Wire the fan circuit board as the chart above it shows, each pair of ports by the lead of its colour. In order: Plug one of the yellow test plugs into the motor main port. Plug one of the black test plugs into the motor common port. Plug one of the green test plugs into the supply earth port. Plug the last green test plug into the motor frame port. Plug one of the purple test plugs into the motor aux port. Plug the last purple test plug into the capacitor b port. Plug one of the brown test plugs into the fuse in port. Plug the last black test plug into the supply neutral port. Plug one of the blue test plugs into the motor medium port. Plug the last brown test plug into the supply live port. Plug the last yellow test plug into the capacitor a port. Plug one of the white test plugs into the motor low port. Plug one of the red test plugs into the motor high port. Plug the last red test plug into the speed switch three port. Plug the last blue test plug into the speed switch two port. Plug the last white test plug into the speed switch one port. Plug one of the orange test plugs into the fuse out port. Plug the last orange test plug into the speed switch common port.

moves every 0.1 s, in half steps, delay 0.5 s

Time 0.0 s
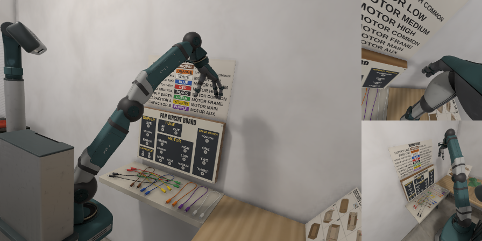C512 R529514484500600499590500543096t515488623i521606624m504606625e453532445

hold
R500498500e500498500
R500492500e500492500
R500484500e500484500
R500478500e500476500
R500470500e500470500
R500462500e500462500
R502456501e509462504
R502450501e527474513
R500444500e534478516
R500448500e518468509
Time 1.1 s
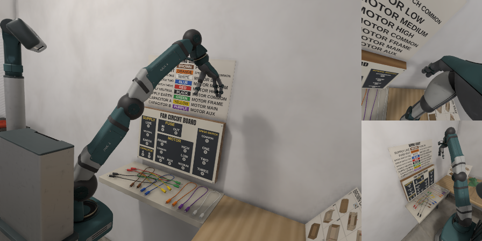C512 R529511484500600499590500543096t515488623i521606624m504606625e454529445

R500452500e504458502
R500452500e500454500
R502452501e498454499
R502450501e500454500
R500450500e500454500
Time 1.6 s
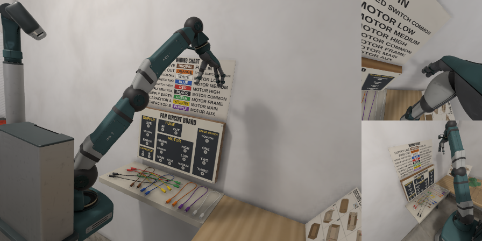C512 R529499484501600500590499543096t515488623i521606624m504606625e458521447

R500450500e500454500
R502452501e498454499
R502452501e498454499
R500450500e500454500
R500450500e500454500
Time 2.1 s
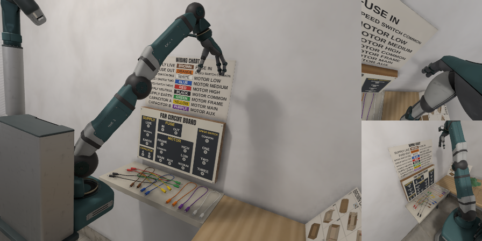C512 R529485484501600500590499543096t515488623i521606624m504606625e459506448

R502454501e496452498
R502454501e498452499
R500452500e500454500
R500450500e500454500
R502452501e498454499
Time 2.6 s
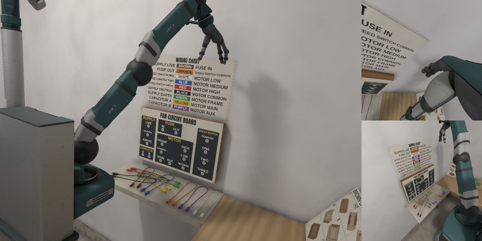C512 R528474484501600500590499543096t515488623i521606624m504606625e459496448

R502450501e500454500
R500450500e500454500
R500450500e500454500
R500452500e498452499
R502450501e500454500
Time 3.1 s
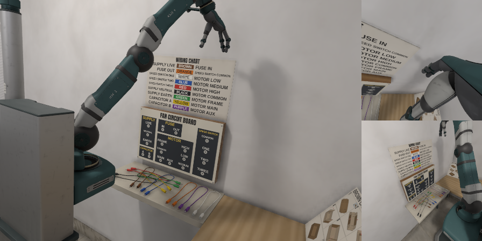C512 R528461484501600500590499543096t515488623i521606624m504606625e459484448

R502452501e498454499
R502452501e498454499
R500452500e498454499
R500450500e500454500
R500454500e496452498
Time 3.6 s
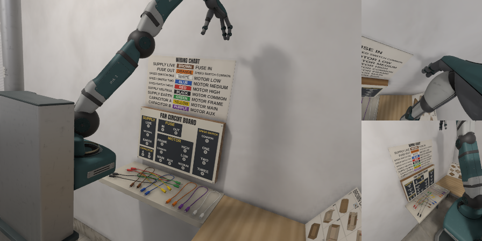C512 R528449484501600500590499543096t515488623i521606624m504606625e459471448

R502460501e476438489
R500468500e460432481
R498474499e473452487
R498482499e491476496
R504490502e500492500
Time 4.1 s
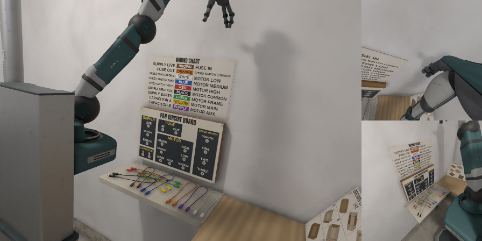C512 R528436484501600500590499543096t515488623i521606624m504606625e459459448

Re502498501
hold
hold
R498500499
hold
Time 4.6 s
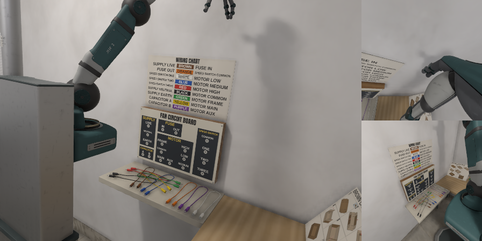C512 R528428484500600499590500543096t515488623i521606624m504606625e453446445

Rm500498500
Ri498500500m500481499
Ri496500500m500456485
Ri495500500m501444462
Rm502457456
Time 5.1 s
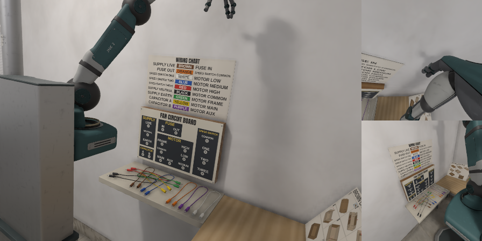C512 R529428484500600499590500543096t515488623i521606624m504606625e453445445

Ri498500500m502481468
hold
Rm501498493
Rt500501500i499499500m500500495
R493510501498496499500t500511501i499489501m500500496
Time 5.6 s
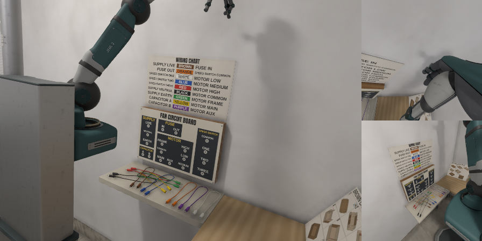C512 R529428484500600499590500543081t515488623i518606624m504563611e453445445

R482530505494488499500t500514501
R470542503492484498500t500514499i500485496
R467546504492484498500t500512493i500487489
R468550507489482499500t500513486i501486483
R464566510487476498500t500511485i501489487
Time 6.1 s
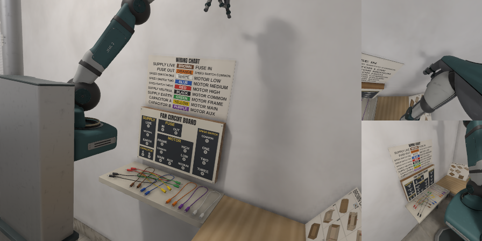C512 R529428484500600499590500543071t515488623i516605624m506543576e453445445

R459580512486472498500t501511488i501490493
R454596514486470498500t501510495
R453612515483466499500t501507497i501495498m500500499
R453630520481462498500i501496500m499500500
R455640521481460498500t500501499m499500500
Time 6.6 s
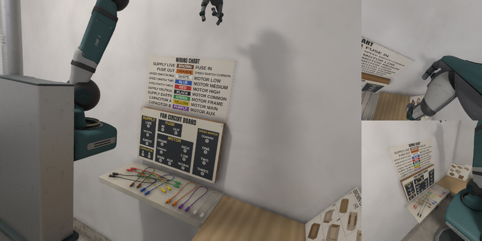C512 R522439485502600492584503555038t516510618i515581615m506544574e435437437

R455636521483462499500m500500501
R458626520486464498500t500502500i500499500m501500500
R462622520486466498500t500503499i500495498m501500499
R462620520486466498500t501509498i501490496m500500497
R462622520486466498500t500502500i500498499m499500500
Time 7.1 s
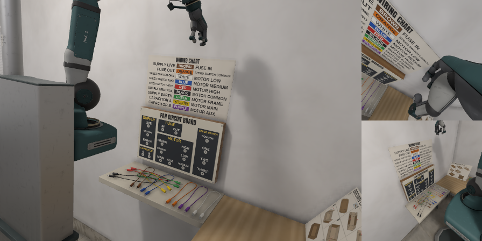C512 R511466488508597479565511576019t517523606i517571607m506544574e419435429

R462620520488466497500t500499501i499504501m500500501
R462620520488466497500
R460620519488464497500
R460622519488464497500i500501501
R460620519488464497500
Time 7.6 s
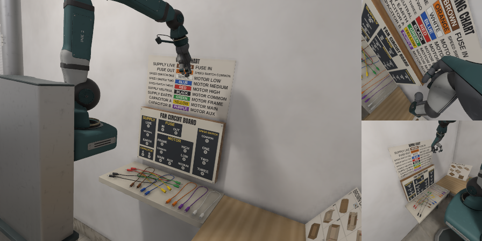C512 R502500492520593469537522590013t517526605i518565606m506544573e414435427

R459620521488464497500
R460620519488462497500
R460622519488462497500
R460622519489462495500
R460620519491462496500
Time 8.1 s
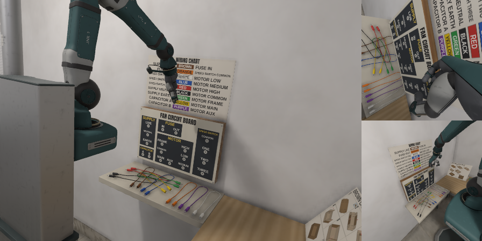C512 R493531496533588467508532594015t517526606i517569607m506544574e420435431

R461608517491466496500
R474566512495480497500
R488524507
hold
R497498501500500500500
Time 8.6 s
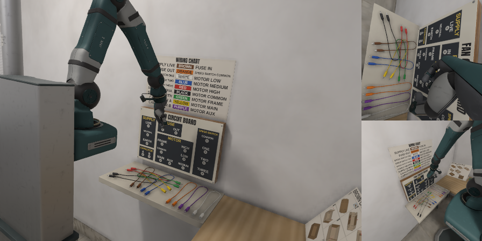C512 R483566500548583472476544586016t517526606i517569608m506544574e435440452

R499498502
hold
R503506499502508501500t500501500i500499500
R517534497512536508500t501504499i501496498m500500499
R530560497521564512500t501502500i500499500m500500501
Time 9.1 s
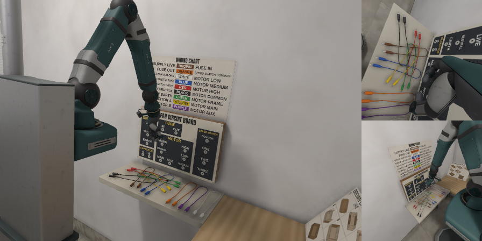C512 R479578502553581475466547581016t517526606i517569608m506544574e439444459

R535570497524574514500t501505499i501495498m500500499
R534570494526574515500t500500501i500500501m500500501
R535572492528576515500t500504499i501495499m500500499
R537578493530580516500t500498501i500500501m500500501
R541586493534586516500t500499501i499501501
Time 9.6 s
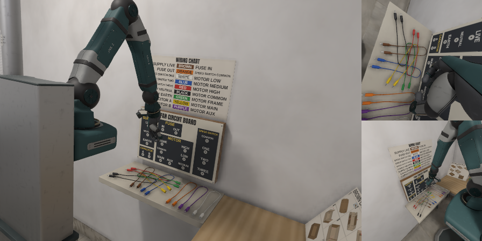C512 R480581502548583472474544586014t517527606i517567608m506544574e441445461

R544592492538588518500t500498501i499502501
R543592489541586517500
R540590490541582517500
R537584491537574515500
R537580491535566514500
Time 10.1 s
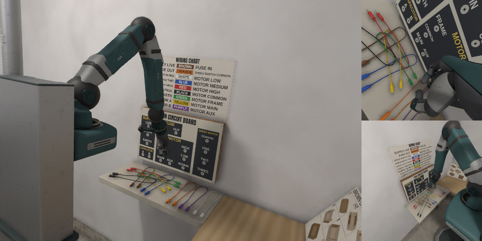C512 R488601501514595471533523592008t518530606i518563607m506543574e457459470

R537582491536564513500
R535578492534560512500
R521550492523538508500
hold
hold
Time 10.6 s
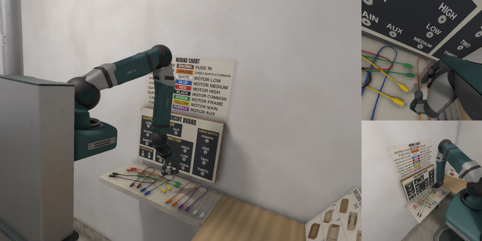C512 R498626500487599509589508545011t517529607i517565608m506544575e478487476

R504498497501500498500
R503500499
hold
R496502505500498500500
R478510523500492500500
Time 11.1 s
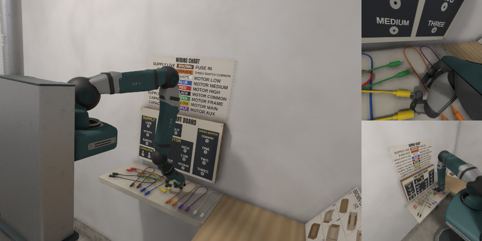C512 R504639500486594532598510514011t517529607i517565608m506544575e483500476

R466520539500486500500
R470524536500488500500
R479524521500492500500
R491522509
R496520503
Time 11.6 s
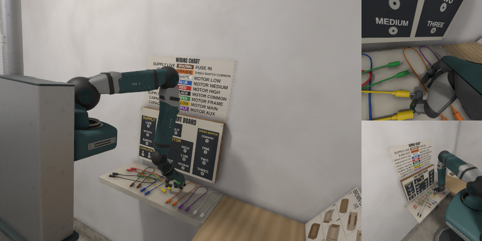C512 R504639500487594533599509515011t517529607i517565608m506544575e483500476

R499512502
Ri500501500
hold
hold
hold
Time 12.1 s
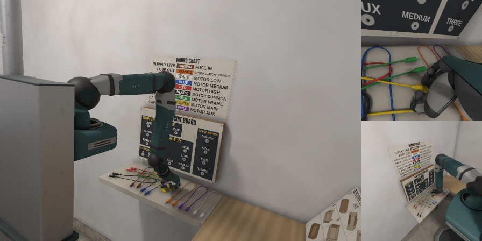C512 R498644507484594531597509523011t517529607i517565608m506544575e480506482

Rt499505500i500496501
hold
Rt500505500
Ri501495500
R498504499
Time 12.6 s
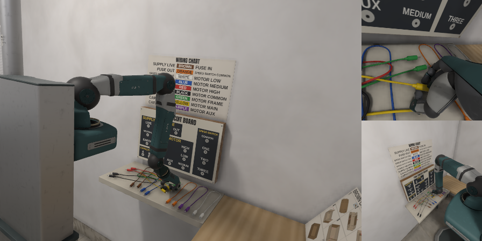C512 R498646507484594531597509523011t518528607i518565607m506543575e480507482

Rt499502499i500495500
Rt500499499i500499500m500500499
Rt500502497i500498498m500500497
Rt501506496i501496497
Rm500500497
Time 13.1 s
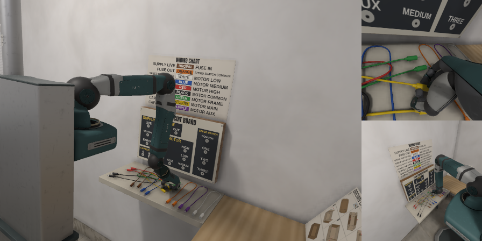C512 R498645507484594531597509523004t518533607i518561607m506543575e480507482

R500498500t500504499i500496499m500500497
R500486500t500501501i500498501m500500497
R499472502500498500500m500500497
R495458506497492496500t500501500m500500497
R490456517493480492500t500503499i501496499m500500497
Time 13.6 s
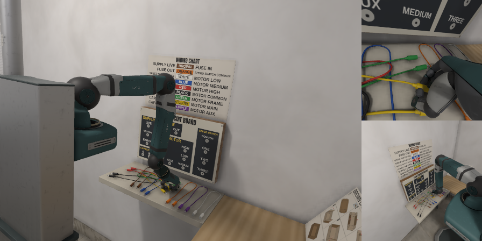C512 R498646507484594531597509523002t518534605i519558606m507544572e480507482

R478474536484458483500
R472502544480448477500
R479530534486460482500
R488542516494482493500
R495528506498494499500
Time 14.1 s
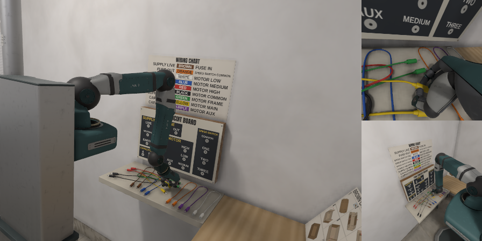C512 R497641507485594530597508525002t518534606i518558608m507544568e479502482

hold
hold
hold
R500502500499496497500
R501506503486472487500t500502499i500497498m500501500
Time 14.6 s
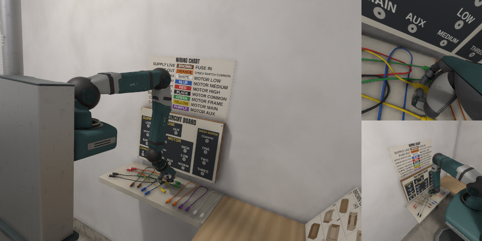C512 R493643514491598515585500553002t518534606i519557608m507544566e475503487

R501512503473448474500m500501501
R501510503469436463500i500497499
R499508502470432460500m500500502
R498504504475434455500
R495506502479436450500
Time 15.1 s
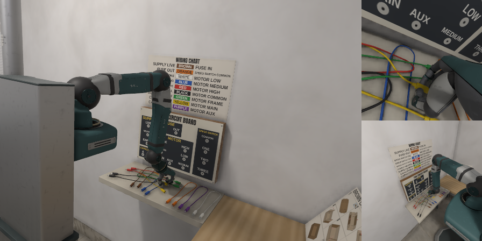C512 R493644514491599514584500555002t518534606i519557608m507544566e475504488

R496506500484440446500
R496508498486444440500
R496508498491450434500
R496508498497458437500
R499508497498476457500
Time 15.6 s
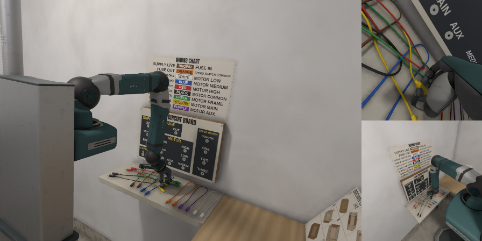C512 R494645514523597492543497590002t518534606i519557608m507544567e473506490

R499508497500490482500
hold
hold
hold
hold
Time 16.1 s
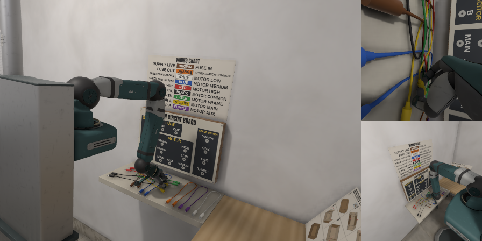C512 R495644515571570506494497600001t518534605i518557608m507544568e470518494

hold
Rt500504499i501496498
R501504498t501510496i502490495
R501492498t502516492i503485491m500500499
R497478496497500501500t502519489i504482488m500500497
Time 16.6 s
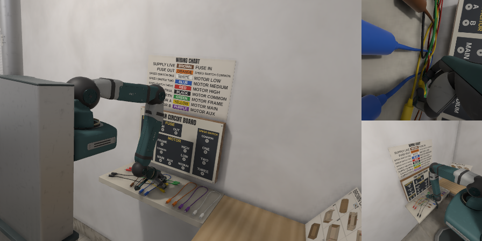C512 R495644515576564509490498599001t518534606i518557608m507544568e470521494

R486462491492494498500
R469454485482486496500t502514492i503486491m500500497
R448454478469476494500t501510495i502489494m500500497
R432456475457466493500m500501498
R426464483447452490500t501512494i502488493
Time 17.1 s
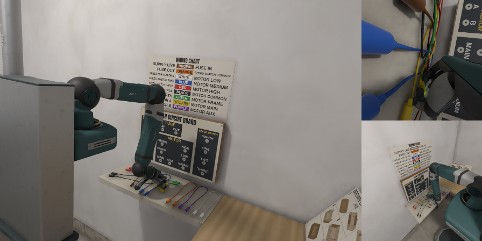C512 R495644515576564509490498599000t518535606i519557608m507544568e470520494

R430474498443444491500t502514493i503486492
R443482522444440491500t502515491i502485490
R459486545450442494500t504517491i499484489
R478486569458448496500t504518490i502483488
R496482589464456496500i504483488
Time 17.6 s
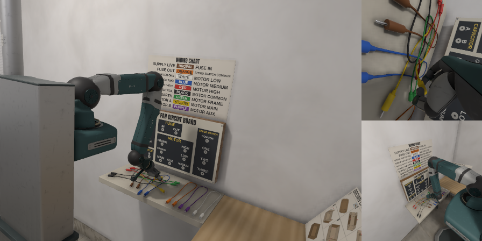C512 R483632510577563508470525592000t518536606i519557608m507545563e463500496

R509482593474468499500
R516486587482478500500
R523494573489488499500
R524498558
R517500535
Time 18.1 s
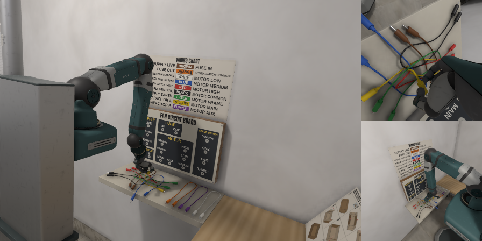C512 R472628519576562519439559552000t517536605i519556608m507545563e452487498

hold
Rt504516491i504484490
Rt503512494i502488493m500500499
Rt503508496i502491495
hold
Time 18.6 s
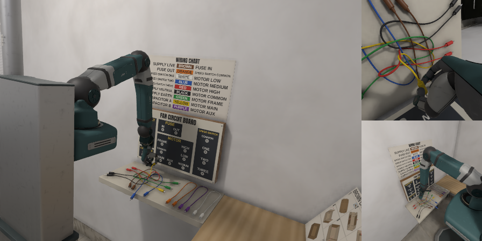C512 R477625539573565523431566530000t517536605i519556608m507545563e448486499

hold
R503498508500510504500
R508496517500520509500
R509498518500518509500
R506500510500512504500
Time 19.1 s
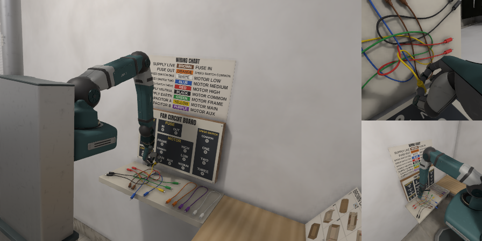C512 R478625541573565523432566531000t517536606i522556608m507545562e449486499

R504500506
R502498505
R504498506
R503500508504498497500
R504500506509490491500
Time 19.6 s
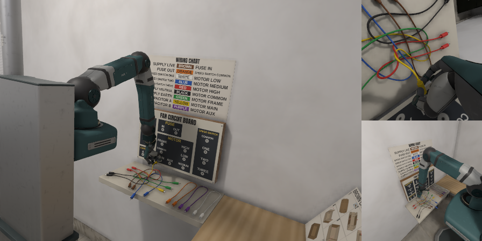C512 R479625543572568516432563538000t518535606i519556608m507545562e449487499

R504498506513484486500
R503498504510488489500
Rt502511495i501490494m500500501
Rt502512494i501488493
Rt502514493i502486491
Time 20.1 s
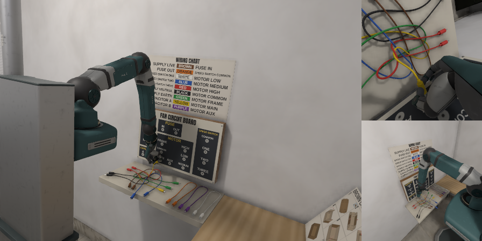C512 R480625544572568515432562539000t518535606i519556608m507545562e449487499

Rt502516492i501484490
Rt502518490i498484488
Rt503518489i501483487
Rt504520488i503481486
R504498506t504520487
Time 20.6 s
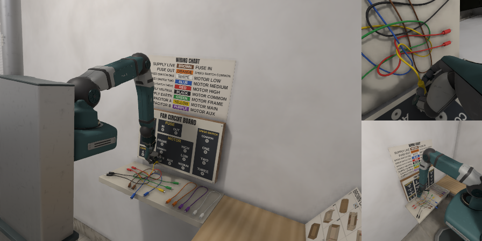C512 R480624545575562525434565538000t518536606i520557608m507545562e449488500

R506496510
R507496512
R510496516503502499500
R510496516
R509494518
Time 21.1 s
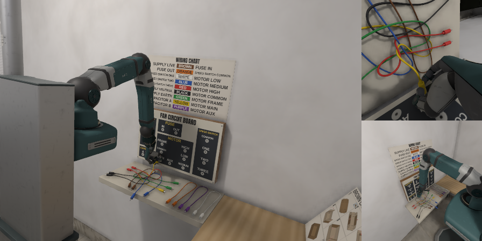C512 R480625545575562525434565538000t517536606i519556608m507545563e449488500

R511494519
R513494519
R511494519t502519490
hold
hold
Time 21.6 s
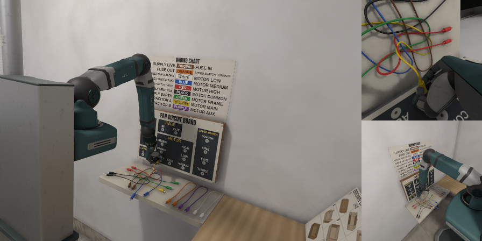C512 R481625546575562525434565538000t518536605i519556608m507545563e449489500

hold
hold
R504496506
R500496500
R495496496
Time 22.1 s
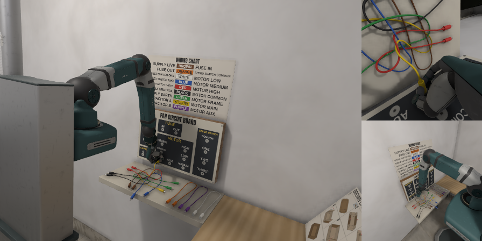C512 R482625548575562525434565538000t519537604i519557608m507545563e450489500

R494496490
R494496490
Ri505479484
hold
hold
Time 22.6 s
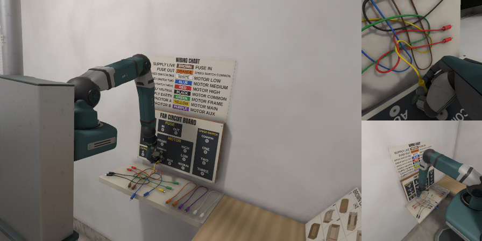C512 R482625548575561525434565539000t519537605i518557608m507545563e450489500

Rt502510495i502488493
Rt501500500i500499500
Rt500498500i500502500
Rt501496500i500504499
Rt500491500i499510498m500499503
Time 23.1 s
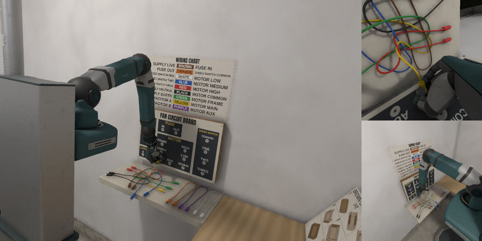C512 R482624547575561525434564539000t517537606i518557609m507545563e449488500

Rt500491499i499510498m500499507
Rt500495501i499506499m500498507
Rt500499500i500500499m500499507
R494494499500498500500i500498500m500500505
R482484496500496500500
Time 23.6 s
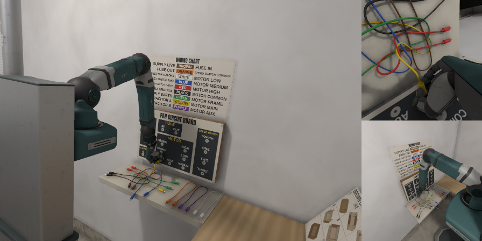C512 R481624546575562525434564539003t517534606i518560609m507545563e449488500

R468478483500496500500
R459478461500496500500m500500501
R456484444500496500500
R454488434500496500500
R463492447498496499500
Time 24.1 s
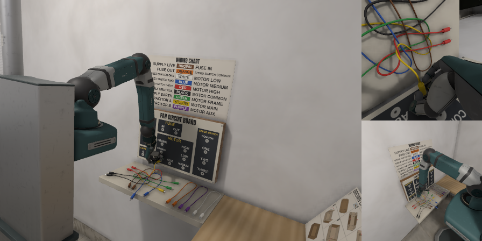C512 R480624546575561525434564539013t517527606i517567607m507543572e449488500

R482496474
hold
hold
hold
R501500498500500500500
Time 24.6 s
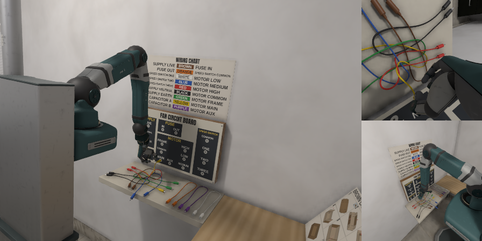C512 R470619536574561528432564536013t517527606i517567608m507543574e444480498

R478506499506508505500t500498500i500502500
R438520500517520515500
R404530501524530525500
R392528504526532530500
R388526507526532534500
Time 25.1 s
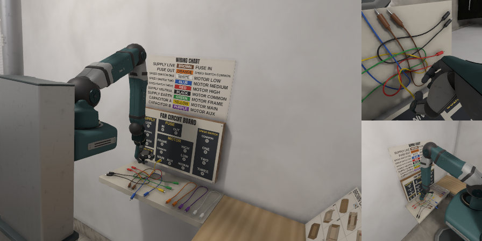C512 R468619532573562529432564535013t517527606i517567608m507543574e444479497

R388524507527530537500
R390526508526528539500
R397534507521522536500
R406542507517518535500
R412550505513514533500
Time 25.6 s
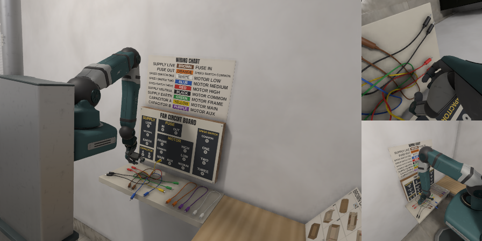C512 R451624532569568525432548556016t517525606i517569608m507543574e435484503

R432542503510510525500
R464520501
hold
hold
hold
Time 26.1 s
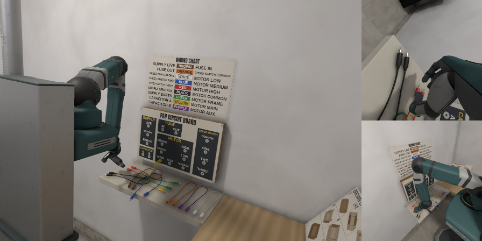C512 R425633534550583526438513578016t517525606i517569608m507543574e419495509

R497500501
hold
R499500502
hold
hold
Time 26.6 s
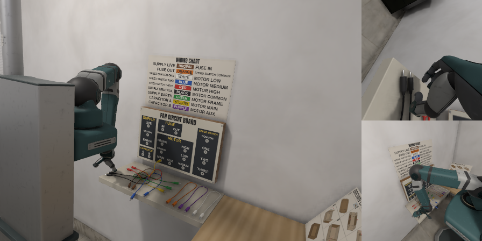C512 R416638534542587527441503581016t517525606i517569608m507543574e413502511

hold
R499510502487502500500
R499520506475502501500
R499524506478502501500
R499522502
R500522500496500500500
R500520500
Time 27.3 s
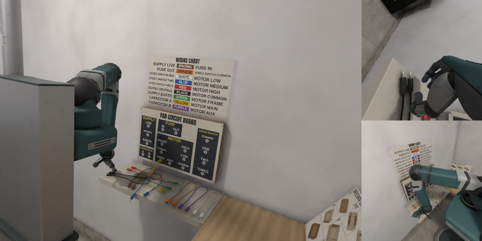C512 R416638535542587528441503580016t517525606i517569608m507543574e413502511

R500512500
hold
hold
Rt500505500i500497501
hold
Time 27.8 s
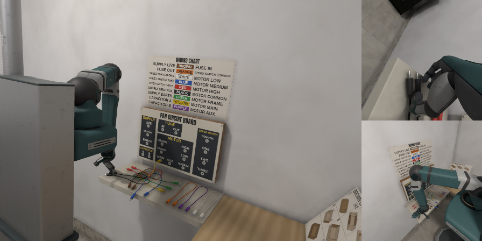C512 R416644535542590515441514580016t517525606i517569608m507543574e413503511

Ri500497501
Ri500496501
Rt500502500
Rt500498500i500496501
Rt500496500i500496501
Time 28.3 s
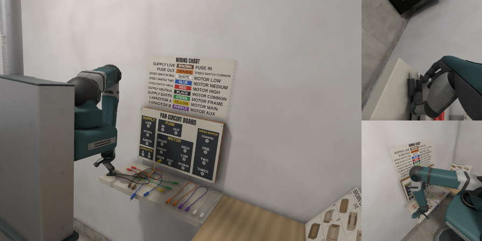C512 R415645536541590515442513580014t517526606i517567606m507543574e413504512

hold
Ri500496501
Ri500496501
Ri500496501
Ri500496500
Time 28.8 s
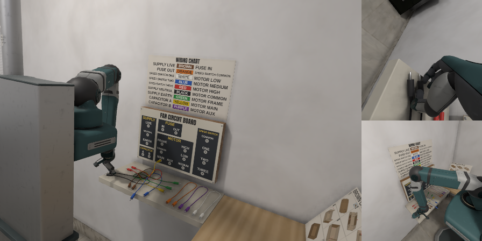C512 R415645536541590515442513580008t517531606i518563607m507543574e413504512

Ri500496500
Ri500496501
Ri500496501
Ri500496501
Ri500498501
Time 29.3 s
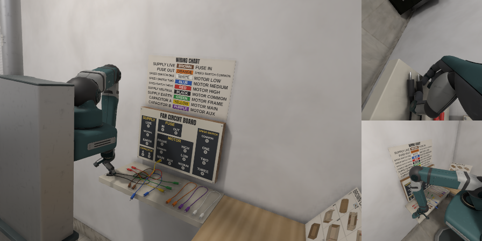C512 R415645536541590515442513580009t517527606i518559607m507543574e413504512

Rt500503499i500499499
Rt501506498i501498498m500500497
Rt501508497i501496497
R501498498t501506498m500500497
R501490498t500505497i501494498m500500497
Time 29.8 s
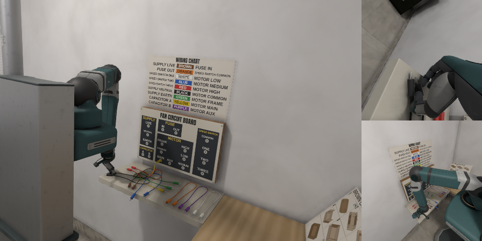C512 R415645536541590515442513580007t517526606i519554607m507543574e413504512

R504476497500502500500t500504497i501493497m500500497
R508460493501506503500t500501498i501494497m500500497
R519446483501514507500t499499499i500496498m500500497
R534432470501526512500m500500497
R547442456503536517500
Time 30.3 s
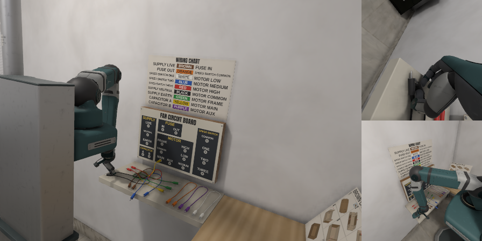C512 R415645535541590515442514580003t518531607i519554607m507543571e413504512

R560472444506546520500t500502498i501496498m500501498
R562514443507548519500t501503498m500501498
R554552450506540516500t501504498i501495497
R539566465504528511500t500504498m500501498
R523560480502516505500t499502499i500496498
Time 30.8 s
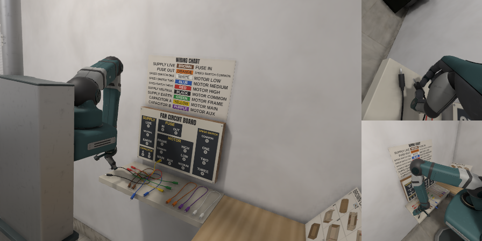C512 R419633532538592511450511586004t517530606i519554607m507544566e416492509

R511540490501508503500t499500499i500497499
R506520496m500499501
Rm500499502
hold
Rt500503498i501496498
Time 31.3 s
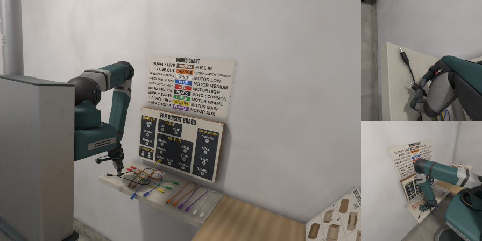C512 R431638519526596504482501598004t518531607i519554607m507545564e429500510

hold
hold
R501500498
hold
hold
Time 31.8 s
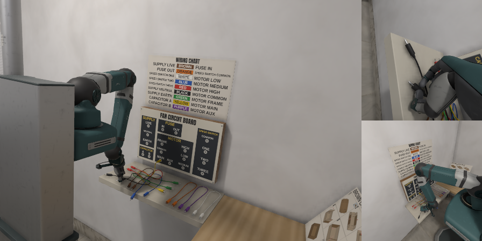C512 R433644518525597503486500599004t517530607i519553608m507544564e431506511

hold
R503506499501528521500t500501499i500496498m500500501
R503514499504556539500i500497498m500500502
R504514497506566547500
R504514497511568547500m500500502
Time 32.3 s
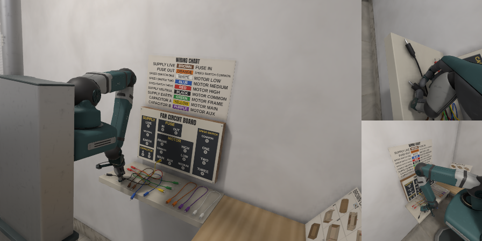C512 R433644517525597503486500599003t518531607i519554608m507544565e432506511

R503512499518566546500t501500500
R503508499523564546500
R502506496530562545500
R502508496537558544500
R499510497544554543500
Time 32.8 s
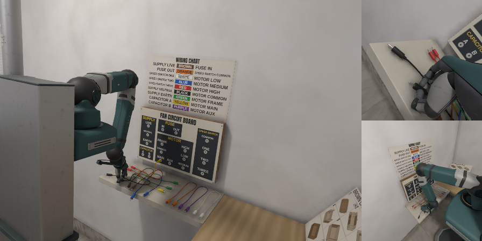C512 R432645517499600502523498597003t517531606i519554608m507544566e434508510

R501510498545546541500
R502508496530528525500
R501506498514510509500
hold
hold
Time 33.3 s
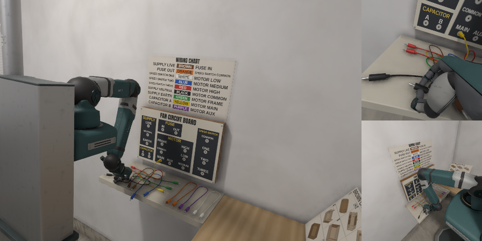C512 R431646518469588536572498569003t518531605i519554607m507544567e438518510

hold
hold
hold
hold
hold
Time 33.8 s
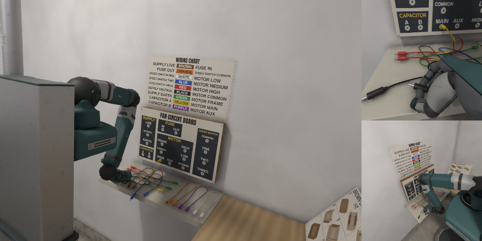C512 R431646518464574556583498556003t518531605i519554607m507544567e438530510

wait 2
R502492501
R501476503500500500500t500505499i501493498m500500501
R502464514497502505500t501512495i503488493
R504458529495506511500t501511495m500500498
R507454552491510518500t500507496i502491494
R508450568488514525500m500500497
R514448573486520529500i502489494m500500497
R521446568483526532500t501508495i503487492
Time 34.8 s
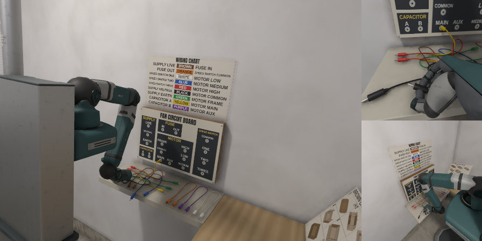C512 R431643518464574556583499556003t518531606i519553608m507544567e438528510

R534446549482534534500t501510494i503485491m500501498
R546446528480540533500t501512493i503484489
R561450507479548534500t501513492i504482488
R572454492478554534500t501515490i504481486
R580462485479554530500
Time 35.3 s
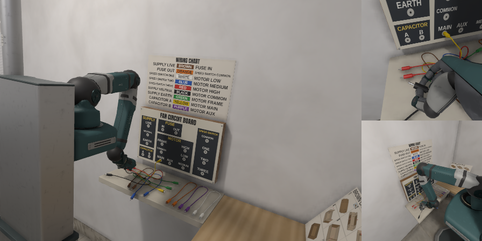C512 R433630534456571555588522543001t518534606i520554609m507544564e436499508

R585470483483552527500t501515491
R587482484485550522500i504481486
R588492486487544518500
R583498497489536515500
R572500507492528512500
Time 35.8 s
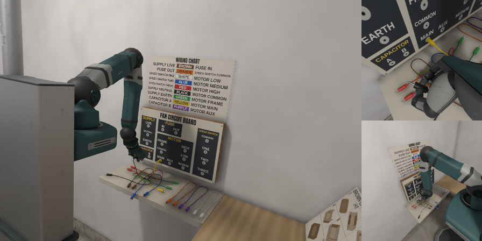C512 R445618539457568560586551504001t519534606i519554609m507545563e441481500

R556502522495516506500
R540500532499506502500
R523500526500502500500t501513492i504482487
Rt500511493i503484489
Rt500507496i503487492m500500499
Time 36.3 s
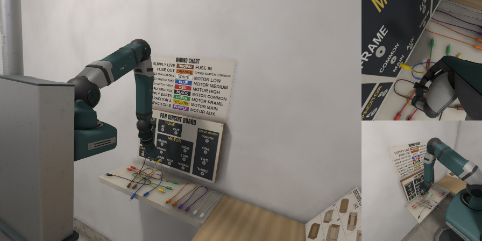C512 R467613536471568567568564464000t519534606i519554609m507545563e450474491

Rt499504497i502490494
hold
R502498505498498499500
R502496510498494499500
R504496511
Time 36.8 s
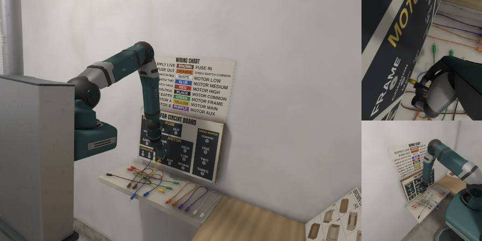C512 R476613542474569567562565457001t519534606i519554609m507545563e453476491

R503498508
R502500505
R503500504
R505498504
R504498506
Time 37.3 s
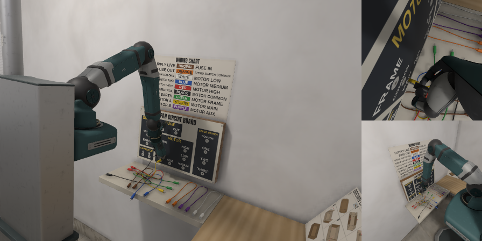C512 R476613543473570567563565458001t518534606i519555609m507545562e453476491

R505496504
R505496503
R505496504508504497500
R503498504516506494500t500505496i502488492m500500501
R501500503513504495500t501507496i503486491
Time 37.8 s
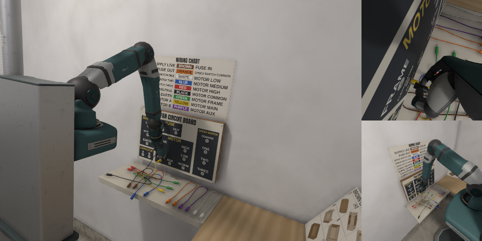C512 R477613544472570566564565458001t518534606i519555609m507545562e453477491

Rt501509494i503484489
Rt501511493i502483488
R501498503500500500500t501513492i504482487
Rt502516490i505480484
R504498506t502517489i505479483
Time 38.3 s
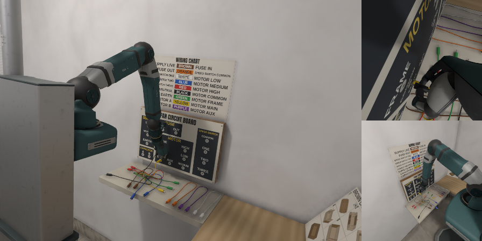C512 R477612545475567570564566460001t518534606i519555609m507545562e453477491

R505498509
R507496512i505479484
R507496514
R506494516
R507494519
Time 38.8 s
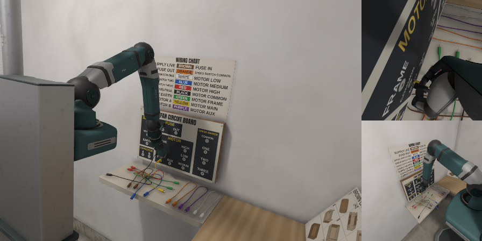C512 R477612546476565572565566461001t518534606i519554608m507545563e453477491

R508494521501498498500
R509494524
hold
R506494516
hold
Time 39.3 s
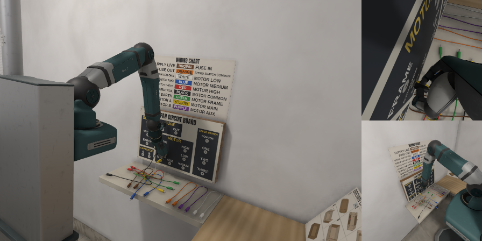C512 R478612547476566572564566461000t518534606i519554608m507545563e453478492

hold
R503494508
R500496500
R498498495
R496498489500500500500
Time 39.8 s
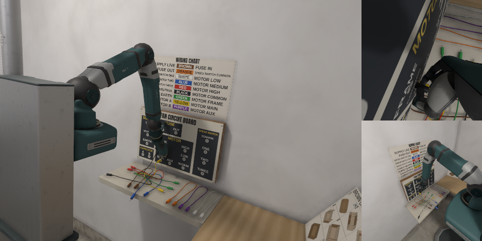C512 R478612548476565572564566461000t517535605i519555608m507545563e453478492

Rt501517489i505479485
R497498492
hold
hold
Rt500509496i502488493
Rt500500499i500499500
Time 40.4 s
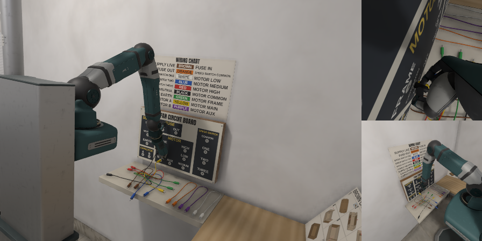C512 R478612548476565572565566462000t519535606i519554608m507545563e453478492

Rt500498500i499502500
Rt500496500i499503499
Rt498491500i498512498m500499503
Rt498490500i499512497m500499507
Rt498497500i498509499m499498507
Ri499502500m499499507
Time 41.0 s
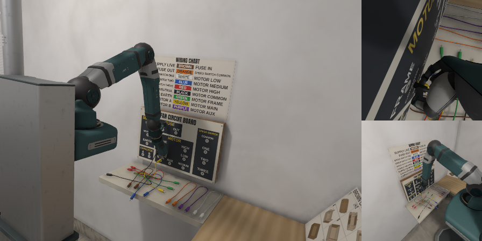C512 R478612547476565572565566461001t520534607i520555610m507545563e453477492

R502494492i500499501m499500505
R507484481500504500500i500498500
R501478465t500501500
R488480446500504500500m500500501
R474484433500504500500
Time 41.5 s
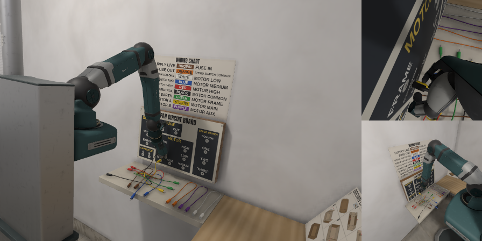C512 R478612547476565572565566461017t518524607i517568607m507544569e453477492

R469486426
R473490441500502500500
R486496469
hold
hold
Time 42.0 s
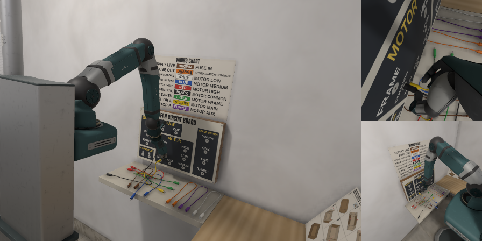C512 R477608540478565572564566460013t517527607i517567608m506543573e453472488

hold
R507512486497476488500t500501499i500498499
R513524473495454473500t500505498i501494498m500500498
R515528467493446468500t500502499i500497499m501500500
R515526467491448467500t501506498i501494498m500500498
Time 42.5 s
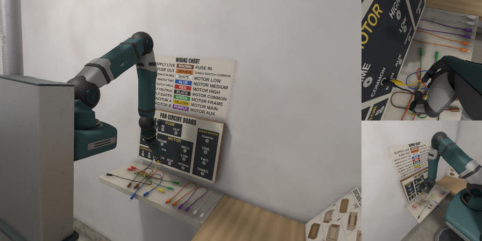C512 R473606528480565573563566459013t517527607i517567608m506543574e453468485

R515524469489448466500t500498501i500502501m500500502
R517526473488448465500
R520526476487446463500
R524528478486444460500
R525528479482442458500
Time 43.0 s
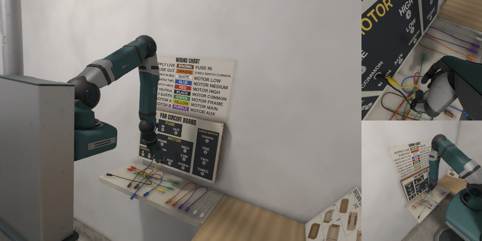C512 R474610523472571564581554475008t517530605i518563607m506543573e457472485

R526528482479440455500
R527528484477438454500
R529530485477438451500
R529530485475440450500
R530532488472442451500
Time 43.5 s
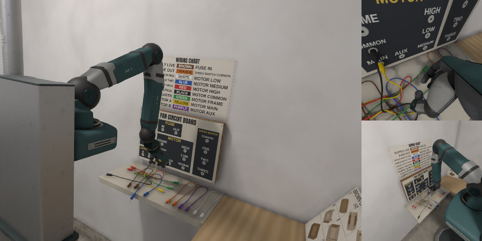C512 R479618516472587541596523515011t517529606i518565607m506543574e464479485

R529532489473446454500
R528530491475450455500
R528530493474454457500
R529530496474456457500
R530534497472456456500
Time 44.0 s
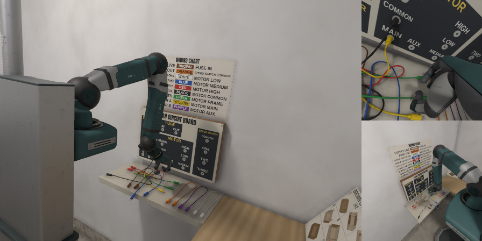C512 R487626510499599512577494564011t517529606i518565608m506543574e470488485

R529534496472458456500
R520522496481472469500
hold
hold
R500500500
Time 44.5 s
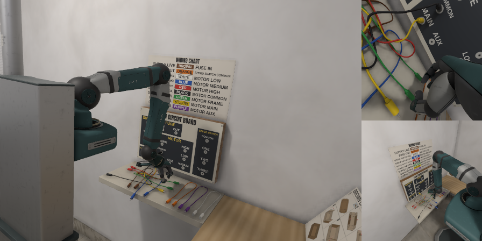C512 R496634508537593496537490592011t517529606i518565608m506543574e474499486

R500502500
R500510500
R498520499
R498524499
R500524500
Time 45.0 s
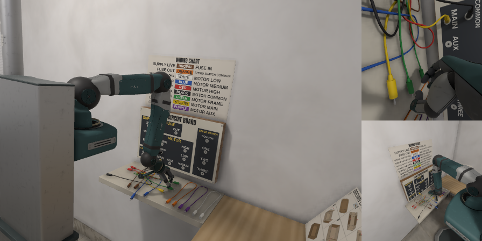C512 R501638507557582494515497599011t517529606i518565608m506543574e476506487

R500522500
R500520500
R498512499
hold
hold
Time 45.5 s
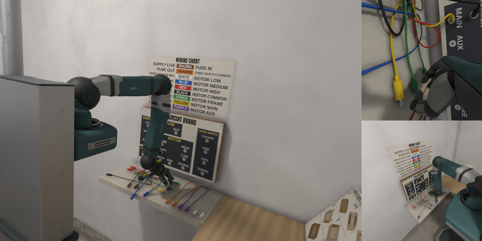C512 R501642507557582494516497599011t517529606i518565608m506543574e476509487

Rt501504501i500496501
hold
hold
Rt501503500i501495500
Ri501495500
Rt501498500i501495500
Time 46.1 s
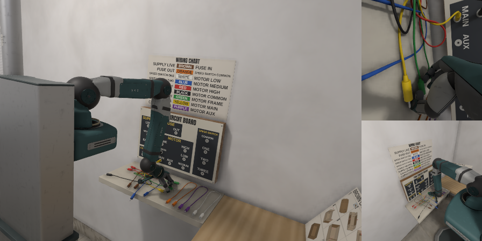C512 R501645507557582494516496599010t516529605i518565607m506543574e476513488

Rt501496500i501495500
hold
Ri500495500
hold
Ri500496501
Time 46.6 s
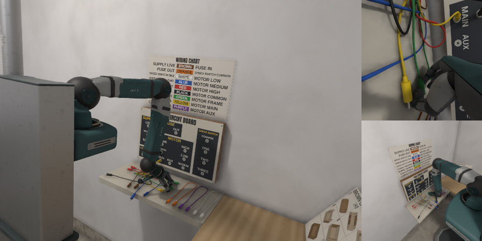C512 R501645507557582494516496599004t517534606i518561608m506543574e476513488

Ri500498501
Rt500501500i500499500m500500499
Rt500503500i500498499m500500497
hold
Rt501503499i501497499m500500497
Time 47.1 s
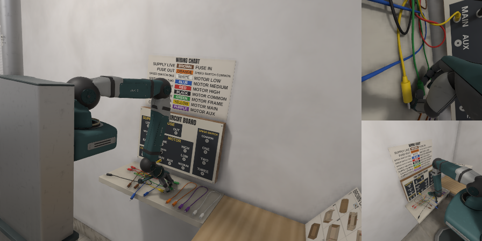C512 R501645507557582494516496599005t517530605i518557607m506543574e476513488

Rm500500497
R501506498i501496499m500500497
Rm500500497
Rt501506498i501492497m500500497
Rt501512494i502487493
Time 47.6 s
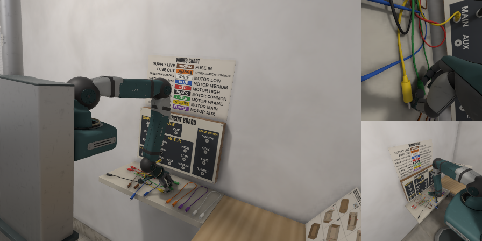C512 R501645507557582494516496599003t517532606i519557607m506543572e476513488

R499498497t502517491i503483489m500501497
R501486498i503482489
R496468500498498499500t502517490i503481488m500501498
R483454499494494499500t502514492i502484491m500501498
R467442500490486498500t502510494i502488493m500500497
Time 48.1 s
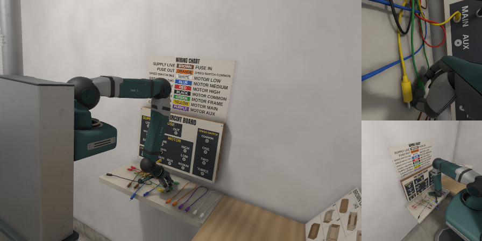C512 R501645507557582494516496599002t517533606i519557607m506543567e476513488

R452430504486478498500t501508495i501490494m500501498
R440424505482474496500t501509495
R436424505479470497500t501511493i503488492
R431428510479468497500t501513492i503486491
R429430515480464495500t501515491i503485490
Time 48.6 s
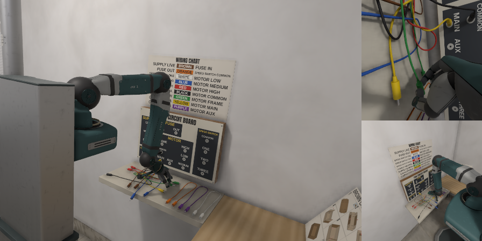C512 R499638507558582494512499599002t517533607i519556608m506545564e475506488

R424432521478460494500t502517490i504483489
R418432528477454493500t502518488i504482487
R417436536477452493500
R418442543477450493500
R422456549477450492500
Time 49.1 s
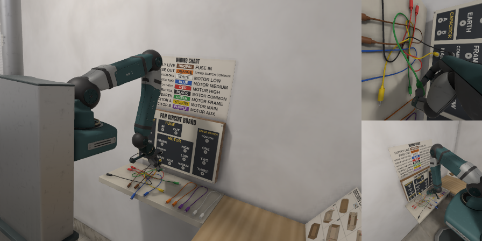C512 R483618509562579496487515598003t518533607i519556608m506545562e463484489

R430470555479452492500
R435488562479454492500
R440502571477454492500
R452512579480456491500
R467518579482464491500
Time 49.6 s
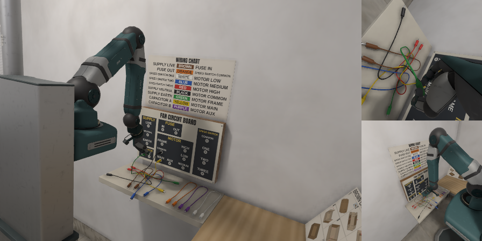C512 R463602517567574508451536579002t520533607i519556608m506546562e443464486

R488522576486474493500
R507524574489484495500
R520518569495492497500
R526508561498498499500
R522502543500502500500t499519487i504483488
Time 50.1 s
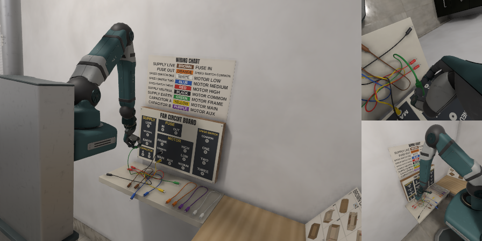C512 R449601535567571522428553545002t520533607i519555608m506546562e430461488

R510500520500502500500
R502500505t499517488i504484489
Rt498513491i503487492
Rt498509494i502491495m500500499
R502498505496500500500
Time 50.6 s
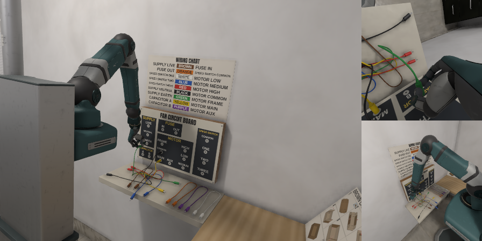C512 R453605554567571523426558534002t520533607i519556608m506546562e431471496

R503496512488500503500t498508494m500499500
R504496515485502504500m500500501
R503498512488502503500
R505500509
R504500506497500501500
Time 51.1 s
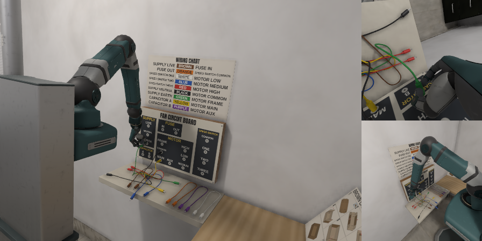C512 R453605555566571523426558534002t519534607i519556608m506546562e431471496

R505500504500500500500
R504500506
R504500506508494497500
R503498508518486491500
R502498505519484489500t501508496i501489493
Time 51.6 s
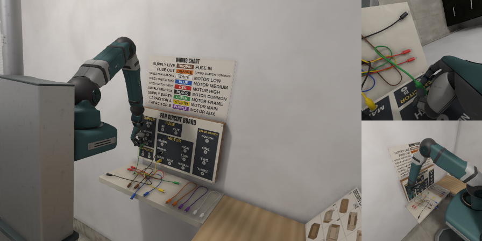C512 R454605557565574516425559529001t516534606i519556609m506545563e432473497

Rt501506497i501490494
R501500503
hold
hold
hold
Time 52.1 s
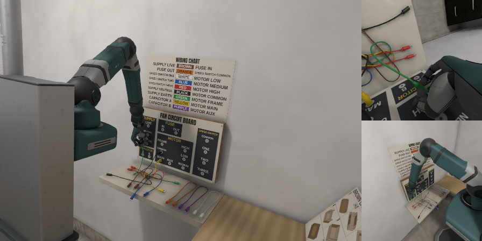C512 R455604559567570525426560529001t516535605i519556609m506545563e432473497

R497500492500500500500
R493500486
R491500482500498500500
R492500485
R494500490
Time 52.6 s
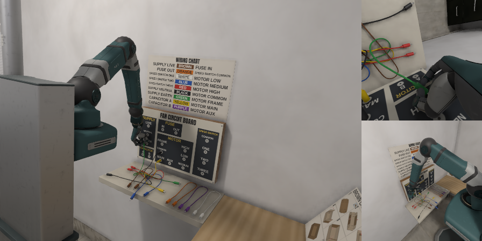C512 R455604560567568529426561528001t516535606i518556609m506545563e432473497

hold
hold
hold
R489500477t502504498i502492495
R475502455t501503498i501493495
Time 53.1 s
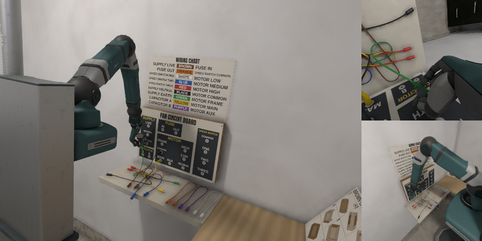C512 R453604556567568529426561528001t516535606i518556609m506545563e431471496

R469508448504510506500t501502499i501494496
R469518452506524512500
R473530459509538518500
R476538462511550523500t500503498i501493496
R479542470513556528500t501504498
R482544478515560529500i502492495
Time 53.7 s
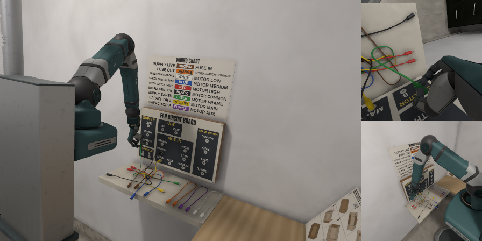C512 R451604552567569529425561528001t517535606i519556608m506545563e430469495

R486546487516564532500t501505497
R491548496516570536500i502491495
R494550499519572540500i501492495
R494552499519572540500t500505497
R495552497518566537500
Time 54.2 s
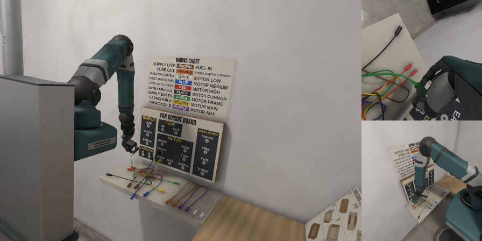C512 R444612541561578512432544559002t517534606i519556608m506545563e429472497

R495550497517560535500
R494554495518556533500
R494556495517550530500
R495554496512534521500
R497544496506518512500t500504498i501493496
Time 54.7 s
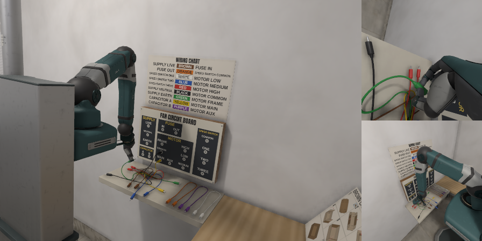C512 R440627538531595494478514597001t518534606i519556608m506545563e432486505

R498526499502508505500t500501499i501495497
Ri501496497m500499501
Rm500499502
Rt500501499
hold
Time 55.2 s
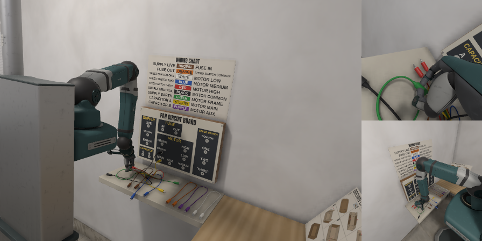C512 R438640537505600498516501599001t518534606i519556608m506545563e435499508

R500502500502490492500t500500499i501496498m500500501
R500512500501464474500m500500502
R498518499500444458500
R497514501506438450500i500497499m500500502
R496508500511440448500t499500500i500497499
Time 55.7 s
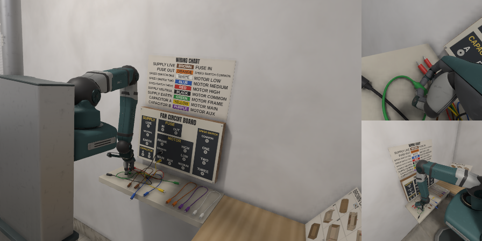C512 R438644537502600499519500598001t518534606i519556608m506544564e435503509

R496510498516442443500
R497510496521446441500
R497510496528454440500
R499510497528464449500
R501510498516480470500t501502500m500500501
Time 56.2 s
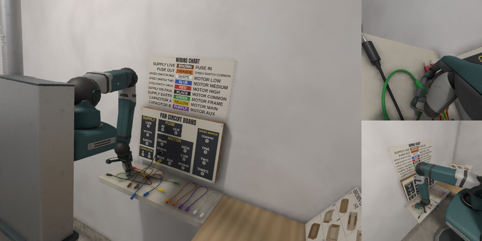C512 R438645538527596506486498599002t518533606i519556607m506544566e433506510

hold
R503508499
hold
Rt501504498i501494498
Rt502510495i502488495
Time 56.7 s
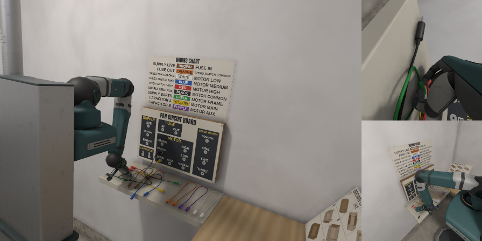C512 R439644539559568543443497582003t517533606i519556607m506544567e429520512

R502502501t503516491i504483490m500500499
R503490499t503517490i503482489m500500497
R501474494496498498500t503517490i502482488
R498454490490494493500t503515492i503484490m500500497
R496440485477488487500t502510495i502488493m500500497
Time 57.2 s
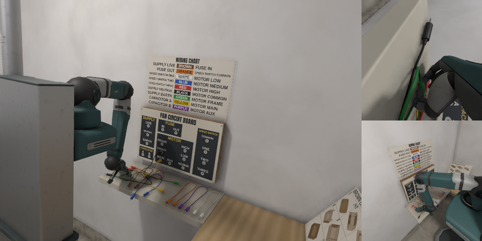C512 R439644539561564546441498580001t517534606i519556607m506544568e429522512

R499426479462478478500t502507497i502491495
R503416479451472473500t502509496i502489494m500501498
R510408487446468474500t502511494i501487492m500501500
R522408506447468477500t502513493i500485491
R536416537453472482500t503515492i503484489
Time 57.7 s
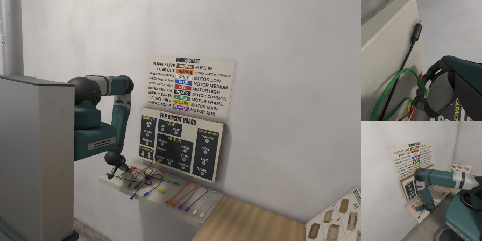C512 R438637538562565545438505579000t517535606i519555608m506544564e429515512

R546430562463480489500t503517491i503482488
R550446572472488493500t503517490i503482487
R548464571482494496500
R541482563492500498500
R530494549497504501500
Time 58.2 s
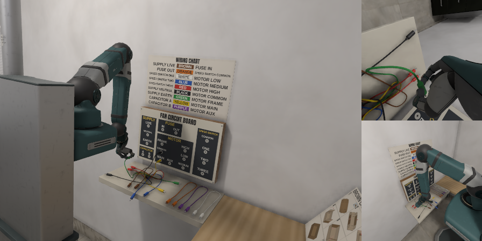C512 R441615536566567534427548549000t517535606i520555608m506545563e427479502

R517498526
Rt504516491
Rt503512494i503486491m500500499
R500500500t502508496i502490493
Rt502507497i502491494
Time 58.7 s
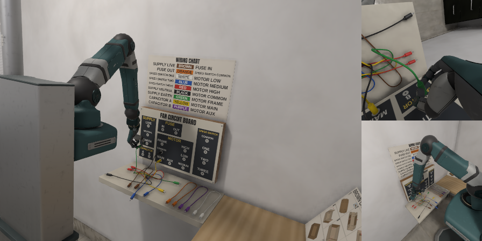C512 R452605553567569527426558534000t516535606i519555608m506545563e430470495

hold
Ri502490494
R503500504495500502500
R506500512485504504500
R508500515481506507500
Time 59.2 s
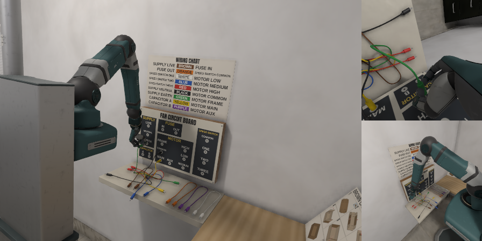C512 R453605555567569526426558534001t517535606i519555608m506545562e431471496

R506500512485504504500
R504500506492502503500
R505500504
R505500504
R504500506
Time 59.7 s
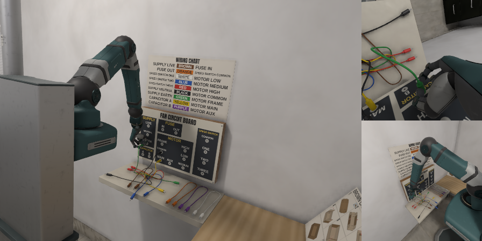C512 R454605556566572520426559531001t517534606i523555608m506545562e432472497

R503500508506494496500
R502498505518486491500
R502496505519484489500t503508496i499489493m500500501
Rt503510495i499487491
R503498508505498498500t503512494i501486490
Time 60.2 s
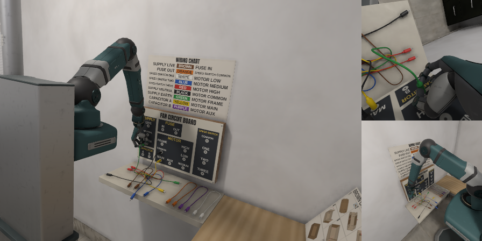C512 R455605558565574515425559530001t517534606i523555608m506545562e432474498

Rt502514493i504485490
Rt502516492i504483489
R504498506500500500500t502518491i504482488
Ri504482487
hold
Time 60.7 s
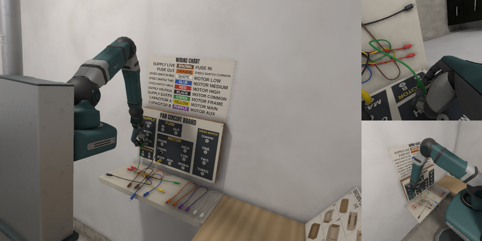C512 R455605559567569528426561529001t519534606i519555608m506545562e432473497

R502498505499502502500t501517491
R503498504496504503500
R501498503494506504500
R501498503491508505500
R501500503491508505500
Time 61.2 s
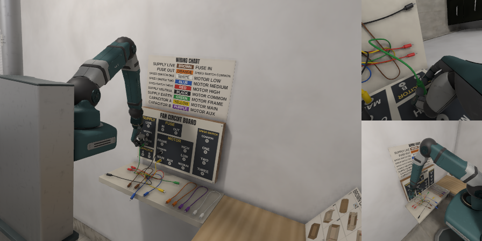C512 R455605559567568528426561529000t519535606i519555607m506545563e432473497

R502500501491508505500
R500500500491508505500
R500502500
R500504500
R499504502499502502500t501514493i503484489
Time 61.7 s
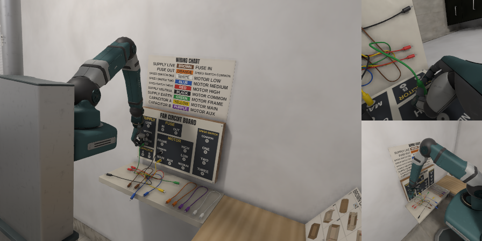C512 R455605558566571522426560529000t519535606i519555607m506545563e432473497

R499504502t501509496i503488492m500500499
R499504502t501506498i502490494
R501502503
R504498506t500508496i502489493
R506496507500500500500t500511495i503488492m500500501
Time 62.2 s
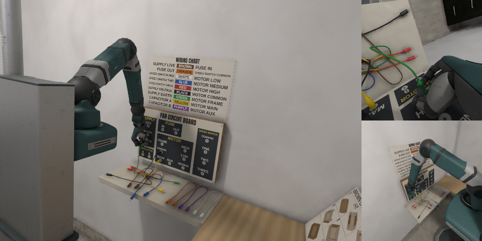C512 R455606558565574516425560529000t518535606i519555607m506545563e432474498

Rt500513494i502486491
Rt500514493i502485490
Rt501516492i503483488
Rt502518491i504482487
Rt501518491
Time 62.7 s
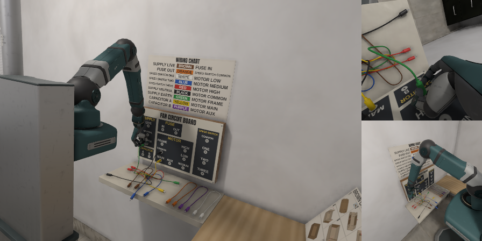C512 R455606558565574515425559530001t519534607i520555607m506545562e432475498

R503500504
R501500503t501517491
R500500500
R500498500
hold
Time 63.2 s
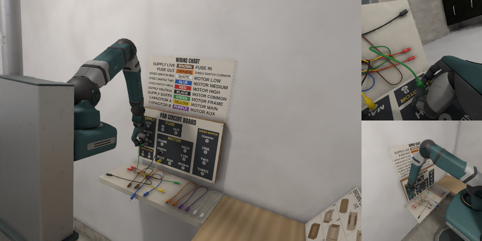C512 R455606558565574515425559530001t518534606i519555607m506545563e432475498

R502496501t501515492i504483488
R503496499t502517491i504482486
R503494499t502515493i504483488
R503494499
Rt501511495i503487491m500500499
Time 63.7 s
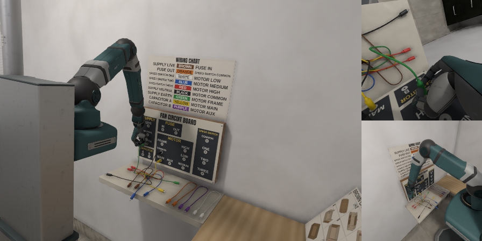C512 R455606558565574516425559530001t518534606i519555607m506545563e432474498

R503496499t500507497i502489493
R504498502i502490493
R504500506
R503504508t501507497m500500501
hold
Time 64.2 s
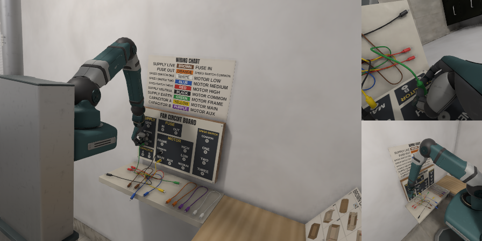C512 R455604558565574516425559530001t518534606i519555607m506545563e432474498

Rt502509496i498489493
Rt503511495i498488492
Rt503513493i499486490
Rt505515492i502484488
Rt505517491i503482487
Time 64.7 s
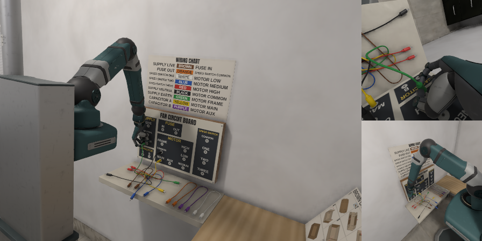C512 R456605559565574515425559530001t516534606i523554607m506545562e432474498

Rt505517491
R499498502
R495498496
R494500488
R492500483t504515492i504484488
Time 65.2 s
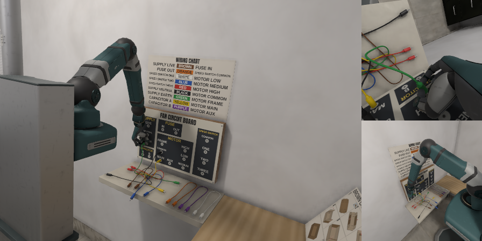C512 R456605558565574515425560529001t515534606i519555607m506545563e432474498

R492500485t503511495i503487491m500500499
Rt502507497i502490494
hold
hold
hold
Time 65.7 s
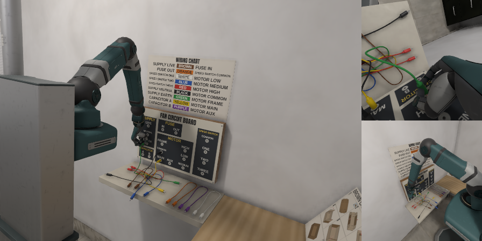C512 R455605557565574516425559530001t517534606i519554607m506545563e432473497

hold
R504504506503504499500
R508506511506506501500
R508506511506506501500
R506502507
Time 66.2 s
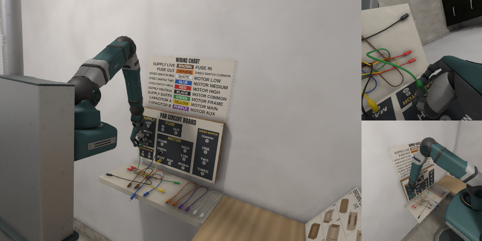C512 R454605556565574516425559530001t517534607i521555608m506545562e432472497

R502500505502502501500
R502500505
R504500506
R504498506
R501496507t502509496i500489493m500500501
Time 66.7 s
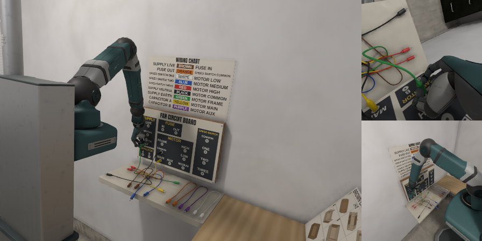C512 R455606557565574516426558535001t517534607i521555608m506545562e432474498

R500496509503498499500t502511495i501488492
R502496510512490493500t502513494i501486490
R503498508521482488500t502514493i501485489
R505496509518486491500t502516492i503483488
Rt502518491i504482487
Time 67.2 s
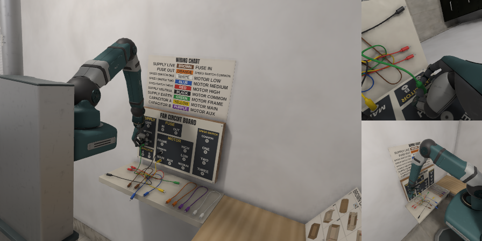C512 R456606558565574515426558535001t518534607i521555608m506545562e433474498

hold
hold
hold
hold
R499496502
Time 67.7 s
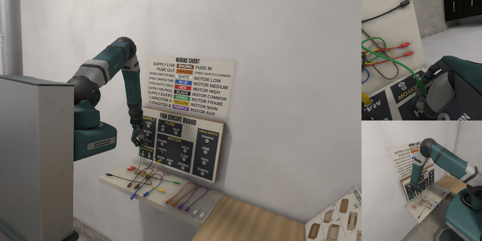C512 R455605559568568528427559534001t519534606i520555607m506545563e432473497

R495496496
R493498488
R492500483t501516492i504483488
R494500488500498500500t501512494i503487491m500500499
Rt500507497i502490494
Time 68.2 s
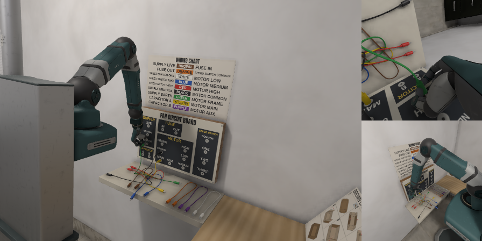C512 R455605559568568529427559534001t519534606i519555607m506545563e432473497

hold
hold
hold
hold
R502500501497502501500
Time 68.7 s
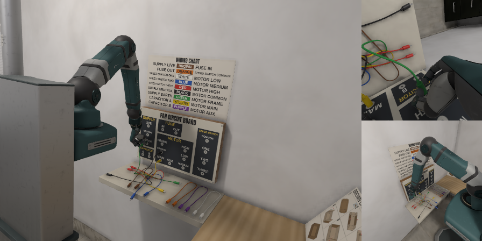C512 R454605557568567529427559534001t518534606i519555607m506545562e431472496

R505502504489512508500
R510504507482522514500
R509502509487518509500
hold
R502500505
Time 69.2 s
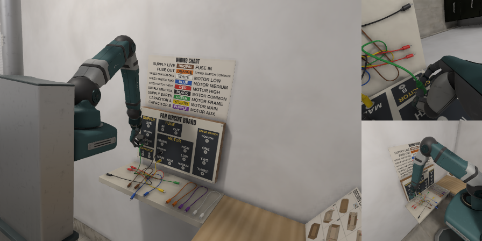C512 R454605557568568529427559534001t517534607i521555608m506545562e431472496

R504500506500500500500
R505498509
R503496508501498498500
R501496507512490493500t502510495i501489492m500500501
R501496507521484488500t502512494i501487491
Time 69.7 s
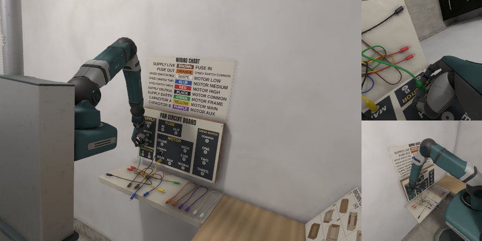C512 R455606558565574516427557537001t517534607i521555608m506545562e432473497

R503496508518488491500t502514493i502485490
Rt502516492i504484489
R503498508503498499500t501517491i504483488
Rt501518490i504482487
hold
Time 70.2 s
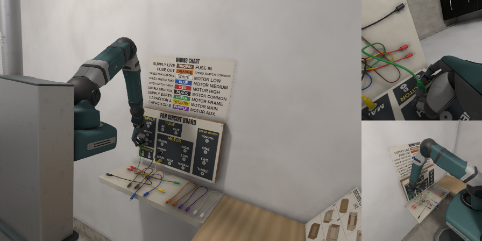C512 R455605558567571522427558536002t518534607i519555607m506545562e432474497

R504498506500500500500
R503498504
R496498498
R493498492
R492500485500498500500t501516492i503483488
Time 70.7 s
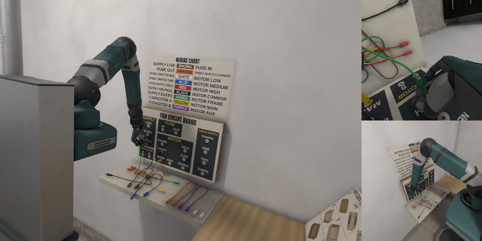C512 R455605559568568529427558537001t519534606i519554607m506545563e432473497

R493500486t501512495i503486491m500500499
Rt501508497i502490494
R499500497t501507497
hold
hold
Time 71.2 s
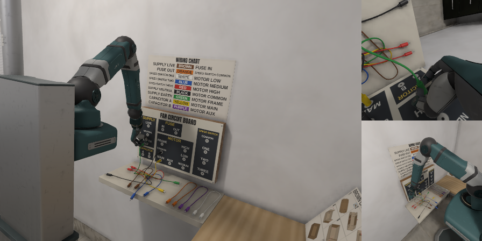C512 R455605558568568529427558537001t518534606i519554607m506545563e432472497

R505502504487514509500
R508504511474526517500
R506502510479520512500t500509495m500500501
R501500503491508505500t500508496
hold
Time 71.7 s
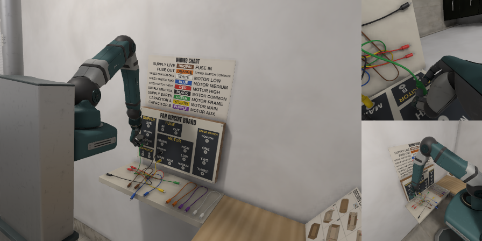C512 R454605556568567529427558536002t518533607i519555607m506545562e431472496

hold
hold
R502500501
R504498502
R503498504
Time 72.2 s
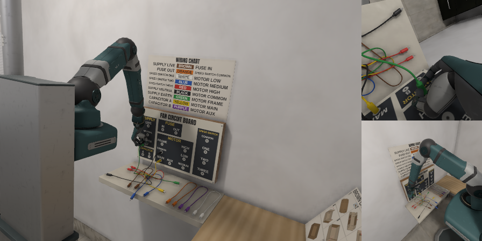C512 R455606557565575512427557538002t518533607i519555607m506545563e432474498

R504500506
R504500506
R505500504
R503500504
hold
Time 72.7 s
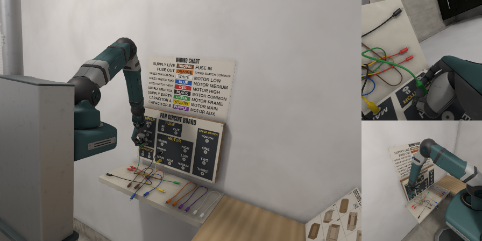C512 R455605557565575512427557538002t518533607i519555607m506545563e432474497

hold
hold
R501498503
R502498505
R502498505506494496500t500509495
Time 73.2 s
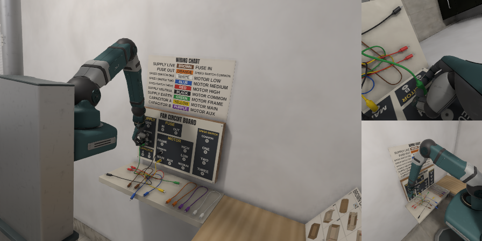C512 R456605558565575512427557538002t518533607i519555607m506545563e433474498

R501500503515488492500t500511494i502488492
R501498503519486489500t500513494i503486491
R501498503518486491500t501515492i503485489
R500498504512492493500t501516491i503483488
R500498504t502518490i504482486
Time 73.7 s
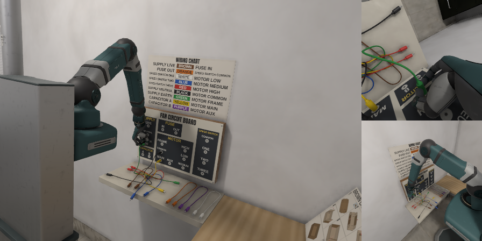C512 R456605559565575512427557538002t518533607i519555607m506545563e433474498

hold
hold
hold
R501496503500500500500
Rt502518490i505481485
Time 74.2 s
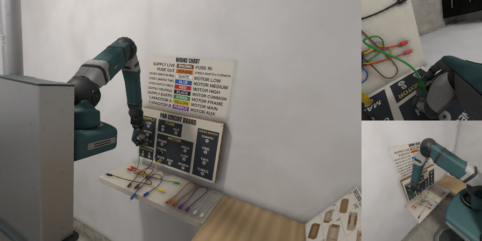C512 R456605559568568528427557538001t517534606i519555608m506545563e432473497

R502498505t502519489i505480484
R506500507
R506498510
R508498511
R509498513500500500500
R510496516
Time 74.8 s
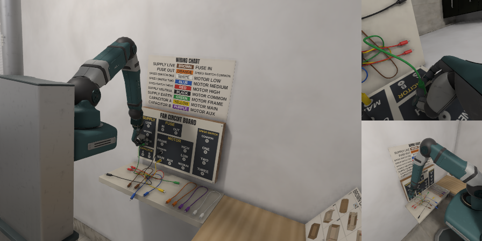C512 R456605559568568528427557538001t517534606i519555608m506545563e432473497

R511496519
R513496519
R511496519t502520489i504480487
hold
hold
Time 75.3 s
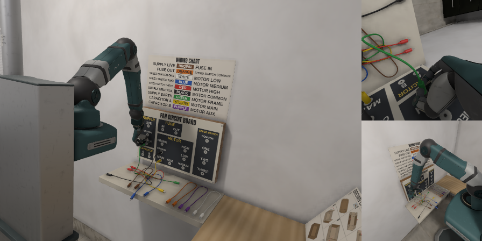C512 R457606560568568528428558538000t517535605i519555607m506545563e433474498

hold
R503496508
R499498502
R495498496
R494498490
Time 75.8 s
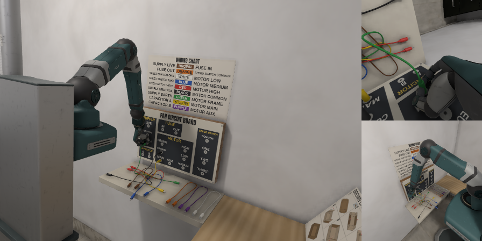C512 R458605562568567528428558538000t518535605i519555608m506545563e433475498

Rt503519488i504480485
hold
hold
Rt502510494i502489493
Rt499500500i500499500
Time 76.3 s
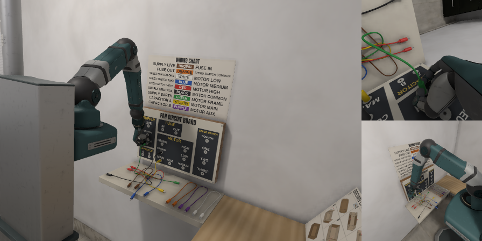C512 R457605561568567528428558538000t517535606i519555608m506545563e433474498

Rt500498500i500502500
R496500494t500495501i500503499
Rt500491500i499511498m500499503
Rt501490501i499512498m500499506
Rt501496500i499508499
Rt501500500i499501500m500500506
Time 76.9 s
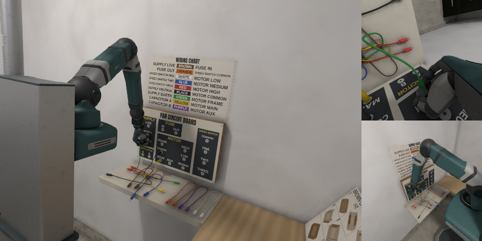C512 R457605561568567528428557538001t516535606i519556609m506545563e433474497

R493492497500498500500m500500505
R481480493500496500500t501502500m500499505
R470476479500494500500
R462480458500494500500t500501500
R457484442500492500500
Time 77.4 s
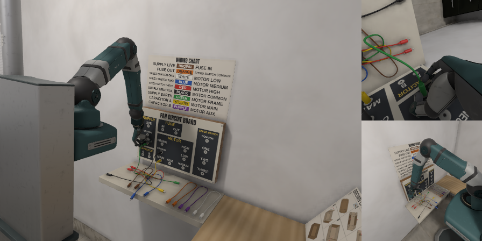C512 R457605560568567528428557538017t516525607i518568607m506544568e433473497

R454486434500492500500
R464490445500494500500
R482496474
R496500494
hold
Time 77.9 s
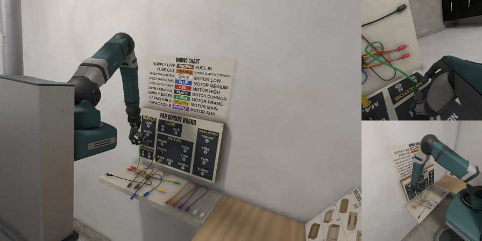C512 R451601556567567531426558535013t517527607i517567608m506543574e430468494

hold
R525522461516526508500t500501499i500498499
R550546422534552516500t500505498i501495498m500500498
R565556409542562520500t500502499i500497499m500501500
R571556414541562517500t501505498i501495498m500500498
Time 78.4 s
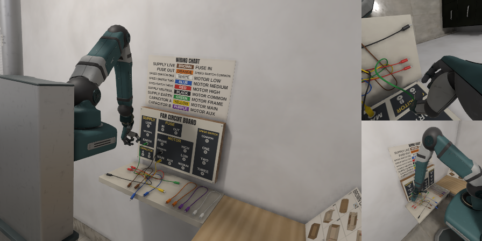C512 R444599545566567534425558532013t517528607i517567608m506543574e426463490

R584562420539562516500t500498501i499502501m500500502
R596566428540562514500i500502501
R601566440535556510500
R602560453530550507500
R601554473524542505500
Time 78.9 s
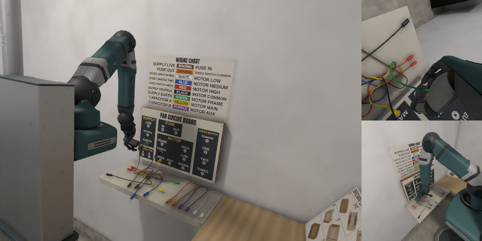C512 R454608531569568525438539568008t517531605i518563607m507543573e437473496

R601552488521536503500
R601548506514528502500
R601544521508522502500
R599538529504516500500
R590534529503512499500
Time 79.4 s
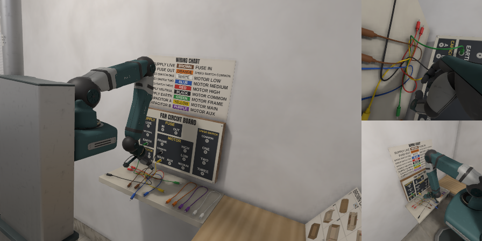C512 R475623516570570512474510596010t517529606i518565607m507543575e457493497

R559522521503508499500
hold
hold
hold
hold
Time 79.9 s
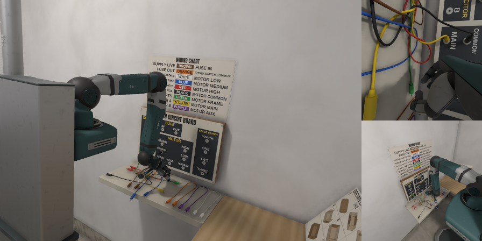C512 R501635518570571504498497600010t517529606i518565607m507543575e471507491

hold
R506510510
R511520519500498500500
R509526518
R503524508
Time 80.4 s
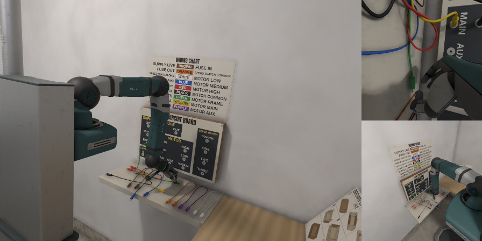C512 R509638521571571502501496600010t517529606i518565607m507543575e474510490

R501522503
R499520502
R499512502
hold
hold
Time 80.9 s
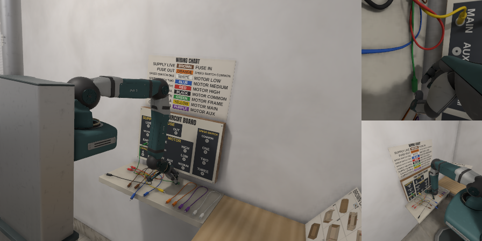C512 R510641523571571502500496600010t517529606i518565607m507543575e474514491

Rt501504501i500496501
hold
Ri500495500
Rt502503500i501495500
Ri501494500
Rt501498500
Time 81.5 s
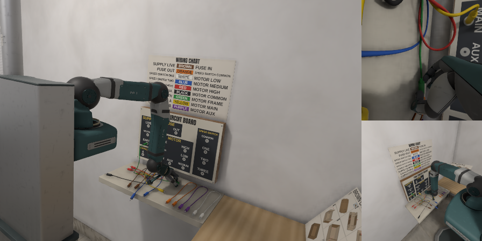C512 R510645524571571503500496600010t516529606i518565607m507543575e474517491

Ri501495500
Rt501499500i500499499
Rt501503499i501497498m500500497
Rt501504499i501497498
Rm500500497
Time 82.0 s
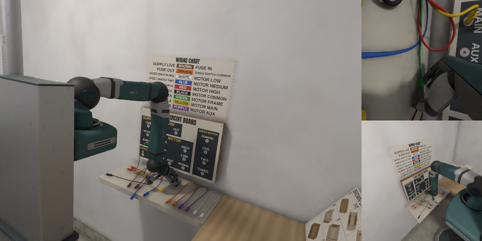C512 R510644524571570503500496600004t517533606i518560608m507543575e473517491

R499506497m500500497
Ri500497499m500500497
Rm500500497
hold
Rt502506497i501492497m500500497
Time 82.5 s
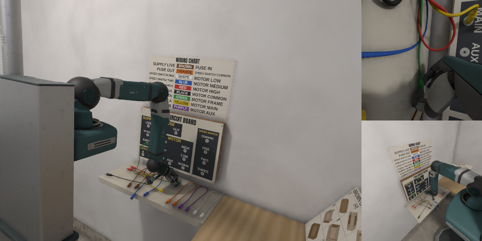C512 R510644524571571503500496600003t517533606i519558607m507543572e473517491

Rt503513494i503487494
R498498495t503517490i503483490m500500497
R495486491i504483490m500501498
R493470488496498500500t503519489i504482489m500501498
R488456483490494498500t503516491i503486491m500501498
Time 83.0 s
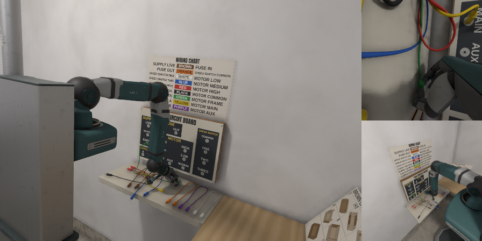C512 R510644524571571503500496600002t517534606i518558607m507543568e473517491

R482446483482488496500t502512494i502489494m500501497
R474438485471480495500t502510494i502491495
R463424489462470495500
R452406493455460492500t501512493i502489494
R445398500452454493500t501514492i502487492m500500501
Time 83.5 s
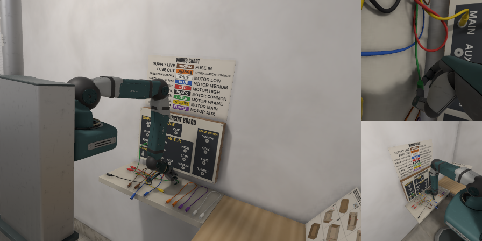C512 R509640522571571502499499600002t517534607i518557608m507544564e473514491

R444404507454452494500t502516491i503486491
R440418514459450494500t502518490i503484490
R436434523462448495500t503519488i503483488
R431448534464448496500
R425456542466444497500
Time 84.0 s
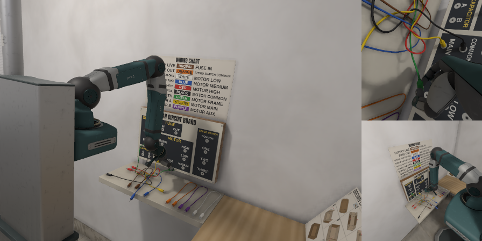C512 R500620519575566500475529592002t518534606i518557608m507545562e467490489

R434468551470448497500
R456482556479460497500
R485494559487476498500
R508498559493488501500
R514500546
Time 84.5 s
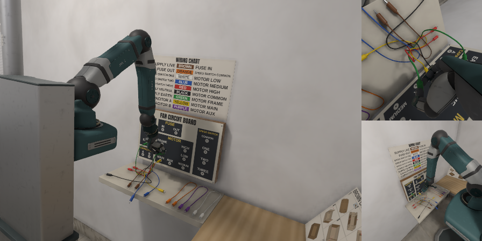C512 R483602525576564513442558557002t518534607i518556608m507545563e450466484

R509500524t501518489i503484490
Rt501514492i503488493m500500499
Rt500510494i502491495
Ri502492495
hold
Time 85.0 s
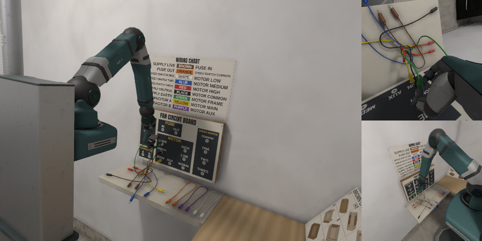C512 R477599540573565523432566531002t518534607i518556608m507545563e443464487

R500498504504494495500
R501496512513484486500
R501496512513484486500
hold
hold
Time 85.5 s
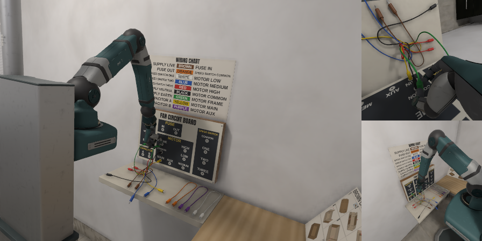C512 R478599542573565523432566531002t518534607i519557608m507545562e443465487

hold
hold
R502500501
hold
R503502504
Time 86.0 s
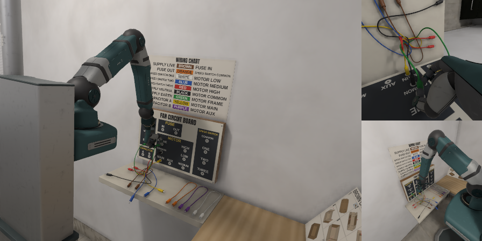C512 R478598544575557533434569530002t517534606i519557608m507545562e443466488

R504502506
R505500509
R505498509
R504498506
R504498506500498500500
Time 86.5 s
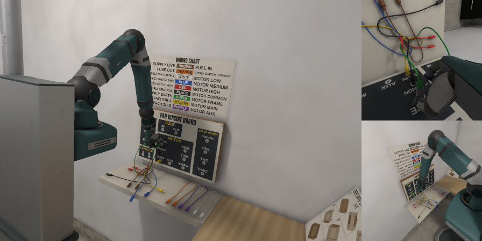C512 R478598544575557533434569530002t517534606i519557608m507545562e443466488

Ri501490495m500500501
Rt502512494i502489494
Rt502514492i502487492
R501500503500500500500t502515491i502485491
Rt502517490i500485490
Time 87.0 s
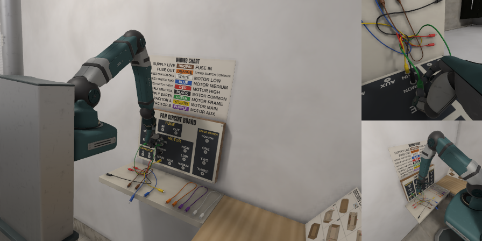C512 R479598546575557533434569530002t517534606i519557608m507545562e443466488

Rt503519489i501483488
hold
Rt503520487i504481487
R503498504t502521486i504481486
R506498507
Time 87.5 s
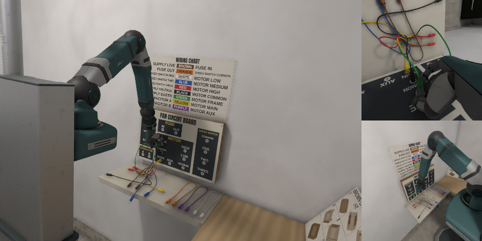C512 R479598546575557533434569529002t517534606i521556608m507545563e443467488

R508498511t502522486
R509498513
R511498514
R513498515
R514498518
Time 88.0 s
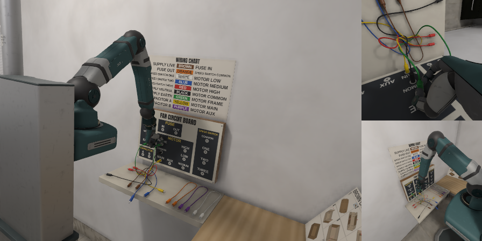C512 R479598546575557533434569529002t518534607i519557608m507545563e443467489

R515498520
hold
hold
hold
hold
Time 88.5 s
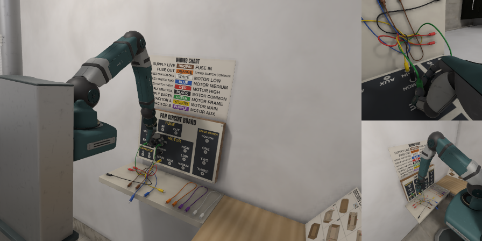C512 R480598547575557533434569529001t519535606i519557608m507545563e444467489

hold
hold
Rt500520487i504479485
R506498507
hold
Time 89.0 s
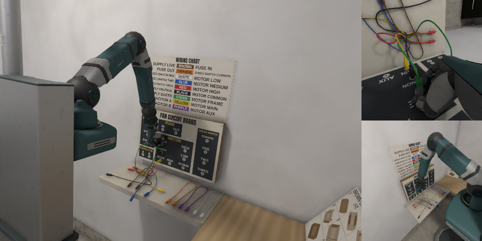C512 R481598549575557533434569529001t519535606i519558608m507545563e444468489

R505498509
hold
R506498512
hold
hold
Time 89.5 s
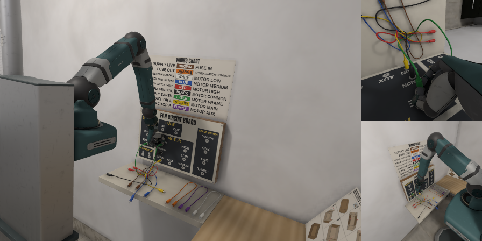C512 R482598549575557533434569529001t519536606i519558608m507545563e444468489

R501498503
R497498496
R493498488
R490498484
R490498484
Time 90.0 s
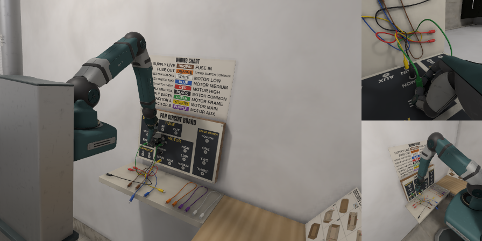C512 R482598549575557533434569529001t519536606i519558608m507545563e444468489

Ri505479483
hold
hold
Rt502511494i503488492
Rt501500500i501500500
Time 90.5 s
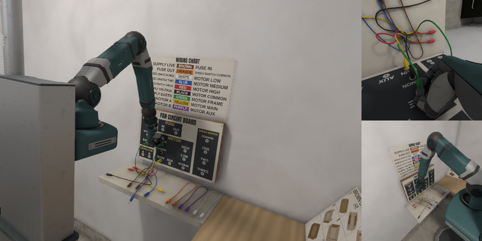C512 R481598548575557534434569530001t516536607i518558610m507545563e444467489

Rt500498500i499502500
Rt500496500i496505500
R497500496t500490500i496510499m500499503
Rt501492501i498510498m500499506
Rt501495500i498505498
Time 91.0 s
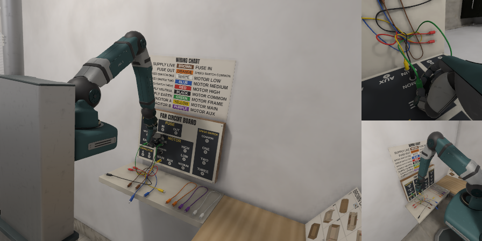C512 R481598548575557533434569530000t516536607i522557609m507545563e444467489

Ri500500499m500500506
R492494498500498500500t501500499m500500506
R480484495500496500500
R468478483500494500500
R459480461
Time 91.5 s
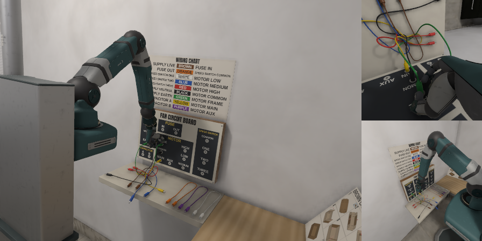C512 R480598547575557533434569529014t516527607i517568608m507544567e443467489

R454484443500496500500
R451488435500494500500
R461492446
R480496473
R496500494m500500501
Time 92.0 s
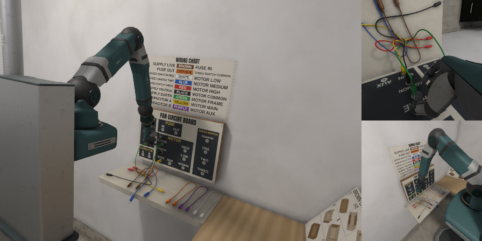C512 R475594545574557536433569527014t517527606i517567608m507544573e441464487

hold
hold
R522518473507532512500t499497500i499503500
R543538445513566524500
R555546435518578528500
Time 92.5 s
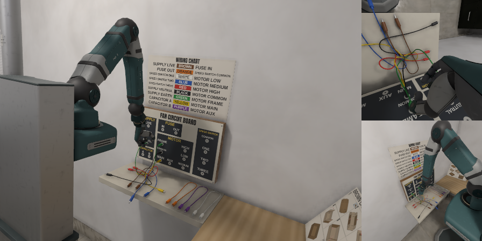C512 R466592533573557538432569526014t517527606i517567608m507544574e437457482

R554542437518578526500
R553542434518578526500
R555544431520582527500
R559548426525588527500
R564552420527594528500
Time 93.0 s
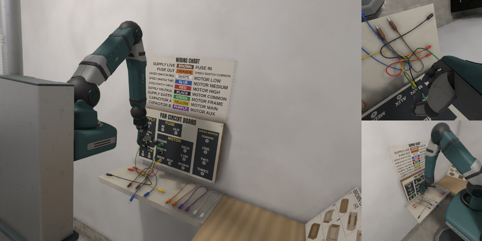C512 R472597525575564519437559549017t517524606i517569608m507544574e441459482

R566554416531598528500
R568554413534600527500
R565554414533598524500
R563552417532592522500
R559548422532586517500
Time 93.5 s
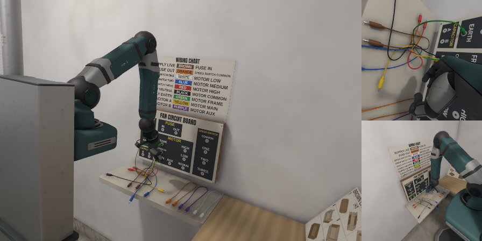C512 R487612504552583480488530595018t517524606i517570608m507544574e460470481

R555546426532580513500
R551544429528572511500
R550542431529568509500
R548542430529568509500
R546542431528564507500
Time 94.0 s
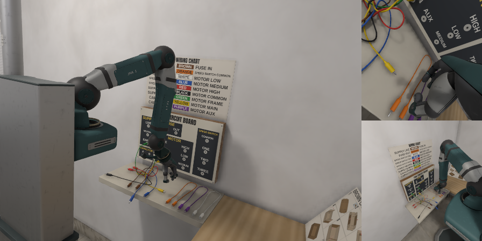C512 R502626483511597480563509577018t517524606i517570608m507544574e481483469

R530526455518542504500
R514510480
hold
hold
hold
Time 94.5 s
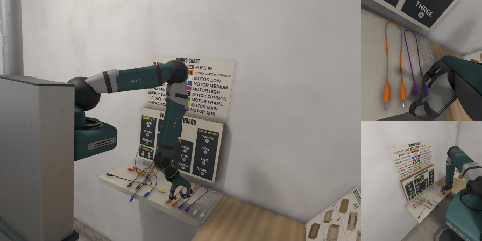C512 R513638467496600505597503525018t517524606i517570608m507544574e493497455

hold
R496510514500496500500
R493520523500494500500
R492526521500494500500
R497524512
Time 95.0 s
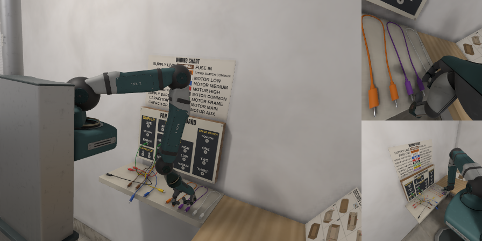C512 R515639464496600508598503518018t517524606i517570608m507544574e495498453

R498522504
R499518502
R498512499
R500506500
Ri500501500m499499500
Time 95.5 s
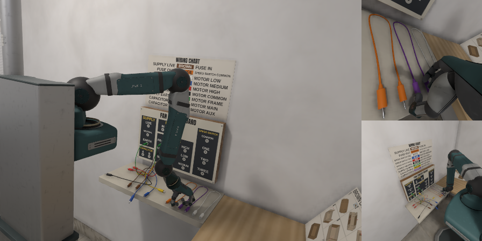C512 R514643468495600508598503522018t517524606i517570608m507544574e495501455

hold
Rt501505500i501496500
Ri500496501
hold
Ri500496501
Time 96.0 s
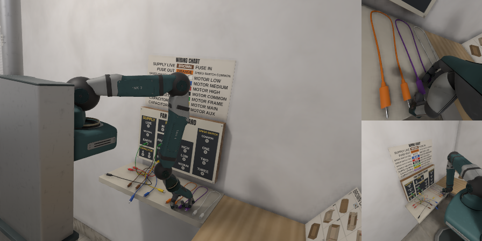C512 R514646468496600508597502522018t517524606i517569607m506544574e495505456

Rt500501500i500495500
Rt500501500
Rt500502500i500495500
Rt500503500i500495500
Rt500503500
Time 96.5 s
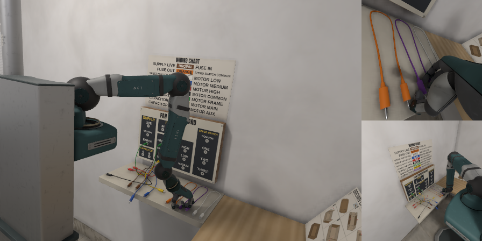C512 R514646468496600508597502522012t517528606i517567607m506543574e495505456

Rt500503500i500496501
Rt500503500i500496501
Rt500501500i500500501
Rt500501499i500498499m500501499
Ri501497499m501500497
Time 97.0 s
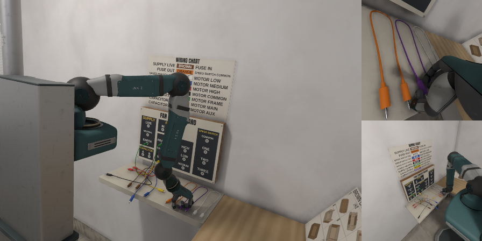C512 R514646468496600508598502522006t517531606i518562607m506543574e495505456

R498504499496496498500
R498502499484474492500m500500497
R499502502469450485500t501502499i500498500m500500497
R498502504462440478500
R498502504462438473500m500501498
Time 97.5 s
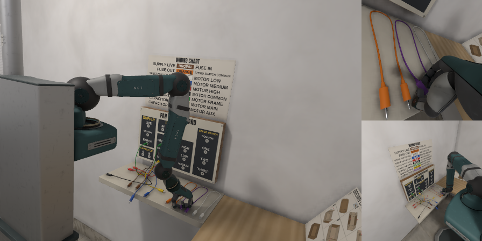C512 R514646468496600508598502522004t517533606i518560607m506543573e495505456

R498502504463440467500m500501498
R499502502462442462500
R497504501464444459500
R497504501464448454500
R496504500467454447500
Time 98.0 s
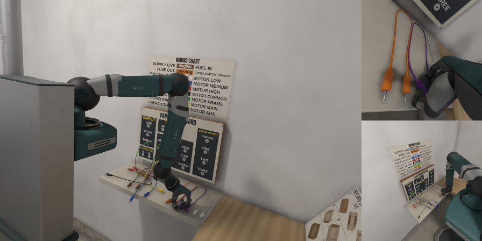C512 R515646468509599488585499553002t518534606i519558607m506543569e495505458

R496504500472462447500
R496504500481476465500
Rt499500501
hold
hold
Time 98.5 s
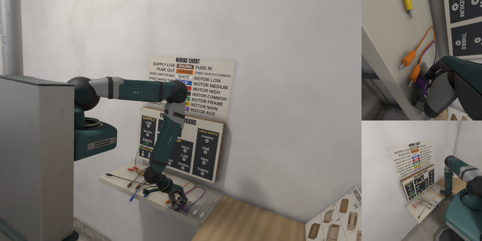C512 R516645468553580473548497588002t518534605i518559607m506544567e494513462

Ri501497499
hold
Rt501502500i501496499
Rt501507497i501491496
Rt502514493i503486492
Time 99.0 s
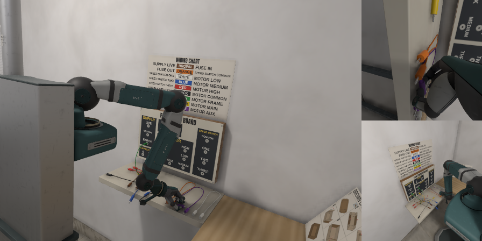C512 R516644468572564475535498594002t517534606i518559607m506544567e493523464

R500492500t502518490i503484489m500500498
R499476502t503518490m500500497
R492466512494492499500i504483489
R481464526487484500500m500501498
R466464548479472503500m500501498
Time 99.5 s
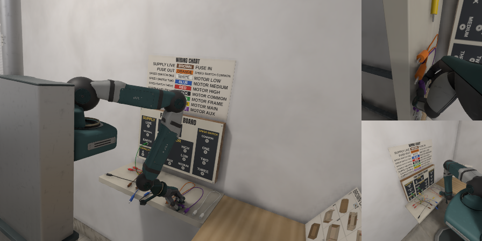C512 R516644468572564475535498594001t517534606i519557607m506544567e493523464

R455462567471460506500
R447464579464452505500
R445466584461446504500
R446468585459442503500
R449472584457440502500
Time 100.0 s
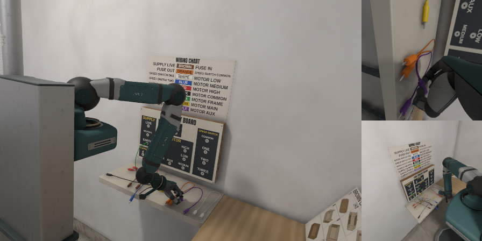C512 R513637472574563476527505596000t517536605i519557607m506545564e492516466

R452476588453436500500
R454478593451432501500
R463482593455436501500
R473490589462442502500
R485498588469452501500
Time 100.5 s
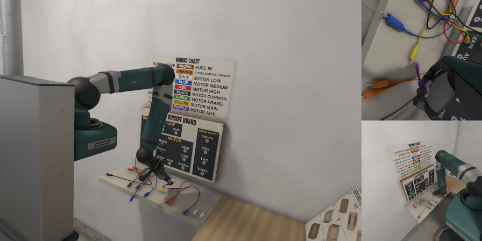C512 R500628493580559491482538591000t517536605i519557607m506545563e479498481

R495502586475462501500
R502502580484474501500
R506502571493484501500
R505500546
hold
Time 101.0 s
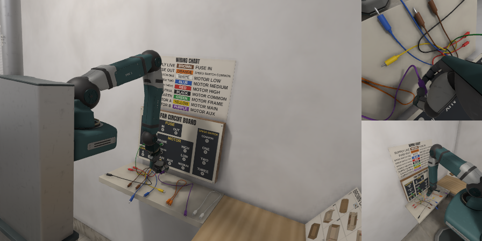C512 R492624516579560513442567547000t517536605i519557607m506545563e463484490

hold
R497500501
hold
hold
hold
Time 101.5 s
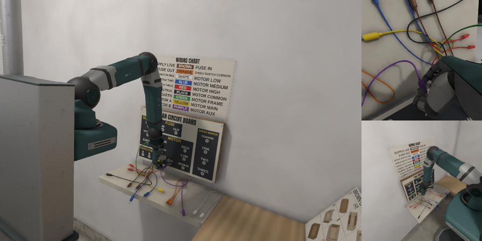C512 R493625533576562521435570529000t517536605i519557607m506545563e458486494

hold
hold
R505498509497506505500
R508498515494510508500
R507498512495508506500
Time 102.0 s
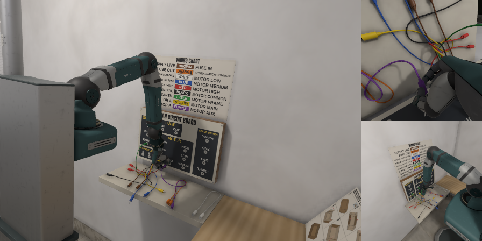C512 R492625533576562521435570529000t517536605i519557607m506545563e457487494

hold
hold
hold
hold
R501500503
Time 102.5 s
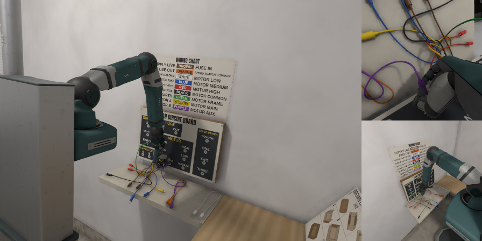C512 R493625535574565516434568530000t517536605i519557607m506545563e458487495

R500500504
R502500505
R504500506
R505500509
R505500509
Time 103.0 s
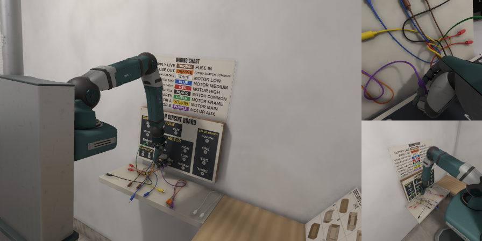C512 R493625535574565515433568531000t517536605i519557607m506545563e458487495

hold
R503498504500500500500
hold
Rt503517490i504484490
hold
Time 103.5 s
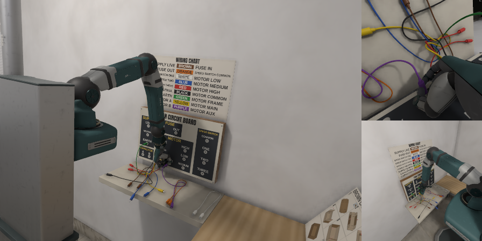C512 R494625536574565515433568531000t517536605i519557607m506545563e458488495

hold
R503500504
R502500505501500498500
R503498504506490492500
R501498503510478483500
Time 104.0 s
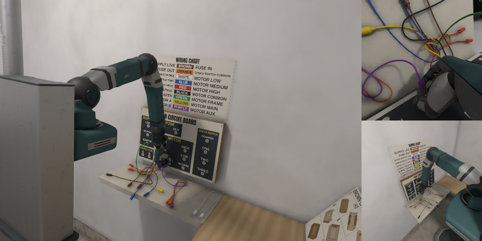C512 R494625537574565516433568530000t517536605i519557607m506545563e458488495

R502498501511472476500
R502498501511474476500
R502498501507484486500
R501496503
R501496503501498498500
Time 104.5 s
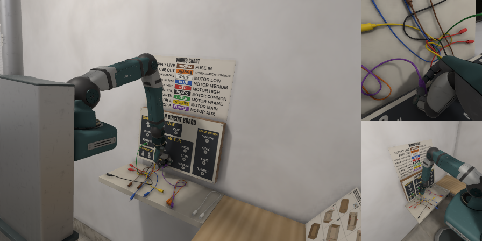C512 R494625537576562521435570529000t517536605i519557607m506545563e458488495

hold
hold
hold
R501494507503502499500t503519488i504482488
R502494510505502498500t503520487i504481487
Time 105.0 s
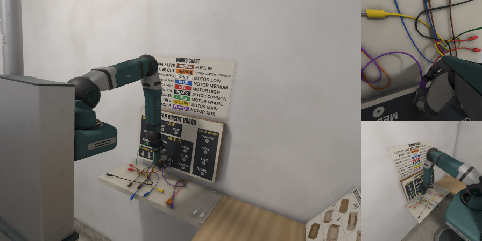C512 R495625537578551535440576524000t518536606i519557607m506545563e458489495

R505494513
R508494515
R510496516
R509494518
R510494520
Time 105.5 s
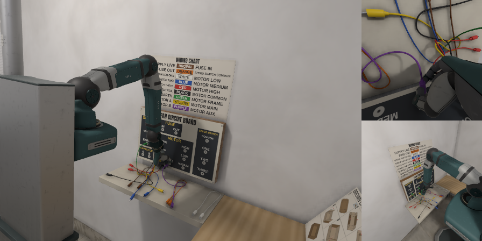C512 R495625537579551535440576524000t518536605i519557607m506545563e458489495

R513494524
hold
hold
hold
hold
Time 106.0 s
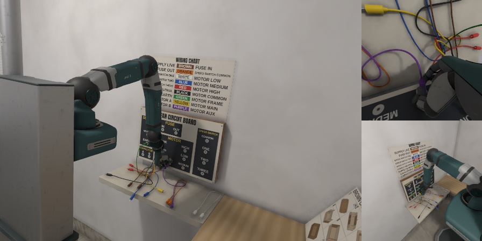C512 R496624539579550536440576525000t519537605i519557607m506545563e458490495

hold
R502494505
R500494500
R495496496
R493496492
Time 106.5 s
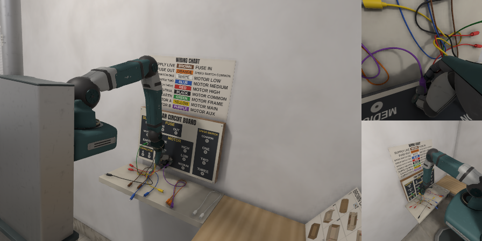C512 R497624540579550536440576525000t520537604i519557607m506545563e458490496

R493496492
Rt502520488i504479486
hold
hold
hold
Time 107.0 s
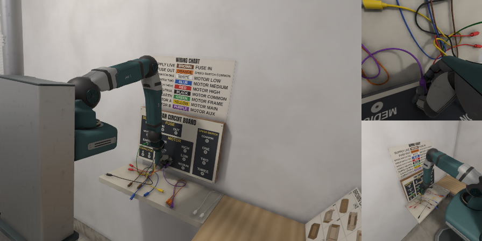C512 R496624540579549536441576526000t519537605i519557608m506545563e458490496

hold
hold
hold
Rt502511494i503487491m500499503
Rt500498499i500500497m500499506
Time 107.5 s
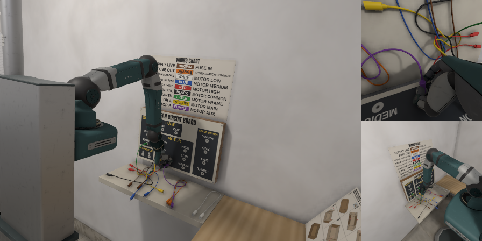C512 R496624539579549536441576526000t518538606i518558609m506545563e458490495

Rt500491502i499508499m500498509
Rt500489502i499509499m500499509
Rt500489502i499509499m500499505
Rt500496500i500504500m500501503
Rt500500499i500501500
R495498497i500498501
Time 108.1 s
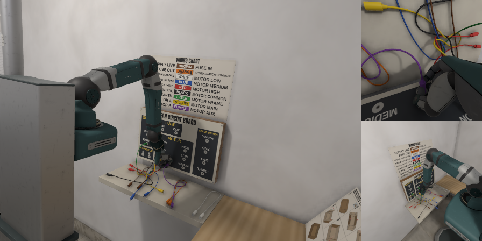C512 R496624539579549536441576526000t517537606i518558609m506544565e458490495

R482488496500498500500
R470480488500496500500i500499500
R459482470500496500500
R453486449500496500500
R448490436
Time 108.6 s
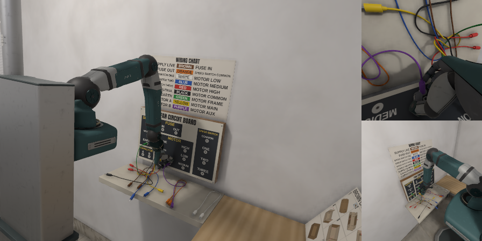C512 R496624539579549536441576526014t517526607i517568608m506543574e458489495

R455490441500498500500
R474494466
hold
R503502499
hold
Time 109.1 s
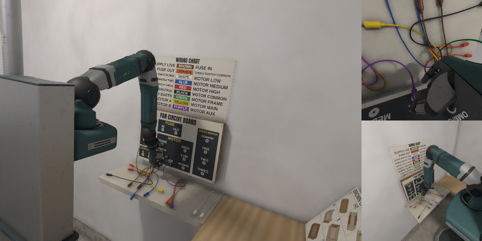C512 R487620533578549538440576524013t517527607i517566608m506544574e455484495

hold
R512508475510530511500t500497500i500503500
R525516452518558522500
R530518441523568526500
R530516441523568526500
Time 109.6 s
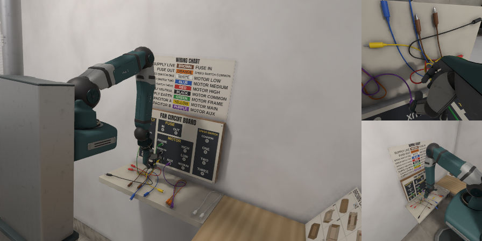C512 R481619525578549539440576523013t517527607i517567608m506544574e453481494

R530514441524568525500
R533512438526572525500
R536510433529578527500
R539510428531584528500
R540512424536588528500
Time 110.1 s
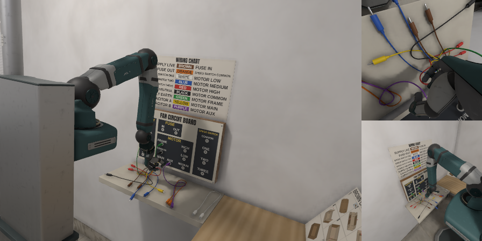C512 R486622516581556519443565551017t517525607i517569608m506544574e458483492

R540514419538590527500
R539516421538586522500
R537518427537580520500
R532524431534574516500
R532530433533570515500
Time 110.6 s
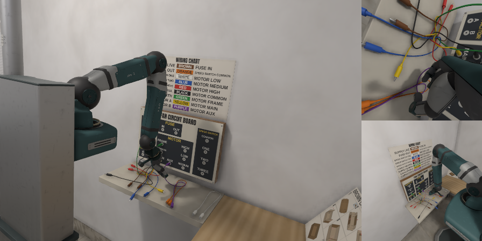C512 R493626498565575484481536591017t517525607i517570608m506544574e470486484

R533538429533570514500
R532540431534570512500
R522528453523546507500
hold
hold
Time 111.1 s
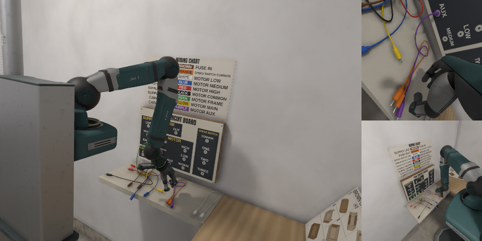C512 R501631479530592476548507587017t517525607i517570608m506544574e484491471

hold
R494510504500496500500
R487522509
R487526509500496500500
R491522505
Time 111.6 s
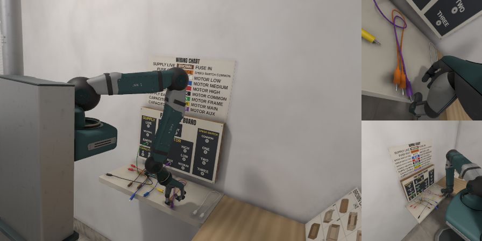C512 R507639467512599488582496557017t517525607i517570608m506544574e493500460

R497522501
R500520500
R500514500
hold
hold
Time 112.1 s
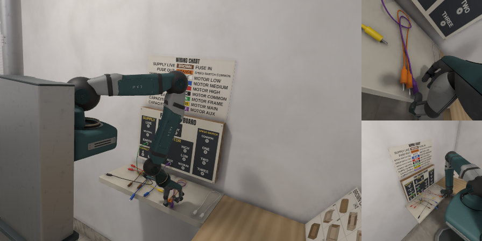C512 R505642468513598488581496559017t517525607i517570608m506544574e493504461

Rt501505500i500495500
hold
hold
Ri501496501
Ri500496501
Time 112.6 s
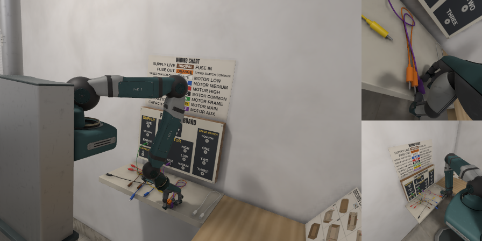C512 R504646468513598488581496559017t517525606i517570607m506544574e493508462

Rt500497501i500496501
Rt500496501i500496501
Ri501496501
Ri501496501
Ri500496501
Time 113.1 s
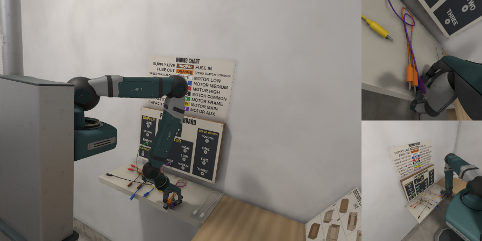C512 R504646468513598488581496559010t517529606i518564607m506544574e493508462

Ri500496501
Ri500496501
Rt500501500i500499500m500500499
Rt500504499i500497498m500500497
Rt501507498i501496497
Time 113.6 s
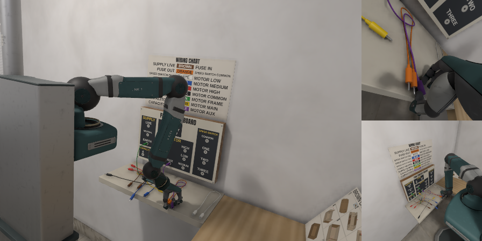C512 R505646469513598488581496559009t517527606i519559607m507544574e493508462

Rm500500497
R500498500t501505499i501494498m500500497
R500488500m500500497
R499476502498498499500i501494499m500500497
R494464504498494499500t499500500i501496499m500500497
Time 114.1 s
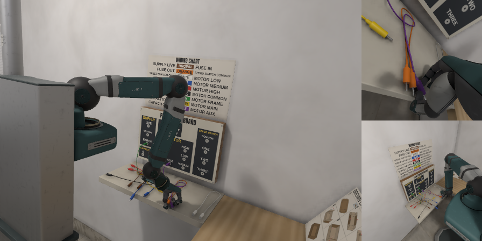C512 R505646468513598488581496559006t517529605i519556606m507544573e493508462

R484452515495488497500t499499500m500500497
R474436527494478495500m500500497
R461444541490468493500
R448470553486456491500t500502499m500501499
R445510556485454489500t500503498i500496498m500501499
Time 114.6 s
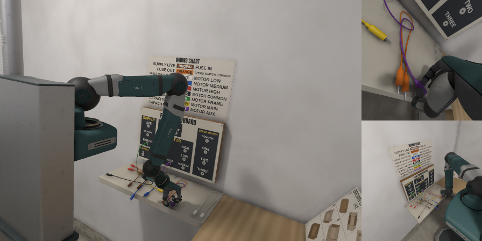C512 R504643469513598488580497560002t518533606i519555608m507544568e493506462

R452544550489460490500t500502498i500497498m500501498
R465558537494472495500i500496498
R481554522497486496500
R489538508
R496518505500498500500t501501500
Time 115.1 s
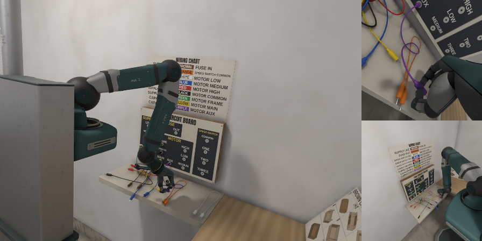C512 R494632479525595484557499582003t517532606i519554608m507545565e484495473

Ri500497498m500500501
hold
Rt500501499i501497498m500499502
Rt499500499i500498499
R498506499497488488500
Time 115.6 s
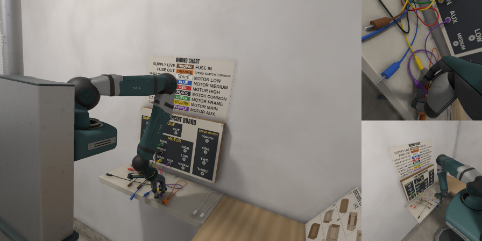C512 R489643484531594484546500589003t517532605i519555608m507545563e482507480

R498514499491470472500m500500502
R497516501487462461500
R499510502488462455500m500500502
R498506499490464451500m500500502
R498506499493468450500
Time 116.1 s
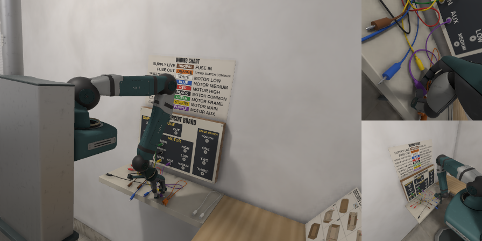C512 R490643484531594484545500589003t518531606i519555607m507544565e482507480

R498506499496478463500
hold
hold
R501506498500500500500
R501502498t501505498i501494498
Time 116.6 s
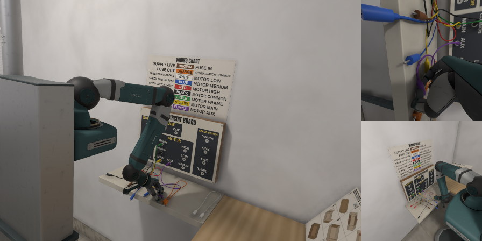C512 R490644485571570494511498599003t517531606i519555607m507544568e481525483

R500490500t501511495i502489494
R499474502497500501500t502517491i503483489m500500498
R495454506496494500500t501514492i503484489m500500497
R486440516489488499500t502510495i502486492
R476428526482480500500t501506497i501490495m500500497
R466420535477474502500i502489494
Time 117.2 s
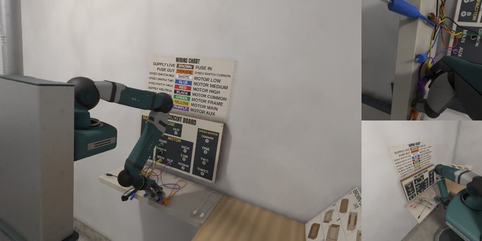C512 R490644485577564496507498600002t517532606i519555607m507544568e480528484

R454426540474468503500t501507496m500501498
R442438543471462502500t501509495i503487492
R428454550467454500500t501511494i503485491
R419466555467448500500t501513492i503483489
R416480560466446497500t501515492i504482488
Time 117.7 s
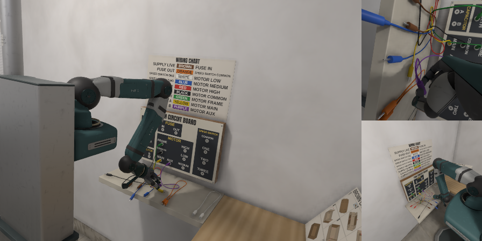C512 R486630489577564498496508600001t518534606i519555608m507544564e477513487

R418492565468446498500t502516490i504481486
R428506572469448496500
R439516577470452497500
R450526587473458496500
R462530595475462497500
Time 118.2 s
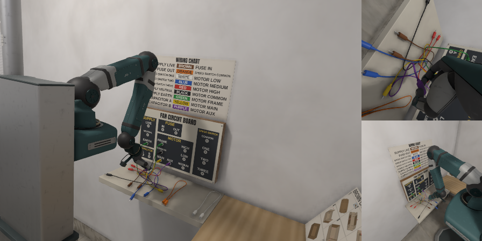C512 R469616502575565510459535584001t518534606i519554608m507545563e458486494

R482528593481472498500
R499524590486482498500
R515518586491492500500t502518490
R524514584496498500500
R525508578497500501500
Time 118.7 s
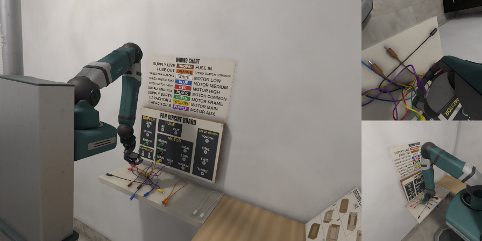C512 R454621525570567525430556544000t517534606i519554608m507545563e437479500

R518504564
R509500537
hold
R499498502t502515492i503483490
Rt502510495i503487493m500500499
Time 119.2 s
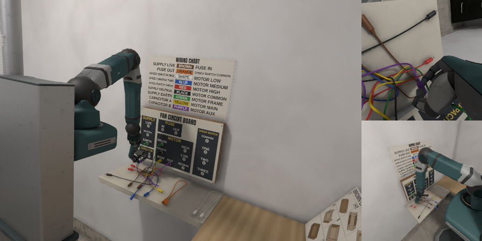C512 R457625545568568526428560534000t517534606i519554608m507545563e436484503

Rt502508496i502489494
hold
hold
hold
R506498507496506505500
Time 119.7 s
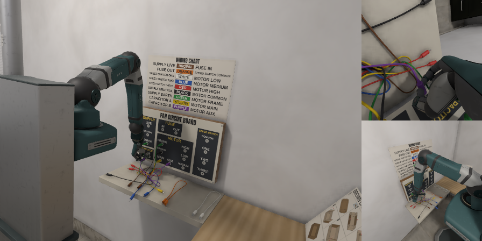C512 R459625552568568525427560533000t517534606i519554609m507545563e437487504

R508496515490510506500
R507496512
hold
hold
hold
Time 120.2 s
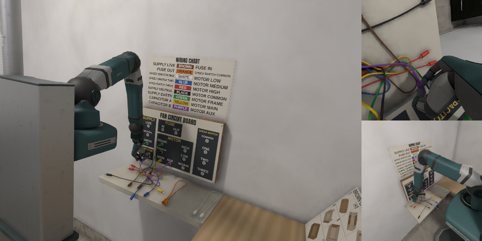C512 R459625552568569523427560534001t517534607i519555609m507545562e437487504

hold
R501500503
R502500505
R504500506
R504500506
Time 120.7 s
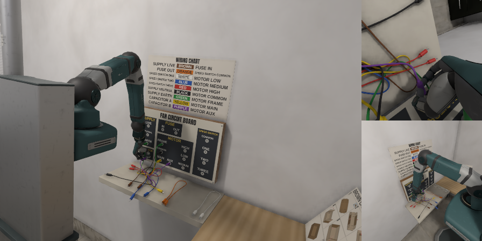C512 R460625554567571519427559534001t517534607i519555609m507545562e437487504

R506500507
R505500509499502502500t502511494i503487492m500500501
Rt501513493i503485491
Rt502515492i504483489
Rt502517490i504482487
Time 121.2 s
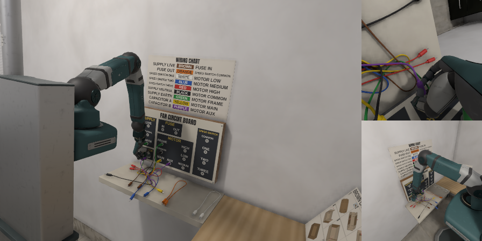C512 R460625555567571520427560534001t517534607i519555609m507545562e437488504

Rt502518489i504480486
Rt503519488i505480485
R505500504
R504500506500498500500
R504500506505490494500
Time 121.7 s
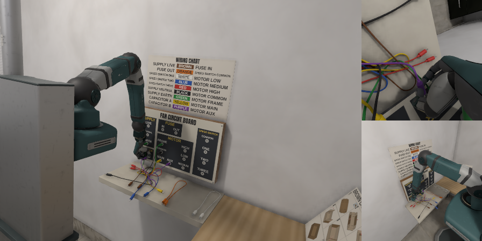C512 R461625555567571519427559535001t517534607i519554609m507545563e437488504

R503498504513480486500
R501498503517476484500
R501496503517478482500
R501496503512486488500
hold
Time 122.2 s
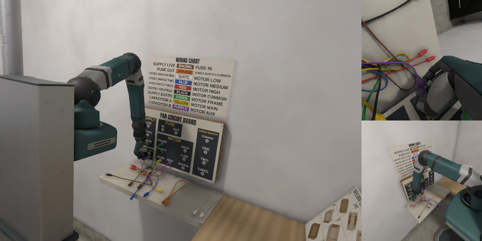C512 R461625556568570521427560534000t518534606i519554609m507545563e437488504

R500494504
hold
hold
hold
hold
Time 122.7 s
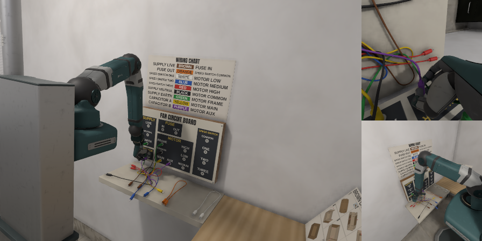C512 R461625556570559540429564530001t519534607i519554609m507545563e437489505

R504494506t502521487i505478484
R506494510503500499500t502522486i506478482
R507494514i505477482
R509494518503502499500
R509494518
R509494518
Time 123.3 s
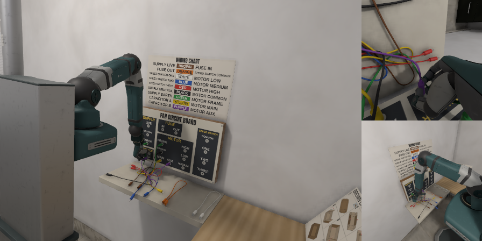C512 R461625556570559540429564530001t519534607i519554609m507545563e437489505

R512494521
R513494524
R513494524
hold
hold
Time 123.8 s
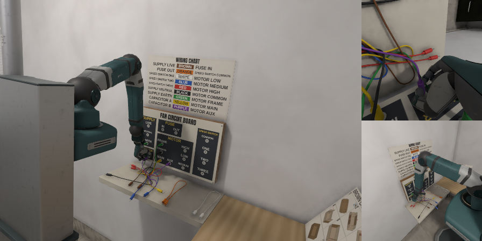C512 R462625557571559539430564530000t519535606i519554609m507545563e438490505

hold
hold
R508492521
hold
R507490523
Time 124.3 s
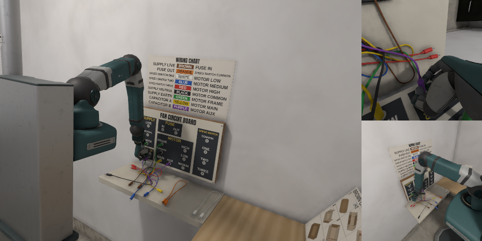C512 R463625558571559539430565530000t520535605i519555609m507545563e438490505

R505488522
hold
hold
R503492517503500499500
hold
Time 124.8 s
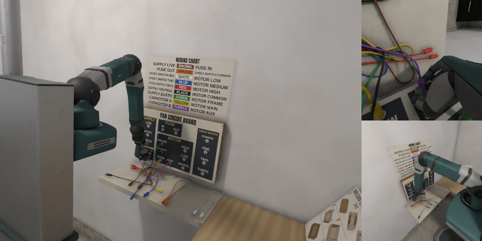C512 R463625558571559539430565530000t520535605i519555609m507545563e438490505

hold
R505490513
hold
R503492512
R501492507
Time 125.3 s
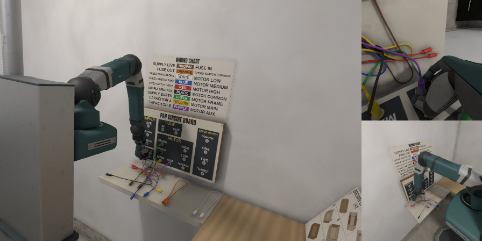C512 R463625559571559540430564530000t520535605i519555610m507545563e438490505

R498494499
R494494493
R494496490
hold
R494496493
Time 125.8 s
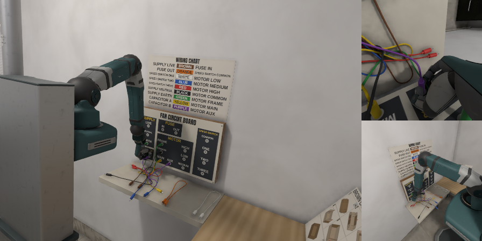C512 R463625559571558540430564531000t521535605i519555610m507545563e438490505

hold
hold
R494496493t501521487i505477482
Rt500514493i503486489m500499503
Rt499501499i500502495m500499506
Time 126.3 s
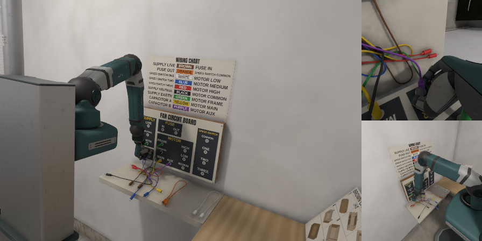C512 R463625559571558540430564531000t519535606i519555610m507545563e438490505

Rt499494500i499511497m499499510
Rt499492501i499512497
Rt499491501i499511499
Rt499496500i499504500m500500502
Rt500500499
R496496498500498500500i500498501m500500501
R485486495500496500500
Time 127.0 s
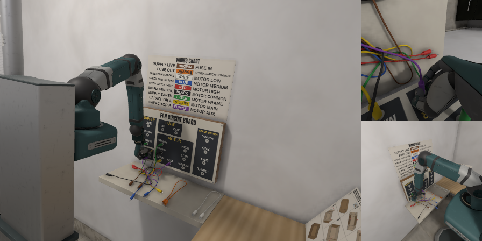C512 R462624558571558540430564531003t518533607i518559608m507544569e438489505

R473478487500494500500
R463478467500494500500
R458482449500494500500
R455486437500494500500
R460490439500494500500
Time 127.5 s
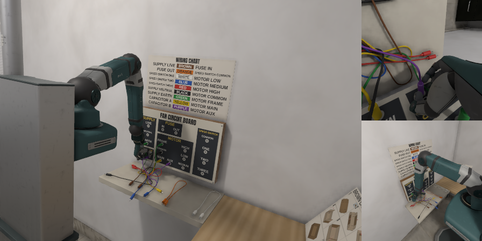C512 R462624558571558540430564531014t517527606i517568607m506544574e437489504

R475494464500496500500
hold
hold
hold
hold
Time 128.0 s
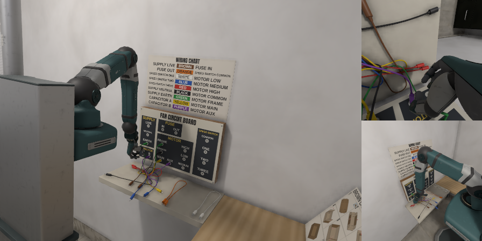C512 R452619548568558544428564527013t517527606i517567608m506544574e432482502

R491490463507526514500t500497500i500503500
R481480427514550531500
R479476413518560537500
R481478418516560536500
R488484428515560538500
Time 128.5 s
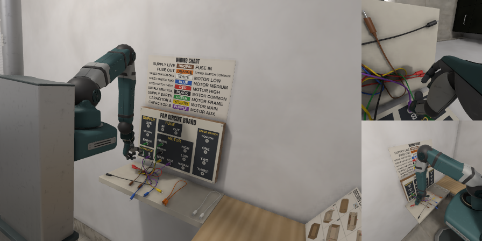C512 R449618544568558546428564525013t517527606i517567608m506544574e431480502

R494488438517562539500
R501492447519566540500
R508496455520568542500
R514500465523574544500
R521504470524578547500
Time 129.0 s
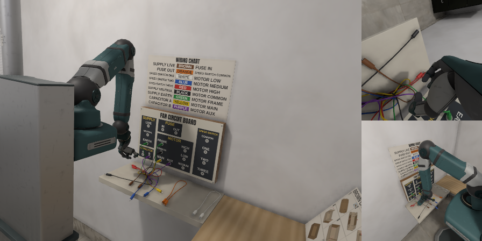C512 R444614527566570526432542560017t517525606i517570608m506544574e431475499

R525508476526578548500
R527512480530578549500
R527520480532578550500
R527528480532574548500
R525536481531568546500
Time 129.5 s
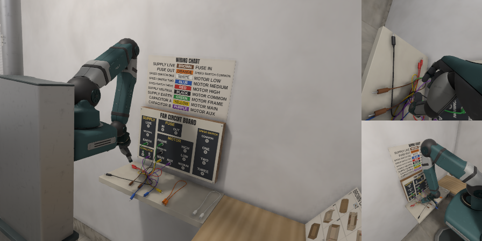C512 R444613513544589505471509595017t517524606i517570608m506544574e436475497

R521544479531562541500
R519554478530558539500
R518564475530556539500
R518576475532558540500
R519578474535554539500
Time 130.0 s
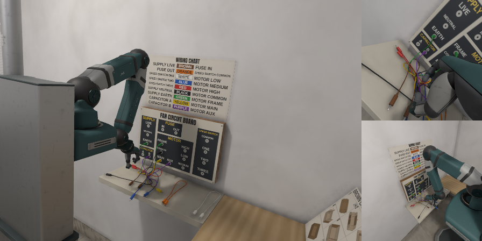C512 R449618508505599513542486589017t517524606i517570608m506544574e449486499

R513552482522536524500
R506520492509514509500
hold
R501498498
R504500502500502500500
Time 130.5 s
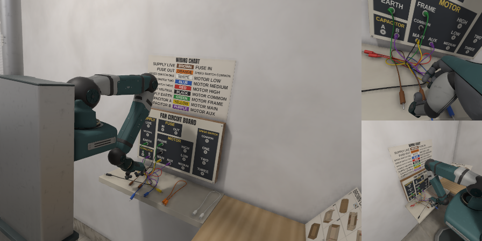C512 R453633503484589543586491550017t517524606i517570608m506544574e460513500

R520508514507508503500
R535514523514514504500
R531518519512512503500
R517520510506506501500
R507522503
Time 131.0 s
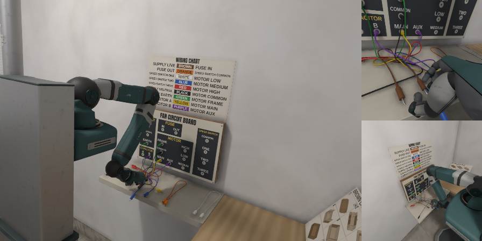C512 R454639501483582555594496535017t517524606i517570608m506544574e463524499

R503520499
R501512498
hold
hold
Rt500505500i500495500
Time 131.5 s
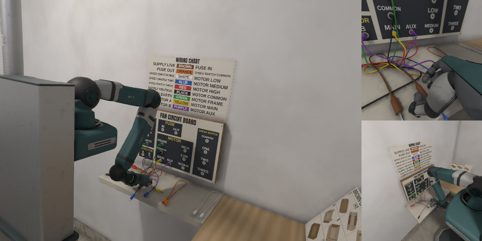C512 R460643506485577562596497527017t517524606i517570608m506544574e465527497

hold
Ri501495500
Ri501495500
Rt500501500i501495500
Rt499497500i500495500
Ri500495500
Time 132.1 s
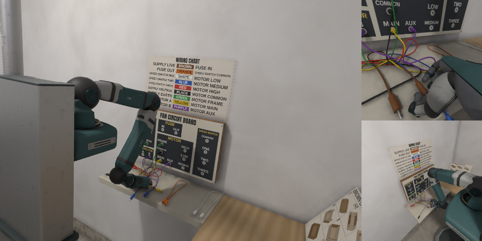C512 R460645506486577562596496527017t518525606i517569608m506544574e465530497

Ri500494499
Ri501494499
Ri501494500
Ri501495500
Ri500499499
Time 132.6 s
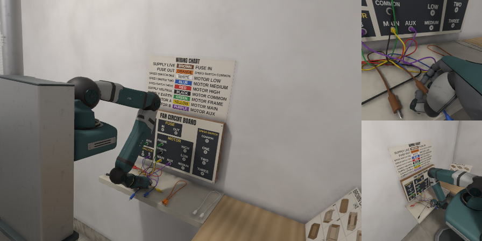C512 R460645506486577562596496527009t518529606i518561608m506544574e465530497

Rt500504500i500498498m500500498
Rm500500497
R500502500488492497500
R501504503466476488500i500498499m500500497
R501504503451460481500i500497499m500500497
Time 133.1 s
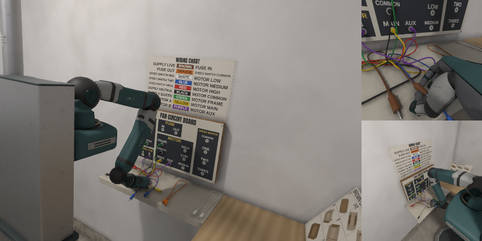C512 R460645506486577562596496527008t517526606i519554609m506544574e465530497

R501502503448452478500
R500502500452446475500t498501500m500500498
R500502500456442471500
R498502499463438467500
R497502501468436465500m500500499
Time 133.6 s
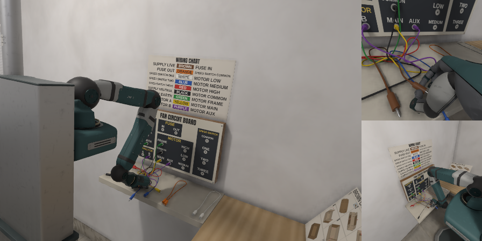C512 R460646506485584553594496534004t519530606i519554608m506544571e465525497

R496502500474436461500
R496504500478436458500
R496504498484438455500
R495504497487438452500
R495506497492440447500
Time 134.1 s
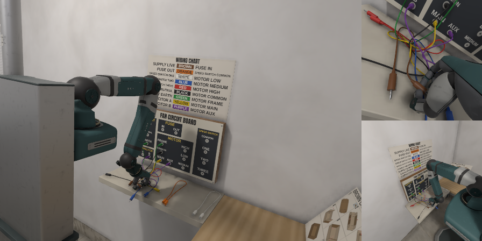C512 R461646505494599509566497575004t519530606i519553607m506544568e463511498

R495506497498444444500
R495506496504450440500
R497506496509456438500
R497506496509468449500
R499506497505484471500
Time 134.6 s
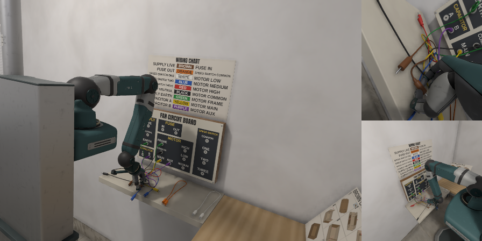C512 R462645505532595498514497599004t518530606i519554607m506544567e459511501

hold
hold
hold
R501506498500500500500t500503499i501495499
R501504498t500509496i502490495
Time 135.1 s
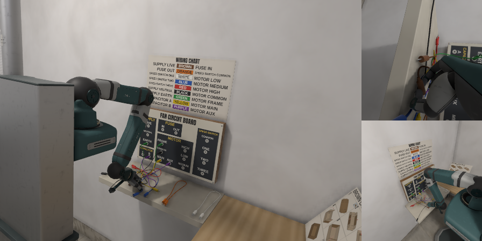C512 R463644505571567522472498596004t519530606i519554607m506544567e455527503

R500492500t501515492i503484491m500500499
R502478501t501518490i504481488m500501498
R504466506495498497500t501516491i504482489m500500497
R506462512491494496500t501511494i503485491m500500497
R510462520484490492500t500507496i502489494m500500497
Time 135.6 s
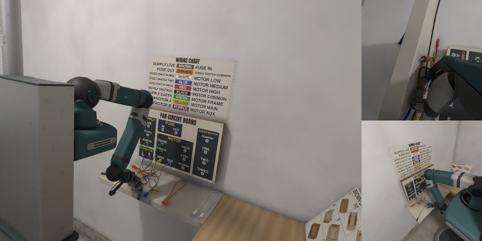C512 R462644505573564524470498595003t518531606i519554607m506544567e455529503

R515466525479488492500m500501498
R511478519
hold
R500498500498500499500
hold
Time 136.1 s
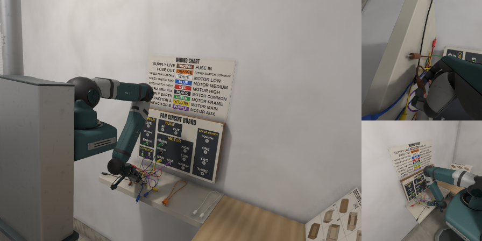C512 R463637507573564523467503594001t519533607i519554609m506544564e455521504

R500500500500500500500
hold
hold
R508474515485490495500
R517448530469480490500
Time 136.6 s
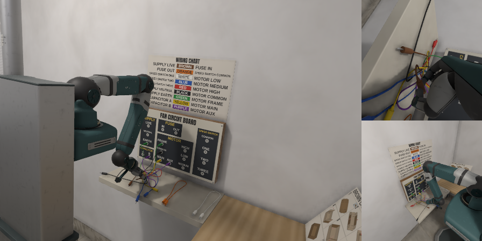C512 R465633510574564521463512592001t518533607i519554609m506545562e454511503

R518434533466476488500t501508495i502488493
R513430528467476491500t501510494i502486492
R510416531467474491500t501512493i503485490
R508404530464472492500t502514491i504483488
R508400530466470493500t502515490i504482487
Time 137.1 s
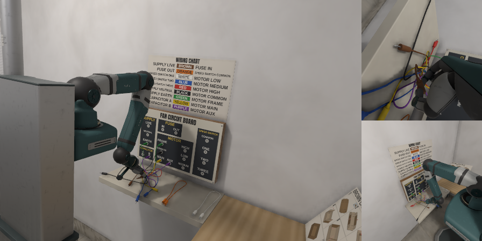C512 R466629512575563520459520589001t518533607i519554609m506545562e454507503

R508402530469472494500t502517489i505480486
R510410536473474496500
R511416538475476497500
R512424541479480497500
R513430544483484499500
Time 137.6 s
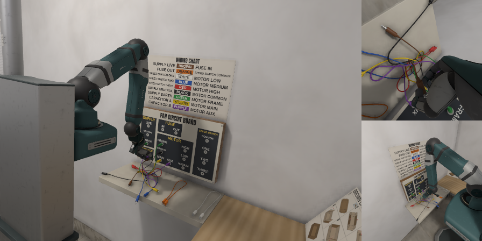C512 R469608520576562520443549566001t518534607i519554609m506545562e447474493

R516442550487486498500
R521452554489490499500t501515491i504482487
R525470554494494499500t501513492i504483488
R526488548t501515491i504482487
R518498528t502516490i505480486
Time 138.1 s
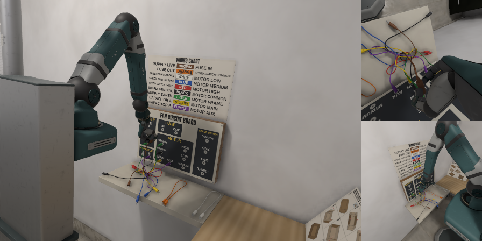C512 R471586530574564522433563540001t519534606i519554609m506545562e438453477

Rt501513492i504483488
Rt501509495i503487492m500500499
Rt500506496i502489493
hold
hold
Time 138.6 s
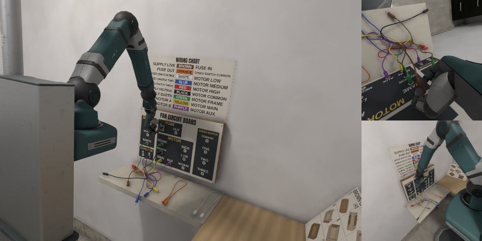C512 R477577543572565523431566531001t519534606i519554609m506545562e437453476

R500500500
R501500503496500503500
R505498509483502508500
R507496514474502512500
R505496509482502509500t501507495i500487492m500500501
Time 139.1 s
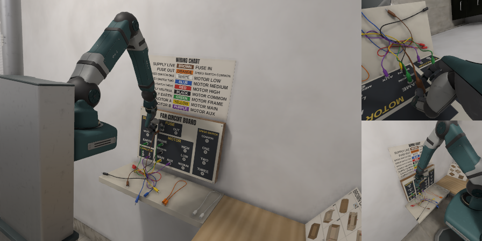C512 R477577543573565523431566532001t518534607i521554609m506545562e437453476

R501498503494502504500t501506496i500488493
R501498498
hold
hold
hold
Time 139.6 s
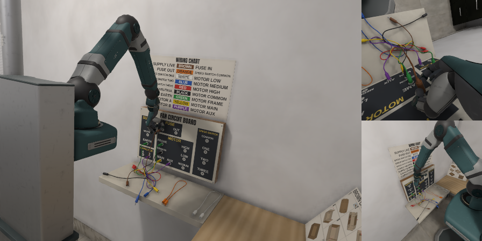C512 R478577545569571515428565524001t518534607i521554609m506545562e438455478

hold
R501498503
hold
R502500505
R504500506
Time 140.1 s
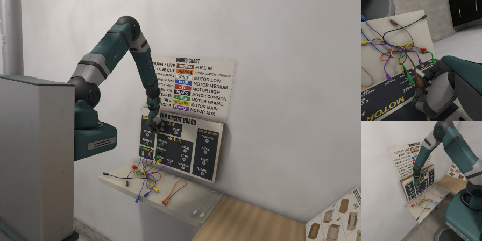C512 R478577545569572513428565524001t519533607i519554609m506545562e439455479

R505500509
R505500509
Rt500507496i503487492
Rt500509495i503486491
Rt500511494i504484489
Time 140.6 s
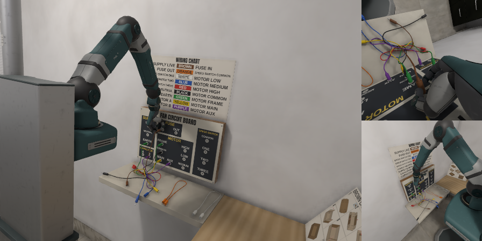C512 R478577545569571513428565524001t519533607i519554609m506545562e439456479

Rt500513493i504483488
Rt500515491i504481486
Rt500516490i505480485
hold
Rt500516491
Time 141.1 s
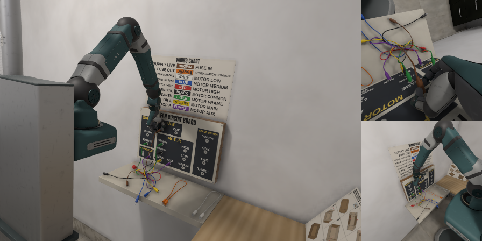C512 R479577546569572513428565524001t520533607i519554609m506545562e439456480

R501498503
hold
R500500500
hold
R500502500
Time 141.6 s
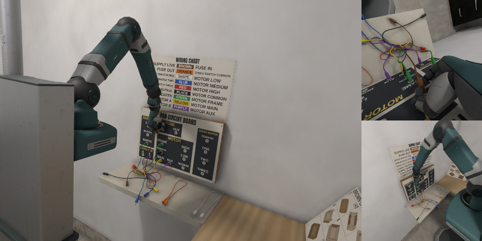C512 R479577546569572513428565524000t520534606i519554609m506545562e439456480

R499504502t500513493i504482487
Rt499509495i503485490m500500499
R501502503t499505497i503488493
R503498504
R503496504
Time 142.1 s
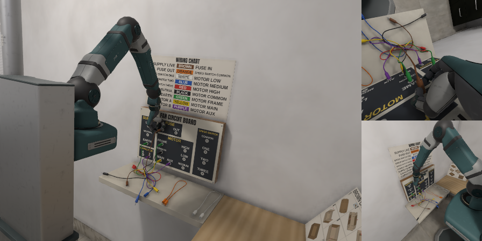C512 R479577546569571514428565524001t520534606i519554609m506545562e439456480

R503496504t499507496i503487492m500500501
Rt499509495i503486490
Rt500511494i504484489
Rt500513492i504482487
Rt501516490i504480485
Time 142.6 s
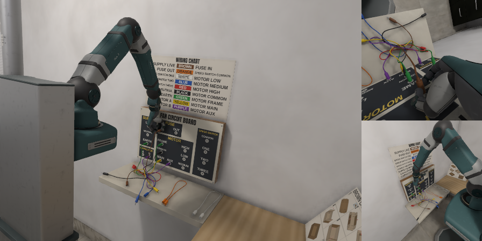C512 R479578547569572513428565524001t519533607i519554609m506545562e439457480

R503496504i505480485
R503496504504496497500
R501498503514488489500
R501498503520486485500
R501496503514490489500
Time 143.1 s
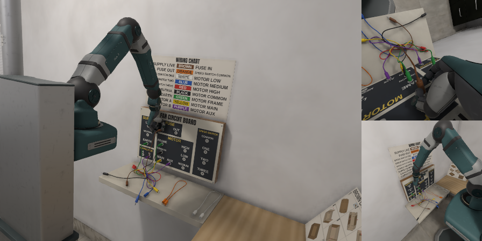C512 R479577547569572513428565524001t518534607i519554609m506545562e439457480

hold
R500496504
hold
R502496505502502501500t502518489i505478483
R504496506504504500500
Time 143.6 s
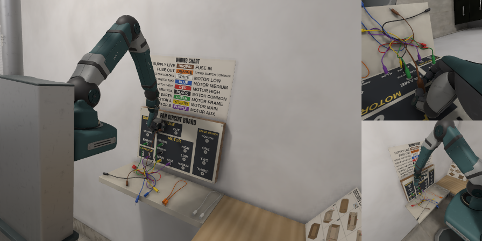C512 R479577547572565525430567525001t518534606i519554609m506545562e439455478

R506496510504504500500
R508496511
R507496512
R508496515
R511496519503502499500
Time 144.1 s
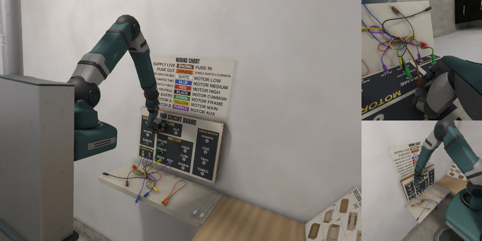C512 R479577547572564525431567526001t518534606i519554609m506545562e438455478

R513494519
R513494519
hold
hold
hold
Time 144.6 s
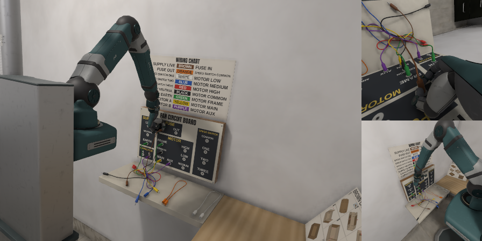C512 R480577548573564525431567528000t519534606i519554609m506545562e439456479

R504496506
R500496500
R496496494500500500500
R494496490
Rt502518489
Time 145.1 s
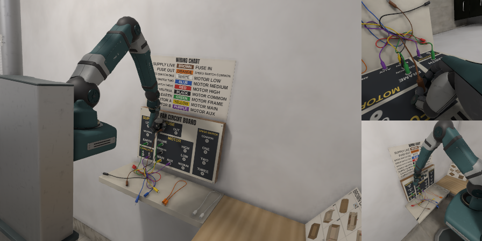C512 R481577550573564525432567529000t520535605i519554609m506545562e439456479

R494496493
hold
hold
Rt501510495i502487492
Rt500500499i500499500
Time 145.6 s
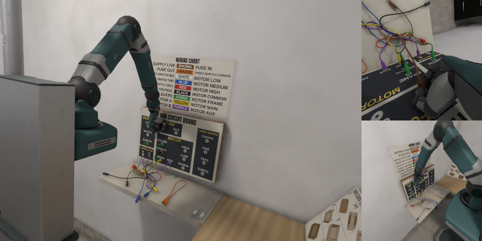C512 R481577549573563526432567529000t518535606i519555609m506545562e439455479

Rt500498500i499502500
Rt500496500i499503499
Rt500490500i499511497m500499503
Rt499489501i499512496m500499506
Rt500496500
Rt500501500i500502499m500500506
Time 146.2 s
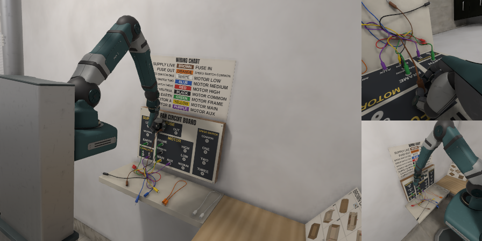C512 R481577549573563526432567529001t518534606i519556611m506545562e439455478

R493494497500498500500m500500506
R480484495500496500500t500502500i500497501
R466478482500496500500m500500503
R459480461500496500500
R454484443500494500500m500500501
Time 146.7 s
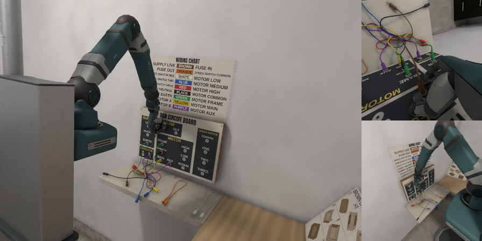C512 R480577548573564526431567529017t517525606i517569607m506544568e439455478

R452488433
R461492446500496500500
R480496473
hold
hold
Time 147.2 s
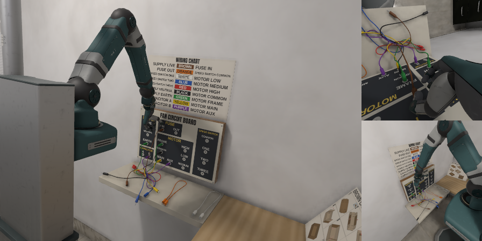C512 R473573543572563528431567526013t517527606i517567608m506544574e435451474

hold
R481524498508524511500t500501500i500498499
R461548497517546521500t500504499i501495498m500500498
R453556496518554526500t500501499i500498499m500499500
R453554496520552527500t500501500i500500501m500500501
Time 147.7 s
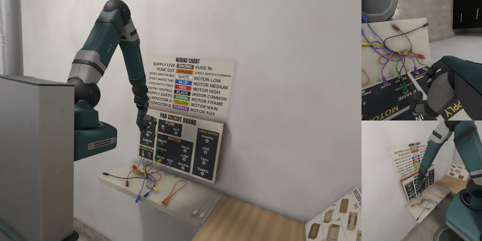C512 R466571534571563530430567525013t517527606i517567608m506544574e431445466

R452554495520552527500t500499501
R450554494521552530500
R447556495520552532500
R447560495521554534500
R443564493521556539500
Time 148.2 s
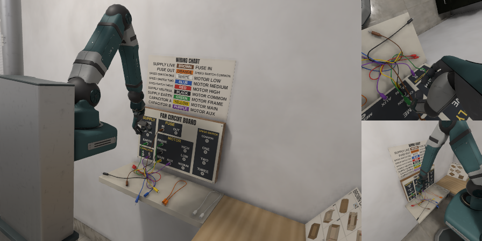C512 R459581533568571515433553553009t517530606i518564607m506543573e431448471

R442566492522558542500
R439570493523558544500
R440572492524558547500
R438572491523554549500
R440570492521552550500
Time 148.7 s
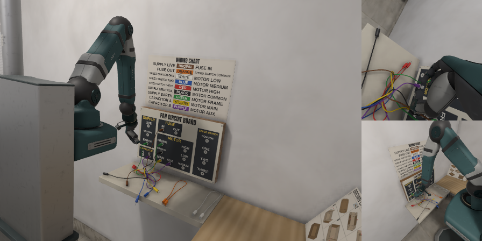C512 R446596530549587501457523587011t517529607i518565608m506544574e430456482

R442568492520546547500
R444566491518542546500
R447562490514538544500
R449562491514534544500
R446566492514534546500
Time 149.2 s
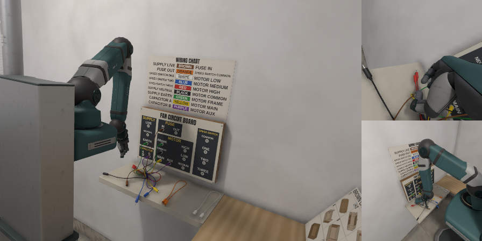C512 R430615528510599504504495600011t517529607i518565608m506544574e428474498

R446566492513532548500
R463542494507520532500
R486514496503508512500
hold
hold
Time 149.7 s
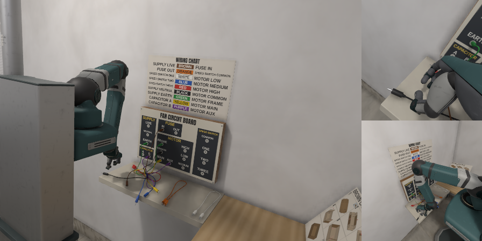C512 R414632527474594521542491590011t517529607i518565608m506544574e422498510

R495512515506504507500
R492522527509510513500
R494526522508508511500
R498522510504504506500
R499522502
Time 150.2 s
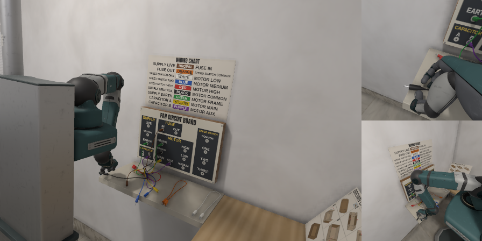C512 R408639526460587529554497584011t517529607i518565608m506544575e416512513

R500520500
hold
R502508501
hold
Rt498499501
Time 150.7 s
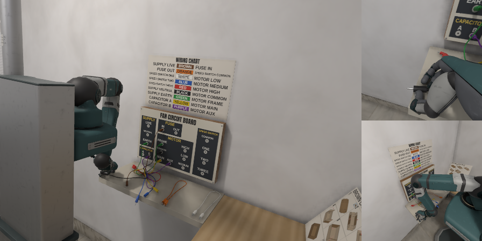C512 R406644530455582536558497581011t517529607i518565608m506544575e415519513

Rt498504501i500495500
hold
Rt499504501
Rt499503500i501495500
Rt498503500i500495500
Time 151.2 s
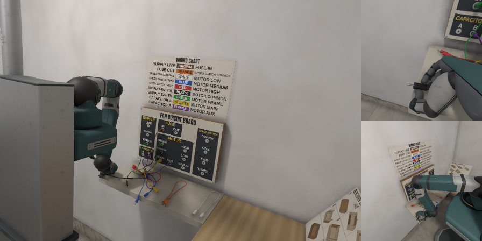C512 R406646530455582536558497581010t519529606i518565608m506544574e415521513

Rt498500500
Ri500499500
Rt499502499i501498499m500500497
hold
Rt498504499i500497499m500500497
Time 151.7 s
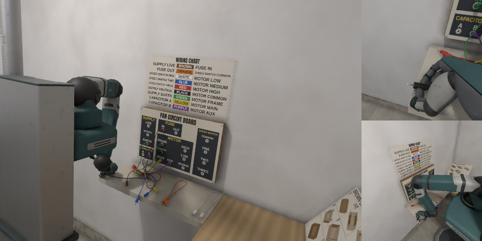C512 R406646530455582536558497581004t520532606i518559608m506544574e415521513

Rm500500497
hold
Rm500500497
R500504500t499504499i501495499m500500497
R500492500t500510496i502490495
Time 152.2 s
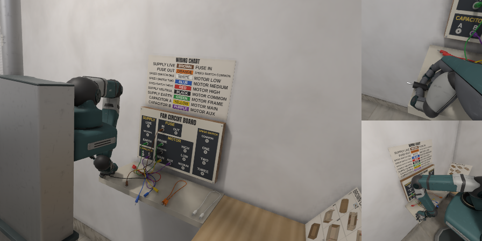C512 R406646530455582536559497581002t520533605i519558607m506544572e415521513

R500476496497500501500t500516492i503484491m500501498
R503466484489504504500t501516491m500500497
R509462467476510509500t501513494i502488494
R515464445456520514500t501508496i501492496m500500497
R519462427441528517500t501510495i501491495m500501498
R523458423439534518500t502512493i502489493
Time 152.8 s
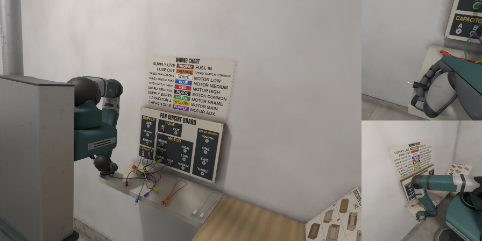C512 R406645530455582536558497581001t519534606i519557607m506544567e415521513

R526454426440538518500t502514492i503487492
R531448439448544516500t502516491i503485491
R534442456457550515500t502517490i504484490
R539434474467556513500t502518490i504483489
R545428490477560511500
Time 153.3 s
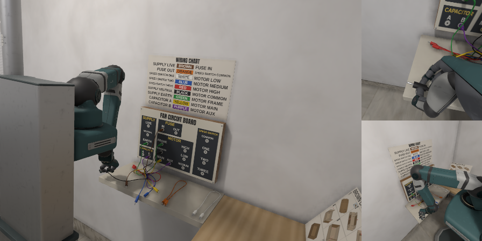C512 R409635517450585515569529566000t518535606i519556608m506545563e419495509

R548426507487560509500
R548428520495560506500
R547434536499556506500
R545444545502550505500
R543454558505544503500
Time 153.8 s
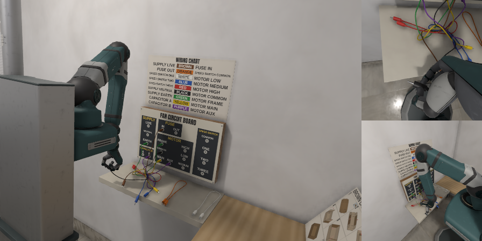C512 R416622505442581506580556521000t519535606i519556607m506545563e425476500

R545460570510540502500
R543468578513534502500
R543474582515532501500
R542478588517530501500
R543478591519528502500
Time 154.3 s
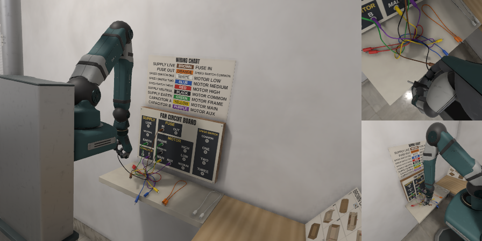C512 R428604512447578532575561476000t519535606i519556607m506545563e430459485

R543480587517526501500
R542482580514522502500
R536490568508514502500
R532496555504506500500
R520500532
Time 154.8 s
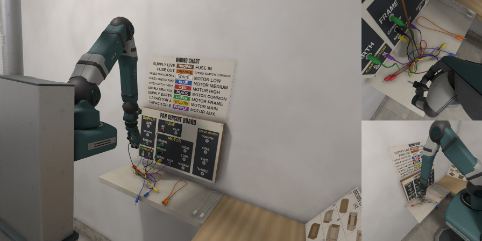C512 R440596534459572556564566461000t519535606i519556607m506545563e432457483

Rt502514492i503487492
Rt501510495i502490495m500501499
Rt501508496i502492496
hold
R500500500m500499500
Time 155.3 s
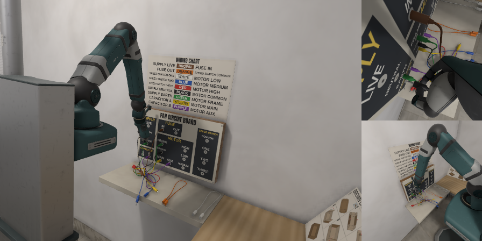C512 R450592554469566569557571458000t519535606i519556607m506545563e434461487

hold
hold
hold
hold
hold
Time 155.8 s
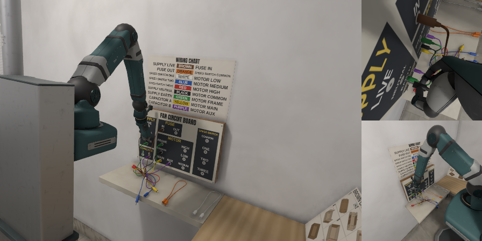C512 R451592555469565569557571459001t519535606i520556608m506546562e435461487

hold
hold
R504500506
R506502512499502502500
hold
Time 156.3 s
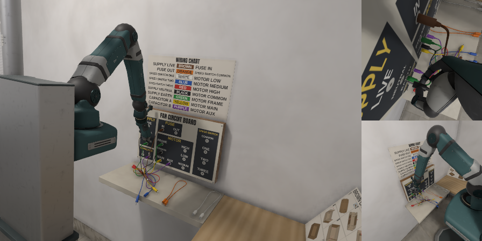C512 R451592555469565569557571459001t519535606i520556608m506545562e435461487

R501500503500500500500
hold
hold
hold
hold
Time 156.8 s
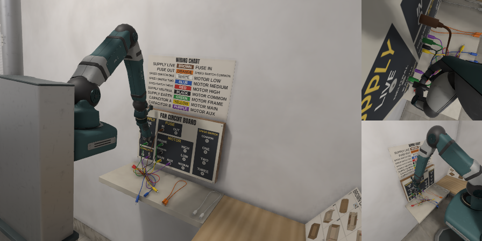C512 R451592556469566569557571458001t519535606i520556608m506545562e435462487

hold
hold
R502500501
R503502504
R504502506t502508497m500500501
R504500506
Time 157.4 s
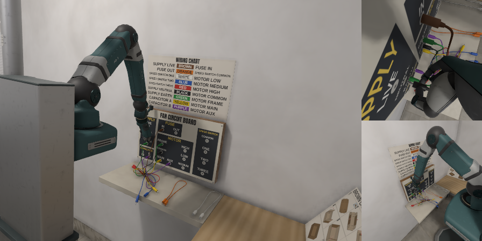C512 R451592557469566569557571458001t519535606i520556608m506545562e435462488

R504500506
R504500506
hold
Rt501510495i500491494
Rt502512494i501489493
Rt502513493i502488492
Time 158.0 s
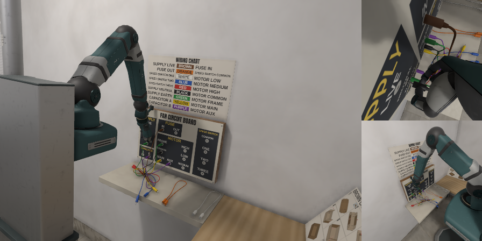C512 R452592558469566569557571458001t520534606i520556608m506545563e435463488

Rt502516492i503486491
R503500504t503518490i504485490
R503498504500502500500i504484489
R502496505509506500500
R502496505516510499500
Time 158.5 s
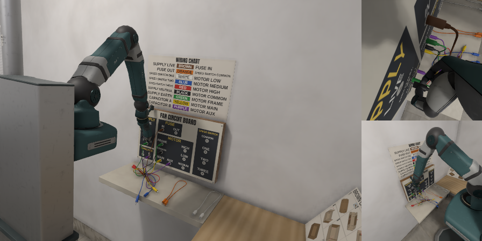C512 R452592558469566569557571458001t520535606i519556608m506545563e435463488

R501496503513508500500
R501498503
hold
hold
R504500506501498498500t503520488i504483489
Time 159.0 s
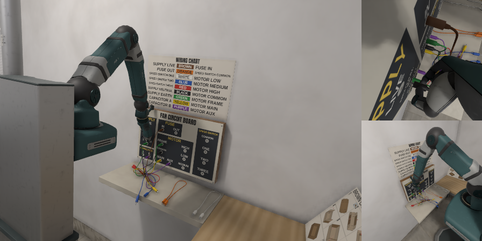C512 R452592559470564571556572459000t519535606i519556607m506545563e435463488

R505500509502496496500t503521487i504482488
R507498514501496498500
R507498514
R506496516
R507496519
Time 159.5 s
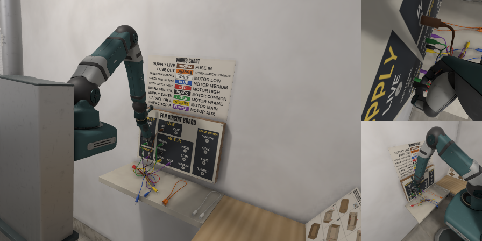C512 R452591559473560575555574461000t520535606i519555607m506545563e435463488

R507496523
R509496524
hold
Rt504518489
hold
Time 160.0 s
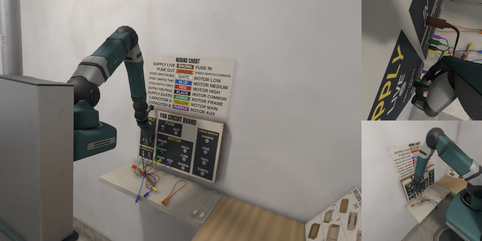C512 R453591560472560575557573462000t520536606i519556607m506545563e435463489

hold
R501496507
R500498500
R498500495
R496500489
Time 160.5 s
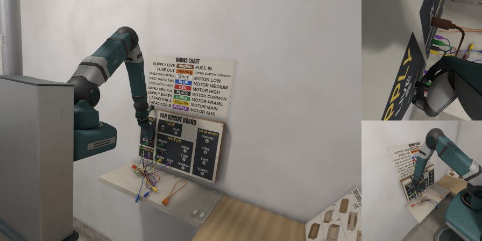C512 R454591562472560575557573462000t519537605i519557608m506545563e436464489

R496500489
R497500492500500500500i504481486
hold
hold
Rt501515492i503485490
Rt500505498i501494497
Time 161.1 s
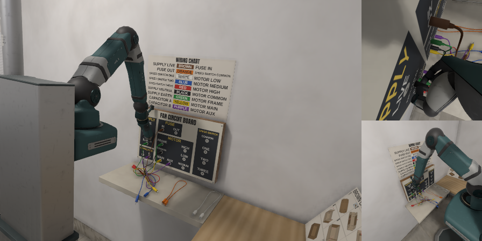C512 R453591562472560575557573463000t521536606i519556608m506545563e435463489

Rt500499500i500501500
Rt500497500i500503500
Rt500495500i500504499
Rt498490501i499510499m500499505
Rt496492501i498510499m500498507
Rt497497500i499505499m500499509
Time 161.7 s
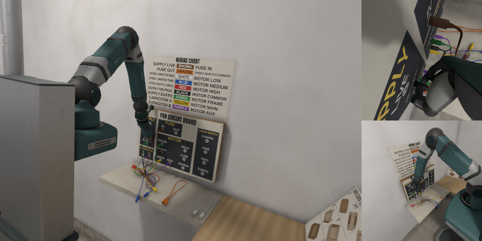C512 R453591562472560575557573463000t521536606i519557608m506545563e435463489

R502498496
R504490486500502500500t499501500i500498500m500501504
R507482472m500501503
R496480452500502500500m500500502
R484484435
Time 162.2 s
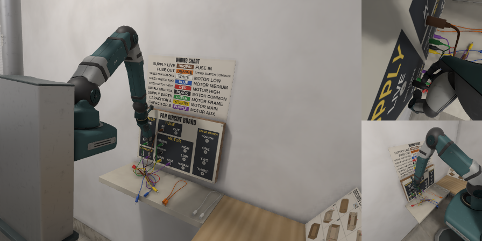C512 R453591561472560575557573463013t520527607i518567608m506544567e435463488

R473488425
R472490429
R479494455
R492498483
hold
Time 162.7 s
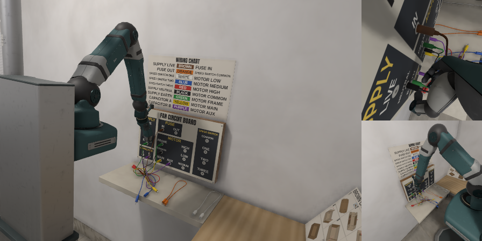C512 R453588555473560575557573462013t518527607i517567607m506544574e435459485

hold
R521516461499492493500t500501500
R543532423498486486500t500503499i500497499m500500499
R561538414496490485500t500501500i500499500m499500500
R569536429496500489500t500503499i500497499m500500499
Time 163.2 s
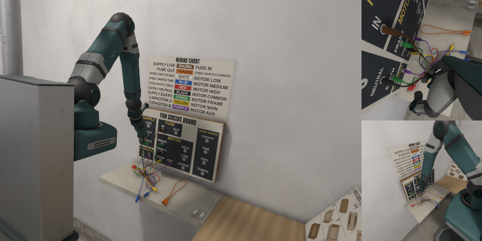C512 R448586541473560576556573462013t518527607i517567607m506544574e433453479

R575530454497508492500t500499500i500501500m500500501
R577524477499514497500
R571516505500512500500i500501501
R560508528500508500500
R546500553500502500500
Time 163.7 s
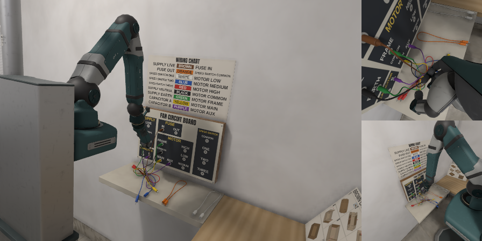C512 R456592529473563573564568465010t518529606i518565607m506543574e439455478

R536496568500498500500
R526496572500496500500
R519498567500494500500
R508504553
R497510534500496500500
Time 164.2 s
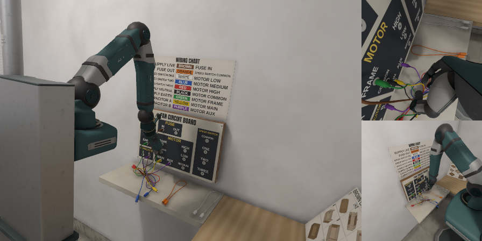C512 R473597526481565574563566459011t518528606i518566608m506543575e450460479

R492512521500496500500
R492514512500496500500
R495508506
hold
hold
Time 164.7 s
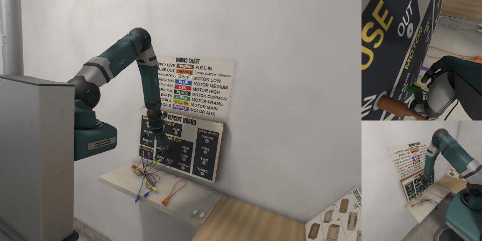C512 R479597543478565573564566461012t518528606i518566608m506543575e450465483

Rm500500499
hold
Rt500505500i500495500
hold
Ri500495500
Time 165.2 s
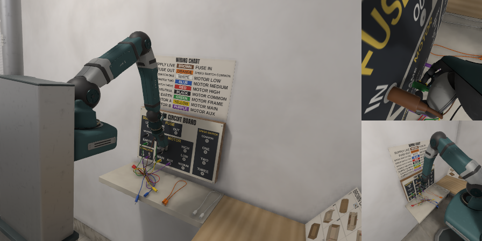C512 R478599547477565572565566462012t518528606i518566608m506543575e450467486

Ri501495500
Rt500501500i501495500
Rt500502500i501495500
Rt500501499i500497498
Rt501510495i502489493m500500498
Rt502518490i503482488m500500497
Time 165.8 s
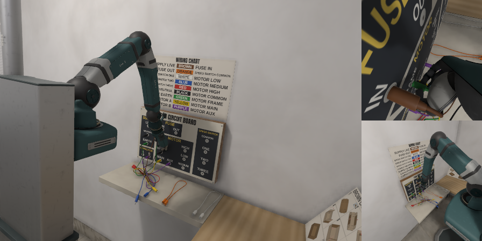C512 R477599547477565572565566462005t518533606i518561608m506543574e450467486

Rt503521488i505480487m500500497
Ri504481487m500500497
Ri504480486m500500497
Rt503520488m500500497
Rm500500497
hold
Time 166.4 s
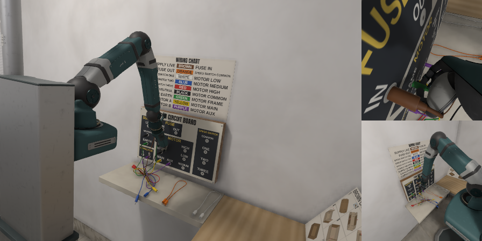C512 R477600547477565572565566462000t518535605i519556607m506543572e450468486

Rm500500497
hold
hold
R499500497m500501498
R498498499
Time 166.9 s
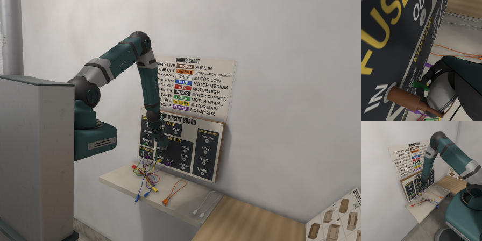C512 R477600547477565572565566462000t518536606i519556608m507543568e450468486

R500498504
R500496509
R503496512
R506496516501498498500
R507496519
R507494519
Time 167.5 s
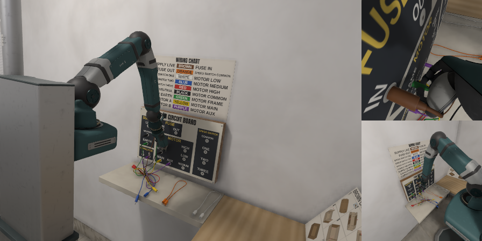C512 R477600546477565572565566462000t518536606i519556608m507544564e450467486

R507494519
hold
hold
R504496511
R500498504
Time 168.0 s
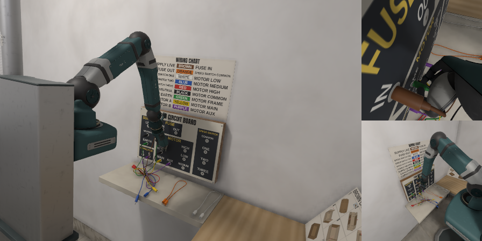C512 R477599547476565572565566462000t517536605i519556608m507544563e450468486

R499498497
R497500492
R496500494500500500500
hold
hold
hold
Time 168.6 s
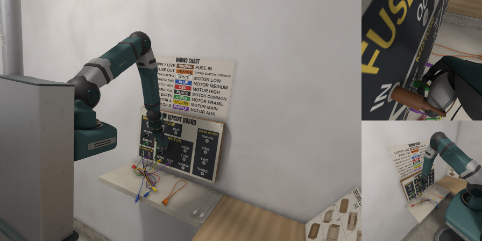C512 R477599547476565573566566463000t518536605i519557608m507544563e450468486

Rt501514493i503486491m500500502
Rt499502499i500499497m500500506
Rt499493501i499509500m500501508
Rt499491501i499510499m500499508
Rt499490502i499510500
Rt499492500i500504500m500499503
Rt499495500
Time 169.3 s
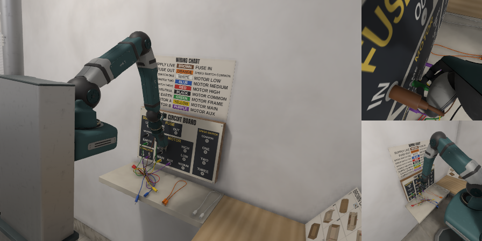C512 R477599547476565573566566463000t519536605i519556608m507544563e450467486

R501498498i500499500
R505490489500502500500t499500500
R510484478500504500500
R509484467500506500500t500502500
R505490456500506500500t500502500
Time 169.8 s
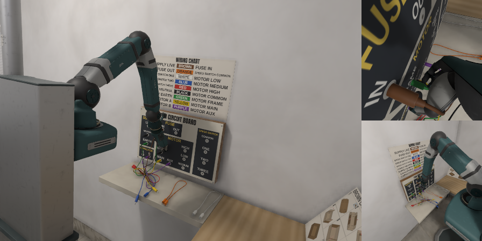C512 R477599546476565572566566463016t517525607i518568607m507543573e450467486

R500496438500508500500t500502500
R495500422500510500500t500502500
R491502416500510500500
R491504425500508500500
R495504454500506500500
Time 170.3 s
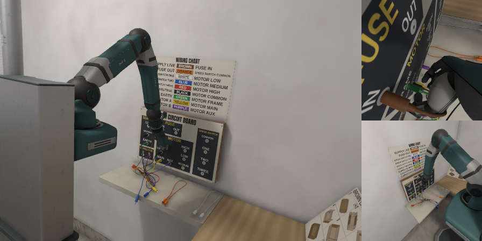C512 R478597542478565573565566461016t517524607i517567607m507543574e450465483

R500502482
hold
hold
R478518457496496500500t500499500i500501501
R457538413491492500500
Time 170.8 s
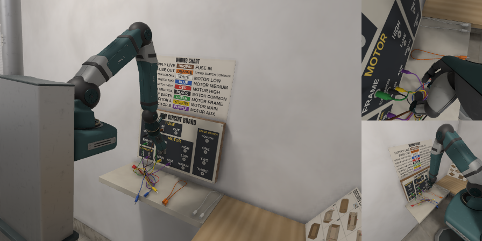C512 R477597524484565575561566456013t517527607i517567607m507543574e452460477

R444548389487490500500
R444552389486488502500
R453560403483486503500
R467568420480484504500
R485578447479478508500
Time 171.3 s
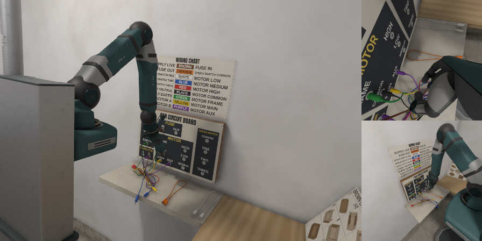C512 R476598519484566574561565455014t517527607i517567607m507543574e453460476

R498588466478474509500
R500594471480474510500
R497598463481476511500
R493594455484480510500
R487584452489486508500
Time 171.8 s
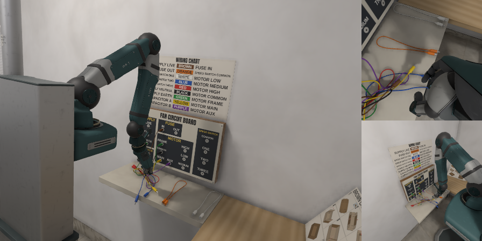C512 R463614492475574562566560454015t517526607i517568608m507543574e462471480

R491552467493492506500
R497518488
R501502498500500500500
hold
hold
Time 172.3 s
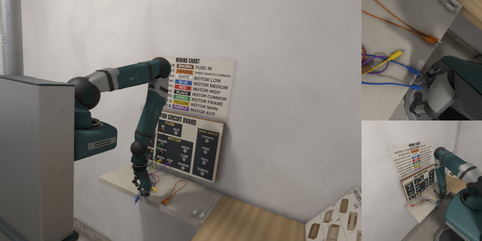C512 R460638482457581541570558458015t517526607i517568608m507543574e475494483

R500510513500496500500
R498520528500490500500
R496520527500490500500
R498514519500494500500
R498510513500496500500
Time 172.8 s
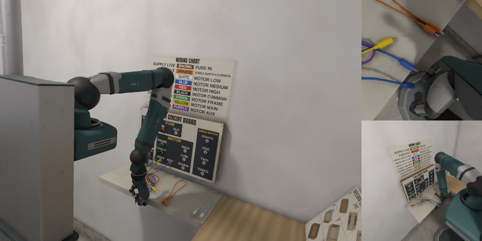C512 R459645478454581537570558459015t517526607i517568608m507543574e478501483

R498510510500496500500
hold
hold
hold
Rt501505500i501494500
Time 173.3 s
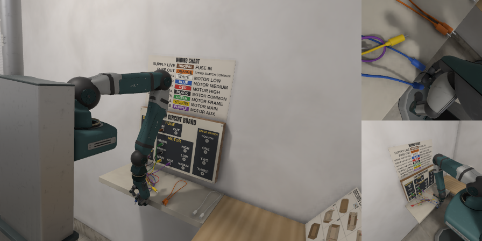C512 R458649483452581534572558463015t517526607i517568608m507543574e476504487

hold
hold
Ri500494500
Rt500501500i500495500
Rt500502500i500494500
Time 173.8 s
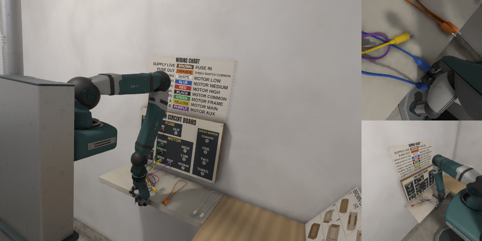C512 R458650484451581533573559465015t517526607i517568608m507544574e475505488

Rt500500499i500498499
Rt500504497i501496497m500500498
Rt501508496i502493495m500500497
Rt501509496i502492495m500500497
Rt501509497i501491496m500500497
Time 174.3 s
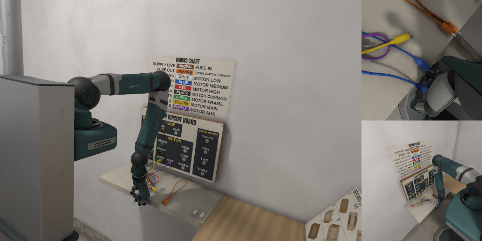C512 R458650484451581533573559465006t518531607i518559609m507543574e475505488

R501498498i501491496m500500497
R502496496500502500500m500500497
R502488490500504500500i502491495m500500497
R503480484500506500500t501508496m500500497
R503472479500508500500
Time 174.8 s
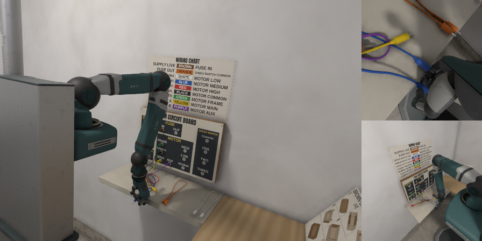C512 R458650484451581533573559465002t518534605i519556607m507544571e475505488

R505466480500508500500m500500497
R503456484
R502454490500504500500
R500470496m500501498
hold
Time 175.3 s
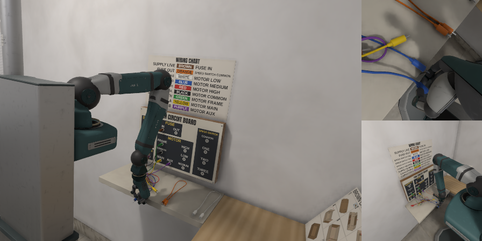C512 R459648482452581534572558463001t518534606i519556608m507544567e476503486

R500498500
hold
hold
hold
hold
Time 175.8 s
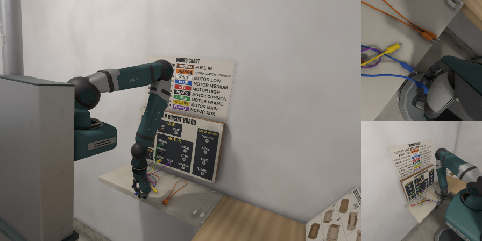C512 R459638478454581537570558460001t518535605i519556608m507544563e477493481

hold
hold
hold
hold
hold
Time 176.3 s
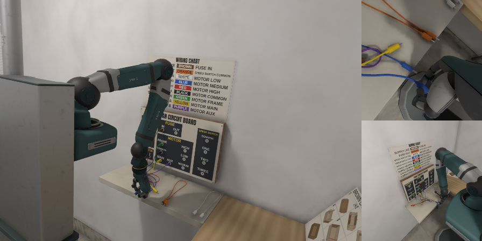C512 R459638479454581537570558460001t518535605i519556608m507545562e477493481

hold
hold
hold
hold
R525494507504476491500t501507497
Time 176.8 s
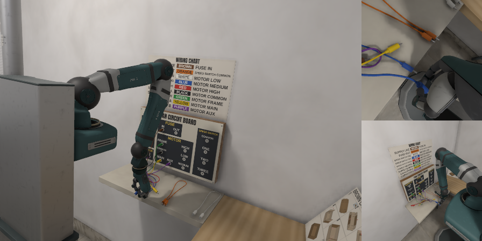C512 R459638479454581537570558460001t518535605i519556608m507545562e477493481

R551490513508452479500t501506498
R564486515508440473500i501492495
R563488516506438469500t501505498
R560490524502436468500
R557494529498434466500
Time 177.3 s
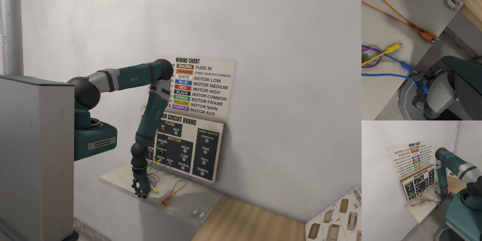C512 R460638479454581536571558461001t518535605i519556608m507545562e477493481

R552500535497432463500i501493496
R548504545496430463500
R543510554493428459500
R541514559491428458500
R540518561488428455500
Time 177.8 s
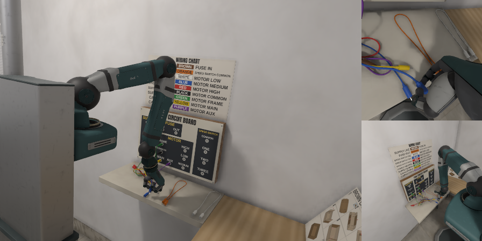C512 R476635483461591515592537510001t519534606i519556608m507545562e480490476

R536520559487434456500
R524526542491454467500
R511530523495476482500
R503522508499490493500
hold
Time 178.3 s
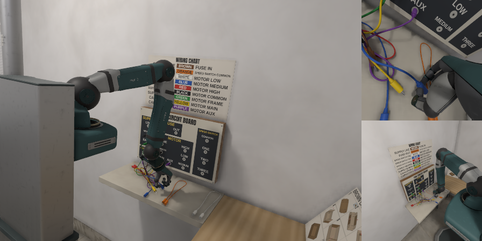C512 R490638495494600493575509566001t519534606i519556608m507545562e478494480

hold
hold
R499508502493476481500t500503499i501494497
R497516501484450459500t500502499i501495497
R497516501484442446500t500501499i501496497
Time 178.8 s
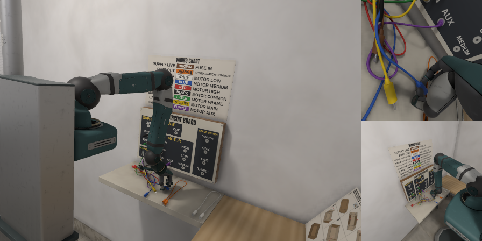C512 R495644503517598489553500585001t519534606i519556608m507545562e477503485

R497508501486446440500m500500501
R496506500490452436500t499500500i501496498m500500502
R496506498492460437500
R498506499495476458500t499499501m500500502
Ri501496499m500500502
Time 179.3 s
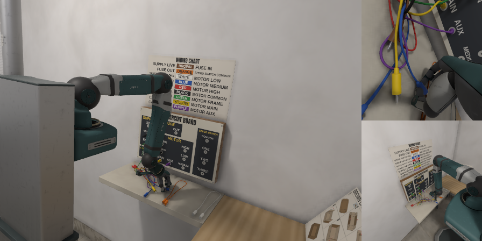C512 R496645503538592489532498595002t519534606i519556608m507545562e477507486

Ri500497499m500499502
Rm500499502
hold
hold
Rm500500501
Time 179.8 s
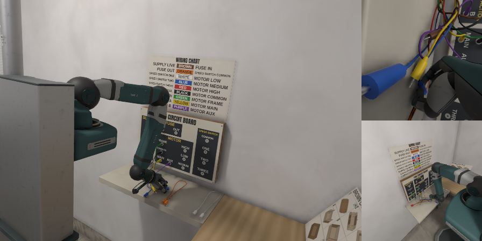C512 R496644504577564503498498600002t518534605i519557607m507545565e475522489

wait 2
Rt501501500i501496498m500500501
R501502498t502507497i502491495
R500492500t502514494i503485491m500501499
R502478501498500499500t502517492i503483489m500501498
R502468501492496498500t502517491i504482488m500500497
R502468501482490496500m500500497
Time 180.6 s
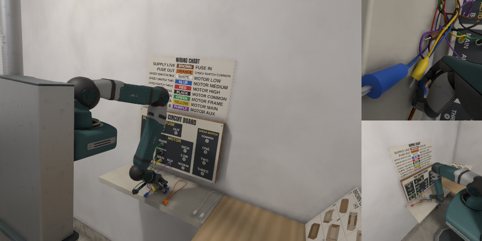C512 R496644504577564503498498600001t518534605i519557607m507544567e475522489

R505472503466480493500
R509472504453470491500i504482488m500501498
R512470508444462491500
R514470509439456493500
R517470510443454495500
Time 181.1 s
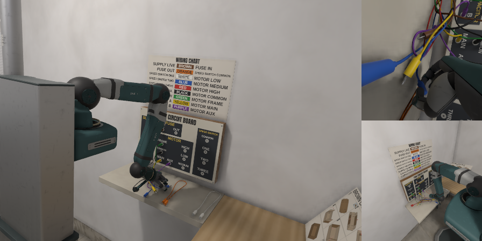C512 R497640504577564502496501600000t518535605i519556607m507544566e475518489

R521470517446452497500
R526472525450452498500
R529476533455452501500
R531480541463458504500
R534484545470466503500
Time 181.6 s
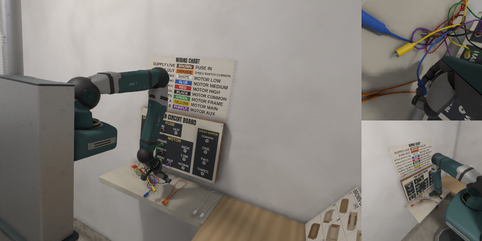C512 R499633505582558500471542586000t519535605i519555608m507545563e472499488

R533490547483478503500
R528496544493490501500
R518500528497496501500
hold
hold
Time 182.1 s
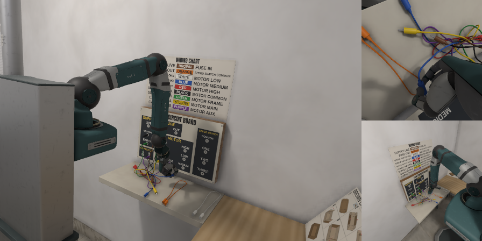C512 R506626513581558510443571542000t519535605i519556608m507545563e469487486

hold
hold
hold
hold
hold
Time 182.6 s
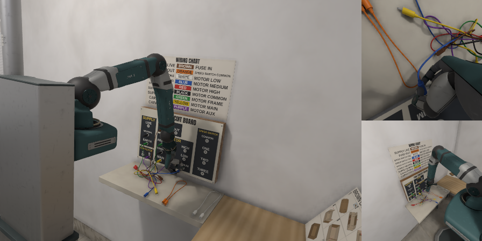C512 R512625521579560514439573529000t519535605i519556608m507545563e469488487

R504500511t501516492i504482486
R509500518499502502500
R507500514
hold
hold
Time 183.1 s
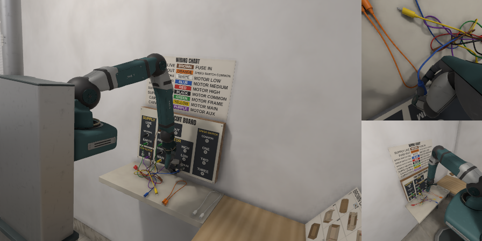C512 R511625521579560514439573529000t519535605i519556608m507545563e469488487

hold
hold
hold
hold
R502500501
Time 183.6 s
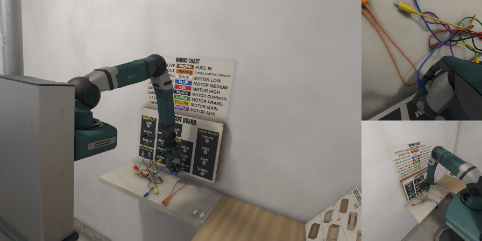C512 R513625524578561513438573530000t518536605i519556608m507545563e468488487

R504500502
R505500504
R504500506
R505500509
R505500509
hold
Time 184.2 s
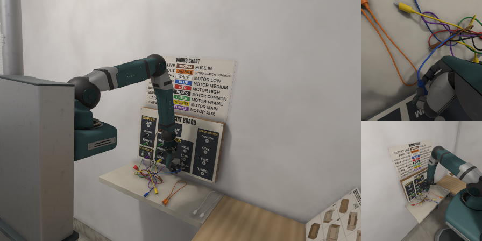C512 R513625524578561513438573530000t518536605i519556608m507545563e468489487

R501498503
hold
hold
R503500504
R502500505501498498500
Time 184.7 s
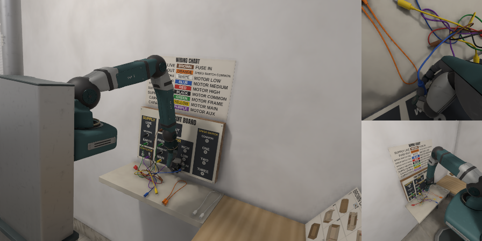C512 R514625525578561513438573530000t518535605i519556608m507545563e469489488

R502498505503490493500
R503498504507484486500
R503498504506488487500
hold
hold
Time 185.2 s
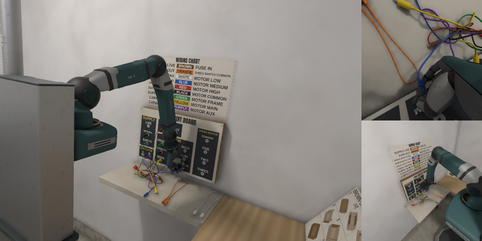C512 R514625525578561513438573530000t518536605i519556608m507545563e469489488

R504498506500498500500i504480485
R505498509498498499500t502518491i505480484
R507496512
R508496515
R510496516
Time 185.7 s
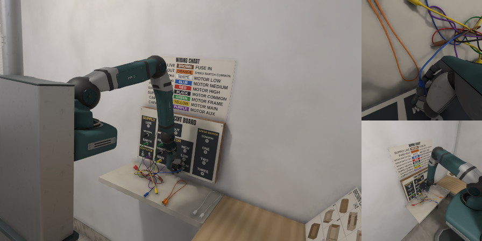C512 R514625526581555521441576527000t519535605i519556608m507545563e469490488

R512494517
R513494519
R514494522
Rt501519489i505480486
R511494514
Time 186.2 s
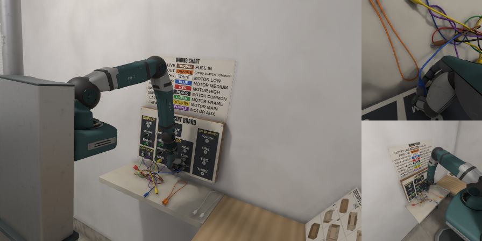C512 R515625527581555521441576526000t519536605i519556608m507545563e469490488

R511494514501500498500
hold
hold
R506496510
R501496503
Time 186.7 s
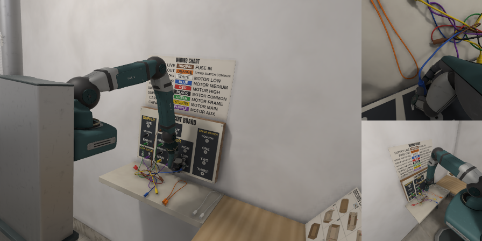C512 R515625528580555521441576526000t520536605i519556608m507545563e469491488

R497496496
R494496493
hold
R496498494
R495498496
hold
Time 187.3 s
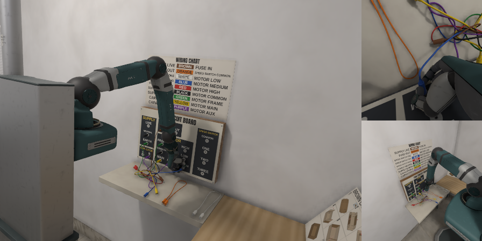C512 R515625528581555522441576526000t519536605i519556608m507545563e469491488

Rt502515492i504484489
Rt500505498i501494497
Rt500499500i500501500
Rt500497500i500503500
Rt501495500i500504499
Rt500490501i499510498m500499505
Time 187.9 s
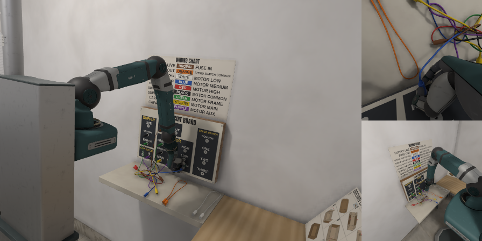C512 R515625527581555522441576526000t518536605i518556609m507545563e469490488

Rt500492501i499510498m500498507
Rt499497500i499506499m500498508
R498498499i500501500m499500506
R486490498500498500500m499501504
R472482493500496500500t500501500i500498500
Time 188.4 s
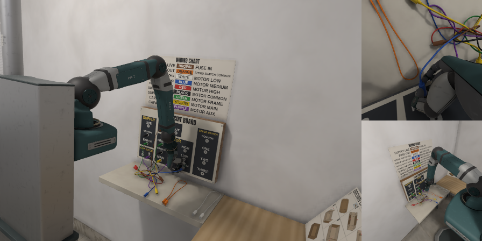C512 R515624527581555522441576526006t518532606i518560609m507545563e469490488

R459480474i500499500
R453484454m500500501
R449490439
R454492438
R470494460
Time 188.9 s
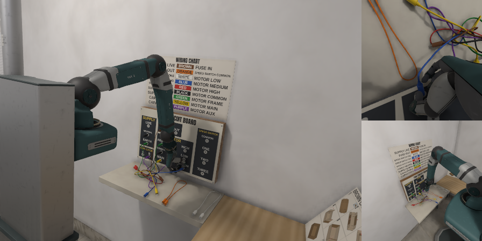C512 R513623527581555522441576526014t517527606i517568608m506544573e468489488

R490498484
hold
hold
R501500498
R498498499505512504500t500504500i500495500
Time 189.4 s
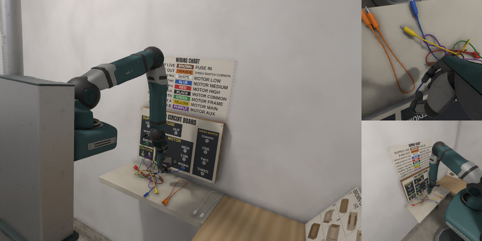C512 R501620514580555523441576525013t517528606i517567608m506544574e465481486

R496496503515536511500
R495494506524558520500
R494494508528568524500t501502500i501495500
R494492508530570525500t500502500i500495500
R495492506530570525500t500501500
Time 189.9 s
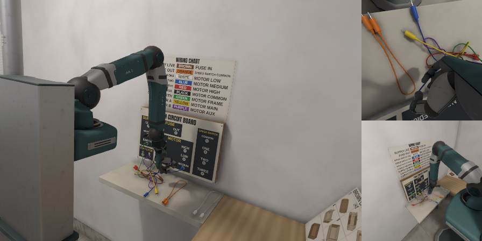C512 R500619513580555523441576526013t517528606i517567608m506544574e465480485

R493494506530570525500t500501499i500497499
R493494506532570526500t500501500i500499500
R493494506532570526500t500501499i500498499
R495494506532570526500t501506498i502493497m500500498
R494496508534568527500t500501500i500499499m500500501
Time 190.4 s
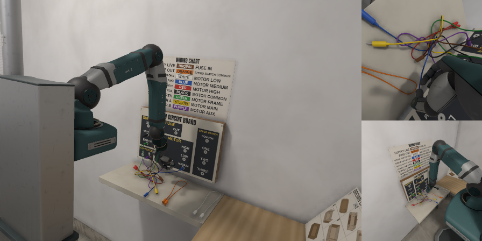C512 R499618514573568494455555571004t518532606i518560608m506544574e464479485

R495498511534568527500t501505498i501495498m500500499
R497502512535568530500t500500502i499503502m500500501
R498504514535568530500
R499504517536566530500
R500506520536564530500
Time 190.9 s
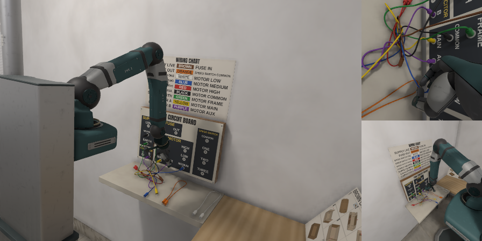C512 R496618514544587478501524597000t518536605i519555606m506544573e464477484

R500510520536564530500
R499514522538564531500
R501520522534554527500
R501534521521532517500
R502536519510514507500
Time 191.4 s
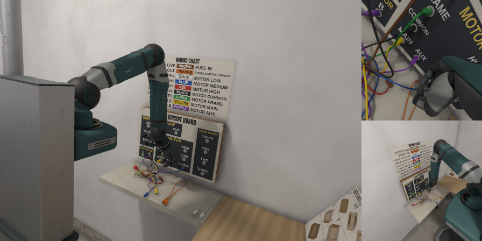C512 R494619518508599492555502583000t518537607i519557608m506544574e466478483

R502522510
R501506503502502501500
hold
hold
R500516500
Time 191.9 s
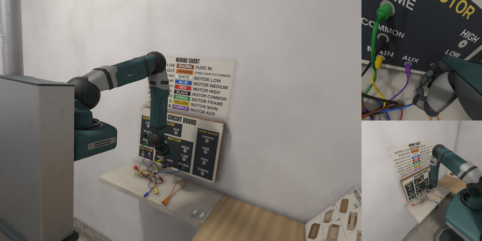C512 R493625526488597520586500552000t518537607i519557608m506544574e468488487

R502532501
R501540503
R499538502498498499500
R500536500
R501534498497496496500
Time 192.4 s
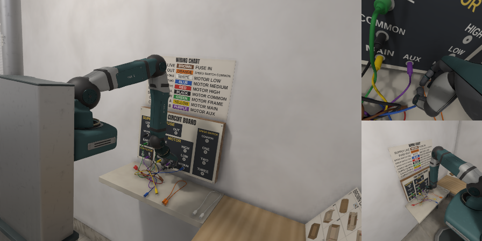C512 R493627526488597521586500551000t518537607i519557608m506544574e469490488

R499532497497494496500
R497530496496494498500
R499518497
R499508497t500498500
hold
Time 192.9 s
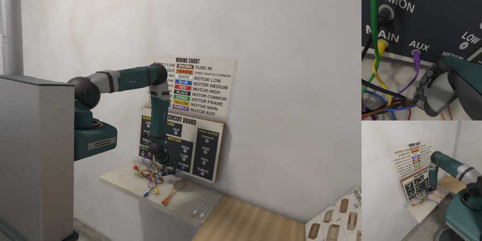C512 R494636526488597520585500552000t518537607i519557608m506544574e470498490

Rt499497500
Rt499491501i499506500
R496500494499496497500t500487501i499508500
R490500489497494496500t500487501
R487500485496494498500t500490501
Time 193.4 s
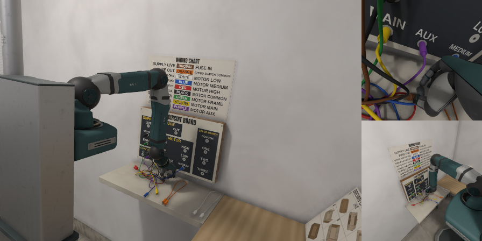C512 R493641526488598517584500555000t518538606i519557608m506544574e471503491

R489500486496494498500
R494500490t501496500
Rt501498500
Rt501499500
hold
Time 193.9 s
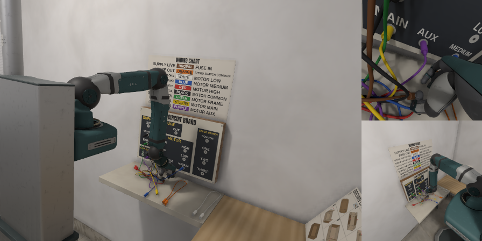C512 R492641524489598516582500557012t517527606i518564608m506544574e471502491

Rt501500500
Rt500501500
R500500496501500498500
R498498490502500496500
R496496485503498495500t500500502
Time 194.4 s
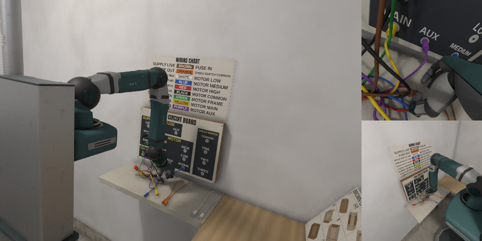C512 R491641523490598514581500559014t517525605i518565608m506544574e471501491

R492498481503496493500
R492502481502496492500t500499502
hold
R498502495
hold
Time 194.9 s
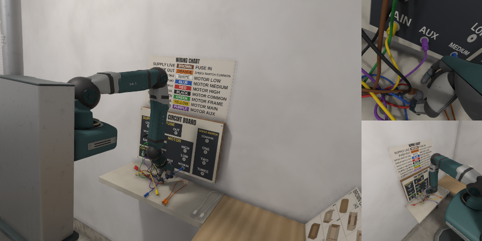C512 R491640522491599514581499559011t518528605i518565608m506544574e471501490

hold
Rt500497501
hold
hold
Rm501499500
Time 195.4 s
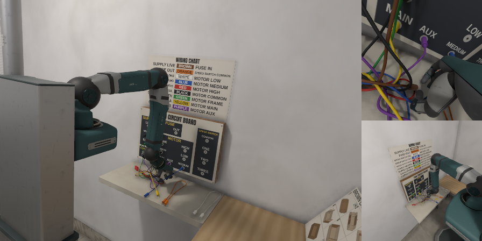C512 R490640519495599515579495561010t517530606i518565608m506544574e471502490

hold
hold
Rt501497500
hold
hold
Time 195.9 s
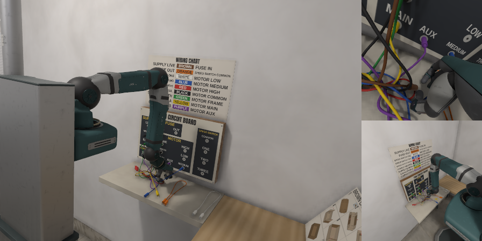C512 R490640519495599515579495561010t517529606i518565608m506544574e471502490

Rm499500500
R496504498501498498500t500497501
R493510501500490491500
R490516506499482484500t500496501
R489518510498480481500
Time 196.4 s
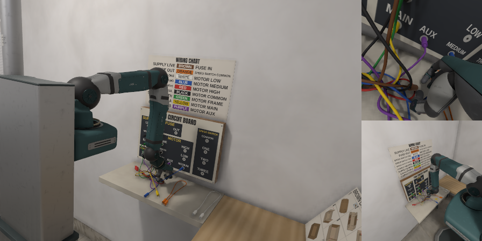C512 R490640519495599515579495561011t517529605i518565608m507543575e471502490

R488516507499482484500
R492510503501490489500t501496501
R496504500500496496500
Rt502495501
hold
R499504497t502494501
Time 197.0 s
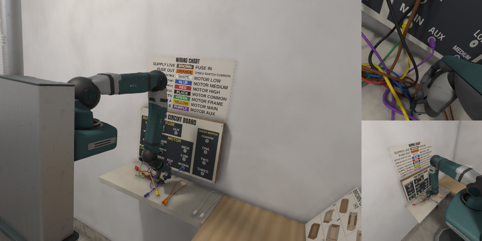C512 R489642521502599514572489569011t517528604i518565608m506543575e470505492

hold
R501504498
R499508497t501495502
R499508497
Rt500495501
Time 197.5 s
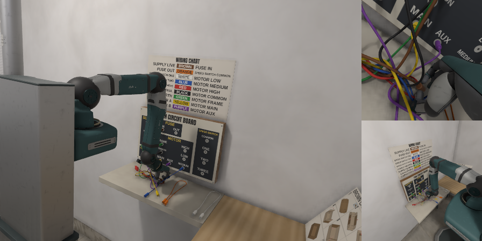C512 R488643521506599514568486572012t517528604i518565608m506543575e470507493

Rt500494501
hold
hold
Rt500493502i500495500
Rt500497502
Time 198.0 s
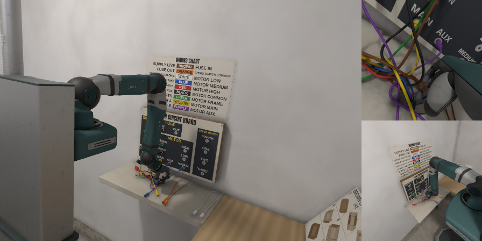C512 R488644521506599514568486572014t518526604i518565608m506543575e470508493

Rt500498502i500495500
Rt501500502i501495500
Rt502502501i501495499
Rt502502501i501494500
Rt501502501i500495500
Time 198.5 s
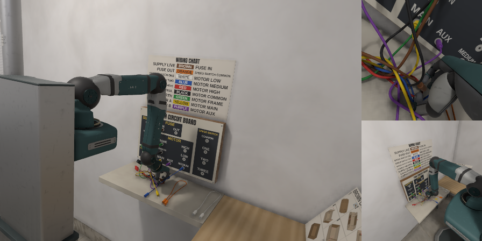C512 R488644521506599514568486572015t516524605i518564608m506543575e470508493

Rt501503501i500495500
Rt501503501i500500499
Rt501504501
Rt501500500i501497499
Rt500503498i501493497m500500497
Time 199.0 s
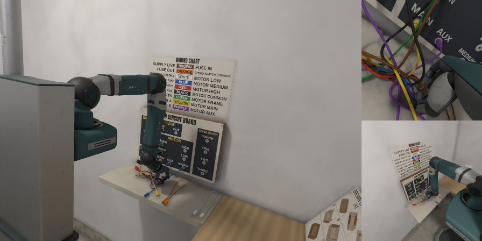C512 R488644521506599513568486572007t517528605i519557608m506543574e470508493

Rt501506496i502489495
Rt501507497m500500497
Rt501507497i502492496m500500497
R504494500501502503500t500508497i501493496m500500497
R507486499501504503500t500508497i501493496m500500497
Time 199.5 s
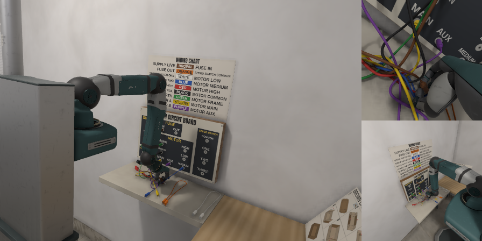C512 R488644521506599514568486572000t518534606i519554608m506543574e470508493

R509482500500506504500t500509497i501492496m500500497
R510482498500506504500t500509496i501492495m500500497
R509482500500506504500t500508496i501493495m500500497
R509484500500504504500t500507497i501494496m500501498
R507488499t500508496i501493495
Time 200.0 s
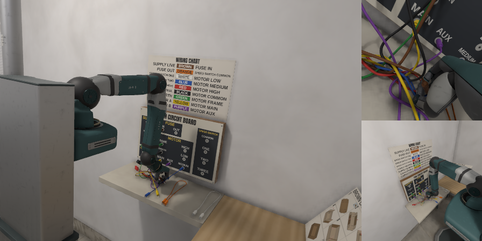C512 R488644521505599514568486572000t519536605i520547606m506543568e470508493

Rt501509496i502492494m500501499
R500500500500500500500t501510495
hold
R500500500
hold
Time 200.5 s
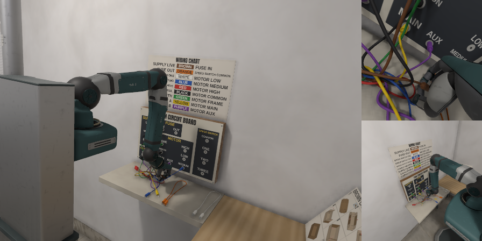C512 R490639521502599514572489568000t518537606i520547607m506544564e471502491

R502504501499500502500
R504512502496500503500
R505518504496502505500
R505520504496502505500
R505520504496502505500
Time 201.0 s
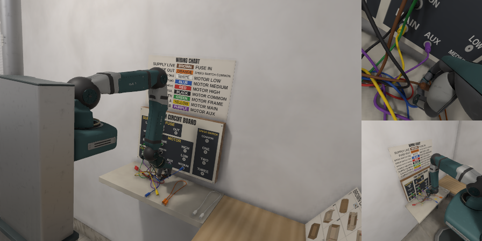C512 R491639521502599514572489568000t518537606i520547607m506545563e471502491

R505520504496502505500
R503518504
R504508502499500502500t501510495
R500502500
hold
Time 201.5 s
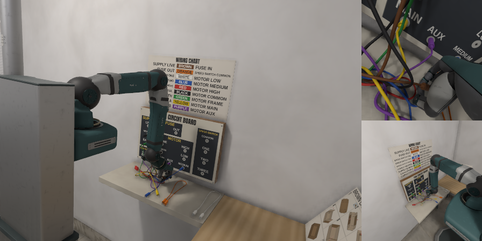C512 R491642522499599511573494568000t518537606i520547607m506545563e471504491

hold
hold
Rt501506497i501496496m500500502
Rt500499499i499507499m500499505
Rt500492501i498517501m500499509
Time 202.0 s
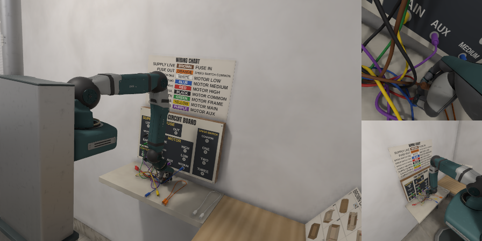C512 R492645522496600509574497567000t518537606i520547607m506545563e471506491

Rt500490502i498517501m500499506
Rt500488504i498514501m500500504
Rt500490501m500500503
Rt500491500i499502500m500500504
Ri500499500
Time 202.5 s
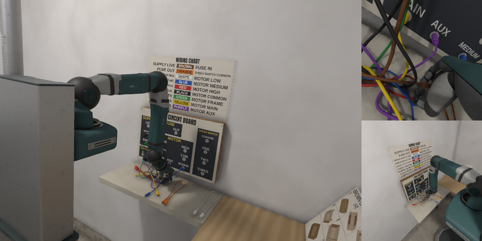C512 R492645522497600509574497568000t518538605i520551606m506544566e471506491

hold
hold
hold
R499502497501498498500t501497501
R498502495499490488500t502498501
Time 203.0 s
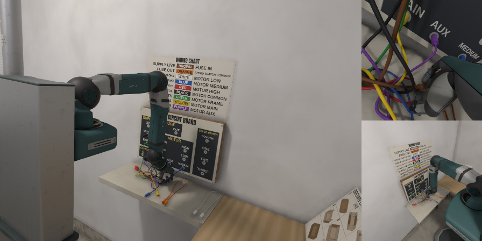C512 R492645523496600509574497568014t517527606i517567608m506543573e471505491

R498500495499480479500
R496498494499476475500
R495498496499476475500t501498501
R497500496499484484500
R499502497499494493500t500499501
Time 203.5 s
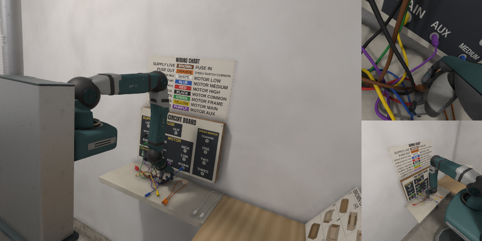C512 R492645523497600508573496569014t516526606i517566608m506543574e471505491

hold
Rt500499500
Rt500499500
hold
Rt500499500
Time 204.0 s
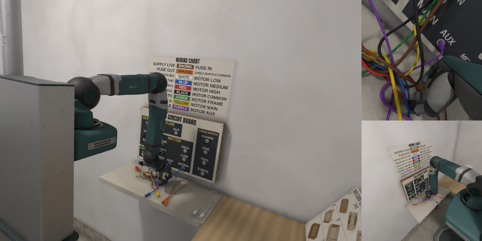C512 R492644522513599507558487580014t518526606i517566608m506543574e471507492

hold
Rt499499500
Rt500503500i501495500
R500502500t500504500
Ri500495500
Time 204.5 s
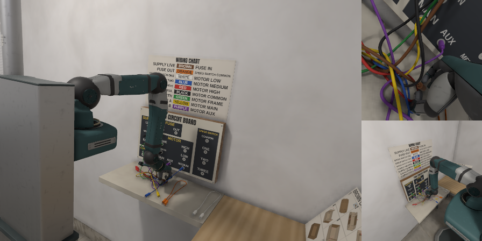C512 R492644522514599507558486580013t518527606i517566608m506543574e471507492

Rt500502500i500495500
R502500501t500502500i501495500
Ri501495500
Rt500500501i501495500
Rt500500499i500498499
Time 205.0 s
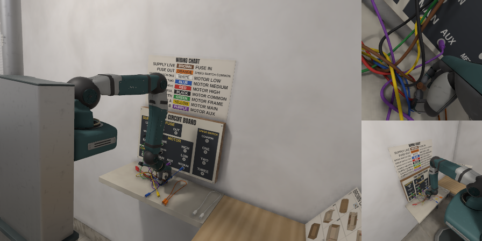C512 R492644522514599507558486580007t518531606i518562608m506543574e471507492

Rt500502499i500498498m500500497
Ri500498499
Rm500500497
Rm500500497
Rt499502500i500498500m500500497
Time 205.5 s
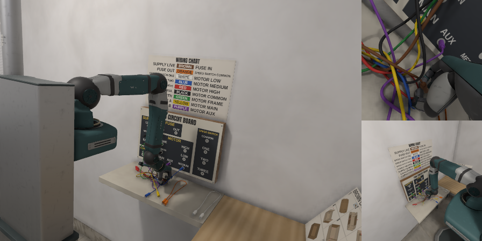C512 R493644522514599507558486580002t518533606i519556608m506543574e471508492

Ri500498499
Rt500501500i500501500m500500499
Rt500499500i499505500m500500502
Rt500497501i499508501m500499504
Ri499507501m500499504
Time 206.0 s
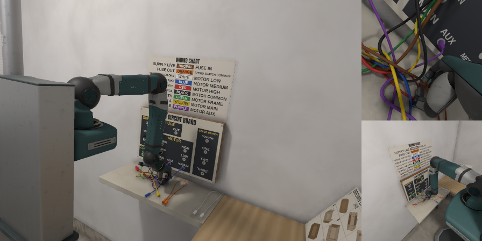C512 R493644522514599507558486580000t518535605i519554607m506544570e471508492

Rt500497501m500500503
hold
R503500499m500501502
R505500498497500501500
R506500496496498500500
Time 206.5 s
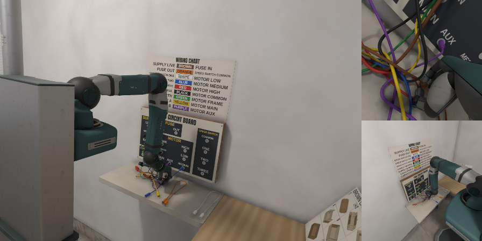C512 R493644522514599507558486580002t518534606i518558607m506543571e471508492

R508500497
R505500498
hold
R500500500500500500500t499500500
hold
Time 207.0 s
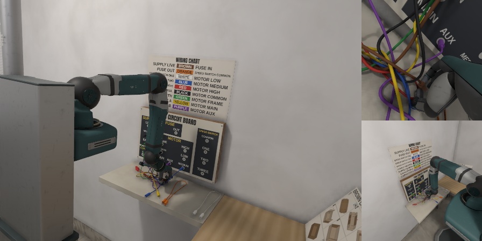C512 R493644521514599506558487580005t518532607i518561608m506544574e471507492

hold
hold
R500500500
hold
R503498499497492492500
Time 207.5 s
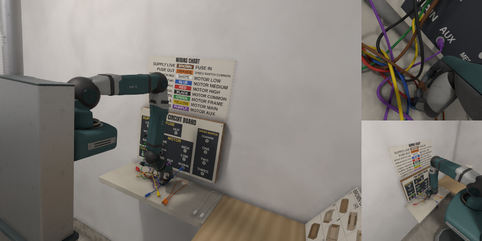C512 R494644521514599505558488581005t518532607i518561608m506544575e472507491

R504496500495486487500
R503496499496490489500t499501500
Rt499501499
hold
hold
hold
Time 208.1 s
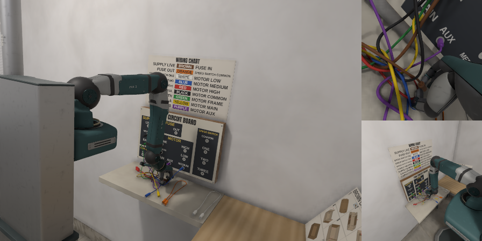C512 R495644521516599504556487582005t518532607i518561608m506544575e472507491

hold
hold
hold
Rt500500501
Rt501497501i500502500
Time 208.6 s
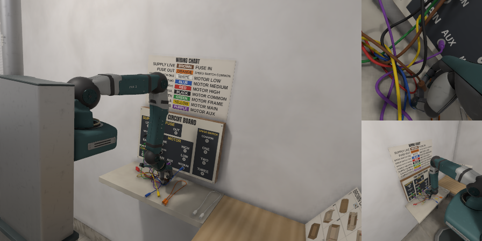C512 R495643521520598504552486584005t517533606i518561608m506544575e472507491

R500500500499498497500
R500498500t500497500
R500498500499498497500
R502498501498498499500
hold
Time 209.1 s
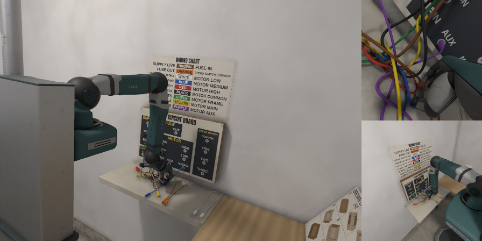C512 R495643521520598504552486584005t517533606i518561608m506544575e472507491

R500500500
hold
hold
hold
R496498500
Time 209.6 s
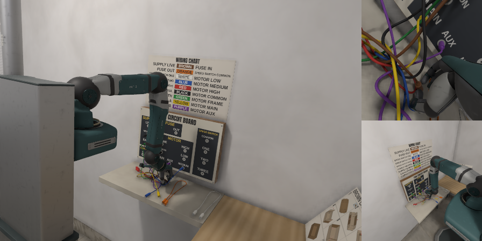C512 R495643521522598503550486585008t518530606i518563608m506544575e472507491

R492496498500498500500
hold
hold
R499500502
hold
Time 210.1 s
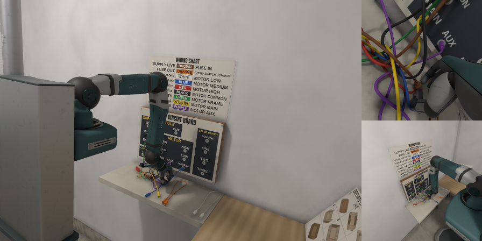C512 R495643521522598503550487586009t518530606i518563608m506544575e472506491

hold
Rt500500501
Rt500505500i500495500
hold
Ri500495500
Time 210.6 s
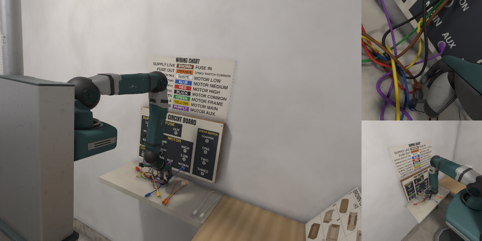C512 R494642521522598503549487586009t518530606i518563608m506544575e471506491

Ri501494500
Rt500502500i500499500
Rt500498500i500498499
Rt501502498i501496497m500500498
Rt500503498i501495498m500500497
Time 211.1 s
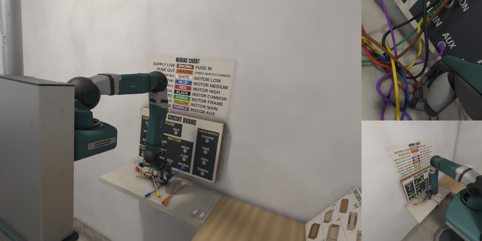C512 R494642521522598503549487586004t518533607i518560608m506544575e471506491

Rm500500497
Ri501496498m500500497
Rt500504498i501495498m500500497
Rm500500497
Rt500505498m500500497
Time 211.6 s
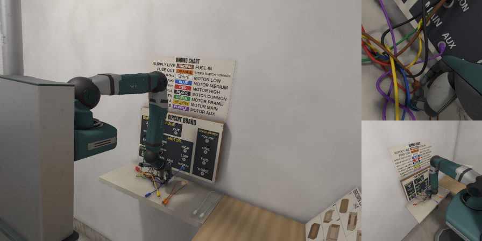C512 R494642521522598503549487586001t518534606i518557608m507544574e471506491

Rm500500497
R500504500501502503500t500505498m500500497
R500508500500506509500t500504498m500500497
R499510497498510513500i500496498
R499512497498510514500
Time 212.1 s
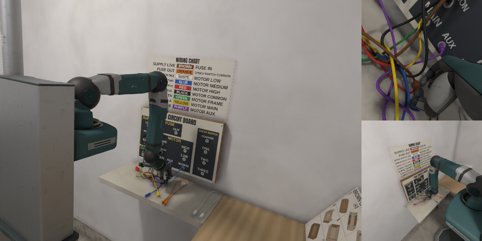C512 R494642521522598503549487586001t518534607i519556608m507544569e471506491

R499514497498510513500i500497499m500500501
R499516497498510513500t501504498
R499516497498510513500m500500502
R500516496498510513500
R500514496500508509500
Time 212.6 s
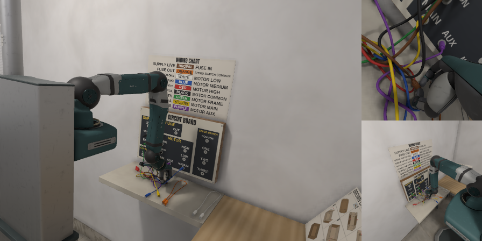C512 R494643521517599502553489584001t517534607i519555608m507544565e471506491

R502510496500504504500m500500501
hold
hold
R499508497t500502500
hold
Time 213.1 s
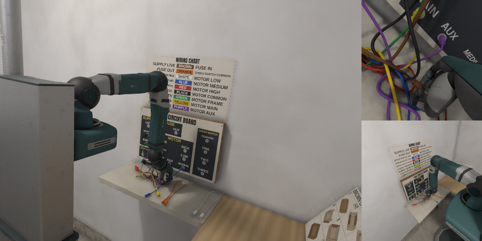C512 R494645521506600500561496579000t517535606i518557608m507544566e472506491

hold
hold
hold
hold
Rm500500501
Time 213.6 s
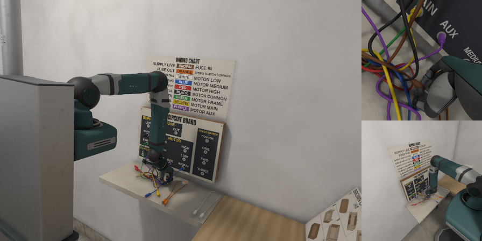C512 R494645521505600500563497578000t518535605i518557608m507544567e472506491

R499506497t501505499i501493497m499500500
R500496496t501507498i502491496m500500498
R498486495m500500497
R498474495
R496466494503500499500t501505498i501493497m500501498
R496456494t501503499i500495498
R494446490
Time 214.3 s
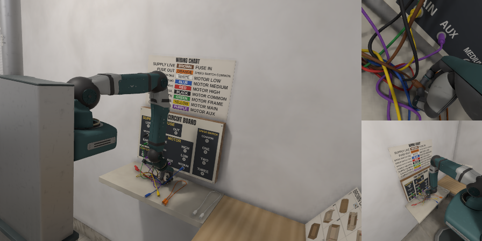C512 R494645521504600500563497578000t517535605i518557608m506544567e472505491

R493436488500500500500i500495497
R491438487t501505498m500500501
R494460490i501494497
R497486496t500506497i501493496m500500499
Rt500505498i501494497
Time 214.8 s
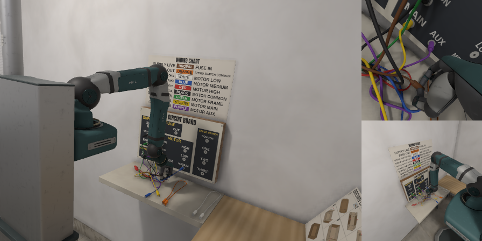C512 R493637519505600501563496578001t518534606i519556609m506545564e471498489

Rt500504498i501495497m500500499
Rm500500501
R499500493498500499500
R493502468495496496500
R490506447493492492500
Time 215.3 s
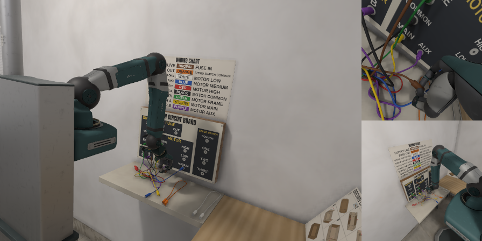C512 R491626517505600501563496578001t518534607i518556609m506545564e468487486

R494514438489490490500
R503522442489492490500
R516534448489492490500
R523542456489494490500
R526546468492496494500
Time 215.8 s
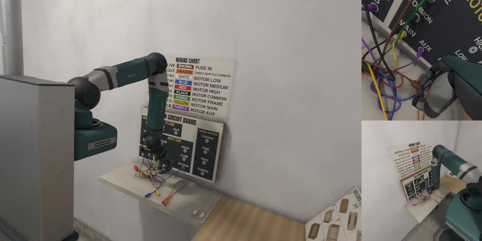C512 R490627513507600498561497579001t517534606i518556609m506545564e469487486

R520546481495500496500
R512546493
R506538496
R501522498
hold
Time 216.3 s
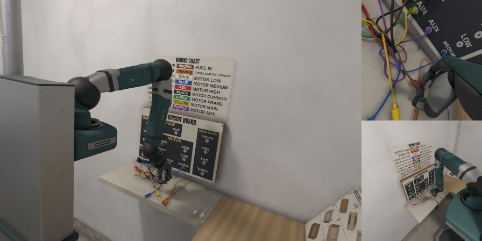C512 R493635499516598490556500583001t518534606i518556609m506545564e476493483

R500500500
hold
hold
hold
hold
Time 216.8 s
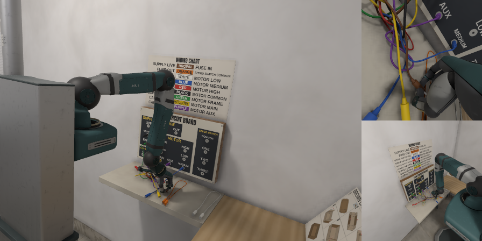C512 R496644497517598488556500583001t518534607i518556609m506545564e480503482

hold
R500508500492474481500m500500501
R499516502483450461500t500503499i501496498m500499502
R497516501481442447500
R497510501485446442500m500499502
R497510501488452437500
R498510499490460438500
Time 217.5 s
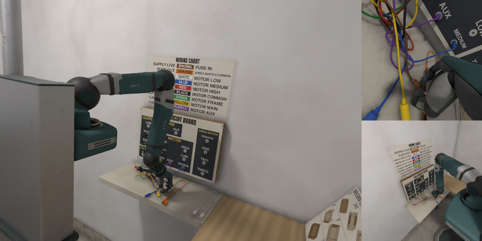C512 R496644497517598489556500583001t518534607i518556609m506545564e480503482

R498508499495476460500
R500508500497492483500
hold
R501508498500500500500
hold
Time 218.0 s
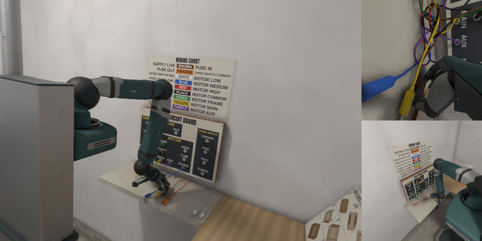C512 R497644498563577494513497599001t518534606i519557609m506544567e478516486

Rt501507497i501492496m500500501
Rt502513494i503487493
R502500501t503519489i504481488m500501499
R502486501t503520488i505480487m500501498
R499468502495498502500m500500497
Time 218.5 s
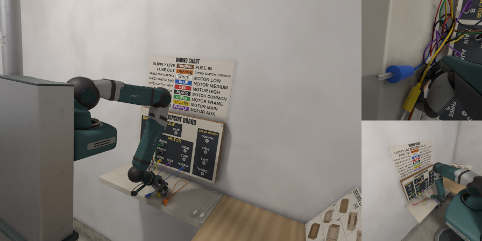C512 R497644498577564500502498600001t517534607i519557608m506543567e477523487

R491452505488494506500t503520488i504481487m500500497
R482440514478488509500t502516491i503485490m500500497
R475430521469482514500t502512494i503488493
R467424524462476515500m500501498
R459420525462472515500t502514492i503486491m500501499
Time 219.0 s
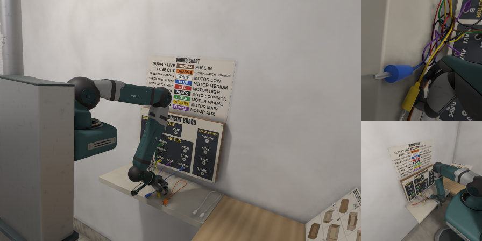C512 R497643498577564500502498600002t517534607i518556609m507544566e477522487

R452418526465470514500t502516491i503485490m500501500
R444416529467468513500t503518489i504483488
R439416531469466510500t503520488i504481487
R435418531472466507500i504481486
R433420535477466507500t503521488
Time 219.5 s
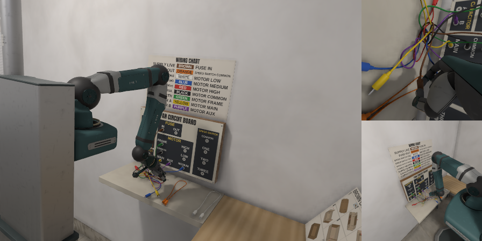C512 R492627502571570495488519597002t517534607i518556609m507544563e471495488

R434426537480466504500
R436432538484464501500
R437438539487464498500
R437444543490464498500
R437448550493464497500
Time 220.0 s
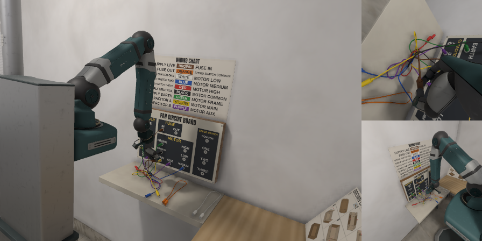C512 R478606509567574494459543580002t517534607i518556609m507545562e451465482

R439452555495466496500
R449458560498470495500
R462468566500474496500
R477478573500480496500
R489484579499484497500
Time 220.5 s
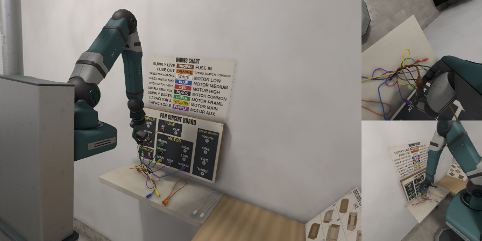C512 R462589519567574506437553557002t517534607i518556609m507545562e434450474

R498490583499490497500
R508492581501494498500
R518496570
R520498551
R512500526
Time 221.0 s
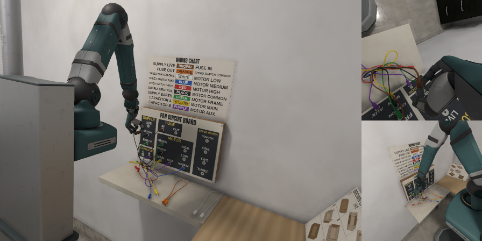C512 R451579536567571522427557538002t517534607i518556609m507545562e427448472

hold
hold
hold
hold
hold
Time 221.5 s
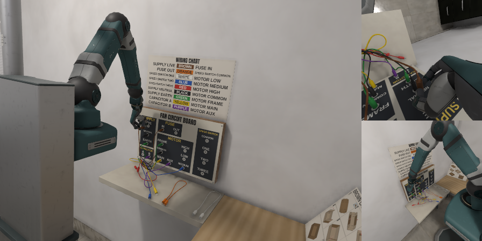C512 R454577555567570525426559534002t517534607i518556609m507545562e428454481

hold
R502498505504496497500
R506496512507492494500
R505496513510490494500
R503496512510490494500
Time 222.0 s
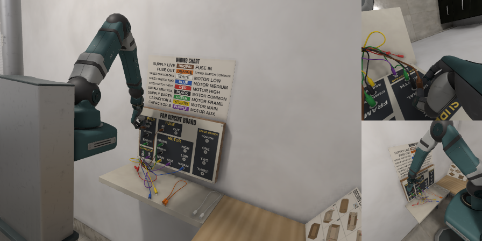C512 R454577555567570525426559534002t517534607i518556609m507545562e428454481

R503498508507494494500
hold
hold
hold
hold
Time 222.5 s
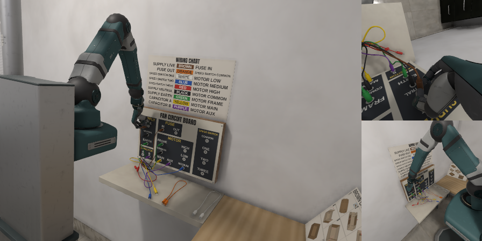C512 R455576558568566532427560533002t517534607i518556609m507545562e428454481

R499500502
R501500503
R502500505
R504500506
R505500509
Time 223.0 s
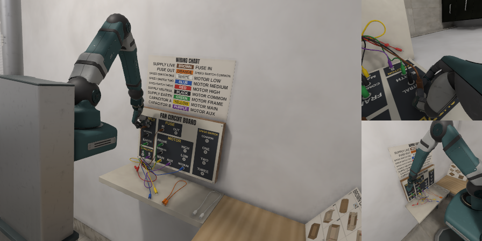C512 R455576559569564535427560533002t517534607i518556609m507545562e428454481

R505500509
R504498506500502500500
R504498506502504501500
hold
hold
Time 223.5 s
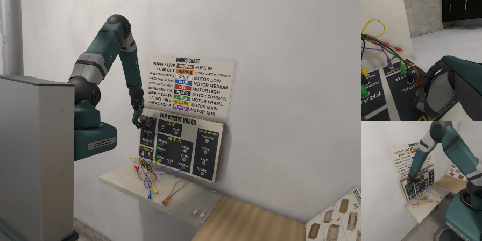C512 R456576560569564535427560533002t517534607i518556609m507545562e428455481

R503498504500500500500
hold
hold
R504498506t503522486i505479485
R506498510t503522485i505478484
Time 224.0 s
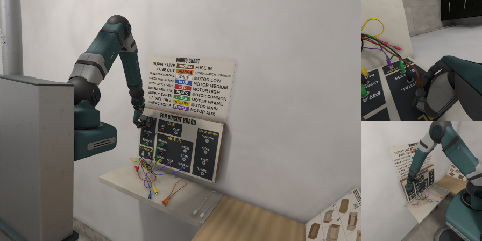C512 R456576561569564534427560534002t517534607i518556609m507545562e429455482

R509498513t503523485
R509500513i505478483
R511498514500502500500
R512498517
R513500519
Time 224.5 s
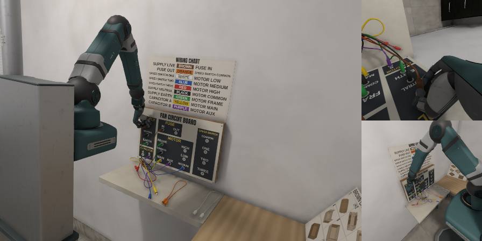C512 R456576561569564534427560534002t517534607i518556609m507545562e429455482

R515500520
hold
hold
hold
hold
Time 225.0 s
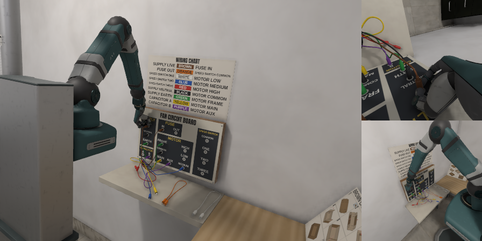C512 R457576563569564533428560534002t518535606i519557609m507545562e429456483

hold
R509498513
hold
R508498515
hold
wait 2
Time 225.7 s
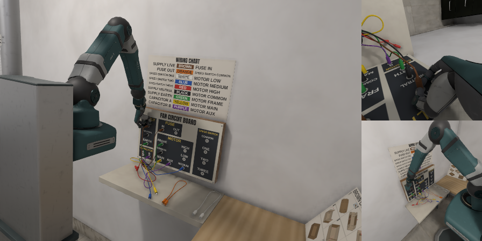C512 R458576563569564533428560534001t518535606i519557609m507545562e430457483

R510498516
hold
hold
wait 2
R508498515
hold
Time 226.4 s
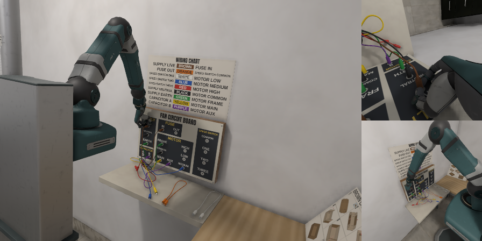C512 R458576563569564533428560534001t519535606i519557609m507545562e430457484

R506498512
R502498505
R498498499
R495498491500498500500
R494500489
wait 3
R494498495t503516491i503483488
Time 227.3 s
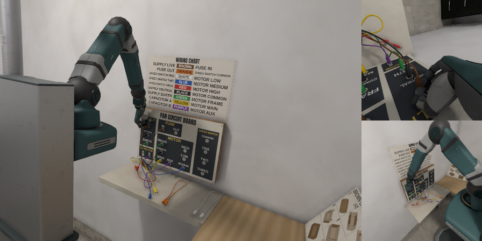C512 R458576563569564533428560535001t518535606i519557610m507545563e429456483

R496498494t501505498i501494497
Rt500499500i500501500
Rt500496500i499504500
R495500496t500494500i499507499m500500501
Rt500489500i498511497m500499505
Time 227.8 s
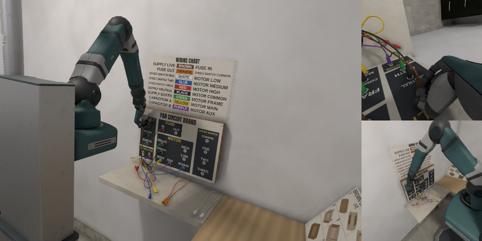C512 R458576563569564534428560535001t516536606i518557610m507545563e429456483

Rt501494500i499508498m500499506
Rt501498500i500503499m500500506
R498496499m500500506
R486486496500498500500i500498500m500499505
R475476488500496500500m500499504
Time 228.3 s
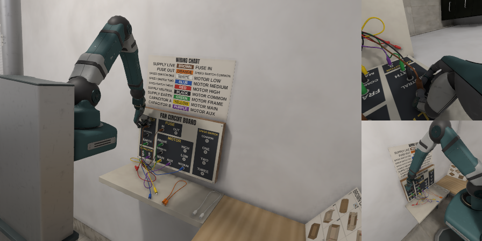C512 R457576562569564534427560534006t516532607i518561610m507545563e429456482

R464476468500494500500
R458482449500492500500
R453486436500492500500
R457488437500494500500
R474494461500496500500
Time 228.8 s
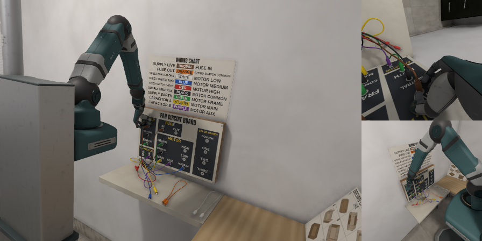C512 R455574562568564535427560533013t517527607i517567608m507544573e427454480

hold
hold
R499500502
R503502493500508504500
R522514464499534515500
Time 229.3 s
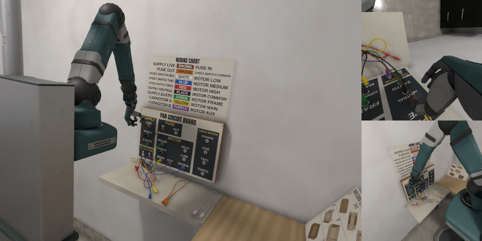C512 R444570548566564539425560529013t517528607i517567608m507543574e423446470

R541530437501560527500
R547536429503572530500
R548538432504572529500
R551544434507574528500
R557554432511580527500
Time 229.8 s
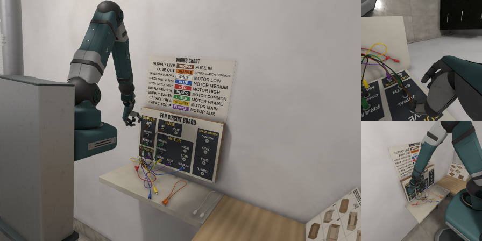C512 R444570547566565538425559530013t517528607i517567608m507543574e423446470

R563566428517590530500
R568574426521594530500
R568580426526596530500
R567582428527594526500
R563582432528588524500
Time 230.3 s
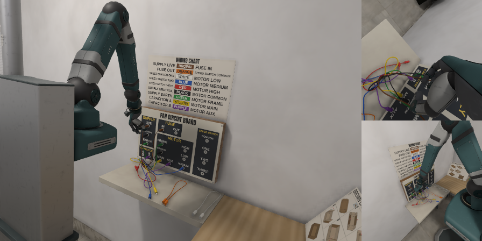C512 R455580529560580501445540573013t517528607i517567608m507543574e429447470

R555582440526578521500
R545580446525568518500
R537578454522558515500
R530580461518550513500
R523582465516544512500
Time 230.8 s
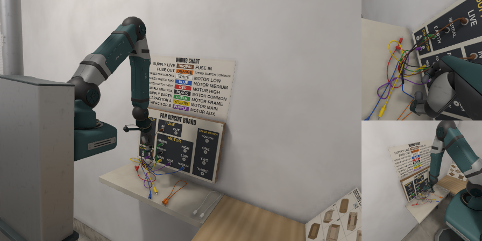C512 R470600510525595481513516598013t517527607i517567608m507543574e447458477

R522584468516542512500
R518576471515538509500
R511548481511524505500
R504516491
hold
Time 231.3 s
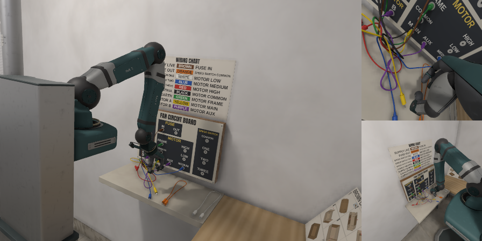C512 R479621498500600494566504575013t517527607i517567608m507543574e468479482

hold
hold
R502502501i500498500
R498512510505502498500t500501499i500497499
R491524518512504499500t501504498i501495498m500500498
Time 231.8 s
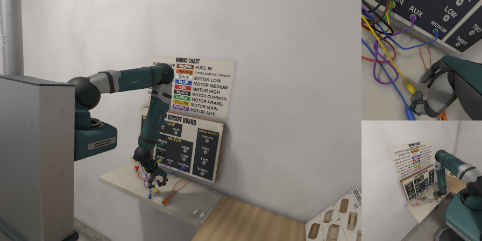C512 R482636493493600506583503556013t517527607i517567608m507543574e478497482

R492528516509504500500t500501500i500500499m500500501
R496526509504502500500i500501500
R498522504503502499500t500499501
R500520500
R500512500
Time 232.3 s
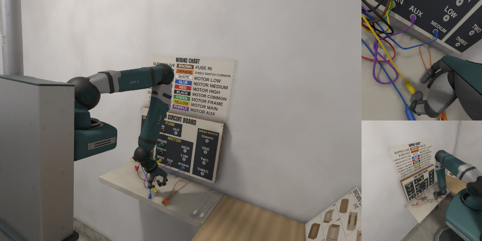C512 R482637493493599508583501556012t517528607i517565608m507543574e478498482

hold
hold
R500500500500500500500
Rt500505500i500495500
hold
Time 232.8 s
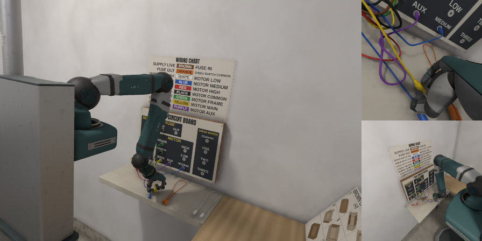C512 R481644496494599513584498554010t517529606i518565607m507543575e478507485

hold
Ri500495500
Rt500501500i500495500
Rt500501500
Rt500499499i500500499m500500499
Rt500501498i500499498m500500497
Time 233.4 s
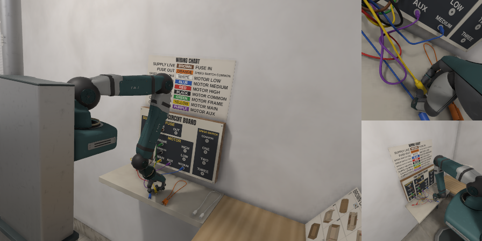C512 R481644496494599513584498554005t517533607i518561608m507543575e478507485

R502500501496496498500i500499499
R507504503484474488500t501503499i501497500m500500497
R515508505472452476500m500500497
R519508507469440468500m500500497
R518506509470438461500i500498499m500500497
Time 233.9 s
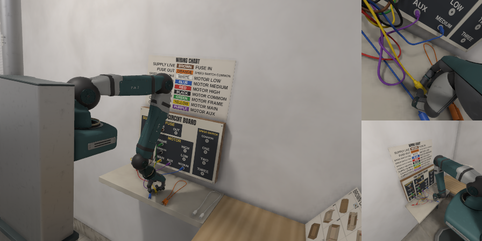C512 R481644496494599513584498554003t517533606i518558607m507544574e478507485

R513506506474438457500
R509506504477440454500
R507506503480444449500
R503506504485446442500
R499506502490452436500
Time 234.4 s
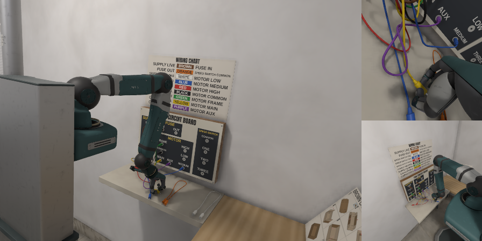C512 R485645496511599494560498580001t518534606i519557608m507544569e477507486

R498506499494460438500
R498506499497476459500
hold
hold
hold
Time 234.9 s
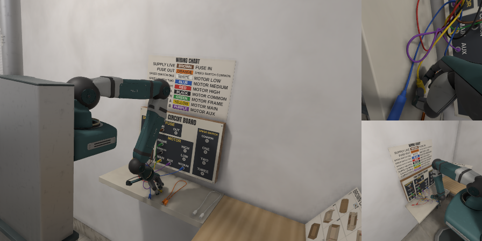C512 R488645497559581495512498599001t518534605i519558607m507544568e475514489

R502506501500500500500
Rt500502500i501496499
Rt501508497i502491495
R501504498t502514493i503485491m500501499
R501492498t502518490i503483489m500501498
R498476499500500500500m500500497
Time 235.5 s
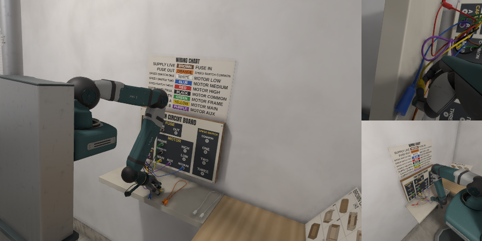C512 R489644498576564504496498600001t518535605i518558607m507544568e474525490

R486458496498496499500t502517491i503484490m500500497
R470448493492492498500t501512494i502487493m500500497
R451444490486484498500t501513493i502486492m500501498
R437442492481476498500t501515492i503485491
R420444500473466496500t502517490i503484489
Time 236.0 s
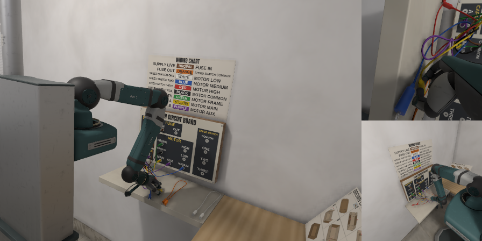C512 R489644497576565504496499600001t518535606i519557607m507544567e474524490

R408448512467454495500t502518490i503483488
R403454523463446494500
R403462532464442492500
R408470541467442491500
R413480549468442492500
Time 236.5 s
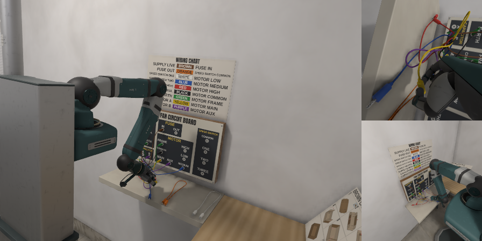C512 R479630496577564506485508599001t518535606i519556608m507545563e469511494

R418490561469444490500
R420498571471446491500
R430504582476452491500
R443506588481460493500
R464510596486474496500
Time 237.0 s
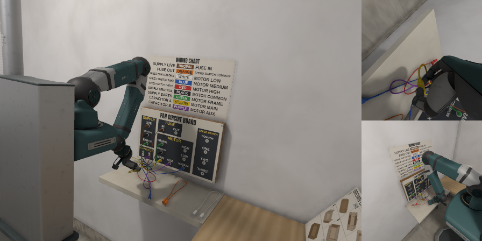C512 R453619504574563525441541570001t518535606i519557608m507545563e441486502

R485514597490486498500
R509518597494496499500
R526518594496502498500
R540518585498506499500
R546516577500508500500t502518489i504482488
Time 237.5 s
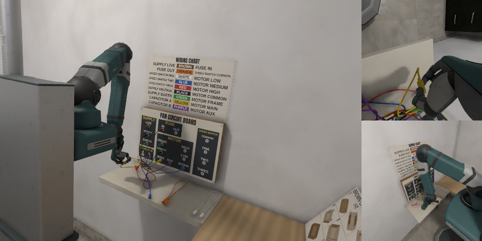C512 R436619524565564541424558530000t518535606i519557608m507545563e424479502

R544510567502508501500
R536504559500506500500
R521502536500504500500
R507500514
hold
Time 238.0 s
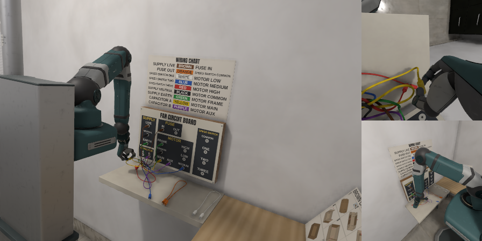C512 R441623547565565539424560525000t518535606i519557608m507545563e426483504

hold
hold
hold
hold
hold
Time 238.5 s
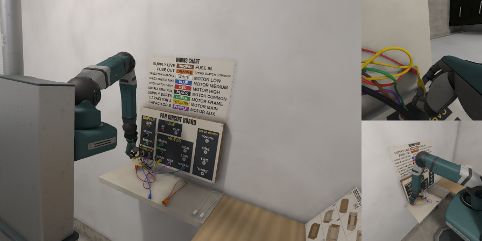C512 R449625559567565536425560529000t518535606i519556608m507545563e430488506

hold
R505498509486508507500
R508498517475516510500
R507498514481512508500
R502498505
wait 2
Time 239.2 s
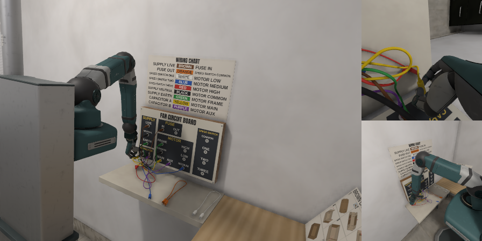C512 R449625559566567533425560529000t518535606i519556608m507545563e430488506

hold
hold
hold
R502500501
R501502503
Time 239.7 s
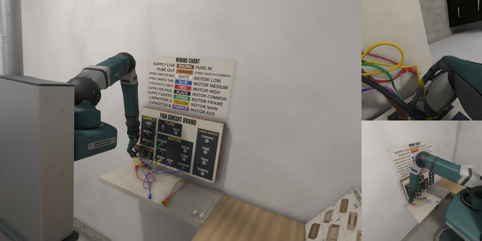C512 R449624560565572523424559527000t518535606i519556608m507545563e430489506

R502502505
R503500508500502500500
R506500507
R506500507500500500500
R504498506504494497500
R504498506507490494500
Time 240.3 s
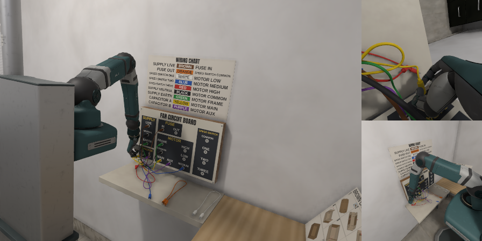C512 R450625561565572523424559527000t518535606i519556608m507545563e431489506

R503498504507492494500
R503498504
hold
R501498503500500500500
hold
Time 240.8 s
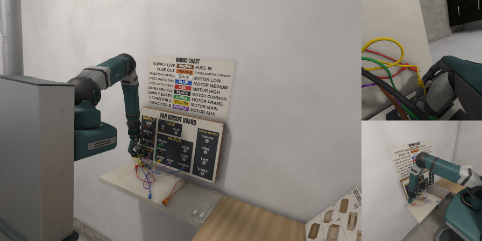C512 R450625562565572524425560527000t519535606i519556608m507545563e431490506

R501498503
hold
R502498505t501520488i504481487
R504498506t501521487i504480486
R505498509
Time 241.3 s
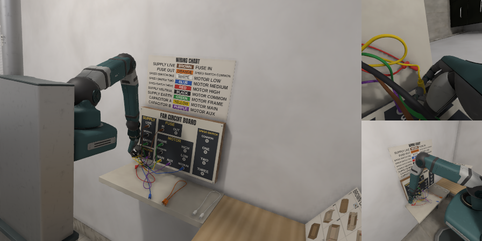C512 R451625563566569529425561526000t519535606i519556608m507545563e431490506

R507498512i504480486
R509498513500502500500
R508498515
R511498519
R513498519
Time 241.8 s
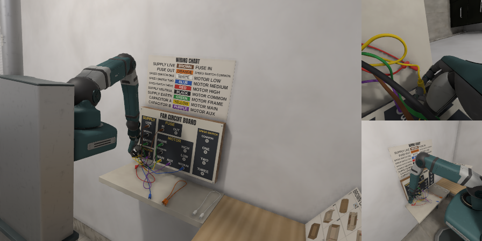C512 R451625563566569529425561526000t519536606i519556608m507545563e431490506

R513498519
hold
R509496518
R508496517502502501500
hold
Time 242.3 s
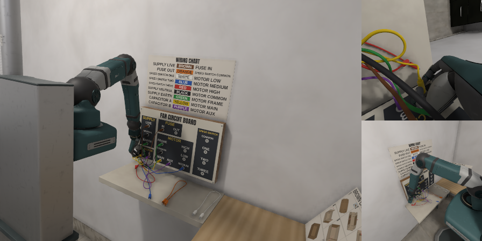C512 R452625564566570528425561526000t520536605i519556608m507545563e431491506

hold
R507496519
hold
R506496520
hold
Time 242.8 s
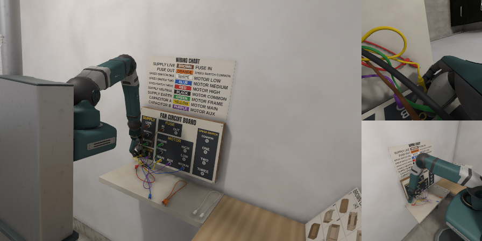C512 R452625564566570528425561526000t520537604i519557608m507545563e432491506

hold
R501496507
R497496501503498499500
R494496495
R492496489
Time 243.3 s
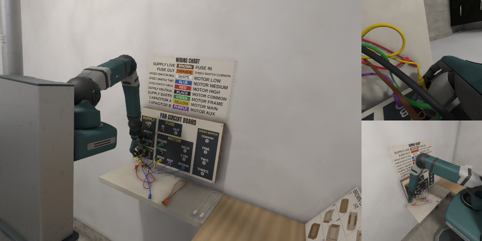C512 R453625565566570528425561526000t520537605i519557608m507545563e432491507

R492498489
hold
hold
Rt502517489i504482487
Rt501508496i502492496
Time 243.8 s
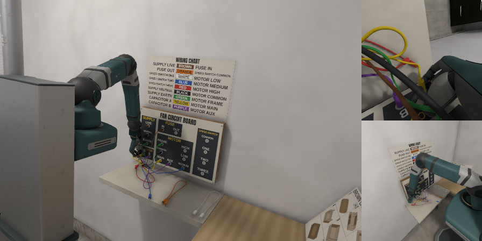C512 R452625565566569529425561527000t519537606i519557609m507545563e432490506

Rt500499500i500501500
Rt500497500i500503500
Rt500496500i499504499
Rt499492499i498510498m500499504
Rt499491500m500499506
Rt499496500i499505499m500500506
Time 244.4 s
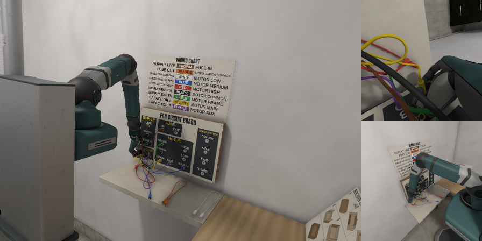C512 R452625564566569529425560527000t519536606i519557609m507545563e431490506

R500498500m500500506
R490490498500498500500i500499500m500500505
R479480492500496500500m500499504
R467476476500494500500
R459480456500492500500
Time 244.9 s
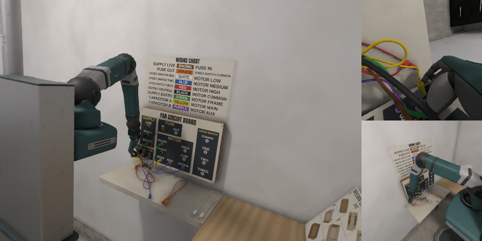C512 R451624564566569529425560526013t518528606i517566608m507544566e431490506

R456484439500492500500
R456488435500492500500
R469492454
R487498481
R497500496
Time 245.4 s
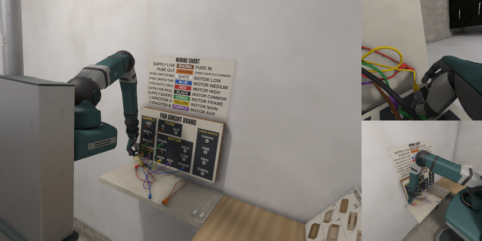C512 R447621561565569531424561525013t517527606i517567608m507543573e429486505

hold
R499500497t500498500i500501500
R486496465502512505500
R472492423507526514500
R482490403509540518500
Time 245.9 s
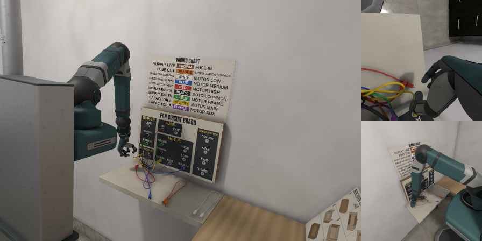C512 R438618549564569535423560521013t518527606i517567608m507543574e424479502

R503490404510550520500
R540492406513566524500
R570494403516582527500
R586496408519588526500
R590498417518584524500
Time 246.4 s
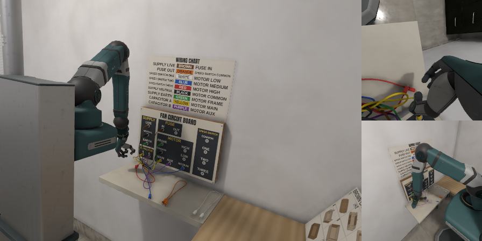C512 R435618542563571530423556529015t517526606i517568608m507543574e423476501

R596502424517584521500
R599504425519584520500
R607508422522588519500
R615510420523590517500
R620514419524590516500
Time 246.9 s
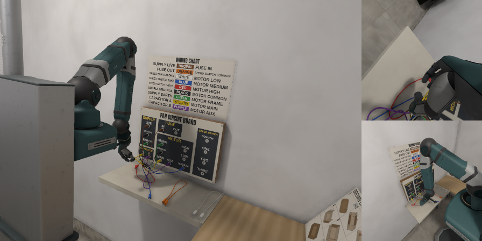C512 R446616516556583502447534578015t518525606i517568608m507543574e435473496

R620516419525588512500
R621518418526584510500
R621522418527582508500
R615524420526574506500
R605528423524566505500
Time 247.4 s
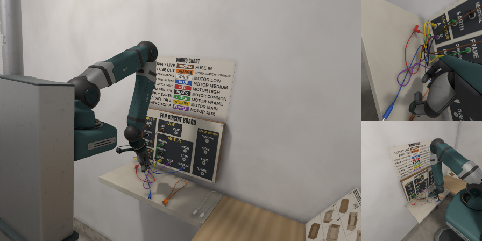C512 R470618495531593483516513598015t518525606i517568608m507543574e461476486

R594530427522556501500
R585534432518548500500
R577538435515542501500
R571542438513536500500
R568546439512532499500
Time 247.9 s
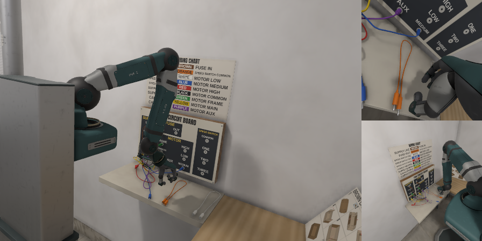C512 R499623476510599492579497562015t518525606i517568608m507543574e483484465

R567548439510530498500
R545534455507520499500
R519514478
hold
R501500498498500499500
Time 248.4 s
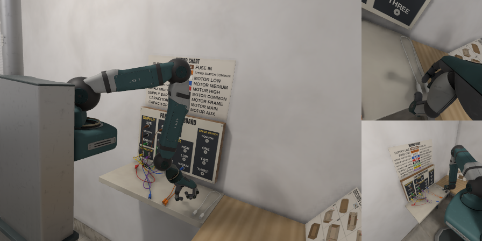C512 R520632461507600505597492522015t518525606i517568608m507543574e494494449

hold
R501508516501496498500
R502518538500490496500
R502524538500490496500
R502524523
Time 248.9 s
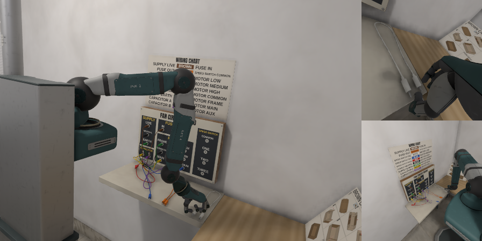C512 R529639452509599509599491507015t518525606i517568608m507543574e498501442

R500522509501498498500
R500520504
R499514502
Rt500500501
hold
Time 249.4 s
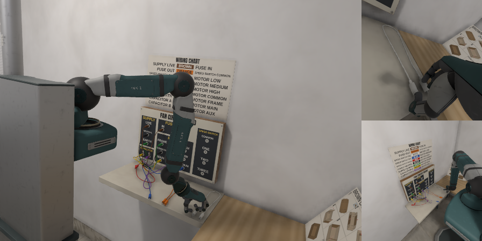C512 R530642458510599510599489512015t518525606i517568608m507543574e498505446

hold
Rt500504502i500495500
Rt500504501
Ri501495500
Ri501495500
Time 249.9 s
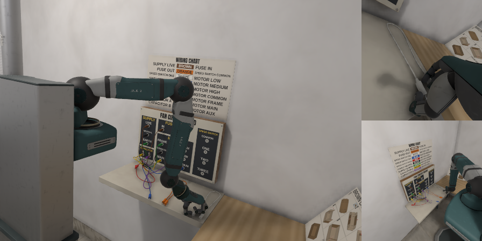C512 R529646459511599510599488512015t517526605i517568608m507543574e498509447

Rt501502501i501495500
Rt500501501i500495500
Rt500497501i500495500
Rt500499501i500499499
Rt500502500i500498498
Rt501506500i501496497m500500497
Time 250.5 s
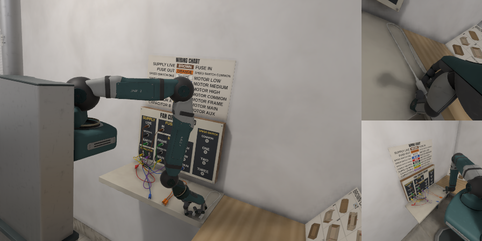C512 R529646459511599510599488512008t517530605i518562608m507543574e498509447

R502500501t501507499i501494497
R502490501t501505499m500500497
R500474504497498501500t500506498i501494497m500500497
R496454509495492502500i501493498m500500497
R492454523487480505500m500500497
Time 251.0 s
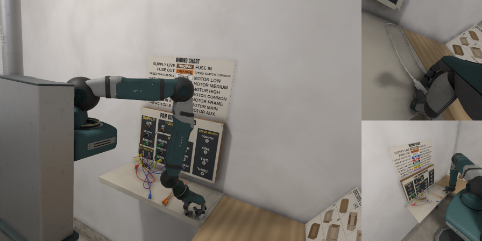C512 R530646459511599510599488512005t517530605i518557607m507543574e498509447

R482474547474460508500m500500497
R481504555471454511500t501505497i502493496m500500497
R486532540479468508500
R492542521491484505500m500500497
R496526509
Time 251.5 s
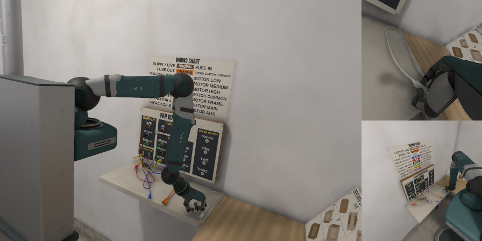C512 R529641459510599509598489515001t518534606i519556607m507543569e497504447

R498508504500498500500
Ri500493496m500501499
hold
R500502500495492497500t501503498i500494497
R501508503482470487500i501496498m500501500
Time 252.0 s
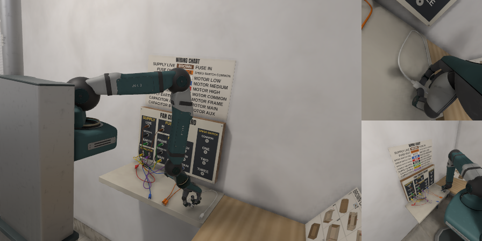C512 R526643468504600492590500543000t518534606i520556608m507544565e495502455

R501512503469450477500t501502499i501496498
R499512502464444468500t500501499i500496498
R497510501464446463500i500496498m500500501
R495508502467450458500i500497499m500499502
R496508500467454453500t499501499
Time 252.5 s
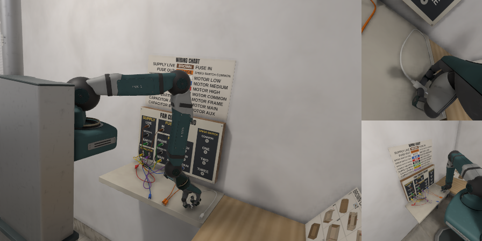C512 R526644468505599491589500545001t518534606i519556608m507544563e495503455

R496508500468458450500m500499502
R497508501473468454500m500500502
R498506499484482473500i500497500
Rm500500502
R501506498
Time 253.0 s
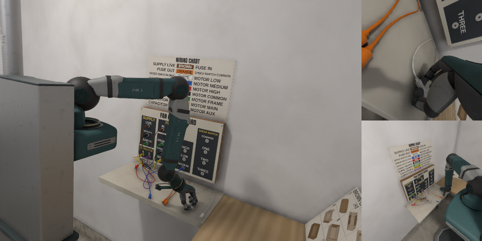C512 R527645468542587473559497581002t518534606i519557607m507545564e495510459

hold
hold
hold
Rt500504498i501493497m500500501
R501504498t501511494i502487493
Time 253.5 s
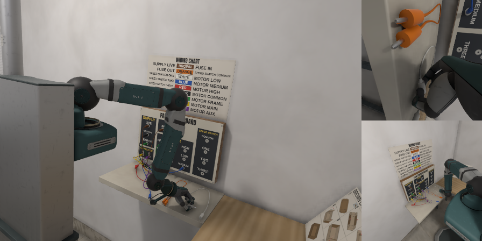C512 R527644469572564472537498593001t518534606i518557608m507544566e495520461

R501492498t502517490i504482489m500500499
R498476499499500502500m500500497
R488460507490492502500t503518490i501482489
R476448518479482503500t503515492i502485491m500500497
R460440530465468503500m500501498
R448434540455456506500t504517490i504483488
R444432549448446507500i503482488m500501499
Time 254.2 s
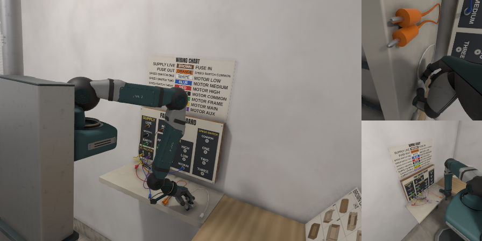C512 R527643469571564472537499593000t517535605i521555608m507544567e495519461

R446434554446440508500
R449434560441432508500
R453436566441426508500
R463444573448428507500
R474458578455434505500
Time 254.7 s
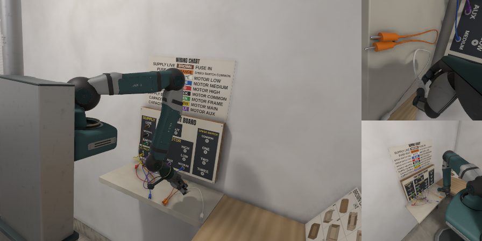C512 R518628476576559475511526596000t517535605i519555608m507545563e490501467

R489476585464444505500
R502492589473452505500
R512504592481464502500
R516510587488472503500
R521508576493482501500
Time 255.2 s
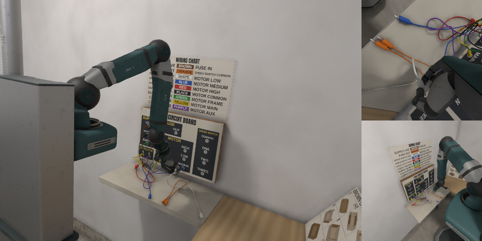C512 R507612493583555497458567561000t518535605i519555608m507545563e472475474

R523502559497492501500
R514500535
R505500513
hold
hold
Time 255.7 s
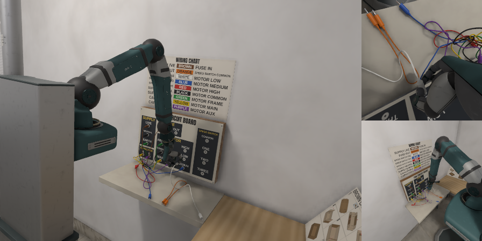C512 R509611516579559515439574528000t518535605i519555608m507545563e465474480

hold
hold
R506498507497506505500
R509496513498512510500
R507498512498510508500
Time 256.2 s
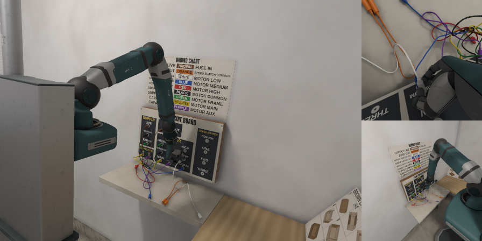C512 R512611522579559517439574527000t518535605i519555608m507545563e465477483

hold
hold
hold
hold
R501500503
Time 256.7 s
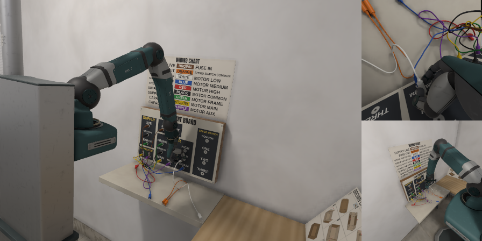C512 R513611524577562512437572529000t518535605i519555608m507545563e465477483

R502500505
R504500506
R505500509
R505500509
hold
hold
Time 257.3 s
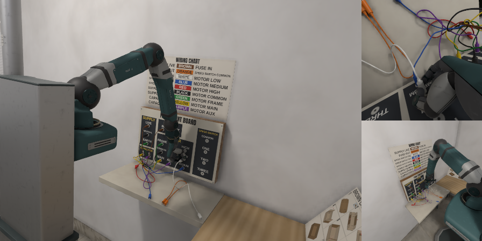C512 R513611524577563511437572529000t518535605i519555608m507545563e465478483

hold
R501500503
R503500504501498498500
R503500504505490489500
R501500503509482482500
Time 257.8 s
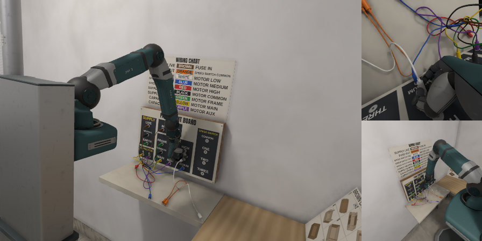C512 R514611526577563511437572529000t518535605i519555608m507545563e465478484

R499498502507484486500
hold
R501498503
hold
Rt503519488i504481486
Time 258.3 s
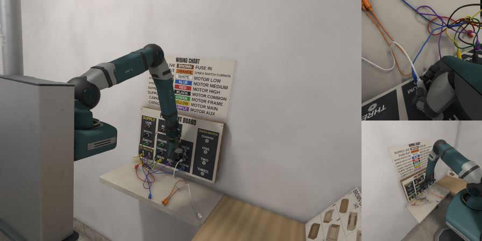C512 R514611526578561514438573529000t518535605i519555608m507545563e465479484

R502498505t503520488i504480486
R505498509
R507496512t503520487
R507496512
R509496513
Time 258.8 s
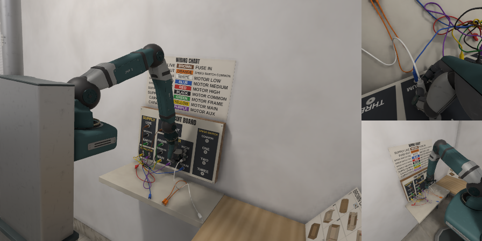C512 R514611527581555521441576527000t518535605i519555608m507545563e465479484

R510496516
R513494519
R513494519
R512494517t501519489
hold
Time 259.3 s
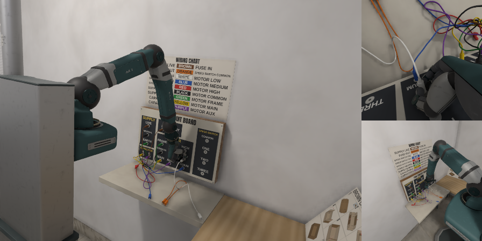C512 R515611527580556521441576526000t519535605i519555608m507545563e465479484

hold
R505496504
R500496500
R496496494
R494496490
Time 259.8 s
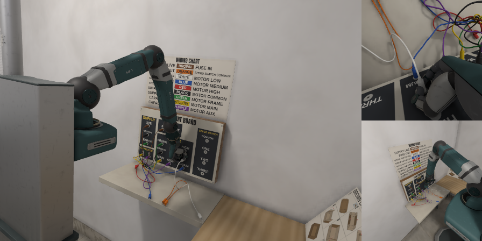C512 R516611529580556521441576526000t520536604i519556609m507545563e465480485

R494496490i505479484
hold
hold
hold
hold
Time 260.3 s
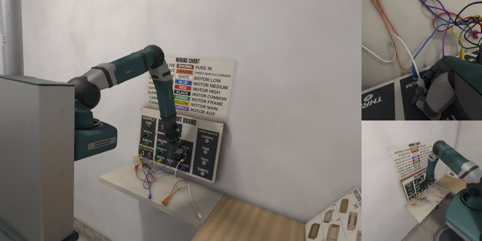C512 R516611529581555522441576526000t519536605i518556609m507545563e465479484

hold
hold
Rt502511494i503487492
Rt500501500i500498500
Rt500498500i500502500
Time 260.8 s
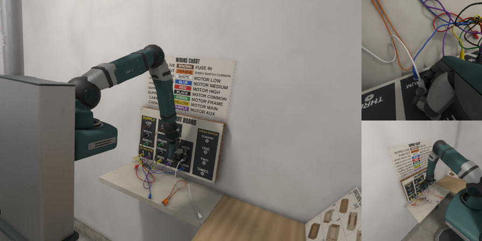C512 R516611528581555521441576527000t518536605i518556609m507545563e465479484

Rt501496500i500503499
Rt500492500i499510498m500499502
Rt500490502i499511497m500499506
Rt500495501i499508498
Rt500499500i500502499m499500506
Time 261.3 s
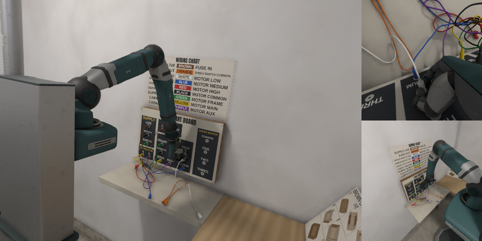C512 R516611528581555521441576527000t517535606i518557610m507545563e465479484

R492496498i500498500m499500506
R480488495500498500500
R467480485500496500500t500501500
R456482466
R451486448m500500501
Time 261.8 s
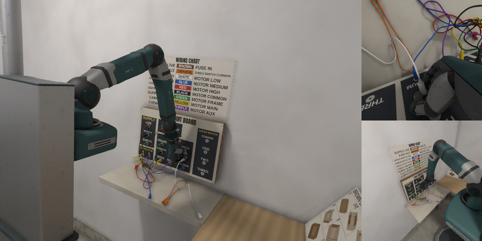C512 R515611528581555521441576527016t517526607i517568608m507544568e465479484

R450490437
R459492445
R479496470
hold
hold
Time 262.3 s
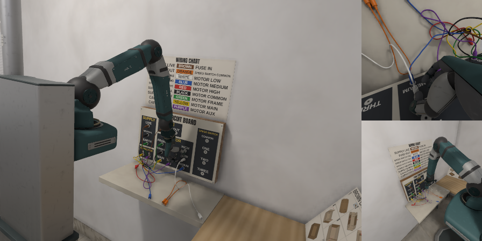C512 R509608524580555523441576526013t517527606i517567608m506544573e462474483

hold
hold
R456502477509514504500
R412508456517528510500
R396510453523532513500
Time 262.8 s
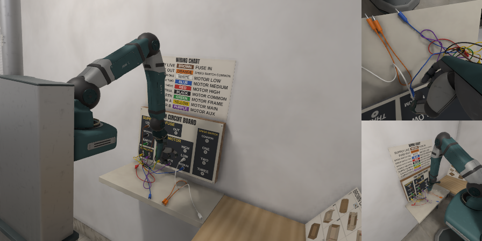C512 R500606514580555523441576526013t517528606i517567608m506544574e460469480

R400514464524528514500
R399522484527524513500
R396530500533522515500
R387538520537518520500
R381544532542516524500
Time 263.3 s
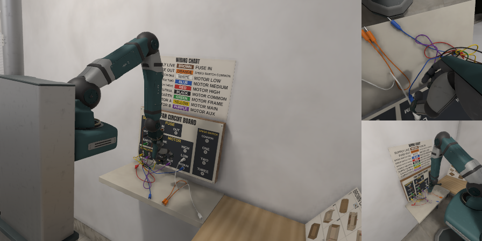C512 R492607509580557518441572536013t517528606i517567608m506544574e458468481

R383548547544512528500
R390548554545510530500
R405546561543508531500
R419544564539506530500
R437540568538504527500
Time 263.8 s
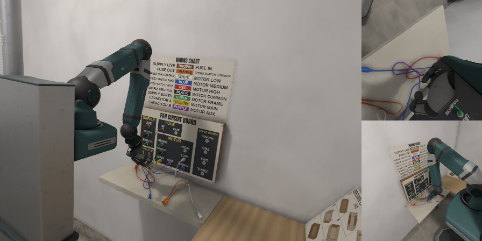C512 R465613506576563517444550566013t517528606i517567608m506544574e449476493

R454538574535506523500
R472534578534506522500
R487532578531508519500
R510526569524508514500
R528520562518510509500
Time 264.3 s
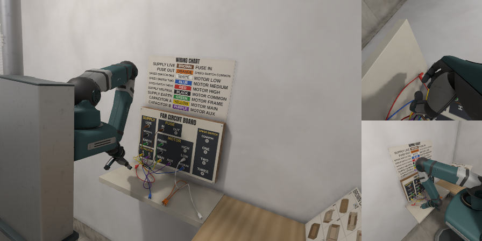C512 R440626520561571535444507583013t517528606i517567608m506544574e432500509

R545514554513512502500
R551512546509510500500
R536506528
R513502510503502499500
hold
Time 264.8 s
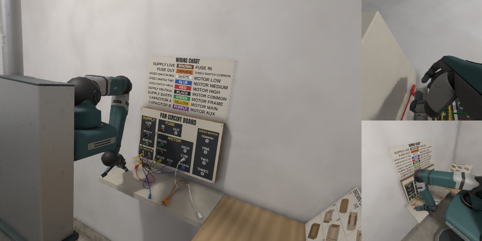C512 R434634539551570551452474584013t517528606i517567608m506544574e427517512

R500500500500500500500
R503500504
R505508518506504507500
R508516535510506511500
R512516530509506509500
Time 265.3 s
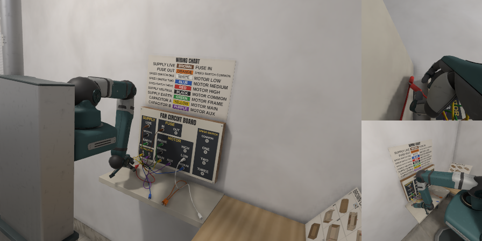C512 R443636549554566552458468585013t517528606i517567608m506544574e432521512

R516510518
R517506510500504500500
R515506509
R508504506500502500500
hold
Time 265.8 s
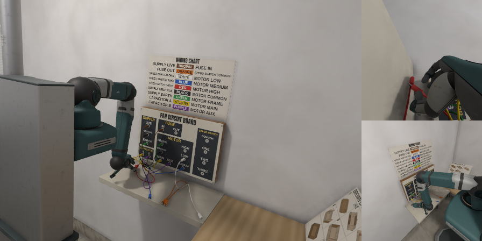C512 R444638552552567553462463584013t517528606i517567608m506544574e433523511

R501500498
hold
hold
Rt501504500i501495500
hold
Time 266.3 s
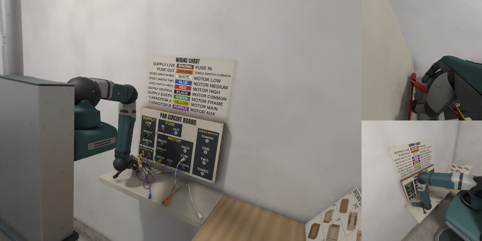C512 R448640556553566553464461585013t517528606i517567608m506544574e435525511

Rt500504500
Ri500495500
Rt500502500i500495500
Rt500502500i500495500
Rt500503500i501495500
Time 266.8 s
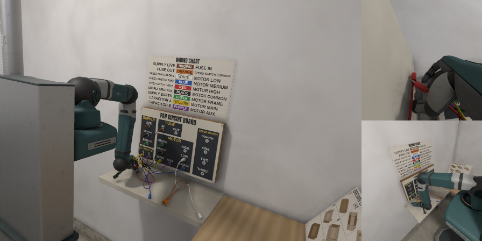C512 R448640556553566553465461585012t517528606i517566608m506544574e435525511

Rt500500499i500499500
Rt501502498i501496498m500500499
Rt501506496i502493495m500500497
R498498499t501509496i502491494
R492494494500498500500m500500497
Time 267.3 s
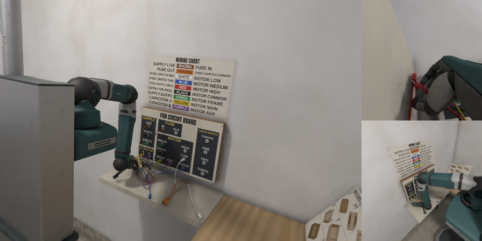C512 R448640556553566553465461585004t518533607i518559608m506544574e435525511

R483490485t501509496i501490495m500500497
R475488477499496502500m500500497
R469486472496496503500m500500497
R464484468496494505500m500500497
R467484467496496505500
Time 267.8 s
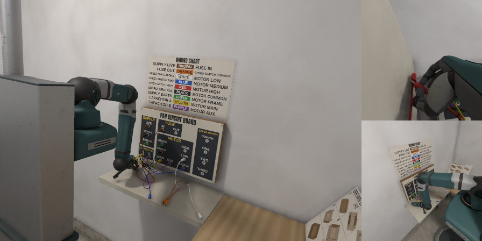C512 R448640556553566553465461585001t518534605i519557607m506544572e435525511

R479490479m500500497
hold
R500502500500500500500m500500497
hold
R500500500
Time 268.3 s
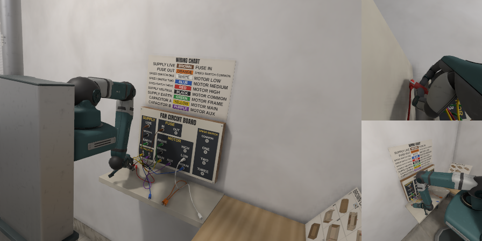C512 R441637549550569553462462584001t517534606i519556607m506544567e431522512

R500498500499500502500m500501499
R498500486492508521500
R491500467482520547500
R490500455477530562500
R491502454475536563500t501508496i502492496
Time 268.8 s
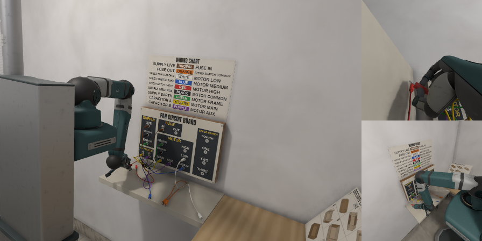C512 R438636547548570553462462584000t517534606i519556608m506544563e430520512

R495506455475542563500
R496508456475546561500
R502512459475550559500
R505514462474552554500
R505522471480542542500
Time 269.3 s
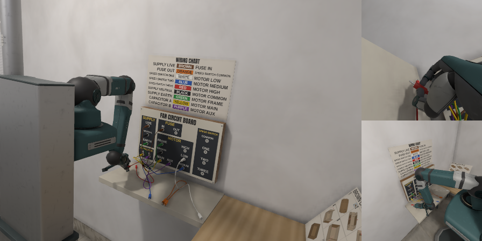C512 R436637539528589537488465593001t517535606i519556608m506545562e431511511

R504530482489526524500
R502526492493512510500
R502512496
hold
hold
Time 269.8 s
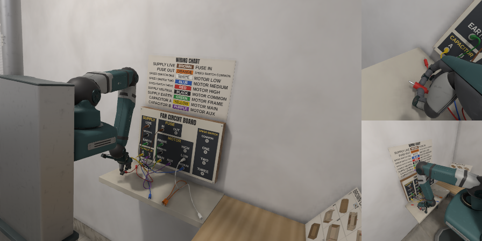C512 R434640529491599514537490592001t517535606i520556608m506545562e435504510

hold
hold
hold
hold
hold
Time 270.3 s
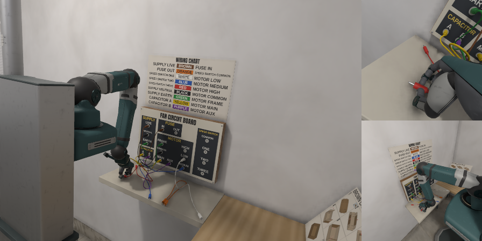C512 R434644526482598510549500587001t517535606i520556608m506545562e436506510

hold
hold
hold
R500500500
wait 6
R508508506510518511500
R519514511521536521500t502507497i500492496
R521514512525544527500t502506498i500493497
R518510509528542529500t501505498i500494497
R514510507531540528500t501504499i501495498
R511510505531536528500t500504499
R507508503522522519500i501496498m500500501
Ri500496498
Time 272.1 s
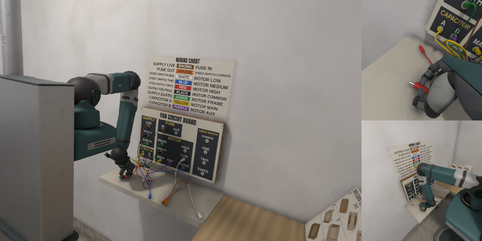C512 R435645528477595519559499581001t517535606i520556608m506545562e438510510

Rt500503499m500500502
hold
R502504501t500505498i501494497m500500502
R502494492500502500500t500511495i502489494
R501482483t501517491i503484489
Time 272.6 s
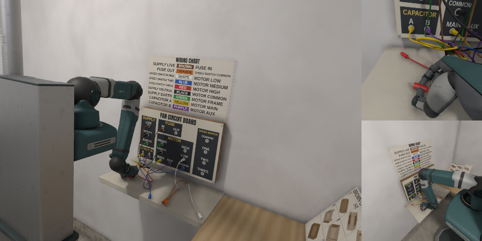C512 R438646530467581549581498558001t518534606i519556608m506545563e441521510

R504474473499504502500t502519489i504482487m500500499
R511470468496508505500
R524464458494514508500m500500498
R537462449491520509500
R546460444488524512500
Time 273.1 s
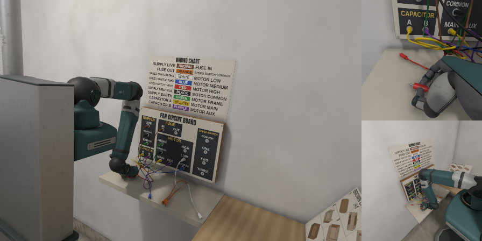C512 R438645530467580550582498557001t518535606i519556608m506545565e441521509

R550458446487528514500
R552454451488532516500
R554450457489534519500
R556446465488536521500
R558446472489536524500
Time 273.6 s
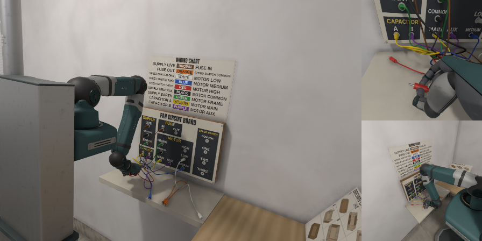C512 R443637521468581549587504549001t517535606i519556608m506545563e447512507

R557448478490538522500
R558450481492538523500
R560452486494538522500
R562454490495540520500
R567458494497542521500
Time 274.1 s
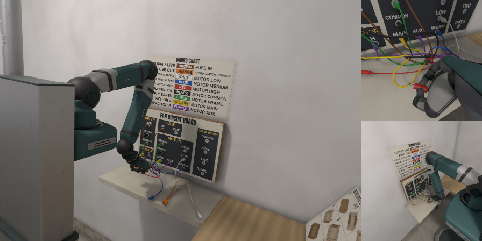C512 R456624509469582549595523521000t517535606i519556608m506545563e459492496

R570460498498542519500
R570464502499540517500
R570468506499536515500
R571472509501532512500
R572476512502528510500
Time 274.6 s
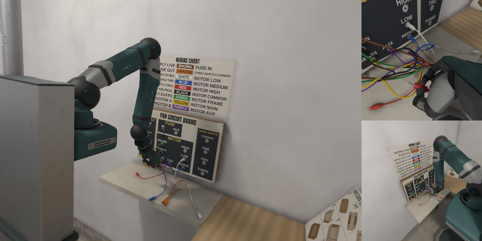C512 R470612506470579554590542488000t517535606i519556608m506545563e461471481

R573482519502524505500
R573486523503518504500
R570490529504514502500
R565492535504512500500t504520488i504481487
R553496543
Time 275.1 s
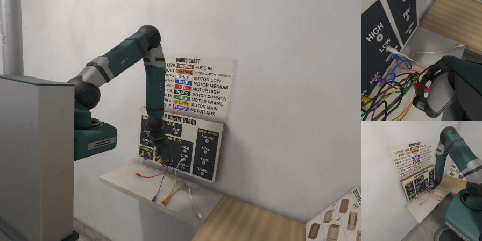C512 R487603509477575562573555460000t517535606i519556608m506545563e462463472

R539498545500500500500
R521500530500498500500
hold
hold
hold
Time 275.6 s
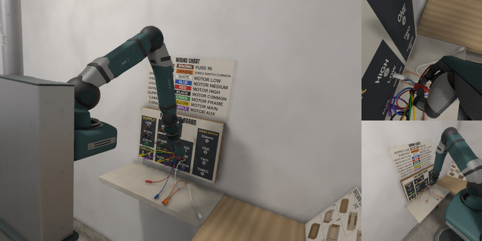C512 R504600516484573566564559450000t516535606i519556608m506545563e465465471

R502500501
hold
hold
R506498505497494501500
R511498514495490502500
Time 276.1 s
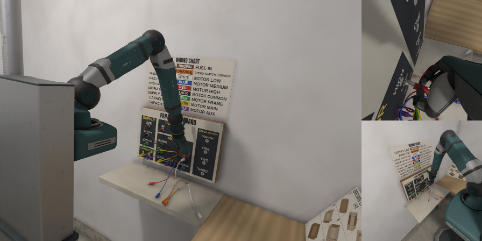C512 R509599522484573566564559450000t517535606i519555609m506544563e466467472

R510500511496492500500
hold
hold
hold
hold
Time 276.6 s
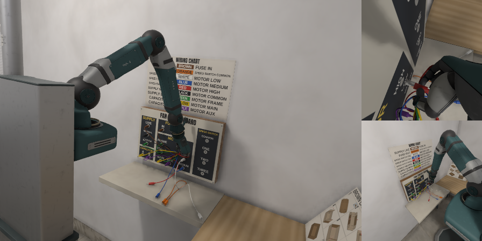C512 R509599523483574566565558451000t517535606i519555609m506544563e466467473

hold
hold
R502500501
R503500504
R504500506
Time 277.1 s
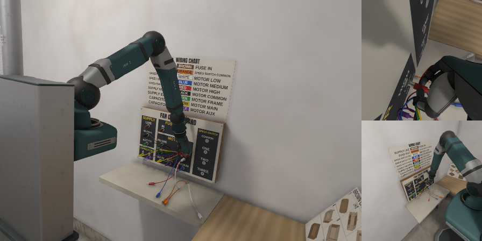C512 R510599524481575564566558452000t517535606i519555609m506544563e466468473

R506500507
R506500507
R507500508501498498500
R506500510506498492500
R507498512513498486500
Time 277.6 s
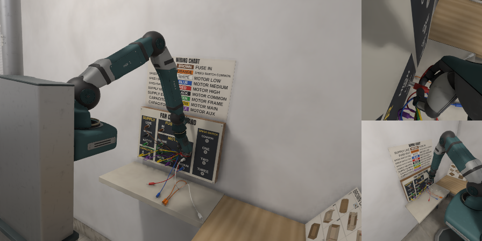C512 R510599524481575564566558452000t517535606i519555609m506544563e466468473

R506500507510500489500
hold
hold
hold
hold
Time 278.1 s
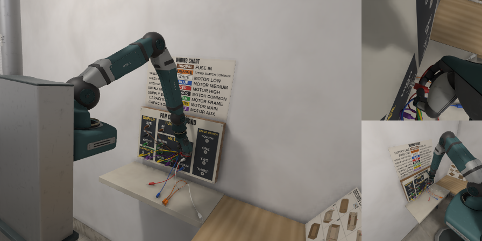C512 R511599526482574565568557454000t516535606i519555609m506544563e466469474

hold
R506498507t504521487i505480485
R506498510t504522486i505479484
R507498512501498498500
R507496514
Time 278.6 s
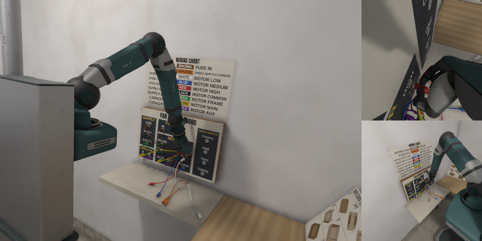C512 R511600526485572568570556456000t516535606i519556609m506544563e466469474

R509496519
R509496522500498500500
R510496525
R512496526
hold
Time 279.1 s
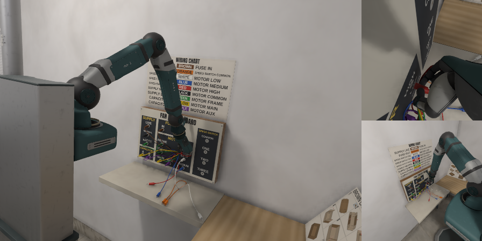C512 R512600527485572568571556456000t516535606i518556609m506544563e467469474

R511496523
R509496522
hold
hold
hold
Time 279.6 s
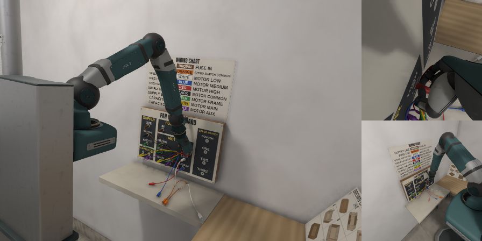C512 R512599528484572567570556456000t514537605i518557609m506545563e466470475

hold
R510496520
hold
R513496519
hold
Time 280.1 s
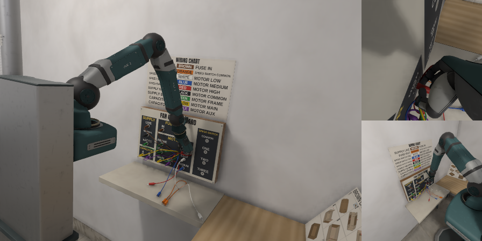C512 R512599528484572568570556456000t514537605i518557609m506545563e466470475

hold
hold
hold
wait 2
R504498506
R500500500501500498500
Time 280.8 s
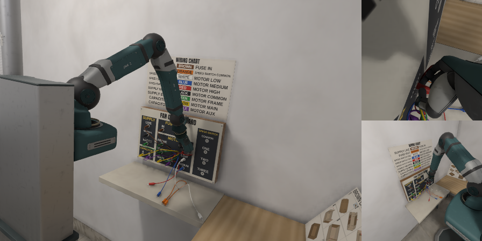C512 R513599529484572568570556457000t514537605i518557609m506545563e466470475

R499500493
R496502489
R494502488
hold
hold
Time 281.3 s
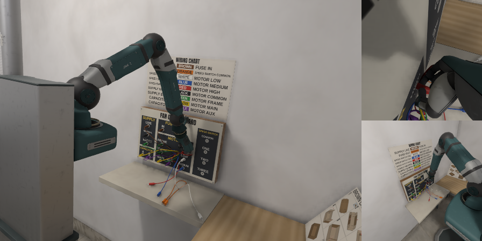C512 R513599529484572568571556457000t514537605i518557609m506545563e466470475

hold
Rt503515491i503485488m500500502
Rt502503498i501498496m500499507
Rt501493500i499509498m500498508
Rt501492501i499510499m500499509
Rt500490502i498510500m500501508
Rt500495501i498508500
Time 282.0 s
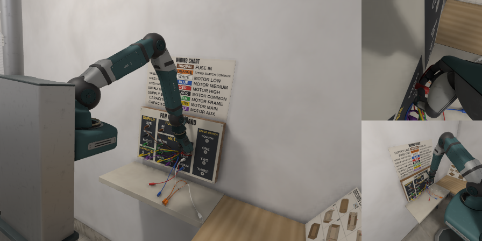C512 R513599528485572568571555457000t516536606i518556609m506544563e466469474

R503500499t500499500i499506500m500502504
R503498499i499505500
R507490494500502500500
R510478489500504500500
R509468485i499502501
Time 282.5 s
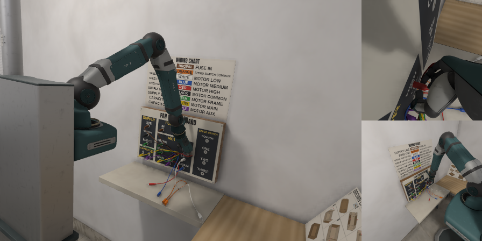C512 R512599527485572568571556457010t517529607i518564607m506543573e466469474

R504460482500502500500i499501501
R497454479500502500500m500501500
R490452473499502502500i500500501
R482450467496500503500m501500499
R478452463494500504500i499500500
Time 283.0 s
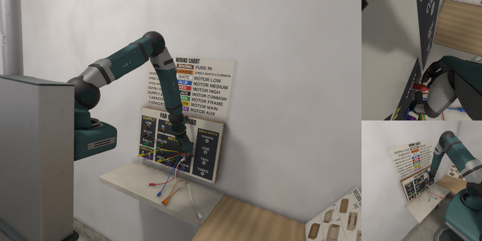C512 R513597527486572568570556456014t518527607i517568607m506544576e466468473

R487468472i500501500
R500482480497500501500m500500499
Ri499503500
hold
hold
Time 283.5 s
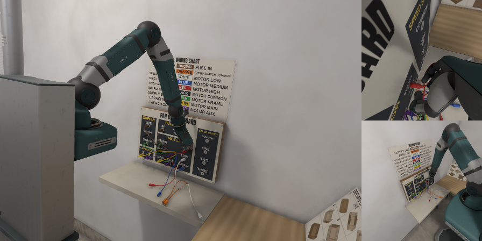C512 R510587523486572568569556454013t518528607i517567608m506544576e461459467

hold
Ri499504500
R516492476498500499500i499504499
hold
R514490476
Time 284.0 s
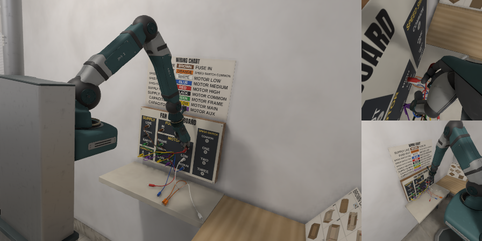C512 R507584522485572567568557454012t517528607i517565608m507544575e458456466

Ri499504500
hold
Ri499504501
hold
hold
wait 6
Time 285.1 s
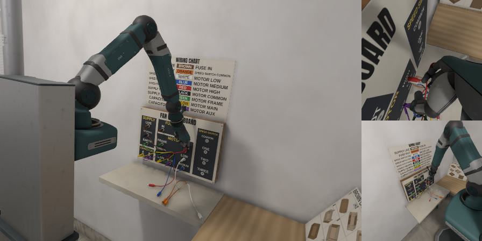C512 R506584522484573567568557454013t517528607i517567608m507544575e458456466

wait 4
Ri499502501
hold
Ri499502500
hold
hold
Ri499503500
hold
hold
hold
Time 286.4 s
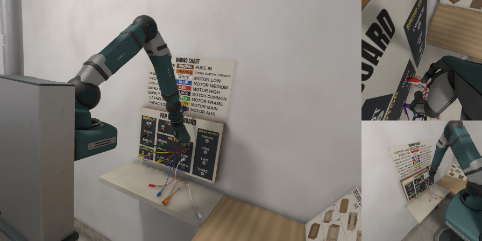C512 R507584522484573567568557454012t517528607i517566608m507544574e458456466

hold
hold
Ri499504500
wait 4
Ri499503501
hold
hold
hold
Ri499502500
hold
hold
hold
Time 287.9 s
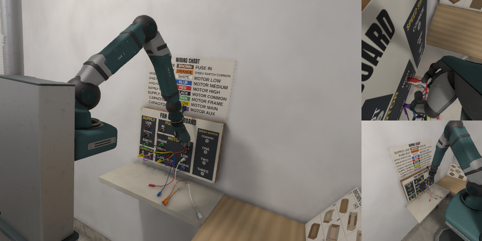C512 R507584522484573567568557454013t517528607i517567608m507544574e458456466

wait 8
Ri499502500
hold
hold
hold
hold
hold
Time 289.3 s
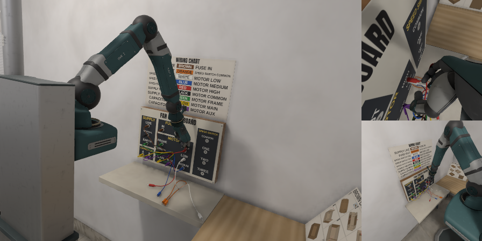C512 R507584522484573567568557454013t517528607i517566608m507544574e458456466

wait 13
R507492477497500501500t500498500i499504500
R503490475494500504500t498490501i498515499
R501488474494500504500i498518498
R500486471496500505500t498491500i497517498
R500486467496500505500i497513498
R505486462494502504500t500498499i497511498
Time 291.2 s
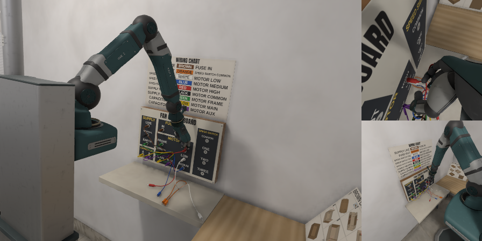C512 R507584522484573567568557454013t517528607i517566608m507544574e458456466

R506486459494502504500i497509499
R507484457494502504500
Ri496507499
Rt500499500i495506499
R518488458i495505499
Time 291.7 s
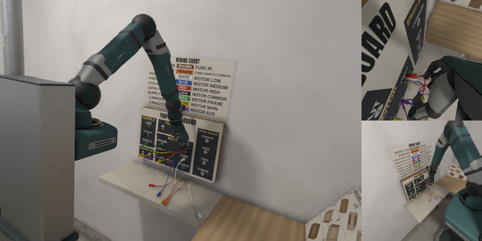C512 R504583522481574564566558453030t515517607i517579607m507544574e456455465

R519488456497504501500i494504499
hold
Ri494503499
Ri495503499
Ri495502499
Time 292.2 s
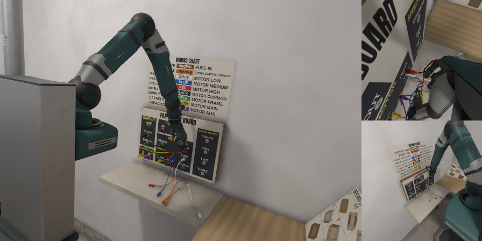C512 R501583522479575563566558452031t516516607i518581607m507544574e455454465

hold
hold
Ri495503498
hold
hold
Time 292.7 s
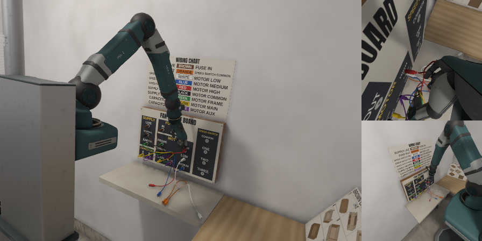C512 R501583521478575562566558452031t516516607i516580608m507544574e455454465

R518488458
hold
hold
hold
hold
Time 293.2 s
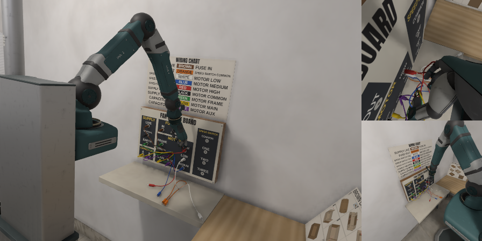C512 R502583521479575562566558452030t516516607i516578607m507544574e455454465

hold
Ri495503499
hold
hold
hold
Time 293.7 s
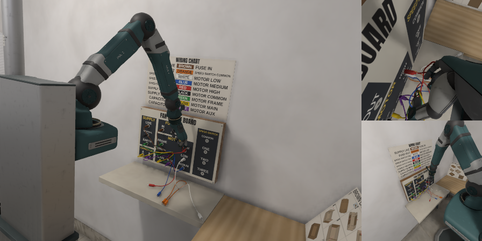C512 R502583521479575562566558452030t516516607i516578607m507544574e455454465

hold
hold
hold
hold
hold
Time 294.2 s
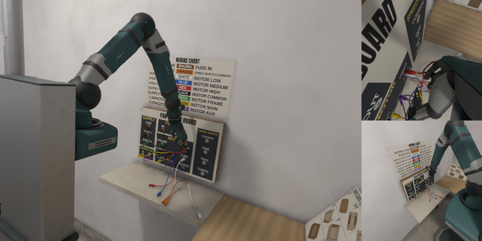C512 R502583521479575562566558452030t516516607i516578608m507544574e455454465

hold
hold
hold
hold
hold
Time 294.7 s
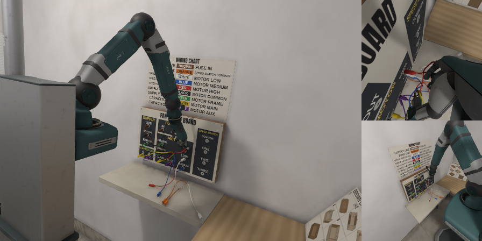C512 R502583521479575562566558452030t516516607i516578608m507544574e455454465

hold
R518494466t500495507i494513510
R519498474497502501500t500491514i493522516
R519496474t500488516i495518515
Rt499492510i498507507
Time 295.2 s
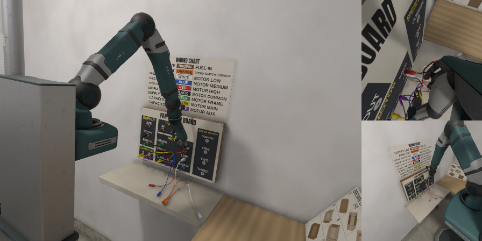C512 R502583521479575562566558452030t516516607i516578608m507544574e455454465

Rt500496504i500499502
Rt502498501i500499500m499500500
Ri500501500
Rt499499500i500502499
hold
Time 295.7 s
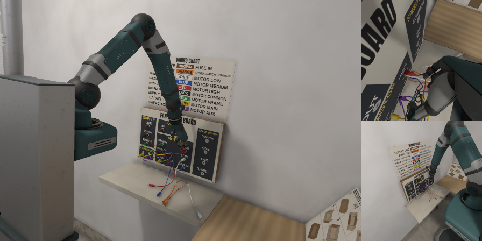C512 R502583521478575562566558452047t516507620i512594625m507544574e456455465

Ri499504498m500500501
Ri499506498
Ri499507498
Ri499507498
Ri499507498
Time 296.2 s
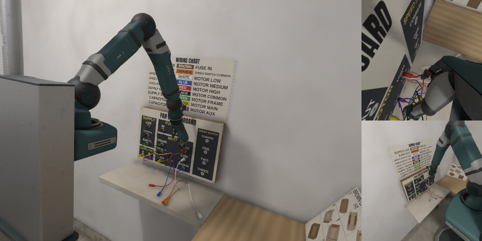C512 R503583520478576562565558451049t517502624i514589627m506543574e456455465

hold
Ri499507498
hold
Ri499506499
hold
hold
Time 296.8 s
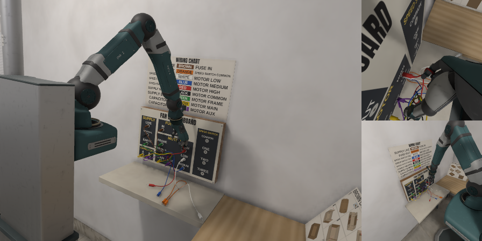C512 R503583520478576562565558451050t515502624i515590625m506543575e456455465

hold
hold
hold
hold
hold
Ri498505500
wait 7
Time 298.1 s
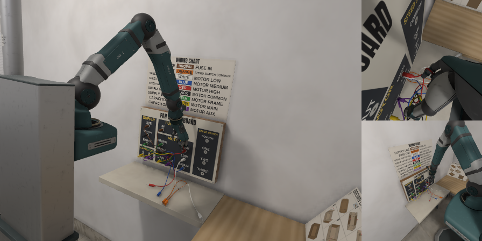C512 R503583520478576562565558451050t515502624i515592626m506543575e456455465

R509492485
R509486480500502500500i499505498
R511484476500504500500i499505498
R512484475
R511486476
R509490480
hold
Ri497507498
hold
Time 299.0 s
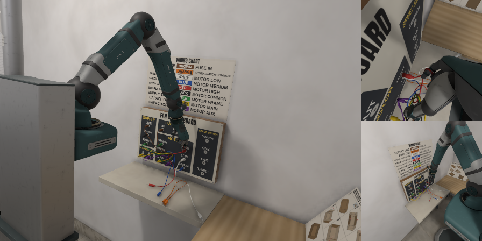C512 R504582519479575562565558451050t515502624i516590625m506543575e456454464

Ri497507499
hold
hold
hold
hold
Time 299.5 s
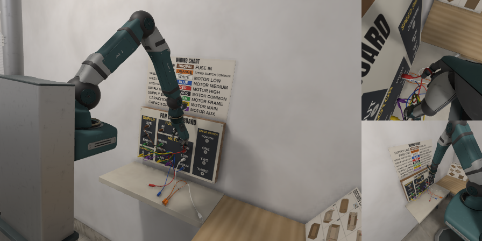C512 R504581519479575562565558451050t515502624i515591625m506543575e455453463

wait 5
R501508494497498501500t500491500i497515497
R491522505497494501500t500486499i498522494
R491526505500494500500t500487499i498522493
R496524500i500514494
R500520496i500508497
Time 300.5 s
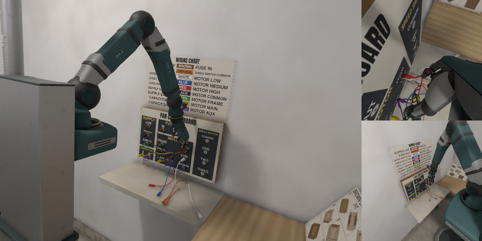C512 R504581519479575562565558451050t515502624i515592625m506543575e455453463

R501518494i500503498
R503518495i501500500
R503518495i500498500
Ri500497501
R500504496i499496502
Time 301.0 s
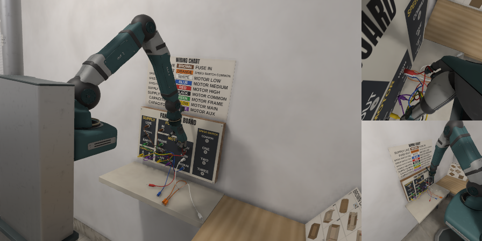C512 R501585521477576561566558453073t515488623i514609622m506543575e457456467

Ri499495502
Ri499494502
Ri500495501
Ri500496501
Ri501497501
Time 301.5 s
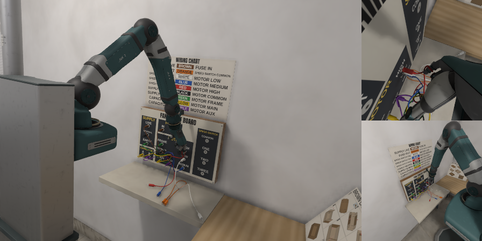C512 R501590521477576561566558453071t515488623i516605623m506543575e459458468

R501500503500498500500i501497501
Ri501497501
R499500502500500500500
hold
hold
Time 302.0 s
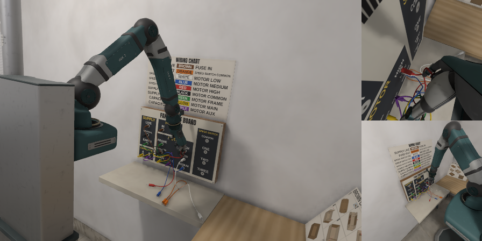C512 R501590520477576561566558453067t515488623i515597625m506543575e459458468

Ri501499500
hold
Ri501500500
hold
hold
hold
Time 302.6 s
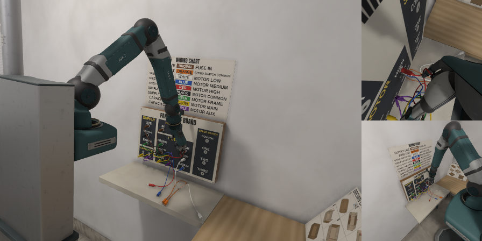C512 R501590520477576561566558453066t515488623i515595626m506543575e459458468

Ri501499500
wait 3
Ri501498501
hold
R504496502i501497501
R512484503
R522476506500502500500
R524476505500504500500i500499500
R526482501500504500500i500501500
R526488497500504500500i499505499
R526494492500504500500i500506498
R528496491500506500500
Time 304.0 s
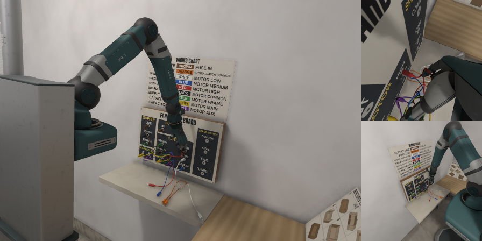C512 R503587521477576561566558453067t515488623i516595626m506543575e458458468

R526496492i500504499
R516498494
Ri500501500
Ri500499500
hold
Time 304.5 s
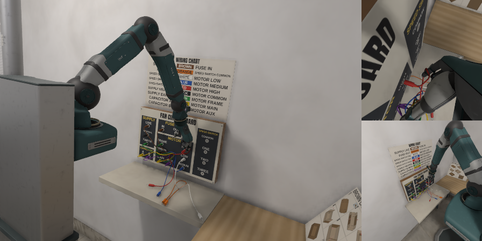C512 R509584520479576562564558450068t515488623i516597626m506543575e459457466

Ri501500500
Ri501500500
hold
hold
Ri500499500
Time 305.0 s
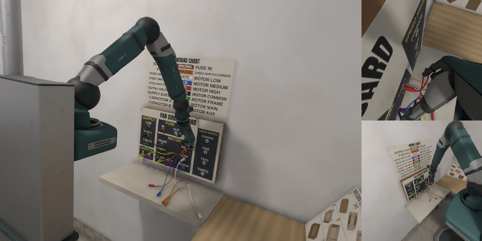C512 R512584520480576562563558449067t515488623i515597625m506543575e461458465

hold
Ri500499501
Ri500501500
hold
hold
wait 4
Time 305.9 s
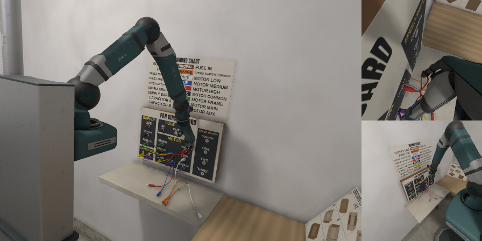C512 R512584520480576562563558449066t515488623i516595626m506543575e461458465

hold
Ri501500500
hold
Ri500499500
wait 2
R503494495500502500500i500500501
R508486488499504502500i500499501
R510480483499504502500
R512478484499504502500
R512478484499504502500i500504499
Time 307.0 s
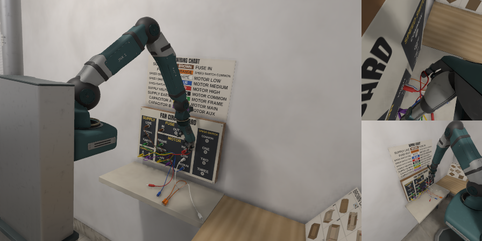C512 R512584520480576562563558449066t515488623i516594626m506543575e461458465

R510480483498504504500i500510498
R508484488i500511497
hold
R501500498500500500500
hold
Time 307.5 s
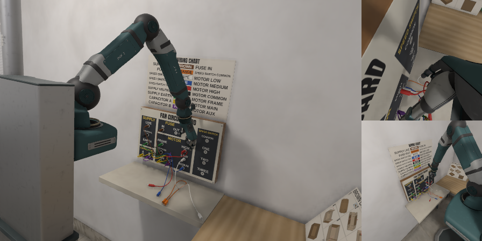C512 R514580516482576562561558446066t515488623i516593627m506543575e460456463

Ri500501500
hold
hold
hold
R500512509503498495500t500515501i500488502
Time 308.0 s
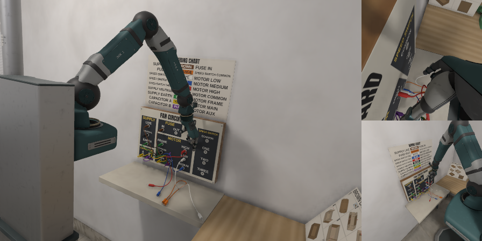C512 R516577514482577562560559445071t515488623i515605624m506543575e459454461

R501526516506496492500t500516501
R501534521507496490500t500514499i500487501
R501532521508494488500t500509493i500489492
R502532519508494488500t501511485i500489488
R500530518508496488500t501510484i501489483
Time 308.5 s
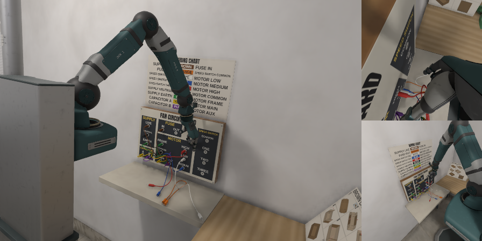C512 R516577514482576562560558445071t515488623i515605624m506543575e459454461

R500528518507496490500t501511488i501490488
R497528516505496494500t501512495i501490494
R496524514t501510498i501490498
R494522513501498498500t500504499i500499499m500500499
R492520512501496498500t500503498i501496498m500500498
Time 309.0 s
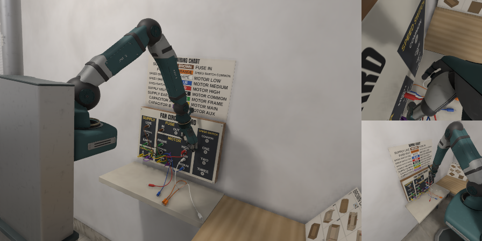C512 R516586520486574566568556452036t516512615i516582617m506543575e462459465

R493518510t500504500i500495500m500500499
R497510507t500498500i501495500
Rt500504499i501491498m500500497
Rt500501500i500500501m500500501
Rt500505499i500496499m500501500
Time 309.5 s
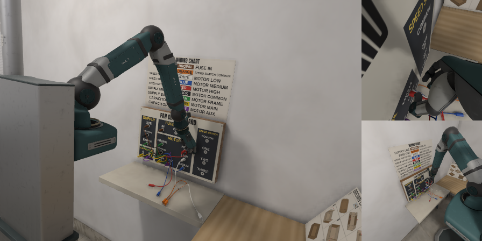C512 R515592524487572568572554456018t517524606i517571607m506543574e465464469

R498502499t501501501i500502502m500500503
R496508500500498500500t501502499i501496499m500501500
R494514504t501499501i500502501m500500501
R492516507500498500500t500499501
R492516507500498500500
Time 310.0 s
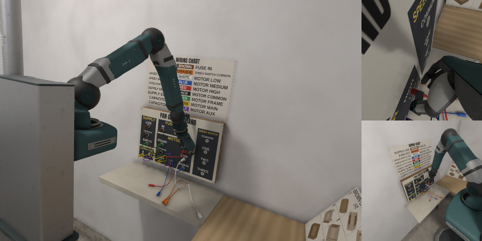C512 R514594525486572568572554457010t517528606i518564607m506543573e465466471

R490516506500498500500
R491516505500498500500
R494510504
hold
hold
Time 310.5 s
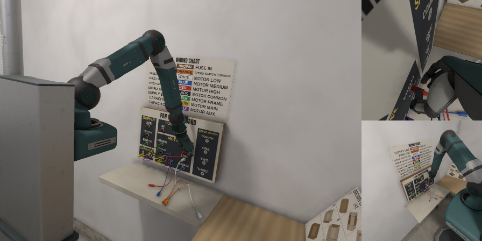C512 R513597526486572568573554458010t518529606i518565608m506544574e466467472

hold
Rt500505500i500495500
hold
Ri500495500
Rt500502500i501495500
Rt500497500i501495500
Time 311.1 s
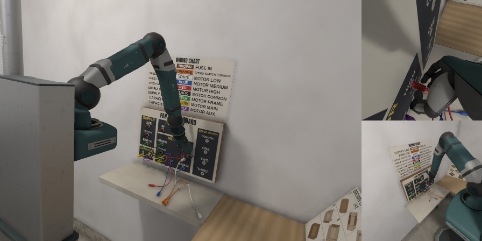C512 R512600527485572568573554459011t518529607i518565608m506544574e466469474

Ri501495500
Rt500499499i500499499
Rt501509496i501493495m500500499
R500500500t502517491i503486490m500500497
Rt502522488i504481487
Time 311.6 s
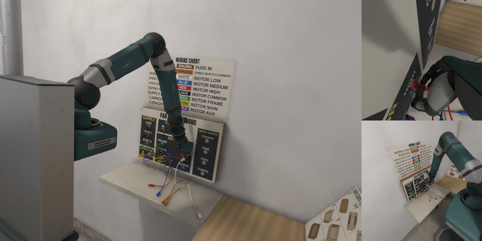C512 R511600527485572568573554459003t518533607i518559608m506544574e466469474

Rm500500497
Rm500500497
Ri504481487m500500497
Rm500500497
hold
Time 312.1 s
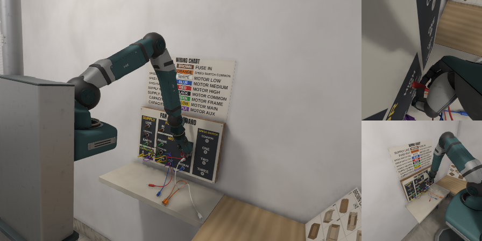C512 R512600527485572568573554459001t518534605i519556607m506544572e466469474

Rm500500497
hold
Rm500500497
R498500499
R497500501
R499500506m500501498
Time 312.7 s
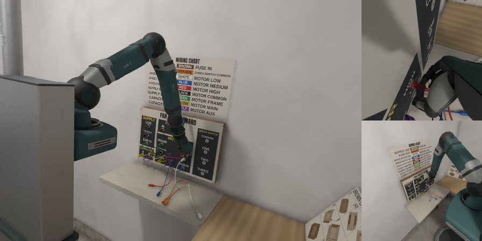C512 R512600527485572568573554459000t518535606i519556608m506544568e466469474

R502498510500498500500
R503498512
R505498518
R506496520
R507496519501498498500
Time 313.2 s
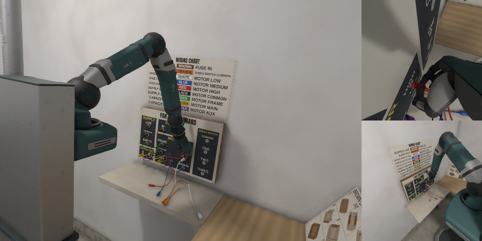C512 R511600527485572568573554459000t518535606i519556608m506544564e466469474

hold
hold
R504498506
R500498500
R498498495500500500500
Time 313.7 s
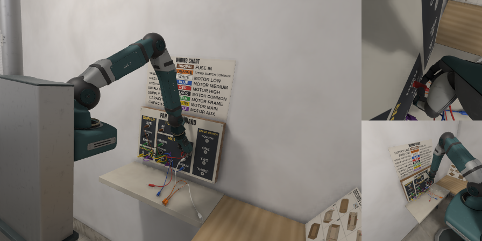C512 R512600528484572567573555459000t517536605i519557608m506545563e466470475

R496500489
R496500489500500500500t503518489i504480485
hold
hold
Rt501510495i502489494
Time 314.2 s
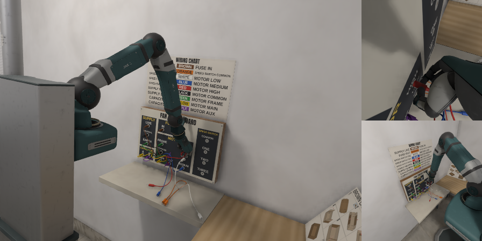C512 R511600528484572568573554459000t517536605i519557608m506545563e466469474

R497498492t499500500i500499500
R496498494t499498500i499502500
R497498496t499496501i498503499
Rt499492500i499508499m500499503
Rt499492500i498508498m500499507
Rt500496500i498506499m500499509
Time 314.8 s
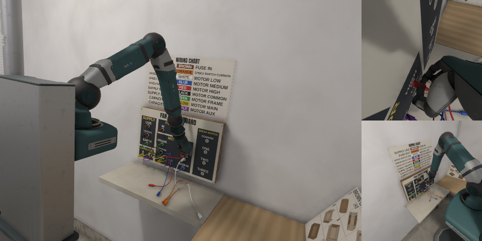C512 R511600527484572567573554459000t519536606i520557608m506545563e466469474

Ri499501500
R504492495500502500500t500501500m500500505
R507480490t500501500
R508464484497502501500m500500502
R501450478496502505500
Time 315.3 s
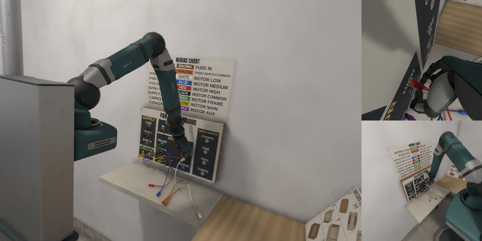C512 R511600526484572567573554459011t518528606i519564608m506544565e466469474

R498438477492502507500
R496432476490502511500
R495446482491500509500
R495474491
R498494499
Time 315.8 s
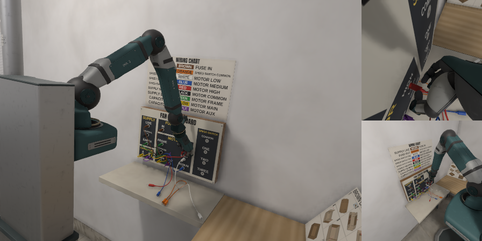C512 R512596525485572567573554458012t518528606i518566608m506543574e465466472

hold
hold
R465500477487472498500
R431500454478442496500
R417502446476430495500
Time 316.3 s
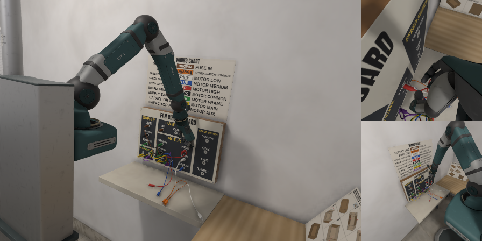C512 R511582519481575563569556454012t518528606i518566608m506543574e459456464

R420510449478428496500
R424522455478426494500
R426534461483424490500
R427550463486420487500
R426564465488414483500
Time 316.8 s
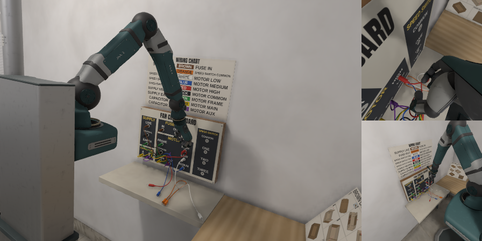C512 R502583513468581548580551468012t518528606i518566608m506543574e455452461

R434574471491412478500
R440582476492414474500
R451586486496420471500
R462590495499426469500
R476596509504430464500
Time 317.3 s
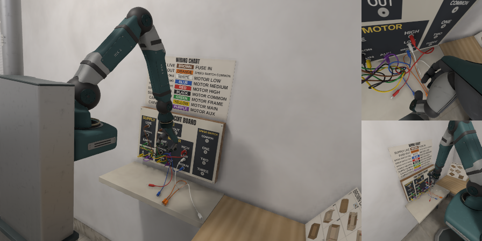C512 R483590501456589511590542515011t518528606i518566608m506543574e454452462

R487600518505434461500
R501592527508444460500
R512582535512456461500
R524570547514468465500
R529556551516478470500
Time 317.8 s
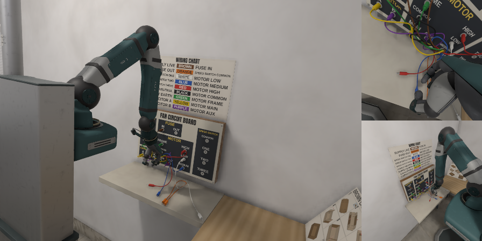C512 R471612494484597480563525573011t518528606i518566608m506543574e460466477

R521532536510490483500
R508510515505496494500
R501500503
hold
R501502503
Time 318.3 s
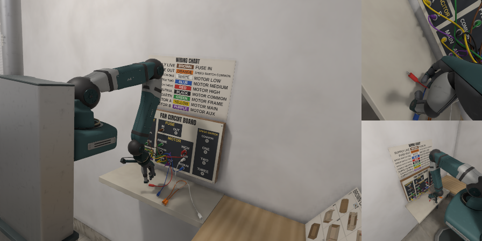C512 R474635502526596489528503596011t518528606i518566608m506543574e466496493

R499510511500498500500
R498520519
R499524517500498500500
R498524508
R499522502
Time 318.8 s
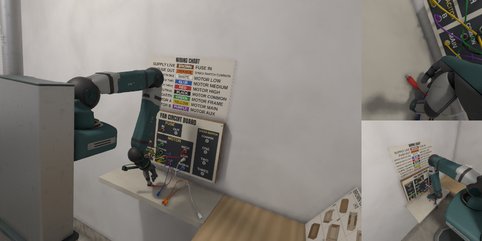C512 R476639506534594495523497597011t518528606i518566608m506543574e466502494

R500520500500500500500
R500512500
hold
Rt500501501
hold
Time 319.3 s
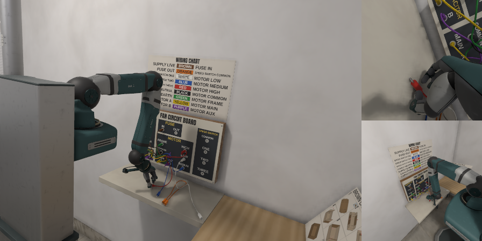C512 R476643510534594496521497598011t518528606i518566608m506543574e465507496

Rt500505501i500495501
R500506500
hold
Ri501495500
Rt501502500i501495500
Ri501495500
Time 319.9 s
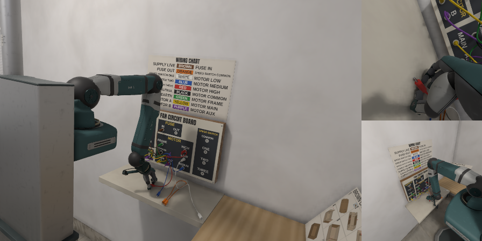C512 R476645510534594496522497598011t517528606i518565607m506543574e466509496

Rt501502500i500496501
Rt501499500i500499500
R499506497501504503500t501500499m500500498
R502506496504522520500m500500497
R502504496510544536500t501502500i500498500m500500497
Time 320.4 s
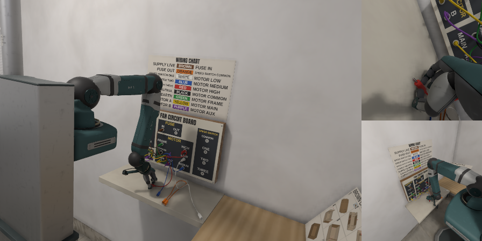C512 R476645510534594496521496598003t517533606i519559607m506543574e465509496

R502504496515556543500m500500497
R503504495521560541500
R503504495524562538500m500500497
R502504496530562534500
R502504496535560530500
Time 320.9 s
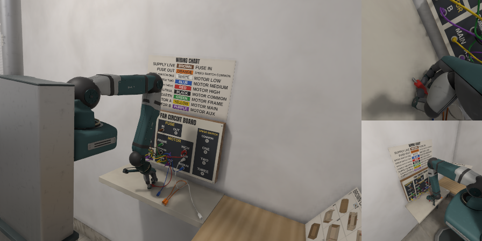C512 R476646510525597495532497595003t517533605i519558607m506543572e466508496

R500504496538558527500
R500506496544554525500
R499506497547552522500
R499506497553546518500
R499508497553540514500
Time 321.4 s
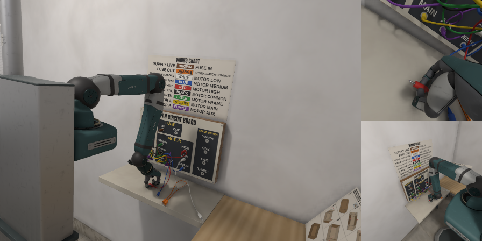C512 R475646510492599514577497564001t517534606i518558607m506543568e469508494

R500506496536524508500
R499506497515510505500
R501504498
hold
hold
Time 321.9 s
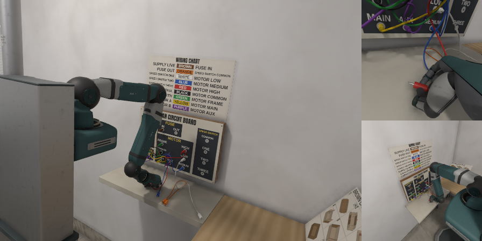C512 R474646511489581557597498523001t518534605i518558608m506543568e471519493

hold
R496488494500500500500t499502499i501496498
R493468488498500499500t499508497i502491495
R491448482491498500500t501514493i503485491m500501499
R491434478482494500500t501511495i502489494m500500497
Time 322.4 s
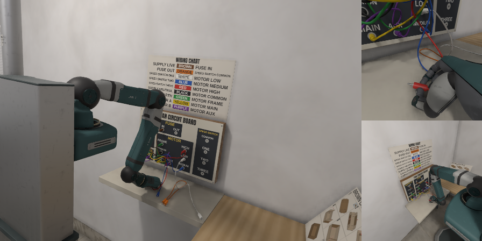C512 R474646511491574566599498515001t518534606i518558607m506543568e471526493

R490420475473488501500t501508496i501493496m500500497
R486410473464482501500t501510495i501491495m500500497
R487404476462478502500t501512494i501490494m500501498
R492402481465478503500t502514492i503488492
R497400488467480504500t502516491i503487491m500501499
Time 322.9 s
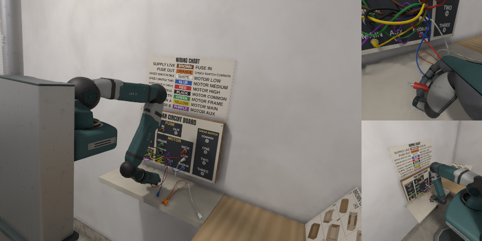C512 R473638508490577563599499517000t517534606i519556607m506544567e471520493

R501400494471480506500t502517490i503485490
R508400502475482506500
R513402506480486506500t503518490i503484490
R521406512483492508500
R526412515488496507500
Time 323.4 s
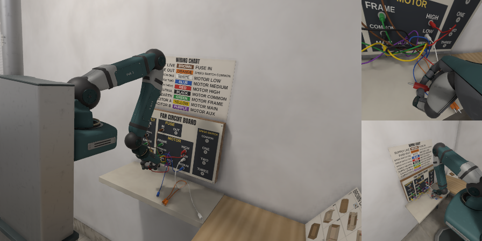C512 R470615501481592535595507532000t517535606i519556606m506545563e467483485

R530414516490500506500
R528420515493502506500t503516491i502485491
R519448511496502505500t503512494i502489494m500500499
Rt502508497i500492497
Ri501493497
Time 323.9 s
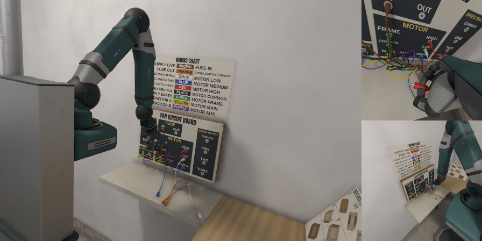C512 R473590501473595515590519540000t516535606i520555606m506545563e450451465

hold
Ri502492495
hold
hold
hold
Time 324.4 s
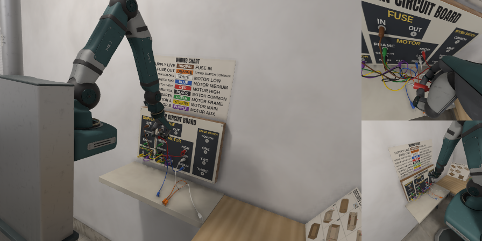C512 R478576503470595511589524538001t516535606i519556607m506545562e440442453

hold
hold
hold
R535492501501512503500
R570486502502524505500
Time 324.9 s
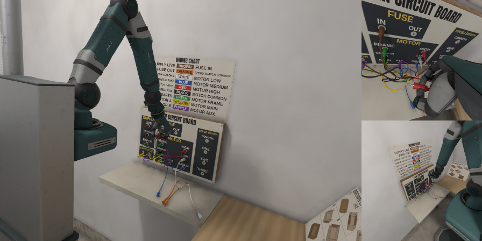C512 R478576503470595511589524538001t516535607i520556607m506545562e440442454

R587488499501530507500
R584496495503532508500m500500501
R583504493507538508500
R583516488509546509500t503511494i501491494
R583528484510552511500t503513493i501489493
R582538481512556512500t503515492i502487492
R574546480515556511500t503516491i502486491
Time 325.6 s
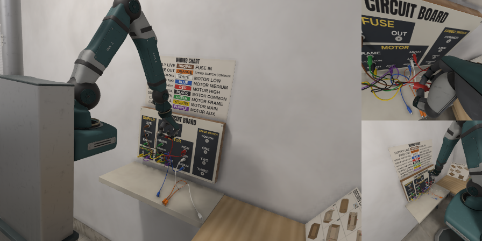C512 R489574504469594516593527526001t516535607i520556607m506545562e444444453

R566550478515556509500t504518490i500485490
R559556477515558509500t504518489i502484489
R550558477515554509500
R531540486511534505500
R513514491504514502500
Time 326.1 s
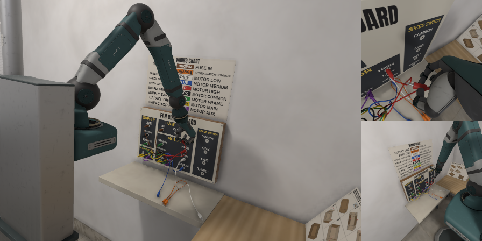C512 R510579503470588536593536488000t517535606i523555607m506545563e457451456

R503500495t503517491i503485491
Rt502512494i502489494m500500499
Rt501508496i501492496
hold
R504516502500502500500
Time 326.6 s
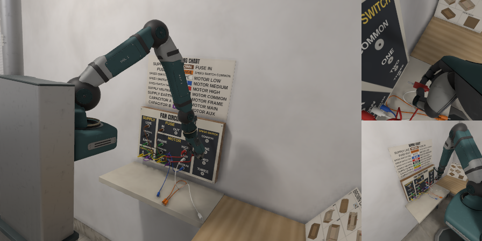C512 R524593500484580558575548455000t517535606i519556607m506545563e470461458

R510546502502504501500t502509496
R517572506501506503500
R522582506501508503500
R520580505501506503500t502511495i502491495m500500501
R519576507501506503500t502513493i503489493
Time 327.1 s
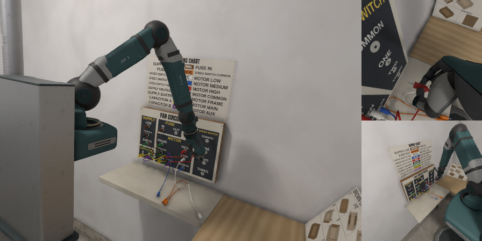C512 R524593499485580558575548454001t517535606i519556607m506545562e470461458

R521568512t502515492i503487492
R524560516t502516491i503486491
R524546520500498500500t502518490i503484490
R521532525t503518489i504484489
R516516523501498498500t502517491i503485490
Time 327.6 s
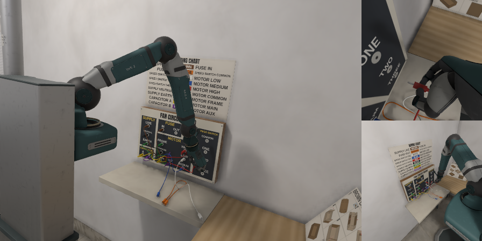C512 R528610501486579559571550451001t517535606i519556607m506545562e479475463

R508506511t502513494i502488493m500500499
R504500502t502509496i502491495
R501500498500500500500t501508496i501492496
hold
R503500504
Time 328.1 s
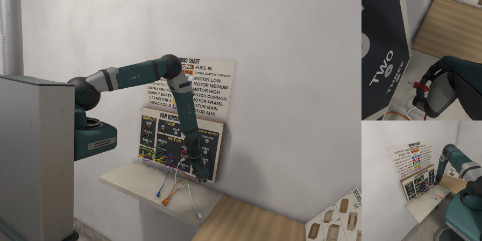C512 R534624506485579559570551450000t517535606i519555607m506545563e485490468

R507500508
R508502511
hold
hold
hold
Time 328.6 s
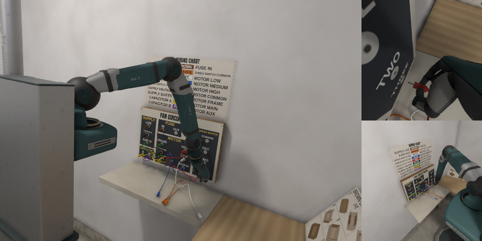C512 R535625507485579560571550451001t517534606i519556608m506545562e485491468

hold
hold
hold
R502498501
R503498504
R505500504500498500500
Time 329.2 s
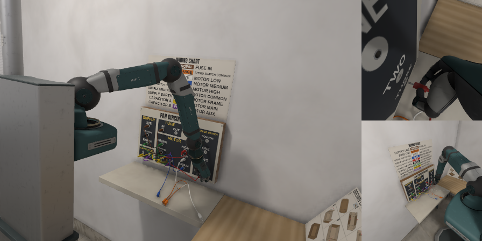C512 R536625509485579560571551451001t517535606i519556608m506545562e485492469

R504500506
R503500508
R503500508
R505500504
Rt501510496i502491495m500500501
Rt502511495i502489493
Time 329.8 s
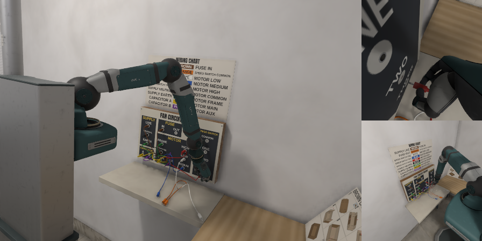C512 R537625510485579559571550451001t517535606i519556608m506545562e485492469

R501500503t503513494i503488492
Rt503515492i502486490
Rt503516491i500485489
Rt503518490i503483489
hold
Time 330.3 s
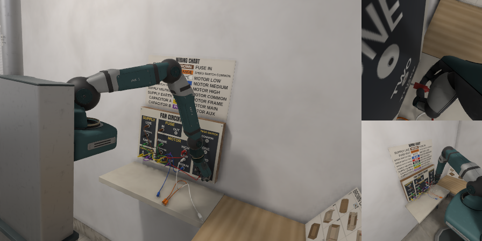C512 R537625510485579560571551451000t516535606i520556608m506545563e485493469

R501500503
R503500504501500498500t504516491i503485490
R502500505507500490500t504518490i503483488
R501500503510502483500
R501498503509502486500
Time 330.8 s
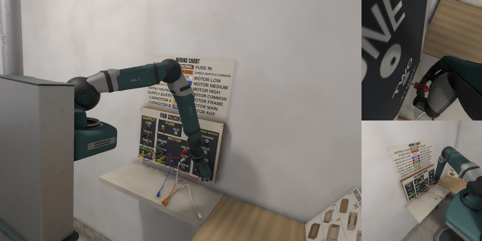C512 R537625511485579560571551451000t516535606i519556607m506545563e485493469

hold
Rt504516491i503485490
Rt504518490i503483488
hold
hold
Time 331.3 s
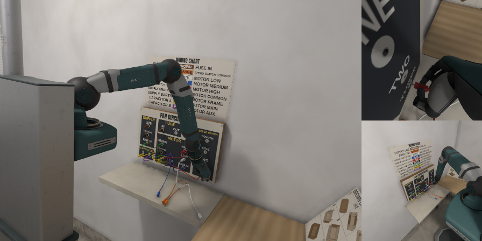C512 R538625511491577564574548453000t516536606i519556607m506545563e485493469

Ri503483488
Rt504519489i503482487
R503498508t505520488i504481486
R504500511503502499500
R504498515
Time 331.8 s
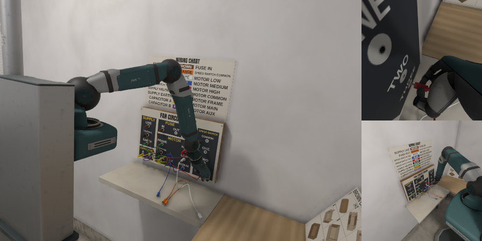C512 R538625511492576564575547453000t516536606i519556607m506545563e485493469

R504498515
R507496519500498500500
R509496519
R509496522501496498500
R510496525t504520488i504481487
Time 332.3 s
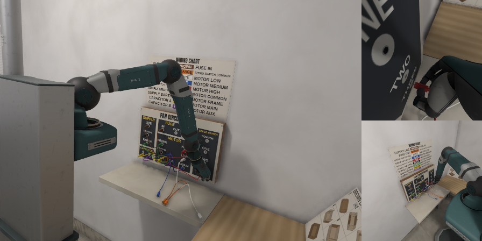C512 R538625512493576565574548453000t516536606i519556607m506545563e485493470

hold
R506498516
hold
hold
R505498504
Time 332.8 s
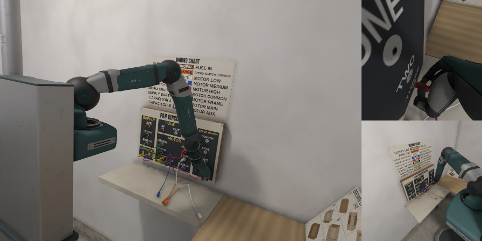C512 R538624514492576565574548454000t516537605i519557607m506545563e485494470

R503500499
R499500493498500499500
R496500489
R496502489
R497500492500500500500
R497500492
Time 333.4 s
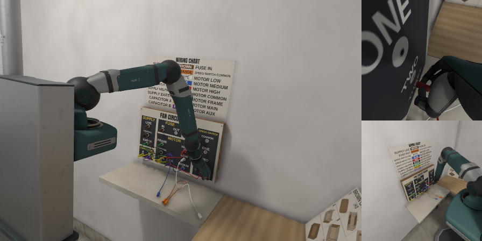C512 R538624514492575565575548454000t515537604i519557607m506545563e485494471

hold
Rt503515491i503485490
Rt501506497i501494497
Rt500499500i500501500
Rt500497501i500503500
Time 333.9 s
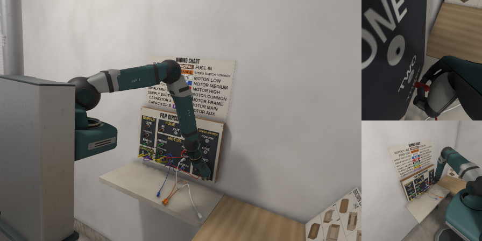C512 R538624514492576565575547454000t517537605i519557608m506545563e485493470

R496502498t500496500i500505499
Rt500492501i499510499m500499505
Rt500490501i499508499m500500506
Rt500496500i499505500m500500506
R499496497i499501500m500500506
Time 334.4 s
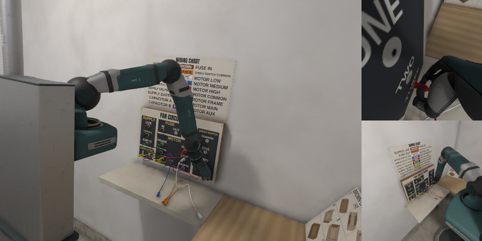C512 R538624513492576565575547453002t517535606i519558609m506545563e485493470

R500486487500502500500m500499505
R500476476500504500500m500499504
R489474457500508500500t500501500
R475478440500508500500
R467484429500510500500
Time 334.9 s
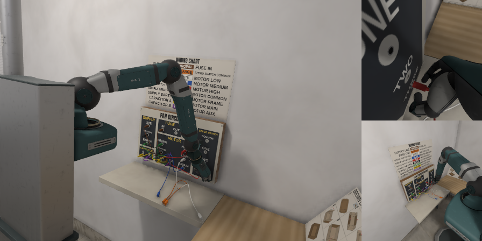C512 R538625513492576565575547453016t517525607i518567608m506545569e485493470

R466488431500510500500
R477492456
hold
hold
hold
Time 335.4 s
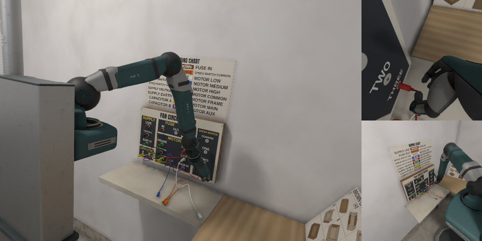C512 R535619502496576565572547450013t517527606i517567608m506543574e485487466

R458510480496486489500
R415520460493472477500t500503499i500496499m500500499
R397524456491466472500t500501500i500499500m500500501
R400528464490466473500t501505498i501495498m500500499
R400536477490464473500t500499500i500500501m500500501
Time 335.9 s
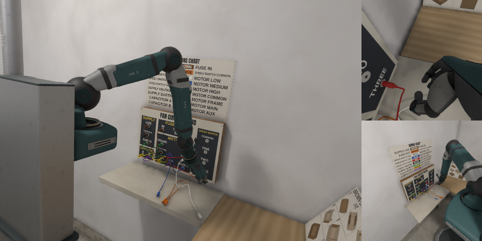C512 R531618495498576565570547447013t517527606i517567608m506543574e485482462

R401540489491462472500t500503499i500496499m500500499
R402546502491460472500t500498501i500502501m500500501
R402552511489456471500
R403554518489454471500
R409550519492458474500
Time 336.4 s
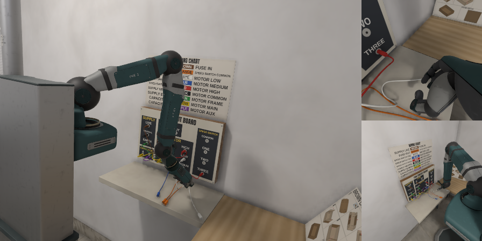C512 R510624485498580560589528465009t518530605i518564607m507543574e486486463

R443532513496474485500
R478512505499490493500
hold
hold
hold
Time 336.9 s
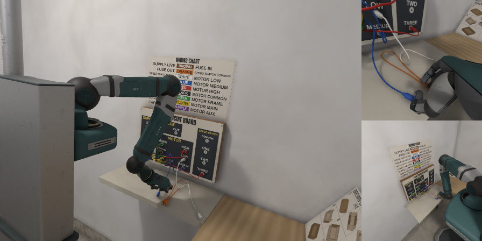C512 R485636486499586551600501500011t518529606i518565607m507543574e486508474

R499500502
R499500502
hold
hold
hold
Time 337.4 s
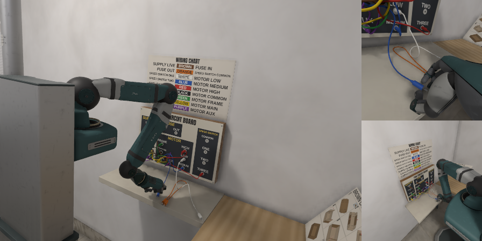C512 R480639487499587550600496508011t518529606i518565608m507543574e484517479

R518510513
R535522523
R530526521
R515522509
R505520503
R503520499
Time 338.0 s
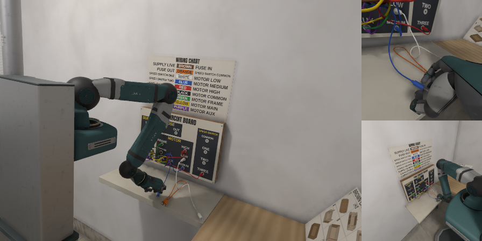C512 R480639488499587550600496508011t518529606i518565608m507543574e484517479

R500514500
hold
hold
Rt499503501i500497500
Rt499504501i500495500
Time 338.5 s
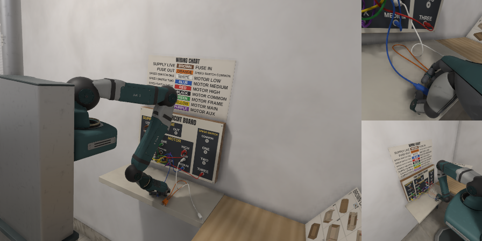C512 R486645491499587550600496508011t518529606i518565608m507543574e484520479

hold
Ri500495500
Rt499502500i501495500
Rt499499500i501495500
Rt499497500i501495500
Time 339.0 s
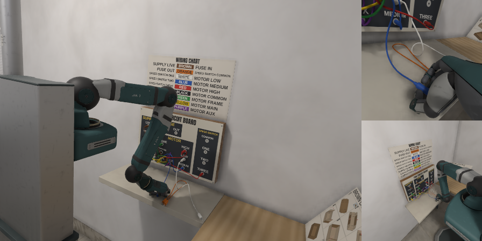C512 R486646491499587550600496508009t518530606i518564608m507544573e484521479

Rt499500500i500499499m500500501
R498506499500500500500t499502500m500500498
R498504499481484498500t499503500i500500499m500500497
R502502501461464495500m500500497
R501502503450448490500i500498500m500500497
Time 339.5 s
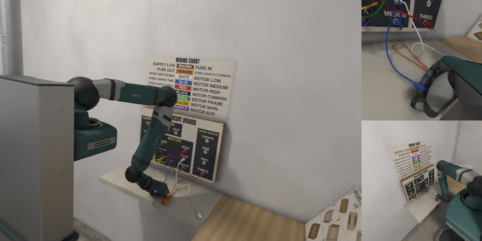C512 R486646491499587550600496508004t519532606i519557608m507544573e484521479

R501500503450440485500
R501500503452438480500m500500497
R500502504458436476500
R498502504464434470500
R496502503465434466500
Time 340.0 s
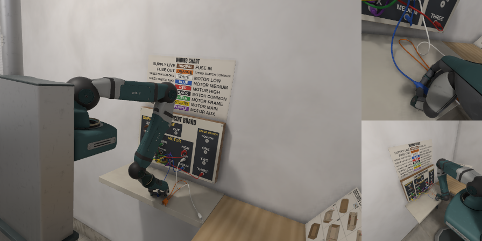C512 R486646491495594533597497525002t519533605i519557607m507544571e484516479

R496502503470436461500
R496502503472438456500
R496504500477440450500
R496504500480444444500
R496504500484450440500
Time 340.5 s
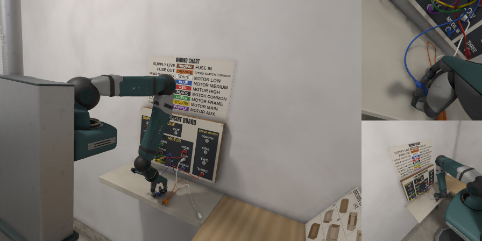C512 R487646490511599495567497574002t518533605i519557607m507544567e481508482

R496506498489456435500
R498506499494472453500
R498504499
hold
hold
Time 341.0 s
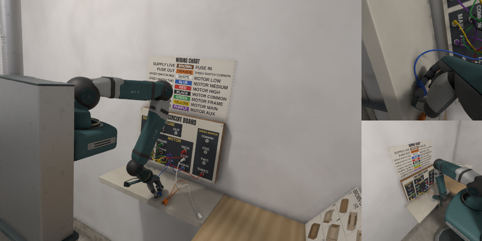C512 R488645490561579493514497599002t518534605i519557607m507544567e478519487

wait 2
Rt501505498i501494497
R500502500t502511495i502489494
R500488500t503517491i504484489m500500498
R501472498m500500497
R504452495495500502500t502516492i504484491
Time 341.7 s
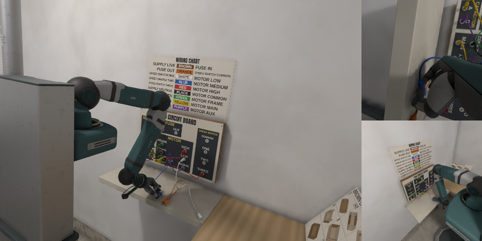C512 R488644491576565500501498600002t518534605i519557607m507544567e477527487

R508436493489500504500t500511495i502488494m500500497
R513420491483500508500t500507498i501492497m500501498
R519410489477498511500t501509496i502491495
R527400490470494512500t502511495i501488493
R533394496464490512500t502513493i502487492
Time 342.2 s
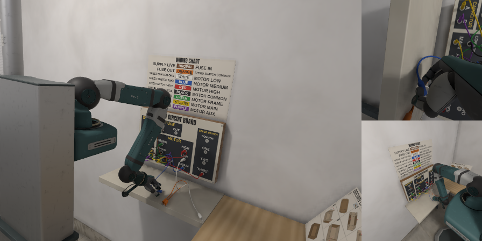C512 R488641490576565500501499600000t519535605i519556607m507544565e477524487

R539398503459484512500t502515492i502485490
R543404507458476509500t502517490i504484489
R553420510458470505500i503483488
R564440510458462500500t502517490
R578462513456452495500
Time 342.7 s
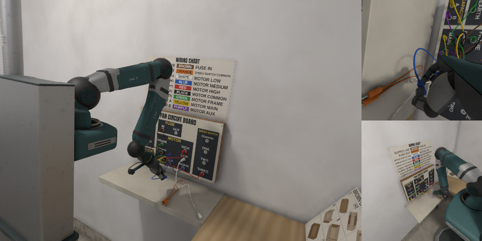C512 R493618488571569488497519598000t519535606i519556608m507545563e476492482

R589478513459444489500
R591496514461442488500
R589510513464440487500
R579526515470446488500
R565540517476456489500
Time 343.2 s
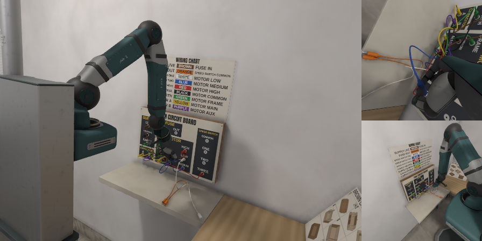C512 R506597490573566482472553580000t519535605i519556608m507545563e463460467

R552552525483462490500
R544552534487468490500
R531536546493476492500
R521516550497486496500
R510504536t502515492i503485490
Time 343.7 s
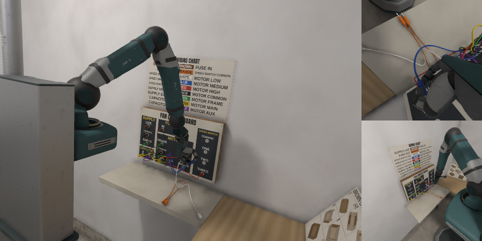C512 R528599495584554503448577537000t519535605i519556608m507545563e469465465

R502500514500498500500t502511495i502488493m500501499
Rt501507497i501492495
hold
hold
hold
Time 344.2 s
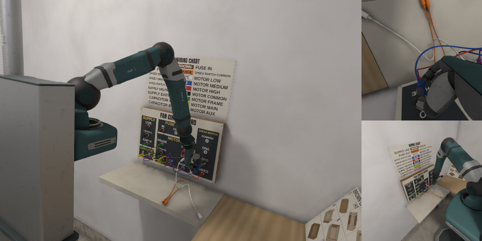C512 R537608506585550518447583519000t519535605i519556608m507545563e476477471

R504498506497508512500
R507496514492514521500
R506496512495510515500t501509496m500499501
R502500505t501508497
R500500500499502502500
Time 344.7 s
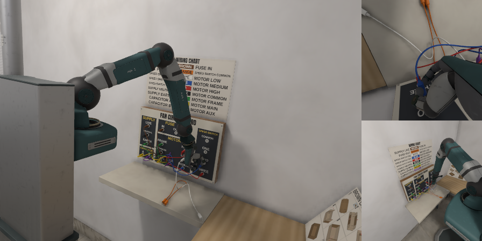C512 R537608507584550518447583519001t519535606i519556608m507546562e476478472

hold
R500500500
hold
hold
hold
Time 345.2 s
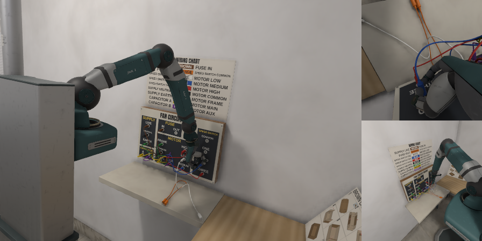C512 R538608509580559511440578520001t519534606i519556608m507545563e476479472

R499500497
hold
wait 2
R502500501
R503500504
R504500506
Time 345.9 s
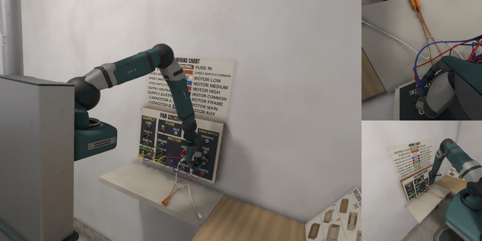C512 R538608508580559511440577520001t519534606i519556608m507545563e476479472

R504500506
R506500507500498500500
R504500506
R502500505
hold
hold
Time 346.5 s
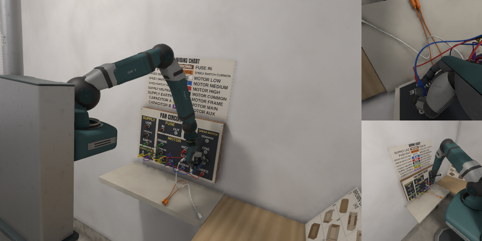C512 R539608509580559511440577520001t519534606i519556608m507545563e476479473

hold
R502498501
R503498504501498498500
R503500504503492488500t501509495
R501502503507484481500t501511494i502490494
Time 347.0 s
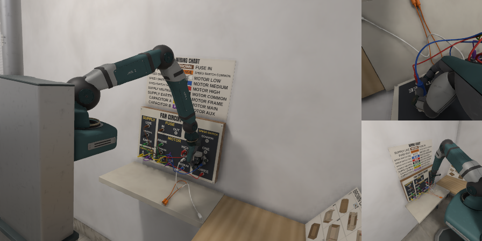C512 R539608510580559511440577519001t519534606i519556608m507545563e476480473

R499500502505488485500t501513494i502488493
Rt501510495i502490494
Rt501512494i502488493
Rt501514493i501486491
Rt502516492i503484490
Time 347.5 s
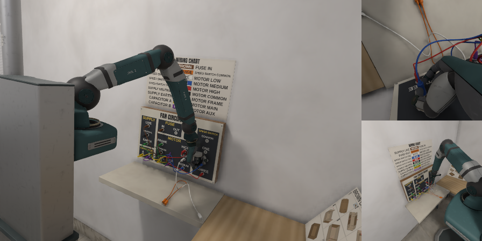C512 R540608511582555516443580518001t519535606i519556608m507545563e476480473

Rt502517490i504483488
R503498504501500498500t502519489i504481487
R506498507504502495500t502519488i504481486
R506498510
R507498512504502497500
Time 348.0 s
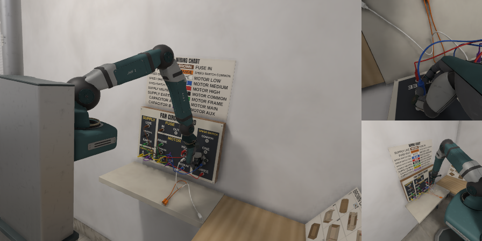C512 R540608511584551520446582517001t519535606i519556608m507545563e476480473

R509498513
R510496516
R512496517500498500500
R513496519
R514496518
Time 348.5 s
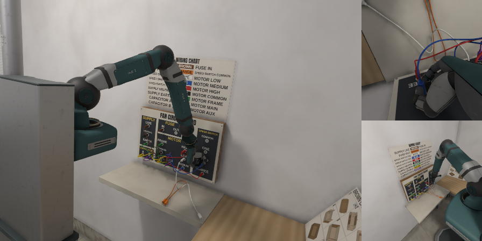C512 R541608512585549520448583519000t520536605i519556608m507545563e476480473

hold
R510496511t500517491
hold
hold
R506496505t500518490
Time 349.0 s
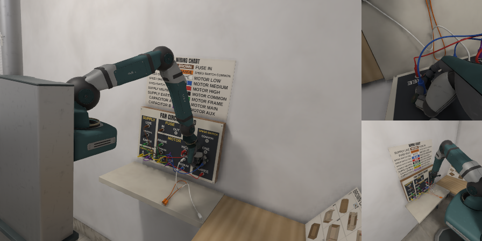C512 R542608513585549520448583519000t521536604i519556607m507545563e476481474

R500496500
R496498494501502498500
R494498490
hold
R494498493
hold
R494500495
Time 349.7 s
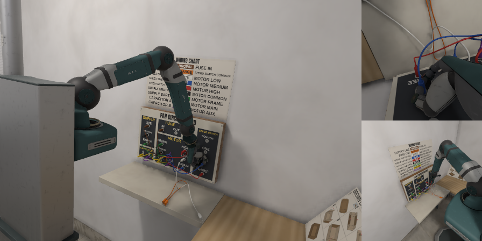C512 R541608513585548520448583519000t520536605i519556608m507545563e476481474

Rt502514492i503484490
Rt501505497i501494497
Rt500499500i500501500
Rt500497500i500503500
Rt501495500i500504499
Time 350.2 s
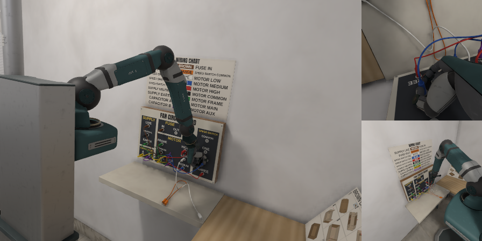C512 R541607513586548520449583520000t518536605i519556608m507545563e476480473

Rt500490501i499510498m500499505
Rm500499506
Rt499497501i499505500m500500507
R497498501t499501500m499500506
R489484499i500499500m499500505
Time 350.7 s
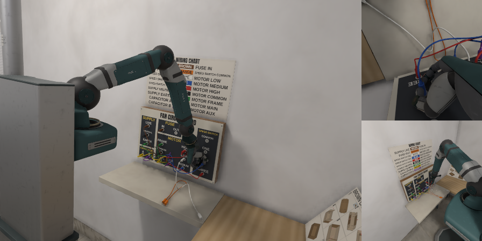C512 R541607512585548520449583520003t518534606i519559609m507545563e476480473

R481468498500498500500
R484452488500502500500m500500502
R491444476503510504500
R500448453508526506500
R507460435512540508500
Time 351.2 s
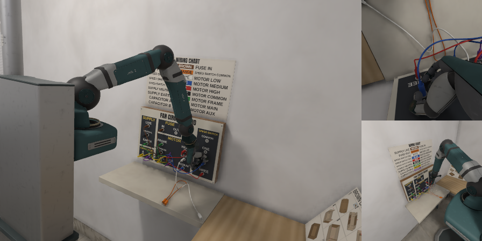C512 R540607512585548520448583520014t517527607i517567608m506544571e476480473

R510472418516550512500
R512478417516554512500
R509486444512536508500
hold
R502500496500502500500
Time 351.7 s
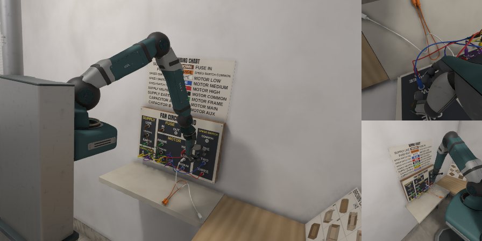C512 R538595505586550512449581530013t517528606i518567608m506544574e471469468

hold
hold
R501500498
R501500498
hold
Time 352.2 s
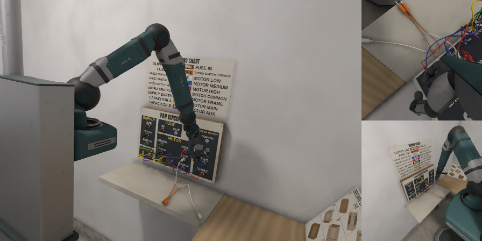C512 R539591491583555491456574551013t517528606i518567608m506544574e471463461

R501500498
hold
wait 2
R499520475514532504500t500501500i500498500
R499538451529564509500t501505498i501495498m500500498
R499548437535578510500t500502499i500498499m500499500
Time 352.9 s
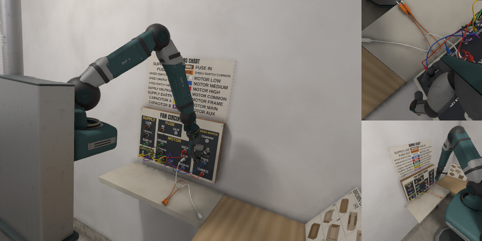C512 R539591490583555491456574551013t517528606i518567608m506544574e471464460

R499546437536576508500t501506498i501494498m500500498
R496548438539576507500t500498501i499501501m500500502
R496550438539578507500
R500556440540578508500m500500502
R500560443541576506500
R500566445541576506500
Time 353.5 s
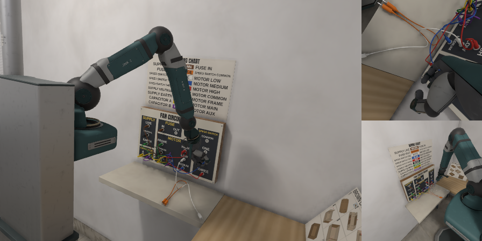C512 R539598481573562472476562575008t518530605i518564606m506544573e475466458

R501570447542574504500
R502574450545574503500
R502576450546574502500
R500578449546574502500
R500572453544568501500
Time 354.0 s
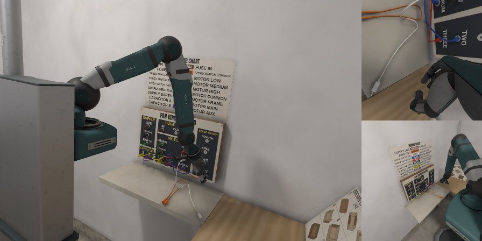C512 R537613465541580457533531589010t518529606i518565607m506543574e484475452

R500546471529542500500
R499518488510516498500
R499502497501502498500
hold
R499500502
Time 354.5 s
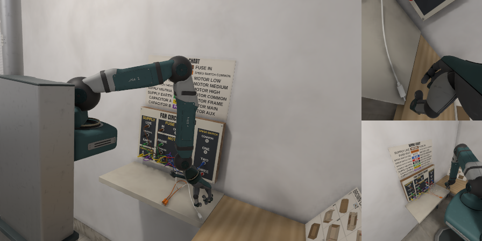C512 R536633452513596475584503554010t518529606i518565607m506543574e495493444

R496510514500496500500
R493520523500494500500
R494524522
R495522511500498500500
R498522504
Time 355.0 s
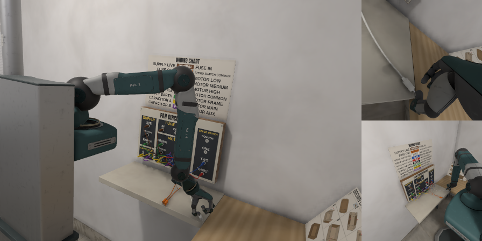C512 R536639449510598485593497537010t518529606i518565607m506543574e498500441

R499520502
R499514502
hold
Ri500501501
hold
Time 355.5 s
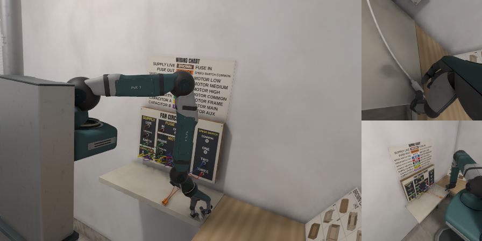C512 R535644453510598486592496540010t518529606i518565607m506543574e498505444

R500504500t501504501i501496501
Ri500496501
Ri500495500
Rt500503500i500495500
Ri500495500
Rt500502500i500496500
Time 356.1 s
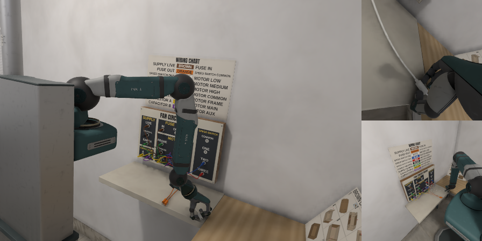C512 R535646453510598486592496540010t517529606i518565607m506543574e499506444

Rt500498500i500500501
Rt500500499i500499499m500500499
R498504499496496498500m500500497
R498504499484480492500t501502500i500498500
R497502501471462486500m500500497
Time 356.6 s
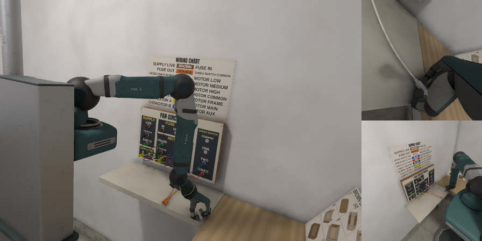C512 R535646453510598486592496540003t517533606i518559607m506543574e499506444

R497502501464454478500m500500497
R497502501463452476500m500500497
R497504501464456470500
R497504501463460465500
R497504501466464460500
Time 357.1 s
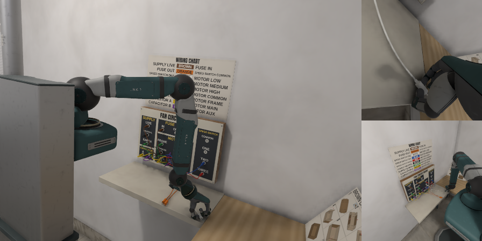C512 R535646453514597482589496545002t517533605i519558607m506543572e499507445

R497504501469468459500
R498504499480480473500t500501500i501497499m500501499
hold
hold
hold
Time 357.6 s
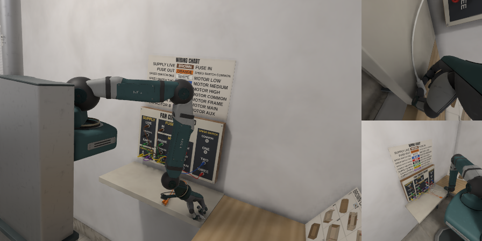C512 R536645453547581464563497577001t518534606i518558607m506543568e499512448

hold
hold
R499504497500500500500
hold
Rt501506498i501492497
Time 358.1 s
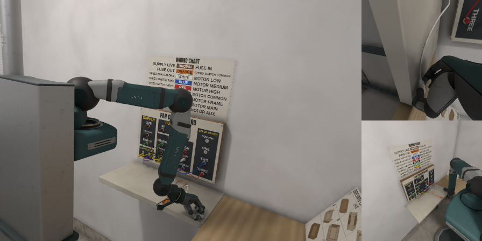C512 R537644453566565462551498586002t518534606i519558607m506544568e499520449

Rt501513494i502487493
R498494499t502518490i503482489m500500498
R498482499m500500497
R500464504496496500500t502516491i503484489
R499448511491492505500t501512494i502488492m500500497
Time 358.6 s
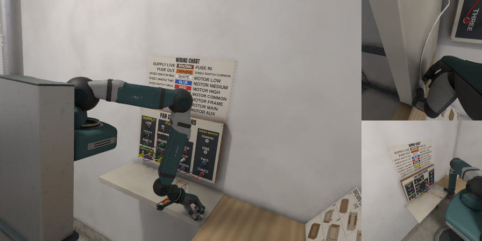C512 R537644453566564462551498586002t518534606i519558607m506544567e499520449

R496436522484486510500t500508496i501491495m500500497
R494426531476478513500m500501498
R493420539469470514500t501510495i502490494
R493418543465464514500t501512494i502488492
R494416550456456513500t501514493i503486491
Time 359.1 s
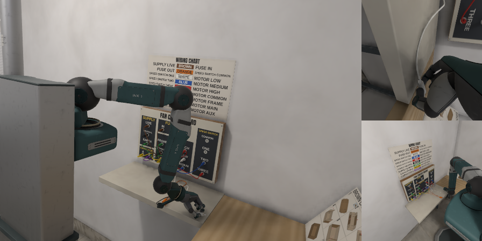C512 R537640453566564462550499586000t518535606i519556608m506544565e498516449

R496410556450444512500t502516492i503485490
R498410561447436510500t503517491i500484489
R499412564445430509500t504517490i503483488
R501424564449430505500
R502438565455430501500
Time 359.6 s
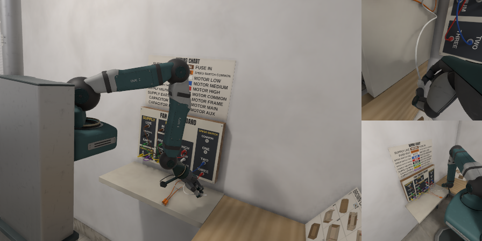C512 R535621461568562462529525592001t518535606i519556608m506545562e491490454

R503460568461432499500
R504476575465432495500
R506490576470438493500
R507496574477448492500
R507498570485462495500
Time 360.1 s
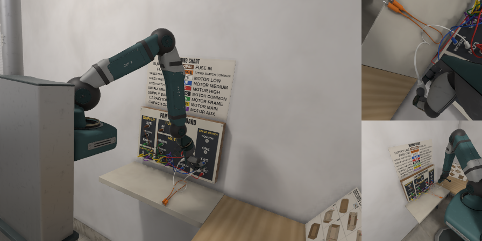C512 R535598478582553478477565572000t517536605i519556608m506545562e475466458

R508498563495478497500
R507500545498490499500
Rt503515492i504484489
R499500506t502511495i503488492m500500499
Rt502507498i502491495
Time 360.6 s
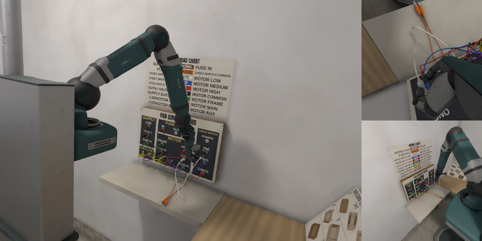C512 R536592497588547513452583528000t517536605i519556608m506545562e470465463

hold
Rm500500501
Rt501508496
hold
R499500502
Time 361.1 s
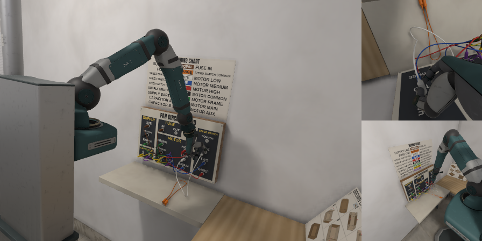C512 R538592507586546521450584520000t518536605i519556608m506545562e470467467

hold
hold
hold
hold
hold
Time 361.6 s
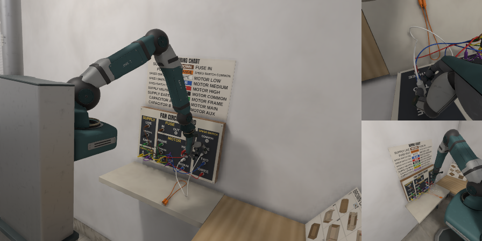C512 R538592507586546521450584520001t518535606i519556608m506545562e470467467

R506498507498512513500
R509496513498522523500
R507498512498516519500t501509496i501490494
R502500505t501508496i501491494
hold
R500498500500500500500
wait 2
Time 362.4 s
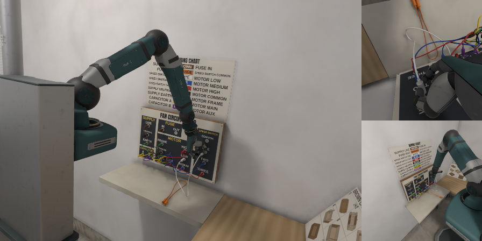C512 R538592509584553514445580524001t518535606i519556608m506545563e470468468

hold
hold
hold
hold
hold
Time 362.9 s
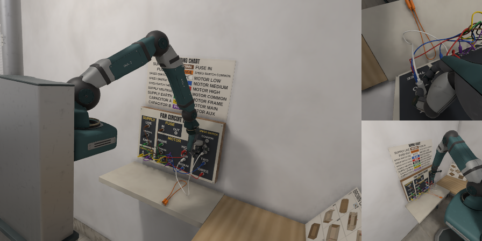C512 R539592509582556511443579524001t518534606i519556608m506545563e470468468

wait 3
R500502500
R502504501
R503502504
R504500506
R503500508
R505500509
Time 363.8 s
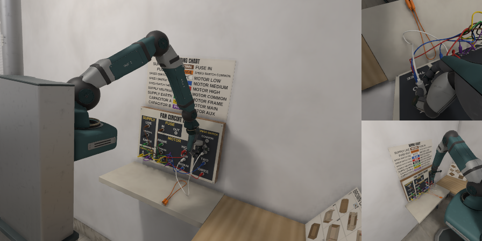C512 R539592509582556511443579524001t518534606i519556608m506545563e470468468

hold
hold
hold
R501498503
R503498504501498498500
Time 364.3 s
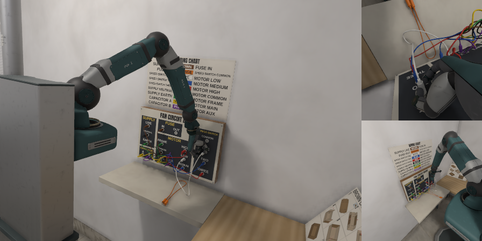C512 R539593510582556511443578524001t518534606i519556608m506545563e471469469

R503498504500488491500t500509496
R501498503501482485500t500511496i502489493
R501498503501486489500t501513494i503487491
R500500500500494496500t501515493i502485490
R500502500t501517491i500485489
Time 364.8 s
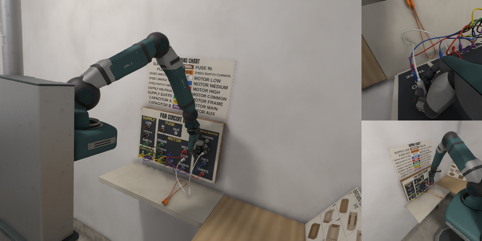C512 R540592511582556511443579524001t518534606i519556608m506545563e471469469

Rt502519490i503483488
Rt502518490i504483487
hold
hold
R504498506501498498500t502519489i504482486
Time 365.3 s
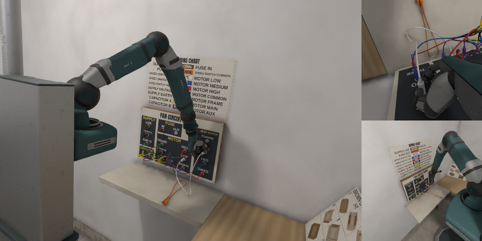C512 R540592511584550519447582519001t518534606i519556608m506545563e470469469

R505498509499496497500t502520488i504481485
R507498512i505481485
R509498513501498498500
R508498515
R510496516
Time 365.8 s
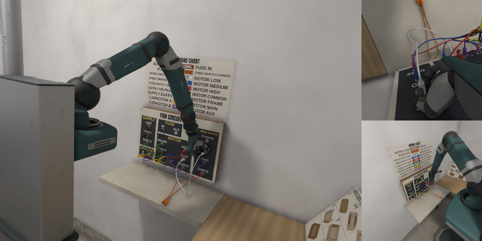C512 R540592511584550519447582519001t518535606i519556608m506545563e470469469

R511496519
R513496519
R511496514
Rt501520488i504481487
hold
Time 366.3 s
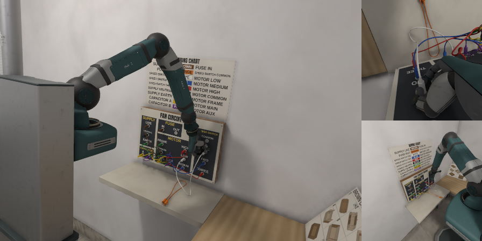C512 R541593513585549521447583518000t519535605i519556607m506545563e471470470

hold
hold
hold
hold
R504496506
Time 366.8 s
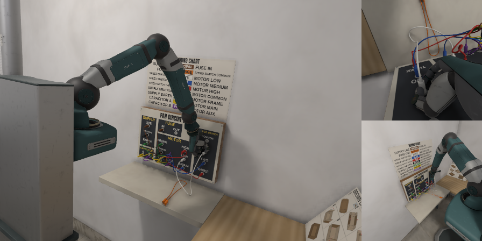C512 R542592514584549521447583518000t520536605i519556607m506545563e471471470

R500496500
R496496494
R494498490
R493498492
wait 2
R494500493t501511494i502489493
Rt501500500i500499500
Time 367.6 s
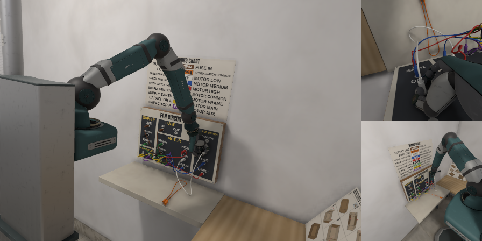C512 R542592514585549521448583518000t519536606i519556608m506545563e471470470

R494500495t501498500i500502500
Rt501496500i500504500
R496500498t499491499i499510498m500499503
Rt499491499i499510498m500499506
Rt499496500i499506499
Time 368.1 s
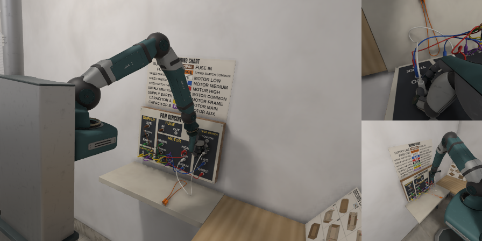C512 R541592513585548521448583518000t518536606i519556608m506545563e471469469

Rm500500506
R494490499t500502501m500500506
R485474499m500499505
R481458493
R483448481501504503500
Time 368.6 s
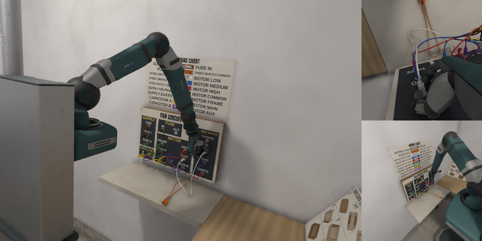C512 R541592512585549521448583518015t517526606i518567607m506544567e471469469

R487452461505516504500m500500501
R487466439510532507500
R484482422515546511500
R482492412516554512500
R486496427514544509500
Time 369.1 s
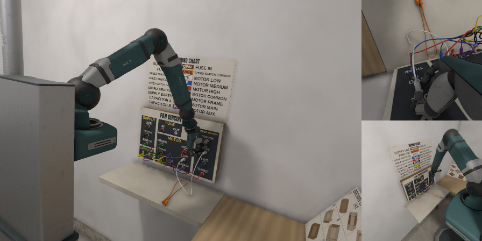C512 R538587512585549521448583518013t517527607i518567607m506543574e468465468

R494500462506522505500
R501500489
hold
R503500499500500500500
hold
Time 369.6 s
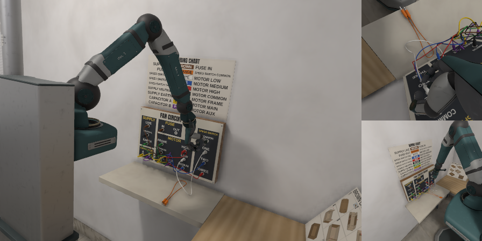C512 R534580495584554500451577542013t517528607i518567607m506543574e463455459

R501500498
R501500498
hold
hold
hold
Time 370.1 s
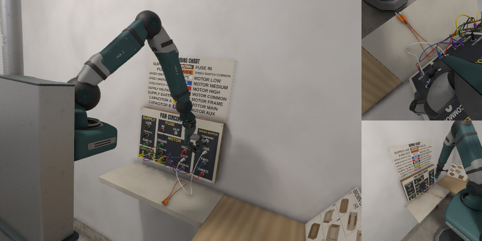C512 R533580490583556493454574549013t517528607i518567607m506543574e462454457

R473508468509528509500t498488502i498512501
R444516436518556517500t498484510i498520515
R432526428521566521500t498480516i498519517
R435536436522566519500t500485514
R435556445524572520500t501491508i500505505
R430572447526578521500t501497502
R426582450526578519500t499499501
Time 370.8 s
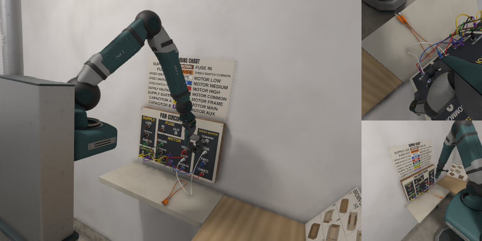C512 R531580487581558488456572554016t517526607i517569608m506543574e462454456

R429584458525578516500
R436584467524572516500t499499500
R443582475523566513500
R451578481521560512500
R456576486519556511500
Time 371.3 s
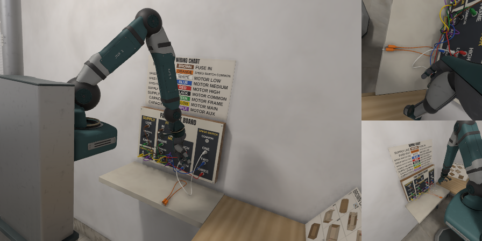C512 R512593470551576459491552585048t516504624i515591625m506543574e464454453

R460578492518552509500
R463576494518548509500
R478550496511532505500
hold
R497500501
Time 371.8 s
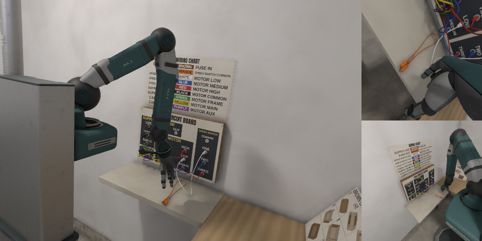C512 R495615461511590457542535584049t515503624i515591626m506543574e478469457

hold
R499500502500500500500
hold
R495508502500498500500
R487520505500496500500
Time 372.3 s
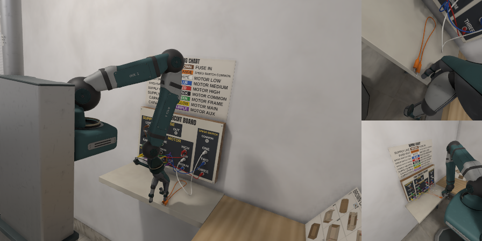C512 R487630460493594467566529569049t515503624i515591626m506543574e487484460

R484526506500496500500
R490524502
R497520501
R500518500
R505514503
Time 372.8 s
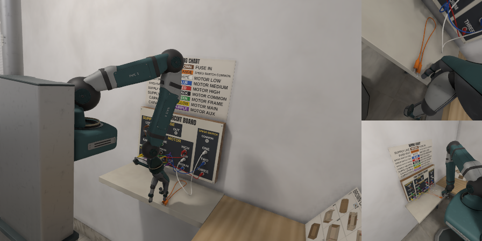C512 R486631460493594467565529570049t515503624i515591626m506543574e487485460

R514508504
R520502505500502500500
R522500504
R522500504500502500500
R524500505500502500500
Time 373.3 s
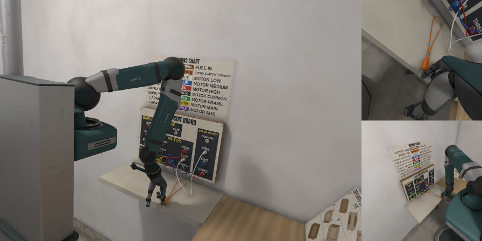C512 R484637460493594467564529571049t515503624i515591626m506543574e488492463

R522500504500502500500
R522500504500502500500
R522500504500502500500
R522500504
R522500504500502500500i500500499
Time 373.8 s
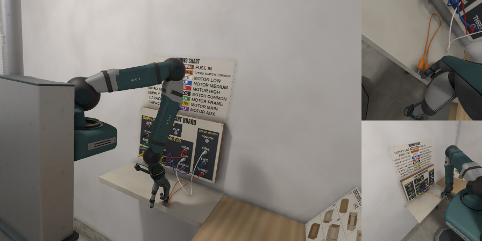C512 R490638462493594467565529570049t515503624i515591626m506543574e489492462

R522500504
R516490503500502500500
R505474503501502498500
R496468500509516495500
R489480499519538492500
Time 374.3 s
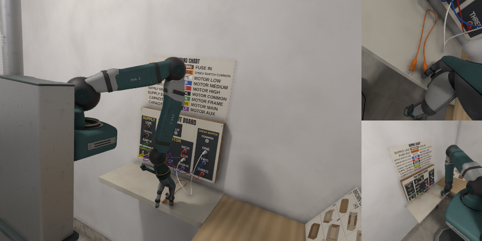C512 R495638463492594467566530569049t515503624i515590626m506543574e489491461

R487496498531554490500
R489504499538562489500
R491506500544564487500
R491506500548564487500
R492506503552562489500
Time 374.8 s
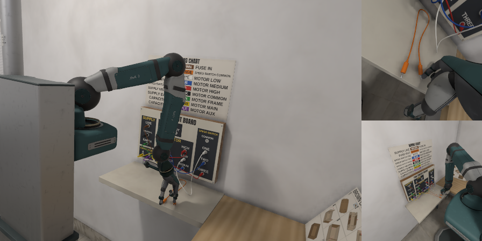C512 R498634464492595470570527566049t515503624i515590625m506543574e488487459

R496506503553560490500
R499504502557556492500
R499502502559552492500
R497502501547540494500
R498502499524520496500
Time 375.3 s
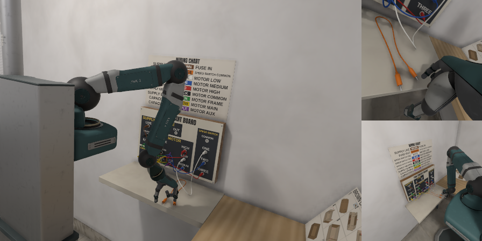C512 R495634465495599509597502524049t515503624i515590625m506543574e492496458

hold
R500500500500500500500
R500500500
R500502500t501504497i500492491
R501508498499500497500t501510489i501488483
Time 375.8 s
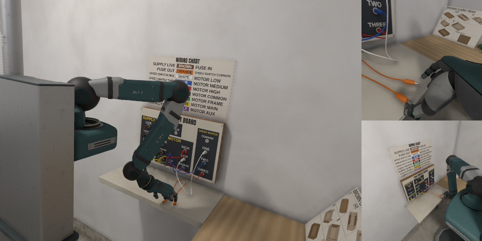C512 R495634468516584552597496476049t515503624i515590625m506543574e495514458

R501510498500498496500t501512483i501489484
R502510501498498495500t500509485i501491490
R500512500t500509491i501490497
R500512500499498497500t500509497i501489500
R501512498500498496500t501511499i500495500
R501512498498498495500t501507500i500498500
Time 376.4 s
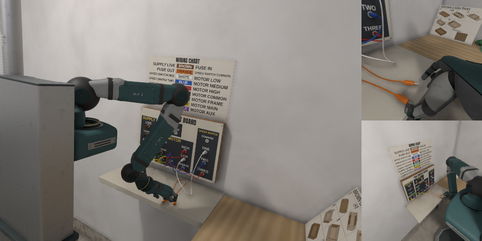C512 R495635467518582554596496474039t516508621i515581617m506543574e496516458

Rt500499499i501497498m500500499
R500504500t500497500i500498500m500501500
Rt500501500m500501500
Rm500500501
Rt500504500
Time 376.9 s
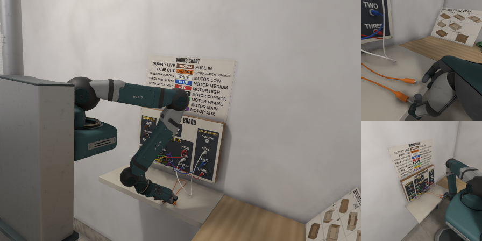C512 R496638467520582554597492475017t517524606i517567608m506543574e496521458

Rt500504498i501494498m500500499
Rt500501500i500499500m500500499
R499498502t501503499i501496499m500500499
Rt500499501i499503501m500500501
hold
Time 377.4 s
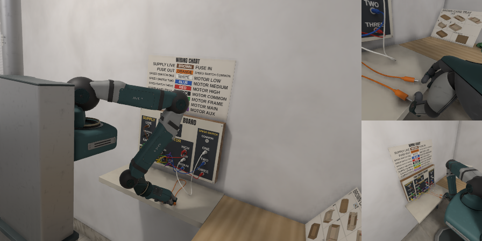C512 R496639467521582554597491476013t517527606i517566608m506544574e496522458

hold
R499510530500490500500i500501500
R497520558500482500500
R495524557500484500500
R496524536500490500500
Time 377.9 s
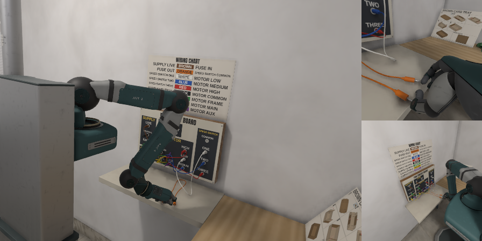C512 R495639467521582554597491476008t518530606i518563607m506544574e496522458

R499524517
R499522506500498500500
R499514502
hold
Rt499498502
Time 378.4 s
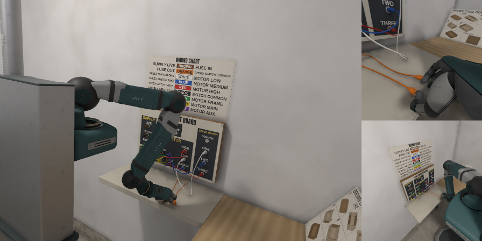C512 R495642476516582555598491485011t517529606i518565608m506544575e493524465

hold
Rt499502502i500495500
Rt499503502
hold
Rt499501501i501495500
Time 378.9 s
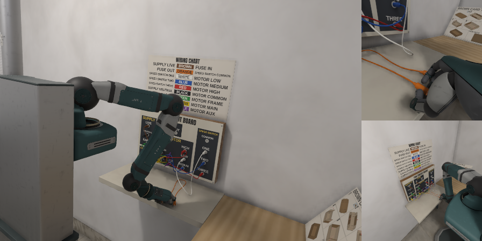C512 R494646478515582556599491487009t518530605i518565608m506544575e491527467

Rt499497501i501495500
Ri500499500
Rt499500501i500499499m500500499
Rm500500497
R502504501496498500500t498502501i500498499
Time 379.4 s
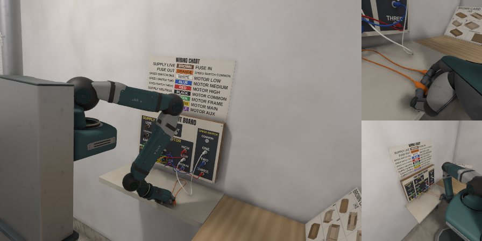C512 R494646478514582556599491487005t519533605i518561608m506544575e491527467

R504502502473482505500m500500497
R505502503451464510500m500500497
R504502502441450508500t498501500i500497499m500500497
R502500501442442501500t498501501m500500497
R500500500446438492500
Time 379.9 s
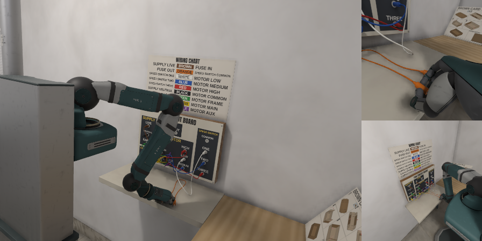C512 R494646478515582556599491487004t519532605i518559608m506544573e491527467

R500500500450434483500
R501500503456432477500i500498500
R498502504458432471500
R498502504462432464500t500501499
R496502503464434459500
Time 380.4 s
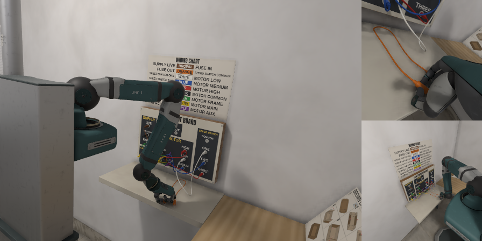C512 R494646477499598522597496522002t519534605i518558607m507544569e491512468

R497504501467438453500
R496504500470442446500
R496504500475448440500
R496504500480458440500
R498504499488476459500
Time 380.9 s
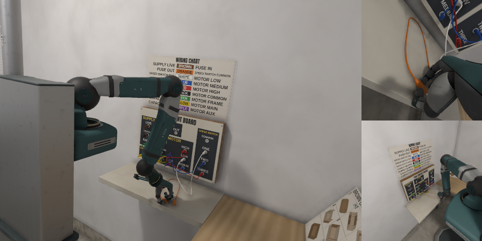C512 R496646476520597486566497575002t518534606i518558607m507544568e488509472

R501504498495490482500
R501504498
hold
hold
hold
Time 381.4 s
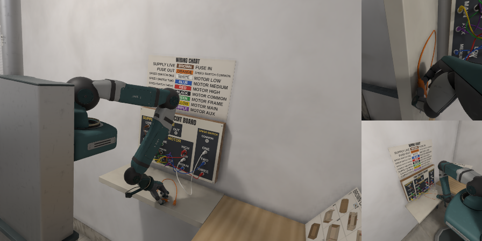C512 R497644477570570486522498598001t518534605i518558608m507544568e486524476

hold
Rt501502499i501497499
R500502500t501508497i501491496
R500488500t502514493i503486492m500500499
R500472500499500502500t502517491i503484490m500500497
R495454502493496506500i503485491
R486442507484490510500t501512494i502488494m500500497
R479426512474484517500t501508496i501491496m500500497
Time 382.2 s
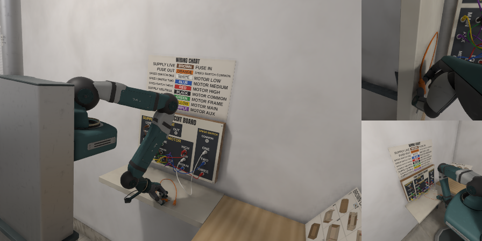C512 R497644477576564488518498598001t518535605i518558608m507544568e486528476

R473414516465478523500m500501498
R468406520459472525500t503510495i499489494
R467402522458468524500t503513493i501488493
R471396528457462522500t503515492i501486491
R475392535455456521500t503516491i499485490
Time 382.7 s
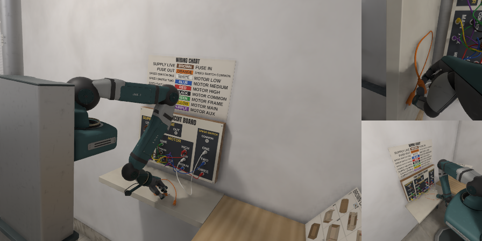C512 R495636478573566486514505599000t518536605i520557608m507544565e485516478

R479392541457450517500t503518489i500483488
R484396548461448513500i503484489
R491404556468446507500
R500416562475444501500
R508430572483440494500
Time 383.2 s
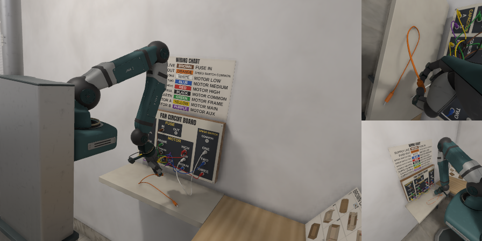C512 R487612483565574480484539591000t518536605i522556608m507545563e468472475

R515442580490440489500
R522460584494444484500
R527478583499450484500
R532492582501460483500
R535502581503468484500
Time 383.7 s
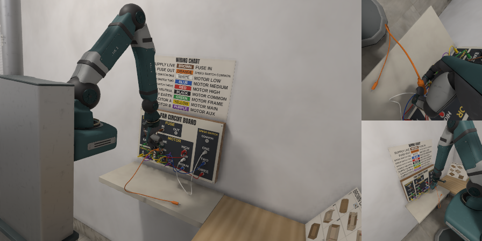C512 R484586496567573488444561557000t519536605i519556608m507545563e445448463

R535504572502480490500
R530502558503490495500
R517500535
Rt502514492i502487492
R499498502t502510495i502491495m500501499
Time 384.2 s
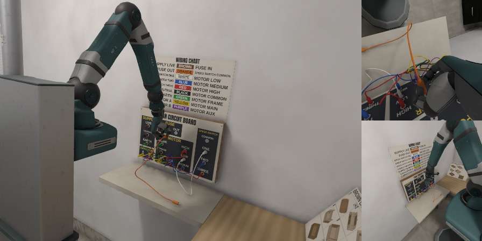C512 R490577518575563519434571523000t519536605i519556608m507545563e442448465

Rt501508496i500493496
Ri499492496
Rt501508496
hold
hold
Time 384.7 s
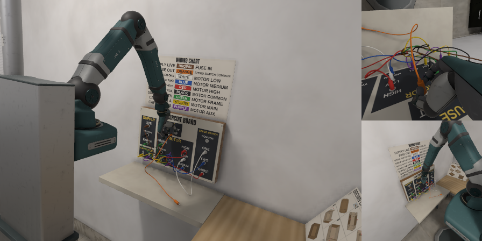C512 R496577531576559527435574518000t519536605i519556608m507545563e445452471

hold
hold
hold
hold
R505498509496512509500
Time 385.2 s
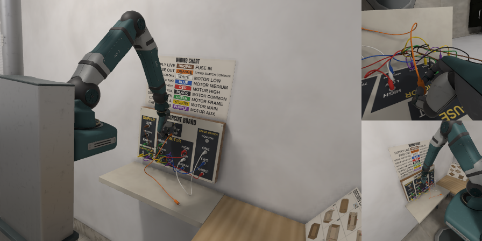C512 R496577531576559527436574518001t520536605i518557608m507546562e445452471

R509498518492522516500
R508500515494516513500
hold
hold
R499498497500500500500
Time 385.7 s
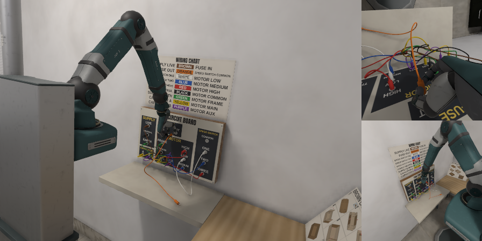C512 R496577531576559527436574518001t520536605i518557608m507546562e445452471

R500500500
hold
hold
R502494501
R503490504
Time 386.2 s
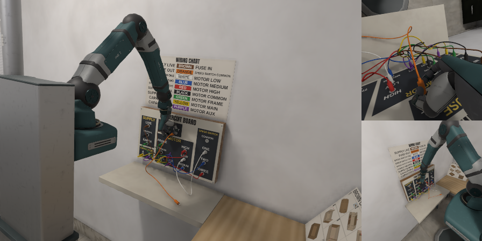C512 R497577533574566517432570522001t520536605i518557608m507546562e446454473

R504492506
R505498509
R505500509
R506500507503500499500
R505502509512502493500t501510495i502490495m500499501
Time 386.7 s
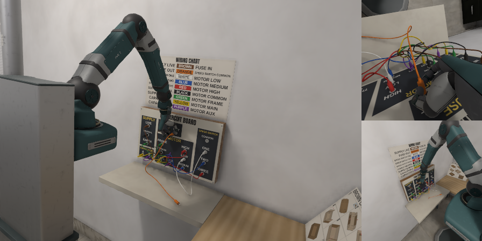C512 R498576533574566517432570522001t520536605i518557608m507546562e446454473

R505506509522502486500t500511494i502489494
R504504506519502489500t500513493i503487492
Rt499514493i503485491
Rt500515492i504483490
Rt500516491i504482489
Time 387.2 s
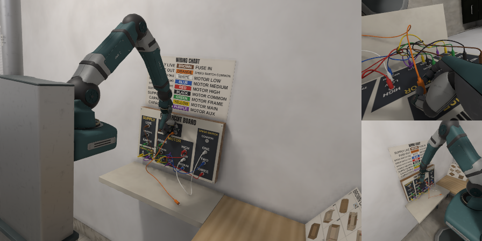C512 R498576534574565517432570522000t520536605i518557608m507546562e446455473

hold
Rt499516491
hold
hold
R503498504495500502500
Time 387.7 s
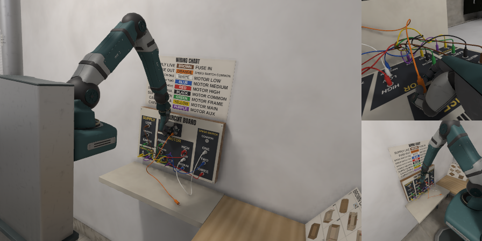C512 R499576535578558523437572531000t522537604i518557608m507545563e446454473

R501496503491498505500
R502494501488498506500
R500496500488498507500
R501498498490500506500
R501498498491500505500t499515491
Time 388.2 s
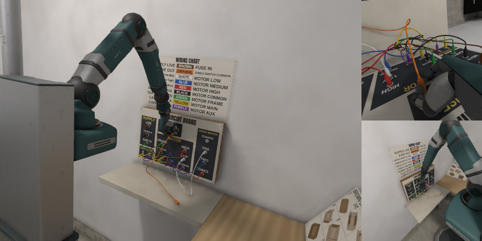C512 R499576535578559522437571530000t522537604i518557608m507545563e446454473

R501500498t499513492i503484489
R500504500t499509495i503487492m500501499
Rt499506498i502491495
R499502502500500500500
R502500505
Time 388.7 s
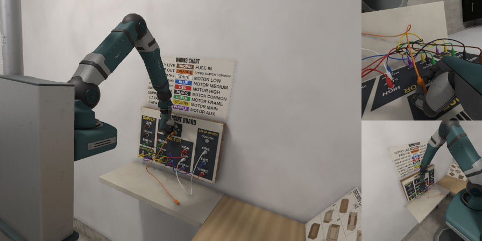C512 R498576534574565518433570523000t521537605i518557609m507545563e446454473

R504498506t499507497
Rt499508496i501490494m500499501
Rt499510495i501488492
Rt500512494i502486491
Rt500514493i502485490
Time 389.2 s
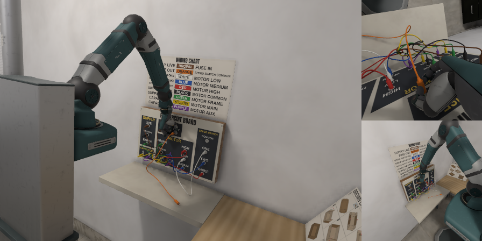C512 R498576534574566517432570522000t520536605i519557609m507546562e447455474

Rt501516491i502483488
Ri503482488
Rt501516491
hold
R502498501
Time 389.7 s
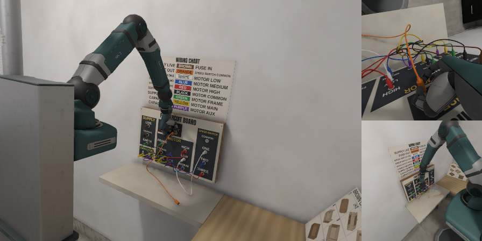C512 R498576535574566517432570522000t520536605i520557608m507545563e447455474

hold
R500500500
R501498498
R501496498t500515492i503484489
R501496498t500511495i502487492m500501499
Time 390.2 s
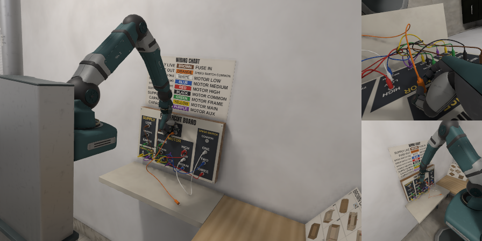C512 R498576535574566517432570522000t520537604i519557608m507545563e447455474

R500496500t500507497i502491495
R500496500t500506497i501491495
R500496500
R502498501
R503500504
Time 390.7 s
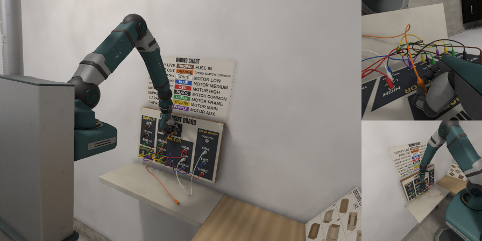C512 R498575534574566517432570522000t519537605i519557608m507545563e446454473

R504502506t501508497m500499501
Rt501510496i502489494
Rt501512494i503487492
Rt500514493i503486491
Rt501515493i504484490
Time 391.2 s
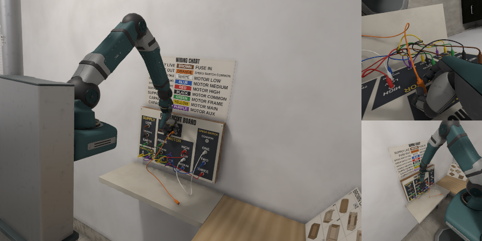C512 R498575534574566517432570522001t519536605i518557608m507546562e446454473

R502500501t501517491i504483488
R498502495500502500500
R495504491501506503500
R494510493500514504500t501515492i504484489
R497510496502514505500t501511495i503487492m500501499
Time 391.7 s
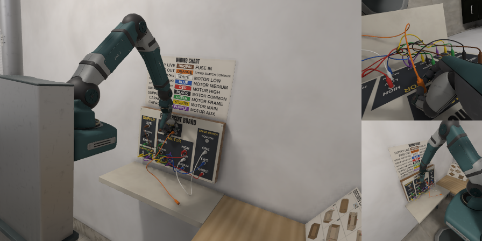C512 R499575534574566517432570522000t520536604i518557608m507545563e446454473

R498508499501508503500t500507497i502491495
R500502500t500506498
hold
Rt500507497
hold
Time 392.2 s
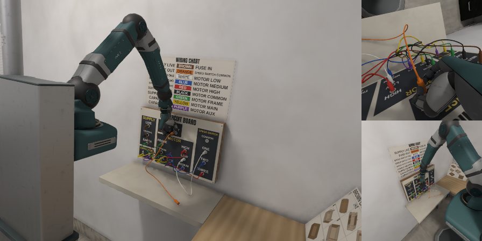C512 R498576533573567513432569527000t520537605i518557608m507545563e446454473

hold
hold
R500500500
R501502503497498501500
hold
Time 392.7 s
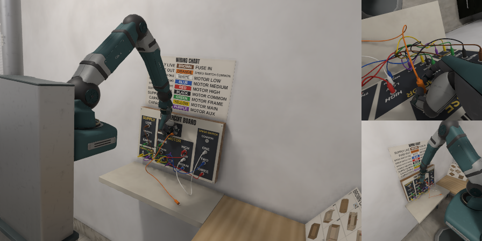C512 R498577533573567511433568528001t519536605i519557608m507546562e447455473

R501500503
R501500503
R502500505
R504500506
R504500506502496496500
R504500506508488488500
R503498508513480482500t500509496i501490494m500499501
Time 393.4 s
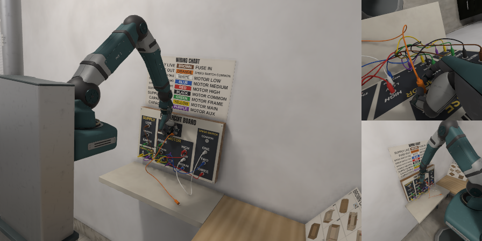C512 R498577534572568511432568527001t519536605i519557608m507546562e447455474

R503498508510484487500t501511495i502488493
Rt501513494i503487492
R501500503501498498500t500515492i503485490
Rt500516491i504483489
Rt500517490i504483488
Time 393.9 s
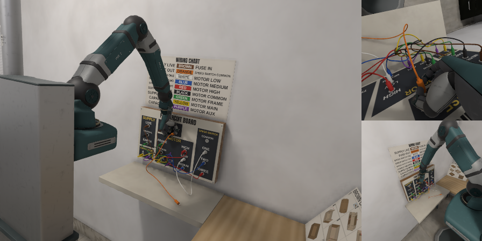C512 R498577535574565516433570526001t520536605i519557608m507546562e447455474

hold
R501498503
hold
Rt500518489i504481487
R504498506t501519489i505481486
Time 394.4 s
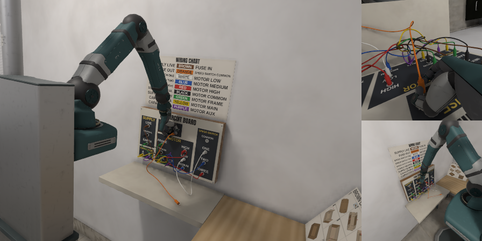C512 R499577536577560524436573524000t521536605i519557608m507545563e446455473

R507498512500498500500
R508498515t500519489
R508498515
R510496516
R512496517
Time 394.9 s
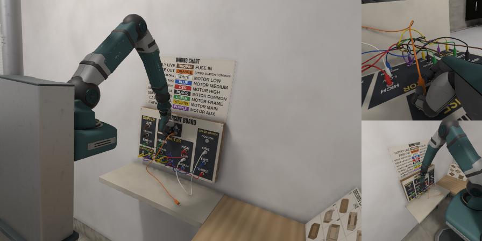C512 R499577536577560524436573524000t521536605i518557608m507545563e446455473

R513496519
R515496520
hold
hold
R510496516
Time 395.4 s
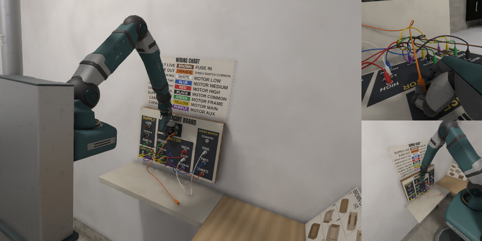C512 R500577537576560524435573523000t521537605i518557608m507545563e447456474

R510494516
hold
R510492516
hold
hold
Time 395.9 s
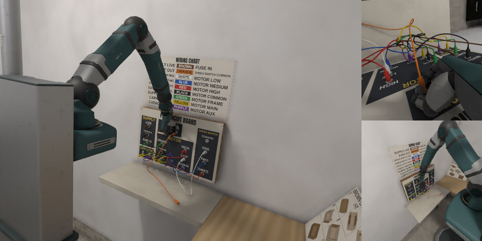C512 R501577538576560524435573523000t521537604i518557608m507545563e448456475

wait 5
R506494510
R503496504
R496496498
R494496493
R494498493500500500500
hold
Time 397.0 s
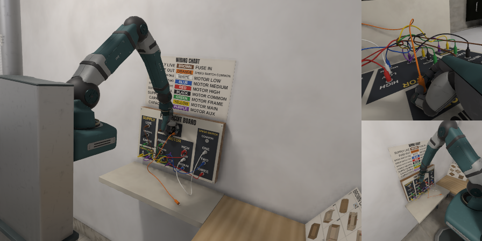C512 R501577538576560524435573523000t522538604i518557608m507545563e448456475

hold
Rt500510495i502489494
Rt501500500i500499500
Rt500498500i500502500
Rt501496501i500504499
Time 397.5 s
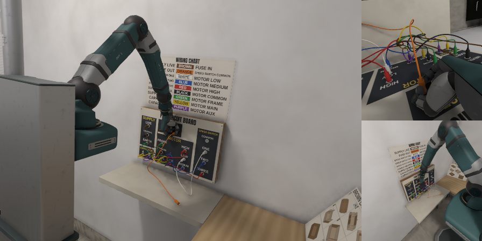C512 R500577537577560524436573524000t520537605i518557608m507545563e447455474

Rt499493499i499509498m500499503
Rt498491500i499509499m500499507
Rt497494500i499505499m500498507
Ri500501500m500499507
R494490499i500499500m500500505
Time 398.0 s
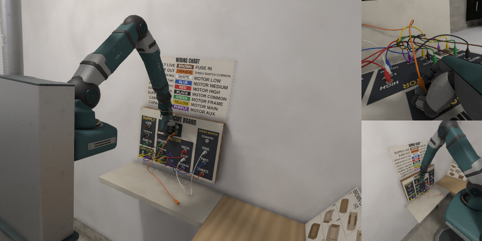C512 R500577537577560524436573523001t520536606i518559609m507545563e447455474

R486474498500498500500
R482460491496498503500m500501502
R483450481493502506500
R488454464493514510500
R492470441493532514500
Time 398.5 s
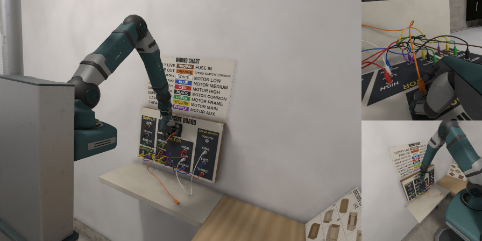C512 R500577537576560524436573523013t518527606i517568607m507543570e447455474

R496486425493546519500
R499496413494556522500
R502500430494548517500
R502502463
R502502490499506502500
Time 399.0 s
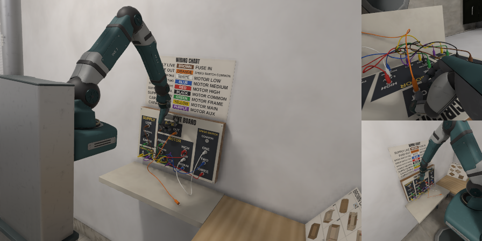C512 R496567533575563520434571523013t517527606i517567608m507544574e442449467

R501500498500502500500
hold
hold
R518528466505526503500t500502500i500498500
R533558434512552503500t500506498i501494498m500500498
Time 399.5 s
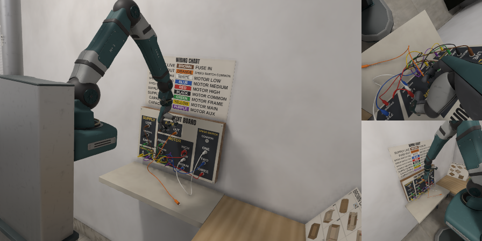C512 R495566515567574491436563545013t517527606i517567608m507544574e441445460

R539570421514564502500t500503499i500497499m499500500
R536568424517562501500t501506498i501494498m500500498
R531576429520564500500t500498501i499502501m500500502
R530584432522566499500
R529596434525570499500m500500502
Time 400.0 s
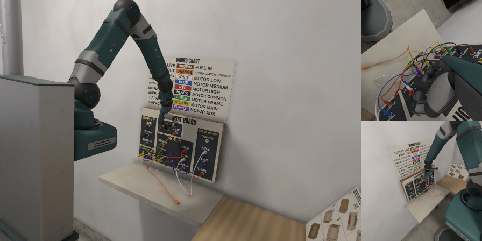C512 R496567512566574487440562550013t517527606i517567608m507544574e442446460

R527602438530570497500t500498501i500501501
R522602444531568495500
R519600451531564495500
R516596457531560495500
R513590464531554495500
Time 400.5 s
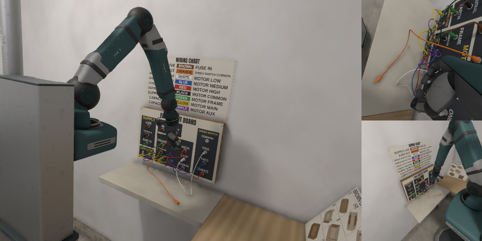C512 R504588492549580465480550584008t518531605i518564607m506543574e456452461

R509586471531550495500
R507584477531546495500
R505582480534544494500
R504578482531540495500
R503550488520524496500
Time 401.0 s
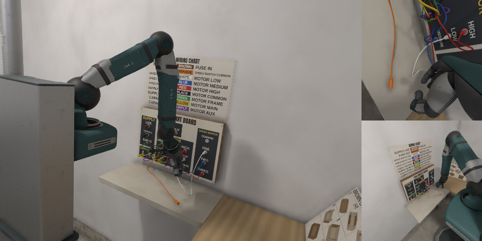C512 R509614478529589464535525590010t517529606i518565608m506544574e477472463

R500518496508508497500
hold
hold
R498512514500496500500
R496524527500494500500
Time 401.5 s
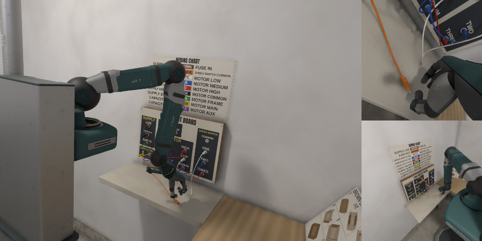C512 R510636472520596481570500571010t517529606i518565608m506544574e490497463

R495526524500494500500
R496524514
R500522504
R499520502
R499512502
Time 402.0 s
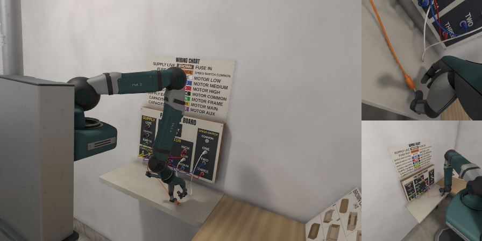C512 R510639473520597484572497569010t517529606i518565608m506544574e491501464

hold
Ri500501500
hold
Rt501504501i500496501
Ri500496501
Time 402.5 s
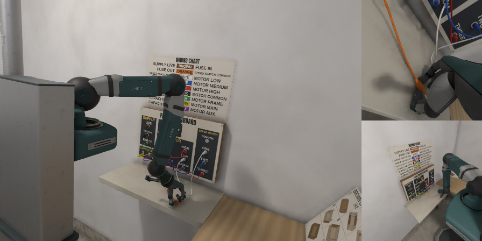C512 R510645476521597484570496571010t517529606i518565608m506544574e491507466

Ri500496501
Rt501503500i501495500
Ri501495500
Rt501502500
Rt501498500i499500500
Rt501500499i500499499m500500498
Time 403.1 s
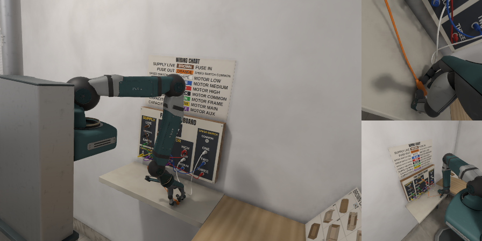C512 R510645477521597485570496571006t517532606i518562608m506544574e491507466

R499506497496496498500m500500497
R499504497485478484500t501501500i500499500m500500497
R498502499474458470500m500500497
R497502501470450460500
R497502501471452453500i500498500m500500497
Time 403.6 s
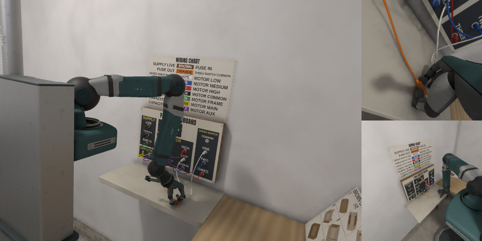C512 R510646477521597485570496571003t517533606i518558607m506544574e491507466

R497504501474456448500
R497504501476462447500
R498504499487476463500
R498504499494492484500
hold
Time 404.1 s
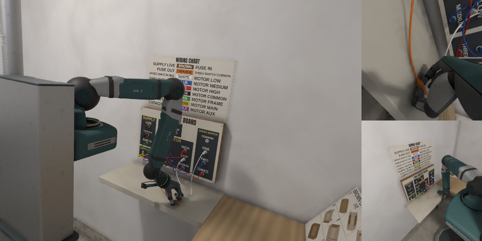C512 R511645476547586478547497588002t518534605i518558607m507544570e490511468

R501502498
hold
hold
hold
R500500500t500505499i501494498
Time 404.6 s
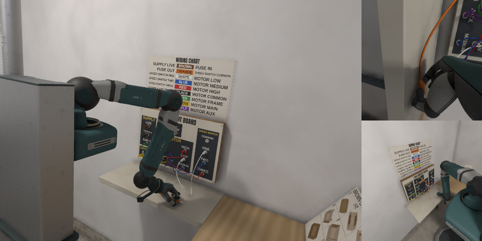C512 R511644477574564482526498597002t517534605i518558607m507544568e490523471

R500488500t501512495i502488494m500500499
R500472500t502517491i503484490m500500497
R502454496494498504500t502514493i503488493
R503440495484496510500t501509495i502491495m500500497
R504424491474492517500t500507497i501493496m500500497
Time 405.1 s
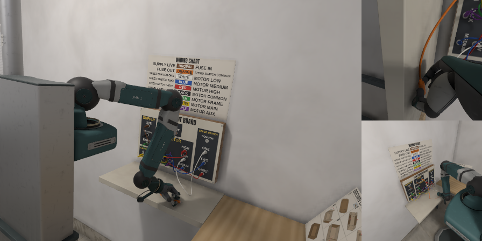C512 R511644477574564482526498597002t518534605i518558607m507544568e490523471

R505410489467490522500t500508496m500501498
R505400489464484525500
R507396490460478523500t501510495i502490494m500501499
R511390496457470522500t501511494i502489493
R514388502458462520500t501513493i503487492
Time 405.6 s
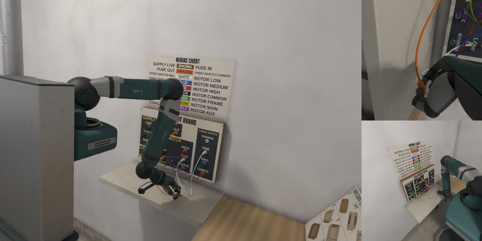C512 R511634476571567478523507597000t518535606i519557607m507544565e489511470

R516392508458454513500t501515492i503486491
R522398515461448508500t502517490i504484489
R527410522464442501500
R532420531467438495500t503517491i504483489
R537434539469432490500
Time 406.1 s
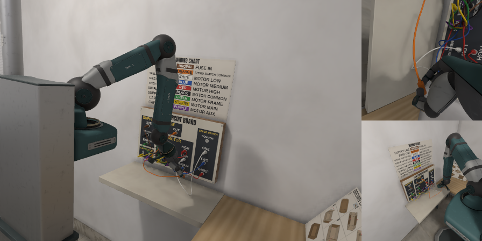C512 R513607474564570468499542591001t518535606i519557607m507545563e477472462

R543444549472428485500
R547464555475432482500
R547480560481442480500
R547496564486452482500
R547504569490460484500
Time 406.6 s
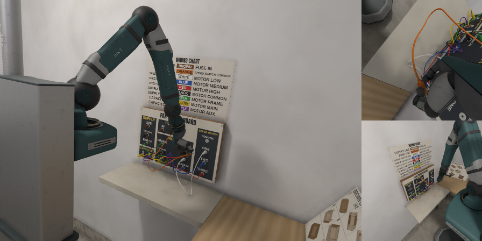C512 R520581482579560486456570556000t517536605i519556607m507545563e458450454

R543506564494472490500
R532502555498486495500
R518500533
R506500512t502514493i503486491
R499498502500500500500t501509496i502489494m500501499
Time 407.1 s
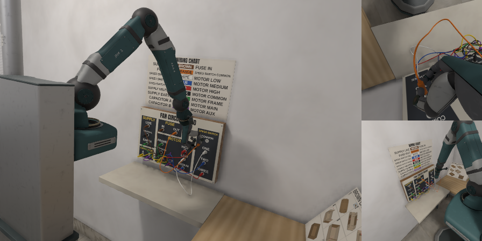C512 R532576497586548517449583521000t517536605i519556607m507545563e459452457

Rt501507497i502491495
hold
hold
hold
R505500509502522519500
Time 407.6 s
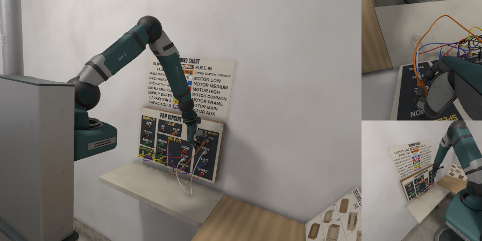C512 R538577507586546524450586514000t517536605i519556607m507545563e463457462

R510498516503542532500
R508498515501534525500t501509496m500499501
R504500506499514511500t501508497
hold
hold
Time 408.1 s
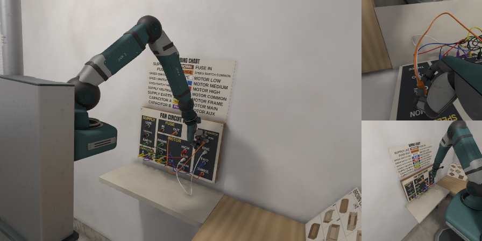C512 R537577507585547523449585515001t517535606i519556608m507546562e463457462

hold
R501500503
R501500503503502499500
hold
R501500503
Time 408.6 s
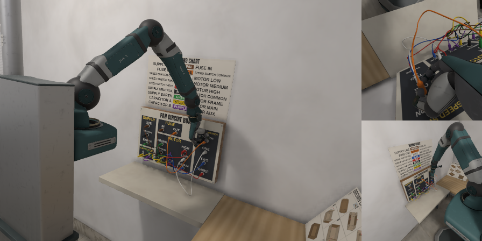C512 R539577508580559507441577526001t517535606i519556608m507545563e464460464

R502500505
R502500505
R502500505501498498500
R504500506500494496500
R504500506502486486500
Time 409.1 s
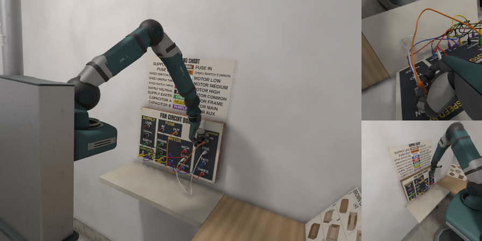C512 R539577509581559507442577528001t517535606i519556608m507545563e464460464

R502500505505478476500
R503500504505484480500
R501500503502492492500t501510496i501490494
Rt502512494i502488492
R501498503500500500500t502514493i503486491
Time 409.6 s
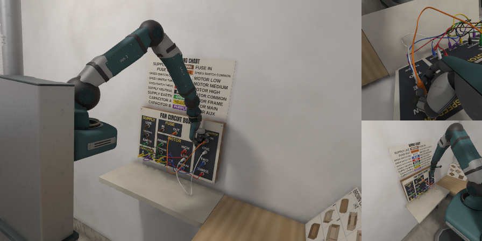C512 R540577510582557510443578526001t517535606i519556608m507545563e465460464

Rt502516492i504485490
R503496504500500500500t502520488i504481486
R504498506496498503500i505481485
R506498510496496503500t502520488
R507498512497496501500i504480485
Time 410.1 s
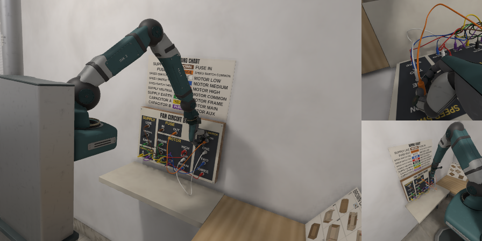C512 R540577511586548519449583523001t518535606i519556608m507545563e464459464

R508498515
R508496515
R510496516
R514498518
R513496519
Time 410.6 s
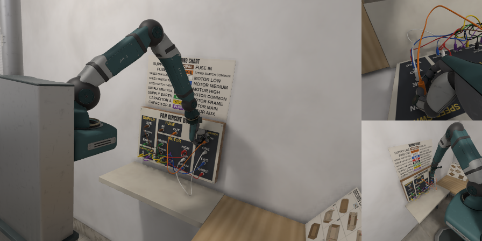C512 R540577512585549519448583520000t518536606i519556608m507545563e464460464

hold
Rt501520488i504481487
hold
hold
R504496506
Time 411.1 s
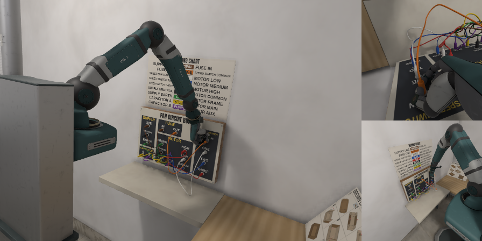C512 R542577513585549520447583520000t520536605i519556607m507545563e465461465

R500498500
R496498494
R492498489
hold
hold
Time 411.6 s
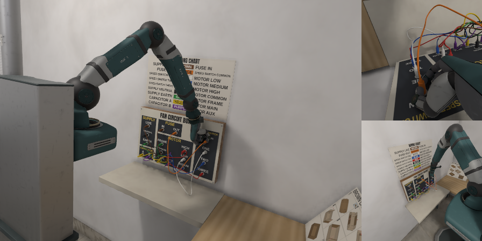C512 R542577513585549520447583520000t519536605i519556607m507545563e465461465

hold
R494500493t501511494i502489494
Rt501500500i500499500
Rt501498500i500502500
R495498497t501496501i500504499
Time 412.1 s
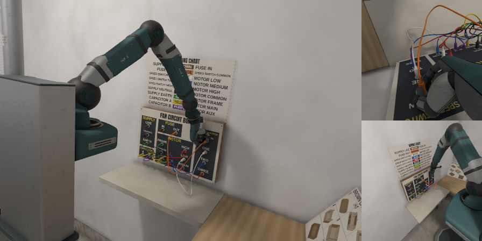C512 R541577513585549520448583520000t518536606i518556608m507545563e464460465

R496498498t499490499i499511498m500499503
Rt498481501i497522498m500499507
Rt497486500i498518499m500498507
Ri499509500m500499507
Rt500498499m500500505
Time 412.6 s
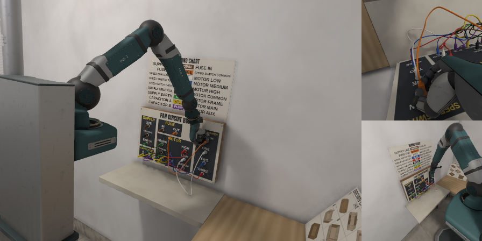C512 R541577512585549520448583520003t518534607i518558609m507545563e464460464

hold
R496490500m500501502
R485474499499500502500
R480454491498500504500
R483440479497504507500
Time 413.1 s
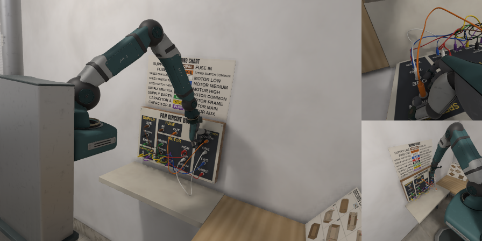C512 R540577512585549520448583520029t516517607i516578607m507543571e464460464

R487442458497514512500
R486456436499528517500
R486470418499540522500
R484480408499546522500
R483488401499548522500
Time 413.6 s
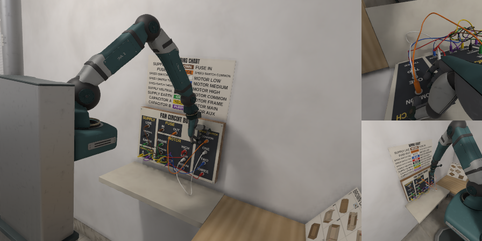C512 R537570511584550519446582519029t516517607i516577607m507544574e461456462

R482492397499550522500
R484496393499552522500
R484500393500554520500
R488500417499542515500
R494500457498522508500
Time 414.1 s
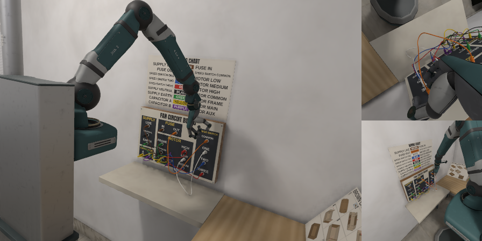C512 R533561491577564494442573535029t516517607i516577607m507544574e454448453

hold
hold
hold
hold
R501500498
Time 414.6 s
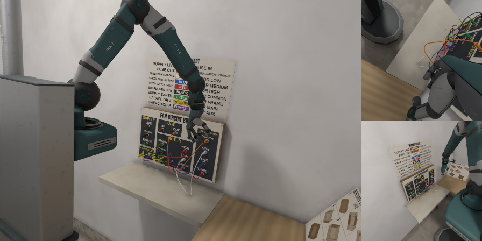C512 R528561466558574466450565557029t516517607i516577607m507544574e453445444

R503500499
hold
hold
hold
hold
hold
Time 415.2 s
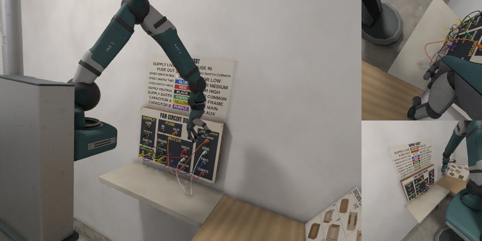C512 R528561466557574465451565558029t516517607i516577607m507544574e453445444

hold
hold
hold
hold
hold
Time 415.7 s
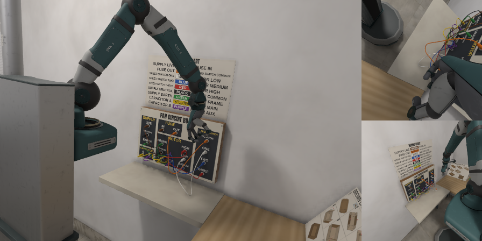C512 R528561466557574465451565558029t516517607i516577607m507544574e453445444

hold
hold
hold
hold
hold
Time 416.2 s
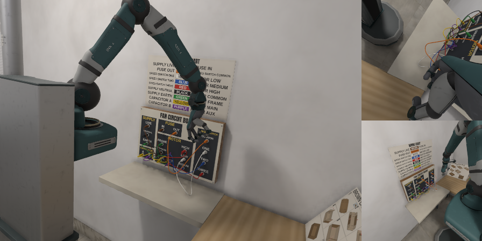C512 R528561466557574465451565558029t516517607i516577607m507544574e453445444

done
